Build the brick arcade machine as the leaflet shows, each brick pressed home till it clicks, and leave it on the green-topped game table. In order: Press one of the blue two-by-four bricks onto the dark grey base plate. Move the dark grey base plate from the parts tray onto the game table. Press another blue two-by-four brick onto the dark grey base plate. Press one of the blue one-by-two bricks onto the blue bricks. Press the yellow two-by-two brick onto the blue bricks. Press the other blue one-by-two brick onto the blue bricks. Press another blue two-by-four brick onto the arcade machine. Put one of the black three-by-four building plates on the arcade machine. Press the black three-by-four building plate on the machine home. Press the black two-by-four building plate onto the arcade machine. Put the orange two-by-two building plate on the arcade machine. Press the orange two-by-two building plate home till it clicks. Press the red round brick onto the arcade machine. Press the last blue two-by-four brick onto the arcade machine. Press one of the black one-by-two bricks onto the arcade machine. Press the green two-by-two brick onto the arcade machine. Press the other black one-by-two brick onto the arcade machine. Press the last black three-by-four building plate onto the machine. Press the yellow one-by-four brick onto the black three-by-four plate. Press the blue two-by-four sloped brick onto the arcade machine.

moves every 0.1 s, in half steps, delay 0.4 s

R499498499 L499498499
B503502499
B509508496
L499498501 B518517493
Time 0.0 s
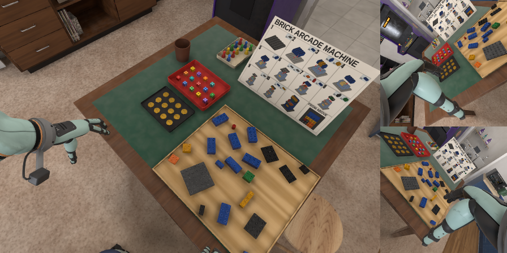C560 R508616239500600500560500580081t513490603i518589604m503590605e539587161 L446618304500600500440500420081t513510603i518411604m503410605e363593311

B526525489
R495498511 B534531486
B540535484
B544539482
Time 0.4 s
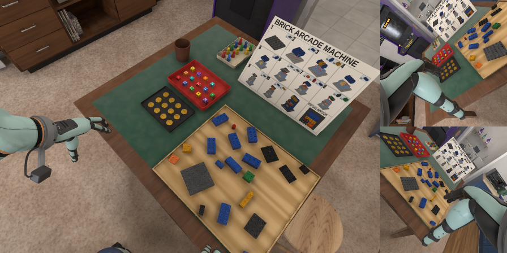C560 R509616240500600500561500579081t513490603i518589604m503590605e539587163 L447617306500600500439500421081t513510603i518411604m503410605e364593314

B546541481
B547542481
B545541482
B541537483
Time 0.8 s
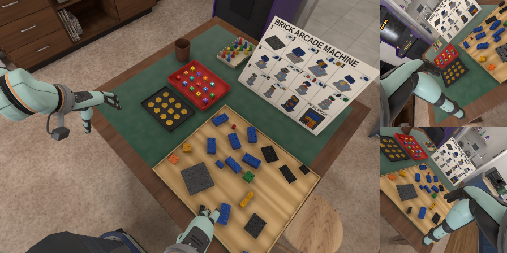C560 R509616258500600500564500576081t513490603i518589604m503590605e536587178 L450618327500600500436500424081t513510603i518411604m503410605e368593335

B536532485
B530527488
B522520491
B513512495
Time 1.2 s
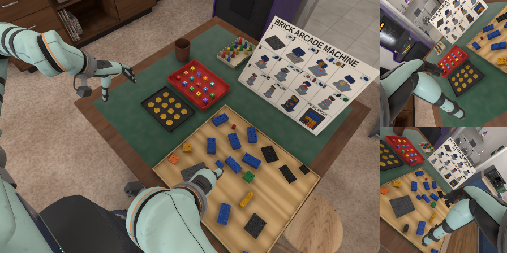C560 R512616280500600500569500573081t513490603i518589604m503590605e534587197 L456618352500600500431500427081t513510603i518411604m503410605e375593364

hold
hold
hold
hold
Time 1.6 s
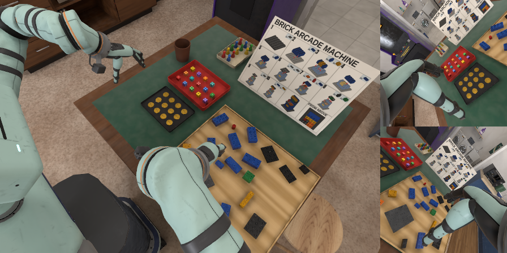C560 R514616292500600499571500570081t513490603i518589604m503590605e533587210 L461618366500600499429500430081t513510603i518411604m503410605e380593383

hold
hold
hold
hold
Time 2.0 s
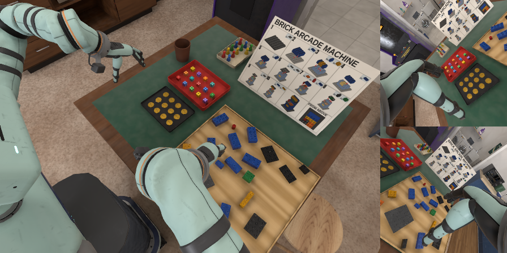C560 R513616291500600500571500570081t513490603i518589604m503590605e533587211 L461617365500600500429500430081t513510603i518411604m503410605e381593385

hold
hold
L498504506500508500500
L496512512500518500500
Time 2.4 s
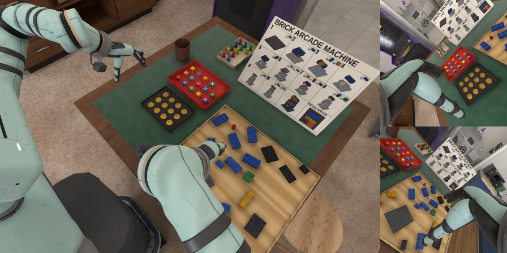C560 R514616292500600500571500570081t513490603i518589604m503590605e533587211 L461618366500600500429500430081t513510603i518411604m503410605e381593385

L495518516500526500500
L495524521500532500500
L493526522500536500500
L492526524500536500500
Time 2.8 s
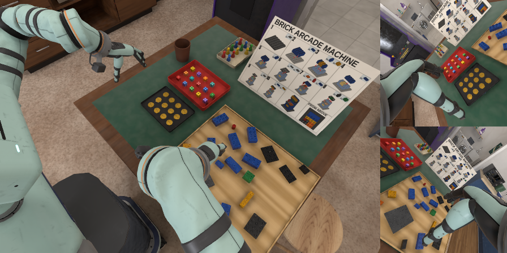C560 R514616292500600500571500570081t513490603i518589604m503590605e533587211 L461619367500600500426500433081t513510603i518411604m503410605e380594385

L494524525501536498500
L495524524501536498500
L493526522500536500500
L493526522500536500500
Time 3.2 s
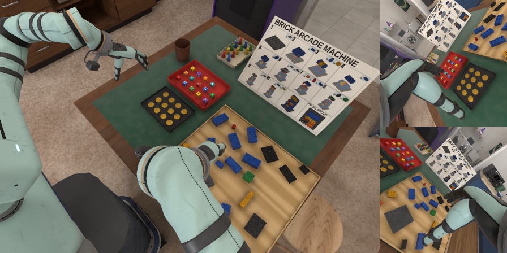C560 R514616292500600500571500570081t513490603i518589604m503590605e533587211 L460624372499600500411499454081t513510603i518411604m503410605e374602386

L493526522500536500500
L493524522500534500500
L492526521500534500500
L493526520500536500500e506538502
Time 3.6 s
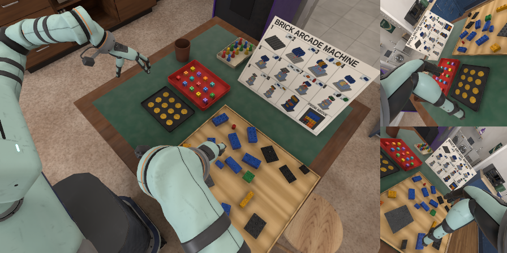C560 R514616292500600500571500570081t513490603i518589604m503590605e533587211 L459631377500600500402500480081t513510603i518411604m503410605e368610387

L495524521500536500500e513538502
L493526522502536501500
L492526521503536500500
L491526518501536498500
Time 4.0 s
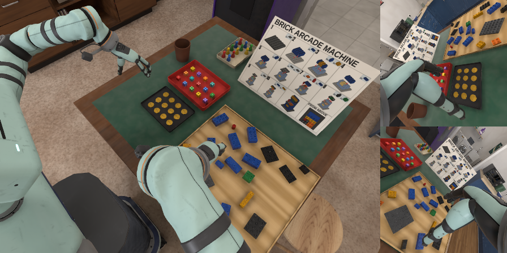C560 R514616292500600500571500570081t513490603i518589604m503590605e533587211 L458637383500600500400500507081t513510603i518411604m503410605e366617386

L491524518500536500500
L493524520502534501500
L494520515502528501500
L496512509500520500500
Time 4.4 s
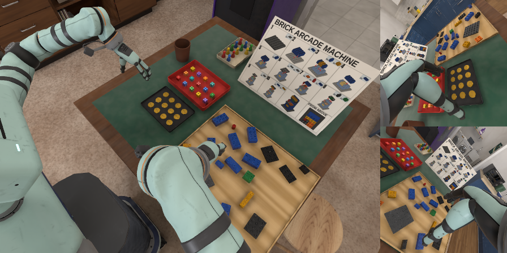C560 R514616292500600500571500570081t513490603i518589604m503590605e533587211 L456644388501600500408501538081t513510603i518411604m503410605e368625387

L498504503
L498498499502502501500
hold
hold
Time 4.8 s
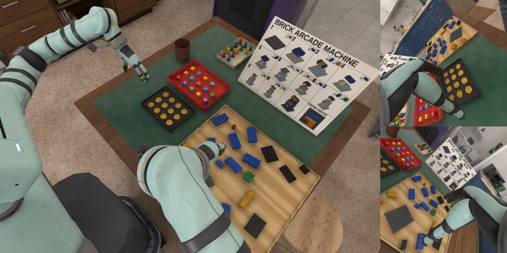C560 R514616292500600500571500570081t513490603i518589604m503590605e533587211 L455649392500600500417501556081t513510603i518411604m503410605e371628387

hold
hold
L497496498
L497494498
hold
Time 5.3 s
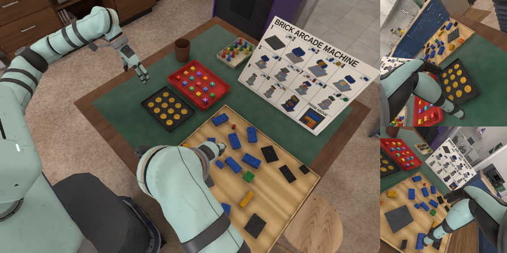C560 R514616292500600500571500570081t513490603i518589604m503590605e533587211 L455649392500600500419500558081t513510603i518411604m503410605e372628387

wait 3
R494502498501500506500
R487508498500502513500
R481514499502506521500e501504498
R474520498502508531500e500506493
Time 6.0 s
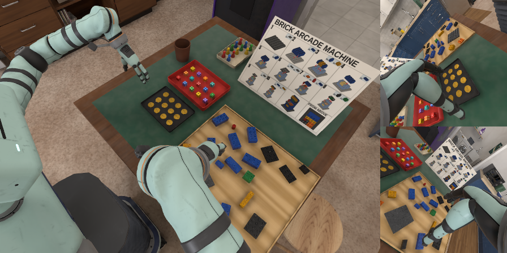C560 R514616292500600500571500570081t513490603i518589604m503590605e533587211 L455649392500600500419500558081t513510603i518411604m503410605e372628387

R462524497502510541500e502510491
R452526497502514551500e502514491
R446522500501520563500e501512486
R438514499499528572500e501514486
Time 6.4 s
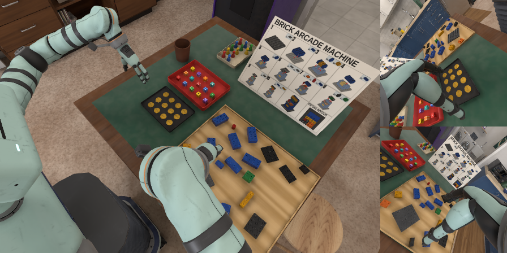C560 R511618292490600500572507569081t513490603i518589604m503590605e533588211 L455649392500600500419500558081t513510603i518411604m503410605e372628387

R434502501497538582500e500516483
R435490507494546592500e500518480
R442476514491554600500e498518479
R457462521485562608500e495514476
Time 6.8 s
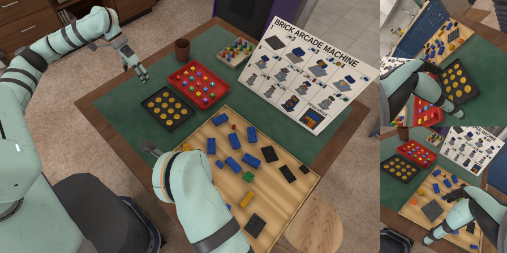C560 R500624292454589505572534561081t513490603i518589604m503590605e533590208 L455649392500600500419500558081t513510603i518411604m503410605e372628387

R480450530477570615500e495514476
R506446539471578620500e495516476
R537452545463582624500e493512475
R568464545457584630500
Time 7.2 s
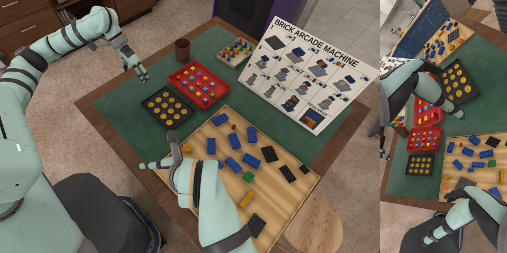C560 R484621295413542526549579536081t513490603i518589604m503590605e532593204 L455649392500600500419500558081t513510603i518411604m503410605e372628387

R595486540454588633500
R616512528453588632500
R625540513451588630500
R624566494451588628500
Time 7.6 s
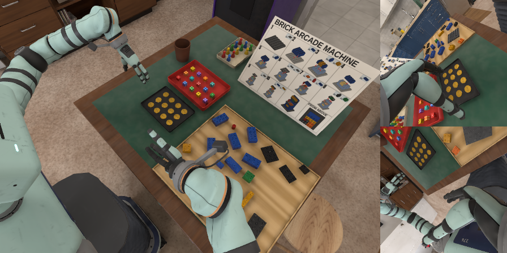C560 R488607307444474579463593505081t513490603i518589604m503590605e530596197 L455649392500600500419500558081t513510603i518411604m503410605e372628387

R613588474453586624500
R598602455455586618500
R577608440458582608500
R555608429461578600500
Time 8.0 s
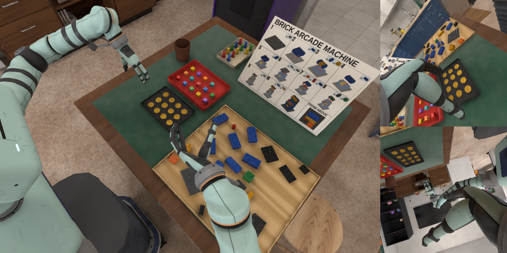C560 R517613313529496596408526529081t513490603i518589604m503590605e528597191 L455649392500600500419500558081t513510603i518411604m503410605e372628387

R534602423463574590500
R515590422465568578500
R502574427467562568500
R493562435471554556500
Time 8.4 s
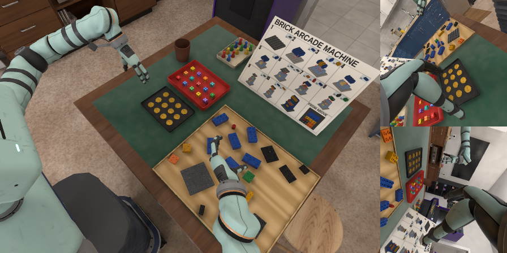C560 R536635303554557562438476575081t513490603i518589604m503590605e525597188 L455649392500600500419500558081t513510603i518411604m503410605e372628387

R489546444477544545500
R488534456482534534500
R490522470486522522500
R493510482490512513500
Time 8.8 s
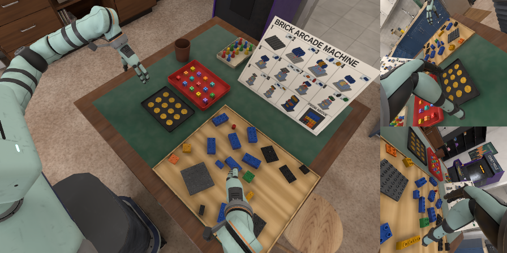C560 R540657285527594519501480598081t513490603i518589604m503590605e523596185 L455649392500600500419500558081t513510603i518411604m503410605e372628387

hold
R497498498499502502500
R498496499
hold
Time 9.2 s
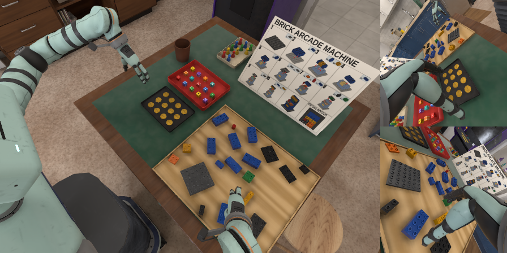C560 R537666275503600502530498595081t513490603i518589604m503590605e522596184 L455649392500600500419500558081t513510603i518411604m503410605e372628387

R498498499t500502501i500498501m500498500
R497516498501498498500t500505501i500495501m500495500
R497538498m500495500
R497546498t500505501m500499500
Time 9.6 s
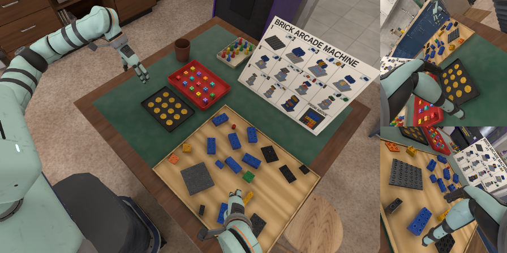C560 R537666274500600500533501594081t513490603i518589604m503590605e522596184 L455649392500600500419500558081t513510603i518411604m503410605e372628387

R497542498t500501500m500498500
R496524499
hold
hold
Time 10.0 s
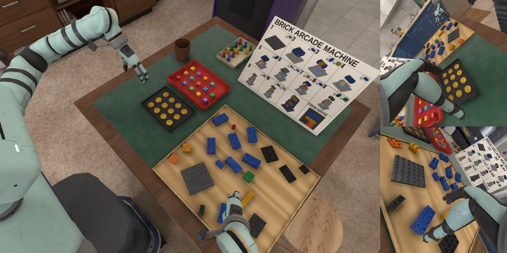C560 R536672274500600500532500595078t513494604i518584605m503585605e523597185 L455649392500600500419500558081t513510603i518411604m503410605e372628387

hold
R498498499
hold
R498504499
R497518500
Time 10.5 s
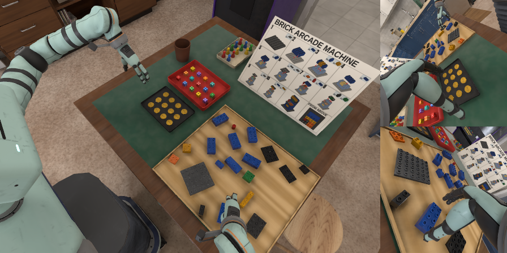C560 R536677274500600500532500595076t513495604i518584605m503584605e525600186 L455649392500600500419500558081t513510603i518411604m503410605e372628387

R499528502
R500530500
R498522499
hold
hold
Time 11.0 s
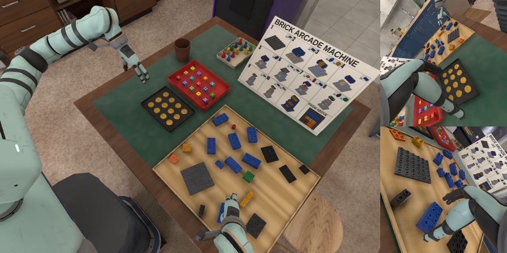C560 R536679274500600500532500595076t513495604i518584605m503584605e526601187 L455649392500600500419500558081t513510603i518411604m503410605e372628387

hold
R498498499
Rt500503500i500497500m500498500
Rt500506500i500495500m500495500
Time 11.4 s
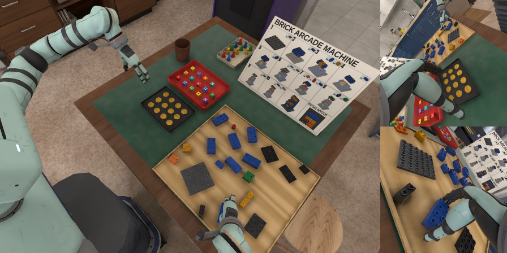C560 R536685274500600500532500595076t513495604i518584605m503584605e527604188 L455649392500600500419500558081t513510603i518411604m503410605e372628387

Ri500495500m500495500
Rt500505500i500495500m500495500
Rt500505500i500495500m500495500
Rt500506500i500495500m500495500
Rt500501500i500499500m500495500
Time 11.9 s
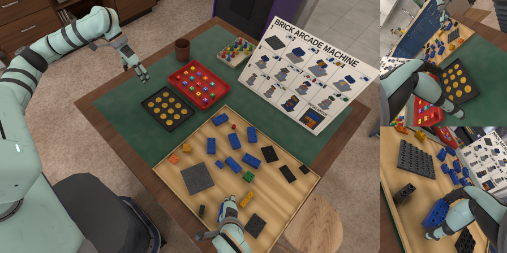C560 R536685274500600500532500595069t513499604i518580605m504581605e527604188 L455649392500600500419500558081t513510603i518411604m503410605e372628387

Rt500506500i500496500m500499500
Rt500520499i500488500m500495499
Rt501533496i500480499m500491499
Rt502535494i499478498m500488499
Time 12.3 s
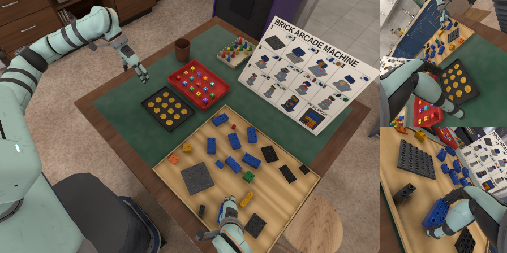C560 R536685274500600500532500595061t513502604i518576605m504576605e527604188 L455649392500600500419500558081t513510603i518411604m503410605e372628387

Rt503535493i499476497m500487498
hold
hold
R498494499
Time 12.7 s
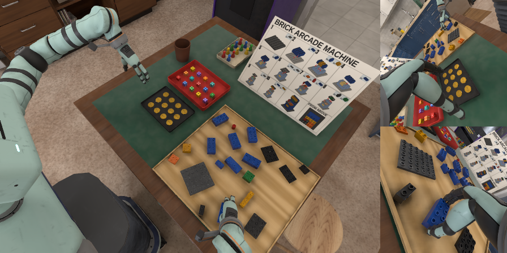C560 R536685274500600500532500595058t513505605i518575605m504576605e527604188 L455649392500600500419500558081t513510603i518411604m503410605e372628387

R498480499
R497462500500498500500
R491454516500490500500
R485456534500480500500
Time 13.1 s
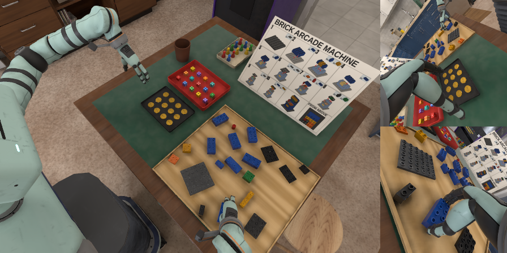C560 R536684274500600500532500595057t513505605i517575605m503575605e527604188 L455649392500600500419500558081t513510603i518411604m503410605e372628387

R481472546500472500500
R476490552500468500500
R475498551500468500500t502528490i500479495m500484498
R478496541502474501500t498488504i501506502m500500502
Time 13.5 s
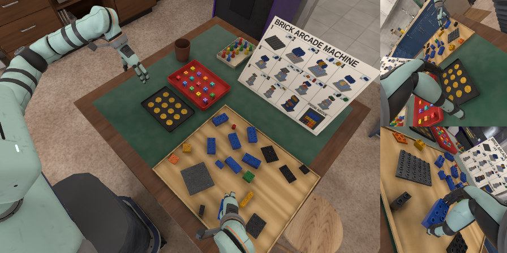C560 R535677277500600500527500596057t513505605i517575605m503575605e526601187 L455649392500600500419500558081t513510603i518411604m503410605e372628387

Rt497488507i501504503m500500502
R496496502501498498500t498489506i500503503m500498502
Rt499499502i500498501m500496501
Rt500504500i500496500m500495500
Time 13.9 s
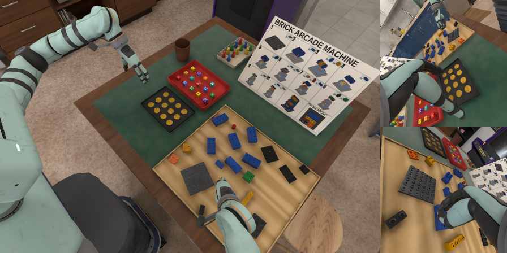C560 R530675288500600500504500600001t515540597i517549602m503559603e532606195 L455649392500600500419500558081t513510603i518411604m503410605e372628387

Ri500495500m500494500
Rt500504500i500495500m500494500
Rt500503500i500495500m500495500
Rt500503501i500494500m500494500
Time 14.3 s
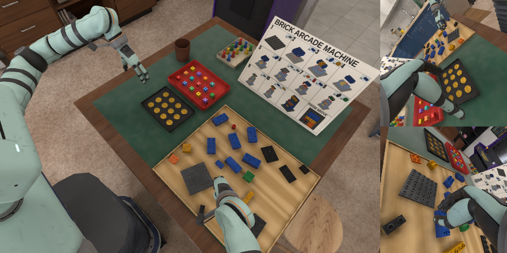C560 R529675289501600500501500600015t513528604i518553605m503558606e533607197 L455649392500600500419500558081t513510603i518411604m503410605e372628387

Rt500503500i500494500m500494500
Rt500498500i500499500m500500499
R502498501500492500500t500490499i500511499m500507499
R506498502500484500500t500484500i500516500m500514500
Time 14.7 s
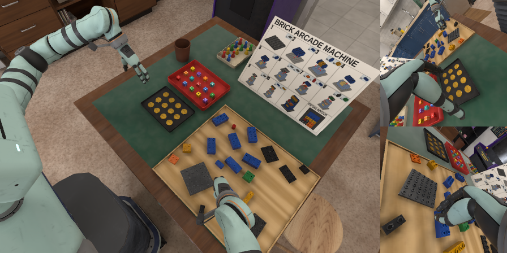C560 R530675289501600500501500600003t513533605i518547606m503550606e533607197 L455649392500600500419500558081t513510603i518411604m503410605e372628387

R510500503500476500500t500481500i500523500m500516501
R515502503500470500500t500481500i500520499m500518500
R516502505500468500500t500481500i500518499m500518500
R516500505500466500500t500481500i500517499m500518500
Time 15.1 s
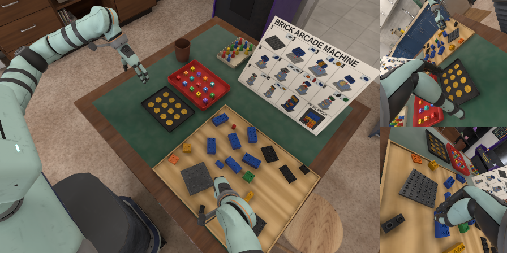C560 R530675290501600500497500600009t513528604i518549606m503552605e533607197 L455649392500600500419500558081t513510603i518411604m503410605e372628387

R518500506500464500500
R515502506500464500500
R515502506500466500500i500502500
R515500506500468500500
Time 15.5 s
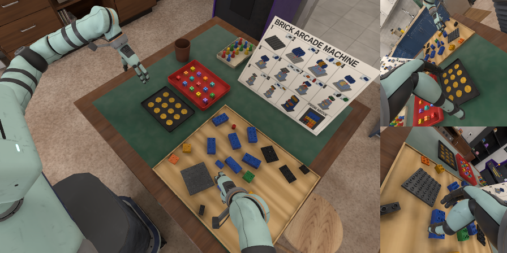C560 R534676291500600500474500597057t513505605i518574606m503574606e534609199 L455649392500600500419500558081t513510603i518411604m503410605e372628387

R512500504500474500500
R509500502500480500500
hold
hold
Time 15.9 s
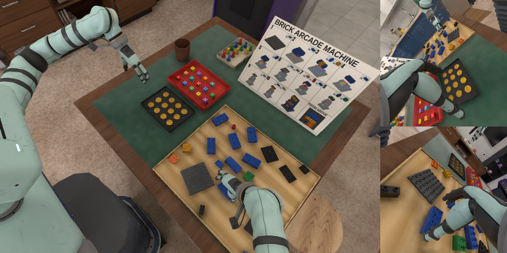C560 R538677293500600500446500584076t513495605i518584605m503583606e537615205 L455649392500600500419500558081t513510603i518411604m503410605e372628387

hold
R498498499
hold
hold
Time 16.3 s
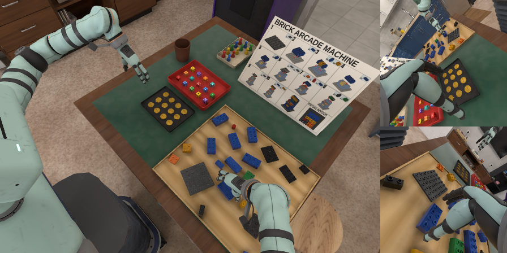C560 R539677293499600500439500579076t513495605i518584606m503583606e538616207 L455649392500600500419500558081t513510603i518411604m503410605e372628387

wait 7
R497494498
R498494496
hold
hold
R500514503498498499500
R501528506
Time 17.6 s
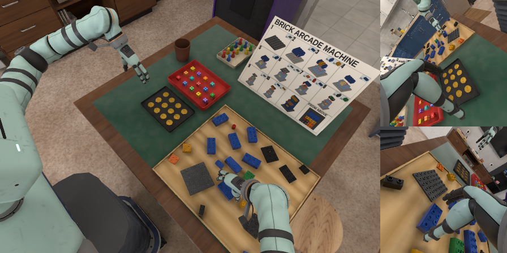C560 R539677293500600500439500579076t513495605i518584606m503583606e538616207 L455649392500600500419500558081t513510603i518411604m503410605e372628387

R500532503501498498500
R500528500
R498514499
R498502499
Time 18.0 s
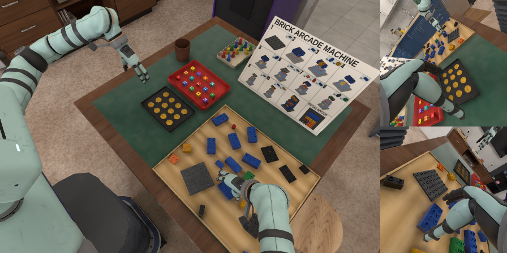C560 R539678293500600500439500579076t513495605i518584606m503583606e538617208 L455649392500600500419500558081t513510603i518411604m503410605e372628387

hold
hold
Rt500502500i500498500m500498500
Rt500505500i500496500m500496500
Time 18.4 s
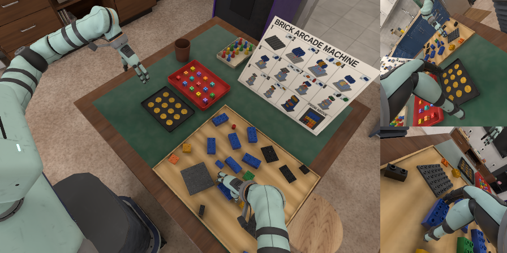C560 R540685294500600500438500579076t513495605i518584606m503583606e538620209 L455649392500600500419500558081t513510603i518411604m503410605e372628387

Ri500496500
Rt500504500i500496500m500496500
Rt500504500i500496500m500496500
Rt500504500i500496500m500496500
Rt500504500i500496500m500495500
Rt500499500i500501500m500495500
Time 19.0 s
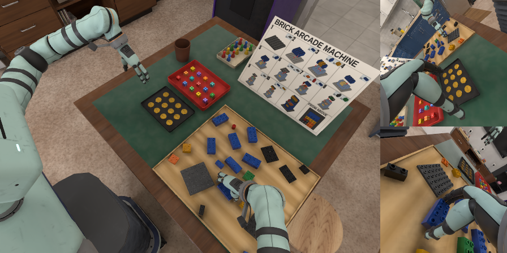C560 R540685294501600500438500579068t513499605i518580606m503580606e538620209 L455649392500600500419500558081t513510603i518411604m503410605e372628387

Rt500506500i500497500m500499499
Rt500520499i500489500m500495499
Rt501533496i499480499m500491499
Rt502534495i499479499m500489499
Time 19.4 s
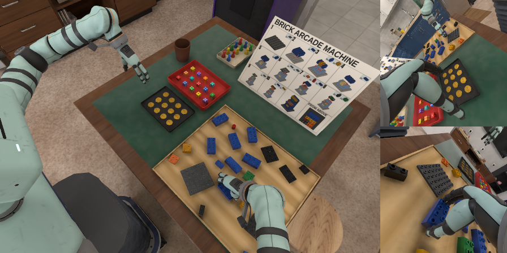C560 R540685294501600500438500579061t513502605i518576606m503575606e538620209 L455649392500600500419500558081t513510603i518411604m503410605e372628387

Rt502534493i499477497m500487498
hold
hold
Rt502534494
R498494499
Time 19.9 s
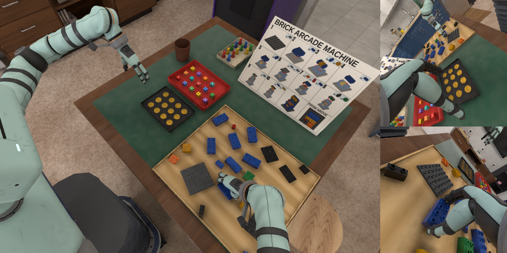C560 R540685294501600500438500579058t513505605i517575606m503575605e538620209 L455649392500600500419500558081t513510603i518411604m503410605e372628387

R498480499
R494464501500502500500e500480500
R478454513500508500500e500474503
R458454526500514500500
R438472536500520500500
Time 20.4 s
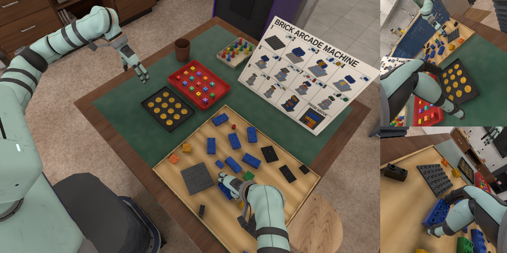C560 R540683294501600500438500579058t513504605i517574605m503575605e538620209 L455649392500600500419500558081t513510603i518411604m503410605e372628387

R428492541500524500500
R427504538500524500500
R435512531500520500500
R458522516502512501500
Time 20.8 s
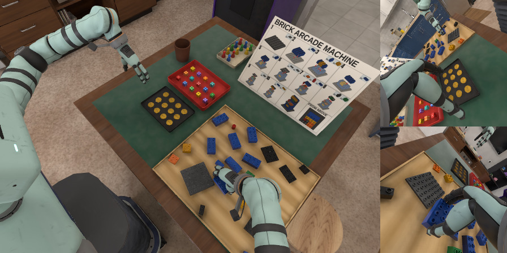C560 R534675298501600500445501583058t513504605i517574605m503575605e538615209 L455649392500600500419500558081t513510603i518411604m503410605e372628387

R481526506
R494516501500502500500
hold
R500498497501500498500
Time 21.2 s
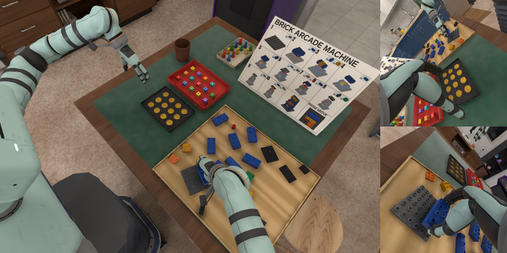C560 R519679306501600499459501591057t513504605i517574605m503575605e540616216 L455649392500600500419500558081t513510603i518411604m503410605e372628387

hold
hold
R498498499499500504500
R500500500497498508500
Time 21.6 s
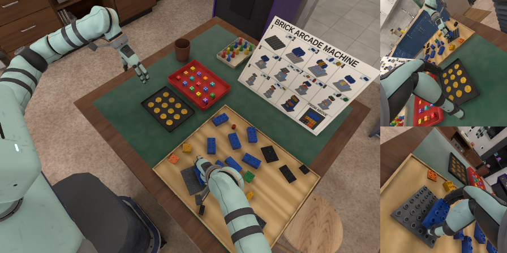C560 R518681306501600499460501592057t513504605i517574605m503575605e540617217 L455649392500600500419500558081t513510603i518411604m503410605e372628387

R500500500
R498500499
hold
R498500499
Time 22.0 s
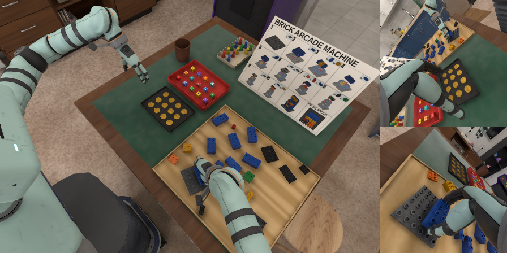C560 R518681306499600499460501592057t513504605i517574605m503575605e540617216 L455649392500600500419500558081t513510603i518411604m503410605e372628387

R498502499
R498502499
hold
R500500497
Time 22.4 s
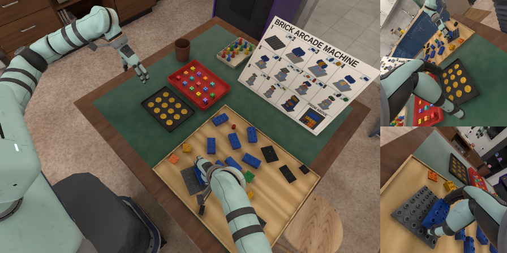C560 R518682307498600498459501591057t513504605i517574605m503575605e540618217 L455649392500600500419500558081t513510603i518411604m503410605e372628387

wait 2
R500502497t503540490i500474496m501486498
R500506497t503541490i500473496m501485498
R498512499t503542489
R498518499
R500524497
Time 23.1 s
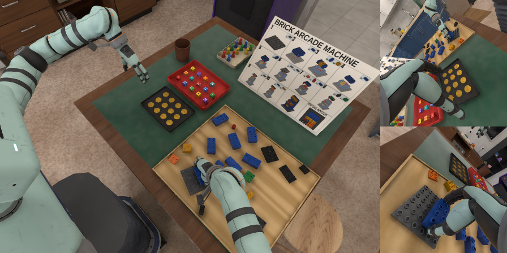C560 R518682307498600498459501591057t513504605i517574605m503575605e540618217 L455649392500600500419500558081t513510603i518411604m503410605e372628387

R500528497
R500524497505500504500
R499524494508500506500e499512492
R501522496505500504500
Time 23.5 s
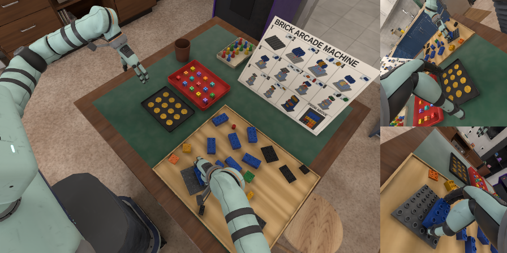C560 R518683307498600499460500591057t513505604i518574605m504574605e540619217 L455649392500600500419500558081t513510603i518411604m503410605e372628387

R500520497
R500516497
R500514497502498501500
R500512497
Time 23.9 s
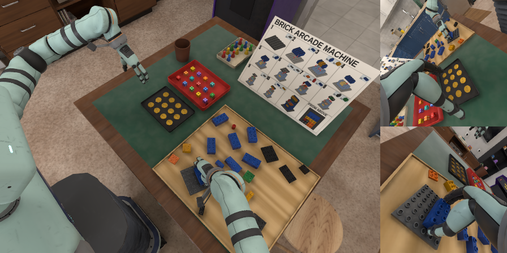C560 R518684307497600502460497592057t512504604i518574605m504574605e540619216 L454649392500600500419500558081t513510603i518411604m503410605e372628387

R500512497500500503500
hold
hold
R498484496t503541490m500486498
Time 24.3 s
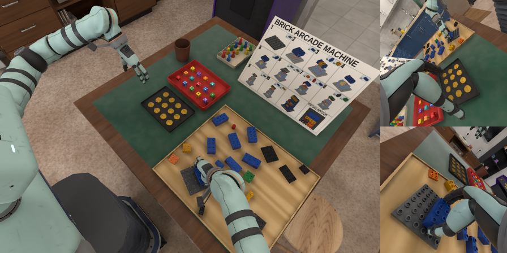C560 R518684307497600502459497591057t513504604i518574605m504574605e540619216 L455649392500600500419500558081t513510603i518411604m503410605e372628387

R494456501t503539492i499475497
R479444525503494500500t503538492i499476497m500487498
R458452544501488498500t503537492i499477497
R442472562500484500500t503536493
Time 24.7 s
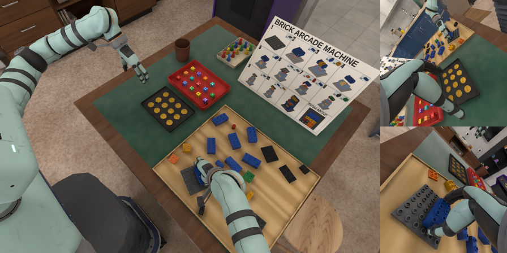C560 R518683306496600501460498591057t513504604i518574605m504574605e540618216 L455649392500600500419500558081t513510603i518411604m503410605e372628387

R433490570500484500500
R429498569500484500500
R425498564502482501500
R422496559502482501500t502535494i500478498m500488499e485510591
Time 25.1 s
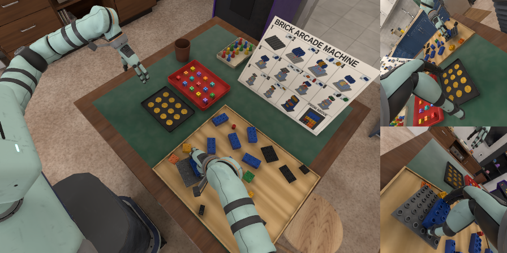C560 R512674314497600501454497589057t513504604i517574605m503574605e540616221 L455649392500600500419500558081t513510603i518411604m503410605e372628387

R420496555501482498500
R416498553501480498500
R419502549502482501500
R435524534502486501500
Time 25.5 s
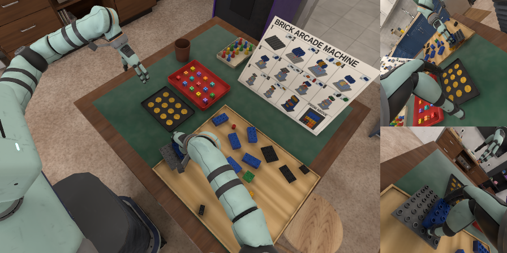C560 R496674329496600500443497582057t513504604i517574605m503574605e540620241 L455649392500600500419500558081t513510603i518411604m503410605e372628387

R456546520502490501500
R478550509
R494540501
R500520497
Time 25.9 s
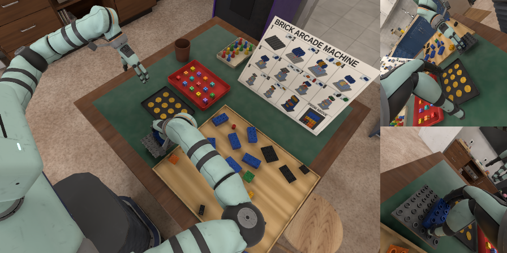C560 R479675341496600500432498573057t513504604i518574605m503575605e534621260 L455649393500600500419500558081t513510603i518411604m503410605e372628387

R501504496501500498500
hold
hold
Rt501526497i500483499m500491499
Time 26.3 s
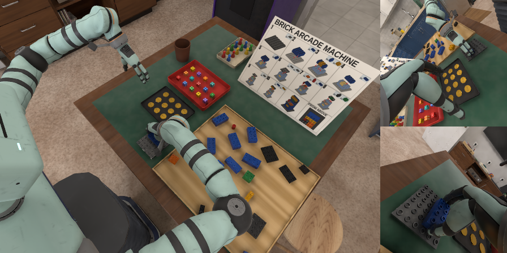C560 R474685343496600500429497571057t513504604i518574605m503575605e530629266 L455649392500600500419500558081t513510603i518411604m503410605e372628387

R501498498t500509500i500494500m500497500
R501494498t500499500i500501500m500501500
R501490496t500499500
R501480496t500499500i500502500m500502500
R506470499t500499500i500502500m500503500
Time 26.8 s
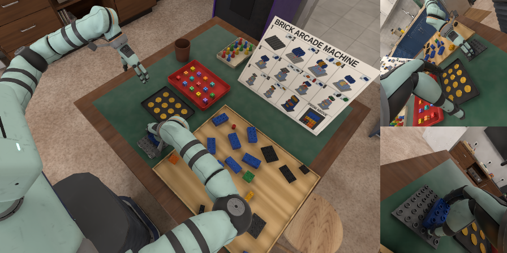C560 R474685343497600500429498571058t513504604i518574605m503575605e530629266 L455649392500600500419500558081t513510603i518411604m503410605e372628387

R530464503500506500500t500495500i500506500m500506500
R560464507500512500500t500491499i500508500m500510500
R580478509498516499500t500493500i500507500m500506500
R591492508498518499500t500497500i500502500m500502500
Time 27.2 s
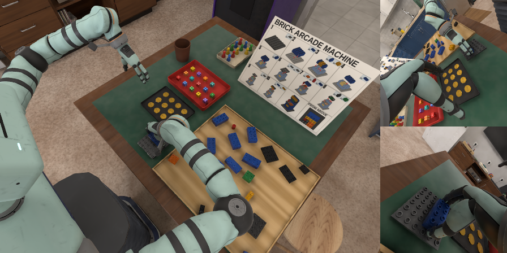C560 R475681343497600500429498571063t512501604i518577605m503577605e531627266 L455649392500600500419500558081t513510603i518411604m503410605e372628387

R595498506501518498500m500499500
R596496504501518498500t500502500
R596496501500518497500
R596498498500520497500e506496485
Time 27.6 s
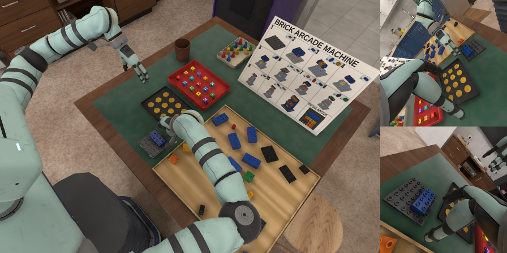C560 R492677345497600499438499578080t512493604i518585605m503585605e534624260 L455649392500600500419500558081t513510603i518411604m503410605e372628387

R595498496500520497500e505496486
R596496494500518497500e504502488
R596496491501520498500e503504490
R596498488501520498500
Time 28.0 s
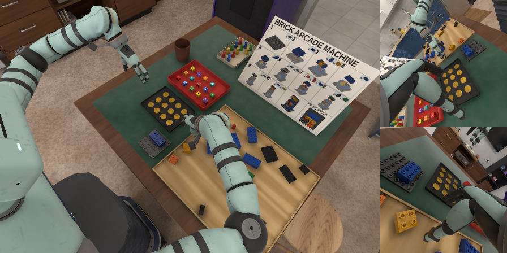C560 R511677346498600500448499585077t512495604i518584606m503584605e535624256 L455649392500600500419500558081t513510603i518411604m503410605e372628387

R593498484500520497500
R586498484500520497500
R568496485500516497500
R548498488500512497500
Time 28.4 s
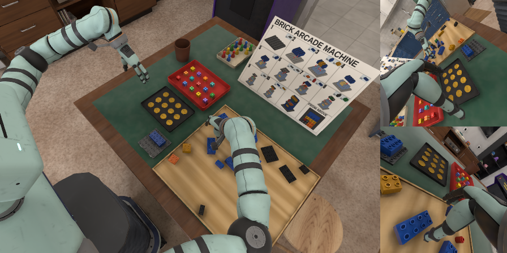C560 R532677345498600500461499592077t512495604i518584606m503584605e537624252 L455649392500600500419500558081t513510603i518411604m503410605e372628387

R525496493
R505496496501502498500
hold
hold
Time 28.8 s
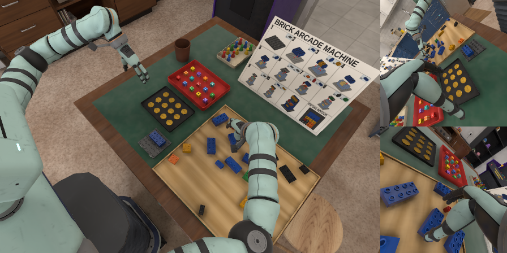C560 R550677342499600499474500596077t512495604i518584606m503584605e537624251 L455649392500600500419500558081t513510603i518411604m503410605e372628387

R498512499
R498528499
R498532499
R498528499
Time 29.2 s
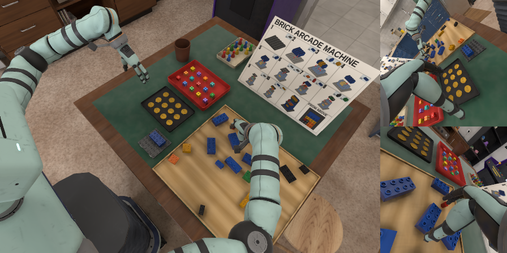C560 R552677342500600500475500597077t512495604i518584606m503584605e537624251 L455649392500600500419500558081t513510603i518411604m503410605e372628387

R498516496
hold
hold
R498496499
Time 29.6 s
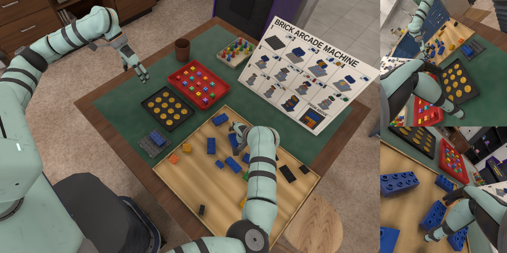C560 R552684342500600500476500597077t512495604i518584606m503584605e536628252 L455649392500600500419500558081t513510603i518411604m503410605e372628387

hold
Rt500504500i500498500m500498500
Rt500506500i500495500m500495500
Rt500506500
Rt500506500i500496500m500495500
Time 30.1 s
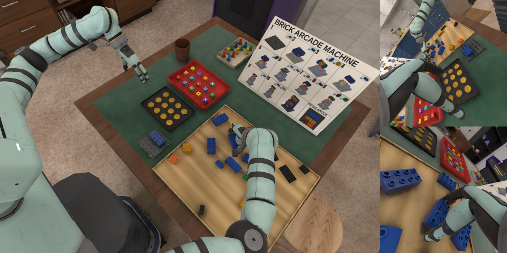C560 R552684342500600500476500597077t512495604i518584606m503584605e536629252 L455649392500600500419500558081t513510603i518411604m503410605e372628387

Rt500506500i500496500m500495500
Rt500506500i500496500m500495500
Rt500501500i500499500m500495500
Rt501513500i500494501m500497500
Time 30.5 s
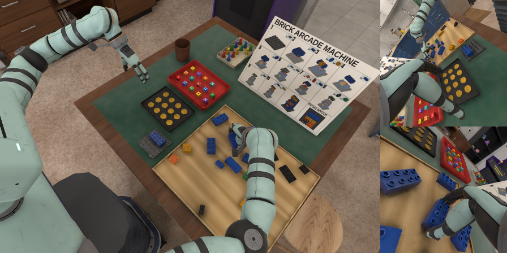C560 R552684342500600500475500597066t513501604i518579606m503580605e536629252 L455649392500600500419500558081t513510603i518411604m503410605e372628387

Rt501526497i499486500m500493499
Rt502536494i499479499m500489499
Ri499478498
Rt502534493i500477498m501487498
hold
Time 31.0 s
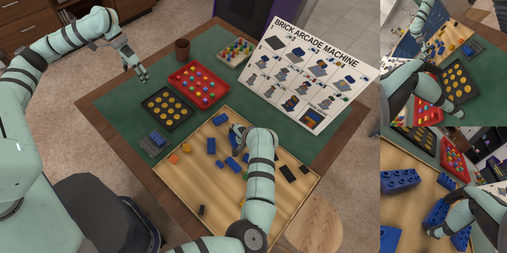C560 R552684342500600500475500597060t513504604i518577606m503576605e536629252 L455649392500600500419500558081t513510603i518411604m503410605e372628387

hold
R498494496
R497476498
R493458500
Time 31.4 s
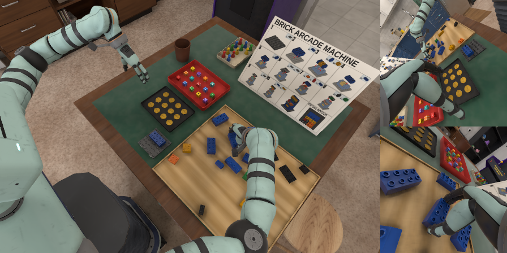C560 R552684342500600500475500597057t513506605i518576606m504576605e536629252 L455649392500600500419500558081t513510603i518411604m503410605e372628387

R468454503500494500500e502474504
R436458510500486500500e501474506
R414474511500482500500
R406490510500480500500
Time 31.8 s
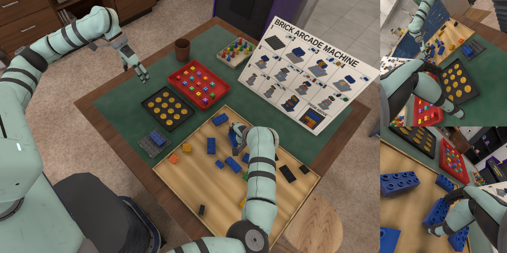C560 R551681342500600500475500597057t513506605i518576606m504576605e536628251 L455649392500600500419500558081t513510603i518411604m503410605e372628387

R401496506500480503500
R399498502500482503500
R400496498500482500500
R401496496500482500500
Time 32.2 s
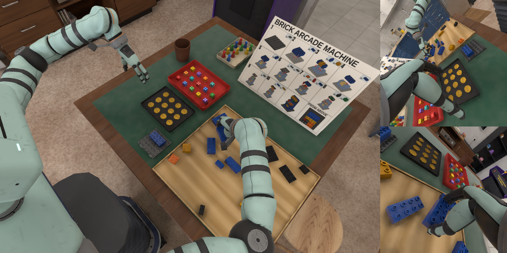C560 R537675345501600500465500594057t512506605i518576606m504576605e537622251 L455649392500600500419500558081t513510603i518411604m503410605e372628387

R402498492499482502500e492496521
R401498489499482502500e491494523
R401496486502482501500e491498523
R403498480500484500500
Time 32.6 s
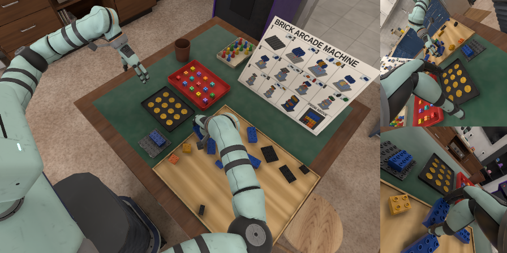C560 R512675345501600500451500587057t512506605i518576606m504576605e536622254 L455649392500600500419500558081t513510603i518411604m503410605e372628387

R403496476499484502500
R405498474499482502500t503534492m499487499
R413508473499484502500
R427518474500488500500
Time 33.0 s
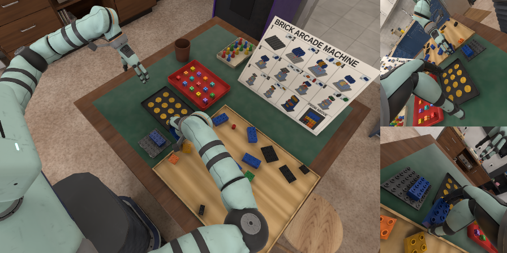C560 R490675343501600500440501580057t512506605i518576606m504576605e534620259 L455649392500600500419500558081t513510603i518411604m503410605e372628387

R456528482502492501500
R483532493
R498520496
R500504497
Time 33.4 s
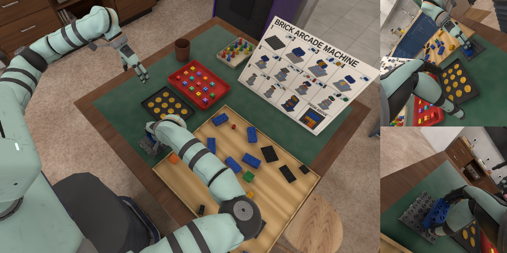C560 R473677338501600500432501573057t513506604i518576606m503576605e532620263 L455649392500600500419500558081t513510603i518411604m503410605e372628387

R500498497
hold
hold
hold
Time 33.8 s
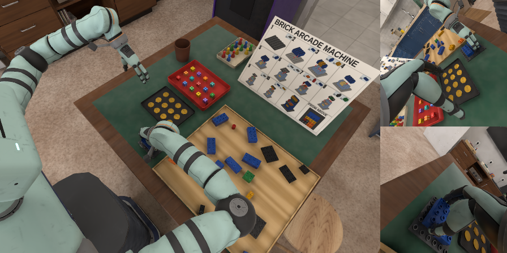C560 R469682337500600500430500571057t513506604i518576606m503576605e531625265 L455649392500600500419500558081t513510603i518411604m503410605e372628387

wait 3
R504498498500498500500
R507500500
R504500501
R501498498
hold
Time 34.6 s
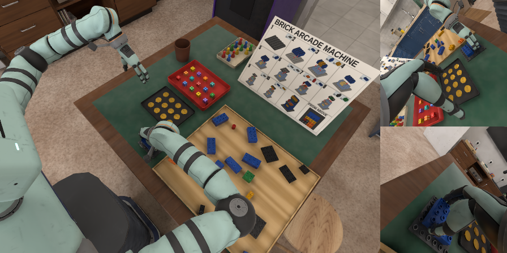C560 R469682337500600500430500571057t513506604i518576606m503576605e531625265 L455649392500600500419500558081t513510603i518411604m503410605e372628387

R500498497
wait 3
R500498497
R500500497499500502500
R500500497
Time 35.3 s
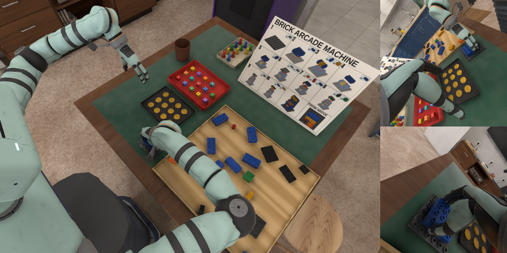C560 R470683337500600500429500571057t513506604i518576606m503576605e531625265 L455649392500600500419500558081t513510603i518411604m503410605e372628387

R500502497
hold
hold
R500504497t503538490i499475497m501486498
R500506497t503541489i499473497m501485498
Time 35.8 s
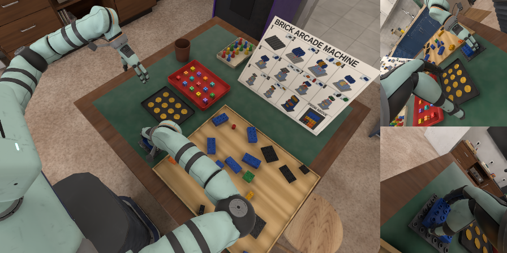C560 R470683337499600499429500571057t513506604i518576606m503576605e531626265 L455649392500600500419500558081t513510603i518411604m503410605e372628387

R500512497i499473496
R500520497t504542488
R501526498
R501530498
R502530497503498502500
R504528495505500506500
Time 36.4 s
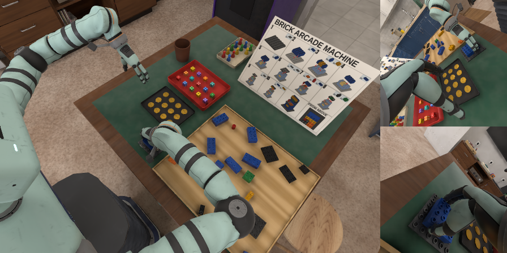C560 R470684337499600500430500571057t512506604i517575605m503576605e531627265 L455649392500600500419500558081t513510603i518411604m503410605e372628387

R502522497504500505500
hold
R501516498498500499500
R501514498
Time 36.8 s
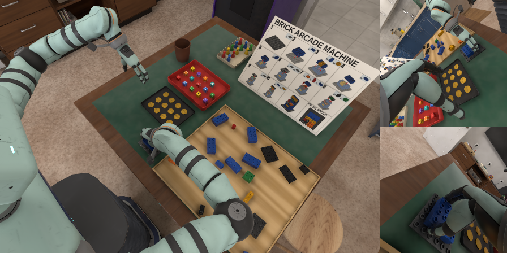C560 R470685337497600503429495571057t513506604i517575605m503575605e531629263 L455649392500600500419500558081t513510603i518411604m503410605e372628387

R501514498498500499500
hold
hold
R500504497t503541490i500475498m500487499
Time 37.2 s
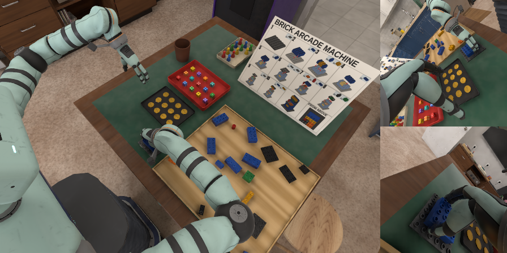C560 R470685337497600503429495571057t513506604i517575605m504575605e531629263 L455649392500600500419500558081t513510603i518411604m503410605e372628387

R500494497t503539491i500476498
R501494498t503538491i500477498
Rt503537491m500487498
R498496496t503536492i499477498
hold
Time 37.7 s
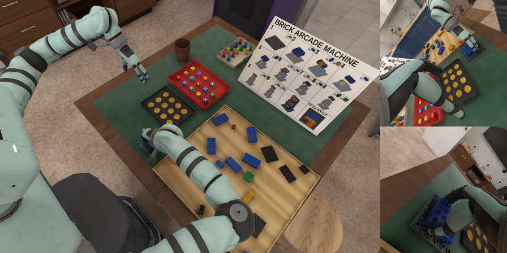C560 R470685337497600503429496571057t513506604i517575605m503576605e531629263 L455649392500600500419500558081t513510603i518411604m503410605e372628387

hold
hold
R501496498
R501494498499498502500
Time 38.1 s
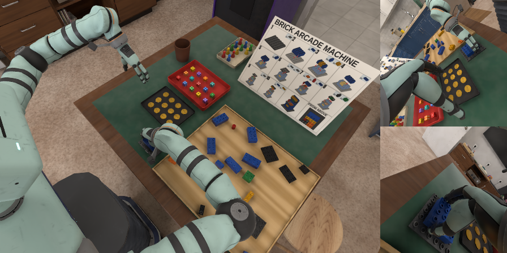C560 R470684337497600503429496571057t513506604i518576605m504576605e532628263 L455649392500600500419500558081t513510603i518411604m503410605e372628387

R501496498t502535492i499478498m500488498
R500500497
R500502497
R500502497
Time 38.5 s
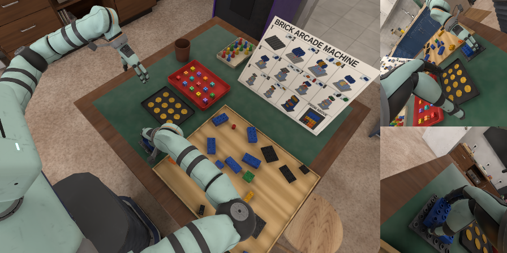C560 R470684338497600502429496570057t513506604i518576605m503576605e532628263 L455649392500600500419500558081t513510603i518411604m503410605e372628387

hold
R500500497
hold
hold
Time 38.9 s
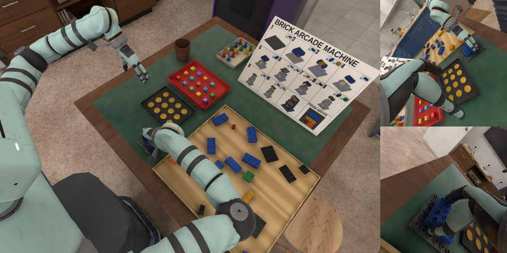C560 R470685338496600502429496570057t513506604i517576605m503576605e531628263 L455649392500600500419500558081t513510603i518411604m503410605e372628387

R500502497t502539491i500475498m501487499
R500506497t503541489i500473497m501485498
R500512497t503542488
R500518497
R500524497
R500530497
R501530496504500505500
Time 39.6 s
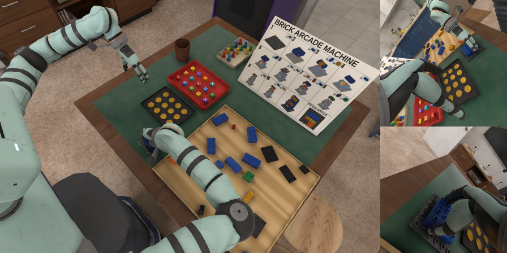C560 R470685338496600502429496570057t513506604i517576605m503576605e531629263 L455649392500600500419500558081t513510603i518411604m503410605e372628387

R502530497508500509500
R502530497
R502528497502498507500
R501526498
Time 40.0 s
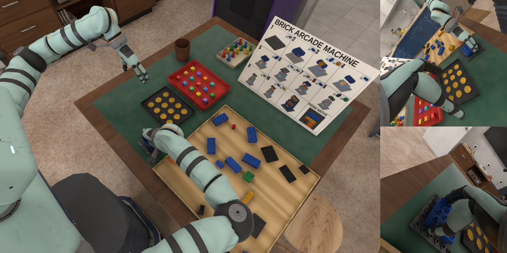C560 R470685338497600502429496570057t512506604i517576605m503576605e531629263 L455649392500600500419500558081t513510603i518411604m503410605e372628387

R501522498502498504500
hold
R500520497
hold
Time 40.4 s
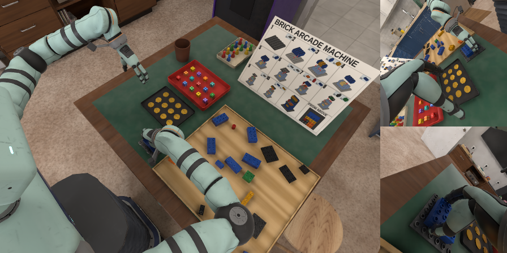C560 R470685337495600504429494570057t512506604i517576605m503576605e532630262 L454649392500600500419500558081t513510603i518411604m503410605e372628387

hold
R500506497t501522498i500486500m500492500
R500494497t501500500i500499500m500499500
R500490497t500499500i500501500m500501500
R498486496t500499500i500502500m500502500
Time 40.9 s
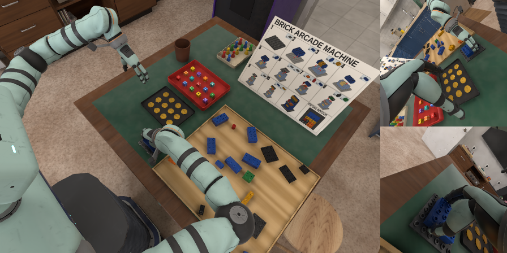C560 R470685338496600504429494570057t513506604i517576605m503576605e532630262 L455649392500600500419500558081t513510603i518411604m503410605e372628387

R496474495t500499500i500502500m500502500
R498464496t500499500i500502500m500503500
R500458497t500491499i500508500m500508500
R501460498t500491500i500506500m500509500
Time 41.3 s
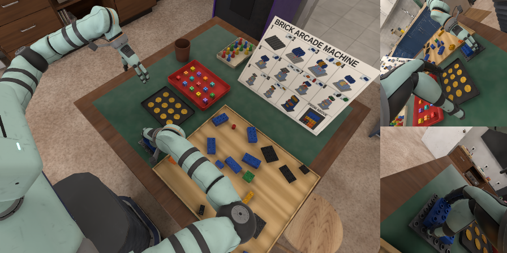C560 R471684338494600504429493570061t513503604i517577605m503577605e532630262 L455649393500600500419500558081t513510603i518411604m503410605e372628387

R500474497t500494500i500504500m500505500
Ri501500500m500499500
Rt500501500i500498500m500497500
Ri500497500m500497500
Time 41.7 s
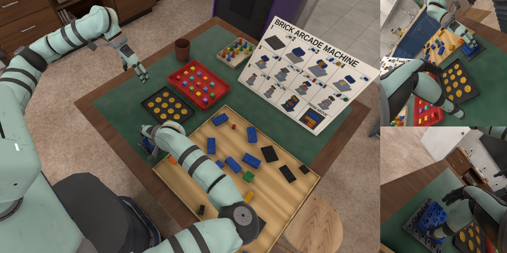C560 R470676338494600505429492570073t513498604i517584605m503583605e533624261 L455649392500600500419500558081t513510603i518411604m503410605e372628387

hold
hold
Ri500501500m500499500
Rt500499501i499502500m500488499
Rt500497500i497504499m501465486
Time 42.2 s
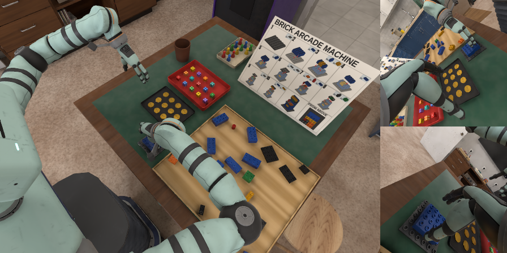C560 R470674337494600505429492570075t513495604i518583605m503583605e533624261 L455649392500600500419500558081t513510603i518411604m503410605e372628387

Rt500495499i496505498m501459470
Rm501469461
hold
Ri499501500
Rm501499495
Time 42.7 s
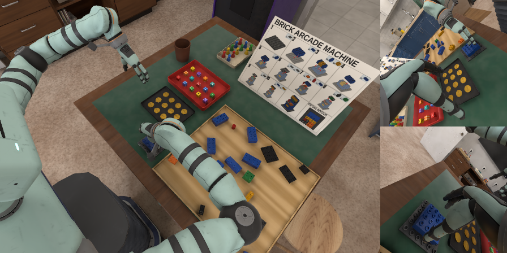C560 R470674337494600505429492570063t513493604i515587605m504550591e533624261 L455649392500600500419500558081t513510603i518411604m503410605e372628387

hold
hold
hold
hold
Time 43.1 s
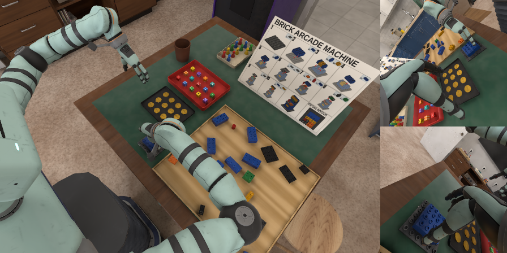C560 R470674337494600505429492570061t513490603i513589604m505537563e533624261 L455649392500600500419500558081t513510603i518411604m503410605e372628387

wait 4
R498514499497502498500t500504501i500496501
R497530500495502494500t500509499i500491499
R496534499494502491500i500491499
R496530499494502491500t500507496i500493495
R496518499t500505494i500495494
Rt500504495i500496494
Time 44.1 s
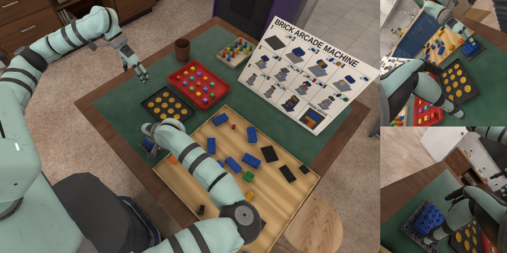C560 R470676338494600504429493570059t513491603i513588604m505536562e533624262 L455649392500600500419500558081t513510603i518411604m503410605e372628387

Rt500506493i500496494
Rt500506493i500496494
Rt500505494i500496495
Rt500504496i500496497
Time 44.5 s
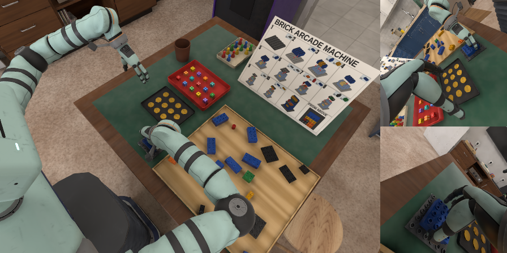C560 R470683338500600500430500571042t513501600i513576600m505536562e531626265 L455649392500600500419500558081t513510603i518411604m503410605e372628387

Rt500505499i500495499
hold
Rt500505500i500495500
Rt500505500i500495500
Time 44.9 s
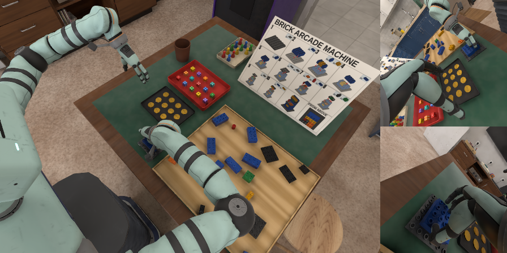C560 R469683338500600500430500571033t513508592i513570593m505536562e531626265 L455649392500600500419500558081t513510603i518411604m503410605e372628387

Ri501495500
Ri501495500
Ri501495500
Rt501501500i501495500
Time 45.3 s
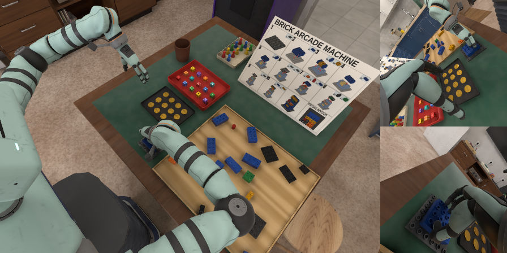C560 R469683338500600500430500571025t513513591i513565592m505536562e531626265 L455649392500600500419500558081t513510603i518411604m503410605e372628387

Rt501503499i500495500
Rt501504499i500495500
Rt500504500i500495500
Rt501504500i501495500
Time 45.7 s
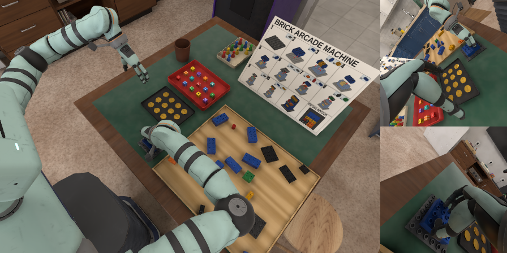C560 R469683338500600500430500571017t513517591i514558592m505536562e531626265 L455649392500600500419500558081t513510603i518411604m503410605e372628387

Rt501504500i501495500
Rt501504500i501495500
Rt500504500i500495500
Rt500504500i501495500
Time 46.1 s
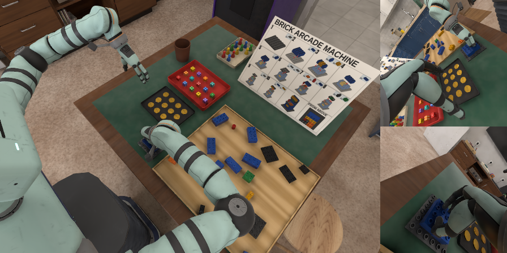C560 R469683338500600500430500571010t514521591i515552592m506536562e531626265 L455649392500600500419500558081t513510603i518411604m503410605e372628387

Rt500504500i501496500
Rt500504500
R500500497t500504500
R500504497t500505500
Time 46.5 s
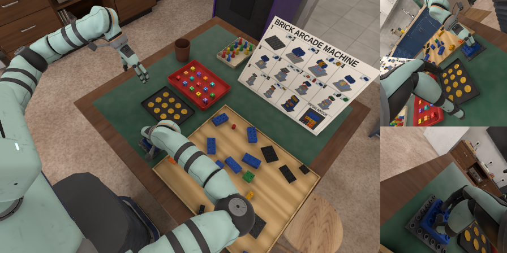C560 R469683338500600500430500571003t515526591i516546592m506536562e531626265 L455649392500600500419500558081t513510603i518411604m503410605e372628387

R500506497t500505500
R501508496t500505500
R501512496t500502500i499500500
R500518497t501507495i501492495m500500499
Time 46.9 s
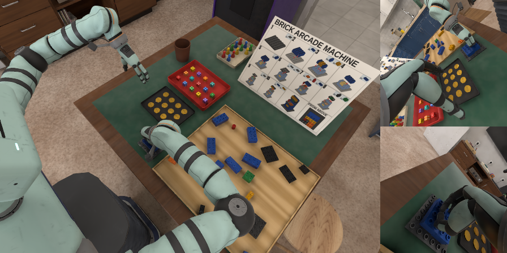C560 R469683338500600500430500571000t515530591i517543592m506536562e531626265 L455649392500600500419500558081t513510603i518411604m503410605e372628387

R501524498t503515490i503486490m500500497
R504526498t504520486i504481486e498512503
R505528496i504482487m500500497
R502532497m500500497
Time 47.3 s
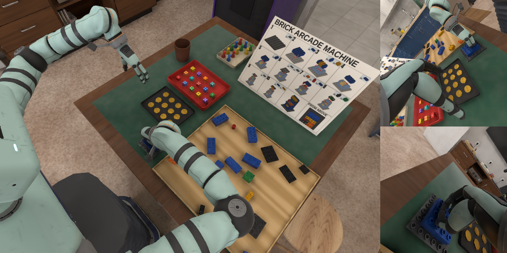C560 R469684338500600501430499571000t514534590i516543591m506536562e531627265 L455649392500600500419500558081t513510603i518411604m503410605e372628387

hold
Rm500500497
R502500501500500500500 L502500501
Rm500500497
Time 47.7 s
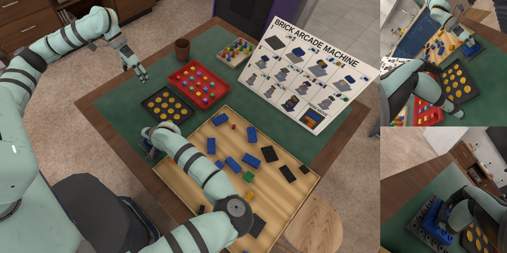C560 R469685338499600501430498571000t515534589i517542589m506536559e531627265 L455649392500600500419500558081t513510603i518411604m503410605e372628387

R500502500i504482485
Rm500501498
Rt504519485
R499490494t503517487i504485487m500501500
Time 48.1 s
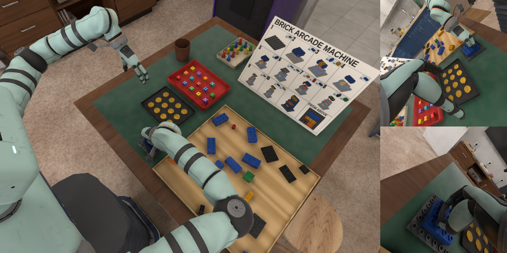C560 R469684339498600501430498571000t515534590i516541590m506536555e531627265 L455650392500600500419500558081t513510603i518411604m503410605e372629387

R501474496t501508494i501495494m500499504 L500496497
R500460497t500495500i499507500m500500505
R498458496t500490502i498512501m500498507
R500466497i498511502m500500505
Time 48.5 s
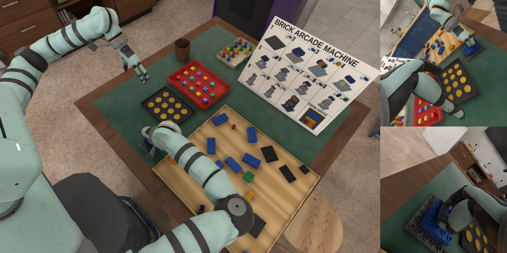C560 R469684339498600501430498571000t515534590i516541591m506537553e531627266 L455649392500600500419500558081t513510603i518411604m503410605e372628387

Rt500494501m500500504
hold
R500498497
hold
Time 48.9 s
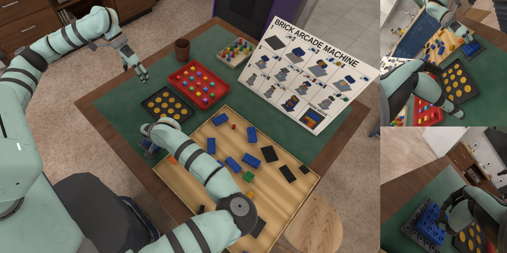C560 R469678338499600501430498571000t515531590i516547590m506536558e531622265 L455649392500600500419500558081t513510603i518411604m503410605e372628387

Rt500499501i499501502m500500501
Rt500494507i499508509m499501510
Rt500482513i500521513m498508527
Rt500473512i501529510m498532539
Rt499474506i504524503m499550531
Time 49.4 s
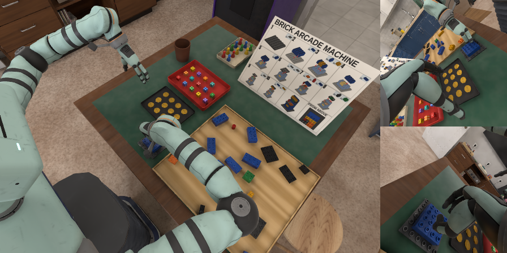C560 R469676338499600501430498571008t515525591i515554592m506536562e531621265 L455649392500600500419500558081t513510603i518411604m503410605e372628387

Rt498482501i504512500m500538516
Rt498490499i503504499m500523502
Ri501503499m500511499
hold
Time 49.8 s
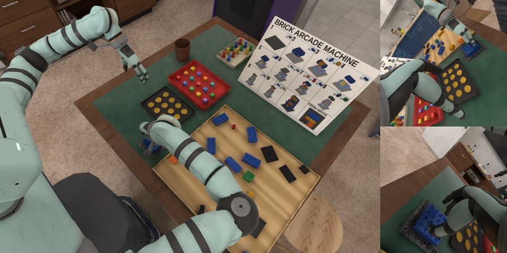C560 R469676338499600501430498571063t514499605i515585605m503564603e531621265 L455649392500600500419500558081t513510603i518411604m503410605e372628387

hold
R519498494500508500500t500507501i500498501m500498500
R543498492500516500500t500512501i500492501m500491500
R566498484500526500500t500515501i500488501m500488500
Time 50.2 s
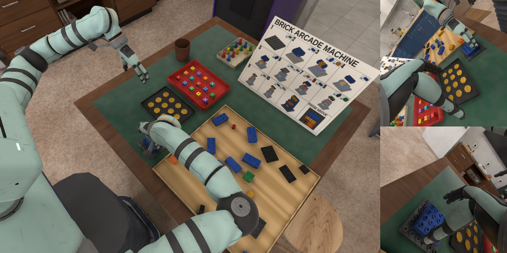C560 R469676338499600501430498571081t512490603i518589604m503588605e531621265 L455649392500600500419500558081t513510603i518411604m503410605e372628387

R585498476500532500500t500513500i500488500m500488500
R595498466500532500500t500513500i500489500m500488500
R594498460498530499500t500514500i500489500m500488500
R590498452498528499500t500514500i500489500m500488500
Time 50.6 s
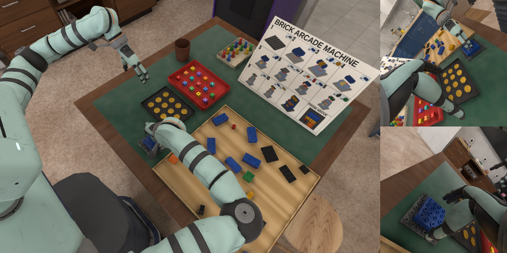C560 R476676338499600501436498577073t513498604i518583606m503584605e533621262 L455649392500600500419500558081t513510603i518411604m503410605e372628387

R588498448498528499500t500505500i500489500m500488500
R584498443498526499500t500503500i500495500m500495500
R582498439500526500500t500503500i500494500m500495500
R579498434500524500500t500501500i500498500m500499500
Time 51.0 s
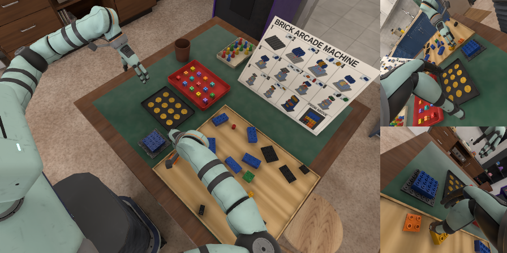C560 R497676330499600501457499590041t513515605i518568606m503569605e539619246 L455649392500600500419500558081t513510603i518411604m503410605e372628387

R577498430498524499500t501508498i500492498m500496499e493476425
R572498426498524499500t500501500i500498500m500498500
R567498423498522499500t501508498i500494499m500497499
R562498419498522499500t500498501i500502501m500499501
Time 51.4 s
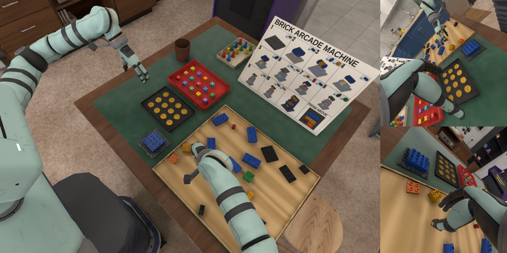C560 R516676317499600501476498597027t513520605i518559606m503560605e541616228 L455649392500600500419500558081t513510603i518411604m503410605e372628387

R559498417498522499500
R556498414499524502500
R551498411499524502500i500501500
R543498408498524499500
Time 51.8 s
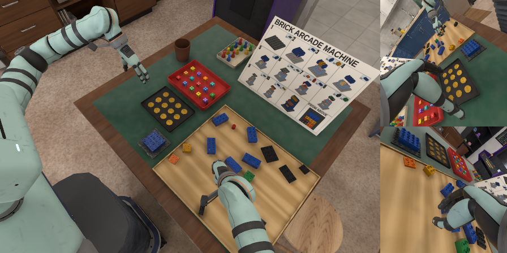C560 R532676300500600501494499600017t513525603i518554605m504557605e538610209 L455649392500600500419500558081t513510603i518411604m503410605e372628387

R538498404498524499500
R534498403498524499500m500500499
R528498401498526499500
R519498400498528499500
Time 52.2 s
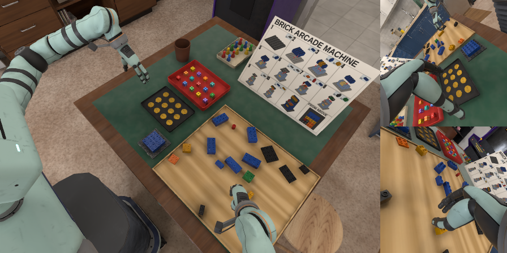C560 R544676281499600501512499599022t513522605i518557606m503557606e531604193 L455649392500600500419500558081t513510603i518411604m503410605e372628387

R512496402500528500500
R507498420499522502500
R502498444497516500500
R500498470498510499500
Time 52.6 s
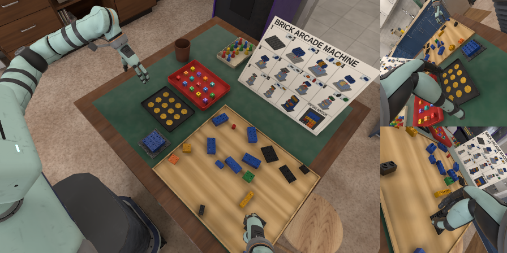C560 R551677259500600500531500595022t513522605i518557605m504556605e520595181 L455649392500600500419500558081t513510603i518411604m503410605e372628387

hold
hold
hold
hold
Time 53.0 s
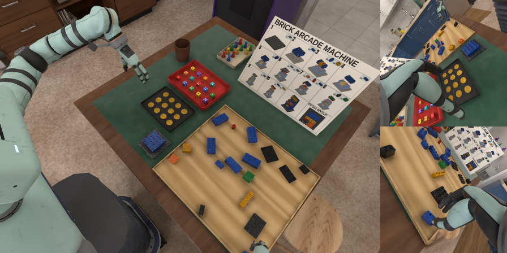C560 R552677244500600500545500589022t513522605i518557605m504557605e510588175 L455649392500600500419500558081t513510603i518411604m503410605e372628387

hold
R497496500e502510497
hold
hold
hold
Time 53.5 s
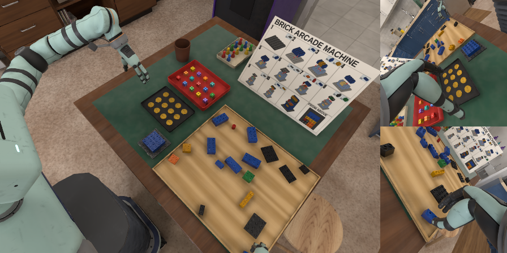C560 R552677244500600500546500589022t513522605i518557605m504557605e510588175 L455649392500600500419500558081t513510603i518411604m503410605e372628387

R497512500
R496528502
R499532502
R500528500
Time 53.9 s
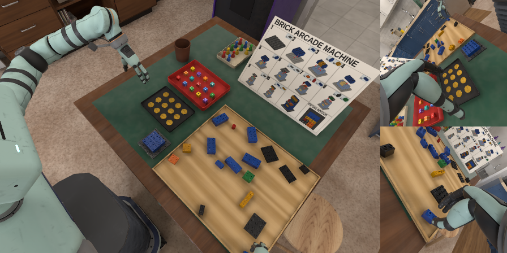C560 R552677244500600500546500589022t513522605i518557605m504557605e509589174 L455649392500600500419500558081t513510603i518411604m503410605e372628387

R498514499
hold
hold
R498498499t500503500i500497500m500498500
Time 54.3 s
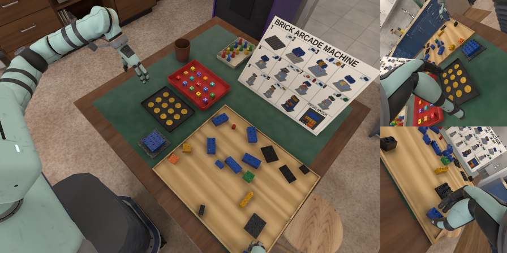C560 R552683244500600500546500589022t513522605i518557605m504557605e512590176 L455649392500600500419500558081t513510603i518411604m503410605e372628387

R498498499t500506500i500495500m500496500
Ri500495500m500496500
Rt500505500i500494500m500496500
Rt500501500i500494500m500496500
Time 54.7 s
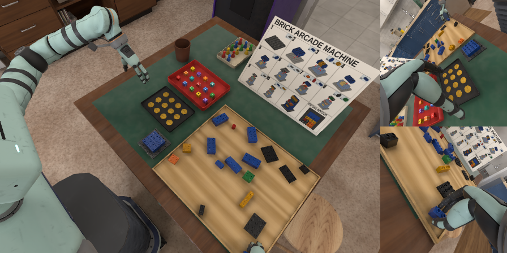C560 R552684244500600500546500589021t513522605i518556605m504556605e514591177 L455649392500600500419500558081t513510603i518411604m503410605e372628387

Rt500502499i500498499m499500500
Rt501511497i499495498m500499499
Rt502519493i499491496m500497498
Rt502522492i499487495m501494498
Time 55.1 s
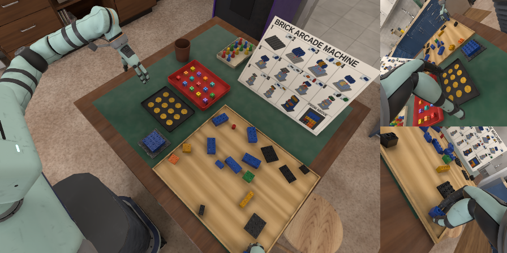C560 R552684244500600500546500589013t513526605i518552606m504552605e514591177 L455649392500600500419500558081t513510603i518411604m503410605e372628387

Rt502520492m501494497
Ri499486494m500493497
Rm500493497
hold
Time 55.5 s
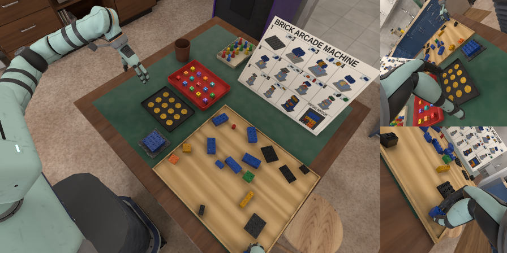C560 R552684244500600500546500589011t513528604i518551606m503552605e514591177 L455649392500600500419500558081t513510603i518411604m503410605e372628387

hold
R498494499
R500474500
R500454507500498500500
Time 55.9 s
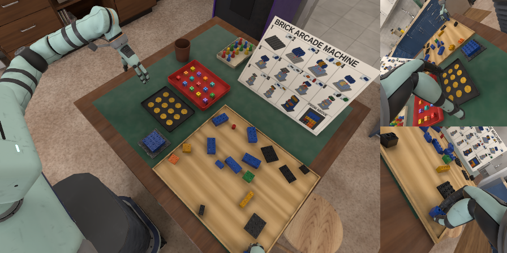C560 R552684244500600500546500589010t513529604i517551605m503552605e514591177 L455649392500600500419500558081t513510603i518411604m503410605e372628387

R496452539502488501500
R494460572502480501500
R488478593500474500500
R481492600500472500500
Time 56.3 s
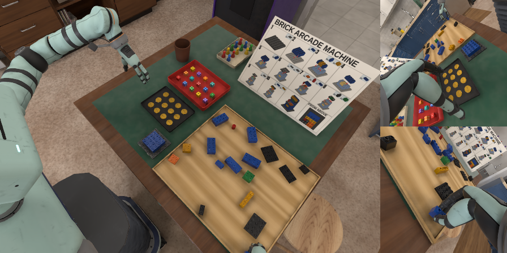C560 R552681245500600500546500589010t513529604i517551605m503552605e512590176 L455649392500600500419500558081t513510603i518411604m503410605e372628387

R472496601500474500500
R466494599501476498500
R459494596501476498500
R453496594502476501500
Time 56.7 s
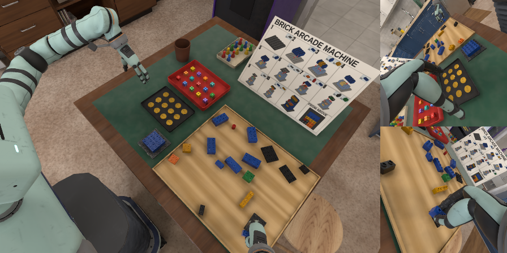C560 R550674264500600500528501596010t513529604i517551605m503552605e520596182 L455649392500600500419500558081t513510603i518411604m503410605e372628387

R447496592502476501500e544532572
R443496587501478498500
R437496585501478498500
R432496582502478501500
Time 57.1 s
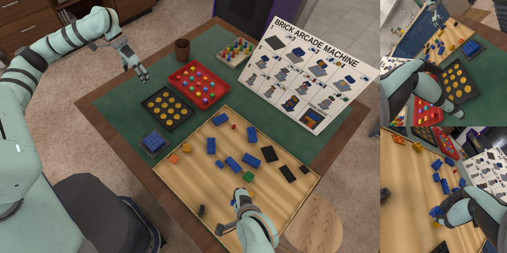C560 R543674284500600499512501599010t513529604i517551605m503552605e529603191 L455649392500600500419500558081t513510603i518411604m503410605e372628387

R430496578502478501500
R427494575503478500500
R422496569501476498500
R419496567500476500500
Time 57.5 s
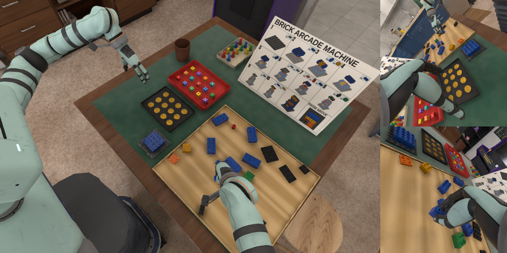C560 R530674303500600499495501600010t513529604i517551605m503552605e537609208 L455649392500600500419500558081t513510603i518411604m503410605e372628387

R415496561502476501500
R411496556502474501500e490512587
R409496552502474501500t501519493
R407494548503472500500
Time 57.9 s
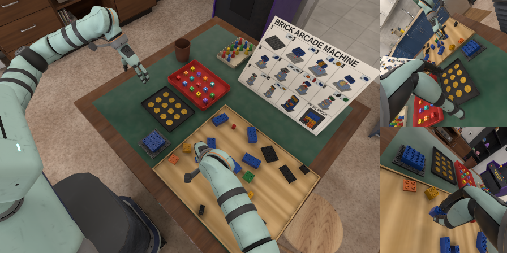C560 R514674320500600499477501597010t513529604i517551605m503552605e541615226 L455649392500600500419500558081t513510603i518411604m503410605e372628387

R403494540503470500500
R402496535500470500500
R404496526500468500500
R408500517502468501500
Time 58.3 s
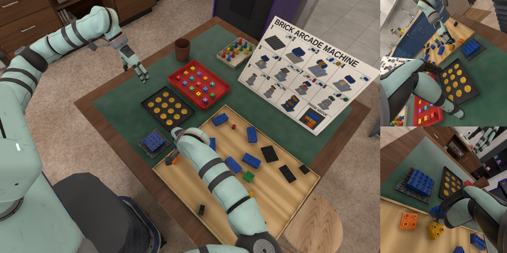C560 R494674333500600499458500591010t513529604i517551605m503552605e539618246 L455649392500600500419500558081t513510603i518411604m503410605e372628387

R432512507502476501500
R462522501502486501500
R484514498502492501500
hold
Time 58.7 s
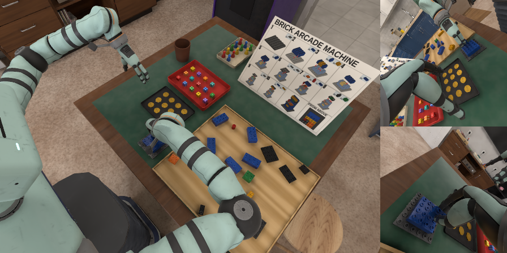C560 R470674341500600499435501576010t512528604i517551605m503552605e530621267 L455649392500600500419500558081t513510603i518411604m503410605e372628387

R500498497
hold
hold
hold
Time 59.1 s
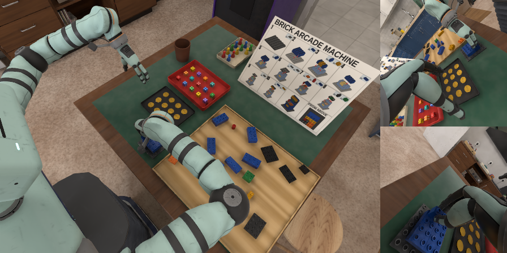C560 R465677342500600500430500571010t512528604i517551605m503552605e528624270 L455649392500600500419500558081t513510603i518411604m503410605e372628387

R501496496
hold
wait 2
R501500496500502500500
R501504496503504500500
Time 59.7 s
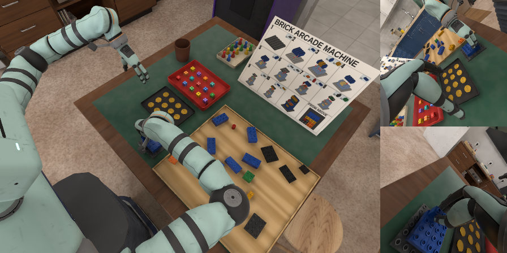C560 R465677342500600500430500571010t512528604i517551605m503552605e528624270 L455649392500600500419500558081t513510603i518411604m503410605e372628387

hold
hold
R500498497
hold
hold
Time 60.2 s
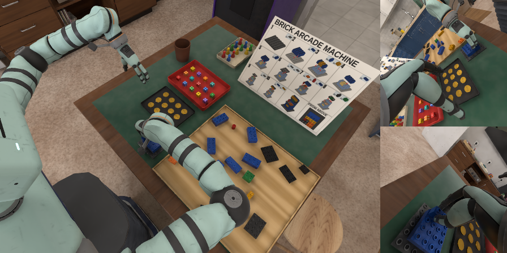C560 R465678342500600501431500572010t512528604i517551605m503552605e528624270 L455649392500600500419500558081t513510603i518411604m503410605e372628387

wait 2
R500498497
R500500497
R500502497
R500504497
R500506497
R500512497
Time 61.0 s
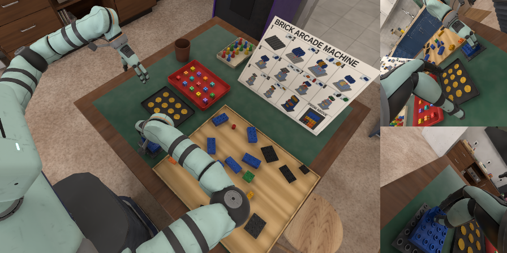C560 R465678341500600501431499572010t512528604i517551605m503552605e528625270 L455649392500600500419500558081t513510603i518411604m503410605e372628387

R500514497
R500512497t501520492i501487496
hold
R500506497
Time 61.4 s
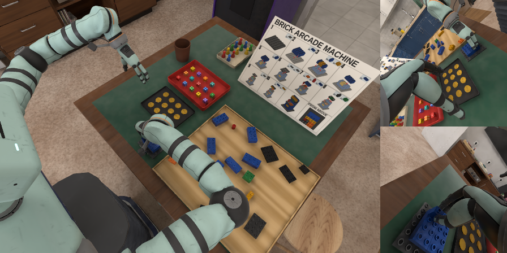C560 R465679341500600501431499572010t512528604i517551605m503552605e528626270 L455649392500600500419500558081t513510603i518411604m503410605e372628387

R500502497i499488496m500495498
hold
hold
R499500494t501515495i499491497m500496499
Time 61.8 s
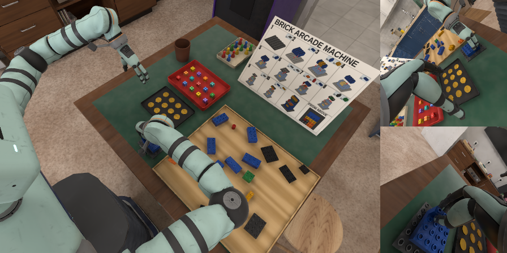C560 R465680342500600501431499572010t512528604i519550605m503551604e528626270 L455649392500600500419500558081t513510603i518411604m503410605e372628387

R498498496t500505499i500497499m500498500
R500498497t500499500i500501500m500500499
R500496497t500499500m500501500
R498494496t500499500i500502500m500502500
R500490497t500498500i500502500m500502500
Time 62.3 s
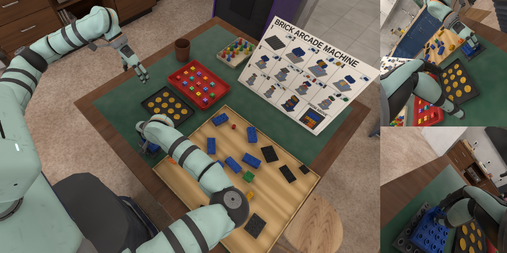C560 R465680342500600501431499572011t513528604i519551606m503552605e528626269 L455649392500600500419500558081t513510603i518411604m503410605e372628387

R502478497t500494500i500506500m500506500
R505470496500502500500t500489500i500511500m500511501
R521468495500512500500t500490500i499510500
R541472495500524500500m500506500
R552482494500530500500
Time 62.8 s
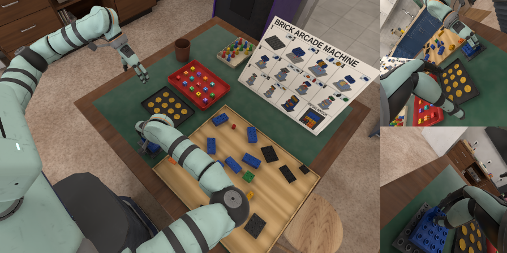C560 R465678342500600501431499572017t513525605i519554606m503554605e529624269 L455649392500600500419500558081t513510603i518411604m503410605e372628387

R556494492500532500500
R556498489499534502500
R556498489500534500500
R556498489500532500500
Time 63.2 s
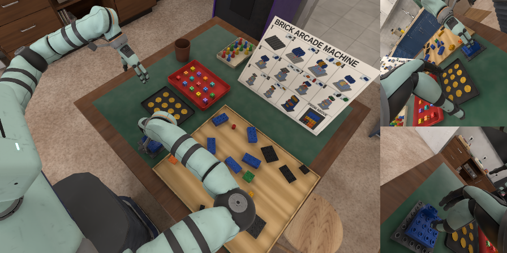C560 R470673341500600501438499579036t513515605i518564606m503564605e531620266 L455649392500600500419500558081t513510603i518411604m503410605e372628387

R555498486500532500500
R556504484498534499500
R555510483498534499500
R553512482501532498500
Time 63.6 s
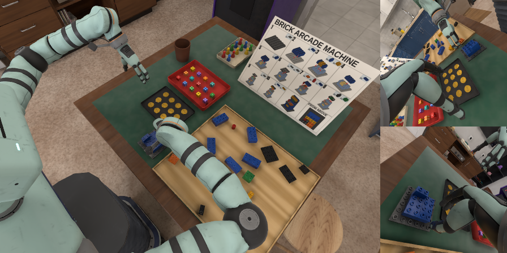C560 R482672340500600501460499592038t512514605i518565606m503565605e535618259 L455649392500600500419500558081t513510603i518411604m503410605e372628387

R551512481501530498500
R540510482500524500500
R527506487500518500500
R513504492
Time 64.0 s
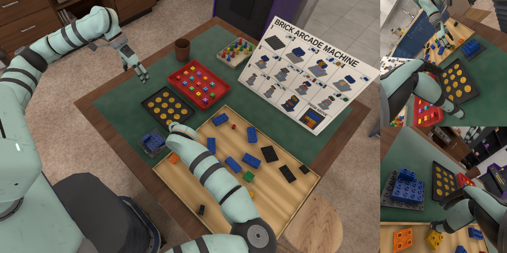C560 R495674337500600500485500599038t512514605i518565606m503565605e537618251 L455649392500600500419500558081t513510603i518411604m503410605e372628387

hold
R498496499500502500500
R498496499
hold
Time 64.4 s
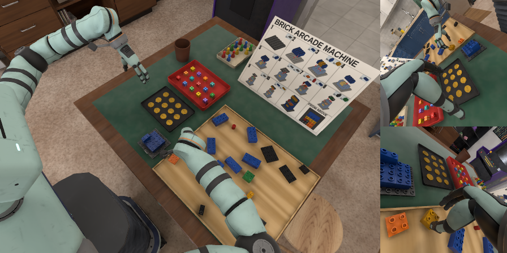C560 R504676334500600500504500600038t512514605i518565606m503565605e539619246 L455649392500600500419500558081t513510603i518411604m503410605e372628387

R500500497
R498512499
R498526499500498500500
R498530499
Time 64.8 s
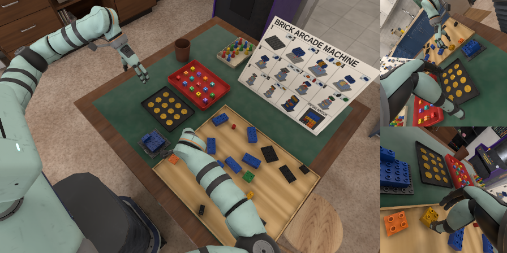C560 R505677333500600500506500600038t512514605i518565606m503565605e539619245 L455649392500600500419500558081t513510603i518411604m503410605e372628387

R500528497
R500514497
hold
hold
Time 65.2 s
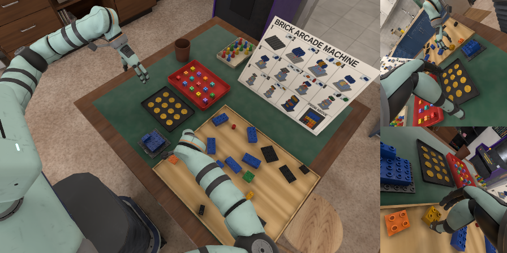C560 R505681334500600500505500600038t512514605i518565606m503565605e539623246 L455649392500600500419500558081t513510603i518411604m503410605e372628387

Rt500504500i500496500m500498501
Rt500506500i500494500m500495501
Rt500506500i500494500m500495500
Rt500505500i500493500m500494500
Rt500500499i500498500m500494500
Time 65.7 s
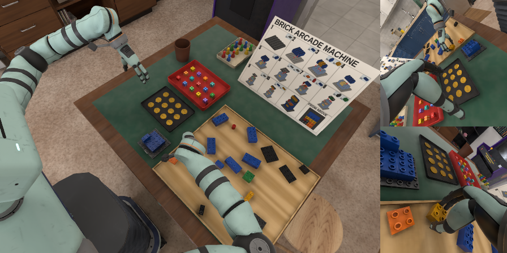C560 R505684334500600500505500600038t512514605i518565606m503565605e538624246 L455649392500600500419500558081t513510603i518411604m503410605e372628387

Rt501506499i499495499m500498499
Rt501517496i499490497m501496498
Rt502526492i499485495m501494497
Rt502527491i499484494m500493497
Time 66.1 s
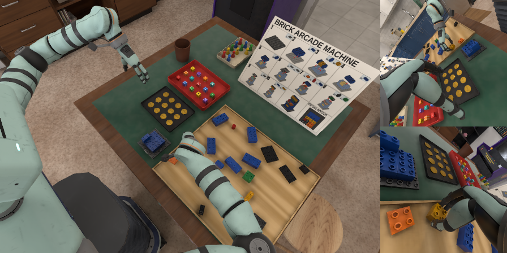C560 R505684334500600500505500600029t513518605i518560606m503560606e538624246 L455649392500600500419500558081t513510603i518411604m503410605e372628387

Ri499483494m500492497
hold
Ri500483495
hold
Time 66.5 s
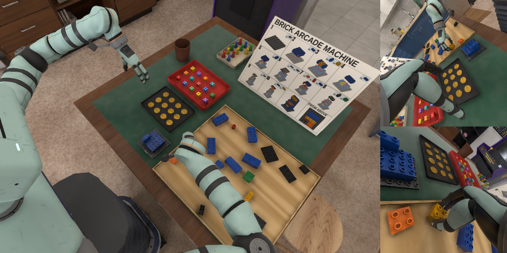C560 R505684334500600500505500600026t512519604i518558606m504559605e538624246 L455649392500600500419500558081t513510603i518411604m503410605e372628387

hold
R498494499
R498476499
R497458498500502500500e501468506
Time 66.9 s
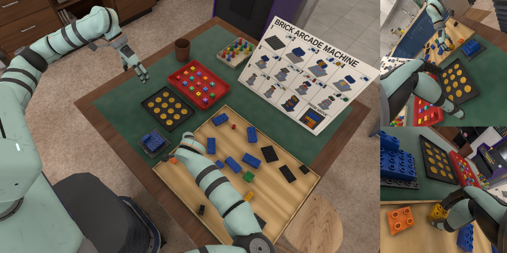C560 R505684334500600500505500600026t512520604i517558605m503559605e538624246 L455649392500600500419500558081t513510603i518411604m503410605e372628387

R482448501500512500500
R464448505500522500500
R452460507500530500500
R448472506500532500500
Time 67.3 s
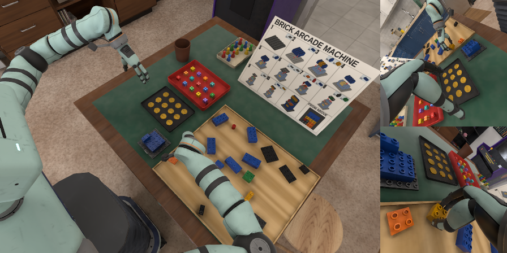C560 R504681334500600500505500600026t512520604i518558605m503559605e539621246 L455649392500600500419500558081t513510603i518411604m503410605e372628387

R446482505500532500500
R446488505500534500500
R445492504500534500500
R444496501500534500500
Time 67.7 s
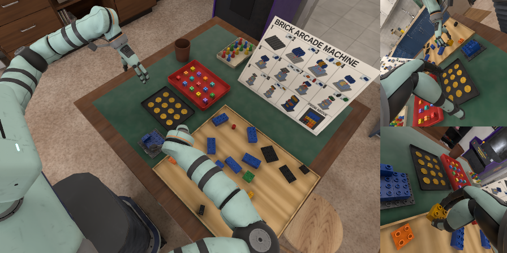C560 R498672335499600500520500598026t512520604i518558605m503559605e537616252 L455649392500600500419500558081t513510603i518411604m503410605e372628387

R444496498500534500500
R444498498500534500500
R448506496500532500500
R455516497500528500500
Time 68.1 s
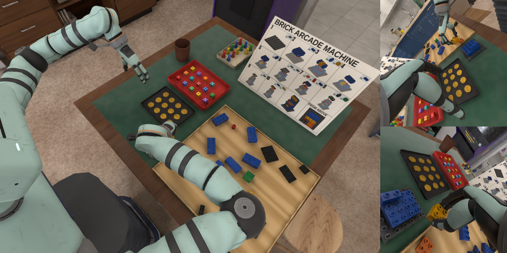C560 R486670336499600500544500590026t512520604i518558605m503559605e531613266 L455649392500600500419500558081t513510603i518411604m503410605e372628387

R472526497500518500500
R488530496
R498520496
hold
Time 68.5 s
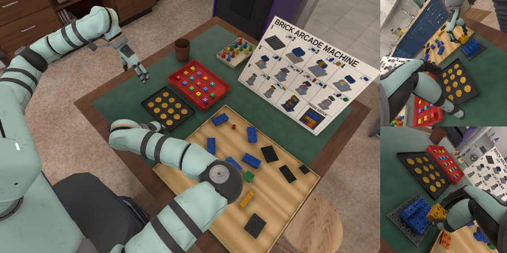C560 R473672337500600500567500574026t512520604i518558605m503559605e518608283 L455649392500600500419500558081t513510603i518411604m503410605e372628387

hold
hold
R496498499502502501500
R494500501503502502500
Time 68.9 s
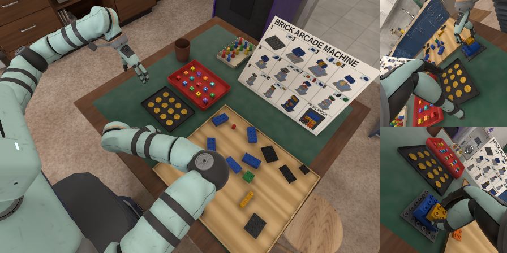C560 R470677337500600500571500570026t512520604i518558605m503559605e516611285 L455649392500600500419500558081t513510603i518411604m503410605e372628387

R496502502
R497500500
R498498499
R500498497
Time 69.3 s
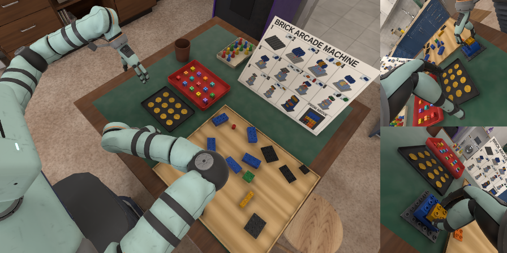C560 R470677337499600501572500570026t512520604i518558605m503559605e516611285 L455649392500600500419500558081t513510603i518411604m503410605e372628387

hold
hold
R500498497502502501500
hold
R500500497
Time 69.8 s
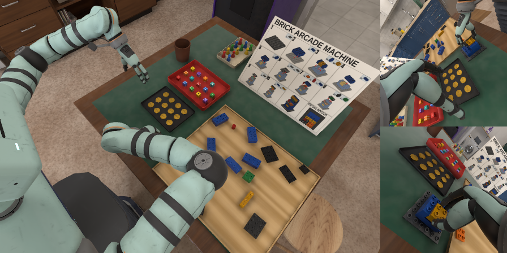C560 R469678337499600501572500570026t512520604i518558605m503559605e515612286 L455649392500600500419500558081t513510603i518411604m503410605e372628387

R500502497
R500504497
R500506497
R500510497
R500514497
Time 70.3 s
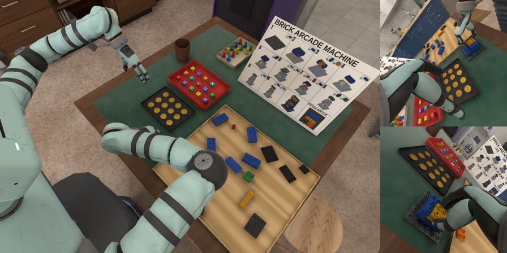C560 R469679337498600502572500569026t512520604i518558605m503559605e515612286 L455649392500600500419500558081t513510603i518411604m503410605e372628387

R501516498
R500518497
R500518497
hold
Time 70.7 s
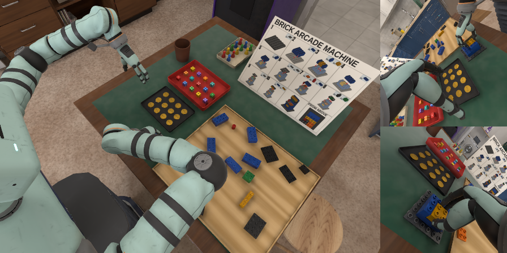C560 R469679337498600502572500569026t512520604i518558605m503559605e515613286 L455649392500600500419500558081t513510603i518411604m503410605e372628387

R500510497
R500504497
R500504497
hold
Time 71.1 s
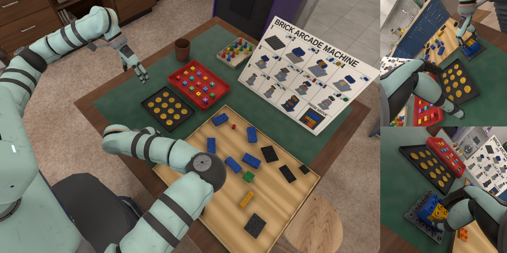C560 R469680337498600503572499569026t512520604i517558605m503559604e515614286 L455649392500600500419500558081t513510603i518411604m503410605e372628387

L500496497
hold
Rt502519495i500487497m500494499
R500500497t501507499i500496499m500498500
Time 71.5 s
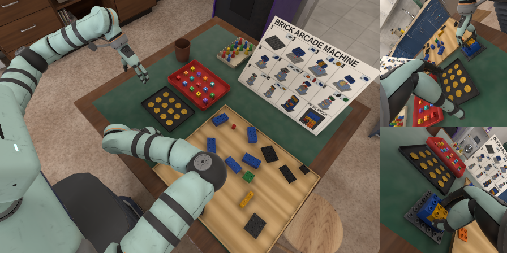C560 R469680337498600502572500569026t512520604i517558605m503559604e515613286 L455649392500600500419500558081t513510603i518411604m503410605e372628387

R500496497t500499500i500501500m500501500
R500494497t500499500
R500488497t500499500i500502500m500502500
R500478497t500498500i500502500m500502500
R498468496t500494500i500506500m500506500
R500462497t501493500i500506500m500506500
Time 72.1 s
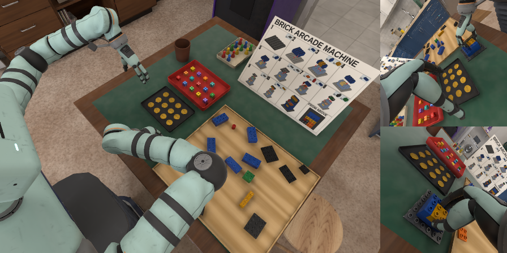C560 R469679337498600502572500569028t512518605i518559605m503559605e515613286 L455649392500600500419500558081t513510603i518411604m503410605e372628387

R500464497t501496500m500504500
R500476497
hold
hold
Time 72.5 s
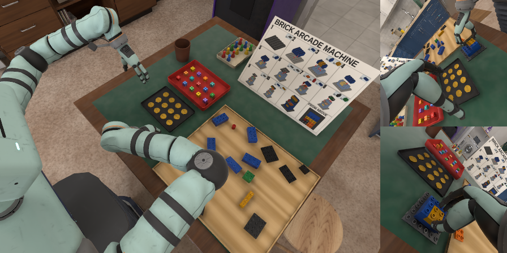C560 R469675337498600502572500569034t512515605i518562606m503563605e515610286 L455649392500600500419500558081t513510603i518411604m503410605e372628387

hold
Ri500502500
Rt500495501i499507501m500492497
Rt500487501i497515501m501478484
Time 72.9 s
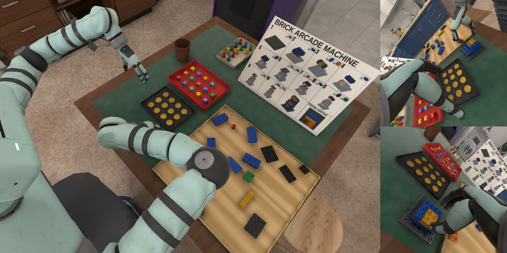C560 R469671337498600502572500569043t513511605i518567606m503567605e515606285 L455649392500600500419500558081t513510603i518411604m503410605e372628387

Rt500482499i496518498m502473468
Rt500484498i496514497m502481464
Rt500490498m501492475
hold
Rm500499496
hold
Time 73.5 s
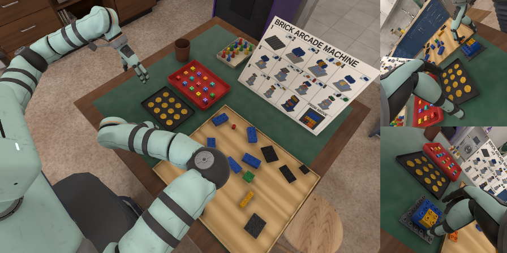C560 R469671337498600502572500569053t512497605i514584606m504541581e515606285 L455649392500600500419500558081t513510603i518411604m503410605e372628387

R505498496500496500500t500505501i500494501
R517498497500488500500t500510501i500488501
R531500498501480498500t500513501i500488501
R542502496501472498500t500512500i500492499
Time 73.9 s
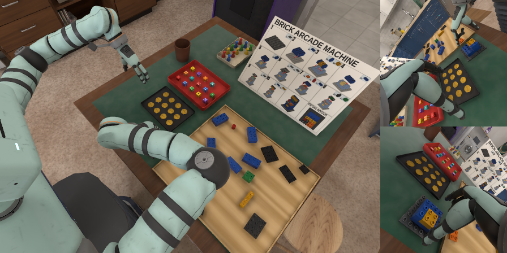C560 R469671337498600502572500569060t512490603i513588604m505537563e515606285 L455649392500600500419500558081t513510603i518411604m503410605e372628387

R549502494500468500500t500511500i500492499
R552502494500466500500t500503500i500498500
R552502494500466500500t501511499i501489499m500500498
R552502491501466498500t500503500i500497500m500500499
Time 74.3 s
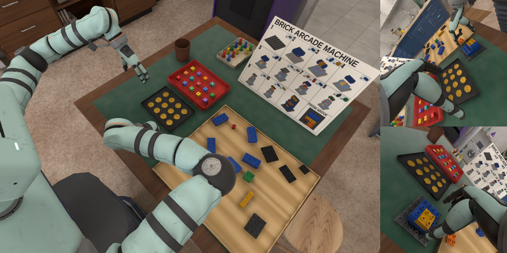C560 R474671338499600502564500577042t513501605i513575606m505537563e523610278 L455649392500600500419500558081t513510603i518411604m503410605e372628387

R553502489501466498500t500507499i500492499
R554502488500466500500t500498500i500502500m500500501
R553502485500466500500t500498500i500503500
R553502485501466498500
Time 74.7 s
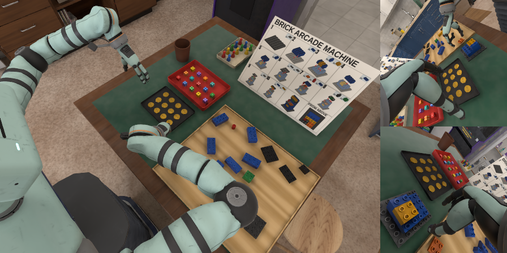C560 R486672337499600501542500591028t513511604i513566605m505537562e533616263 L455649392500600500419500558081t513510603i518411604m503410605e372628387

R553502485501466498500
R550502482500466500500
R551502481500466500500
R551502481498466499500
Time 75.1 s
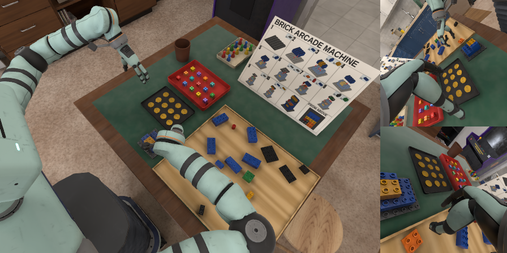C560 R498673334499600501517499599028t513512604i513567605m505537562e538617249 L455649392500600500419500558081t513510603i518411604m503410605e372628387

R550500480498466499500
R549502477500466500500
R548502476500466500500
R547502477500466497500
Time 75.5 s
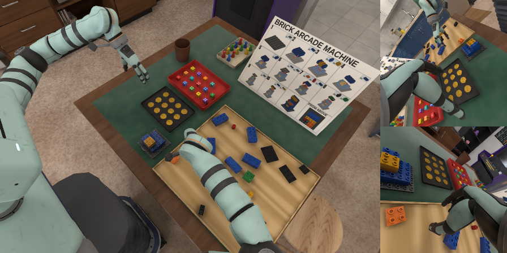C560 R508674331499600501494499600029t513511604i513568605m505537562e540616241 L455649392500600500419500558081t513510603i518411604m503410605e372628387

R546502474500464497500
R545502473500464500500
R542502474500466500500
R540502472498466499500
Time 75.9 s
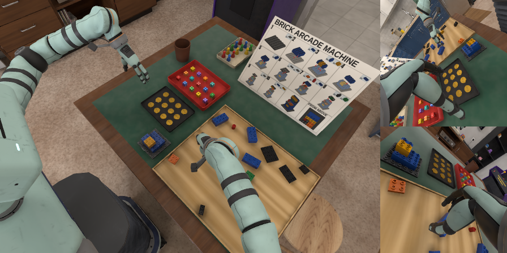C560 R519675327499600500469499595029t513511604i513568605m505537562e541616234 L455649392500600500419500558081t513510603i518411604m503410605e372628387

R533500475498470499500
R524500481500478500500
R514500488500486500500
R505498494
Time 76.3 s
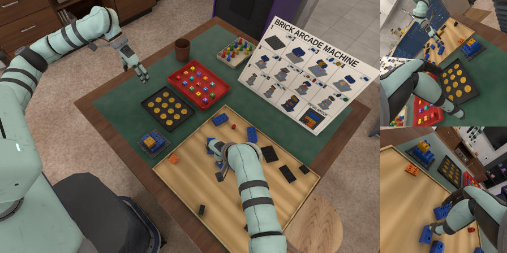C560 R529676321500600500445500583029t513511604i513568605m505537562e541620231 L455649392500600500419500558081t513510603i518411604m503410605e372628387

hold
hold
hold
hold
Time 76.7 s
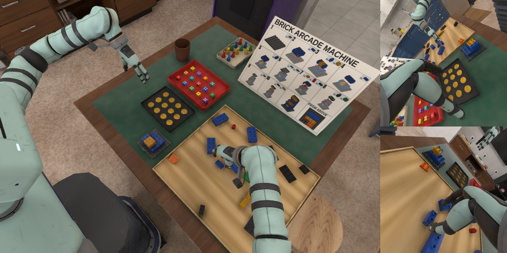C560 R535677317499600500431500572029t513511604i513568605m505537562e540623231 L455649392500600500419500558081t513510603i518411604m503410605e372628387

hold
R497496500
hold
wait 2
R498514499
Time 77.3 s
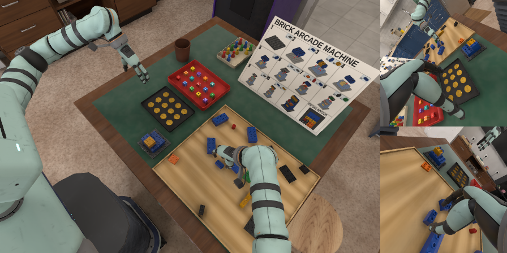C560 R535677317500600500430500572029t513511604i513568605m505537562e540622231 L455649392500600500419500558081t513510603i518411604m503410605e372628387

R498530499
R498532499
R498528499
R498516499
hold
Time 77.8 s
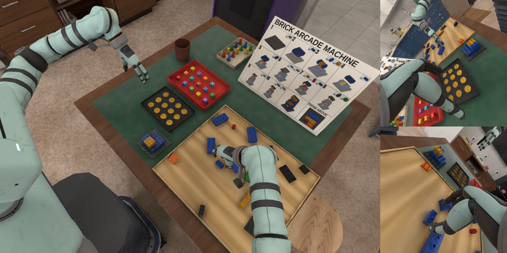C560 R535679317500600500430500572029t513511604i513568605m505537562e540625232 L455649392500600500419500558081t513510603i518411604m503410605e372628387

hold
hold
Rt500505500i500495500
hold
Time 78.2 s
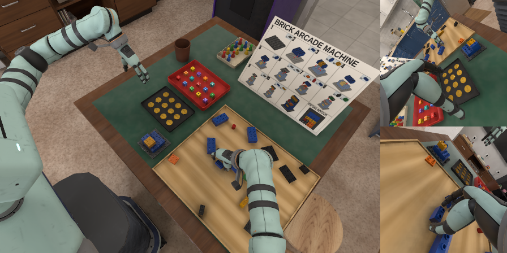C560 R535685317500600500430500572029t513511604i513568605m505537562e540627232 L455649392500600500419500558081t513510603i518411604m503410605e372628387

Rt500505500
Rt500504500i500496500
Rt500504500i500496500
Rt500504500i500496500
Rt500504500i500496500
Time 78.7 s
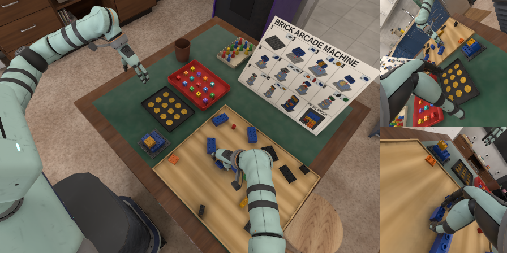C560 R535685317500600500430500572024t513514604i513565605m505537562e540627232 L455649392500600500419500558081t513510603i518411604m503410605e372628387

Rt500501500i499500500
Rt500507499i500493499m500500499
Rt501515496i502485496m500500497
Rt502519494i503480494
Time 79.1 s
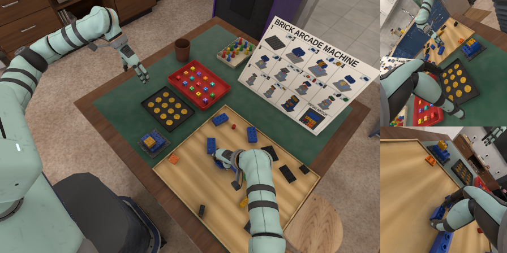C560 R535685317500600500430500572018t513518605i513561605m505537562e540627232 L455649392500600500419500558081t513510603i518411604m503410605e372628387

Rm500500497
Rt501520494i502480494m500500497
hold
Rm500500497
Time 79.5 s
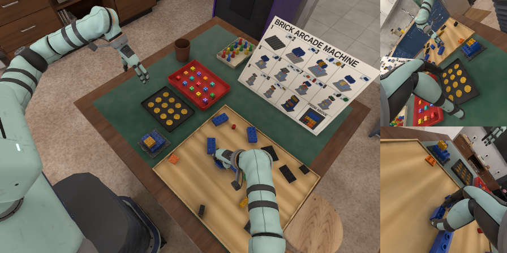C560 R535685317500600500430500572015t513520604i513559605m505537560e540627232 L455649392500600500419500558081t513510603i518411604m503410605e372628387

hold
R500484497
R498464496m500500498
R489454502500506500500e503472500
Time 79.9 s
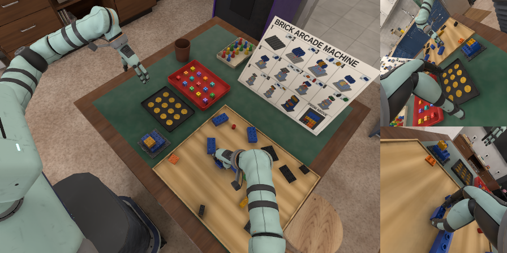C560 R535685317500600500430500572015t513520604i512559605m505537557e540627232 L455649392500600500419500558081t513510603i518411604m503410605e372628387

R477454511500518500500
R467464518500528500500m500501499
R461480519500534500500
R457492518500534500500
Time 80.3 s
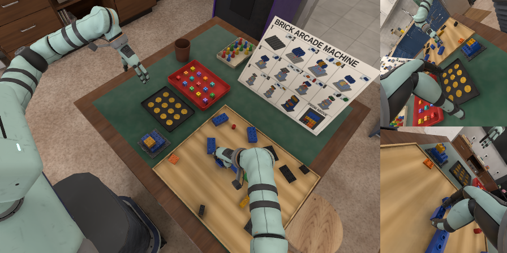C560 R535680317500600500431500572015t512520604i512559605m505537554e540625232 L455649392500600500419500558081t513510603i518411604m503410605e372628387

R458492516501534498500
R457492515502534501500
R454492516502534501500
R454492516500534500500
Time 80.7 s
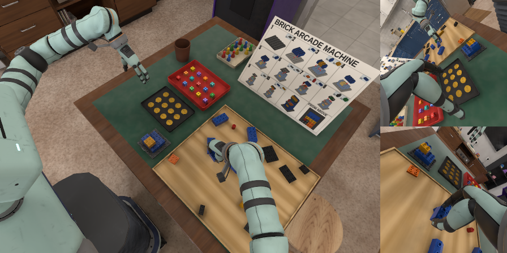C560 R527674321500600499449501586015t512520604i512559605m505538553e541619231 L455649392500600500419500558081t513510603i518411604m503410605e372628387

R452492514500534500500
R450494513500534500500
R452494512502534501500
R450492510502534501500
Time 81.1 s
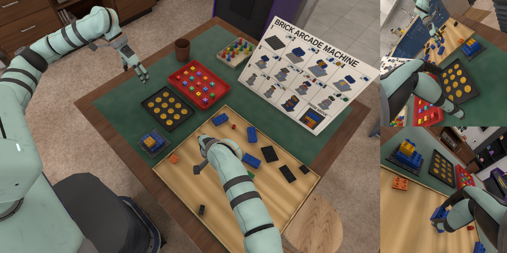C560 R517673326500600500476500597015t512520604i512559605m505538553e541613234 L455649392500600500419500558081t513510603i518411604m503410605e372628387

R451492509500534500500e491496546
R451492509500534500500e489494552
R450492508502536501500
R450492508502536501500
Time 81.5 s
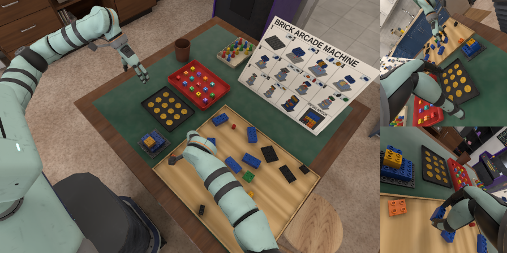C560 R507672329500600500498500600015t512520604i512559605m505538553e540612239 L455649392500600500419500558081t513510603i518411604m503410605e372628387

R449492505500534500500
R449494502500534500500
R449494502500534500500
R450494500500534500500
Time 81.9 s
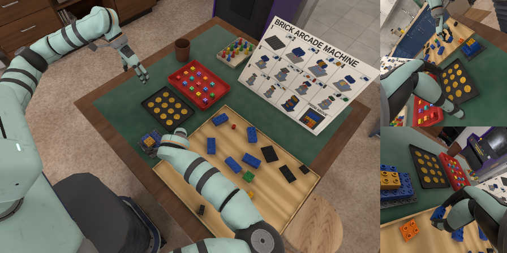C560 R495671331500600500528500596015t512520604i512559605m505538553e537611253 L455649392500600500419500558081t513510603i518411604m503410605e372628387

R451496499500534500500
R451502499500534500500
R455512497500532500500
R466522495500524500500
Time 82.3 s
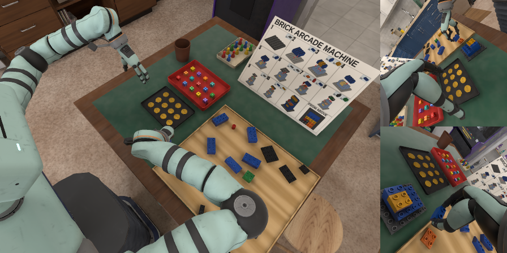C560 R485671332500600500549500587015t512520604i512559605m505538553e532609264 L455649392500600500419500558081t513510603i518411604m503410605e372628387

R482532497500512500500
R495526496500504500500
R500510497
R500500497
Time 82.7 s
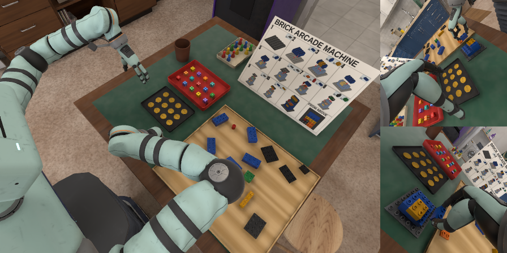C560 R475673332500600500569500573015t512520604i512559605m505538553e522605278 L455649392500600500419500558081t513510603i518411604m503410605e372628387

hold
hold
R497498500502498501500
R493500502
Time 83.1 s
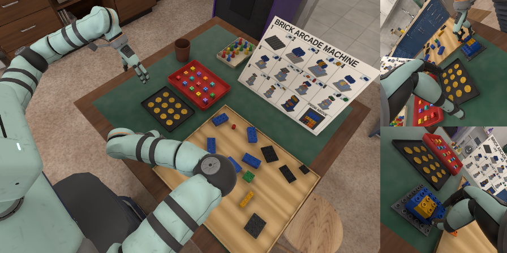C560 R474678332500600500571500570015t512520604i512559605m505538553e519608282 L455649392500600500419500558081t513510603i518411604m503410605e372628387

R494500501503498500500
R497500500t500519495m500500499
hold
R500498497
hold
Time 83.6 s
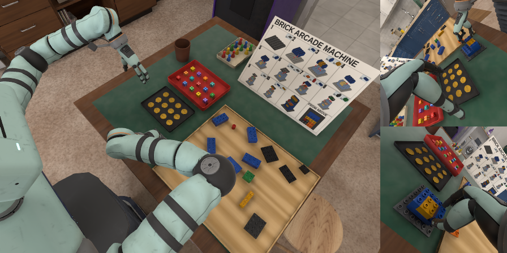C560 R473678333500600501570500571015t512520604i512559605m505538553e519609282 L455649392500600500419500558081t513510603i518411604m503410605e372628387

hold
Rt503520494
hold
R498498499499506502500
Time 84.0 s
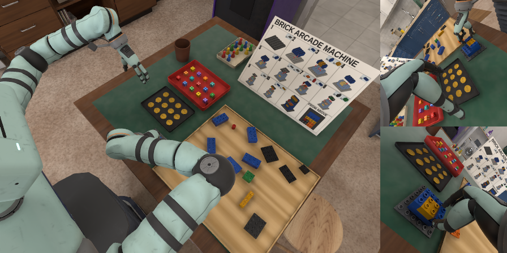C560 R473678333500600502570499571015t511520604i512558605m505538552e518609283 L455649392500600500419500558081t513510603i518411604m503410605e372628387

R498498499499510502500
hold
R501498498502502501500
R501500498
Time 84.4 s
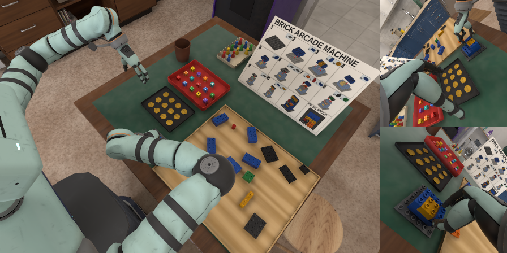C560 R473678333499600501571500570015t511520604i512558605m505538552e518609283 L455649392500600500419500558081t513510603i518411604m503410605e372628387

R500502497
R500504497
R500506497
R500510497
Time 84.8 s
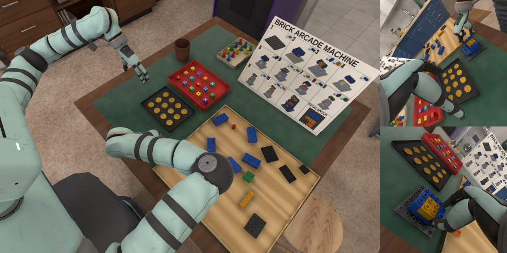C560 R473679334499600502573500568015t511520604i512558605m505538552e518609283 L455649392500600500419500558081t513510603i518411604m503410605e372628387

R500514497
R500512497
R500510497
R500506497
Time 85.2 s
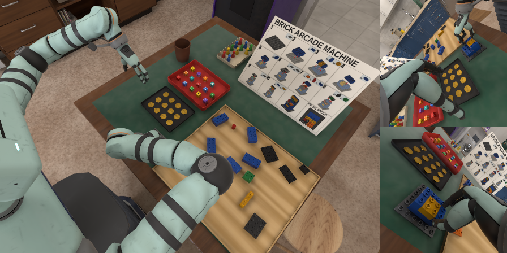C560 R473680333499600502573500568015t511520604i512558605m505538552e518610283 L455649392500600500419500558081t513510603i518411604m503410605e372628387

R500502497
R500502497
hold
hold
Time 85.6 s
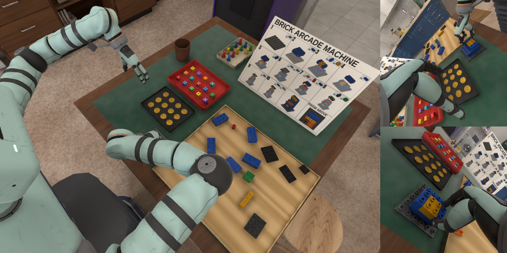C560 R473680333499600502573499568015t511520604i512558605m505538552e518611284 L455649392500600500419500558081t513510603i518411604m503410605e372628387

R500500497t502510498i502490498
R500498497t500499500i500499500
Ri500501500
R500496497t500499500i500501500
R498494496t500499500i500502500
R500488497t500498500i500502500
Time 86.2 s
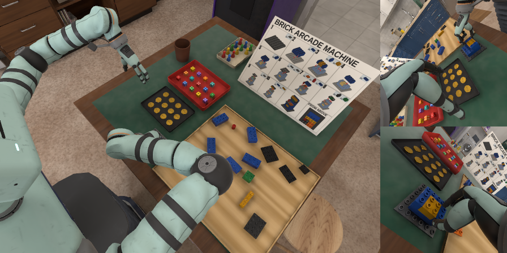C560 R473680333499600502573500568015t511520604i512559605m505538552e518610284 L455649392500600500419500558081t513510603i518411604m503410605e372628387

R500478497t501493500i500507500m500499504
R500470497t501494500i500505500m500499505
R500464497t501496500m500500505
R500462497m500500505
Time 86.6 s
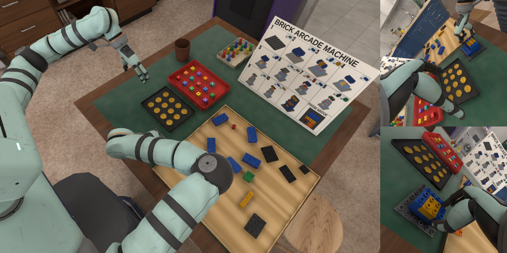C560 R473679333499600502573500568019t511518604i512561605m505538552e518609283 L455649392500600500419500558081t513510603i518411604m503410605e372628387

R500476497m500500505
hold
Rm500500502
hold
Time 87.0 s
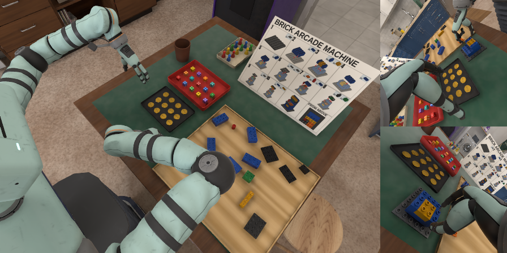C560 R473673333499600502573500568027t512512604i512566605m505537557e518604282 L455649392500600500419500558081t513510603i518411604m503410605e372628387

hold
R500496497
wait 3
Rt501499500i501502500m500500501
Rt500495501i502507501m499501510
Rt500487501i503515501m499508527
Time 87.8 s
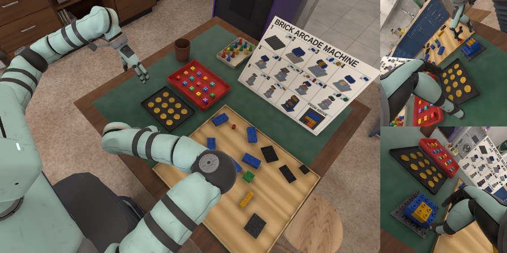C560 R473671333499600502573500568027t512512604i512566605m505537562e518603282 L455649392500600500419500558081t513510603i518411604m503410605e372628387

Rt500482499i504518499m498532539
Rt501483498i502513498m499550531
Ri503508498m499544515
Rt500495499m500523502
Rm500509500
Rm500504500
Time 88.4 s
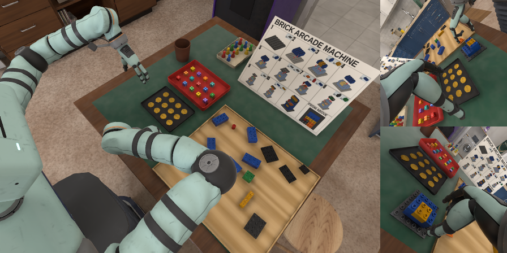C560 R473671333499600502573500568050t512500605i515581606m504545590e518603282 L455649392500600500419500558081t513510603i518411604m503410605e372628387

R510496503500502500500t500505501i500495501m500497500
R527498515
R547500527500504500500t500504501
R566500539500506500500
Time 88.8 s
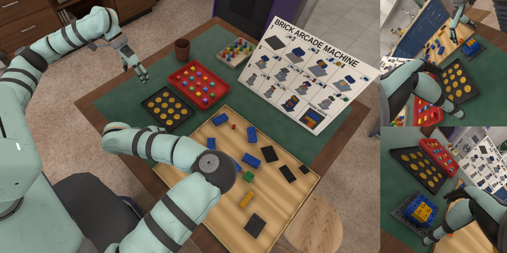C560 R473671333499600502573500568081t513489603i518589604m503588606e518603282 L455649392500600500419500558081t513510603i518411604m503410605e372628387

R578500545500506500500m500499500
R584502545501506498500
R585502543501508498500
R585502543501508498500
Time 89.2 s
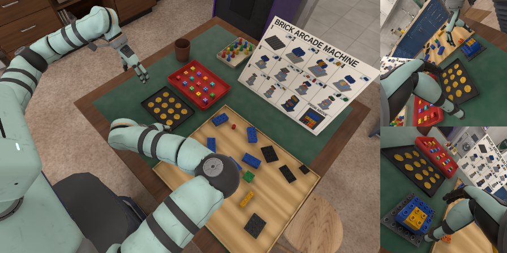C560 R481672338499600501575500566078t513494604i518584605m503585605e522606279 L455649392500600500419500558081t513510603i518411604m503410605e372628387

R586504541501506498500
R588506540501506498500
R589506538501508498500
R588506535501508498500
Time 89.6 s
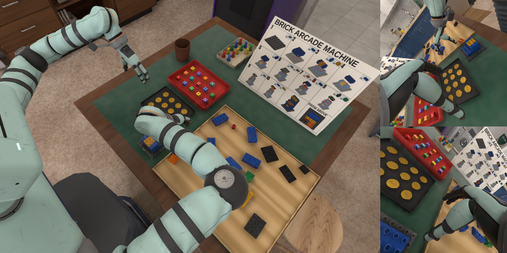C560 R497673348499600500578501562077t513494605i518584605m503584605e525609276 L455649392500600500419500558081t513510603i518411604m503410605e372628387

R587504534501508498500
R587504534501508498500
R577504527501508498500
R556504519
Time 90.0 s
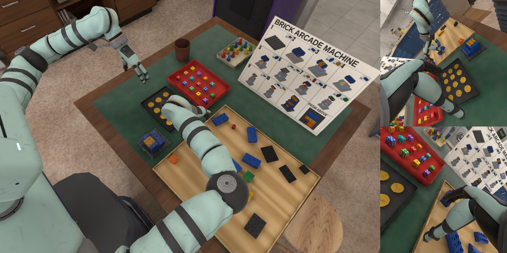C560 R519675358499600499582501557077t513494605i518584605m503584605e525615275 L455649392500600500419500558081t513510603i518411604m503410605e372628387

R534500511504502498500
hold
R501496498
hold
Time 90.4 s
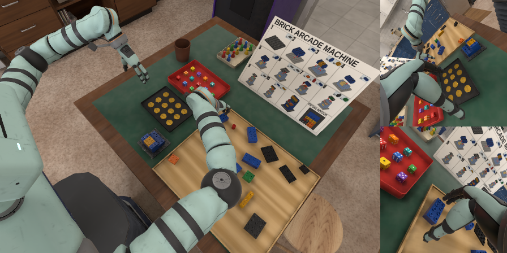C560 R537676365499600498585501553077t513494605i518584605m503584605e522619279 L455649392500600500419500558081t513510603i518411604m503410605e372628387

hold
hold
R497516498500500500500
R497532498
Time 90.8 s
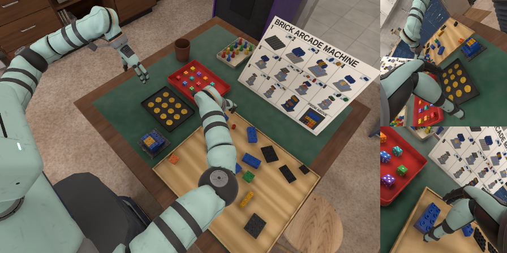C560 R540677366500600500585500552077t513494605i518584605m503584605e522620279 L455649392500600500419500558081t513510603i518411604m503410605e372628387

R498536499
R500530497
R498516496
hold
hold
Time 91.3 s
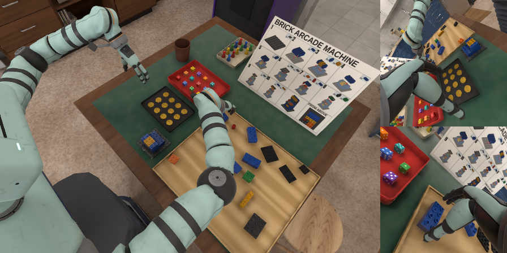C560 R539681367500600500585500552077t513494605i518584605m503584605e521622280 L455649392500600500419500558081t513510603i518411604m503410605e372628387

hold
Rt500505500i500494500m500495500
hold
Rt500504500i500495500m500495500
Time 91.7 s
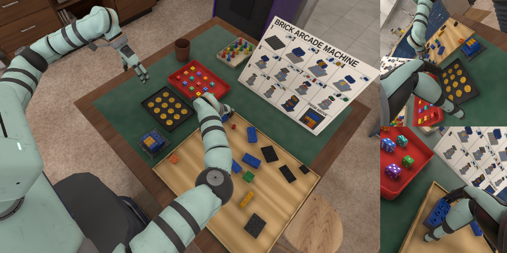C560 R539685367500600500585500552077t513494605i518584605m503584605e520625280 L455649392500600500419500558081t513510603i518411604m503410605e372628387

Rt500504500i500495500m500495500
Rt500504500i500495500m500495500
Rt500504500i500495500m500495500
Rt500499500i500499500m500495500
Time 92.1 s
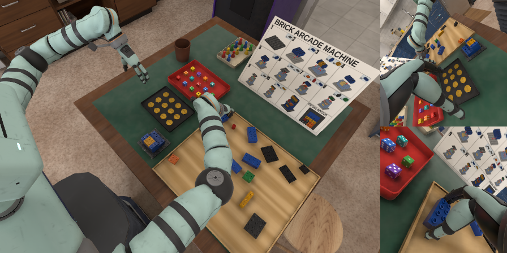C560 R539685367500600500585500552067t513499605i518578605m504579605e520625280 L455649392500600500419500558081t513510603i518411604m503410605e372628387

Rt500505500i500496500m500499499
Rt500519500i500488500m500496499
Rt501532497i499481499m500492499
Rt502535495i499478498m500489499
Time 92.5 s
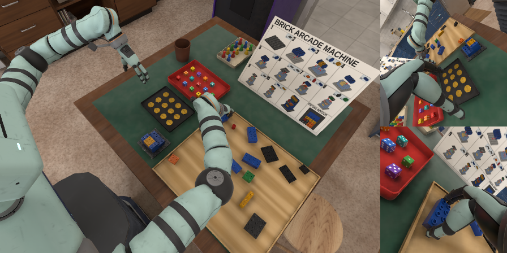C560 R539685367500600500585500552061t513500605i518574605m504574605e520625280 L455649392500600500419500558081t513510603i518411604m503410605e372628387

Ri499477497m500488499
Rt503534494
hold
R501484496
R498462496
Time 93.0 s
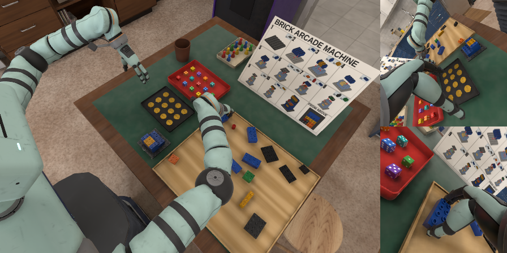C560 R539685367500600500585500552058t512503605i518573605m503574605e520625280 L455649392500600500419500558081t513510603i518411604m503410605e372628387

R488452493500492500500e508472493
R474454488500478500500
R463466483500468500500
R457482481500466500500
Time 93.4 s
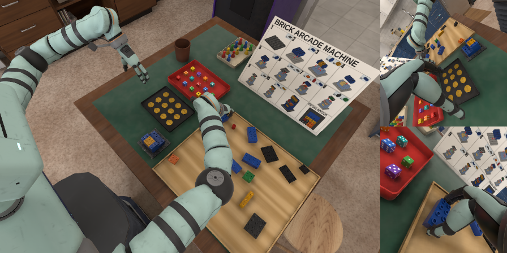C560 R540684367500600500585500552058t513504605i518573605m503574605e521624280 L455649392500600500419500558081t513510603i518411604m503410605e372628387

R455492480499464502500
R454494481499464502500
R454494481499464502500
R454494481499464502500
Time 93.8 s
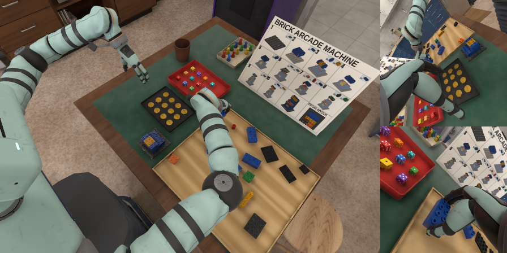C560 R533675365501600500575499566057t513504605i518573605m503574605e526618274 L455649392500600500419500558081t513510603i518411604m503410605e372628387

R456494482500464503500
R457492481502462501500
R455492480500462500500
R455494480499464502500
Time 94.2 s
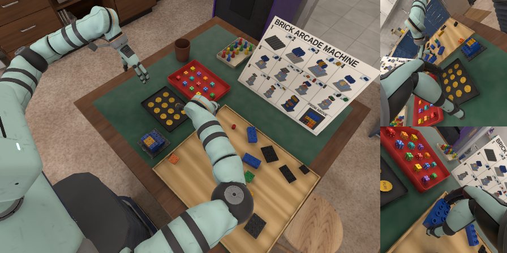C560 R524674361501600500557500582057t513504605i518573605m503574605e529618270 L455649392500600500419500558081t513510603i518411604m503410605e372628387

R456494482499464502500
R456494482499464502500e503498492
R454494481500464500500
R454492481500464500500
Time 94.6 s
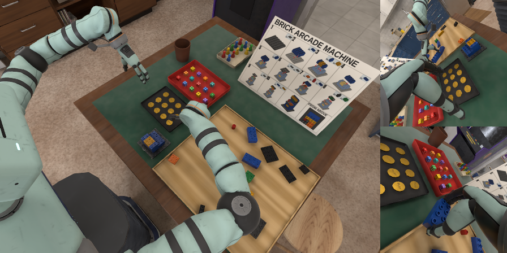C560 R515673358501600500531500595057t513504605i518573605m503574605e532618265 L455649392500600500419500558081t513510603i518411604m503410605e372628387

R456494482499464502500
R456494482500464503500
R457494481500466503500
R457494481500464500500t501534494
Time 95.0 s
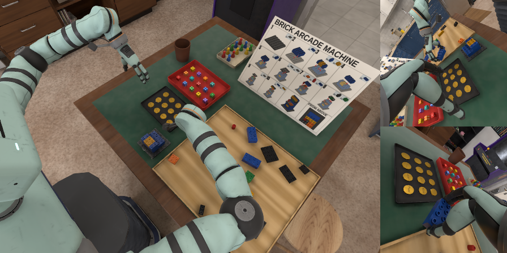C560 R505673354501600500504500600057t513504605i518573605m503574605e533618263 L455649392500600500419500558081t513510603i518411604m503410605e372628387

R456492482500464500500
R454492481499464502500
R454494481499464502500
R456496482500464500500
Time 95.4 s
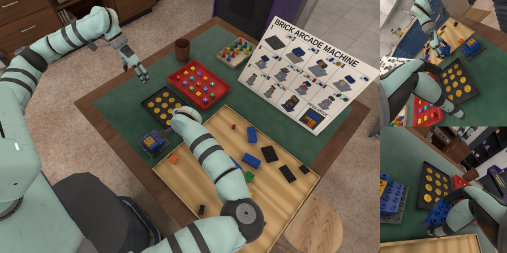C560 R494672350500600500473500596057t513504605i518573605m503574605e533619262 L455649392500600500419500558081t513510603i518411604m503410605e372628387

R456502482500466500500
R459508482500466500500
R466520485499474502500
R484534491499488502500
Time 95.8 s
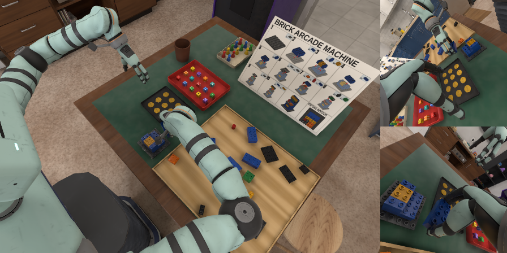C560 R485671347500600500450500587057t512504605i518573605m503574605e532620263 L455649392500600500419500558081t513510603i518411604m503410605e372628387

R496530495500496500500
R498512496
hold
hold
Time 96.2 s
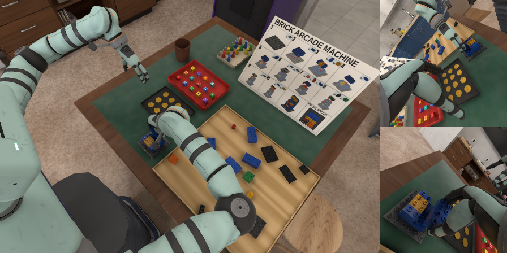C560 R476675344500600500430500572057t512504605i518573605m503574605e530625266 L455649392500600500419500558081t513510603i518411604m503410605e372628387

hold
R498498496
R495500494500502503500
R495500494
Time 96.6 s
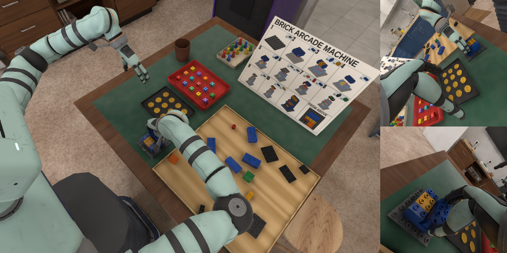C560 R475678344500600500430500571057t512504605i518573605m503574605e530627266 L455649392500600500419500558081t513510603i518411604m503410605e372628387

R496498495499502502500
R498498496
hold
hold
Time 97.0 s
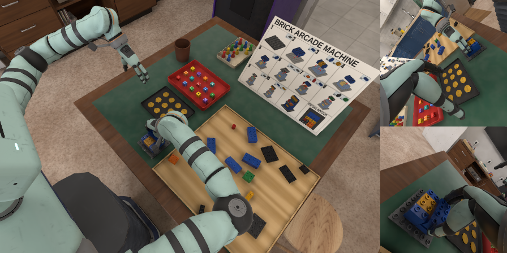C560 R474679343499600500430499572057t512504605i518573605m503574605e530627266 L455649392500600500419500558081t513510603i518411604m503410605e372628387

R500498497
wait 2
R500498497
R500500497
R500502497
R500502497t503534494
hold
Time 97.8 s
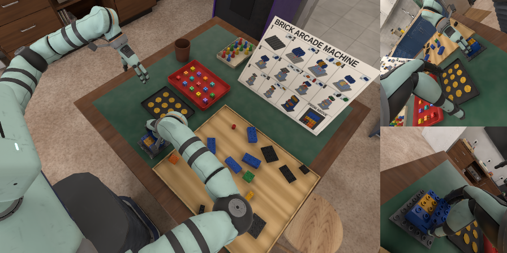C560 R474679343499600499431500572057t512504605i518573605m503574605e530627266 L455649392500600500419500558081t513510603i518411604m503410605e372628387

hold
R500502497t504540491i500473495m500486497
R500506497t504541491i500472495m500485498
R500512497
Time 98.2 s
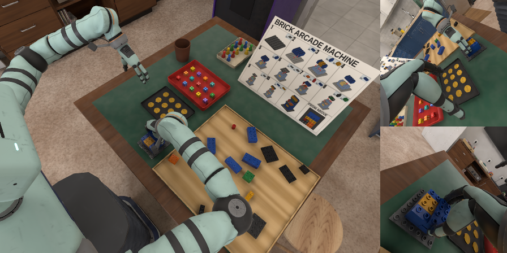C560 R474680343499600499431500572058t512504605i517573605m503574605e530628266 L455649392500600500419500558081t513510603i518411604m503410605e372628387

R500518497t504542490
R500524497
R500528497
R501524496504500505500
R502524494507500508500
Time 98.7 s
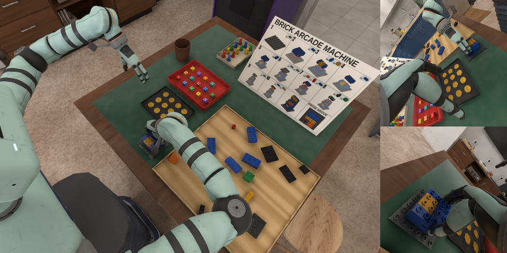C560 R474680343499600500431499572057t512503605i518573605m503574605e530628266 L455649392500600500419500558081t513510603i518411604m503410605e372628387

R501520496504500505500
R501518496
R501514496
R500510497498498499500
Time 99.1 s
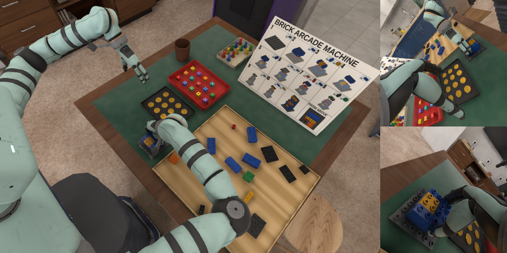C560 R474681343497600501431497572057t512503604i518572605m503573605e530630265 L455649392500600500419500558081t513510603i518411604m503410605e372628387

hold
hold
R501502496t502533495i499479497m500490498
R501494496t500511500i500493500m500496500
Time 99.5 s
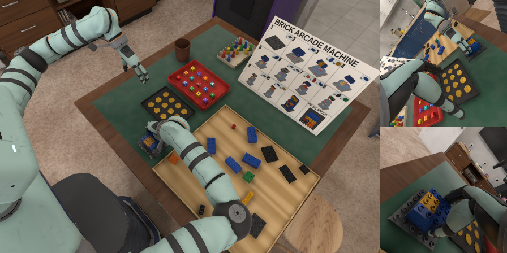C560 R474681343495600503431495572057t512503604i518572605m503573605e530631264 L455649392500600500419500558081t513510603i518411604m503410605e372628387

R500492497t500499500i501500500m500501500
R500488497t500499500i500501500
R499476494t500499500i500502500m500502500
R504466495500502500500t500499500i500502500m500502500
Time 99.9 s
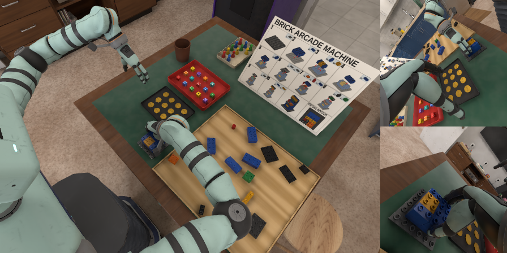C560 R474681343496600502431495572057t512503604i518573605m503573605e530631264 L455649392500600500419500558081t513510603i518411604m503410605e372628387

R526462499498512499500t500496500i500506500m500505500
R550464500498522499500t501493500i500509500m500508500
R568478498498528499500t501495500
R577494497498532499500t500499500
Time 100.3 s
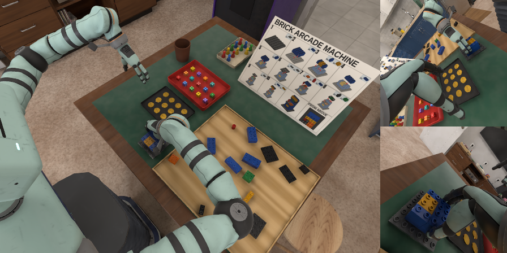C560 R475678343496600502431495572063t512500604i518575605m503575605e531628264 L455649392500600500419500558081t513510603i518411604m503410605e372628387

R579502494498534499500t500501500i499501500e515488466
R580506492498534499500e514488468
R580506489498532499500
R579506487498532499500
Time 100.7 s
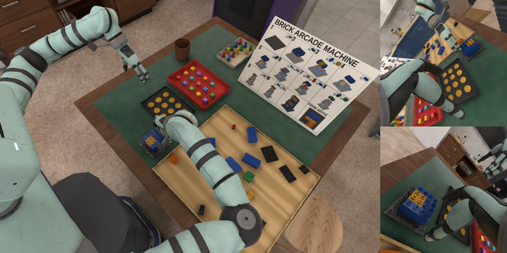C560 R484672343497600502442497581077t513494604i518583605m503582605e534623259 L455649392500600500419500558081t513510603i518411604m503410605e372628387

R578506485500534497500
R575506483498534496500
R573506482498534496500
R569506481500532497500
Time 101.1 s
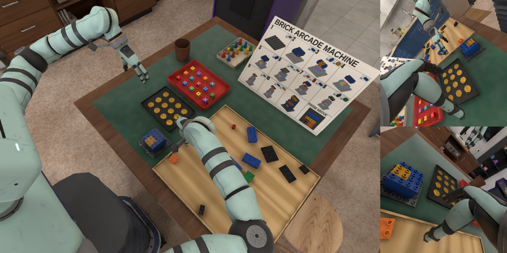C560 R502674342497600501464498593077t513495604i518584605m503583605e537621251 L455649392500600500419500558081t513510603i518411604m503410605e372628387

R555504483500524497500
R538504486498518499500
R519502491500510500500
hold
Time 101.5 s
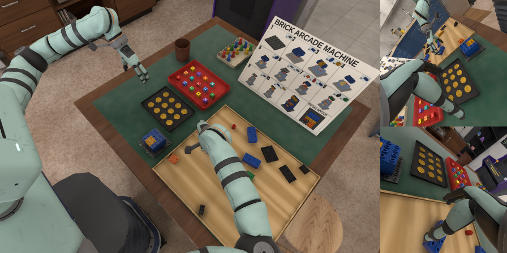C560 R520675339499600500490500599077t513495604i518584605m503583605e539620244 L455649392500600500419500558081t513510603i518411604m503410605e372628387

R498496499
hold
hold
hold
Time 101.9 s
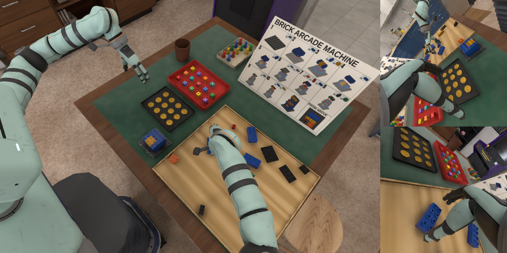C560 R529677336500600500504500600077t513495604i518584605m503583605e540619241 L455649392500600500419500558081t513510603i518411604m503410605e372628387

hold
R498498499
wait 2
R497516498
R497534498
R498536499
R500530497
R500516497
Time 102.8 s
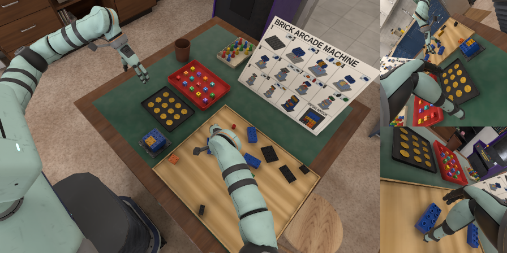C560 R529677336500600500504500600077t513495604i518584605m503583605e540620241 L455649392500600500419500558081t513510603i518411604m503410605e372628387

hold
hold
hold
Rt500506500i500495500m500495500
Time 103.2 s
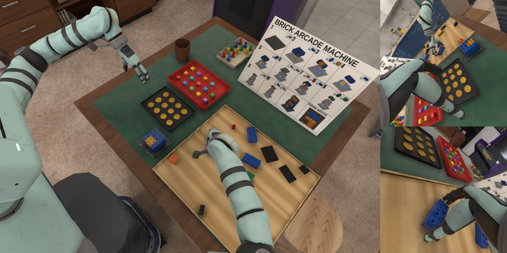C560 R528685336500600500504500600077t513495604i518584605m503583605e539624242 L455649392500600500419500558081t513510603i518411604m503410605e372628387

hold
Rt500505500i500495500m500495500
Rt500505500i500495500m500495500
Rt500506500i500495500m500495500
Rt500506500i500495500m500495500
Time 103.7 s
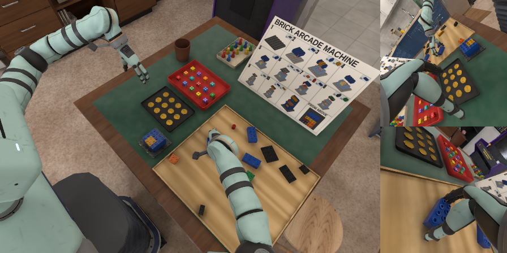C560 R528685336500600500504500600068t513499604i517580605m503580605e539625242 L455649392500600500419500558081t513510603i518411604m503410605e372628387

Rt500502500i500499500m500499500
Rt500514500i500492500m500496500
Rt501527497i500484499m500492499
Rt502535494i500478498m500488498
hold
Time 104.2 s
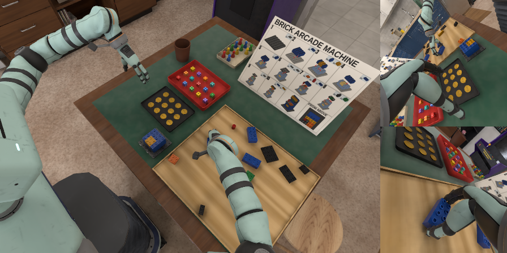C560 R528685336500600500504500600061t513503604i517576605m503576605e539625242 L455649392500600500419500558081t513510603i518411604m503410605e372628387

Rt502535493i499476497m501486498
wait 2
R498486499
R498466499
R483454503500506500500
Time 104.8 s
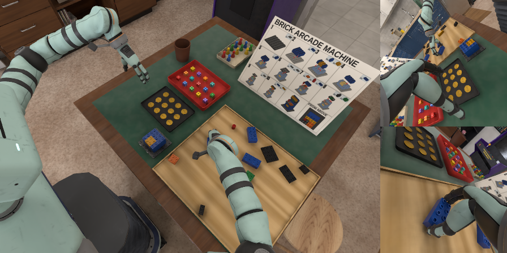C560 R528685336500600500504500600057t513505605i517575605m503575605e539625242 L455649392500600500419500558081t513510603i518411604m503410605e372628387

R460450510500516500500
R438458516500524500500
R423472520500530500500
R416482520500534500500
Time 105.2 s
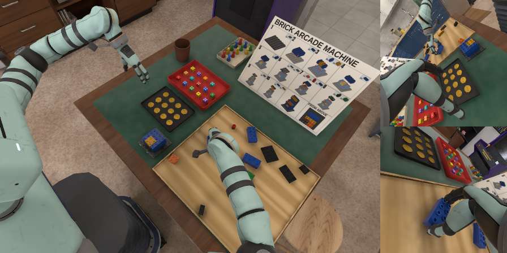C560 R528681337500600500505500600057t513505605i517575605m504575605e539623242 L455649392500600500419500558081t513510603i518411604m503410605e372628387

R414486516500534500500
R412488512500532500500
R411486509500532500500e465482578
R409486505500534500500e457476582
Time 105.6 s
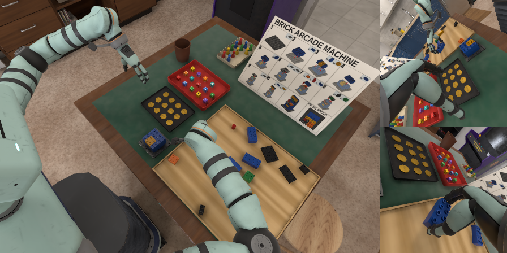C560 R514674341500600500524500597057t513505605i517575605m504575605e538619248 L455649392500600500419500558081t513510603i518411604m503410605e372628387

R409488502500534500500e447478582
R411490499500532500500e442476579
R412492495500532500500
R429502492500528500500
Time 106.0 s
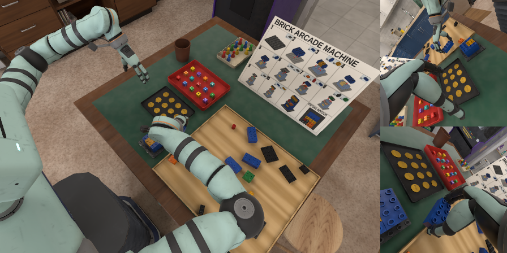C560 R494671344500600500548500588057t513505605i517575605m504575605e532616264 L455649392500600500419500558081t513510603i518411604m503410605e372628387

R453514493502518501500
R475518494500508503500
R491508496499504502500
R500500497
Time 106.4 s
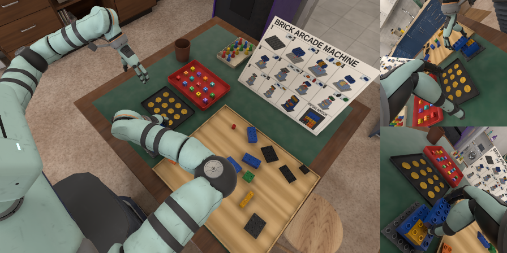C560 R475670344501600500568500574057t513505605i517575605m504575605e519610282 L455649392500600500419500558081t513510603i518411604m503410605e372628387

hold
hold
R500498497500498500500
R498500499
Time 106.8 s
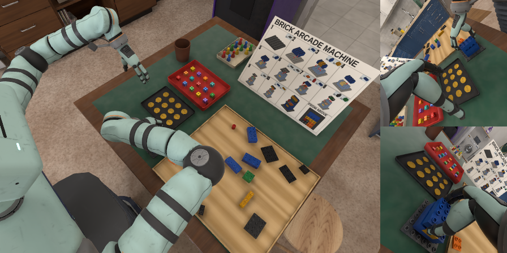C560 R470674343500600500573500569057t513505605i517575605m504575605e513609287 L455649392500600500419500558081t513510603i518411604m503410605e372628387

R498500499499500502500
R500500497
hold
R500500497
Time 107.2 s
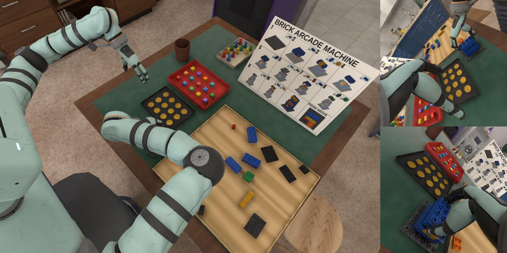C560 R470674343500600499572500569057t513505605i517575605m504575605e513609287 L455649392500600500419500558081t513510603i518411604m503410605e372628387

R500502497
R500502497
hold
Rt504535493m499486499
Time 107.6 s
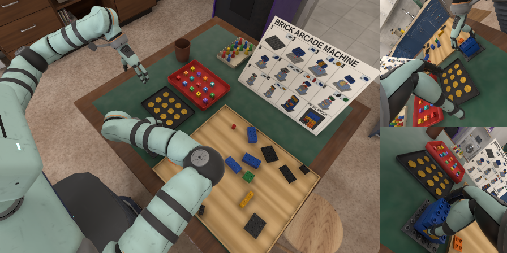C560 R470674343499600499572501569057t513505605i517575605m504575605e513610287 L455649392500600500419500558081t513510603i518411604m503410605e372628387

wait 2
R501502496t504540489i500473496m500484497
R501506496t504542489i500472496
R500512497i500471496
R500518497
R501524496m501484498
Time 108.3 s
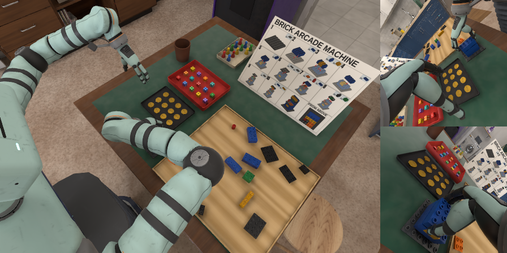C560 R470675343499600499572501569057t513505605i517575605m503575605e513610287 L455649392500600500419500558081t513510603i518411604m503410605e372628387

R501528496498500499500i499472496
R499524494504500495500
R498522496506500492500
hold
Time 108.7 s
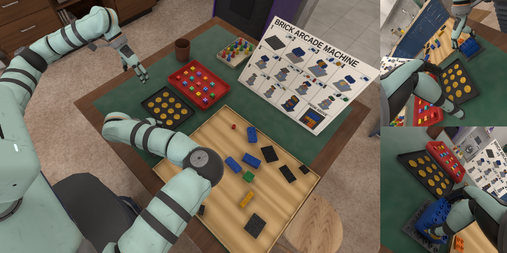C560 R470676343500600500572501569057t513505605i518575605m503575605e513611288 L455649392500600500419500558081t513510603i518411604m503410605e372628387

R501518496
R501514496499500502500
R501510496498500503500
hold
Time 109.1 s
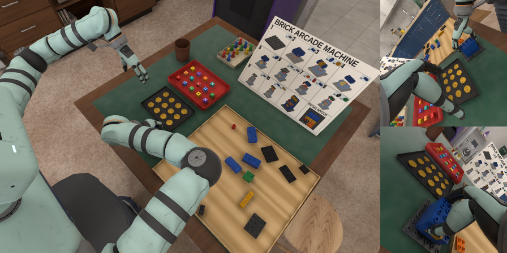C560 R470677343504600503572495570057t512505604i517575605m503575605e512611289 L455649392500600500419500558081t513510603i518411604m503410605e372628387

hold
hold
R500502497t501523498i500485500m500492500
R500496497t500499500i500499500m500499500
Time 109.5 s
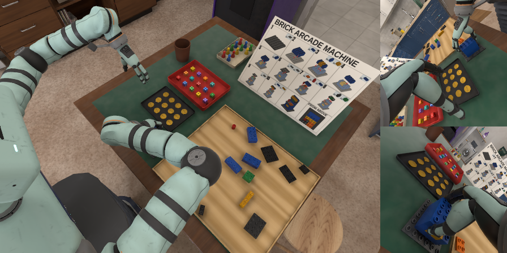C560 R470677343503600502572496570057t513505604i517575605m503575605e513611288 L455649392500600500419500558081t513510603i518411604m503410605e372628387

R500494497i500501500m500501500
R501488496t500499500i500502500m500502500
R499476494t500499500i500502500m500502500
R504466498500502500500t500499500i500502500m500503500
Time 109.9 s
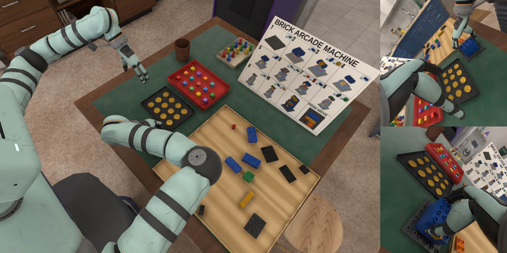C560 R470676343503600502572497570058t513504605i517575605m503575605e512611288 L455649392500600500419500558081t513510603i518411604m503410605e372628387

R529462501500512500500t500492499i500507500m500507500
R556464504500522500500t500491499i500507500m500509500
R577476507500530500500t500494500i500505500m500506500
R588490505500534503500i500501500m501501500
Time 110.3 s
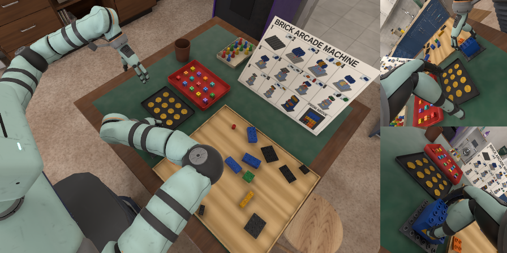C560 R470673343503600502572497570063t513502604i517577605m503578605e513609288 L455649392500600500419500558081t513510603i518411604m503410605e372628387

R592498501500534503500t500501501i500499500m501498500
R592502496500534500500
R593504492501534498500m500499500
R593506489501534498500e525516473
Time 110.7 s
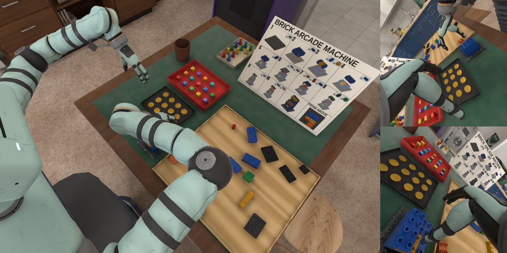C560 R484667345502600501583497555079t513493604i517585605m503586605e516603284 L455649392500600500419500558081t513510603i518411604m503410605e372628387

R593508484500534500500
R591508481500534500500
R589510477500532500500
R591508475500532500500
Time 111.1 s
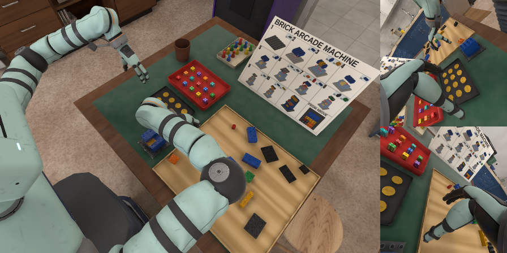C560 R507669344502600501596498528077t512494605i517584605m504584605e523604276 L455649392500600500419500558081t513510603i518411604m503410605e372628387

R587508473500534500500
R583508469500534500500
R581508465501534498500
R579508464501534498500
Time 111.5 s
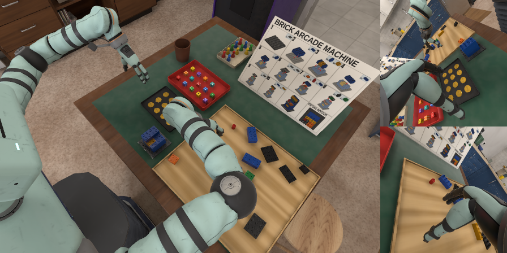C560 R525671340501600500600499506077t513495605i517584605m504584605e527606272 L455649392500600500419500558081t513510603i518411604m503410605e372628387

R576508461500534500500
R572508459500534500500
R568506458500534500500
R562506459500532500500
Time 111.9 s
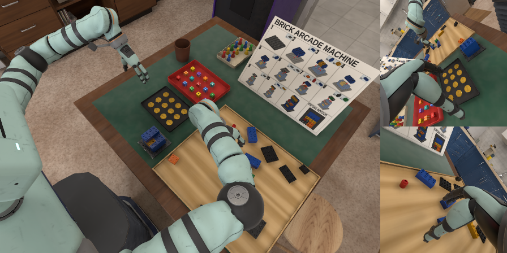C560 R544673334501600500598499480077t513495605i517584605m504584605e530607267 L455649392500600500419500558081t513510603i518411604m503410605e372628387

R548506466500524500500
R531504475500518500500
R515500486
R504498495500502497500
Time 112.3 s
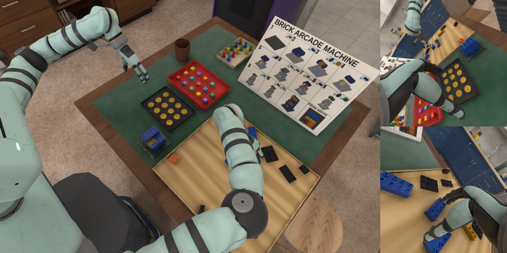C560 R560676325500600500589500455077t513495605i517584605m504584605e532609264 L455649392500600500419500558081t513510603i518411604m503410605e372628387

hold
hold
R498514499
R498532499
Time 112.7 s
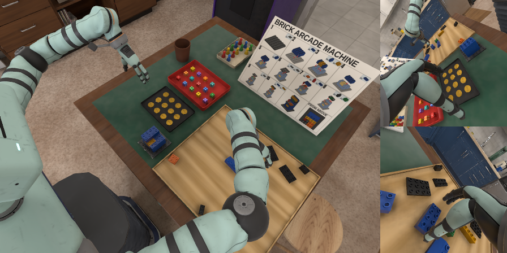C560 R566677321499600500584500445077t513495605i517584605m504584605e533611263 L455649392500600500419500558081t513510603i518411604m503410605e372628387

R497536498
R498530499
R498516496
R498502496
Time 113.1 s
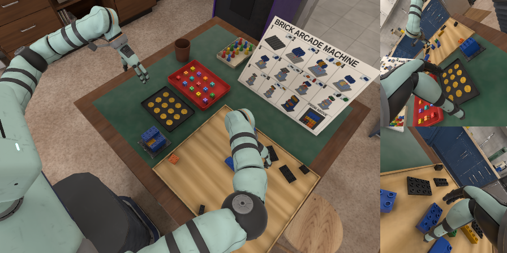C560 R566680321500600500584500445077t513495605i517584605m504584605e532612263 L455649392500600500419500558081t513510603i518411604m503410605e372628387

hold
hold
Rt500501500i500497500m500497500
Rt500504500i500494500m500495500
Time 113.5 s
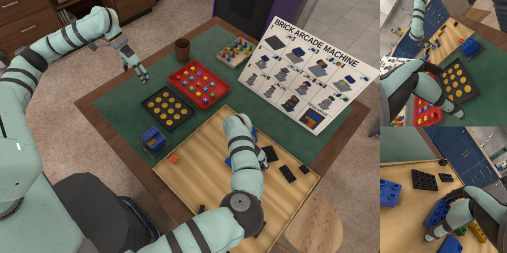C560 R566685321500600500584500445077t513495605i517584605m504584605e532616264 L455649392500600500419500558081t513510603i518411604m503410605e372628387

Rm500495500
Rt500503499i500495500m500495500
Rt500503499i500495500m500495500
Rt500504500i500494500m500495500
Rt500506500i500495500m500495500
Rt500501500i501500500m500495500
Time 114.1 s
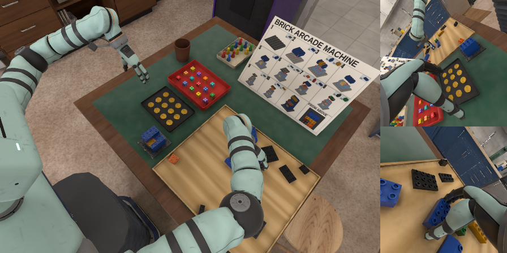C560 R566685321500600500584500445068t513498605i517578605m504580605e532616264 L455649392500600500419500558081t513510603i518411604m503410605e372628387

Rt500506501i500496500m500499500
Rt501520500i500488500m500495500
Rt502533497i499480498m500491499
Rt502536494i499477497m500489498
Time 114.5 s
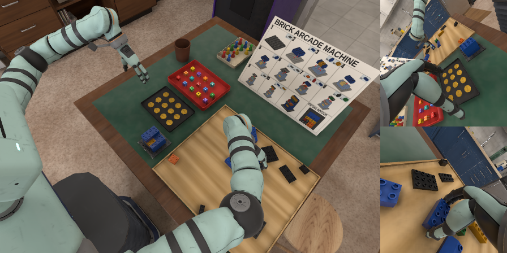C560 R566685321500600500584500445061t513501604i517574605m504574605e532616264 L455649392500600500419500558081t513510603i518411604m503410605e372628387

Rm500488498
hold
Ri500476497
hold
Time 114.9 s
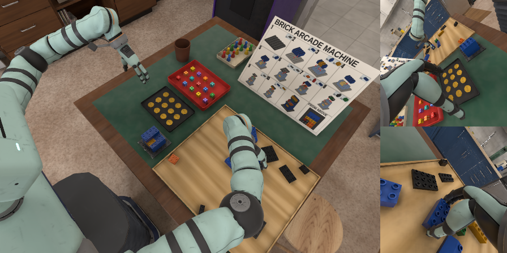C560 R566685321500600500584500445058t513503605i517573605m504574605e532616264 L455649392500600500419500558081t513510603i518411604m503410605e372628387

R498492499
R498474499
R496454499500498500500
R476448509500486500500
R455454521500474500500
R440468528500468500500
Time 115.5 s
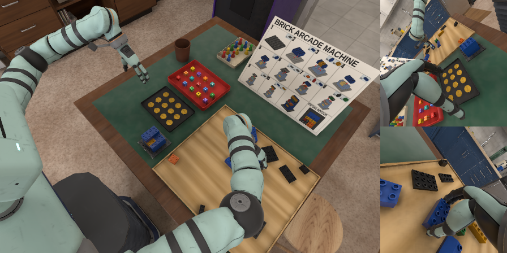C560 R566683321500600500584500445057t513503605i518573605m504574605e532615264 L455649392500600500419500558081t513510603i518411604m503410605e372628387

R434480528500466500500
R430488528499466502500
R427488525500466503500
R422486525502464501500
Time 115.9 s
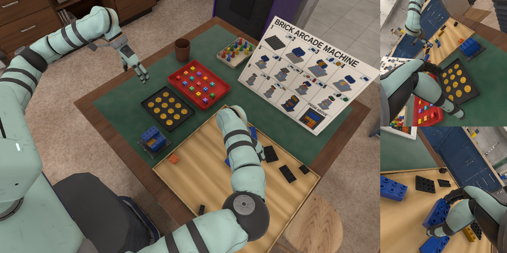C560 R559675325501600500590499457057t513503605i518573605m504574605e532609263 L455649392500600500419500558081t513510603i518411604m503410605e372628387

R421486523500464500500
R419486519499466502500
R415486517499466502500
R415488514502464501500
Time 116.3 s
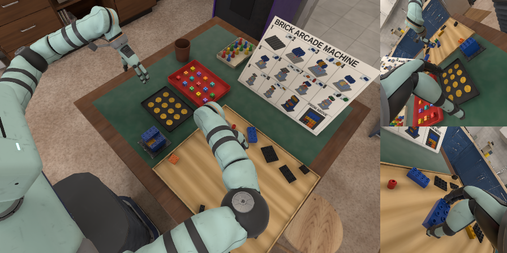C560 R543672332501600500599499483057t513503605i518573605m504574605e532606264 L455649392500600500419500558081t513510603i518411604m503410605e372628387

R413488513502464501500
R411486509499466502500
R409486505500466500500
R410488501500466500500
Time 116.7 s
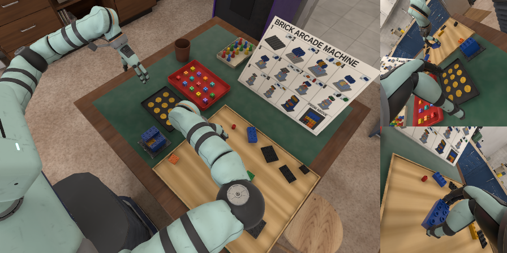C560 R524670336501600500599499510057t513503605i518573605m504574605e529604267 L455649392500600500419500558081t513510603i518411604m503410605e372628387

R410488498499464502500
R412490495499464502500
R414496491500466500500e486516522
R417506488502466501500e486522522
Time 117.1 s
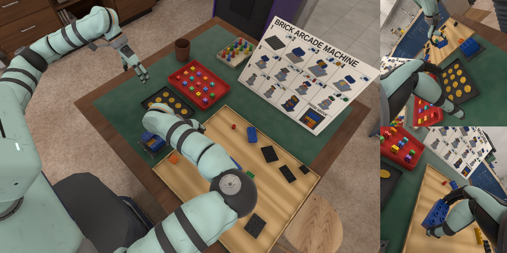C560 R505668339501600500593499537057t513503605i518573605m504574605e526603272 L455649392500600500419500558081t513510603i518411604m503410605e372628387

R425516487500470503500e483522523
R453526490499482502500e490528517
R482532494500492500500
R497522498
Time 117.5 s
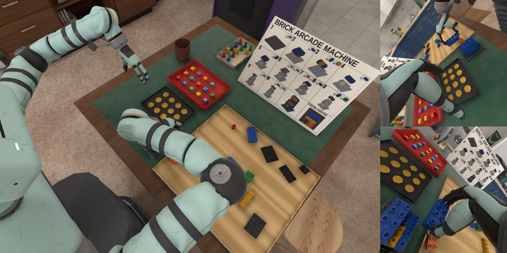C560 R485667338501600500580499561057t513503605i518573605m504574605e522603277 L455649392500600500419500558081t513510603i518411604m503410605e372628387

hold
R500498497
hold
hold
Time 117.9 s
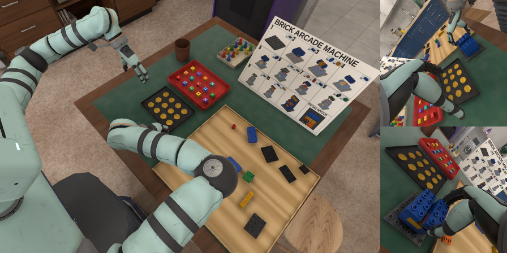C560 R476673337501600500572499570057t513503605i518573605m504574605e520608281 L455649392500600500419500558081t513510603i518411604m503410605e372628387

R500496497
R500494497
R497494500502500501500
R496494502503502502500
R496496502503502502500
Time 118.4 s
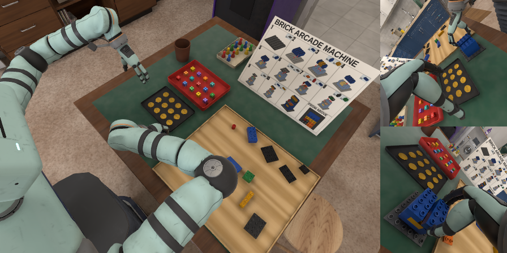C560 R476674337501600500572499570057t513503605i518573605m504574605e519609281 L455649392500600500419500558081t513510603i518411604m503410605e372628387

R497498500
R497498498502500501500
hold
R500498497
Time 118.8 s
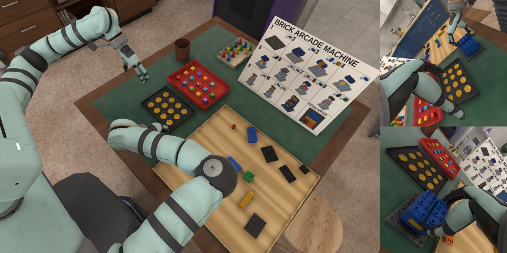C560 R476673337500600501572499569057t513503605i518573605m504574605e519609282 L455649392500600500419500558081t513510603i518411604m503410605e372628387

hold
hold
hold
R500498497
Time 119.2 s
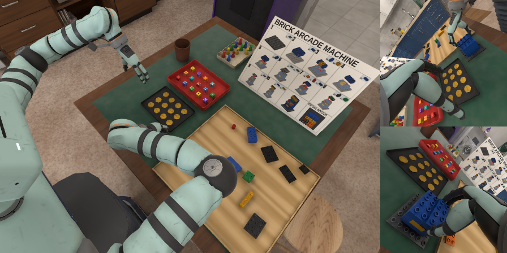C560 R475673338499600502572499569057t513503605i518573605m504574605e519609282 L455649392500600500419500558081t513510603i518411604m503410605e372628387

R500500497
R500502497
R500502497
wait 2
R500502497t503540492i499472495m501486498
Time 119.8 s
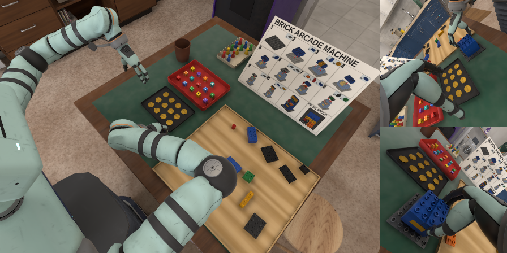C560 R475674338499600502572499569057t513503605i518573605m504574605e519610282 L455649392500600500419500558081t513510603i518411604m503410605e372628387

R500506497t504541491m501485498
R500512497t504542490i499471494m500485497
R500518497
R500524497
R500528497t503543490i499472495m500486498
R499524494502500497500
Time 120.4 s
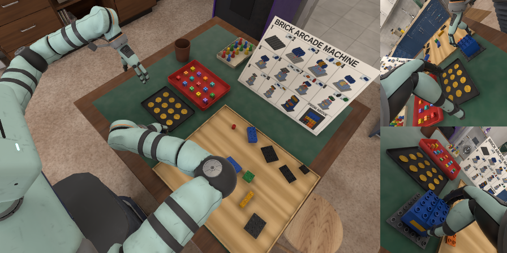C560 R475674338499600503572499569057t513503605i518573605m504573605e519610282 L455649392500600500419500558081t513510603i518411604m503410605e372628387

R499522494506500492500
hold
R501518496
R501514496
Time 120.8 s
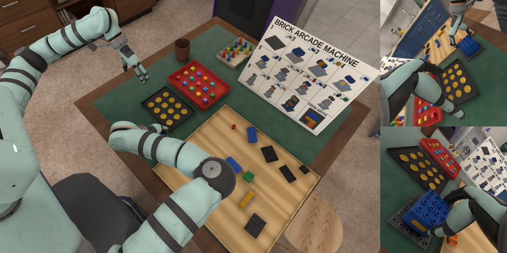C560 R475675338499600503572498569057t512503604i517572605m503573605e519611282 L455649392500600500419500558081t513510603i518411604m503410605e372628387

R501510496499500502500
hold
hold
R501502496t502533495i500479497m500489499
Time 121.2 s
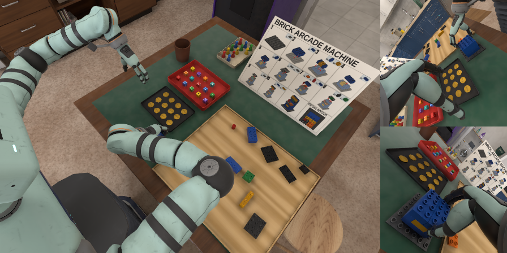C560 R475676338503600506572494569057t512503604i517572605m503573605e519611283 L455649392500600500419500558081t513510603i518411604m503410605e372628387

R501496496t501511500i500493500m500496500
R500492497t500499500i500501500m500501500
R500488497t500499500
R501478496t500499500i500502500m500502500
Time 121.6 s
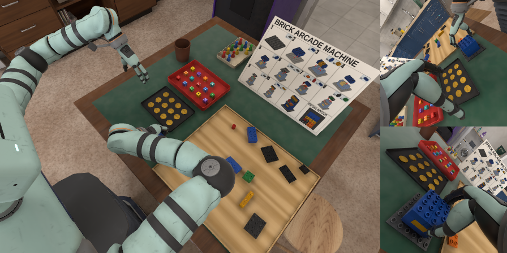C560 R475676338502600506572494569057t512503604i517572605m503573605e519611282 L455649392500600500419500558081t513510603i518411604m503410605e372628387

R501468496t500499500i500502500m500502500
R498462496t500496500i500506500m500505500
R498464499t500494500i500508500m500508500
R500476497t500496500m500506500
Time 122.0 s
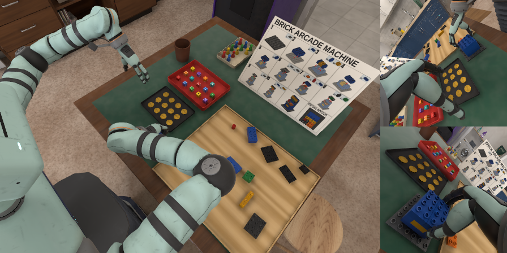C560 R475674338502600505572495569062t512500604i517574605m503575605e519610282 L455649393500600500419500558081t513510603i518411604m503410605e372628387

Rt501499500
hold
hold
Rt500501500i501500500
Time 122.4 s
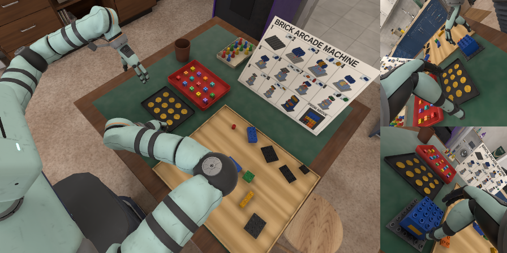C560 R475667338502600506572494569071t512496604i517580605m503580605e519604282 L455649392500600500419500558081t513510603i518411604m503410605e372628387

hold
Rt500499500i500501500m500495500
Rt500497500i498503500m500479495
Rt500495499i496504499m501460478
Rt500495499i496504499m502462464
Rm503477466
Rm502493482
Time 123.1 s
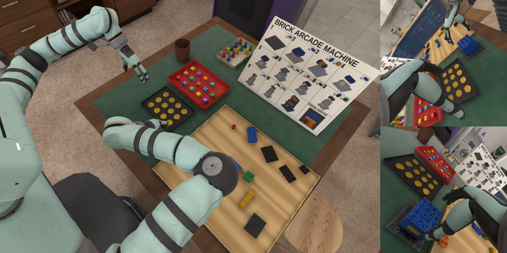C560 R475666338502600506572495569074t513496604i518584605m503582605e519603281 L455649392500600500419500558081t513510603i518411604m503410605e372628387

Ri499500500m500498494
Rm500500496
R503496500t500503501i499497501
R524494505502502501500t500508501i500492501
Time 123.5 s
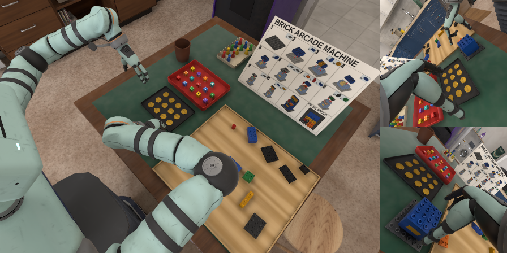C560 R475667338502600506572495569061t513490603i514589604m505538572e519604281 L455649392500600500419500558081t513510603i518411604m503410605e372628387

R547494510504506501500t500510498i500488496
R572496513508510503500t500512492i500488490
R593496516509512504500t500512492i500492495
R602500513511512506500t501516499i501488499m500500498
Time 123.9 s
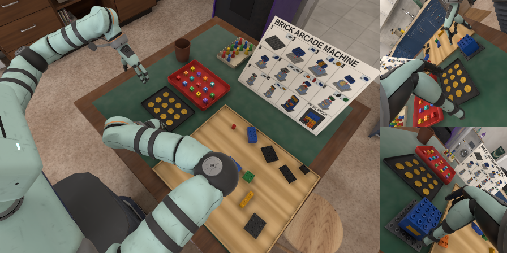C560 R476666338502600506572495569059t513491604i513587604m505537563e520604280 L455649392500600500419500558081t513510603i518411604m503410605e372628387

R602506510512512504500t500499498i500499496m500500499
R602506506512512504500t500501497i500500499
R602506503511512506500t501511495i501491498m500500499
R603508499511512506500t500498496i500502498m500500501
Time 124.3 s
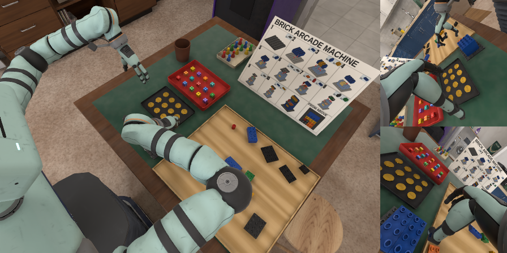C560 R494666342500599511578493563035t513507598i513572598m505537563e529608269 L455649392500600500419500558081t513510603i518411604m503410605e372628387

R604508494511512506500t500502501i500496498m500499500
R602508490511512506500t499495496i499503495m500500501
R601508488511514506500t499496498i499505499
R602508483511514506500
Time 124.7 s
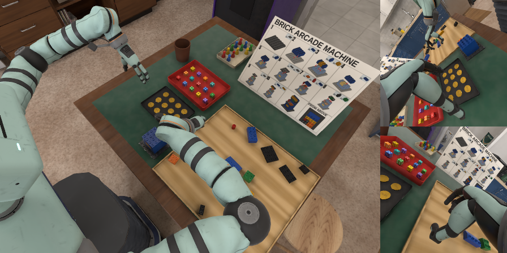C560 R514668344497598518583492556028t513512596i513568597m505537561e534612260 L455649392500600500419500558081t513510603i518411604m503410605e372628387

R601508480511512506500t500496500
R601508478512514507500e505510469
R599508474512514507500e505508474
R597510470511514508500e504512478
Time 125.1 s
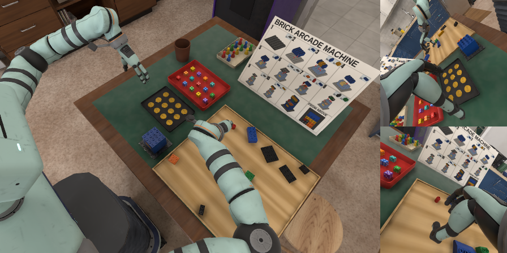C560 R540670343494596527589493546031t513509593i512569594m505537562e539617247 L455649392500600500419500558081t513510603i518411604m503410605e372628387

R597510467511514508500e503514482
R596512464513514510500
R589516464513514510500
R561524471508512506500
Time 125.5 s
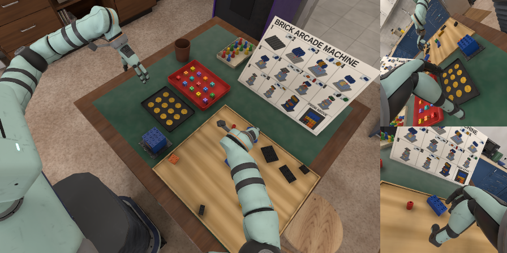C560 R560673339492594534593494537035t513507593i512572594m505537562e540618241 L455649392500600500419500558081t513510603i518411604m503410605e372628387

R533530482505506504500
R512520491
R501504496500502500500
hold
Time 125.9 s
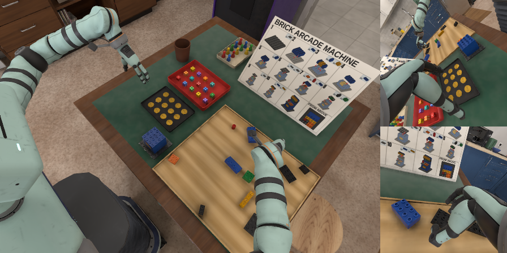C560 R582677331489589544597499526035t513507593i512572594m505537562e540622236 L455649392500600500419500558081t513510603i518411604m503410605e372628387

hold
hold
hold
R497510500
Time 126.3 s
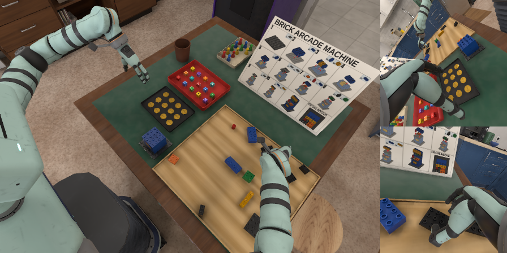C560 R585681329489589545597500524035t513507593i512572594m505537562e540624236 L455649392500600500419500558081t513510603i518411604m503410605e372628387

R494522501
R496522499502500501500
R498520499
R498518499
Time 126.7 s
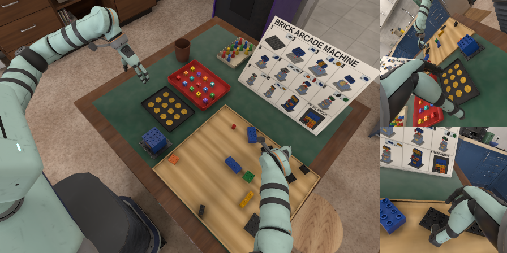C560 R585682330489589545597500524035t513507593i512572594m505537562e540625237 L455649392500600500419500558081t513510603i518411604m503410605e372628387

R497514498
R497508498
hold
hold
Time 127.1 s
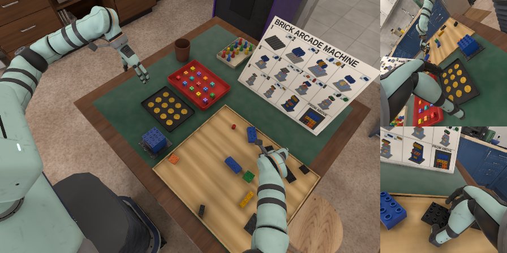C560 R585687330488588545597501524035t513507593i512572594m505537562e540627237 L455649392500600500419500558081t513510603i518411604m503410605e372628387

Rt500502498i500498497
R498498499t501506497i501496497
R498500499i501496498
Rt500504499i500496500
hold
Rt499503499i500497499
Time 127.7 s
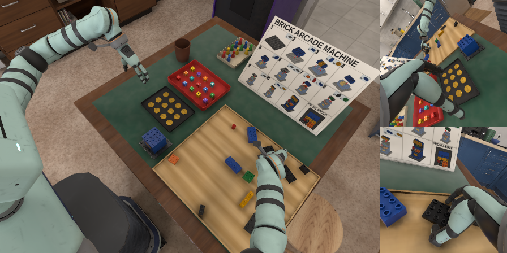C560 R585689330488588545597501524034t513507593i512571594m505537562e539629238 L455649392500600500419500558081t513510603i518411604m503410605e372628387

Rt500505499i501496498m500500498
Rm500500497
hold
Rt500505499i500495499m500500497
R498488499t500506499i500494499
R497474498
R496450499501498498500t500507499i501493499m500500497
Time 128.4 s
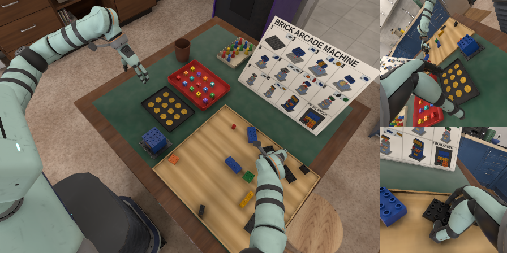C560 R585689330488588545597501524027t513513590i513567591m505537560e539629238 L455649392500600500419500558081t513510603i518411604m503410605e372628387

R486434505e504464498
R458442516500492500500t500508498i501491498
R427460528497488500500m500500498
R413472533497486500500
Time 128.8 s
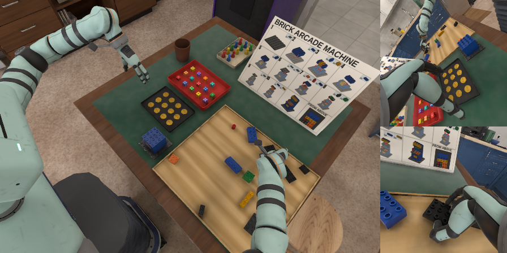C560 R585686330488588545597500524026t513513591i513567591m505537558e540628237 L455649392500600500419500558081t513510603i518411604m503410605e372628387

R406482533499484502500
R404484529500484500500m500501498
R402484525500486500500
R400486521499486502500e497494520
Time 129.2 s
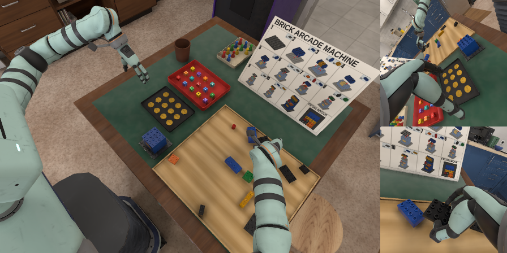C560 R574675335486589544595500530026t514513591i513567591m505537555e540621236 L455649392500600500419500558081t513510603i518411604m503410605e372628387

R401488516499486502500e497492525
R401488514499488502500
R400486511500488500500
R401488506500488500500
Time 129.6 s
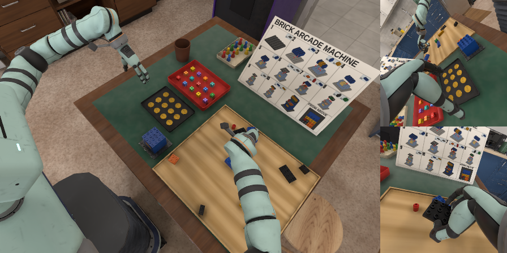C560 R550672342481589541591500542027t514513591i513567591m505538552e540620239 L455649392500600500419500558081t513510603i518411604m503410605e372628387

R400488504499488502500
R400488501499488502500
R401488496502488501500
R400488494502488501500e489498534
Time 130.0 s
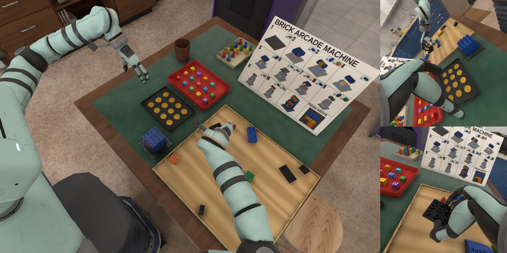C560 R530670344478589540587500549027t514514591i513567591m505538552e539619243 L455649392500600500419500558081t513510603i518411604m503410605e372628387

R401490489499488502500e489496539
R400492484499488502500e486502539
R401496482499488502500e485508541
R402496478502488501500e481506543
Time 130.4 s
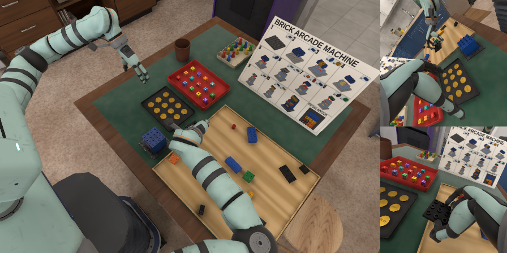C560 R508668344474589538583500556027t514514591i513567591m505538552e538620249 L455649392500600500419500558081t513510603i518411604m503410605e372628387

R405498474502488501500
R421502476500490503500
R441510479499492502500
R465516487
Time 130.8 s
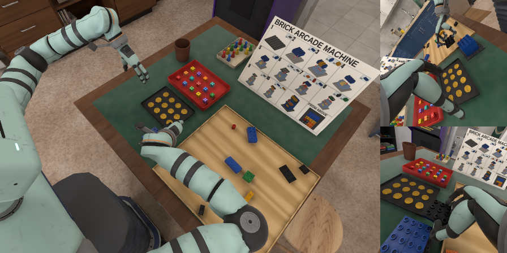C560 R486667341471589535577500563027t514514591i513567591m505538552e535620258 L455649392500600500419500558081t513510603i518411604m503410605e372628387

R483516493500498500500
R495508494
hold
R500498497
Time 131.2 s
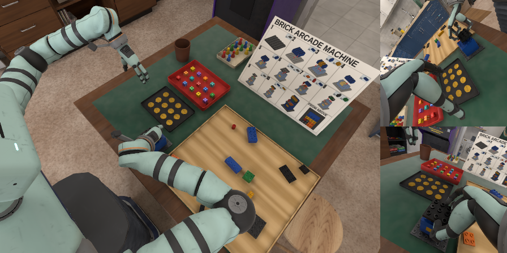C560 R470669337468589533573501568027t514514591i513568591m505538552e530622267 L455649392500600500419500558081t513510603i518411604m503410605e372628387

hold
hold
R498500496503498500500
R496502495506496499500
R496504495506496499500
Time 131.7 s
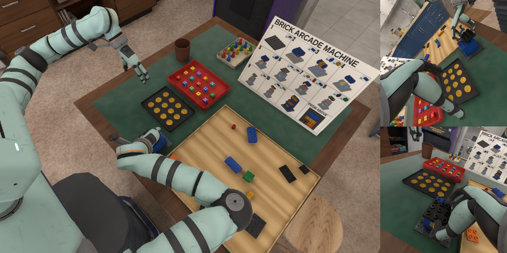C560 R469671336468589533573501569027t514514591i513568591m505538552e530625268 L455649392500600500419500558081t513510603i518411604m503410605e372628387

R498504496504498501500
R500502497
R500500497
R498500499
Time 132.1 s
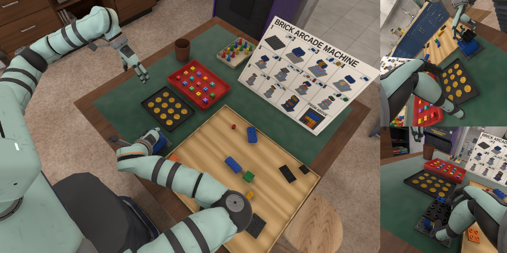C560 R468672336467588535571499570027t514514591i513568591m505538552e530626267 L455649392500600500419500558081t513510603i518411604m503410605e372628387

R498502499
R500502497
hold
R500502497
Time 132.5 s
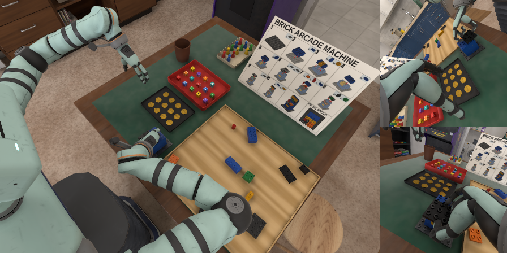C560 R468673336467587536571498571027t514514591i513568591m505538552e530628266 L455649392500600500419500558081t513510603i518411604m503410605e372628387

hold
R500500497500500500500
hold
Rt500506499i501493499
Rt500502500i500498500
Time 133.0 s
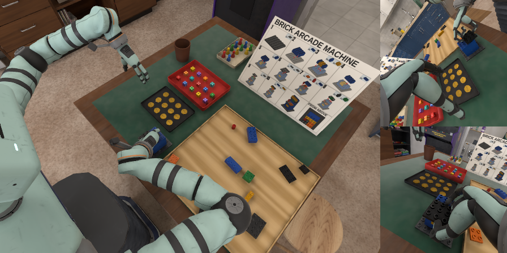C560 R468673336467587536571498571027t514513591i513567591m505538552e530628266 L455649392500600500419500558081t513510603i518411604m503410605e372628387

Rt500499500i500501500
Rt499499500i500502500
R500500497t498498501i499503501
Rt500497501i500503502
Rt501495503i500504504
Rt500496502i500502502
Rt500497502m500499504
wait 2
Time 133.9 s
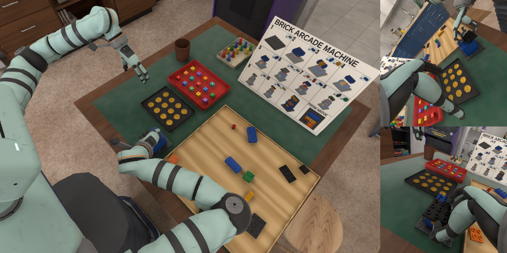C560 R468674336467587536571498571031t513511592i513571593m505538552e530629266 L455649392500600500419500558081t513510603i518411604m503410605e372628387

hold
hold
R500492497
R500486497
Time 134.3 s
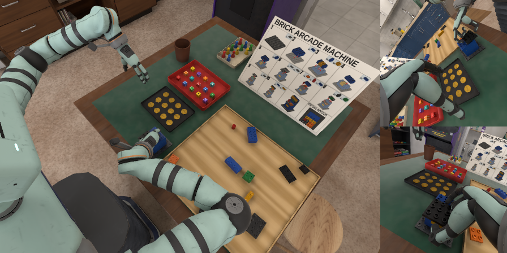C560 R468674336467587536571498571035t513507594i513572594m505537555e530629266 L455649392500600500419500558081t513510603i518411604m503410605e372628387

R500484497m500500502
R500484497t499500500m500500504
Rm500500505
hold
Rt500499500
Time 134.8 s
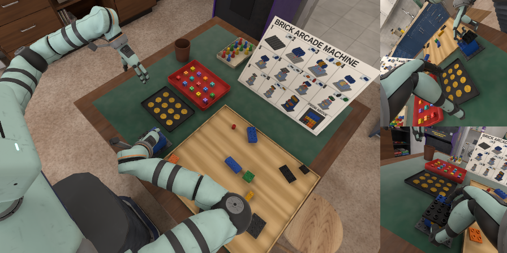C560 R468673336467587536571498571035t513507594i513572594m505537556e530628266 L455649392500600500419500558081t513510603i518411604m503410605e372628387

Rm500500501
Rt500501498i500497497
R500496497498500496500t500504497i500495497
R501496498493500492500t500504497i500495498
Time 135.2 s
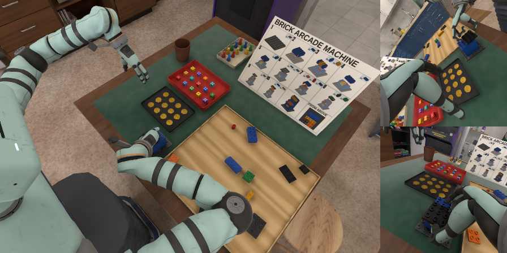C560 R468671336467587536571498571035t513507594i513572594m505537561e530627266 L455649392500600500419500558081t513510603i518411604m503410605e372628387

R500496500490500493500t500505498i500496499e493476517
R500496500489500492500i501495500
R501496498490502490500t501506500i501495500
R501498498490502490500i501495500
R501498498490500490500i501495500
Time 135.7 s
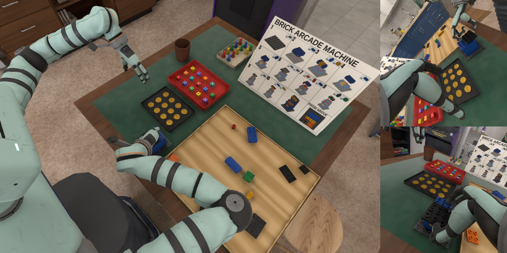C560 R468671336469589534571498571030t513510591i513568592m505537562e529625268 L455649392500600500419500558081t513510603i518411604m503410605e372628387

R501496498489500492500i500495500
R503496500489502492500t500501500i500495500
R500496500492502491500t500502499i500495500
R500496500492500491500t501504499i501495500
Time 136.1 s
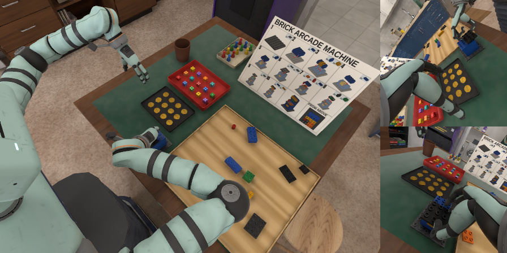C560 R469671336477594526571499570021t514516591i514561592m505537562e527619273 L455649392500600500419500558081t513510603i518411604m503410605e372628387

R501498498490500490500t501505500i501495500
R501498498490502490500i501495500
R501498498490502490500t500504500i500495500
R503496500490500490500t500504500i500495500
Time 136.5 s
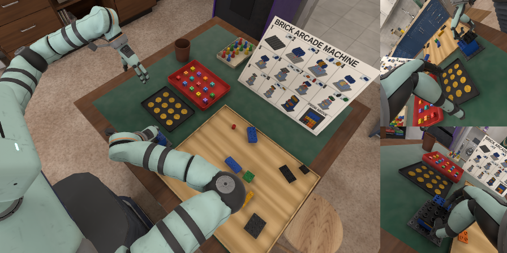C560 R469671336482597519572499570016t514518591i514556592m505537562e525616276 L455649392500600500419500558081t513510603i518411604m503410605e372628387

R501496498489500492500t500504500i500495500
R501496498489502492500t500504500i501495500
R500498500492502491500t500504500i501495500
R500498500492500491500t500504500
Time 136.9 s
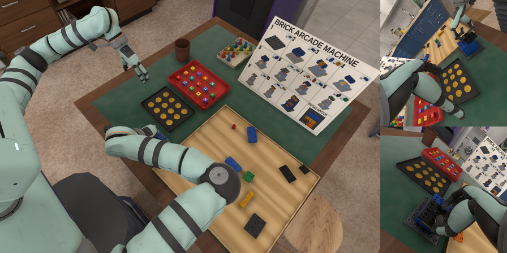C560 R470671336491599511572499569007t515523591i515549592m505537562e521612280 L455649392500600500419500558081t513510603i518411604m503410605e372628387

R501498498493500492500t500504500
R500500497t500505500
R500502497498500499500t500505500
R500504497t500505499
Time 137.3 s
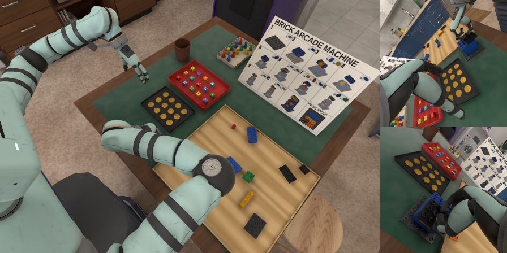C560 R471671337496600504573500569000t515527591i516544592m505537562e518610283 L455649392500600500419500558081t513510603i518411604m503410605e372628387

R500508497t500501499i500499499
R500514497t501508495i501492495m500500499
R500518497t503516489i503485489m500500497
R501520496t504520486i504482485
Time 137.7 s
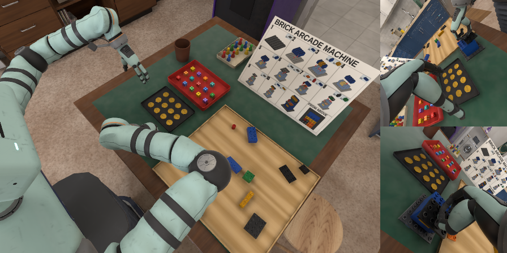C560 R471672337500600500573500569000t515532591i516542592m505537562e516608284 L455649392500600500419500558081t513510603i518411604m503410605e372628387

R501522496m500500497
R501526496m500500497
R501530496i504482486
R501532496m500500497
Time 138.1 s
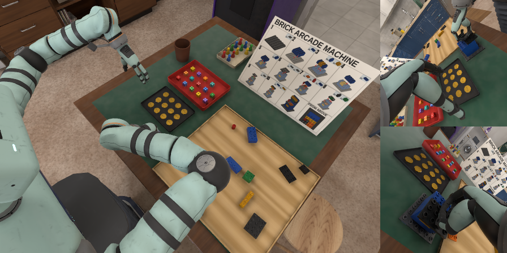C560 R471673337500600501573499569000t514534589i517541590m505537560e516610285 L455649392500600500419500558081t513510603i518411604m503410605e372628387

R501528496
R501520496m500500498
R501510496m500500498
R501504496t504519489i504483488m500500498
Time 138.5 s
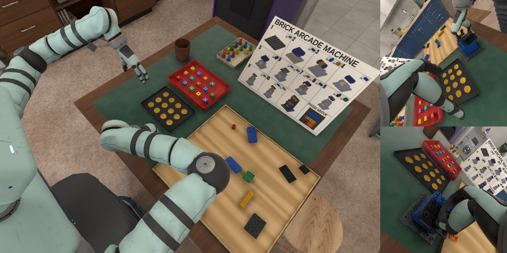C560 R471673337500600502573498569000t514534589i517541589m505537557e516610284 L454649392500600500419500558081t513510603i518411604m503410605e372628387

R501502496t503514492i503487491m500500498
R501502496t502510494i502491494m500500498
Rt501505497i501496497m500500498
Rt500500499i501500500m500501498
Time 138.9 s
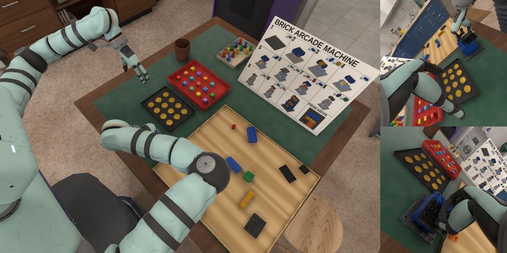C560 R471673337500600501573499569000t514534589i517541590m505537554e516610285 L455650392500600500419500558081t513510603i518411604m503410605e372628387

Ri500501500m500501500
R500498497t500499500m500500502
R500482497t500495501i499506502m500499504
R506464499t499486502i498518503m500499505
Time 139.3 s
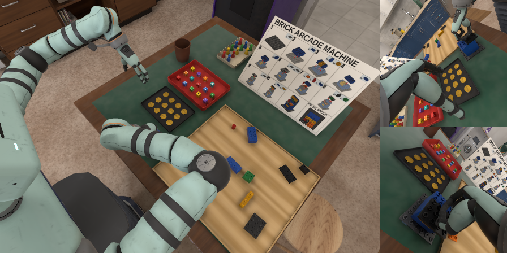C560 R471673337500600500573500569000t514533589i517541590m505537552e516609285 L455649392500600500419500558081t513510603i518411604m503410605e372628387

R534458505503502502500t499482502i497524501m500498507
R563464512508504503500t499485501m500499507
R585478513508506503500t499491500m500500505e550524445
R598492512509506504500t500496499m500501503e554536438
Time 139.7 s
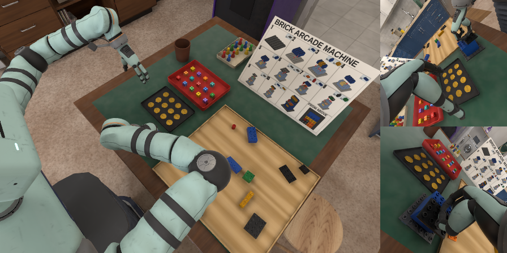C560 R471672337500600500573500569000t514531589i517543591m505537553e516608284 L455649393500600500419500558081t513510603i518411604m503410605e372628387

R600502509509506504500t500499499
R601504505509506504500
R599504501509506504500t500501500i499499500
R600506496509506504500
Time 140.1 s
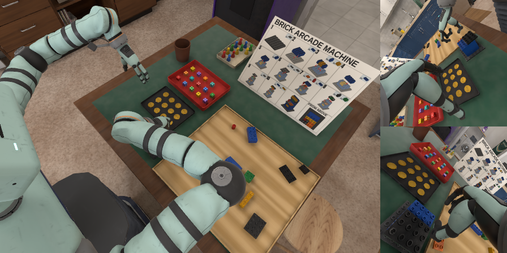C560 R483665339498600504575499567025t513513591i514566592m505536561e524607276 L455649392500600500419500558081t513510603i518411604m503410605e372628387

R600508492508506503500i500499500
R600508489509506504500
R600506486509506504500
R600506482509506504500
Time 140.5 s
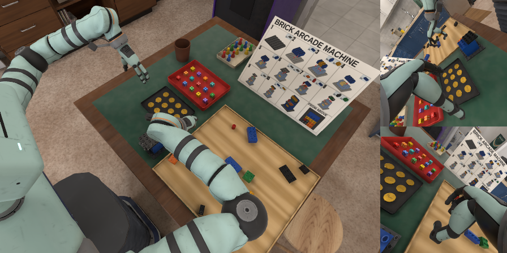C560 R506666342494599510577498563027t513512590i513567592m505536562e534613261 L455649392500600500419500558081t513510603i518411604m503410605e372628387

R599506476509506504500
R596508474509506504500
R596508471509506504500e505504459
R595508468509506504500
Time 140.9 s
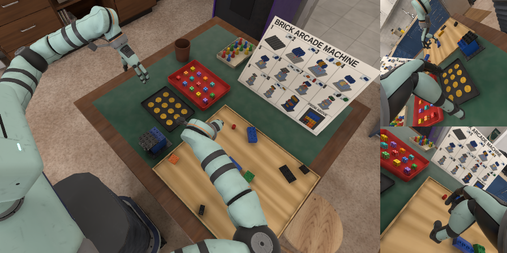C560 R528668340491598516580497560026t513513591i513566592m505536563e538618248 L455649392500600500419500558081t513510603i518411604m503410605e372628387

R593506464508508506500
R594506460510508507500
R591508458511506506500
R589510454511506506500
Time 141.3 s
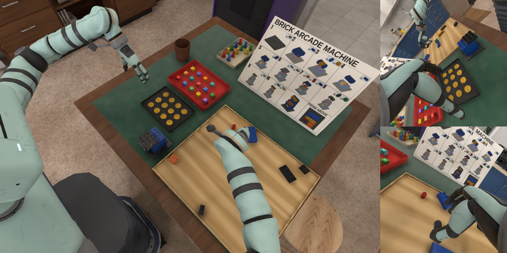C560 R550670335488597523583497556026t513513591i513566592m505536563e540619237 L455649392500600500419500558081t513510603i518411604m503410605e372628387

R587508450510508507500
R585508449510508507500
R582512443510508507500
R573516445510508507500
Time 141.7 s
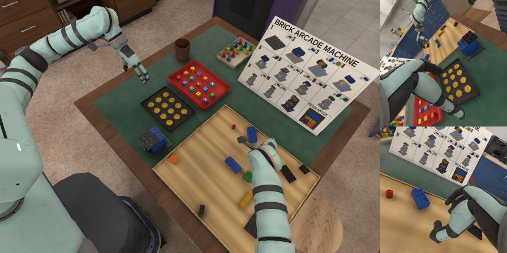C560 R574673326484594531586497551026t513513591i513566592m505536563e541621228 L455649392500600500419500558081t513510603i518411604m503410605e372628387

R551526458508506506500
R527530477
R507520490503502500500
R500504497
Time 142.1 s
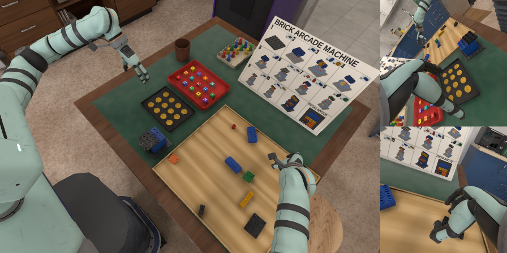C560 R590675316481590538588499547026t513513591i513566592m505536563e540624225 L455649392500600500419500558081t513510603i518411604m503410605e372628387

hold
hold
hold
hold
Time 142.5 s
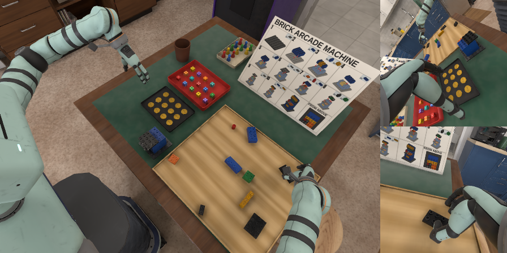C560 R598681310479588542590500544026t513513591i513566592m505536563e540629224 L455649392500600500419500558081t513510603i518411604m503410605e372628387

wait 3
R496508499
R494522501
R496526502
R497522500
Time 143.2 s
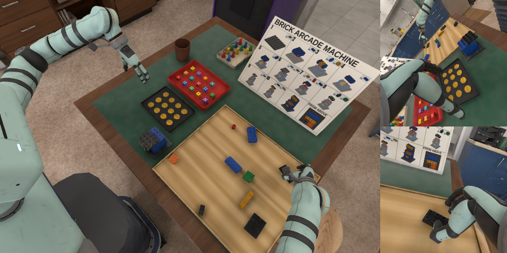C560 R598681310479588543590500544026t513513591i513566592m505536563e540629224 L455649392500600500419500558081t513510603i518411604m503410605e372628387

R497520498
R497516498
R496508499
hold
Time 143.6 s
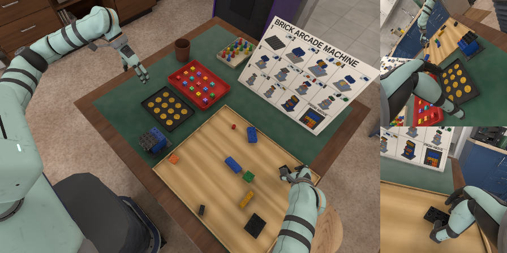C560 R598685311479588543590500544026t513513591i513566592m505536563e539631225 L455649392500600500419500558081t513510603i518411604m503410605e372628387

hold
Rt500502500i500497500
Rt501504500i501495500
Rt501504500i501495500
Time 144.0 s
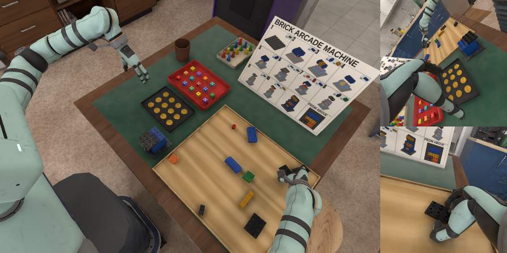C560 R598689311479588543590500544026t513513591i513566592m505536562e539633226 L455649392500600500419500558081t513510603i518411604m503410605e372628387

Ri501495500
Rt500502500i500495500
Rt500502500i500495500
Rt500502500i500500499
Rt500500499i500498499
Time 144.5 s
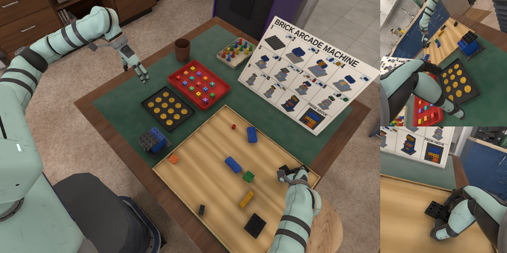C560 R598689311480588543590500544020t514516591i514561592m505536562e539633226 L455649392500600500419500558081t513510603i518411604m503410605e372628387

Rt500503499i501495498m500500498
Rt500506498i501492497m500500497
hold
Rt500508498i501491497m500500497
hold
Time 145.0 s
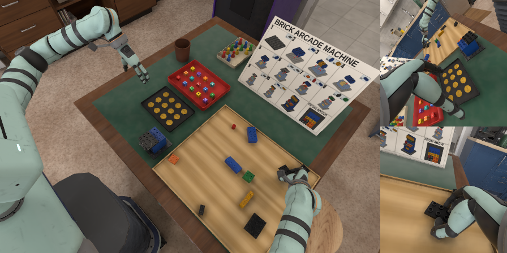C560 R598689311479588543590500544017t514517590i514558591m505536562e539633226 L455649392500600500419500558081t513510603i518411604m503410605e372628387

Rm500500497
R498498499
hold
R498496499m500500498
R498486499e501490508
R497470500
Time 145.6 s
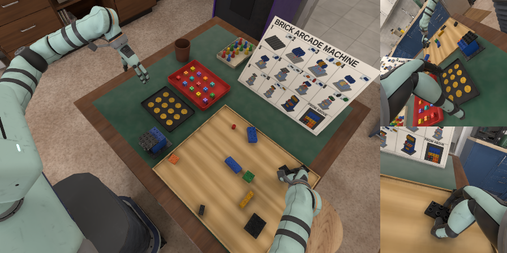C560 R598689310479588543590500544016t514518591i514558592m505537557e539633226 L455649392500600500419500558081t513510603i518411604m503410605e372628387

R492444501m500501498
R480430503498498499500
R448440514500496500500
R415462524500494500500
R401476529499492502500
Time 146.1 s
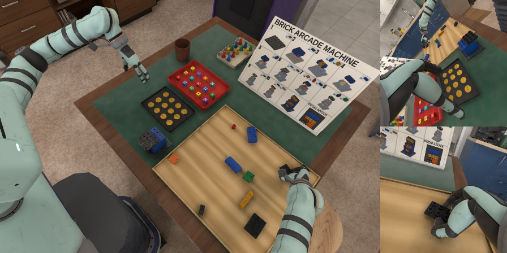C560 R598687311479588543590500544016t514518591i514558592m505537555e539631226 L455649392500600500419500558081t513510603i518411604m503410605e372628387

R396484530499492502500
R393486530500492500500
R393486530502490501500
R396486530500490503500
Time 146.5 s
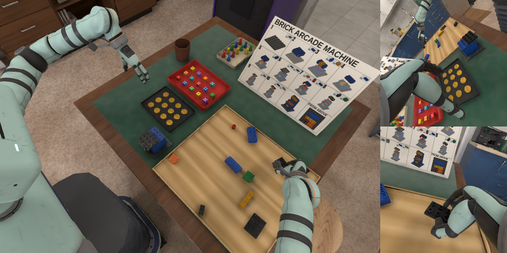C560 R587675314479588542589499546017t514518591i514558592m505538553e540622220 L455649392500600500419500558081t513510603i518411604m503410605e372628387

R394488529499492502500
R394488529500492500500
R394486529500492500500e503504532
R395486527500492503500e503504540
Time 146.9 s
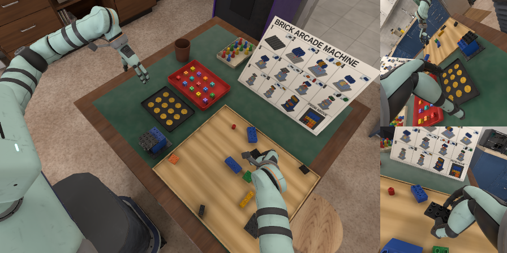C560 R562672321476588540586499552017t514518591i514558592m505538553e540620219 L455649392500600500419500558081t513510603i518411604m503410605e372628387

R395486527500492503500e501510546
R395486527500492500500e499512552
R397486526500492500500
R397486526500492500500
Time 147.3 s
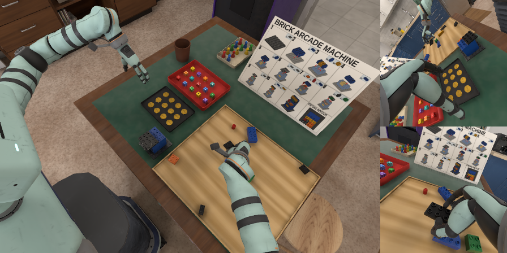C560 R539670328474589539583499556016t514518591i514558592m505538553e541621225 L455649392500600500419500558081t513510603i518411604m503410605e372628387

R395488524500492500500
R395488524500492503500
R396488523500492503500
R396490523500492500500e475504581
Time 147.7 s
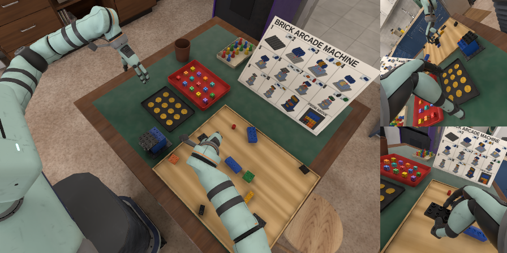C560 R518668334472588537580499560016t514519591i514558592m505538553e540623234 L455649392500600500419500558081t513510603i518411604m503410605e372628387

R400496521500492500500e471506580
R419508515500494500500e471516563
R443518510502496501500e476522542
R468522503502496501500
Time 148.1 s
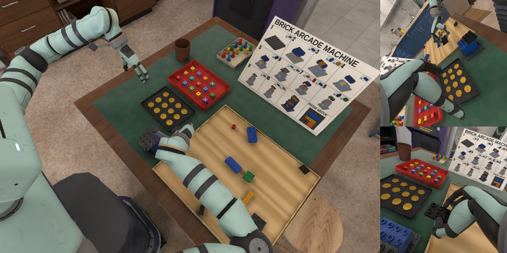C560 R495665339469588536576500565016t514519591i514558592m505538553e537626250 L455649392500600500419500558081t513510603i518411604m503410605e372628387

R488520499t500505497i501494498m500500499
R498510496t500503498i501496499
R500502497m500500501
hold
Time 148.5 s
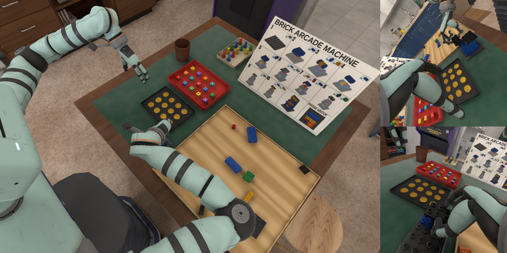C560 R476668344468588535573500568016t514519591i514558592m505538553e530630265 L455649393500600500419500558081t513510603i518411604m503410605e372628387

hold
hold
hold
R502496497
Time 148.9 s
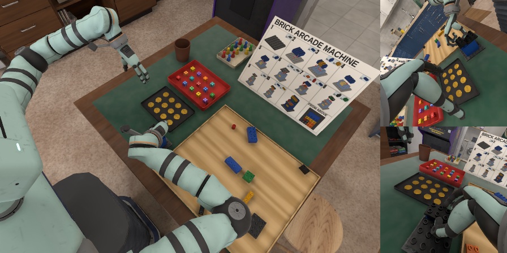C560 R476671344467588534572500569016t514519591i514558592m505538553e530631265 L455649392500600500419500558081t513510603i518411604m503410605e372628387

R504496495
hold
hold
hold
R500500497498502506500
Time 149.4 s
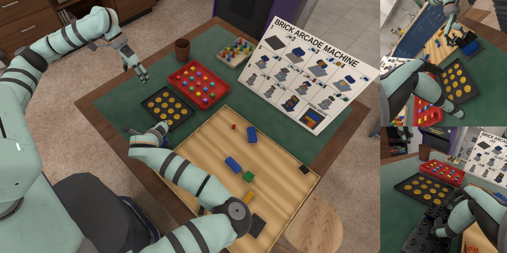C560 R476671344467588534572500569016t514519591i514558592m505538554e530631265 L455649392500600500419500558081t513510603i518411604m503410605e372628387

R501504496498504513500
R501504496498502513500
R501502496497502510500
R500502497
hold
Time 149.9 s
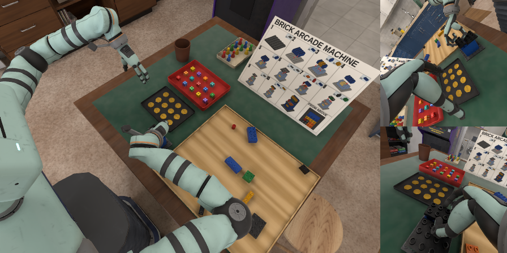C560 R476671344465587534573503568016t514519591i515558592m505538554e531632263 L455649392500600500419500558081t513510603i518411604m503410605e372628387

R500500497
hold
hold
R500498497
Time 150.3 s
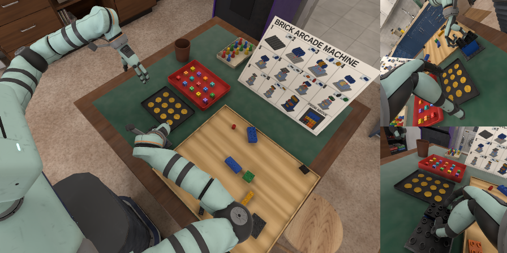C560 R476672343460585533574508567016t514519591i514558592m505538554e531633262 L455649392500600500419500558081t513510603i518411604m503410605e372628387

hold
hold
R500498497
hold
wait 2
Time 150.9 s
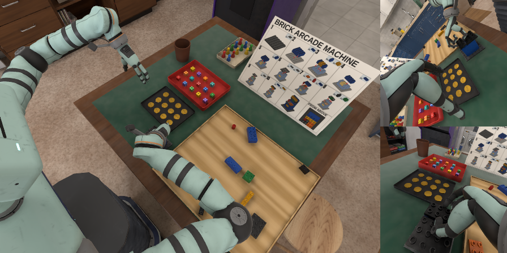C560 R476673343460585533574508567016t514519591i515558592m505538554e531633262 L455649392500600500419500558081t513510603i518411604m503410605e372628387

hold
R498498496
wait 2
Rt499502499i500496499m500500501
Rt500501500i500499500m500500501
Rt500499500i500501500m500500499
Rt500498500m500500499
Rt500497500i500502500
Rt500497500i500503500
Rt499496500i499506500m500500502
Rt499498500m500499505
Ri499503499m500500505
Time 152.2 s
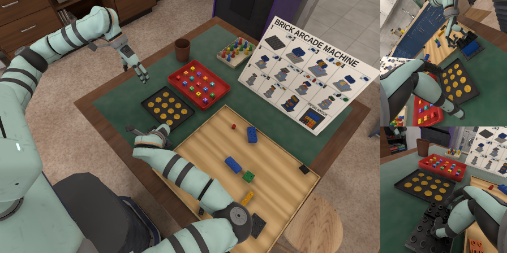C560 R476673343460585533574508567019t514517591i514559592m505538554e531633262 L455649392500600500419500558081t513510603i518411604m503410605e372628387

Ri500500499m500500505
Rm500500504
hold
hold
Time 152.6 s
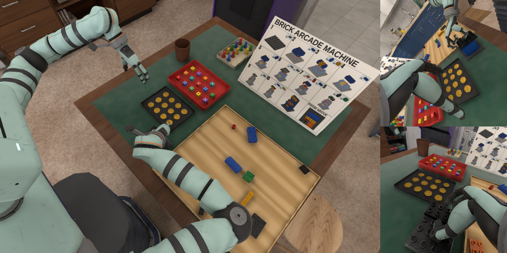C560 R476673343460585533574508567024t513514591i514565592m505537558e531633262 L455649392500600500419500558081t513510603i518411604m503410605e372628387

R500494497m500500501
R500488497
R500486497
R500486497
hold
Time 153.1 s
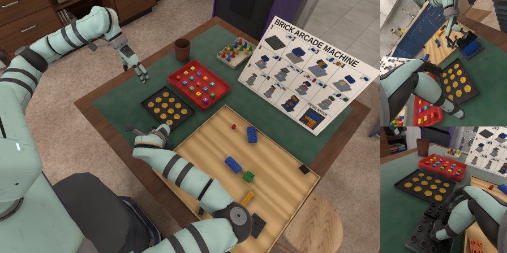C560 R476673343460585533574508567024t513514591i514564591m505537562e531633262 L455649392500600500419500558081t513510603i518411604m503410605e372628387

hold
hold
R500496497498500496500t501505500i500495500
R500496497494498491500
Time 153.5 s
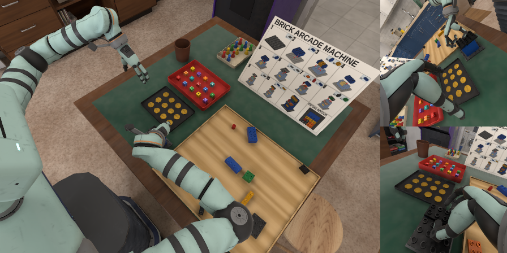C560 R476671343460585533574508567024t513514591i514564591m505537562e531632262 L455649392500600500419500558081t513510603i518411604m503410605e372628387

R498496499493498490500i501495500
R498496499491500488500i500495500
R501496498491500488500i500495500
R500496497491498488500t500502500i500495500
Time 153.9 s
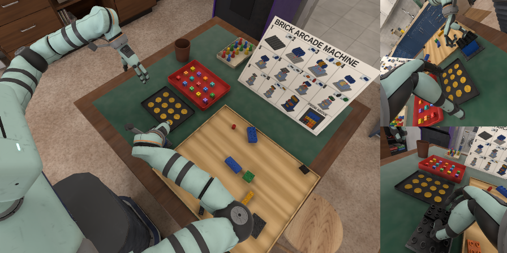C560 R476671343461586533574508567022t513515591i514563591m505537562e531631263 L455649392500600500419500558081t513510603i518411604m503410605e372628387

R500496497491498488500t500503500i500495500
R500496497491500488500t501504500i501495500
R500498497491500488500t501504500i501495500
R500496497491498488500t501504500i501495500
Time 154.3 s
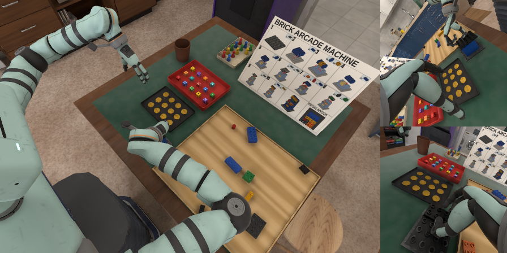C560 R476671343468591527574506567015t514519591i514557592m505537562e530628267 L455649392500600500419500558081t513510603i518411604m503410605e372628387

R500496497491498488500t500504499i500495500
R500496497491500488500i500495500
R500498497490500487500t500503500i501495500
R500496497490500487500t500503500
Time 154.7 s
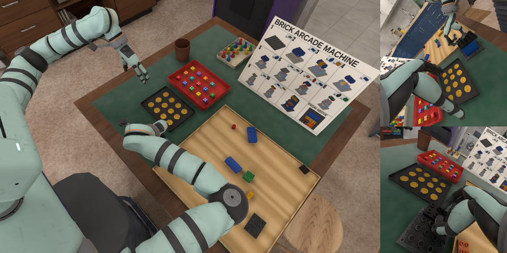C560 R476671343477596519574504568007t515524591i515550592m505537562e527623272 L455649392500600500419500558081t513510603i518411604m503410605e372628387

R500496497491498488500t500504500
R500498497491498488500t500505500
R500498497491500488500t500505500i500499500
R500496497491500488500t500504500
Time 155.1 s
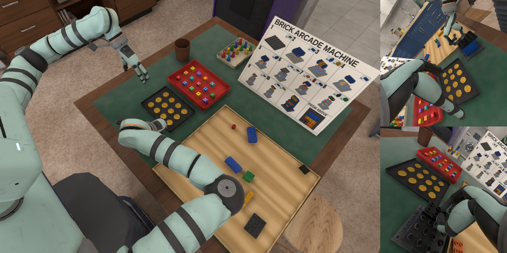C560 R477671343485598512573503568001t515527590i516545592m505537562e525620275 L455649392500600500419500558081t513510603i518411604m503410605e372628387

R500496497493498490500t500505500
R497498498493498492500t500501499i500497498
R500500497t500502498m500500498
R501502498m500500497
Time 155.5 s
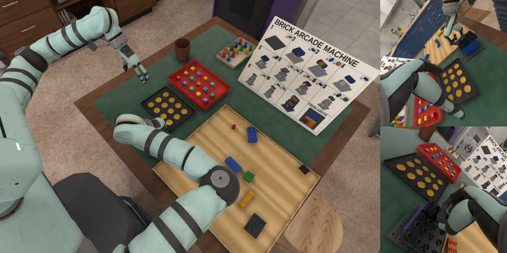C560 R477671342494600505573501568000t515532591i516543592m505537562e522617279 L455649392500600500419500558081t513510603i518411604m503410605e372628387

R500506497
R500508497m500500497
R500512497t502510495i502491494
R500516497t503517489i504484488m500500498
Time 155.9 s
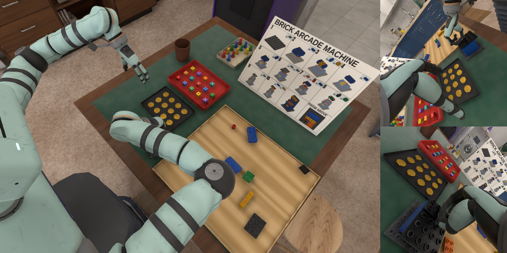C560 R477672342500600500572500569000t515533590i516542592m505537561e520615282 L455649392500600500419500558081t513510603i518411604m503410605e372628387

R500520497498500499500t504521486i505481485m500500497
R501524498
R501528498m500500498
R501530498m500500498
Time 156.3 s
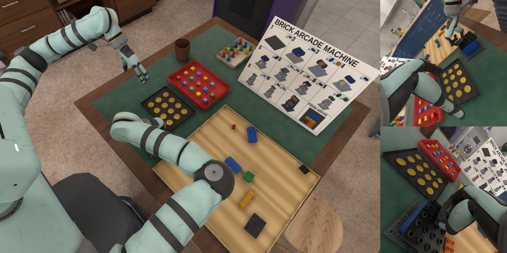C560 R477673342500600500572500569000t514533589i516542590m506537558e519616282 L455649392500600500419500558081t513510603i518411604m503410605e372628387

R501532498i504482486
R501530498m500501498
R501520498
R500510497
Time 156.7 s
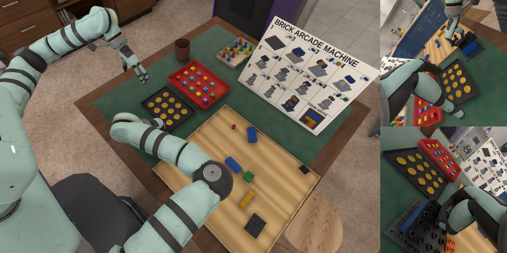C560 R477673342500600500572500569000t514534589i516541590m506537555e519617282 L454649392500600500419500558081t513510603i518411604m503410605e372628387

R500504497
R500502497
R500502497i504482485
Rt504521485
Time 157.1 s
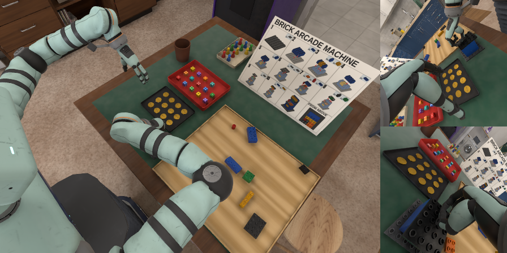C560 R477673342500600500572500569000t514534589i517541590m506538553e519616282 L455649392500600500419500558081t513510603i518411604m503410605e372629387

hold
hold
R501482496t504518488i504485487
R504464495503500502500t501503496i500500496m500499504
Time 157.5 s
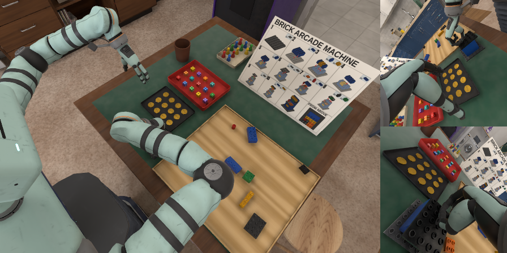C560 R477673342500600499572500569000t514534590i516541591m506538553e519616282 L455649392500600500419500558081t513510603i518411604m503410605e372628387

R513458482507496510500t499486501i497518501m500500506
R524464468511490518500t498479501i497523501m500499505
R531480458516486522500t499480502i497521502
R536496455519486524500m500499504
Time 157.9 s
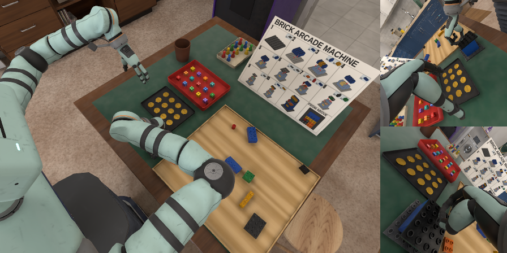C560 R477671342500600500572500569000t514534590i516541591m506538553e519615282 L455649393500600500419500558081t513510603i518411604m503410605e372628387

R536512455519486524500
R533528455519486524500
R532544454522488524500
R530556455521488523500
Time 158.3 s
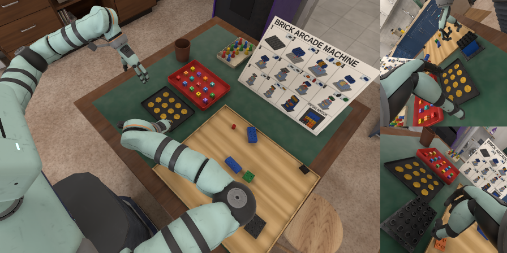C560 R482665336486599510567502575022t513515591i513564592m506537559e529615269 L455649392500600500419500558081t513510603i518411604m503410605e372628387

R522556467514492515500
R511548481508496509500
R503526492
hold
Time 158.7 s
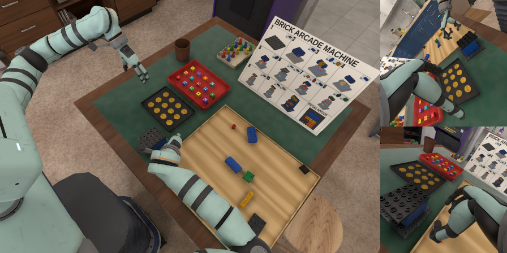C560 R490674325465591523557501582026t513513591i513566592m506536562e539632237 L455649392500600500419500558081t513510603i518411604m503410605e372628387

hold
hold
hold
hold
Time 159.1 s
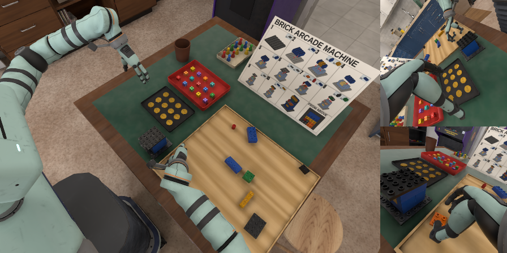C560 R491681323461588526556500583026t513513591i513566592m506536562e538637231 L455649392500600500419500558081t513510603i518411604m503410605e372628387

R498498499
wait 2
R500510500
R500524500
R498528499
R500524497
R500520497
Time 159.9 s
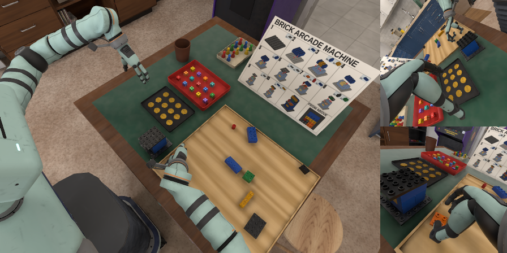C560 R491681323461588526556500583026t513513591i513566592m506536562e538637231 L455649392500600500419500558081t513510603i518411604m503410605e372628387

R498518499
R498510499
R500502497
hold
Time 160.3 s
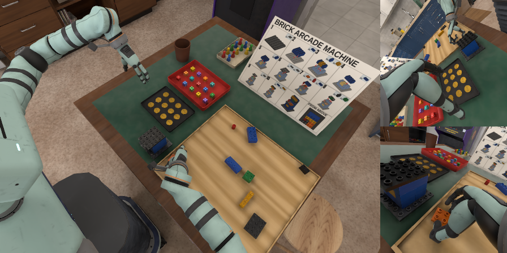C560 R491687323461588526556500583026t513513591i513566592m506536562e537642230 L455649392500600500419500558081t513510603i518411604m503410605e372628387

Rm499500501
Rt500503500i500497500
Rt500505500i500495500
hold
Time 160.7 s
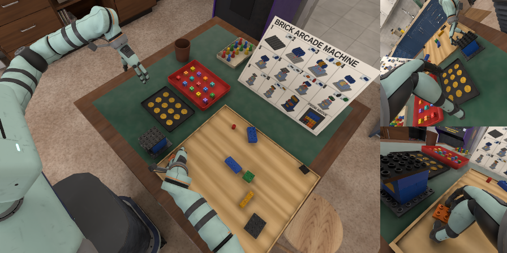C560 R491689323461588526556500583026t513513591i513566591m506536562e536644230 L455649392500600500419500558081t513510603i518411604m503410605e372628387

Ri500495500
Ri500495500
Rt500501500i500495500
Rt500498500i500499500
Rt500501499i500497499m501500499
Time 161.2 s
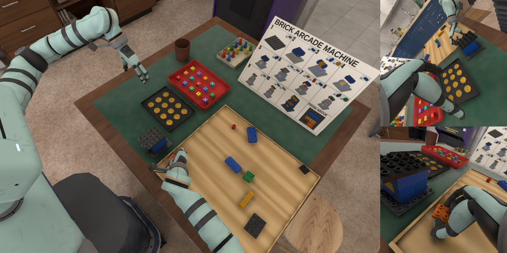C560 R491690323461588526556500583019t513517591i514562591m505536562e536644230 L455649392500600500419500558081t513510603i518411604m503410605e372628387

Rt500505499i501495498m501500497
hold
Rt500502499i500498499m500500497
Rt500503499i500496499m500500497
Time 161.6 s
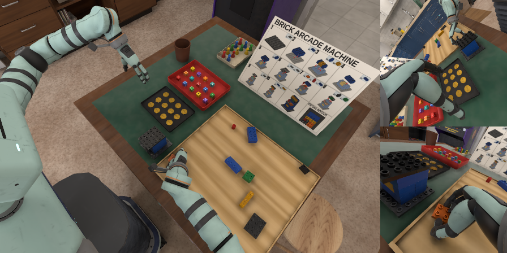C560 R491690323461588526556500583018t514517591i514559592m505536562e536644230 L455649392500600500419500558081t513510603i518411604m503410605e372628387

hold
Rm500500497
hold
hold
R498496499
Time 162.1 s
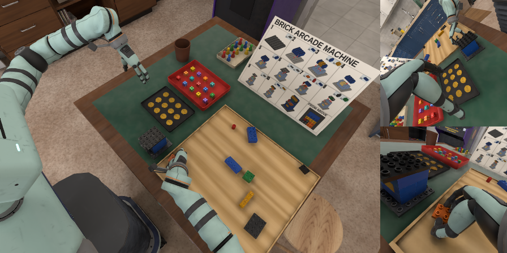C560 R491690323461588526556500583016t514519591i514558591m506536557e536644230 L455649392500600500419500558081t513510603i518411604m503410605e372628387

R498486499
R498472499
R498452499
R494432501e512454514
R480420507500506500500e509452534
R460416518500512500500e502462561
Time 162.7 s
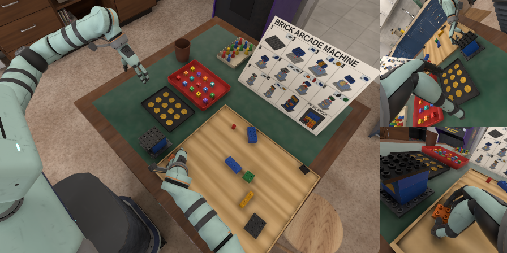C560 R491688323461588526556500583016t514519591i514558592m506536555e536643230 L455649392500600500419500558081t513510603i518411604m503410605e372628387

R437434525500518500500i501495498m500501499e491480593
R423458530498522499500t500503499i501494498
R427484525500520500500t500504499i501493498m500501498
R443504517501516498500t500505498i501493497
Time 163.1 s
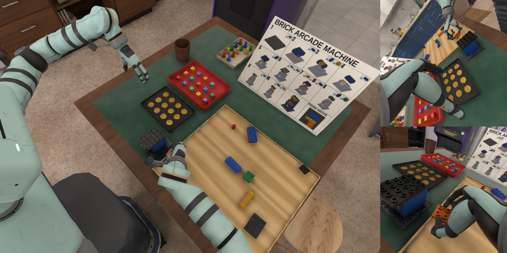C560 R488673325462588527559500581016t514519591i514558592m506536555e538633238 L455649392500600500419500558081t513510603i518411604m503410605e372628387

R464514508500512500500t500506498i501492497
R482516501
R494510498
R500502497t500507497i501491496
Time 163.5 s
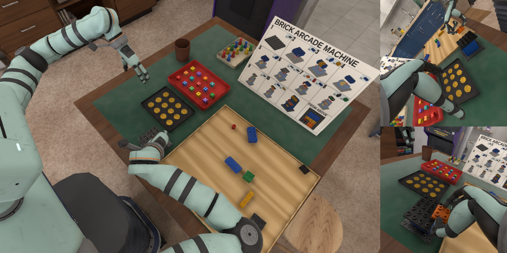C560 R473666331466588532570500572016t514519591i514558592m506537554e532633260 L455649393500600500419500558081t513510603i518411604m503410605e372628387

hold
hold
R500500497503500502500
R501502496506498505500
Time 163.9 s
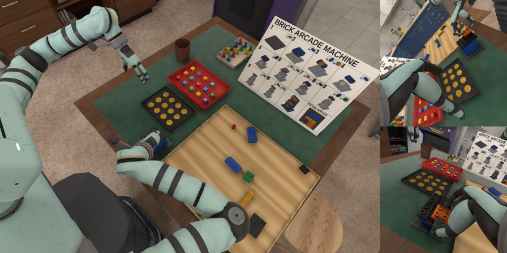C560 R470669332468588534573500569016t514519591i514558592m506538553e530636263 L455649392500600500419500558081t513510603i518411604m503410605e372628387

R502504494506498505500
R504504495
R501502498500500503500
R498500499500500503500
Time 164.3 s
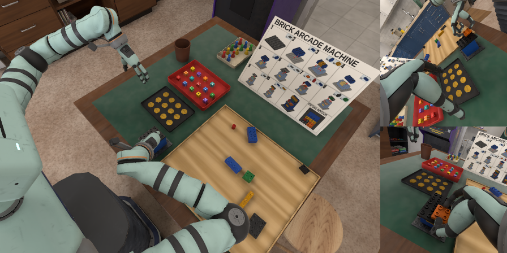C560 R470670332466588535572500569016t514519591i514558592m506538553e530636262 L455649392500600500419500558081t513510603i518411604m503410605e372628387

R500500497
R500502497
R500502497
R500502497
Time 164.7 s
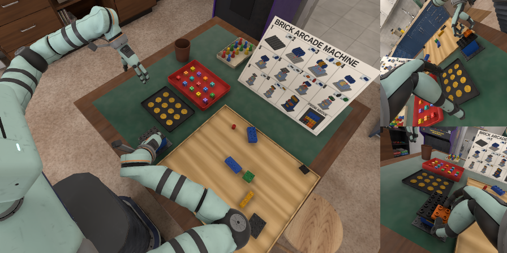C560 R470671332464586536572501569016t514519591i514558592m506538553e531639259 L455649392500600500419500558081t513510603i518411604m503410605e372628387

hold
hold
Rt500505498i501493498
Rt500502499i500498499
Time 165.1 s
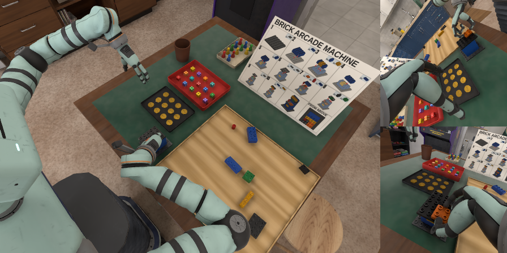C560 R470672332464586537572501569016t514519591i514558592m506538553e531639259 L455649392500600500419500558081t513510603i518411604m503410605e372628387

Rt500499500i500501500
Rt500498500
R500500497t500497500i500502500
Rt499497500i499503500
Rt499496500i499506500m500500501
Rt499498500m500499505
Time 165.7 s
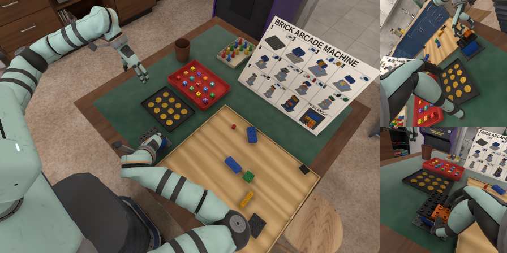C560 R470672332464586537572501569017t514518591i514558591m506538553e531640259 L455649392500600500419500558081t513510603i518411604m503410605e372628387

Ri500503500m500499506
Rm500499506
Rm500500504
Rm500500503
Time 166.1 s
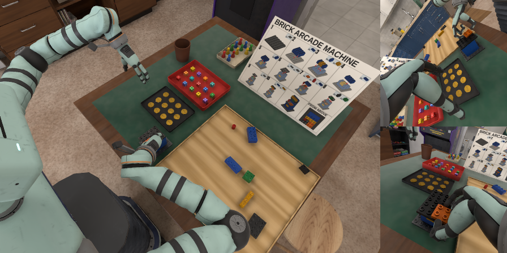C560 R470672332464586536572501569023t514514591i513563592m506537554e531640259 L455649392500600500419500558081t513510603i518411604m503410605e372628387

hold
R498492499
R498484499
R500482497
R500484497
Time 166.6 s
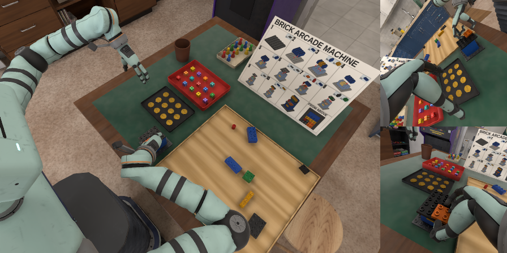C560 R470672332464586536572501569024t513514591i514565592m506536561e531640259 L455649392500600500419500558081t513510603i518411604m503410605e372628387

R500488497
hold
hold
hold
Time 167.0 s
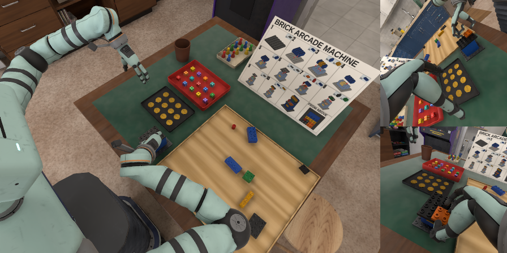C560 R470670332464586536572501569024t513514591i514565592m506536562e531638259 L455649392500600500419500558081t513510603i518411604m503410605e372628387

R500498497498500496500t500505500i500495500
R500496497493500492500
R498496499490500490500t501504500i501495500
R498496499490500490500i501495500
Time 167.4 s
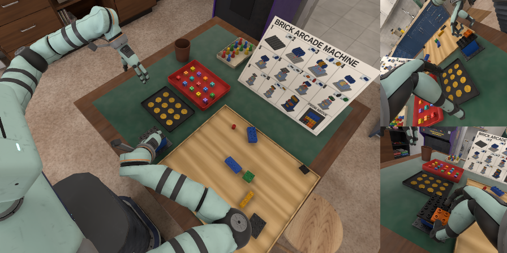C560 R470669332464586536572501569024t513514591i514565592m506536562e531638259 L455649392500600500419500558081t513510603i518411604m503410605e372628387

R500498497490500490500i501495500
R500498497490500490500t500502500i500495500
R500496497490500490500t500503500i500495500
R500496497490500490500t500504500i500495500
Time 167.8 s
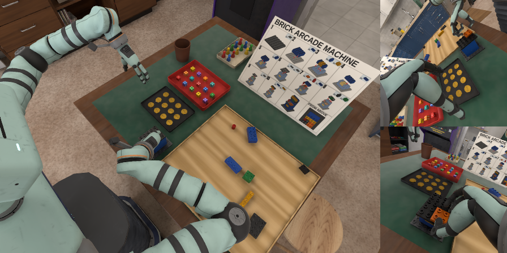C560 R470669332469590532572500569017t514518591i514559592m506536562e530635262 L455649392500600500419500558081t513510603i518411604m503410605e372628387

R500496497490500490500t501504500i501495500
R500496497488500489500t501504500i501495500
R498496499488502489500t500504500i500495500
R498496499490502490500t500504499i500495500
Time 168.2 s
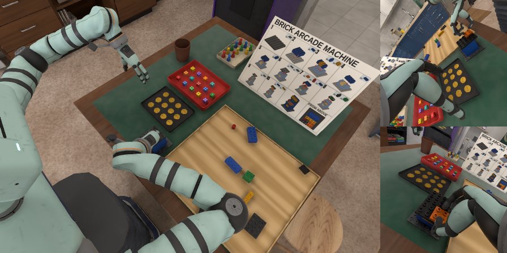C560 R471669332476594525572500569011t514521591i515553592m506536562e529631267 L455649392500600500419500558081t513510603i518411604m503410605e372628387

R500498497490500490500i501495500
R500498497490500490500t500503500i501496500
R498496496490500490500t500504500
R500498497490500490500t500504500i500498499
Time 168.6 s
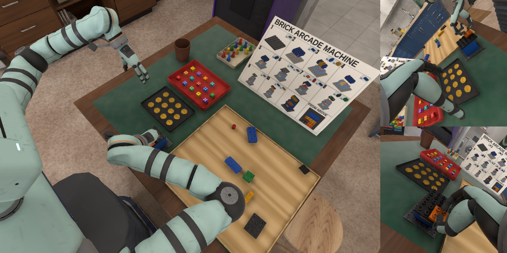C560 R471669332484597516572501569003t515526591i515547592m506536562e527626272 L455649392500600500419500558081t513510603i518411604m503410605e372628387

R500498497490500490500t500505500
R498496499490500490500t500505500
R498498499492500491500t500505500
R500498497493500492500t500501499
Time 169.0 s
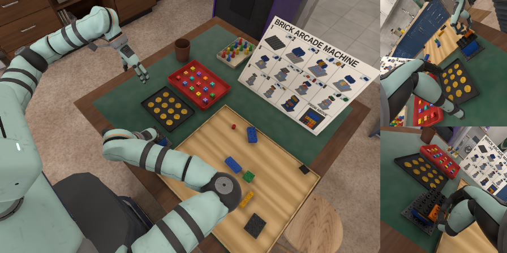C560 R471670331491599509573500569000t515530591i516543592m506536562e524622277 L455649392500600500419500558081t513510603i518411604m503410605e372628387

R500500497496500495500t500502498i500497498m500500499
R498502496i501497498m500500498
R500504497m500500497
R500508497
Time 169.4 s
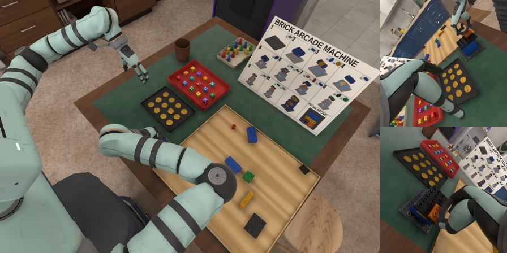C560 R471670331498600502573500569000t515534591i516543592m506536562e521618280 L455649392500600500419500558081t513510603i518411604m503410605e372628387

R500510497t501505497i501495497m500500498
R500514497t502513492i502488492m500500498
R500516497t504520487i503482486m500500498
R500518497t504520486i503482486m500500497
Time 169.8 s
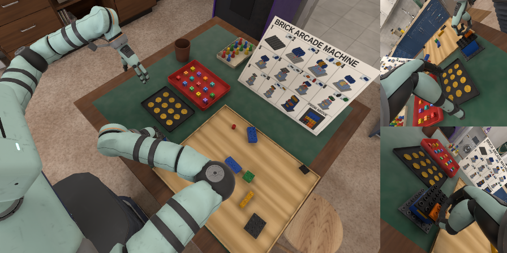C560 R471671331500600501573499569000t514533590i517542591m506536559e520617282 L455649392500600500419500558081t513510603i518411604m503410605e372628387

R501520496497500500500t504520487
R504518495m500500497
R504512495
R502506494m500501498
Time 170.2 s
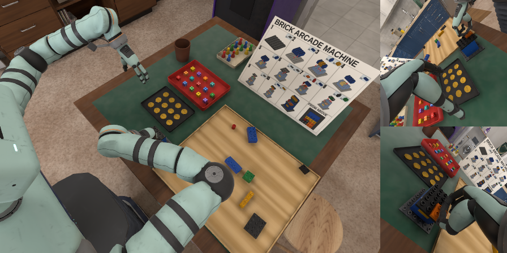C560 R471672332500600502572499569000t514534589i517541590m506536557e520618281 L454649392500600500419500558081t513510603i518411604m503410605e372628387

R502504494
R501502496t505519488i504483487m500501498
R501502496t503514491i503487490m500500498
Rt502510494i502491494m500500498
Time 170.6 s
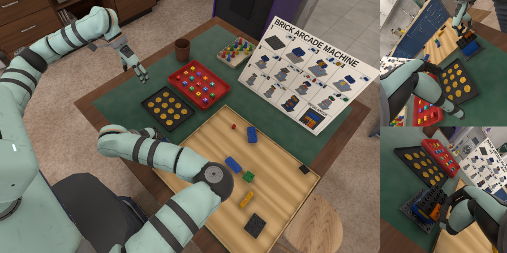C560 R471672332500600501572499569000t514534589i517541590m506537554e520618282 L455649392500600500419500558081t513510603i518411604m503410605e372628387

Rt502505497i501496497m500501498
R501502496t501500499i500500499
R501498496t501499500i500501500m500501500
R500482497t500497500i499504501m500499503
R500466497t500493501i499510502m500498507
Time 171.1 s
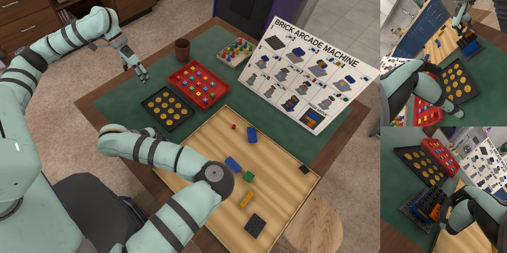C560 R471671332500600500572500569000t513534590i516541591m506537551e520617282 L455649392500600500419500558081t513510603i518411604m503410605e372628387

R498458496t500491501i498513501m500499508e502478497
R498460496m500500505
R500474497i499505500m500500505
Ri500501500m500500504
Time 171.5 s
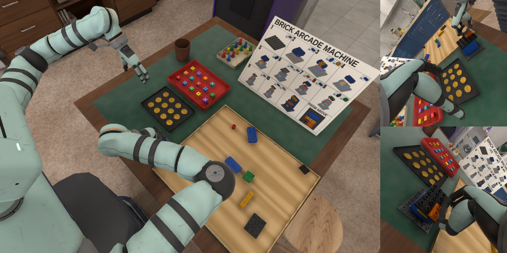C560 R471670331500600500573500569000t514532590i517543591m506538551e520616282 L455649392500600500419500558081t513510603i518411604m503410605e372628387

Rt501500500
Rt500501500i500499500
Rt500501500
Rt500501500i500499500
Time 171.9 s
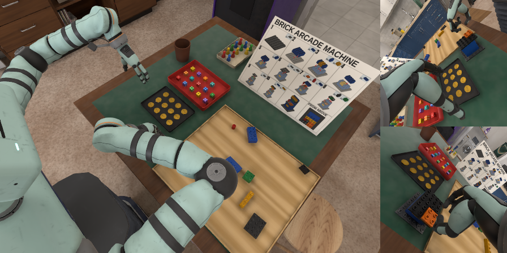C560 R471663331500600500572500569010t514524591i515555592m506537559e520610281 L455649392500600500419500558081t513510603i518411604m503410605e372628387

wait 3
Rt500500501i499501502m500500501
Rt500495507i499508509m499500510
Rt500482513i500521513m498508527
Rt501471512i502529510m498533539
Rt499472505i504524503m499550531
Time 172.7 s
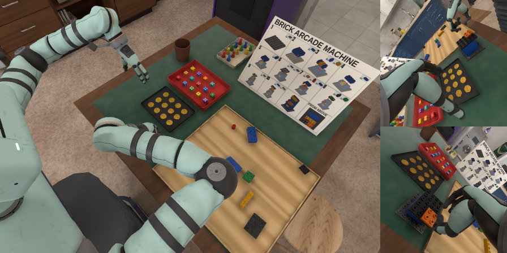C560 R471663331500600500572500569009t514524591i515555592m506537562e520610281 L455649392500600500419500558081t513510603i518411604m503410605e372628387

Rt498482500i503511499m500538515
Ri502504499m500522502
Rt499497499m500510499
hold
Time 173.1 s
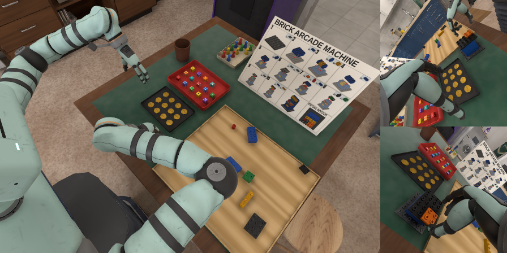C560 R471663331500600500572500569053t515502605i515581606m503554598e520610281 L455649392500600500419500558081t513510603i518411604m503410605e372628387

Ri500502499
R504498498t500507501i500497501m500496500
R518498506t500513501i500491500m500490500
R539500519500498500500t500515501i500489500m500487500
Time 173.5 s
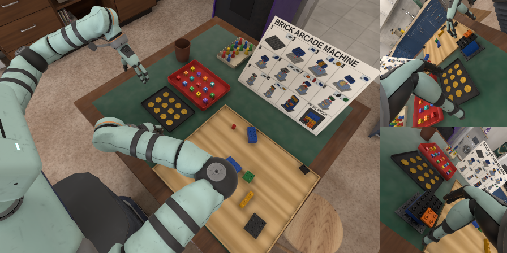C560 R471663331500600500572500569081t513490603i518588605m503588605e520610281 L455649392500600500419500558081t513510603i518411604m503410605e372628387

R562500531500496500500t500513500i500490499m500487500
R580502537500496500500t500513500i500490500m500488500e532554459
R587502537503496500500t500514500i500488500m500488500
R590504537503494500500t500507500i500488500m500488500
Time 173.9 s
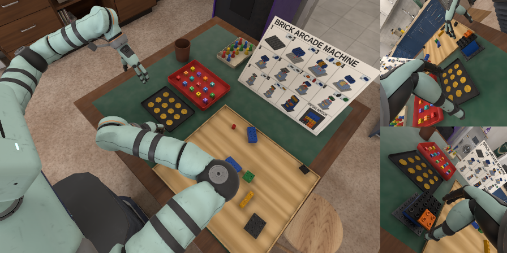C560 R474663333500600500572500569069t513499604i518581606m503582605e521611280 L455649392500600500419500558081t513510603i518411604m503410605e372628387

R591506535501494498500t500504500i500495500m500495500
R591508532501494498500t500503500i500495500m500496500
R591510528503494500500t500508498i500495499
R593512526503494500500t499500500i500498500
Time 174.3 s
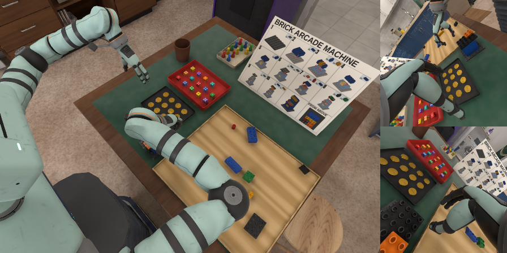C560 R492664341500600500570501571039t513515605i518567605m503566605e527621272 L455649392500600500419500558081t513510603i518411604m503410605e372628387

R594514524503496500500t500506499i500495499m500498500
R594512524503496500500t502517495i500488497m500494498
R593512522501494498500t500498500i500501500m500499500
R593514519501494498500m500501501
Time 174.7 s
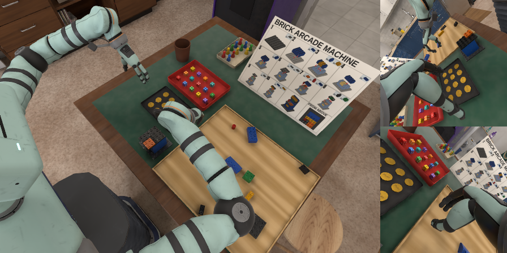C560 R512667349500600499567501575027t513521604i517560605m503561605e531627265 L455649392500600500419500558081t513510603i518411604m503410605e372628387

R594514517503494500500t499489503i500507502
R589512514503494500500
R572510511503494500500m500501500
R550506507
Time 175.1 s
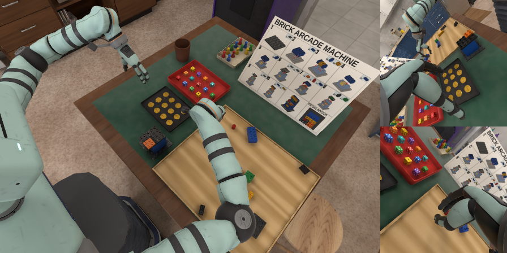C560 R536671355500600499563501578022t513523603i518557605m503558605e532630263 L455649392500600500419500558081t513510603i518411604m503410605e372628387

R523500502
R504496498
R500496497501500498500
hold
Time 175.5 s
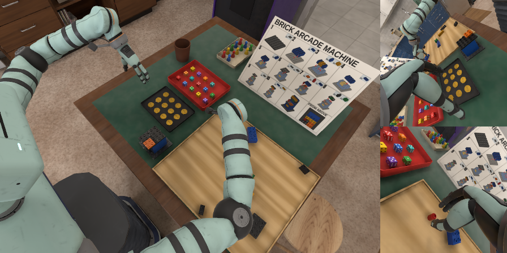C560 R551674357499600499560501580029t512518605i518560605m503560605e531631264 L455649392500600500419500558081t513510603i518411604m503410605e372628387

R498498499
R497508500
R497522500
R497530500
R498532499
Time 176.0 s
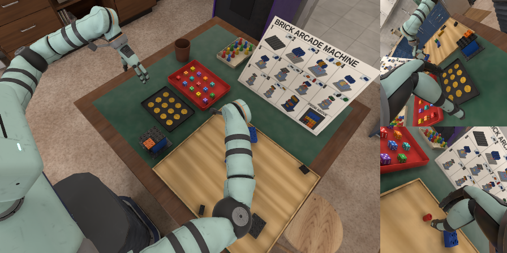C560 R553674358500600500560500580029t512518605i518560605m503560605e530631264 L455649392500600500419500558081t513510603i518411604m503410605e372628387

R498528496
R498520496
R498510496
R500500497500498500500
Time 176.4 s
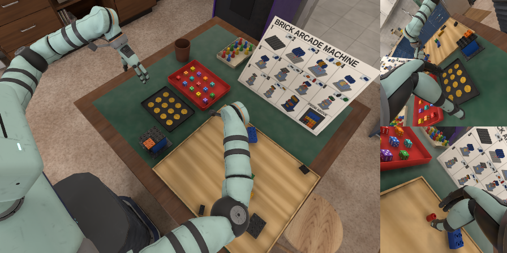C560 R553679359500600500560500580029t512518605i518560605m503560605e529634265 L455649392500600500419500558081t513510603i518411604m503410605e372628387

R500496497
hold
Rt500504500i500497500m500497500
Rt500507500i500494500m500495500
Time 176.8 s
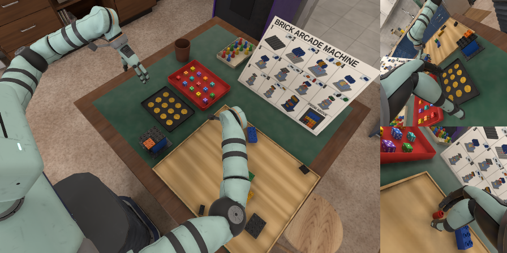C560 R552684358500600500560500580029t512518605i518560605m503560605e529636265 L455649392500600500419500558081t513510603i518411604m503410605e372628387

Rm500495500
Rt500506500i500494500m500495500
Rt500502500i500497500
Rt500505498i500496499m500498499
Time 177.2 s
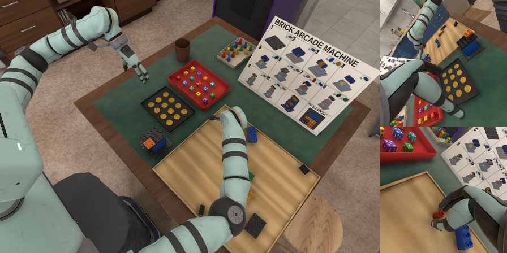C560 R553684359500600500559500581023t513521605i518557606m503558605e529636265 L455649392500600500419500558081t513510603i518411604m503410605e372628387

Rt500502500i500498500m500498500
Rt500503499i500497499
Rt501506498i500495498m500498499
Rt501505499i500497499m500499499
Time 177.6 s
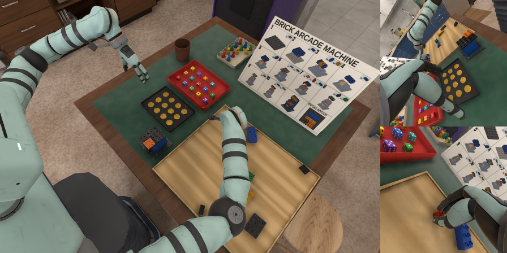C560 R553684358500600500559500581013t513527605i518552605m503553605e529636265 L455649392500600500419500558081t513510603i518411604m503410605e372628387

hold
Rt501505499i500496499m500499500
R500494497t501506499i500495499
R498476496t501506498
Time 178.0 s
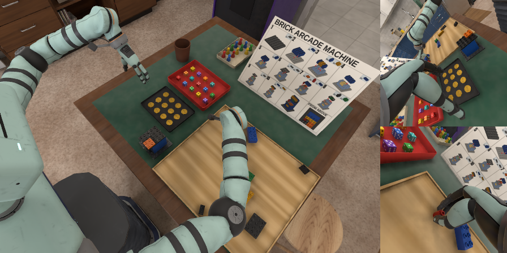C560 R553684358500600500559500581010t513528604i518550605m503551605e529636265 L455649392500600500419500558081t513510603i518411604m503410605e372628387

R492454497t501507498i499495498m500498499
R464444498500502500500t500506498e504472501
R436444500500504500500t500504499i499496499
R415458497500506500500t500505499m500498500
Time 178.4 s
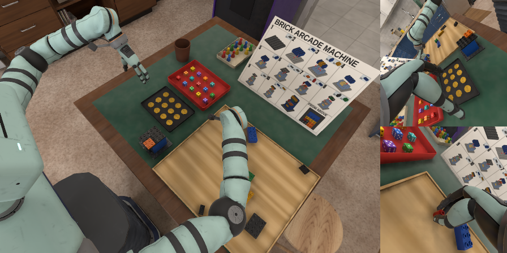C560 R553682358500600500559500581010t513529604i518551605m503552605e529636265 L455649392500600500419500558081t513510603i518411604m503410605e372628387

R402472495500506500500t501508498i500494499
R397476491499506502500i500494498
R397478488499506502500t501506498i500496498
R396478486499506502500t501504499i500497499m500499499
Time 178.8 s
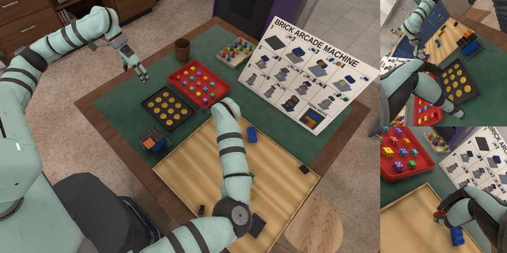C560 R540672359500600500561499579010t512528604i517551605m503551605e530631265 L455649392500600500419500558081t513510603i518411604m503410605e372628387

R399478482499506502500t501503499
R398480480500506500500t501502500i500498500
R398480477t500501500e481478533
R399480472499504502500
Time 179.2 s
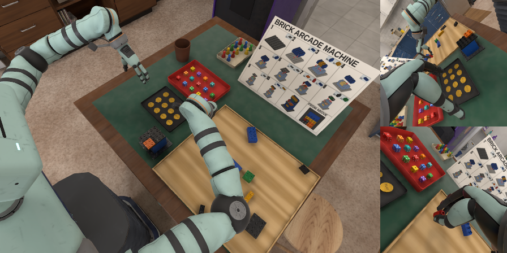C560 R521668357500600500565499576009t512529604i518550605m503551605e529630267 L455649392500600500419500558081t513510603i518411604m503410605e372628387

R401482469499506502500m500500501
R401486466499506502500i500499499
R402492465497504500500
R405496460497504500500
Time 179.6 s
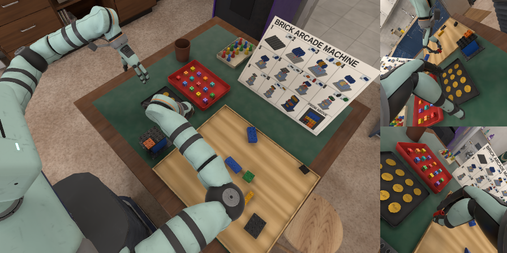C560 R496664352501600501568499573011t513527605i518550606m503551605e525624274 L455649392500600500419500558081t513510603i518411604m503410605e372628387

R412500460499506502500m500500499
R437512468t501501499
R463522480
R483516490t501502499
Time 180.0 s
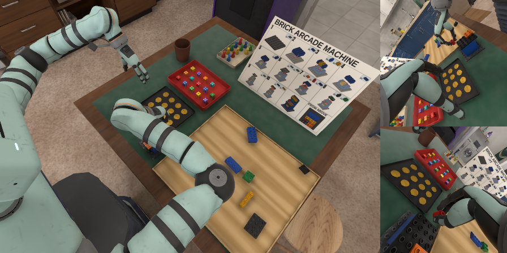C560 R477662346501600501570499571011t513528605i518551605m503552606e520619281 L455649392500600500419500558081t513510603i518411604m503410605e372628387

Rt501506499i499496500m500498500
Rt501510497i499494498m500497499
Rt501511497i499492498m501496499
Rt500507498i500495498m501498499
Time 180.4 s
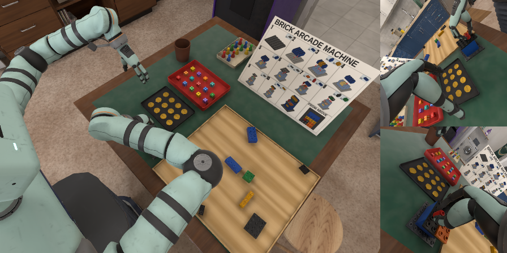C560 R465666340500600500572500569011t513527604i518551605m503552605e513615288 L455649392500600500419500558081t513510603i518411604m503410605e372628387

R498498496504500498500t500505499i500496499
R496500495508500496500t500504499i500497499m500499500
R496500495505500496500t500503499i500498499
R498500496m500499500
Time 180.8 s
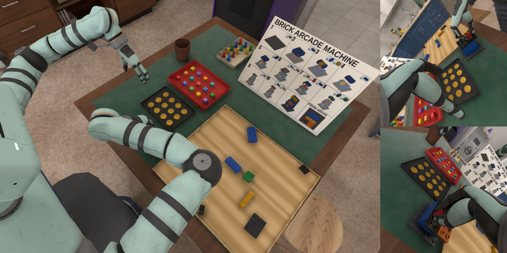C560 R465666340500600500572500570009t513529604i517550605m503551605e513615288 L455649392500600500419500558081t513510603i518411604m503410605e372628387

R500500497t500502500i500499500
R501500498
R501500498t500503499i499498499
R500502497t500503499
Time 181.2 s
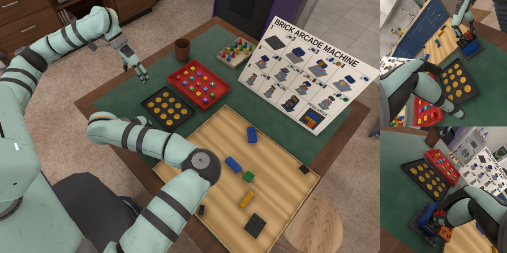C560 R464667340502600503572496570010t513528604i518550605m504551605e512615288 L455649392500600500419500558081t513510603i518411604m503410605e372628387

Rt500502499
Ri500499500
Rt501504499i500498500
hold
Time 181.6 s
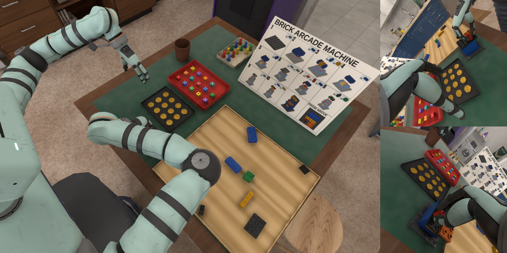C560 R464667340502600503572496570010t513528605i518550605m504551605e512615288 L455649392500600500419500558081t513510603i518411604m503410605e372628387

Rt501506499i500496499m500498499
R500500497t501510497i500493498m500496498
R500504497t501511497e501518498
R500508497t501511496i499492497m500496498
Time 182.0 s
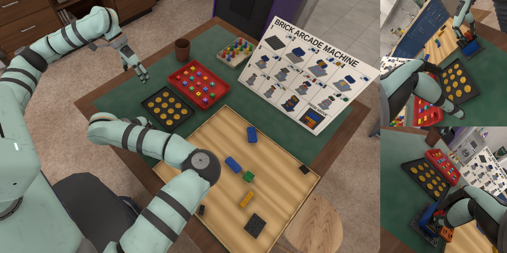C560 R464668340502600503572496570010t513528604i518550605m504551605e512616288 L455649392500600500419500558081t513510603i518411604m503410605e372628387

R501510496t501513496i499492497m500495498
R501506496t501514495i499491497
Rt501514495i499490496
R500502497500500500500
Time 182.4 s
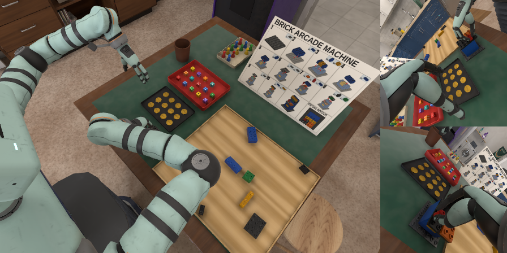C560 R464668340502600503572496570008t513529604i518549605m503551605e512617288 L455649392500600500419500558081t513510603i518411604m503410605e372628387

R500498497
hold
hold
Rt501511496i500493497m501496498
R501498496t500504499i500498499m500499499
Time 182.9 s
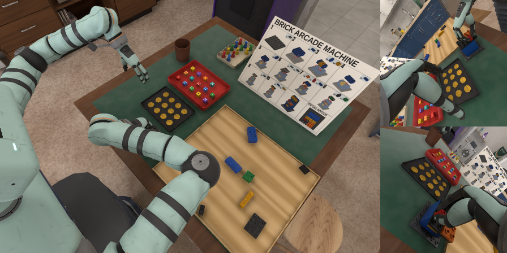C560 R464669340502600504572496570007t513530604i517549605m503551605e512618288 L455649392500600500419500558081t513510603i518411604m503410605e372628387

Rt500499500i500501500m500501500
Rt500499500m500501500
Rt500498500i500501500m500502500
Rt500498500i500502500m500502500
Rt500494500i500506500m500506500
Rt500488500i500513500m500511500
Rt500485500i500515500m500513500
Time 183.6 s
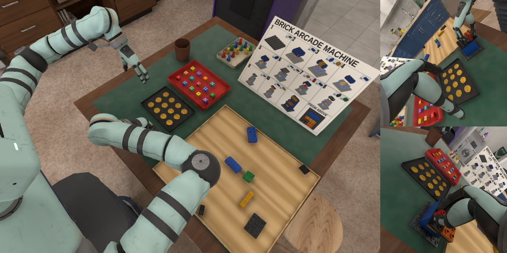C560 R464669340502600503572496570012t513527604i517551605m503553605e512617288 L455649392500600500419500558081t513510603i518411604m503410605e372628387

hold
Ri500505500
hold
hold
hold
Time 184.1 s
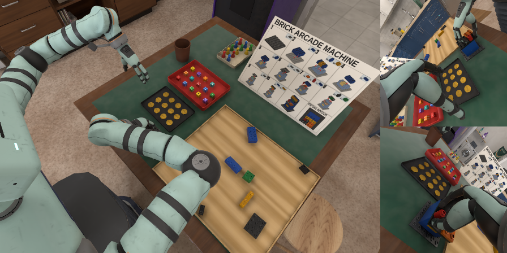C560 R464669340502600503572496570033t513517604i518563605m503563605e512617288 L455649392500600500419500558081t513510603i518411604m503410605e372628387

hold
R500496497
R500494497
R500492497
R500488497
R501476498
R509468502500502500500
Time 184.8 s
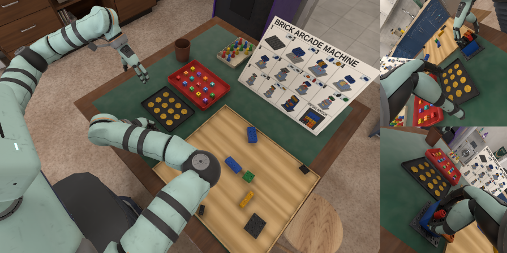C560 R464669340502600503572496570044t513511604i518568605m503568605e512617288 L455649392500600500419500558081t513510603i518411604m503410605e372628387

R538466513500508500500
R569470524500514500500e531504475
R589482528502518501500e535518469
R597494530502520501500e533522469
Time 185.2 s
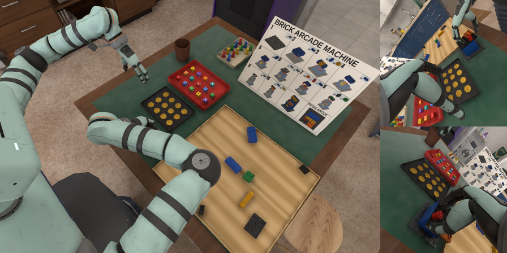C560 R465665340502600504572496569044t513511604i518568605m503568605e513614288 L455649392500600500419500558081t513510603i518411604m503410605e372628387

R601496528500520500500e527522470
R601498522500518500500
R601504518500518500500
R604512514500520500500
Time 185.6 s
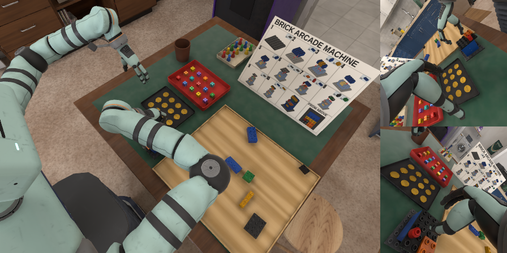C560 R478661345502600503578497562044t513511604i518568605m503568605e518614283 L455649392500600500419500558081t513510603i518411604m503410605e372628387

R603516512500520500500
R601518508501520498500
R602518503501520498500
R602518500500520500500
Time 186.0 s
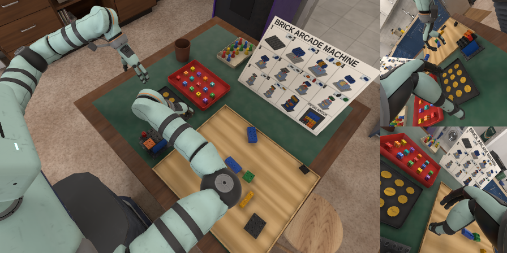C560 R501661351501600502586498550044t513511604i518568605m503568605e524618277 L455649392500600500419500558081t513510603i518411604m503410605e372628387

R601520498500522500500
R602520493503522500500
R602520490501522498500
R601520488501522498500
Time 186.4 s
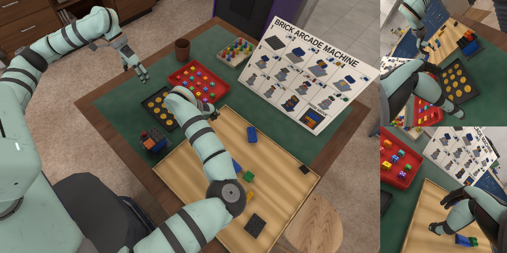C560 R524666354501600501593499536044t513511604i518568605m503568605e526622273 L455649392500600500419500558081t513510603i518411604m503410605e372628387

R599520484501524498500
R594520480500524500500
R575518483500520500500
R552512486500514497500
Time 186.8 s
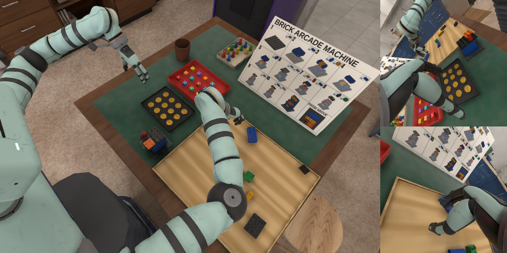C560 R547671353500600500598500520044t513511604i518568605m503568605e527624272 L455649392500600500419500558081t513510603i518411604m503410605e372628387

R526504492
R506498495
R498496496501500498500
hold
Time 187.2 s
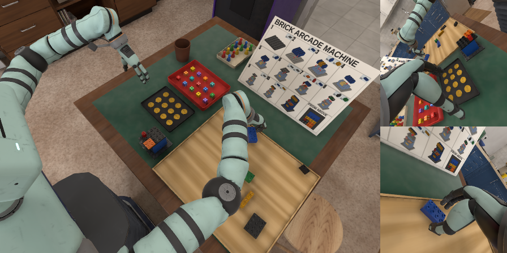C560 R568676349499600500600501502044t513511604i518568605m503568605e523626277 L455649392500600500419500558081t513510603i518411604m503410605e372628387

hold
hold
hold
R496496495
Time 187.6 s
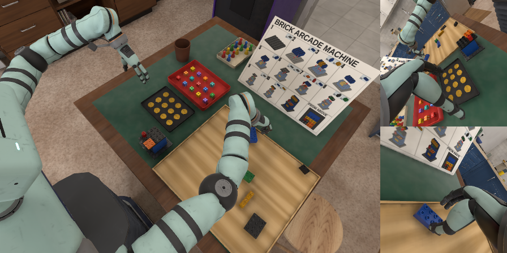C560 R571677349500600500600500500044t513511604i518568605m503568605e523626277 L455649392500600500419500558081t513510603i518411604m503410605e372628387

hold
R496496495
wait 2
R498514496
R497530498
R497534498
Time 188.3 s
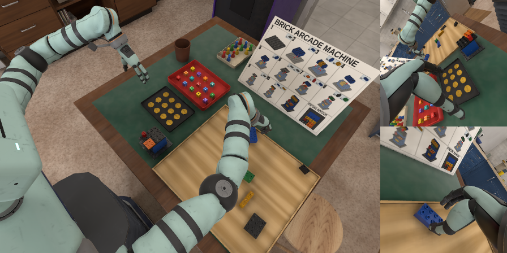C560 R570677349500600500600500500044t513511604i518568605m503568605e523626277 L455649392500600500419500558081t513510603i518411604m503410605e372628387

R496528495
R496514495
R499502494
hold
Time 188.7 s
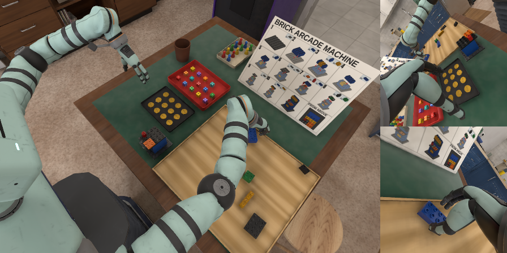C560 R570681349500600500600500500044t513511604i518568605m503568605e522628278 L455649392500600500419500558081t513510603i518411604m503410605e372628387

hold
hold
hold
hold
R499494494
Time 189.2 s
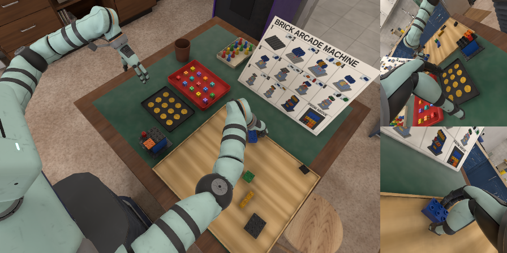C560 R570685349500600500600500500044t513511604i518568605m503568605e521630278 L455649392500600500419500558081t513510603i518411604m503410605e372628387

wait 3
Rt500506500i500495500m500496500
hold
Ri500495500m500496500
Rt500504500i500495500m500496500
Rt500504500i500495500m500496500
Ri500495500m500496500
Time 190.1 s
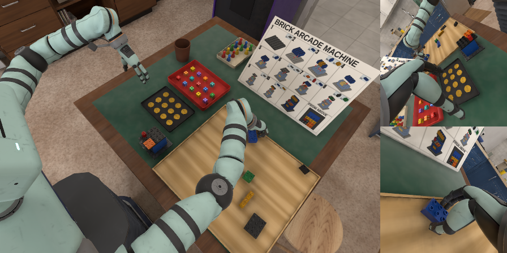C560 R570685349500600500600500500040t513513604i518565605m503566605e521630278 L455649392500600500419500558081t513510603i518411604m503410605e372628387

Rt500499500i501500500m500496501
Ri500501500m500496501
Rt500506499i500496499m501500500
Rt501520495i499487497m501497498
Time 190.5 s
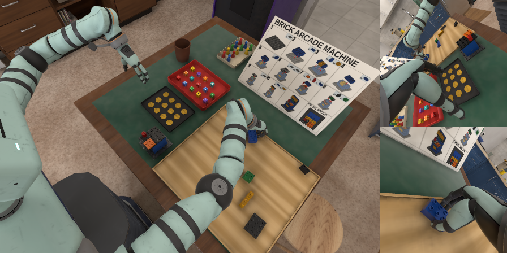C560 R570685349500600500600500500030t513518604i518560605m503561605e521630278 L455649392500600500419500558081t513510603i518411604m503410605e372628387

Rt502530490i499481494m501493497
Rt503531488i499479493m500490496
Rm500489496
Ri500478492
hold
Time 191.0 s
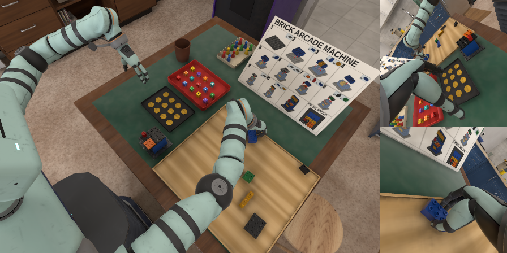C560 R570685349500600500600500500027t513519604i518559605m504560605e521630278 L455649392500600500419500558081t513510603i518411604m503410605e372628387

hold
R496486495
R496466495
R482450494500496500500
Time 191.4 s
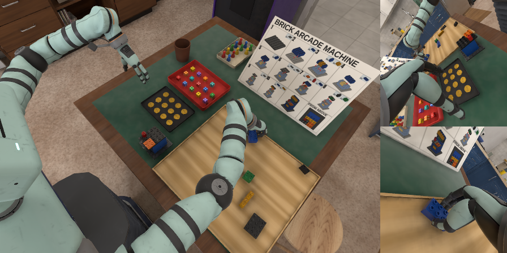C560 R570685349500600500600500500026t513521604i518558605m504559605e521630278 L455649392500600500419500558081t513510603i518411604m503410605e372628387

R453444493500488500500e529478471
R426450493500482500500t505530488e531480465
R410464493499480502500
R403476493499478502500
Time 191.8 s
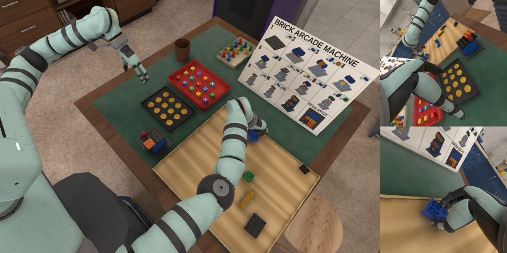C560 R570680349500600500600500500026t512520604i520558605m504559605e523628276 L455649392500600500419500558081t513510603i518411604m503410605e372628387

R400478494499476502500
R400478494500478503500
R400478494500478503500
R400478491499478502500
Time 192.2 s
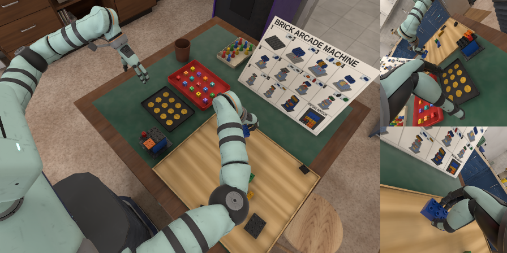C560 R556672349501600500599499512026t513520604i520558605m504559605e528625270 L455649392500600500419500558081t513510603i518411604m503410605e372628387

R400478491498478503500
R400478491498476503500
R400480491499476502500
R400480491499478502500
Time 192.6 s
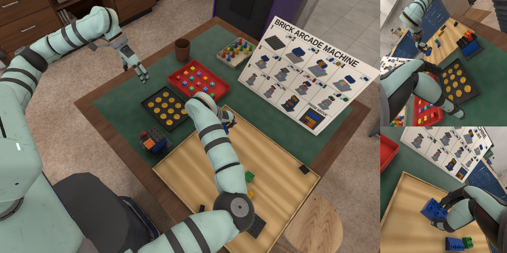C560 R532667348501600501595499531026t513520604i520558605m504559605e530623267 L455649392500600500419500558081t513510603i518411604m503410605e372628387

R400478488499478502500
R400480488499478502500
R400484488499478502500
R403492486499478502500
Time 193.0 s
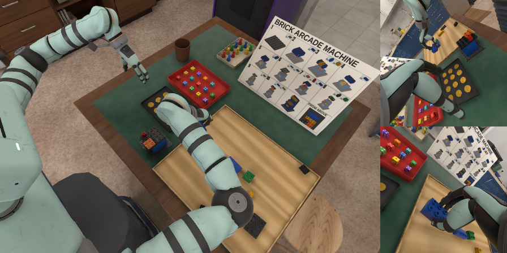C560 R510663346500600501588499547026t513520604i520558605m504559605e528620271 L455649392500600500419500558081t513510603i518411604m503410605e372628387

R411508486500480500500t505531488
R434522489500484500500
R469530492499492502500
R491526496
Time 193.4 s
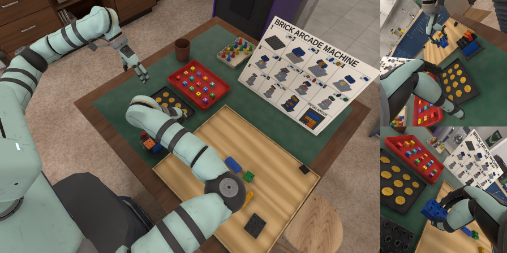C560 R488659344500600501579499561026t513520604i520558605m504559605e523615278 L455649392500600500419500558081t513510603i518411604m503410605e372628387

R500512497
hold
R500496497
hold
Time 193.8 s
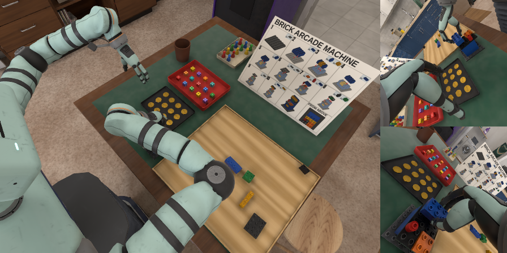C560 R476665342500600500573500568026t515520604i520558605m504559605e519618282 L455649392500600500419500558081t513510603i518411604m503410605e372628387

hold
hold
R501498498
hold
hold
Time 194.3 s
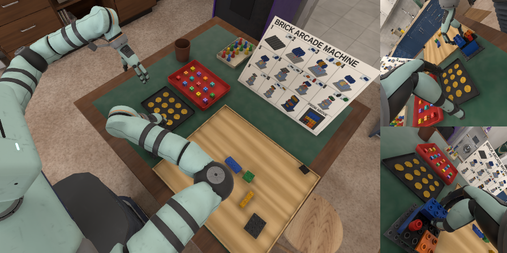C560 R476666342500600500573500568026t515520604i520558605m504559605e519619282 L455649392500600500419500558081t513510603i518411604m503410605e372628387

hold
R501498496
R504500495
R502500497502500501500
R500500497
hold
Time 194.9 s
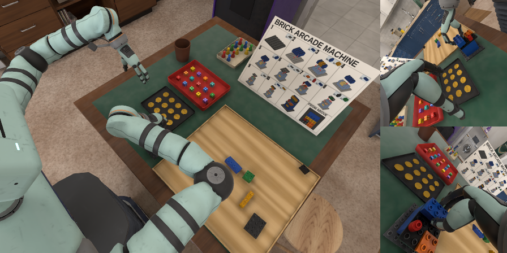C560 R477666343500600500573500568026t515520604i520558605m504559605e519619282 L455649392500600500419500558081t513510603i518411604m503410605e372628387

hold
hold
hold
R500498497
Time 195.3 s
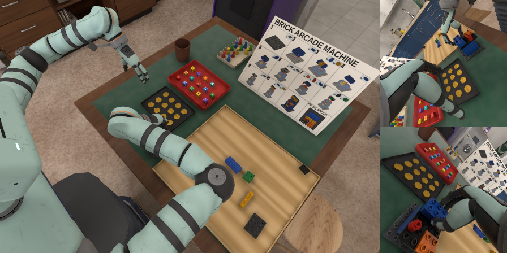C560 R477667342499600500573500568026t515520604i520558605m504559605e520620281 L455649392500600500419500558081t513510603i518411604m503410605e372628387

R500502497
R500502497
R500500497
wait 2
R500502497t505536484i497475490m500488495
R500506497t505537483i497474490m500487495
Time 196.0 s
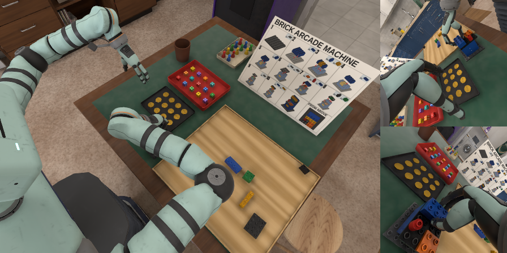C560 R477668342500600501573500568026t515520604i520558605m504558605e520620281 L455649392500600500419500558081t513510603i518411604m503410605e372628387

R501510496
R501518496t505537482
R500524497i498474489
R500526497500500500500t503537483i497475490m500488496e498530499
R501524496504500495500e497526500
R502522494506500492500e497518500
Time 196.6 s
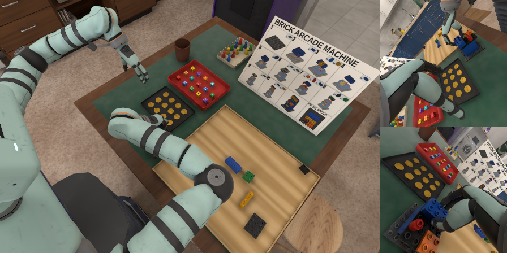C560 R477668342500600501573500569025t515520604i519558605m504558604e520621281 L455649392500600500419500558081t513510603i518411604m503410605e372628387

R502520494
R502516494
R504514495
R504510495497502500500
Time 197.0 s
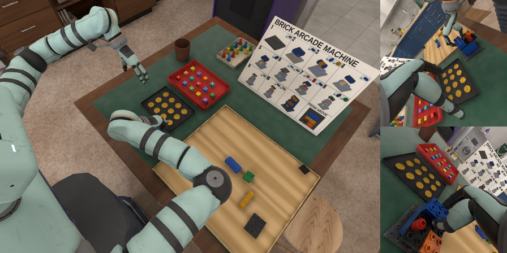C560 R476669343502600504572496569025t512521604i513558605m503558604e520623281 L454649392500600500419500558081t513510603i518411604m503410605e372628387

hold
hold
R504502495t503529489i503479493m501491497
R504494495t501510498i501493499m500497500
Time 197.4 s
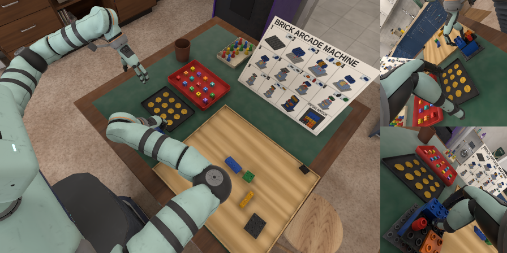C560 R476669343503600505572494569025t512521604i514558605m503558604e519623281 L455649392500600500419500558081t513510603i518411604m503410605e372628387

R502492494t500499500i499500500m500501500
R501488496t499499500i499501500
R498480496t499499499i499502499m500502499
R498472496t500499500i499502500m500502500
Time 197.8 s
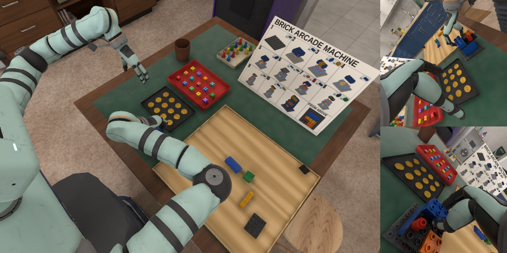C560 R477669343503600503572495569025t513520604i514558605m503559604e519622282 L455649392500600500419500558081t513510603i518411604m503410605e372628387

R500468497t500494500i499505500m500506501
R500468497t500493500i501507500m500506501
R500480497t500495500i502505500
hold
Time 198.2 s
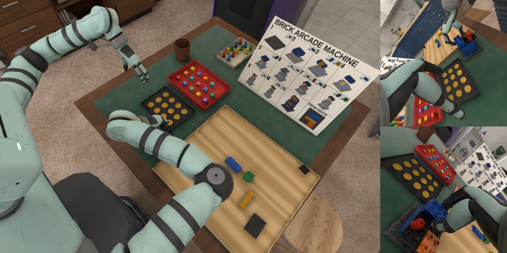C560 R477667342503600503573495569030t513517604i514560605m503560604e520620282 L455649392500600500419500558081t513510603i518411604m503410605e372628387

Ri503500500
hold
R504496498t500504500i502498500m500497500
R523494502t500509500i501495500m500495500
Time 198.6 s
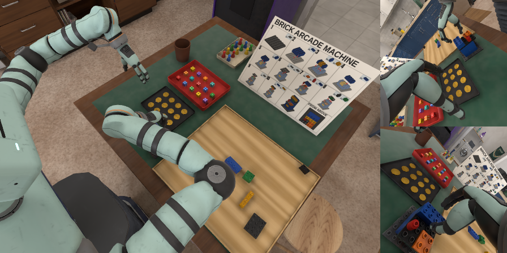C560 R477661342503600503573495569043t512511604i515567605m503567605e520615282 L455649392500600500419500558081t513510603i518411604m503410605e372628387

R545492506502502501500t500505500
R573494509500502503500t500504500i500495500m500495500e530530463
R593498509499502502500t500503500i500495500m500495500e534536453
R601500508500504500500i500495500m500495500
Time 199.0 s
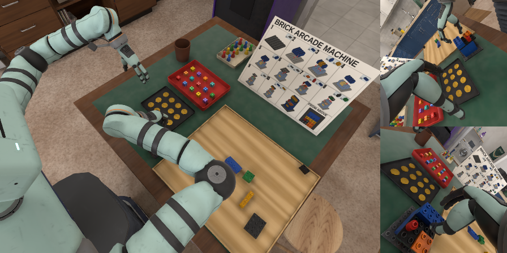C560 R478661343503600503573495569040t513513604i518566605m503565605e520615281 L455649392500600500419500558081t513510603i518411604m503410605e372628387

R601502505t500503500i500497500
R602506500500504500500t500504500i500497500
R602508496t501514497i500491498m500495499
R603510492501504498500t500501500i500499500m500499500
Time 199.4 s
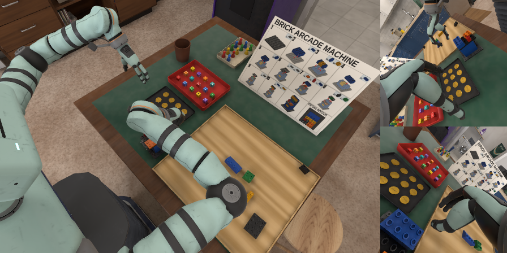C560 R495661345502600503574497567028t513519604i518559605m503559605e526620273 L455649392500600500419500558081t513510603i518411604m503410605e372628387

R601510488i500503500m500501500
R601508485500502500500i500505501
R599508481500504500500
R598510478
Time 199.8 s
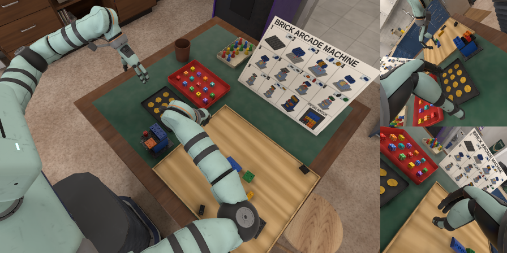C560 R518663346502600502576497565014t513527603i518552604m503555605e532624263 L455649392500600500419500558081t513510603i518411604m503410605e372628387

R598508475501504498500
R597510470500504500500
R597510467500504500500
R595510463500504500500
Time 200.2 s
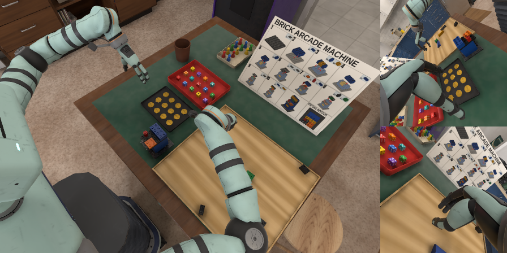C560 R544666342501600502577498563022t513522604i518557605m503557605e537627251 L455649392500600500419500558081t513510603i518411604m503410605e372628387

R587510463500504500500
R569508467501504498500
R548504476
R523500485
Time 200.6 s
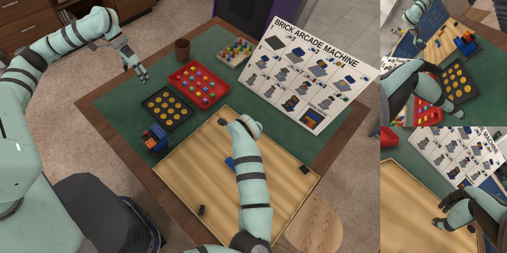C560 R565669335501600501579499561022t513522604i518557605m503557605e538628245 L455649392500600500419500558081t513510603i518411604m503410605e372628387

R505498494500502500500
R498498499
hold
R498496499
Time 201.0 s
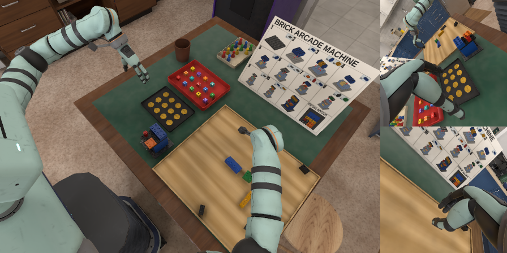C560 R577670330501600501580498560022t513522604i518557605m503557605e539629243 L455649392500600500419500558081t513510603i518411604m503410605e372628387

R497494498 L500494497
R497492498e506506502 Le508508506
Re513514502 L497494498e507514510
Re515522503 Le508518513
Re516522502 Le509518514
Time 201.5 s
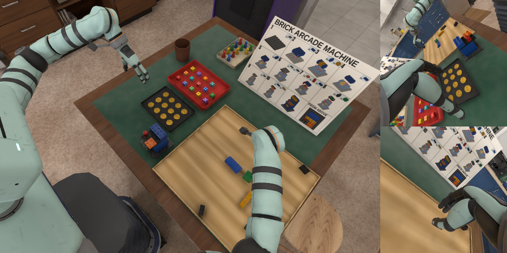C560 R577670330501600501580499559022t513522604i518557605m503557605e539629242 L455649392500600500419500558081t513510603i518411604m503410605e372628387

Re516526502 Le510520513
Re516530505 Le512522514
R500494497e515526506 L498494499e512522514
Re512524507 L500498497e513522512
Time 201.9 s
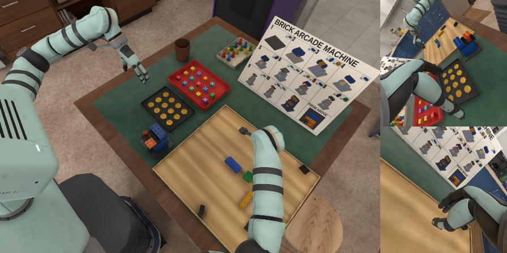C560 R577670330501600501580498559022t513522604i518557605m503557605e542632242 L455649392500600500419500558081t513510603i518411604m503410605e372631389

R500496497e510520507 L500498497e511516508
R498498499e505516506 Le510512507
L497498498
R497498498
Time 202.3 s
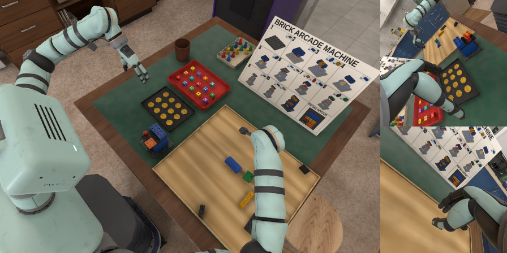C560 R577670330501600501581498559022t513522604i518557605m503557605e545637242 L455649392500600500419500558081t513510603i518411604m503410605e373635391

hold
hold
hold
R520502490
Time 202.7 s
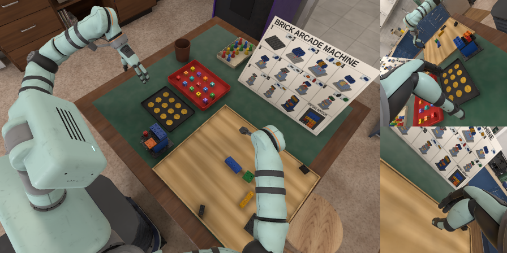C560 R577670330501600501581498559022t513522604i518557605m503557605e546639242 L455649392500600500419500558081t513510603i518411604m503410605e374637393

R540504480
R560508470500502500500
R575512463500504500500
R582514459500504500500
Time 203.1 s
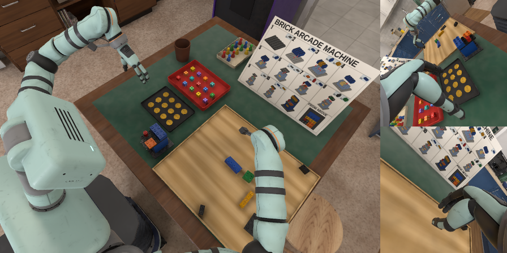C560 R577671330501600501580498559022t513522604i518557605m503557605e546639241 L455649392500600500419500558081t513510603i518411604m503410605e374637393

R585512459500504500500
R584512460500504500500
R579512464498504499500
R563508469498504499500
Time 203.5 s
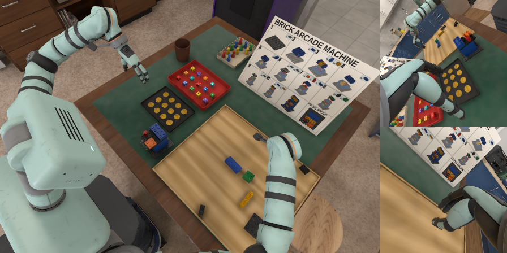C560 R590673324500600501581499558022t513522604i518557605m503557605e546640240 L455649392500600500419500558081t513510603i518411604m503410605e374637393

R541504478
R520500487
R504498495
hold
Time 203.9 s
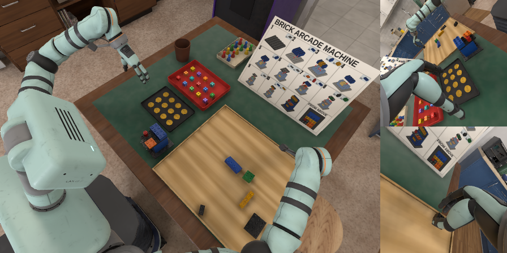C560 R609676316499600500583501556022t513522604i518557605m503557605e546642243 L455649392500600500419500558081t513510603i518411604m503410605e374637393

hold
hold
hold
R496496499
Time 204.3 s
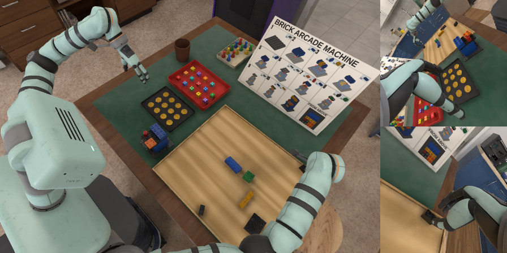C560 R615677313499600500583501555022t513522604i518557605m503557605e546642245 L455649392500600500419500558081t513510603i518411604m503410605e374637393

hold
hold
hold
R496512499500502500500
R493526500500504500500
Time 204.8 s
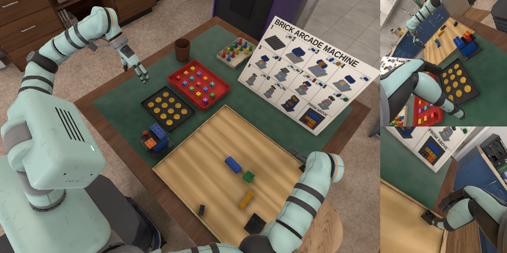C560 R615677313500600500583500555022t513522604i518557605m503557605e546642245 L455649392500600500419500558081t513510603i518411604m503410605e374637393

R494530498
R497524498
R497512498
R497502498
hold
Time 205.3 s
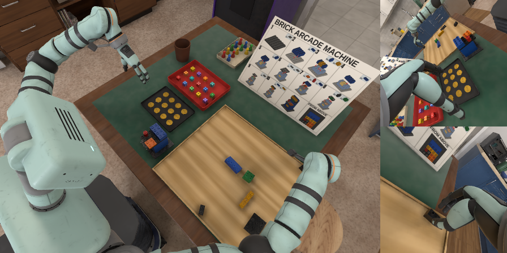C560 R614681313500600500584500554022t513522604i518557605m503557605e546644244 L455649392500600500419500558081t513510603i518411604m503410605e374637393

hold
Rt500505500i500495500m500495500
hold
Rt500505500i500495500m500495500
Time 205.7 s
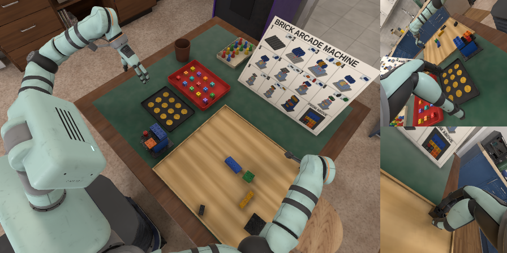C560 R614684313500600500584500554022t513522604i518557605m503557605e546645244 L455649392500600500419500558081t513510603i518411604m503410605e374637393

Rt500504500i500495500m500495500
Rt500499500m500497500
Rt501507498i500496498m500498499
Rt501515495i499492497m501497498
Rt502522492i499489495m501495497
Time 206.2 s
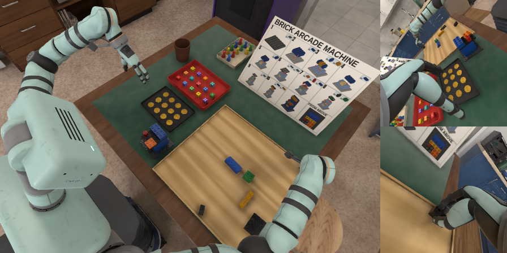C560 R614684313500600500584500554014t513526604i518553605m503552605e546645244 L455649392500600500419500558081t513510603i518411604m503410605e374637393

Rt502520493
Ri499488495m500493497
hold
hold
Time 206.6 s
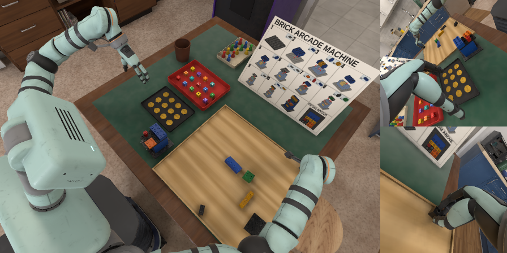C560 R614684313500600500584500554012t513527604i518551605m503551605e546645244 L455649392500600500419500558081t513510603i518411604m503410605e374637393

hold
hold
R497486498
R497464498
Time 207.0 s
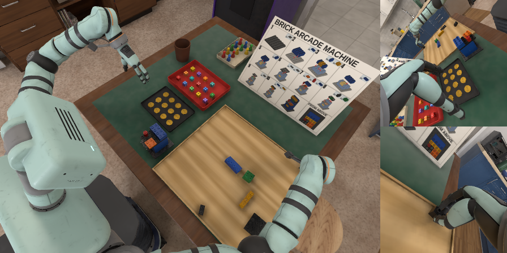C560 R614684313500600500584500554010t513528604i517551605m503551605e546645244 L455649392500600500419500558081t513510603i518411604m503410605e374637393

R487450508501494498500
R468450526501482498500
R454458538500472500500
R444474546499468502500
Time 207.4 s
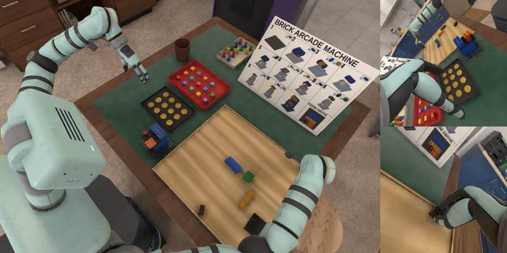C560 R614683313500600500584500554010t513528604i517551605m503551605e546645244 L455649392500600500419500558081t513510603i518411604m503410605e374637393

R436482550500466500500e498496516
R430484548500466500500
R425484544500466500500
R422486545502466501500
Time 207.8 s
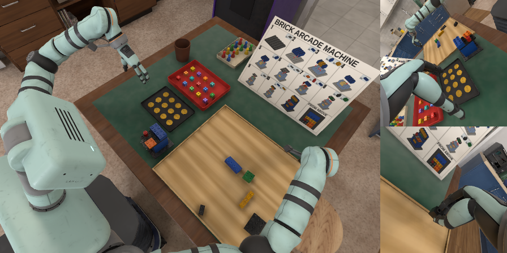C560 R607673320500600500575500566010t513528604i517550605m503550605e546642246 L455649392500600500419500558081t513510603i518411604m503410605e374637393

R418486544500466503500
R411486543500466503500
R408486541500466500500
R407484538500468500500
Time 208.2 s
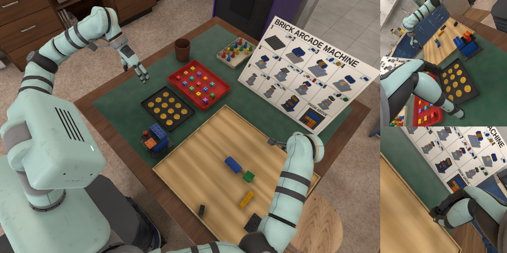C560 R593671329501600500558500581010t513528604i517550605m503550605e546641246 L455649392500600500419500558081t513510603i518411604m503410605e374637393

R407486536500468503500 L500496497
R403486533500468503500
R403486528499470502500
R402486525499470502500
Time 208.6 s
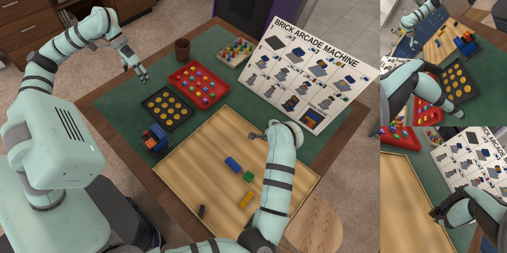C560 R572668341501600500532500595010t513528604i517550605m503550605e545642250 L455649392500600500419500558081t513510603i518411604m503410605e374637393

R402486522502470501500
R400488518502470501500
R401488514499470502500
R399486512499472502500
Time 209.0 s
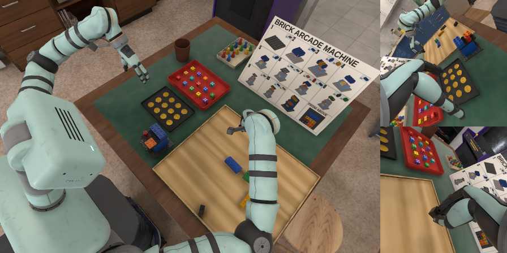C560 R553666347501600499512500599010t513528604i517550605m503550605e544642254 L455649392500600500419500558081t513510603i518411604m503410605e374637393

R400486508500472503500
R400486504500470503500t501519493
R400488498500470500500
R399488495500470500500
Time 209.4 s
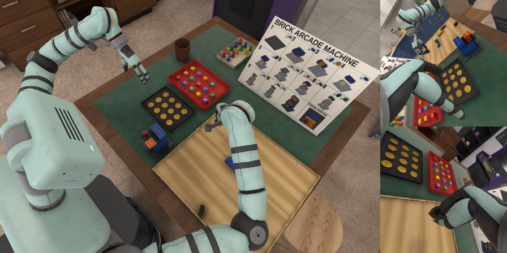C560 R531663352501600500489500599010t513528604i517550605m503550605e542642259 L455649392500600500419500558081t513510603i518411604m503410605e374637393

R402486492499470502500
R401486486499470502500
R401486482502470501500
R404488479500470503500
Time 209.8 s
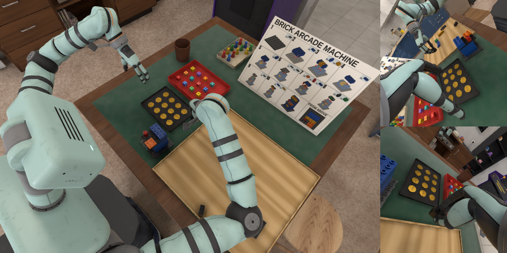C560 R506661353501600500464501593010t512528604i517550605m503550605e539641268 L455649392500600500419500558081t513510603i518411604m503410605e374637393

R423498480499474502500
R449514485500484500500
R473516490502492501500
R492508494500496503500
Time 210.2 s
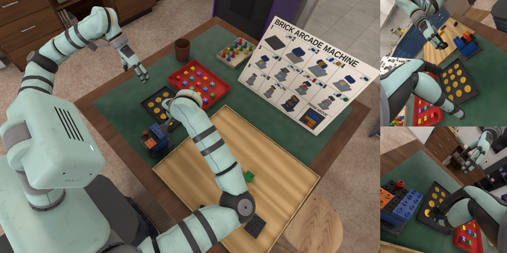C560 R487659351501600500446501584010t512528604i517550605m503550605e536640274 L455649392500600500419500558081t513510603i518411604m503410605e374637393

hold
hold
hold
hold
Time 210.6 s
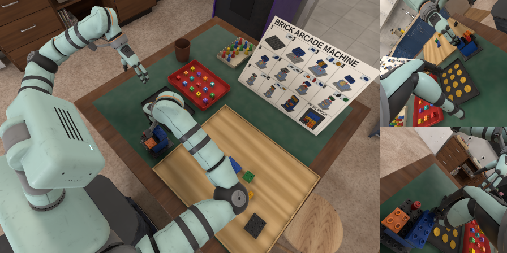C560 R474661348501600500435500576010t512528604i517550605m503550605e533642278 L455649392500600500419500558081t513510603i518411604m503410605e374637393

hold
R501498496
R502498494
hold
R501496498
hold
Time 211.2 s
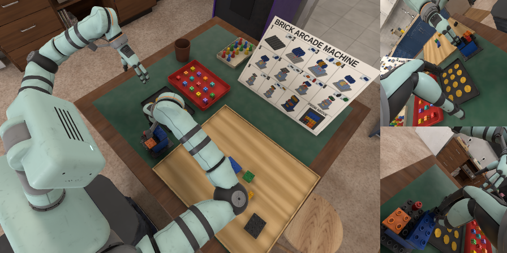C560 R474661348500600500435500576010t512528604i517550605m503550605e533642278 L455649392500600500419500558081t513510603i518411604m503410605e374637393

R500496497
hold
R500494497
R498494496500496500500
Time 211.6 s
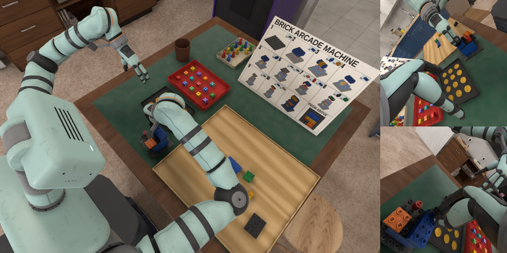C560 R474661347500600500435500576010t512528604i517550605m503550605e533642277 L455649392500600500419500558081t513510603i518411604m503410605e374637393

R498496496500492503500
R498498496
hold
Rt501520492i501489496
hold
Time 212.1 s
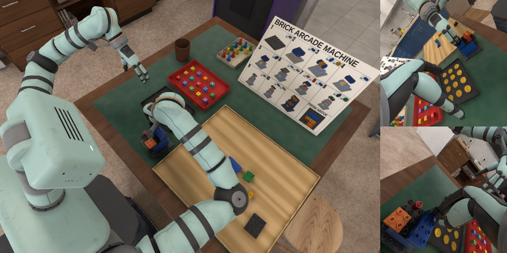C560 R474661347500600500433500574010t512528604i517550605m503550605e533642278 L455649392500600500419500558081t513510603i518411604m503410605e374637393

hold
R500498497
R500500497i499490497
R500500497502502501500
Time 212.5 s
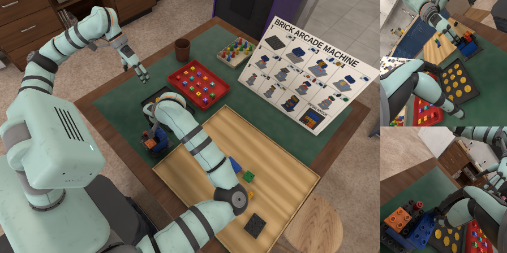C560 R474661347499600500432499573010t512528604i518550605m503551605e533643277 L455649392500600500419500558081t513510603i518411604m503410605e374637393

R500502497
R500504497t503519493
R500506497
R500512497
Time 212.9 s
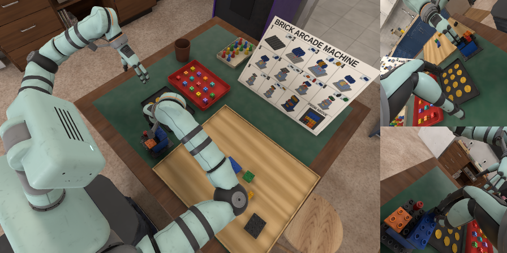C560 R474662347499600500432499574010t512528604i519551605m503551605e533643277 L455649392500600500419500558081t513510603i518411604m503410605e374637393

R500514497
R500512497
hold
R498506499
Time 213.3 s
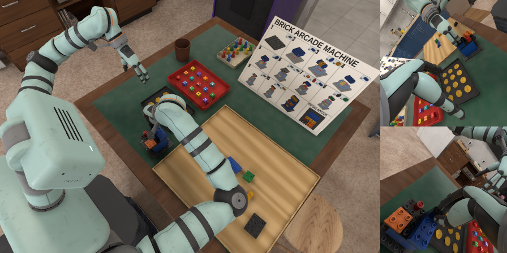C560 R474663347498600501433498574010t512528604i518551605m503551605e533645277 L455649392500600500419500558081t513510603i518411604m503410605e374637393

R498502499
R498502499
hold
hold
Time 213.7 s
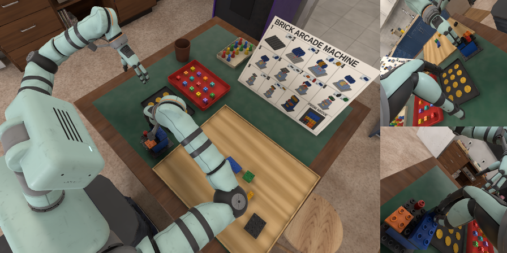C560 R474663347498600501433498574010t512528604i518551605m503551605e533645277 L455649392500600500419500558081t513510603i518411604m503410605e374637393

R500500497t501510497i499494498m500497499
R500498497t501500500i500499500m500499500
R500496497t500499500i500501500m500501500
R500496497t500499500i500502500m500502500
R500494497t500499500i500503500m500503500
R500488497t500498500i500503500m500503500
R500480497t500494500i500506500m500505500
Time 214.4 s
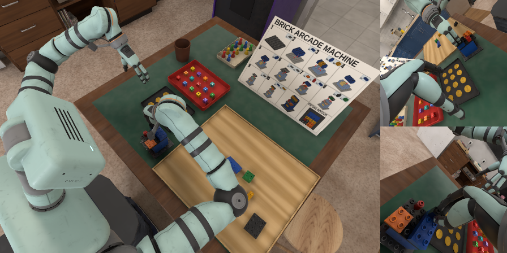C560 R474663347498600501433498574012t513526604i518551606m503551605e533644277 L455649392500600500419500558081t513510603i518411604m503410605e374637393

R500476497t500495500m500505500
R500470497
R500468497
R500480497
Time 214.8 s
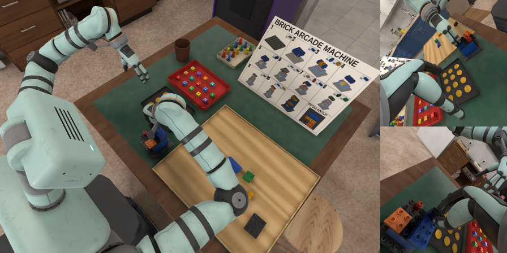C560 R474661347498600501433498574018t512524604i518554606m503554605e533644277 L455649392500600500419500558081t513510603i518411604m503410605e374637393

hold
hold
B500501500
B498508500
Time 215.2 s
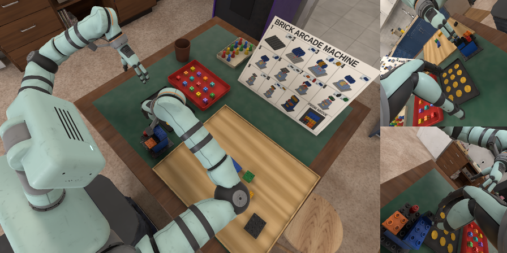C560 R474656347498600501433498574026t512520604i518559606m503559605e533639278 L455649392500600500419500558081t513510603i518411604m503410605e374637393

B495522500
B492536500
R488496506 B489546500
B487552500
B488552500
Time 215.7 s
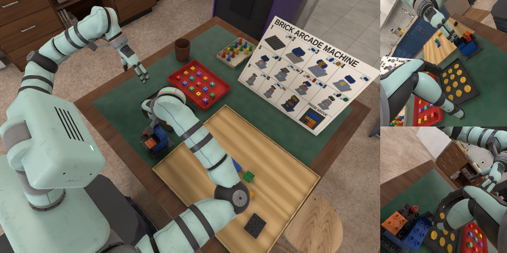C560 R473656348498600501433498574026t512520604i518559606m503559605e532639279 L454649393500600500419500558081t513510603i518411604m503410605e373637393

B489546500
R506498495500500500500 B491536500
B495523500
hold
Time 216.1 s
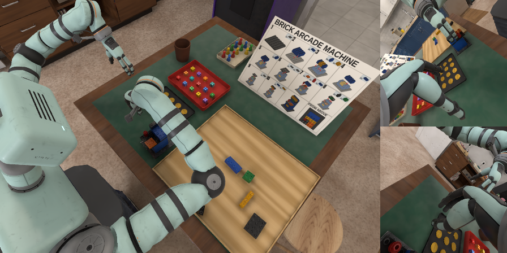C560 R456655359498600501433499574026t512520604i518559606m503559605e515639289 L437649404500600500419500558081t513510603i518411604m503410605e356637404

hold
hold
hold
hold
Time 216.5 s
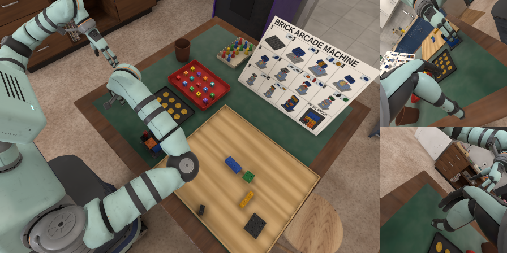C560 R441655368499600500433499574026t512520604i518559606m503559605e502639298 L422649413500600500419500558081t513510603i518411604m503410605e343637413

hold
hold
hold
hold
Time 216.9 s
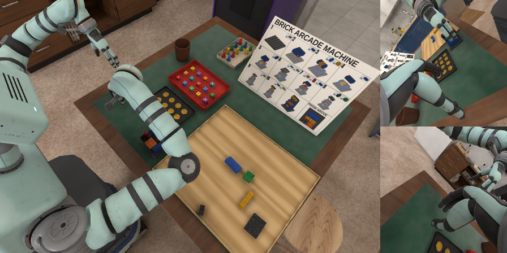C560 R442655367499600500433499574026t512520604i518559606m503559605e501638298 L423649413500600500419500558081t513510603i518411604m503410605e342637413

hold
R520498500500508500500t500496500i499504500m500504500
R547498500500516500500t500491500i499509500m500509500
R573498499500522500500
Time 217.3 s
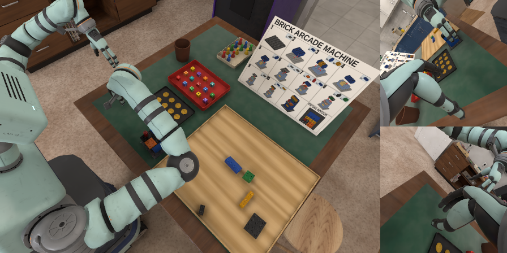C560 R442655367499600500433499574026t512520604i518559606m503559605e501639298 L423649413500600500419500558081t513510603i518411604m503410605e342637413

R593500499500528500500
R598500495500530500500
R599498491501530498500
R597502482500528497500
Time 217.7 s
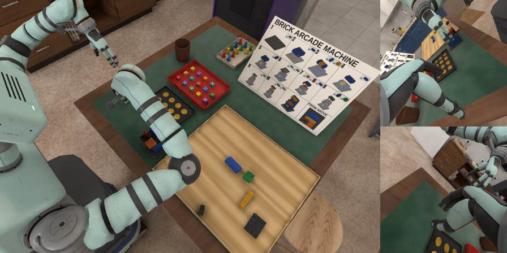C560 R447656368499600500437499578034t512516604i518563606m503563605e503639295 L423649413500600500419500558081t513510603i518411604m503410605e342637413

R598506478498528499500
R596510474500528500500
R593512472500526500500
R592512466498526499500
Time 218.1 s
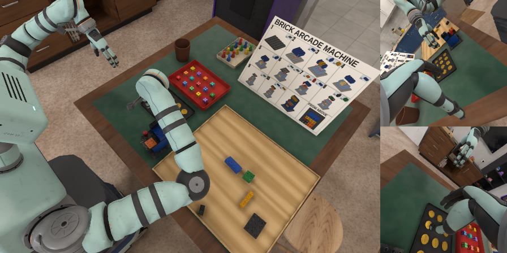C560 R468656367498600501456499590044t512511604i517568606m503568605e509639285 L423649413500600500419500558081t513510603i518411604m503410605e342637413

R592514463500526497500
R590514459500526497500
R588514455500526500500
R586514451500526500500
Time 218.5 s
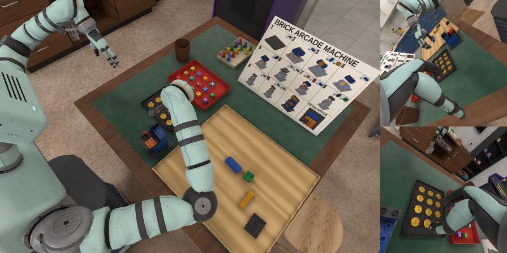C560 R493659362498600500478499598044t512511604i517568606m503568605e513640270 L423649413500600500419500558081t513510603i518411604m503410605e342637413

R584514447498526499500
R580514445500526497500
R579514444500526497500
R577514440500528500500
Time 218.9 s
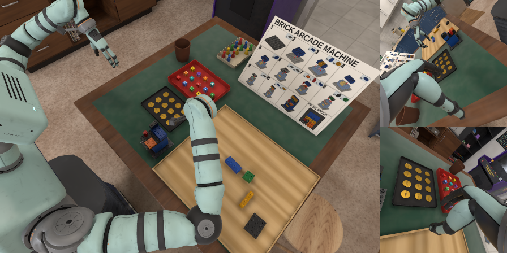C560 R510662354499600501496499600044t512511604i517568606m503568605e514640260 L423649413500600500419500558081t513510603i518411604m503410605e342637413

R573516435500528500500
R571516431498530499500
R567516430498530499500
R563516427498532499500
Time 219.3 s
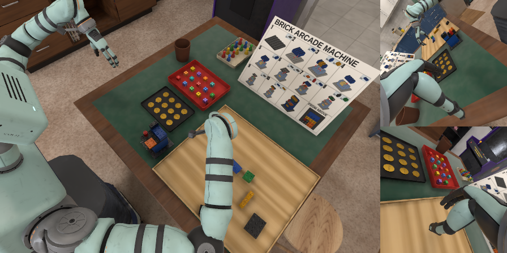C560 R529666342499600500516500599044t512511604i517568606m503568605e514640248 L423649412500600500419500558081t513510603i518411604m503410605e342637413

R561518424500532500500
R554518423501532498500
R546518424500532497500
R534512441498526499500
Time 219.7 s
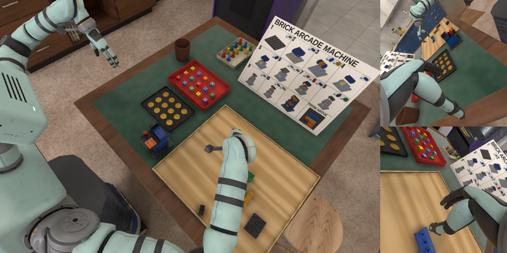C560 R547671325499600500540500592044t512511604i517568606m503568605e512638234 L423649412500600500419500558081t513510603i518411604m503410605e342637413

R520508460500518500500
R508504479498510499500
hold
R498496499500500500500
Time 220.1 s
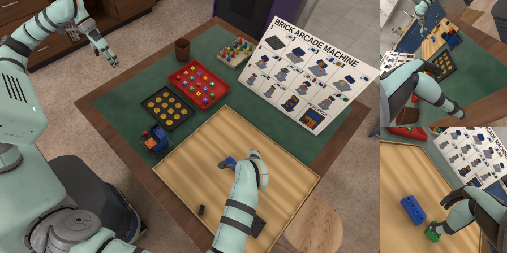C560 R559676309500600501561499579044t512511604i517568606m503568605e508635225 L423649412500600500419500558081t513510603i518411604m503410605e342637413

hold
hold
hold
hold
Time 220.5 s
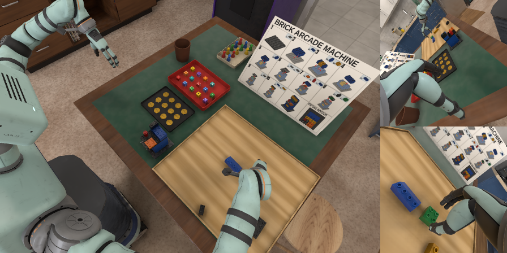C560 R561677305500600500566500575044t512511604i517568606m503568605e508634224 L423649412500600500419500558081t513510603i518411604m503410605e342637413

R496496502
hold
R496496499
hold
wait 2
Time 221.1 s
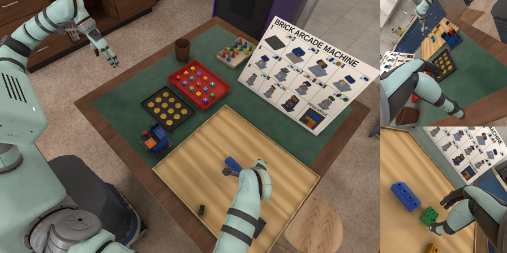C560 R561677305500600500566500575044t512511604i517568606m503568605e508634224 L423649412500600500419500558081t513510603i518411604m503410605e342637413

R499516502
R499534502
R500536500
R498532499500498500500
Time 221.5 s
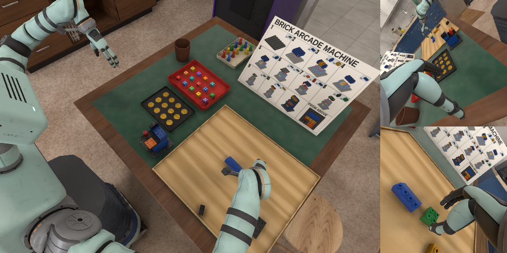C560 R561677306500600500566500575044t512511604i517568606m503568605e508634224 L423649412500600500419500558081t513510603i518411604m503410605e342637413

R498518499
hold
hold
hold
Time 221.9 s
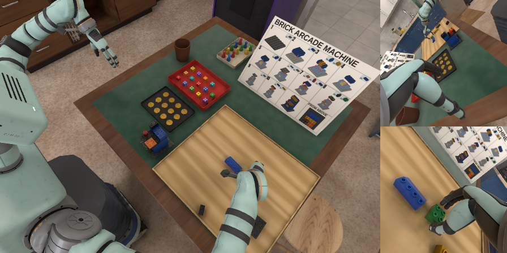C560 R561684306500600500566500575044t512511604i517568606m503568605e508637224 L423649412500600500419500558081t513510603i518411604m503410605e342637413

Rt500506500i500495500m500495500
hold
Ri500495500m500495500
Rt500504500i500494500m500495500
Rt500504500i500494500m500495500
Rt500504500i500494500m500495500
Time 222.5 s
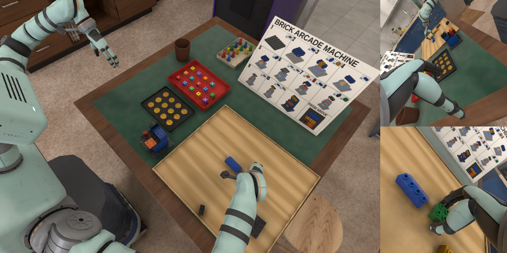C560 R561686306500600500565500576039t512514605i517565606m503565605e508638224 L423649412500600500419500558081t513510603i518411604m503410605e342637413

Rt500499500i500499500m500495500
Rt501509498i500494498m500498499
Rt502519495i500488496m500497498
Rt503527492i500484495m500494498
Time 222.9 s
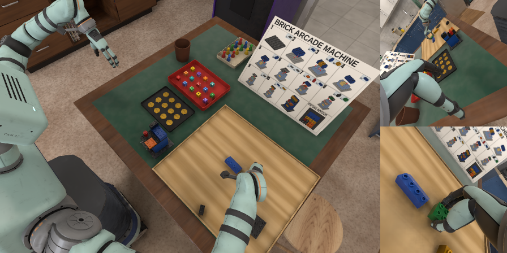C560 R561686306500600500565500576030t512517605i517560606m503560605e508638224 L423649412500600500419500558081t513510603i518411604m503410605e342637413

Rt502525492
Ri499484495m501492498
hold
Ri499483495
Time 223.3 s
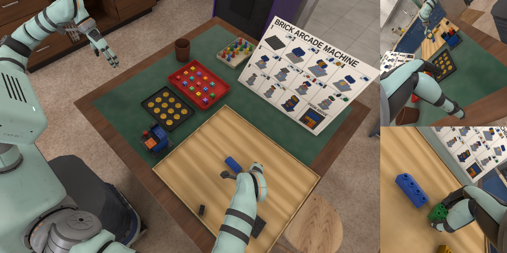C560 R561686306500600500565500576027t513518604i517558605m503558605e508638224 L423649412500600500419500558081t513510603i518411604m503410605e342637413

R497486500
R497466500
R486448509500502500500
R465440527
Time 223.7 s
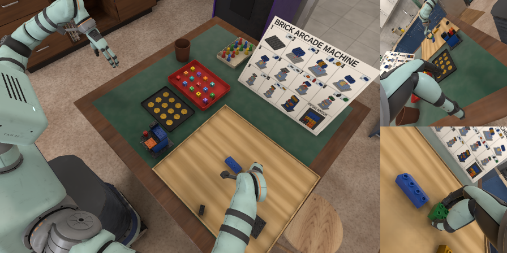C560 R561686306500600500565500576026t512520604i517558605m504559605e508638224 L423649412500600500419500558081t513510603i518411604m503410605e342637413

R446444542500502500500
R434456553500504500500
R427466555500504500500
R421470553500504500500
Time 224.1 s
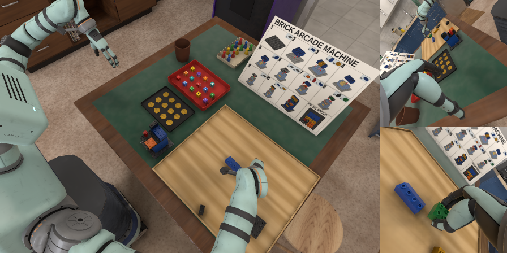C560 R559678308500600500566500575026t512520604i517558605m504559605e508635224 L423649412500600500419500558081t513510603i518411604m503410605e342637413

R419470549500504500500
R417470545502504501500
R415472544502504501500
R413474540
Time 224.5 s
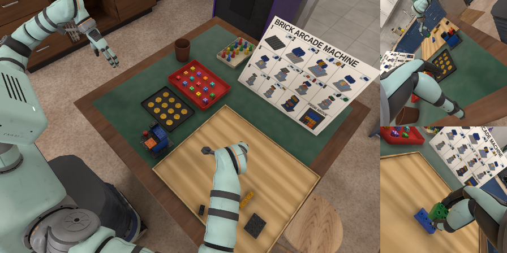C560 R544669319500600500568500573026t512520604i517558605m504559605e510634229 L423649412500600500419500558081t513510603i518411604m503410605e342637413

R411472536499502502500
R411472534499504502500
R409472532502504501500
R408474527502504501500
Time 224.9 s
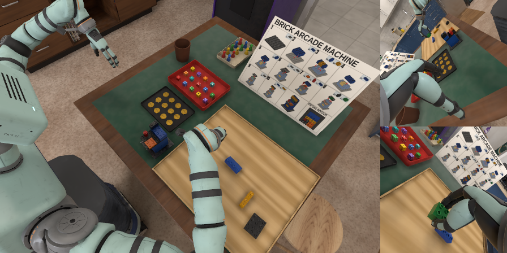C560 R523663331501600500570499571026t512520604i517558605m504559605e513633240 L423649412500600500419500558081t513510603i518411604m503410605e342637413

R406478523
R404482519499502502500
R408494514499504502500
R414508509
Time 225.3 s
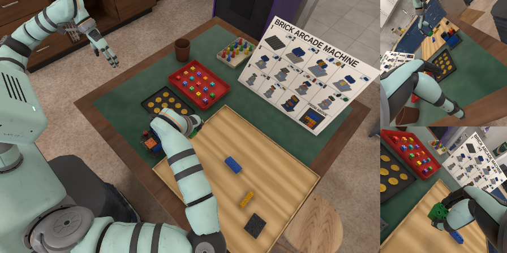C560 R506658337500600501572499569026t512520604i517558605m504559605e514630250 L423649413500600500419500558081t513510603i518411604m503410605e342637413

R435520504502502501500
R467530501
R491526498
R500512497t503523493m500491497
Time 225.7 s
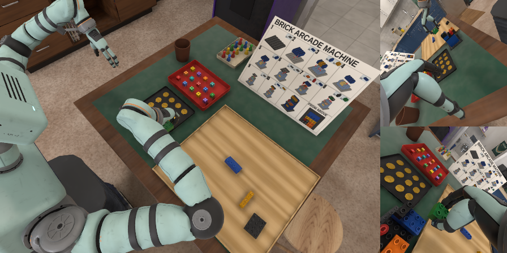C560 R485657341500600500574500567026t512520604i517558605m504559605e513623264 L423649413500600500419500558081t513510603i518411604m503410605e342637413

hold
hold
hold
hold
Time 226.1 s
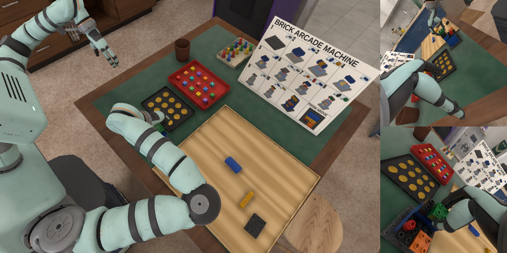C560 R479663342500600501575500567026t512520604i517558605m504559605e512623271 L423649413500600500419500558081t513510603i518411604m503410605e342637413

hold
R501498496
hold
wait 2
R496498502
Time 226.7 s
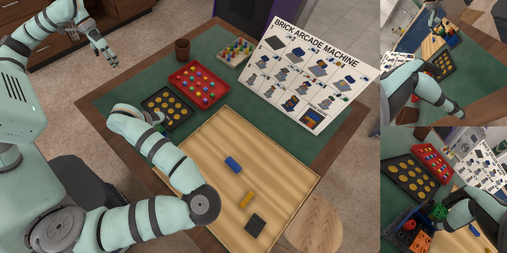C560 R479663342500600501575500567026t513519604i517558605m504558605e512623271 L423649413500600500419500558081t513510603i518411604m503410605e342637413

R495500504500500497500
R496498502
R497498500
hold
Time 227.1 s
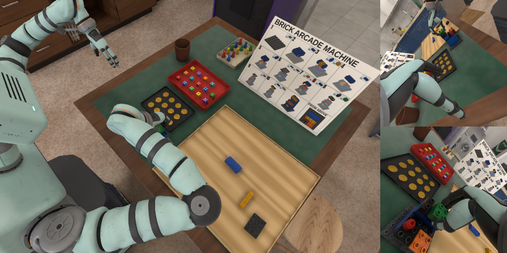C560 R479663342500600501575500567026t513519604i517558605m504558605e512623271 L423649413500600500419500558081t513510603i518411604m503410605e342637413

hold
R500498497
hold
hold
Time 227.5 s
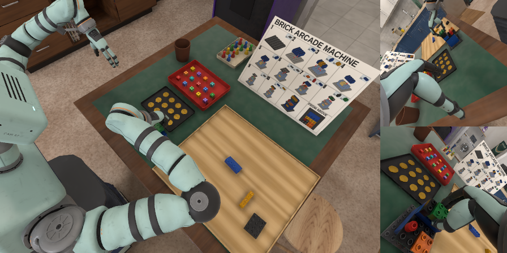C560 R478663343501600500575499567026t513519604i517558605m504558605e512623272 L423649413500600500419500558081t513510603i518411604m503410605e342637413

R498498499
R498500499
R500500497
R500502497
R500504497
R500506497
R500510497e502522504
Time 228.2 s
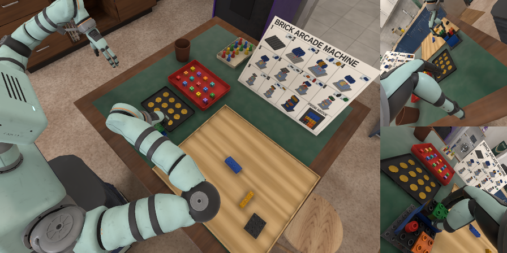C560 R479664343501600500575499567026t513519604i517558605m504558605e512624272 L423649413500600500419500558081t513510603i518411604m503410605e342637413

R500514497
R500516497
R500518497
Rt502524492m500493497
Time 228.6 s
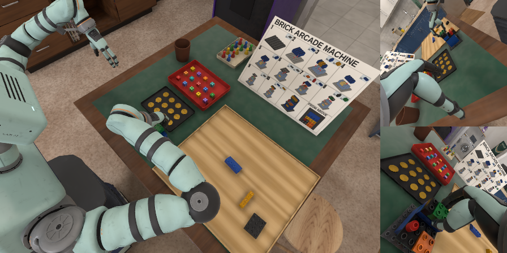C560 R479665343501600501575499567026t513519604i517558605m504558605e512625272 L423649412500600500419500558081t513510603i518411604m503410605e342637413

R500516497
R500510497
R500504497
R500504497
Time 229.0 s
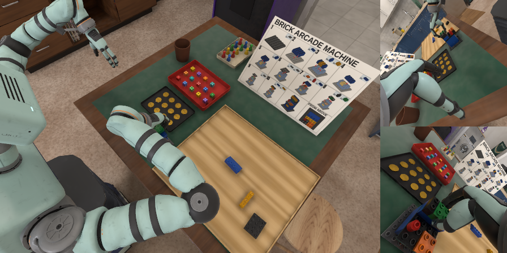C560 R478665343502600501575498567026t513520604i517558605m504558605e512626272 L423649412500600500419500558081t513510603i518411604m503410605e342637413

hold
hold
hold
R500500497t502518495i500487496m500495499
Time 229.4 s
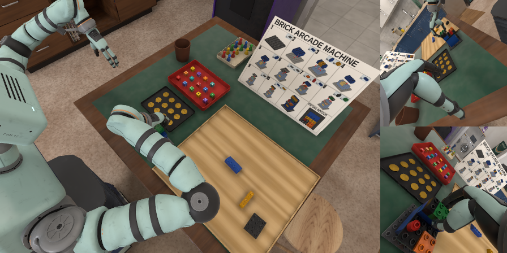C560 R478665343501600500575499567026t513519604i517557605m504558604e512626272 L423649413500600500419500558081t513510603i518411604m503410605e342637413

R500496497t500506499i500496499m500498500
R500492497t500499500i500501500m500501500
R500488497t500499500i500501500
R497478498t500499500i500502500m500502500
R497468498t500499500i500502500m500502500
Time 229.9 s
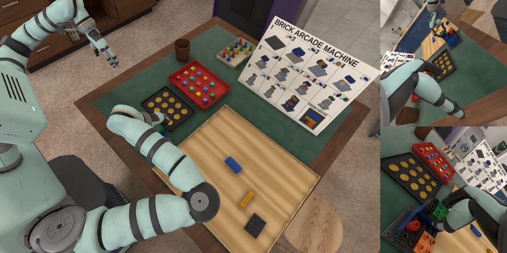C560 R479665343501600500575499567027t513519604i518558605m504559605e512625272 L423649413500600500419500558081t513510603i518411604m503410605e342637413

R500462497t500495500i500507500m500506500
R500462497m500506500
R500476497t500496500m500504500
hold
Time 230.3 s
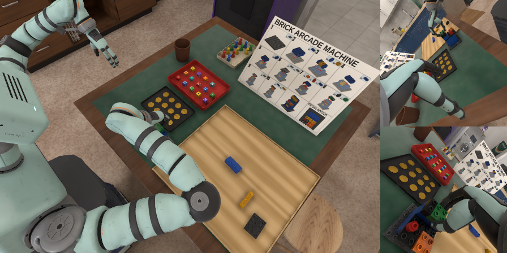C560 R478661343501600500575499567031t513517604i518561606m503561605e512622272 L423649413500600500419500558081t513510603i518411604m503410605e342637413

hold
hold
hold
R498496499t500497501i499504501m500497499
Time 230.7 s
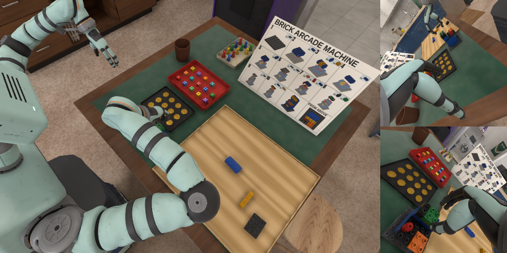C560 R478656343501600500575499567042t512512604i518567606m503566605e511619272 L423649413500600500419500558081t513510603i518411604m503410605e342637413

Rt500491501i498511501m500486491
Rt500484500i496517499m501475476
R500498497t500482498i496517497m502475465
Rt500486498m502487471
Rm501495482
Rm500499493
Rm500499496
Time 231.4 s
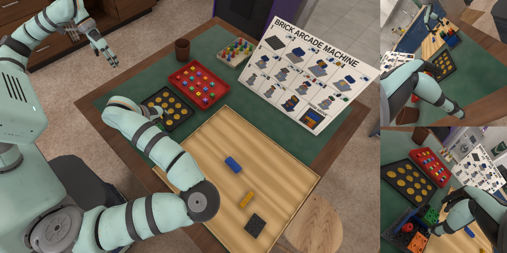C560 R478656343501600500575499567048t512503605i516578606m503551594e511619272 L423649413500600500419500558081t513510603i518411604m503410605e342637413

hold
Rm500500499
R506498492500498500500t501504501i500490501
R525498479500492500500t501510501i500485501
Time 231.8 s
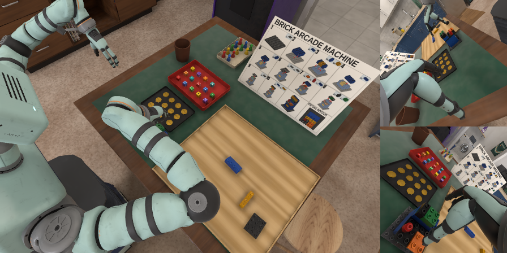C560 R478656343501600500575499567061t512489603i513589604m505537563e511619272 L423649413500600500419500558081t513510603i518411604m503410605e342637413

R546500462500486500500t500512501i500484501
R562504443500482500500t500513500i500486500e515546402
R571512431500480500500t500512500i500493500
R570520425500478500500t500512500i500494500
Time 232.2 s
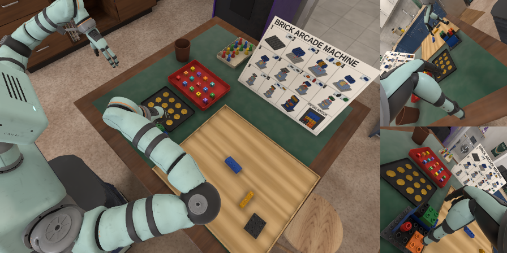C560 R480656342501600500573499568055t513492604i513583605m505537562e511619271 L423649413500600500419500558081t513510603i518411604m503410605e342637413

R564526420500478500500t500505500i500495500
R559530417499480502500t500499500i500499500
R553530415497480500500t500502500i500500501
R546528410497480500500t500506499i500493499
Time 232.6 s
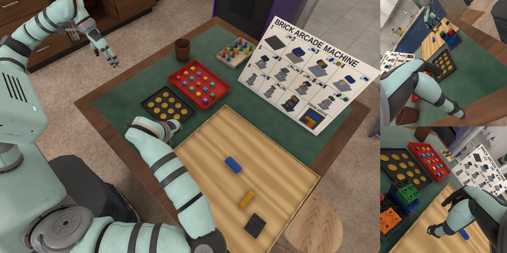C560 R496659327501600501561499579030t513509605i513567605m505537562e513628242 L423649412500600500419500558081t513510603i518411604m503410605e342637413

R540528408500480500500t500501500i500499500
R536526407500480500500t500501500i500502500
R533524405500480500500
R528526404502480501500i500502500
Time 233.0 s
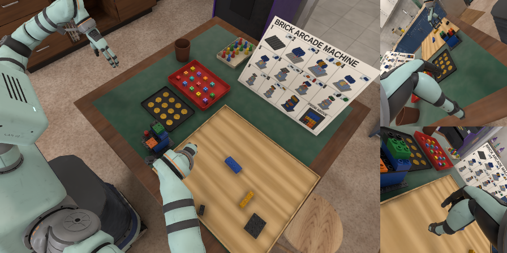C560 R507666311500600500550500587027t513511605i513565605m505537562e504623219 L423649412500600500419500558081t513510603i518411604m503410605e342637413

R521524411500482500500
R511520428500486500500
R504512451500488500500
R499504477
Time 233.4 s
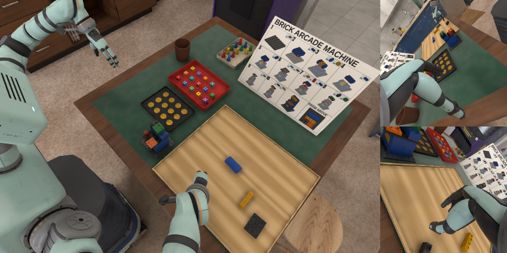C560 R515672290500600500536500593025t513513604i513565605m505537562e483600206 L423649413500600500419500558081t513510603i518411604m503410605e342637413

R499500494497498500500
hold
hold
hold
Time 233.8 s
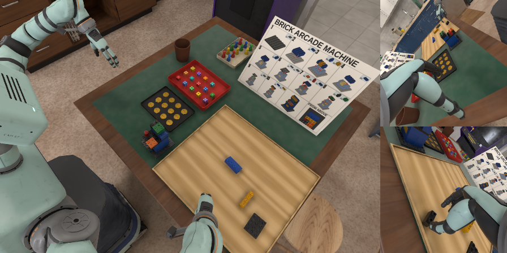C560 R517677277500600501527499596025t513513604i513565605m505537562e475601200 L423649412500600500419500558081t513510603i518411604m503410605e342637413

hold
R496496499
hold
hold
R500512500
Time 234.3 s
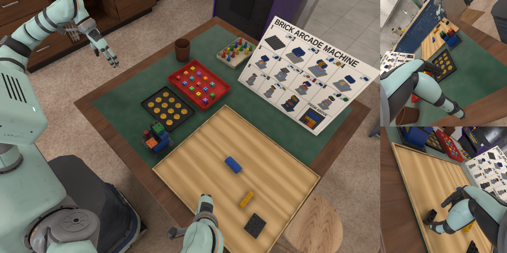C560 R517677277500600500527500596025t513513604i513565605m505537562e475601200 L423649412500600500419500558081t513510603i518411604m503410605e342637413

R500526500
R500530500
R498526499
R498514499
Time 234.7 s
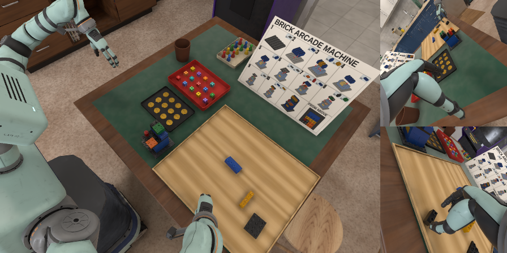C560 R517677277500600500527500596025t513513604i513565605m505537562e475601200 L423649412500600500419500558081t513510603i518411604m503410605e342637413

R498502499
hold
hold
Rt500505500i500495500
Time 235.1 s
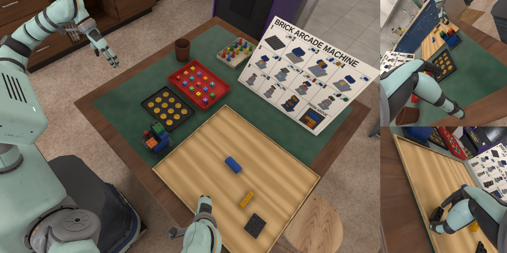C560 R517684277500600500527500596025t513513604i513565605m505537562e478602201 L423649412500600500419500558081t513510603i518411604m503410605e342637413

hold
Rt500505500i500495500
Rt500504500i500495500
Rt500504500
Rt500504499
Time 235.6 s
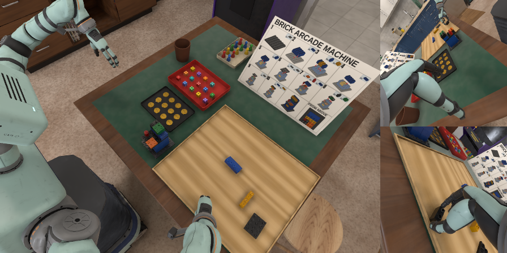C560 R517684277500600500527500596022t513515604i513563605m505537562e479602201 L423649412500600500419500558081t513510603i518411604m503410605e342637413

Rt501511497i502489497m500500498
Rt501518495i502482494m500500497
Rt501519495i502481494
Rt501520494i502481494m500500497
hold
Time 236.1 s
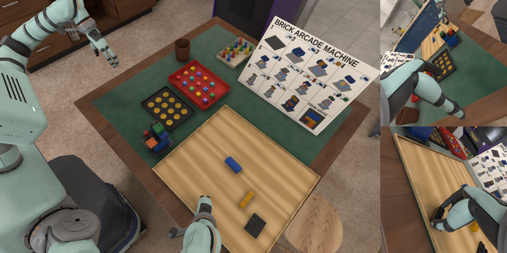C560 R517684277500600500527500596017t513519604i513560606m505537562e479602201 L423649412500600500419500558081t513510603i518411604m503410605e342637413

Rm500500497
hold
hold
R498486499m500500498
R498466499
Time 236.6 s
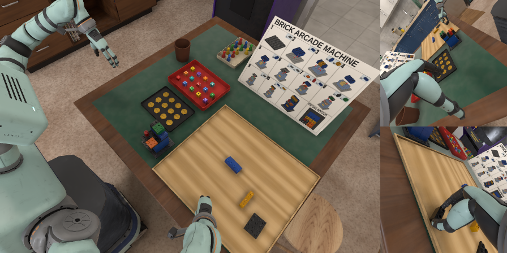C560 R517684277500600500527500596015t513520604i512558605m505537558e479602201 L423649412500600500419500558081t513510603i518411604m503410605e342637413

R497448515500502500500
R491440543500510500500m500501498
R486444567500516500500e524490525
R478458583500518500500e543504532
R471466590500520500500e561526535
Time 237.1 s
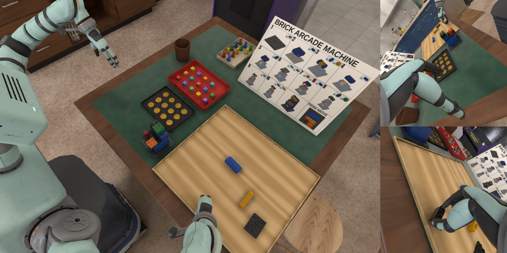C560 R517681277500600500527500596015t513520604i512558605m505537555e477601201 L423649412500600500419500558081t513510603i518411604m503410605e342637413

R466468589502522501500e581562535
R461466586503522500500e605620543
R458464584504522501500e617662571
R455466581504524501500e600636614
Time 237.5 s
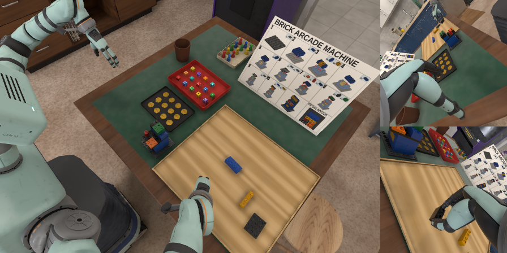C560 R514669294500600498538501592015t513520604i512558605m505538553e485601208 L423649413500600500419500558081t513510603i518411604m503410605e342637413

R448466581501522498500e574576639
R439462579500520497500
R435464574500522497500
R433476567501524498500
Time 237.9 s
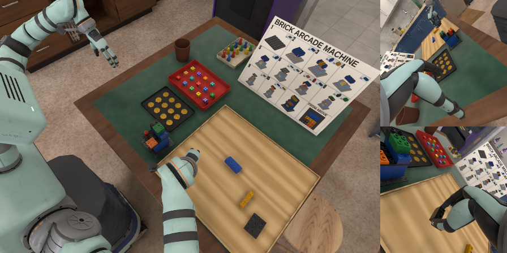C560 R505662313499600500553501585015t513520604i512558605m505538553e507628223 L423649412500600500419500558081t513510603i518411604m503410605e342637413

R434496559500522500500
R452516542500516500500
R476530519502508501500
R490526503502504501500
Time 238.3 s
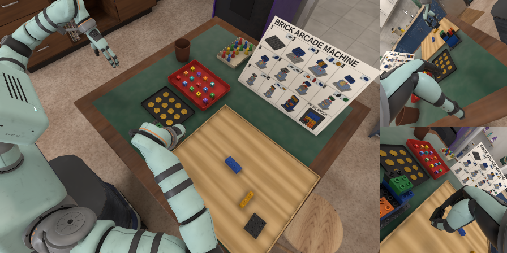C560 R494656328500600500565500576015t513520604i512558605m505538553e514630246 L423649413500600500419500558081t513510603i518411604m503410605e342637413

R498510496
hold
R500498497
hold
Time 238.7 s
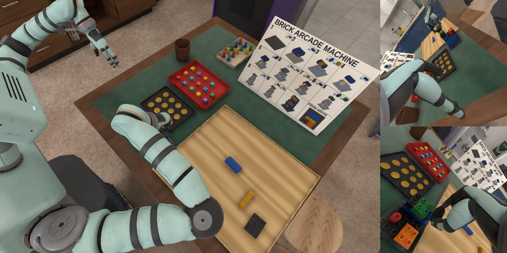C560 R484660338500600499574500567015t513520604i512558605m505538553e513627265 L423649413500600500419500558081t513510603i518411604m503410605e342637413

R497498500502498501500
R495498504503498500500
R495500504503498500500
R496500502
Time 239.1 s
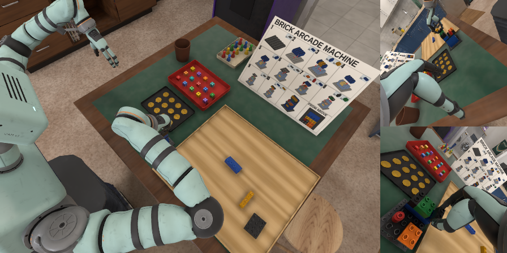C560 R484661338500600500574500567015t513520604i512558605m505538553e514627265 L423649413500600500419500558081t513510603i518411604m503410605e342637413

R497500500500498500500
hold
hold
R498498496
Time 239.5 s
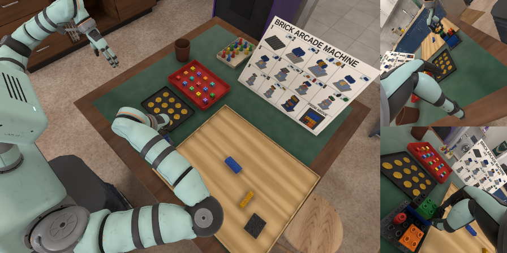C560 R483661339500600501573499568015t513520604i512558605m505538553e514628266 L423649413500600500419500558081t513510603i518411604m503410605e342637413

hold
hold
hold
R498498499
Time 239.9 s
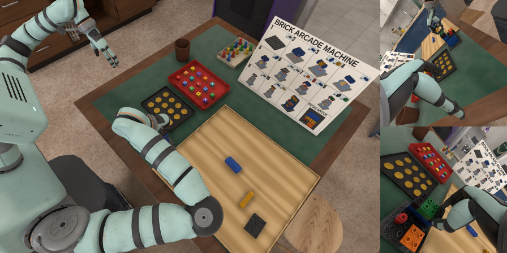C560 R483662339500600501573500568015t513520604i512558605m505538553e514629266 L423649413500600500419500558081t513510603i518411604m503410605e342637413

hold
R498500499
R500502497
R500504497
R498506499
R498512499t500519495i503480494
R500516497e500524503
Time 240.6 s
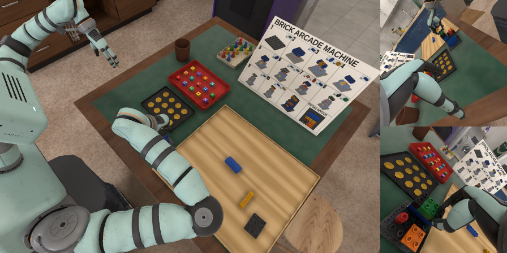C560 R483663339500600501573500568015t513520604i512558605m505538553e514629266 L423649413500600500419500558081t513510603i518411604m503410605e342637413

hold
hold
R500506497
R500502497
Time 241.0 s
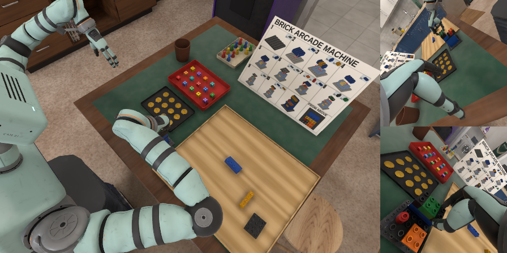C560 R483664339500600501573499568015t512520604i512558605m505538553e514631266 L423649412500600500419500558081t513510603i518411604m503410605e342637413

R500502497
hold
hold
R500500497t500510498i502490498
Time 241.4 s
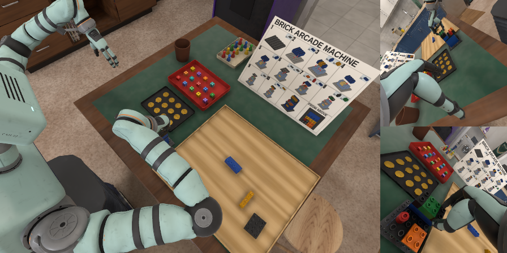C560 R483664339500600501573499568015t512520604i512558605m505538553e514631266 L423649413500600500419500558081t513510603i518411604m503410605e342637413

R500498497t500499500i500499500
R500498497i500501500
R500496497t500499500i500501500
R500494497t500499500i500502500
R498488499t500498500i500503500
R498478499t500494500i500506500m500499503
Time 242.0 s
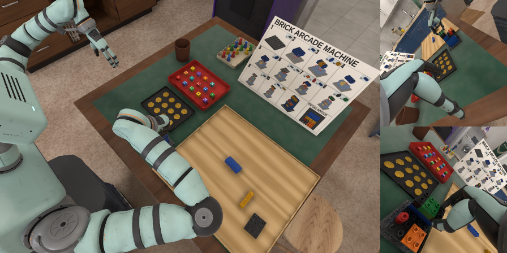C560 R483663339500600501573500568018t512518604i512559605m505538553e514630266 L423649413500600500419500558081t513510603i518411604m503410605e342637413

R500470497m500499506
R498464496m500499506
R498462499m500500505
R498474499i501501500m500500504
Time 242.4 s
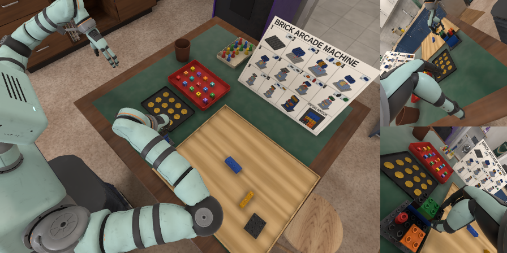C560 R483661339500600501573499568022t512515604i512563605m505537554e514629266 L423649413500600500419500558081t513510603i518411604m503410605e342637413

hold
hold
hold
hold
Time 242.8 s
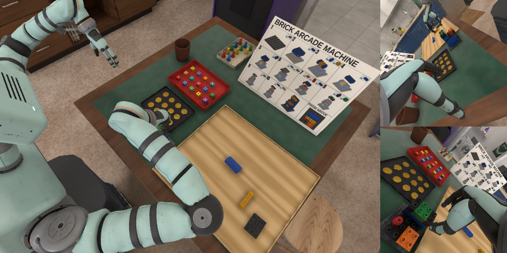C560 R483655339500600501573500568027t512512604i512566605m505536560e513624266 L423649413500600500419500558081t513510603i518411604m503410605e342637413

hold
Ri500501500
Rt500495501i499507501
Rt500487501i499514501
Rt500482500i500518499
Rt501484498i501514497
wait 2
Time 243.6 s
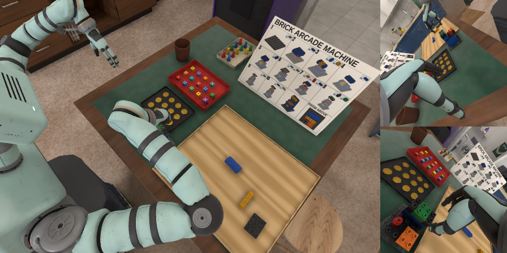C560 R483655339500600501573500568033t512508605i512572606m505536562e513624266 L423649413500600500419500558081t513510603i518411604m503410605e342637413

hold
Rt500499500
hold
R501498498t500505501i500498500
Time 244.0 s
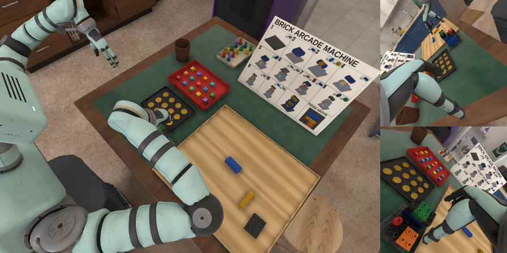C560 R483655339500600501573500568057t513491604i513586605m505536562e513624266 L423649413500600500419500558081t513510603i518411604m503410605e342637413

R515498493501506498500t500510499i500493497
R532498487502514497500t500513494i500489490
R553498479506522495500t500510493i500491489e504510468
R572500473509528494500t500508493i500498494e505518456
R581506465509532494500i499499496
R581512461509534494500
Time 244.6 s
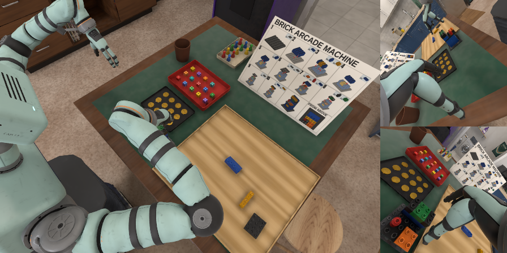C560 R484655339500600501574499567053t513493604i513581606m505536562e513624265 L423649413500600500419500558081t513510603i518411604m503410605e342637413

R582512456509532494500i500499498
R580514452509532494500t499495492
R576516447511532496500t499498500i500498500
R574516443511532496500t500500497i500501500
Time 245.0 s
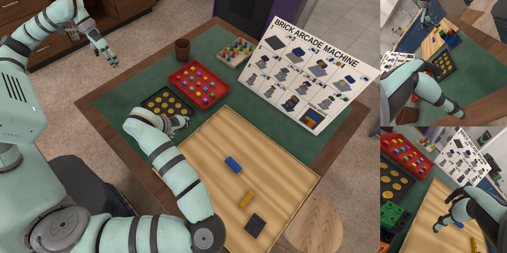C560 R501656333505600507588492548031t512511605i513572595m505537562e514626251 L423649413500600500419500558081t513510603i518411604m503410605e342637413

R574516440511532496500i500501500
R572516436512532497500i500501500
R567514433512532497500
R563514432512532497500
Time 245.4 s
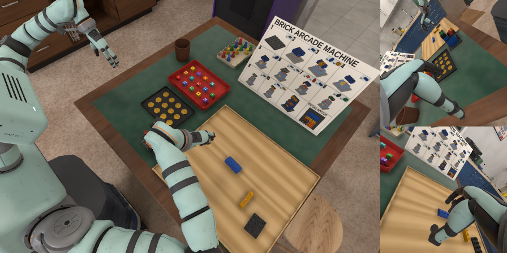C560 R519660322510599513596487524035t513506596i513571594m505537562e512627236 L423649413500600500419500558081t513510603i518411604m503410605e342637413

R560516432513532499500
R557516430513532499500
R551516428514530498500
R548514428516530499500
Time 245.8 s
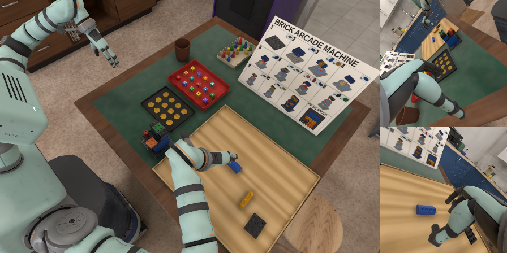C560 R534664310516597518599484502035t513507593i513572594m505537562e508625226 L423649412500600500419500558081t513510603i518411604m503410605e342637413

R542514429514530501500
R537516430514530501500
R534516431516532502500
R531514431516530502500
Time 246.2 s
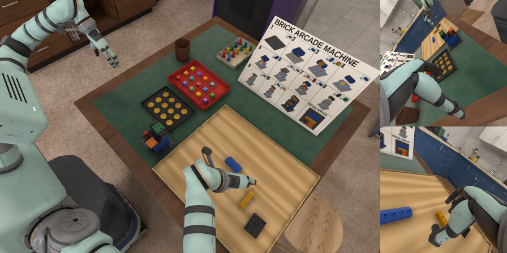C560 R547668295521595524596485476035t513507593i513572594m505537562e502620216 L423649412500600500419500558081t513510603i518411604m503410605e342637413

R526516435515528503500
R521518438515528503500
R513526452513522502500
R507532470507514500500
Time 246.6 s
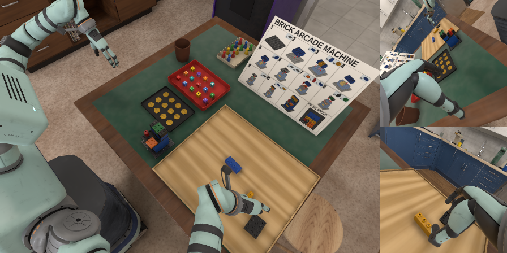C560 R556672280526592530588490453035t513507593i513572594m505537562e496615211 L423649412500600500419500558081t513510603i518411604m503410605e342637413

R502524487
R500508497500502500500
R498498499
hold
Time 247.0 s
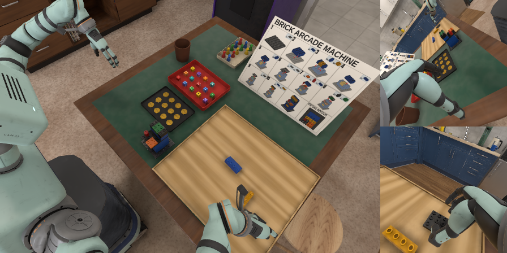C560 R562678267531588535576499435035t513507593i513572594m505537562e493612208 L423649412500600500419500558081t513510603i518411604m503410605e342637413

hold
R497506500
R497518500
R497522500
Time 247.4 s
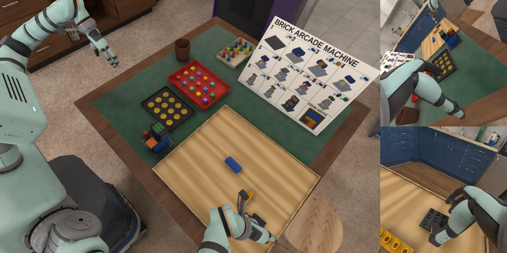C560 R562681266531588535575500434035t513507593i513572594m505537562e493612209 L423649412500600500419500558081t513510603i518411604m503410605e342637413

R497520500
R497518500
R498516499
R498510499
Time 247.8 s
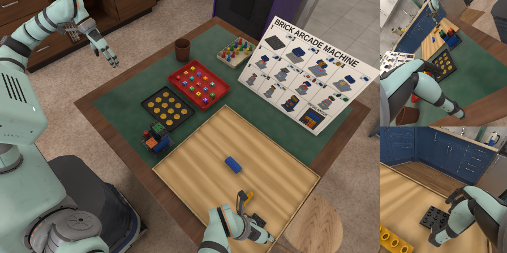C560 R562684266531588535575499434035t513507593i513572594m505537562e494614209 L423649412500600500419500558081t513510603i518411604m503410605e342637413

hold
hold
hold
R498498499t500505498i500496498
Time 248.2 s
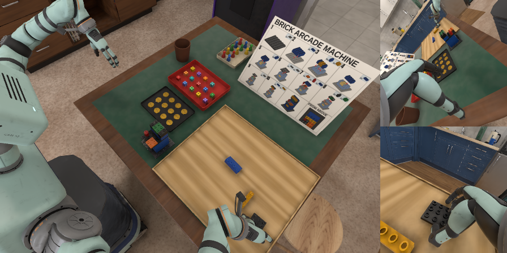C560 R562688266531588535575499434035t513507593i513572594m505537562e495615210 L423649412500600500419500558081t513510603i518411604m503410605e342637413

Rt500506497i500495497
R498500499t500505498
Rt500503499i500497499
Rt500501500i500499500
Rt500503500i501497500m500500499
R498498499t500504499i501496499m500500498
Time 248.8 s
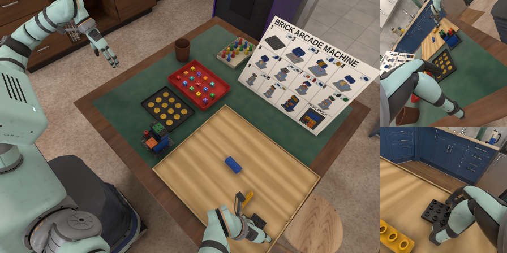C560 R562689266531588535575500434030t513510591i513569592m505537562e496616210 L423649412500600500419500558081t513510603i518411604m503410605e342637413

Rm500500497
Rt500504499i500496499m500500497
R498496499t500505499i500495499m500500497
R498486499i500494499
R498470499t500506499i501493499m500500498
R498446503500498500500
R494428511499494502500t500507499i501492498m500500498
R485438537496482502500
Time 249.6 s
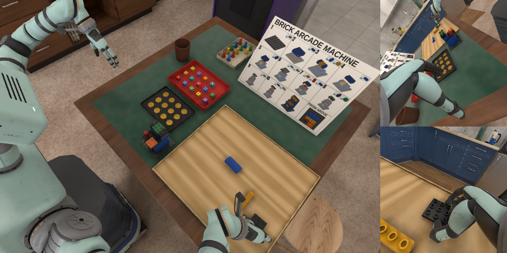C560 R562689266531588535575499434026t514513591i513567591m505537558e496616210 L423649412500600500419500558081t513510603i518411604m503410605e342637413

R479456562492470501500t500508499i501491498m500500498
R473468574490466503500
R466474577492466504500
R460476578495464504500m500501498
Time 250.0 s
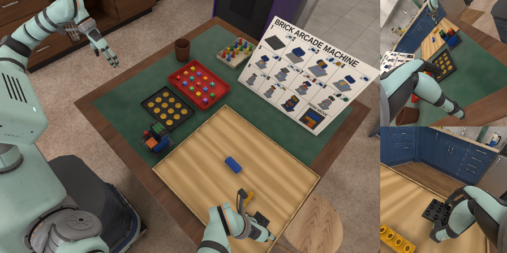C560 R561679267530589535576500435026t514513591i513567592m505537556e493612209 L423649412500600500419500558081t513510603i518411604m503410605e342637413

R453476580496464502500
R448474581496464502500
R443476580496464502500
R436476580498464503500e529524534
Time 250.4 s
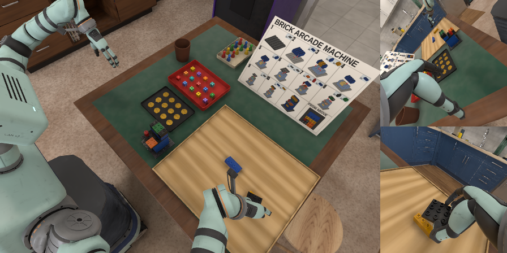C560 R555671283520592535589498455026t513513591i513567591m505537555e496614211 L423649412500600500419500558081t513510603i518411604m503410605e342637413

R431476576500466503500e528518540
R428476574500466503500
R425478571500466503500
R420478568502466504500
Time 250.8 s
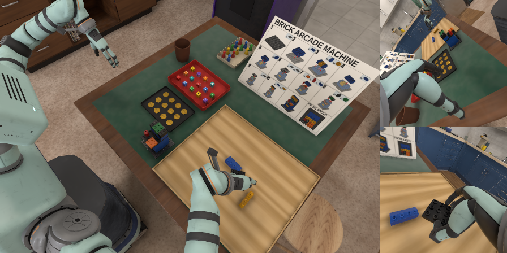C560 R544667301508593535598498482027t513513591i513567592m505538553e501620216 L423649412500600500419500558081t513510603i518411604m503410605e342637413

R418476564505466504500
R414476559505466504500
R411478554505466504500
R409480550505466504500
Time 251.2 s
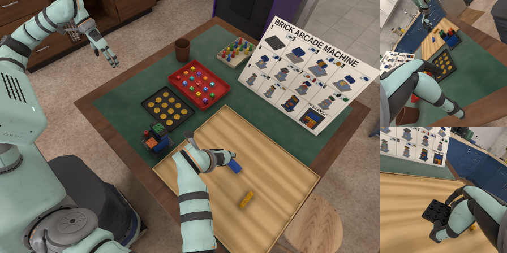C560 R528662318497594535600500508027t513513591i513567592m505538553e507624225 L423649412500600500419500558081t513510603i518411604m503410605e342637413

R407484546508466503500
R406488540509466504500
R406494533509466504500
R418502524509470504500
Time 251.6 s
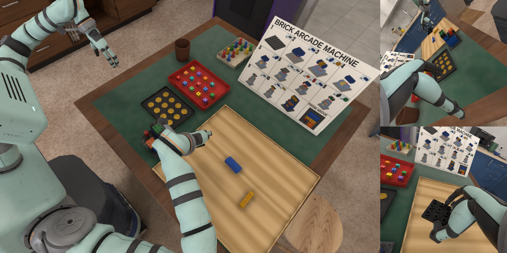C560 R509658331486593535594501533027t513513591i513567592m505538553e511627235 L423649412500600500419500558081t513510603i518411604m503410605e342637413

R434508516508474503500
R458514506505484504500
R480516500503492502500
R493510500
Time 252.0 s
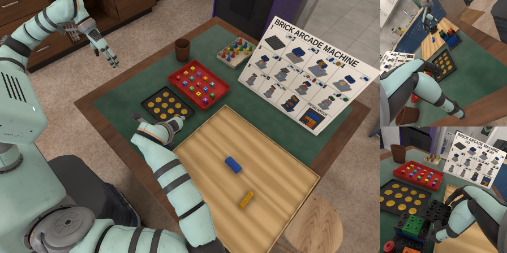C560 R487656340475590535582501557027t513513591i513567592m505538553e514630247 L423649413500600500419500558081t513510603i518411604m503410605e342637413

hold
hold
hold
hold
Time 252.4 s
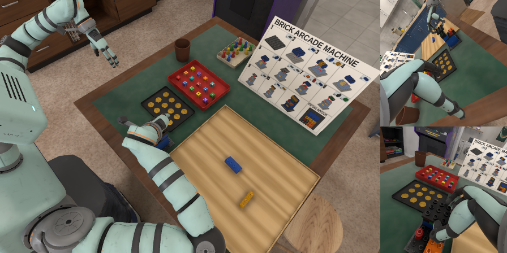C560 R477659343469588535574499567027t513513591i513567592m505538553e514635250 L423649413500600500419500558081t513510603i518411604m503410605e342637413

hold
hold
R500498497
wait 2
R500500497502500501500
R498502496503500502500
R496504495503500502500
R498504496
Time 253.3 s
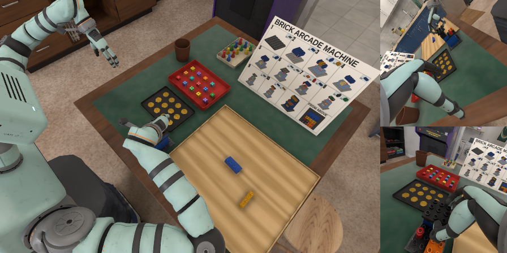C560 R477660343469588535574499567027t513513591i513567592m505538553e514635250 L423649413500600500419500558081t513510603i518411604m503410605e342637413

R498502499502500501500
R498502499
R500502497
R500502497
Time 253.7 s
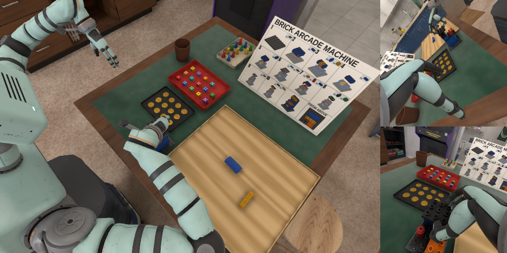C560 R477661342467587537574499567027t513513591i513567592m505538553e514637249 L423649413500600500419500558081t513510603i518411604m503410605e342637413

R498502499
hold
R498504499
hold
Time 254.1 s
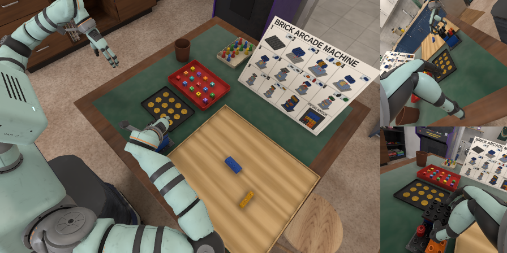C560 R477662342467587537574499567027t513513591i513567591m505538553e514637248 L423649413500600500419500558081t513510603i518411604m503410605e342637413

hold
R498498499
R498494499
Rt501509498
R498494496
R498496496
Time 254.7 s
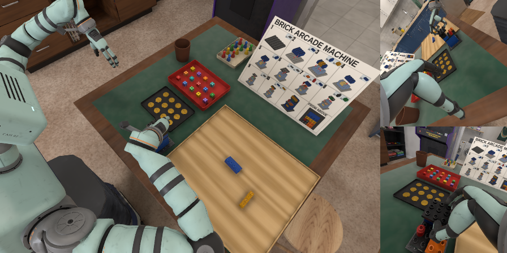C560 R477662342467587537574499567027t514513591i514567591m505538553e514637248 L423649412500600500419500558081t513510603i518411604m503410605e342637413

hold
R498500499
R498502499
R500502497
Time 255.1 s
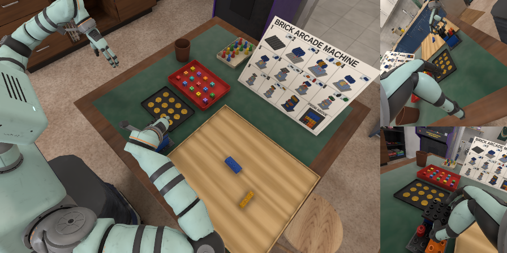C560 R477661342467587537574499567027t514513591i513567592m505538553e514637248 L423649413500600500419500558081t513510603i518411604m503410605e342637413

R500502497
hold
hold
R498502499t500504499i500496499
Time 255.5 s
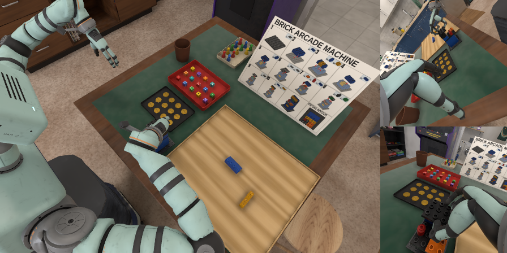C560 R477662342467587537574499567027t514513591i513567592m505538553e514637248 L423649413500600500419500558081t513510603i518411604m503410605e342637413

Rt499500500i500500501
Rt499499500i500501500
Rt499498500i500502500
Rt499497501i500503501
Rt500496502i499503502
Rt501495504i499505504
Rt501497503i500503503
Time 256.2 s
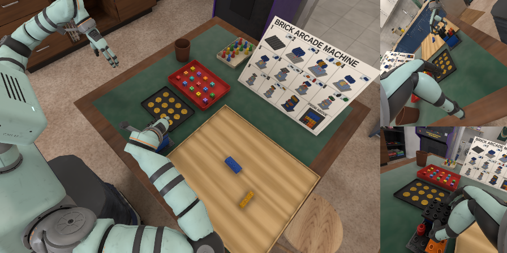C560 R477662342467587537574499567027t514512591i514567591m505538553e514638248 L423649413500600500419500558081t513510603i518411604m503410605e342637413

Rt500499501i500501501
hold
R500494497
R500488497
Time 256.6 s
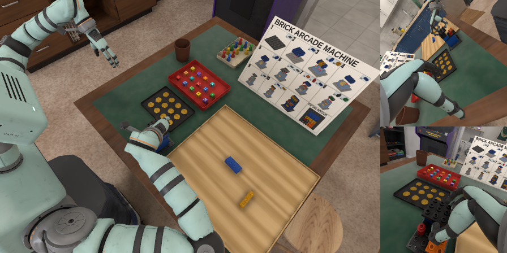C560 R477663342467587537574499567036t515507594i513573595m505538553e514638248 L423649413500600500419500558081t513510603i518411604m503410605e342637413

R498484499m500500501
R498484499t499499500m500499505
R498486499m500498506
Rm500499506
Rm500500505
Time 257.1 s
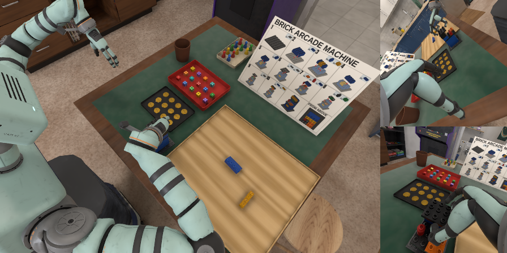C560 R477661342467587537574499567035t514507594i513573595m505538553e514637248 L423649413500600500419500558081t513510603i518411604m503410605e342637413

Rt499500500
hold
R500496497498500499500t500504497i500495497
R501496498495500494500m500500501
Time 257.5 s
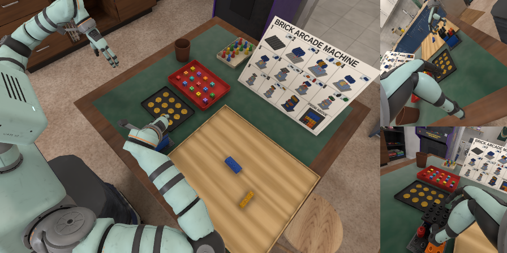C560 R477660342467587537574499567035t513506594i513573595m505536559e514636249 L423649413500600500419500558081t513510603i518411604m503410605e342637413

R500498500492500491500t500504497i500496497
R499498502492500491500t500504499i500497499
R500496500490500490500t500504499i500495499
R501496498489500492500t501505500i501495500
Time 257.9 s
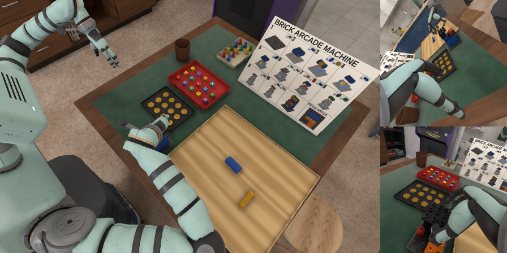C560 R477659342468588536574499567032t513509593i513570593m505536562e514635249 L423649412500600500419500558081t513510603i518411604m503410605e342637413

R500496500489500492500i501495500
R500498500490502490500t500503500i500495500
R500496500490502490500i500495500
R500496500490500490500i500495501
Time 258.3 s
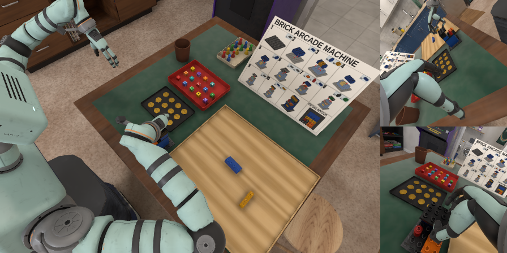C560 R478660342474592529574499567024t513513591i513565591m505536563e515633253 L423649413500600500419500558081t513510603i518411604m503410605e342637413

R500498500490500490500t501502500i501495500
R500498500489500492500t501504500i501495500
R500496500489500492500t501505500i501495500
R500496500490500490500t500504500i500495500
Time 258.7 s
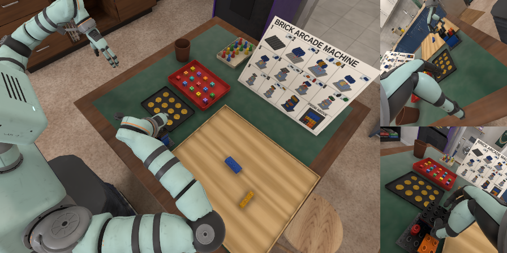C560 R478660343482596521574499567017t513517591i514558592m505536563e514629259 L423649413500600500419500558081t513510603i518411604m503410605e342637413

R500498500490500490500t500504500i500495500
R501498498490500490500t500504500i500495500
R501496498490500490500t500504500i500495500
R500496500490502490500t500504500i500495500
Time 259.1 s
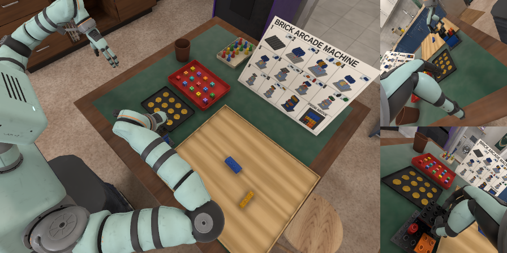C560 R479660343488598513574500567011t514521591i515552592m505536563e514627263 L423649413500600500419500558081t513510603i518411604m503410605e342637413

R500498500490502493500t500504500i501495500
R500498500492500494500
R500498500495500494500t500504499i500498499
R500502497t500505499
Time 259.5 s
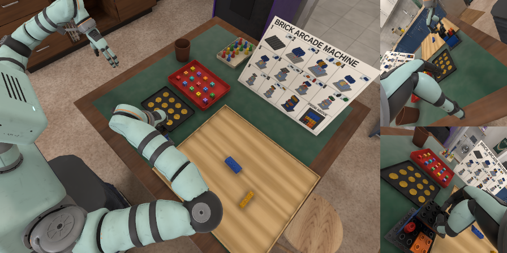C560 R479660343495600505574500567003t514526591i515547592m506536563e513623267 L423649413500600500419500558081t513510603i518411604m503410605e342637413

R500504497
R500506497t500504500
R500510497t500504500
R500514497
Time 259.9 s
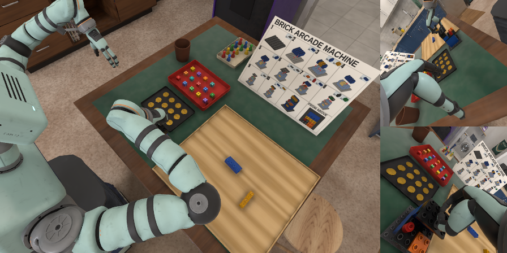C560 R480660343500600500575500566000t514530591i516543592m506536563e511621271 L423649413500600500419500558081t513510603i518411604m503410605e342637413

R501518498
R503522500t501502501
R503524500
R503528500
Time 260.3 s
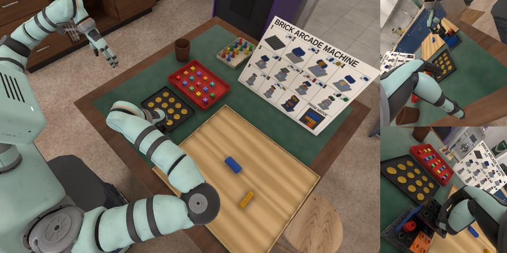C560 R479661343501600501575499566000t514534589i516543591m506536563e512622271 L423649412500600500419500558081t513510603i518411604m503410605e342637413

R503530500t501497502i500500501
Rt501504499i501493497m500500499
R504522501t503512495i503487492m500500497
R503510500t504518491i504483488
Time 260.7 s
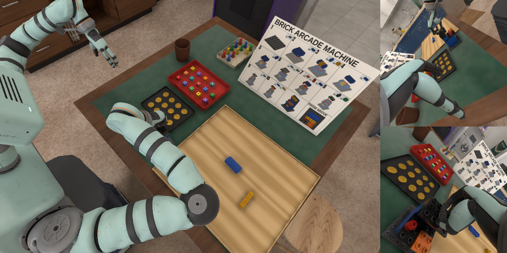C560 R479662343501600501575499566000t514535588i516544591m506536563e512623271 L423649412500600500419500558081t513510603i518411604m503410605e342637413

R503502500m500500497
R501498498m500500497
R501498498t504519489i504484487
Rt504519488i504483486m500500497
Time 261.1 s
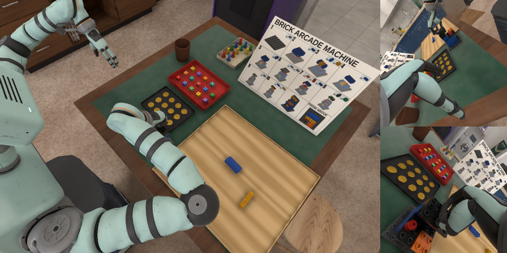C560 R479663343500600500575499566000t514534587i516542589m506536560e512623271 L423649412500600500419500558081t513510603i518411604m503410605e343637413

R500500497500500500500t504519487
Ri504482485m500500497
R500500497
R500490497t504517488i504484487
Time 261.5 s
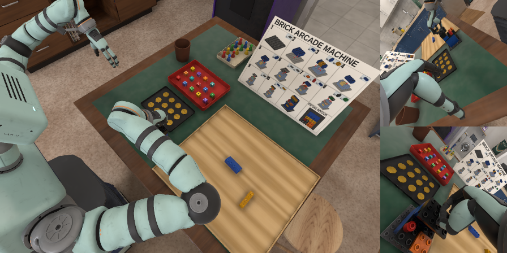C560 R480662343500600500575500566000t514535589i516542590m506537557e512622271 L423649413500600500419500558081t513510603i518411604m503410605e342637413

R500472497t502507495i501494494m500500503
R498460499t501495501i499507500m500499506
R497458498t500490502i498512501m500500505e497486500
R498468496i498511502m499501505e499496502
R500484497t500493501i499506501e499498502
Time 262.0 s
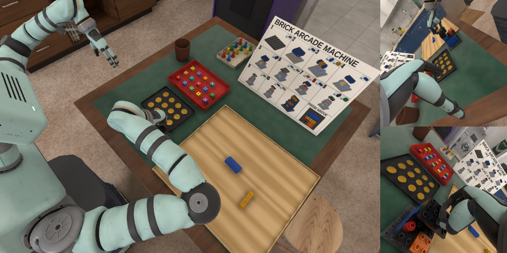C560 R480661343500600500575500566000t514535589i516542591m506537554e511620271 L423649413500600500419500558081t513510603i518411604m503410605e342637413

Rm500500502e500504503
hold
hold
Rt500499501i499502502m500500501
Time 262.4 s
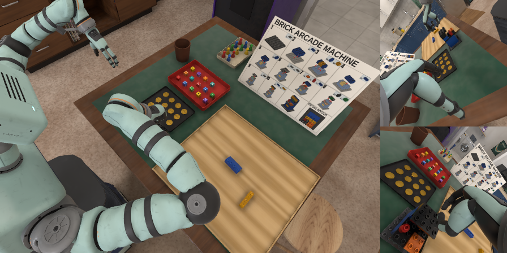C560 R479654343500600500575500566005t514527591i515553592m505537561e511617271 L423649413500600500419500558081t513510603i518411604m503410605e342637413

Rt500494507i499509509m499501510
Rt500482513i500522513m499508527
Rt500473512i502529510m498532539
Rt500473506i502522503m499550531
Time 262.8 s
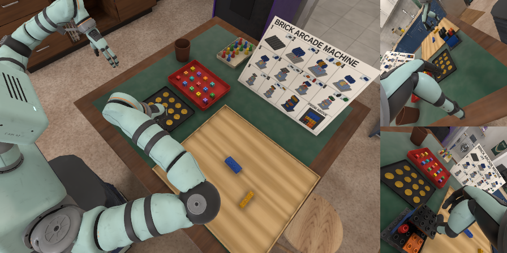C560 R480653343500600500575500566008t514525591i515553592m505536562e511617271 L423649413500600500419500558081t513510603i518411604m503410605e342637413

Rt498482501m499544515
Rt498491498i502505498m500523501
Rm500509499
hold
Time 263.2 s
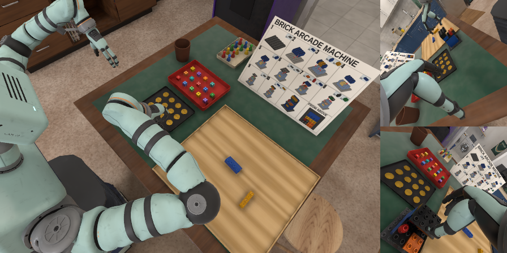C560 R480653343500600500575500566052t515503604i515581606m504554598e511617271 L423649413500600500419500558081t513510603i518411604m503410605e342637413

Rt500499500i501504499
Rt500505501i501500500m500498500
R514498495500506500500t500513501i500494500m500492500
R533500489500514500500t500516501i500488500m500488500
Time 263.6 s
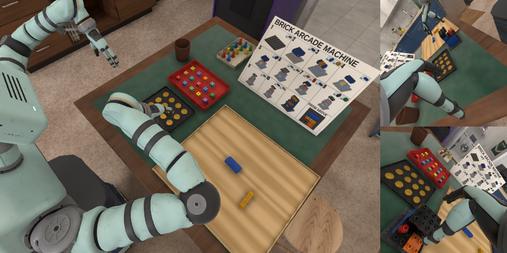C560 R480653343500600500575500566081t513490603i517586605m503589605e511617271 L423649413500600500419500558081t513510603i518411604m503410605e342637413

R555502483500524500500t500513500i500489500m500488500
R571502478500532500500t500513500i500489500m500488500
R577504473500534500500t500513500i500488500m500488500
R578508468501534498500t500506500i500489500m500488500
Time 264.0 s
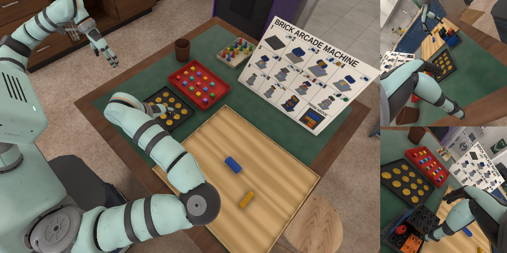C560 R482654343500600500577500564072t513498604i518582606m504584605e511617270 L423649413500600500419500558081t513510603i518411604m503410605e342637413

R579514464501536498500t500504500i500495500m500490500
R578516458500536500500t500503500i500495500m500495500
R578518455498536499500m500497500
R574520453500536497500t500501500i500499500m499500500
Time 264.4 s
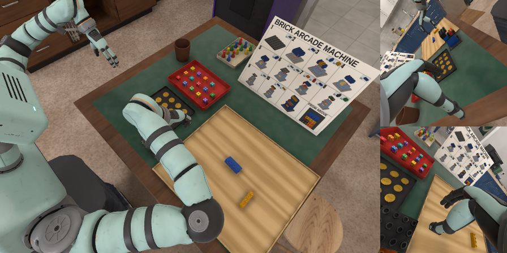C560 R498655338500600500590500544041t513514604i518567606m504568605e512617262 L423649413500600500419500558081t513510603i518411604m503410605e342637413

R571520451501534498500t500506499i500495499m500497499
R570518449500534500500t500501500i500499500m500499500
R566518447498536499500t500504500i500496500m500499500
R563520445500536497500t500499500i500501500
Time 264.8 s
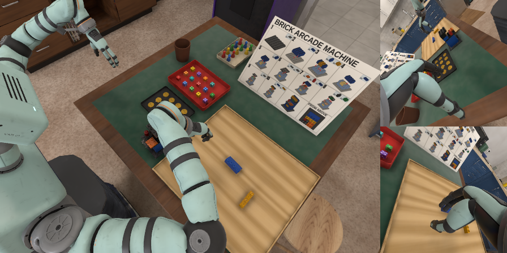C560 R517660328500600500599500514031t513517604i518561605m503561605e512618251 L423649413500600500419500558081t513510603i518411604m503410605e342637413

R560520442501534498500t500499500
R557520440500534500500i500502500
R552518439498536499500
R550518440498536499500
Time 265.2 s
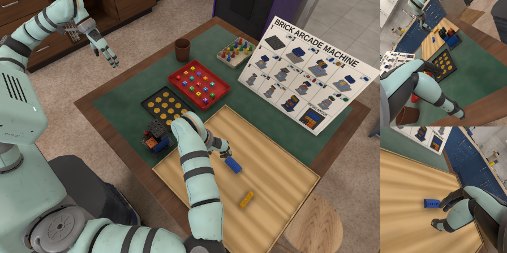C560 R533665316500600500599500487026t513520604i517558605m503560605e512620244 L423649413500600500419500558081t513510603i518411604m503410605e342637413

R546520442500534500500
R541520441501534498500
R537518440500534497500
R533516442498534499500
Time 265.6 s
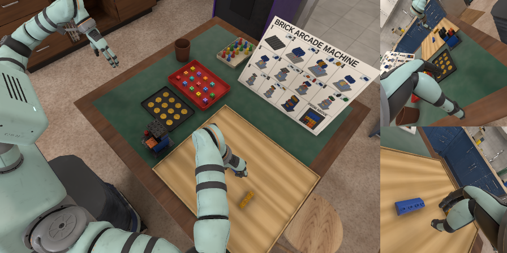C560 R544670305500600500593500464028t513519604i518560605m503560605e511620239 L423649412500600500419500558081t513510603i518411604m503410605e342637413

R526514452500530500500
R518512466500522500500
R509504482
R500498493498504499500
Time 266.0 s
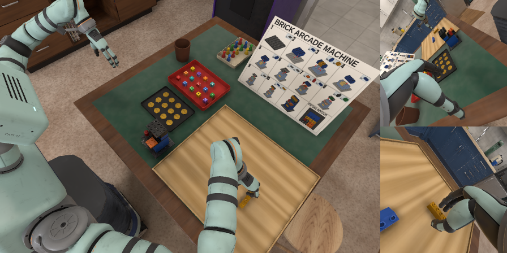C560 R553674292500600500580500441028t513519604i518560605m503560605e510621235 L423649412500600500419500558081t513510603i518411604m503410605e342637413

hold
hold
hold
hold
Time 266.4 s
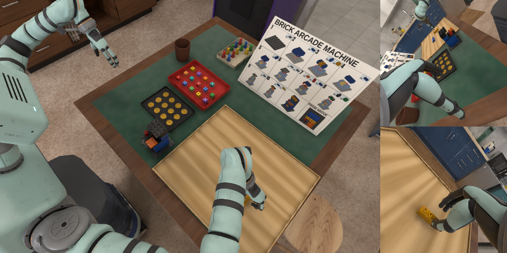C560 R557677286500600500572500430028t513519604i518560605m503560605e510622233 L423649412500600500419500558081t513510603i518411604m503410605e342637413

hold
R497496500
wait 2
R498512499501498498500
R497528500
R497532500
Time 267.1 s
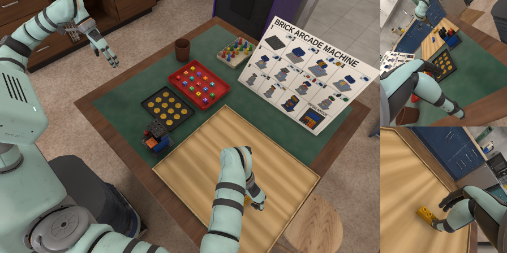C560 R556677286500600500571500430028t513519604i518560605m503560605e510622234 L423649412500600500419500558081t513510603i518411604m503410605e342637413

R498528499
R498516499
hold
hold
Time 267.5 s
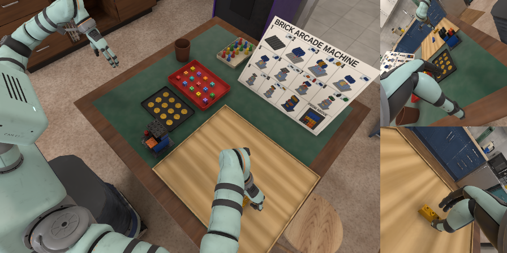C560 R556680286500600500572500430028t513519604i518560605m503560605e510623234 L423649412500600500419500558081t513510603i518411604m503410605e342637413

Rt500502500i500497500m500498500
Rt500504500i500495500m500496500
Rt500504500m500496500
Rt500504500i500495500m500496500
Rt500504500i500495500m500496500
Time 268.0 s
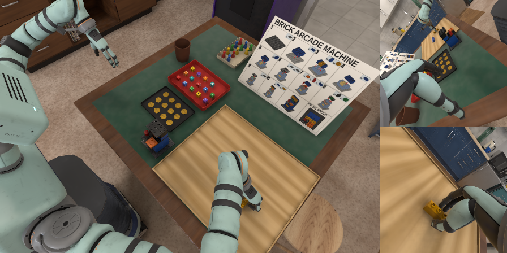C560 R556685286500600500572500431028t513519604i518560605m503560605e511625234 L423649412500600500419500558081t513510603i518411604m503410605e342637413

Ri500495500m500496500
Rt500503500i500495500m500496500
Rt500501500i500498500m500495500
Rt500499500i500500499m500495500
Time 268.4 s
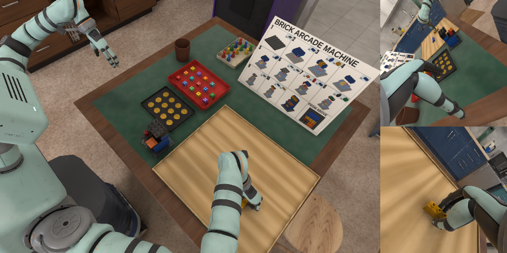C560 R556685286500600500572500431020t513523604i517554605m503555605e511625234 L423649412500600500419500558081t513510603i518411604m503410605e342637413

Rt500504499i500496499m500499500
Rt501515496i500490497m501498498
Rt502523492i499485495m501496497
Rt503524490i499484493m500493496
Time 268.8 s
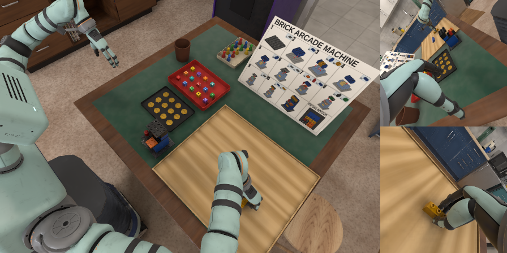C560 R556685286500600500572500431013t513524605i518550606m503550605e511625234 L423649412500600500419500558081t513510603i518411604m503410605e342637413

Rt503524491i499483493
Rt503523491m500492497
hold
R498492499i494486493
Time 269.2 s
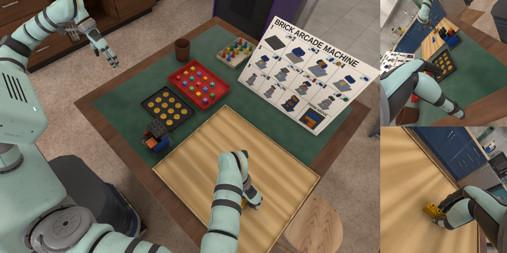C560 R556685286500600500572500431010t512526604i518549605m504550605e511625234 L423649412500600500419500558081t513510603i518411604m503410605e342637413

R498474499
R496456502500498500500t505525490
R486446519500486500500
R475446537500476500500
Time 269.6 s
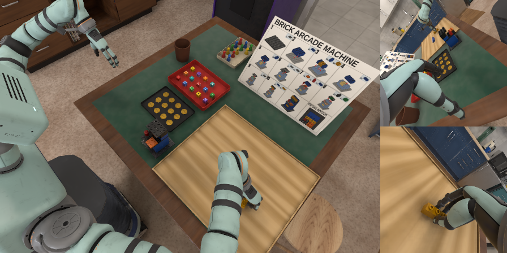C560 R556685286500600500572500431010t512526604i523546605m503550605e511625234 L423649412500600500419500558081t513510603i518411604m503410605e342637413

R466458547500470500500
R459470552500466500500
R457474555500466500500
R452474554502466501500
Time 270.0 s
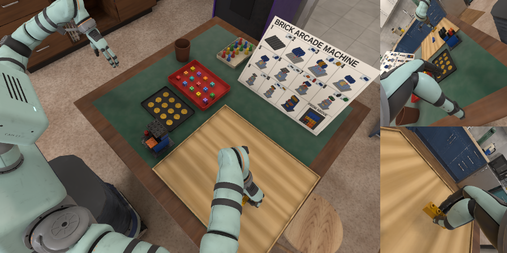C560 R555677288500600500575500434010t513526604i516548605m503549605e510622234 L423649412500600500419500558081t513510603i518411604m503410605e342637413

R448474554502466501500
R444474556500464500500t502524490i501483493m501495497
R440476555500464500500
R436476553502466501500
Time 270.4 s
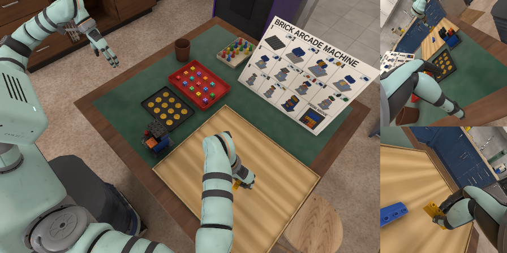C560 R547670299501600500589499454010t514526604i516549605m503549605e510621236 L423649412500600500419500558081t513510603i518411604m503410605e342637413

R433474550500466503500
R429474549500466500500m500491496
R427474548500466500500
R424476546500466503500
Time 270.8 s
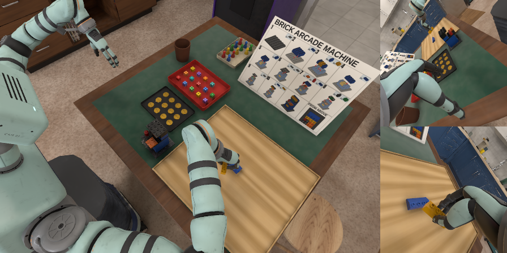C560 R533664313501600500599499484010t513526604i521548605m504550605e512619242 L423649412500600500419500558081t513510603i518411604m503410605e342637413

R421476543502466501500
R419474539502466501500t505524490
R417476535500464500500
R415478531500464500500
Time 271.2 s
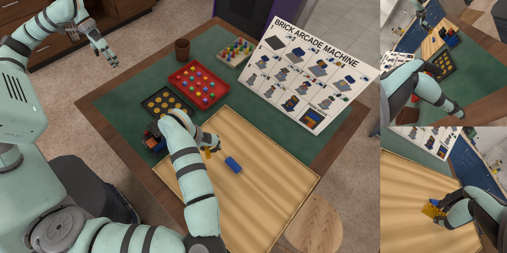C560 R520660323501600500600499506010t512526604i522547605m504551605e512618248 L423649413500600500419500558081t513510603i518411604m503410605e342637413

R415480527502466501500e498500543
R416484523502466501500t505524490i495484492e497504545
R417490518499466502500e496504546
R423496513499468502500
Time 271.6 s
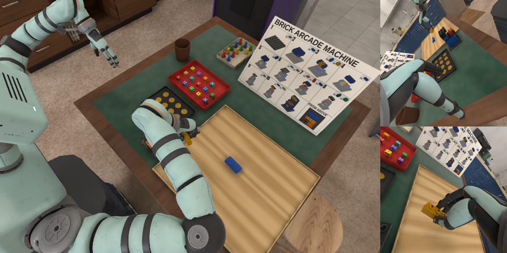C560 R502655333501600500594499533010t512526604i522547605m504551605e512615257 L423649413500600500419500558081t513510603i518411604m503410605e342637413

R444508508502476501500
R465520504502486501500
R483514500
hold
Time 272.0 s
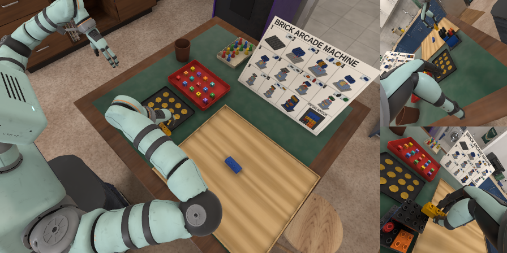C560 R483652338501600500582499557010t513526604i521547605m504550605e511614267 L423649413500600500419500558081t513510603i518411604m503410605e342637413

Rt506524490i496483492m500492497
R500498497500498500500
R500498497
Ri495482491
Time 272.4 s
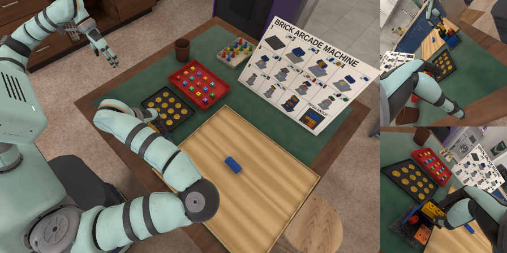C560 R474655340501600501575499566010t513526604i520548605m504550605e510615272 L423649413500600500419500558081t513510603i518411604m503410605e342637413

hold
hold
Rt503525490i500484493m500496498
R501498496
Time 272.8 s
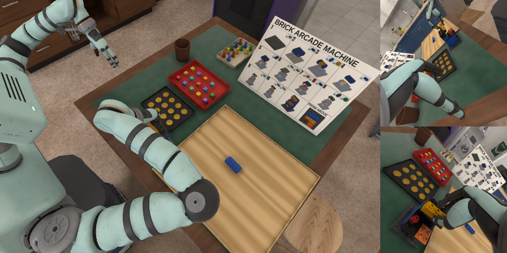C560 R474655340500600501574499567010t515526604i522547605m504550605e510616271 L423649413500600500419500558081t513510603i518411604m503410605e342637413

Rt499525490m500499499
hold
Rt499523491i500482492m500497499
hold
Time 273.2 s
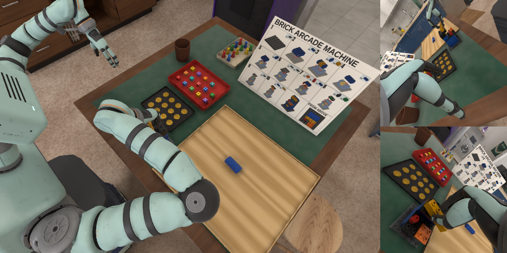C560 R474655340500600501574499567009t518526604i516549605m504546604e510616271 L423649413500600500419500558081t513510603i518411604m503410605e342637413

R500496497502490501500
R501496498503472500500
R502498497503468500500t499523491m501496498
R504500495503476500500
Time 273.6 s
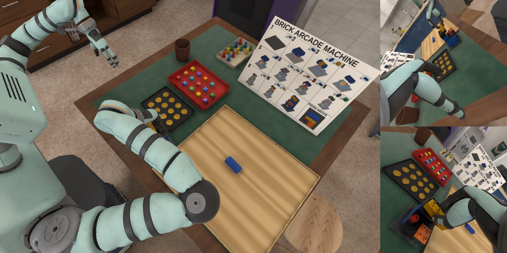C560 R474655339500600501574499567009t516527604i516550606m503548605e510616271 L423649413500600500419500558081t513510603i518411604m503410605e342637413

R501498498503486500500
R498498499
hold
hold
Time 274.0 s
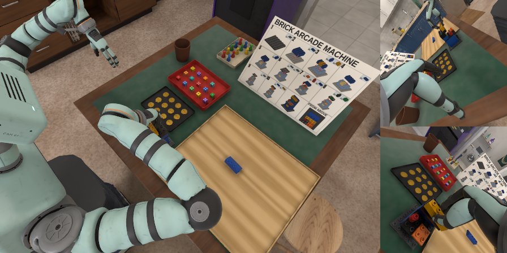C560 R475655339500600502563498578009t516527604i515549605m503548605e512621267 L423649413500600500419500558081t513510603i518411604m503410605e342637413

Rt499523491
hold
hold
R498496499500504500500
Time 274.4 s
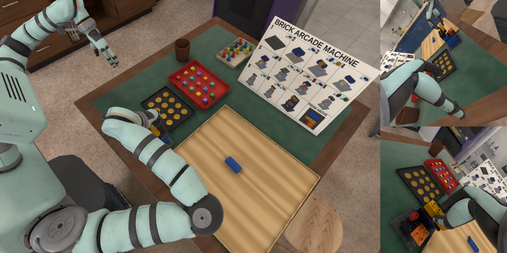C560 R475656340500600503558497582009t515527604i515549605m504548605e513624266 L423649413500600500419500558081t513510603i518411604m503410605e342637413

R498494499500508500500
R497496498500508497500
R497498498500506497500
R498498499500502500500
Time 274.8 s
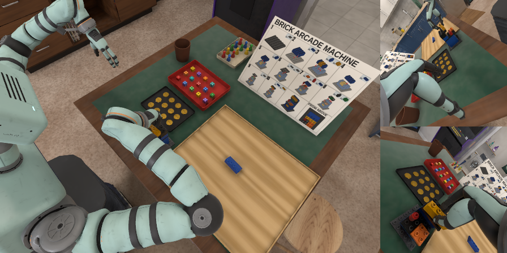C560 R475656339500600503558497581010t513527604i515549605m504549605e513624266 L423649413500600500419500558081t513510603i518411604m503410605e342637413

hold
R500498497
hold
hold
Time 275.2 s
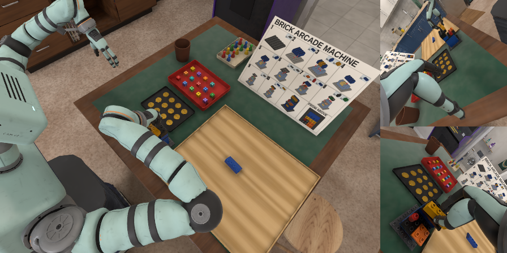C560 R475656340501600503562497578010t512527604i515549605m504549605e512621267 L423649413500600500419500558081t513510603i518411604m503410605e342637413

R498496499501512498500
R498494499501522498500
R496494499500518500500
R497498498500512500500
hold
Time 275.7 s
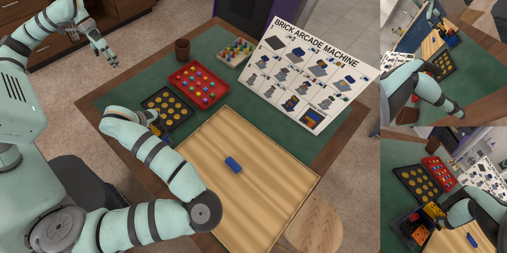C560 R475656340501600503563497577010t512527604i515549605m504549605e512620268 L423649413500600500419500558081t513510603i518411604m503410605e342637413

R500498497
hold
hold
R498498499
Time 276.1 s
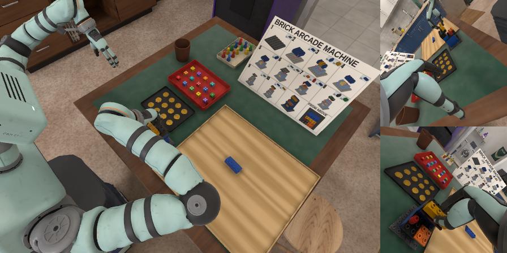C560 R474656340502600503572497569010t512527604i515549605m504549605e511617270 L423649413500600500419500558081t513510603i518411604m503410605e342637413

hold
R500500497
R500502497
R500504497
R500506497i501481492
R500510497
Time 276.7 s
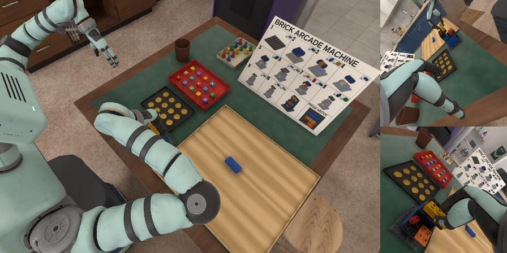C560 R474656340502600503572497569010t512527604i515549605m504549605e511617271 L423649413500600500419500558081t513510603i518411604m503410605e342637413

R500514497
R498516499i496484493
R497518498e501524508
Rt502524490m500493497
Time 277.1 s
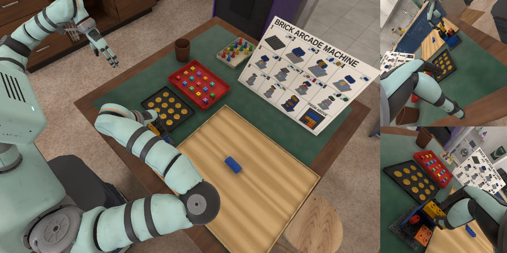C560 R474657340502600503572496569010t512527604i519549606m504549605e511618271 L423649412500600500419500558081t513510603i518411604m503410605e342637413

hold
R501510498
R500504497
R500504497
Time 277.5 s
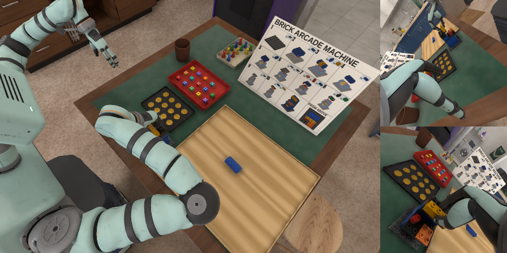C560 R474658340503600503572496569010t512527604i517549606m504549605e511619271 L423649412500600500419500558081t513510603i518411604m503410605e342637413

hold
R500504497
hold
Rt502518494i500487495m500495498
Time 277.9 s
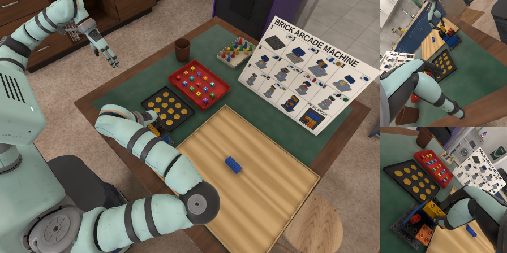C560 R474658340502600503572496569010t512526604i517549605m504549605e511619271 L423649413500600500419500558081t513510603i518411604m503410605e342637413

R500500497t501506498i500496498m500498499
R500496497t500499500i500501500m500501500
R500492497t500499500i499501500m500501500
R500488497t500499500i499502500m500502500
R500478497t500499500i500502500m500502500
R504468498500498500500t500495500i500507500m500506500
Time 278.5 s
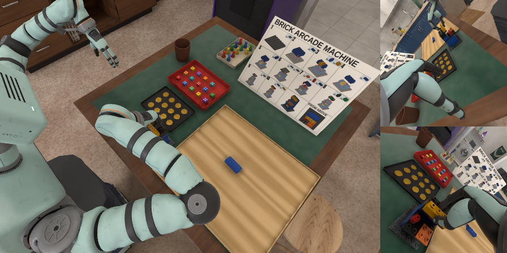C560 R474657340502600503572497569012t513525604i518550605m504550605e511619271 L423649413500600500419500558081t513510603i518411604m503410605e342637413

R524466498498486499500t500490500i500512500m500511500
R548472496498476499500t500486500i500516500m500515500
R562484493499470502500t500484500i500517500m500517500
R568496493500466500500t500482500i501517500m500518500e514564443
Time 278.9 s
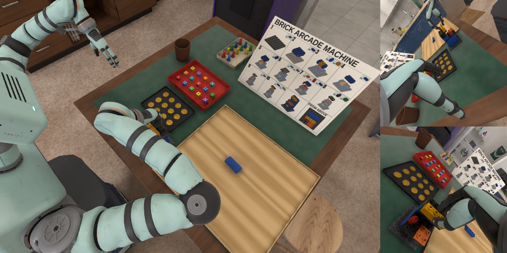C560 R475654340502600503572497569016t512523604i517552606m504552605e511617271 L423649413500600500419500558081t513510603i518411604m503410605e342637413

R567506490501466498500t500484500i500516500m500517500e510564446
R567512487498466499500e506560448
R567518487498466499500e501550451
R566522484501466498500e496544458
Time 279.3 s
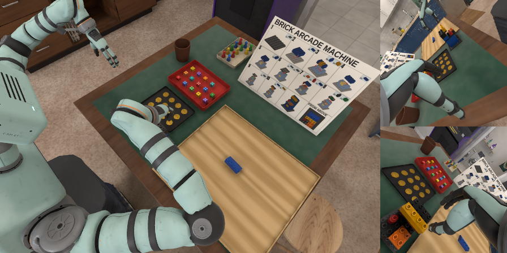C560 R487650339501600502555498584056t512505605i517574606m504573605e514625258 L423649413500600500419500558081t513510603i518411604m503410605e342637413

R563526482500466497500
R563526482498466499500
R561524481498464499500
R560526480498464499500
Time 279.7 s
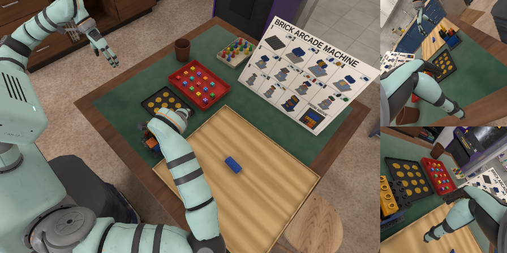C560 R502654337501600502531498595077t512494605i517584606m504584605e514636246 L423649413500600500419500558081t513510603i518411604m503410605e342637413

R558526478498466499500
R557524477498466499500
R555524476498466499500
R553524475500466500500
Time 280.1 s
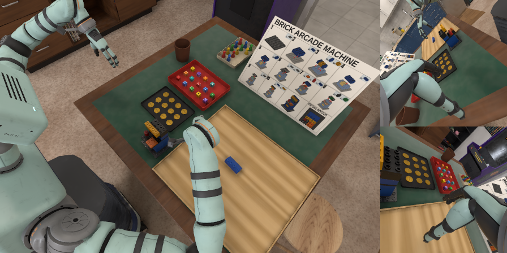C560 R515659333501600501508499600077t512494605i517584606m504584605e513642241 L423649413500600500419500558081t513510603i518411604m503410605e342637413

R552524474500466500500
R550524472500466497500
R547524473500466497500
R547522473498466499500
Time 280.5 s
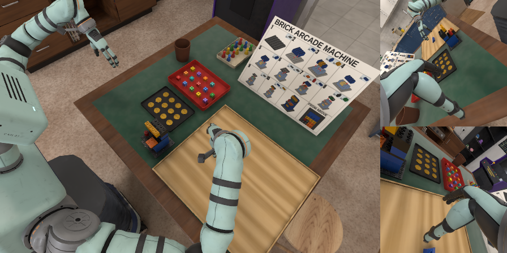C560 R528665328500600501481499598077t512494605i517584606m504584605e513647241 L423649412500600500419500558081t513510603i518411604m503410605e342637413

R545522473498466499500
R539522474498468499500
R529520477498476499500
R519518484497482498500
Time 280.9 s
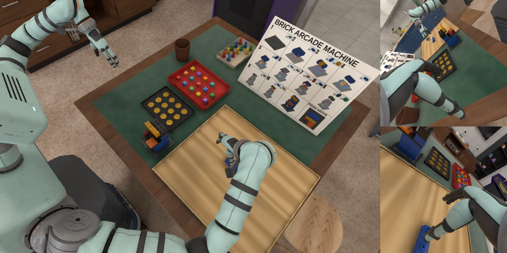C560 R541672322499600501453499588077t512494605i517584606m504584605e513650246 L423649412500600500419500558081t513510603i518411604m503410605e342637413

R509508492
R502500497
R498496499501500498500
hold
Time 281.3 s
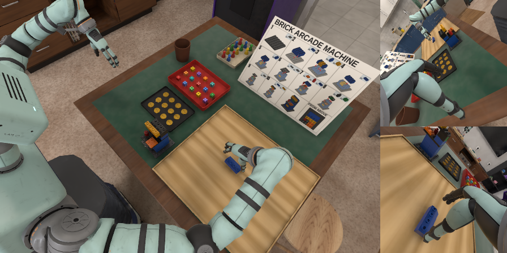C560 R548677318499600501438499578077t512494605i517584606m504584605e514650251 L423649412500600500419500558081t513510603i518411604m503410605e342637413

hold
R498514499
R497530500
R497534500
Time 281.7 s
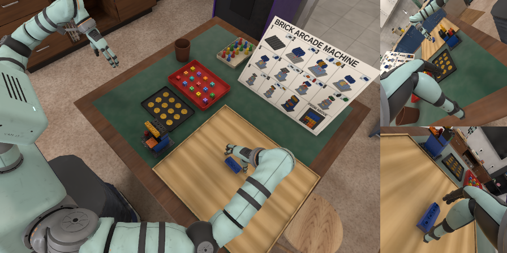C560 R549678317500600501436499576077t512494605i517584606m504584605e514650253 L423649412500600500419500558081t513510603i518411604m503410605e342637413

R497528498
R497516498
hold
hold
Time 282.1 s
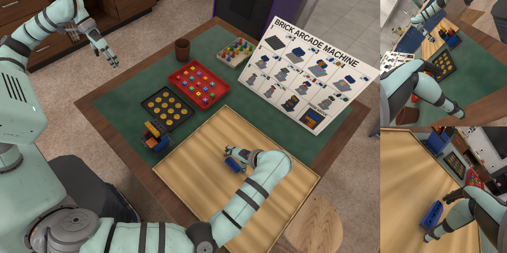C560 R549682317500600501436500577077t512494605i517584606m504584605e513652253 L423649412500600500419500558081t513510603i518411604m503410605e342637413

hold
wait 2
R496496499
hold
hold
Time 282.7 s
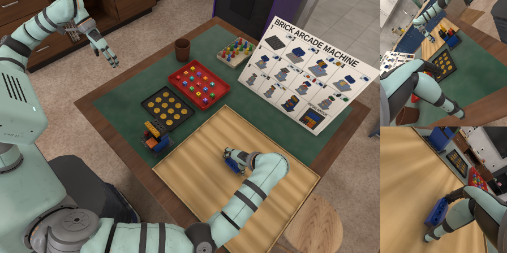C560 R549686317500600501436500577077t512494605i517584606m504584605e513654253 L423649412500600500419500558081t513510603i518411604m503410605e342637413

R498496499
hold
Rt500502500m500497500
Rt500504500i501497500m500495500
Rt500504500m500495500
Rt500504499i500497499m500495500
Rt500504500i500498499m500495500
Rt500504500i500497500m500495500
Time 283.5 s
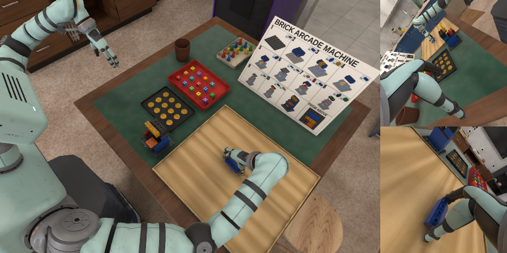C560 R548686317500600501436500577075t512496605i517584606m504583605e513654253 L423649412500600500419500558081t513510603i518411604m503410605e342637413

Rt500505500i500495500m500495500
Rt501500500i500495500m499500500
Rt500499500i500496500
Rt500506500m500498500
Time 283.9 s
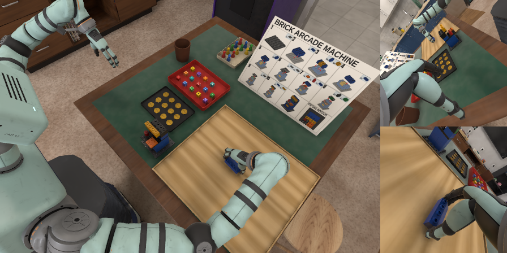C560 R548686317500600501436500577065t513500604i518580605m504577605e513654253 L423649412500600500419500558081t513510603i518411604m503410605e342637413

Rt500521499i500490500m500493499
Rt502533496i499482499m500489499
Rt502535494i499478498m500488498
Rt502535493i499477497m500486498
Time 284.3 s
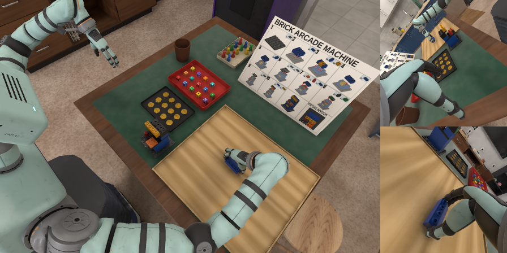C560 R548686317500600501436500577062t513501604i518575605m503576605e513654253 L423649412500600500419500558081t513510603i518411604m503410605e342637413

hold
hold
R498492499m501486498
R496472499
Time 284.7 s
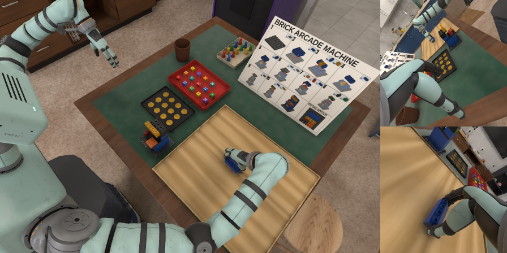C560 R548686317500600501436500577057t513505605i517575605m503575605e513654253 L423649412500600500419500558081t513510603i518411604m503410605e342637413

R492450501
R473436517
R449430535
R430436545499498502500
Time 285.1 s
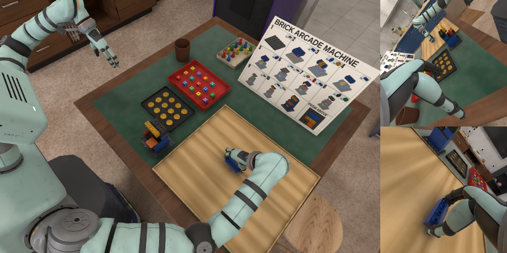C560 R548685318500600501436500577057t513505604i517574605m503575605e513654253 L423649412500600500419500558081t513510603i518411604m503410605e342637413

R420442548
R416446547502498501500
R414450543502498501500
R410450538502498501500
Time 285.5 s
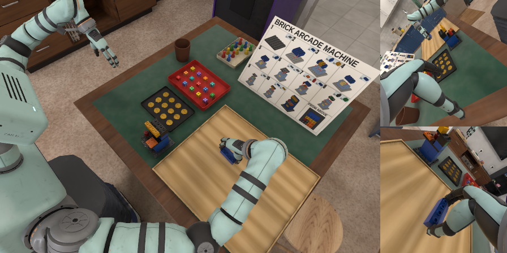C560 R541671323501600500435500576057t513504604i517574605m503575605e514649253 L423649412500600500419500558081t513510603i518411604m503410605e342637413

R408452537502498501500
R406452533502498501500e499492534
R403454530500498503500
R401466526500498503500
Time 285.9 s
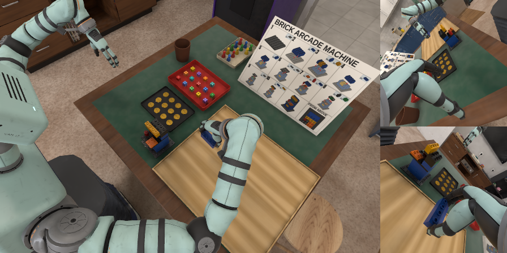C560 R522660333501600500434501575057t513504604i517574605m503575605e514645255 L423649412500600500419500558081t513510603i518411604m503410605e342637413

R397480521502496501500
R398496517
R409512512
R441528506
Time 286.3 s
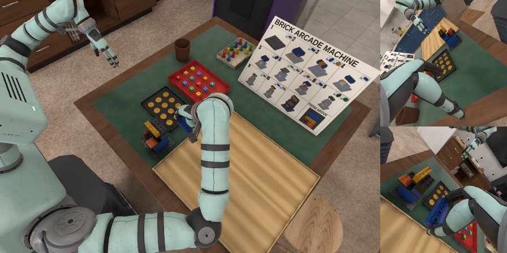C560 R498650341501600500433501574057t513504604i517574605m503575605e514641262 L423649413500600500419500558081t513510603i518411604m503410605e342637413

R474536501
R494522498
hold
hold
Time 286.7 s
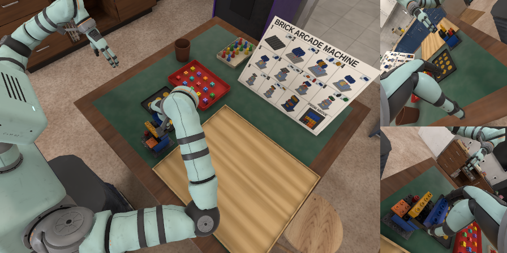C560 R481652344501600500432501574057t513504604i517574605m503575605e514642266 L423649413500600500419500558081t513510603i518411604m503410605e342637413

hold
R496500495500498500500
R495502494500496500500
R495500494
R496500495501498498500
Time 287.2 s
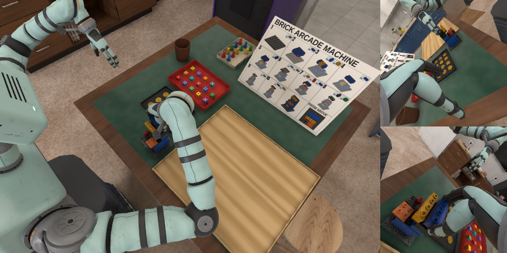C560 R479656344500600500432500574057t513504604i517574605m503575605e513645266 L423649413500600500419500558081t513510603i518411604m503410605e342637413

hold
hold
R498498499
hold
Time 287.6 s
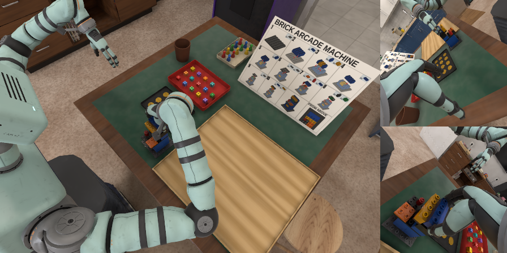C560 R478657343500600501431500572057t513504604i517574605m503575605e513646266 L423649413500600500419500558081t513510603i518411604m503410605e342637413

hold
hold
R498498496503500500500
R498502496
R500502497
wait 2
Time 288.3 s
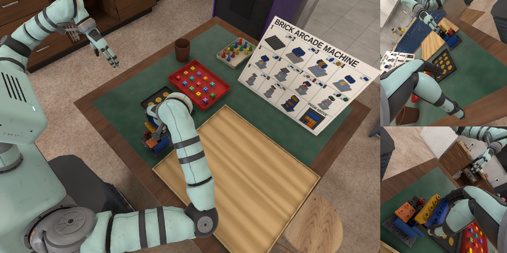C560 R478657343501600501431500572057t513504604i517574605m503575605e513647266 L423649413500600500419500558081t513510603i518411604m503410605e342637413

R498502499t502540490i500473496m500484497
R498506499t502542490
R500512497i500473496
R500518497
R501524498
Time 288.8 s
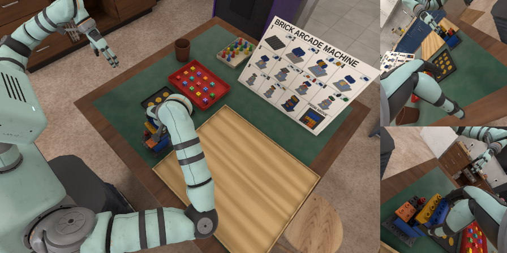C560 R478658343501600502431499572057t512504604i517574605m503574605e513647265 L423649413500600500419500558081t513510603i518411604m503410605e342637413

R501526498t504542489
R501524498502498504500
R502522497507498508500
hold
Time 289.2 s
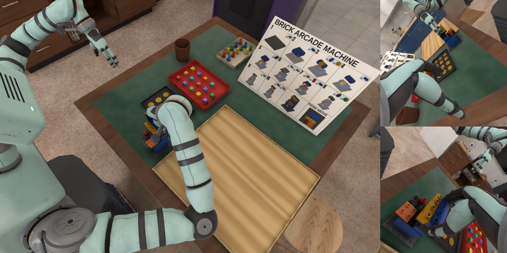C560 R478659343501600502431499572057t511504604i517574605m503574605e513648265 L423649412500600500419500558081t513510603i518411604m503410605e342637413

R501516498
R498512499
R500510497
R500510497498500499500
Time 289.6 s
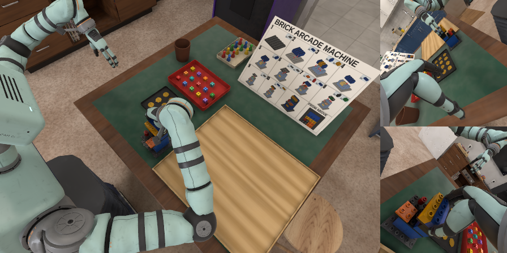C560 R478660343498600505431495572057t511504604i517574605m503574604e513650264 L423649412500600500419500558081t513510603i518411604m503410605e342637413

hold
R500510497498498499500
hold
hold
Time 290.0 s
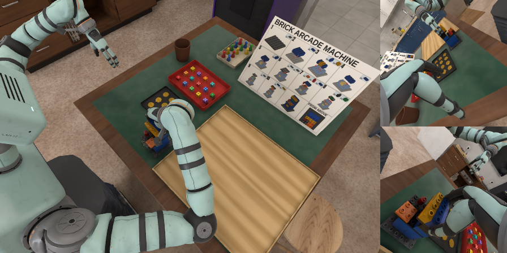C560 R478660343498600506431494572057t512504604i518574605m503574604e513650263 L423649413500600500419500558081t513510603i518411604m503410605e342637413

R500502497t503533495i500479498m501488499
R500494497t501512500i500493500m500496500e498504509
R500492497t500499500i500501500m500501500
R500490497i500501500
R498480496t500499500i500502500m500502500
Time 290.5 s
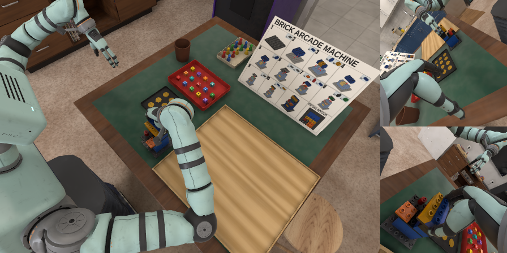C560 R478659343498600505431495572057t512504604i518574605m503574604e513650264 L423649413500600500419500558081t513510603i518411604m503410605e342637413

R501470496500502500500t500499500i500502500m500502500
R513454492500506500500t500495499i500505500m500505500
R529444484497512500500t500491499i500508500m500510500
R551454471497518500500t501494500m500507500
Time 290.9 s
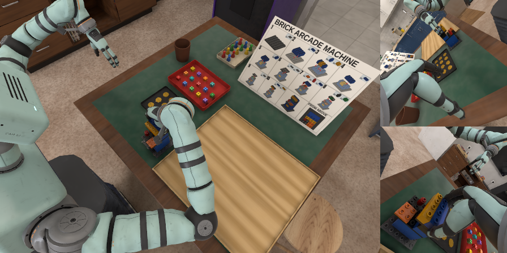C560 R478658343498600505430495572062t512501604i518575605m503576605e513650264 L423649413500600500419500558081t513510603i518411604m503410605e342637413

R567468460496524499500t501498501i500502500m500502500
R569474454496528499500
R564476453496528499500t500502500
R550480462496522499500t500502500
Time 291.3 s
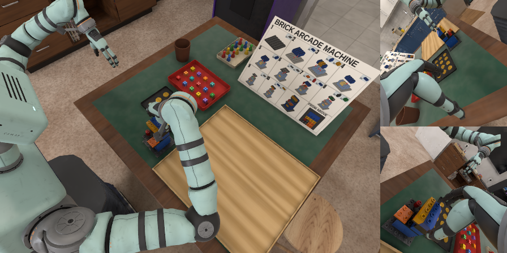C560 R482649342499600504434496575072t512497604i518581605m503581605e514643263 L423649413500600500419500558081t513510603i518411604m503410605e342637413

R533486472497514498500t500501500
R516492485498506499500
R504496495
hold
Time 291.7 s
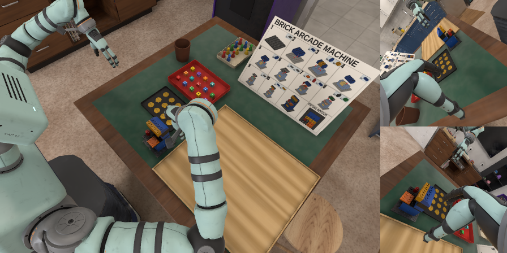C560 R497643332499600501450498587076t513495604i518583605m503583605e514636250 L423649412500600500419500558081t513510603i518411604m503410605e342637413

hold
hold
hold
hold
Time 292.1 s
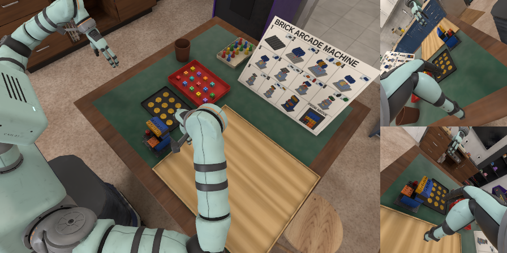C560 R501642329500600500456500590075t513496604i518583605m503583605e514634246 L423649413500600500419500558081t513510603i518411604m503410605e342637413

hold
hold
hold
hold
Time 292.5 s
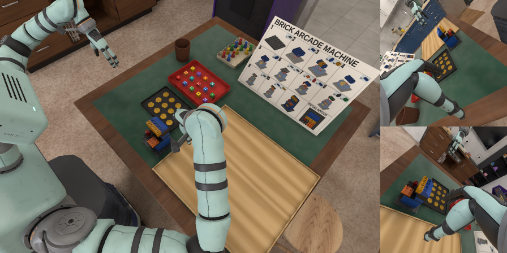C560 R501642329500600500456500590075t513496604i518583605m503583605e514634246 L423649412500600500419500558081t513510603i518411604m503410605e342637413

hold
hold
hold
hold
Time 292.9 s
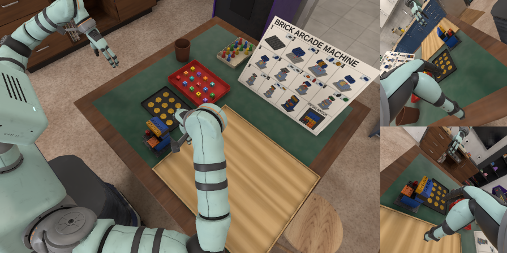C560 R501642329500600500456500590075t513496604i518583605m503583605e514634246 L423649412500600500419500558081t513510603i518411604m503410605e342637413

done
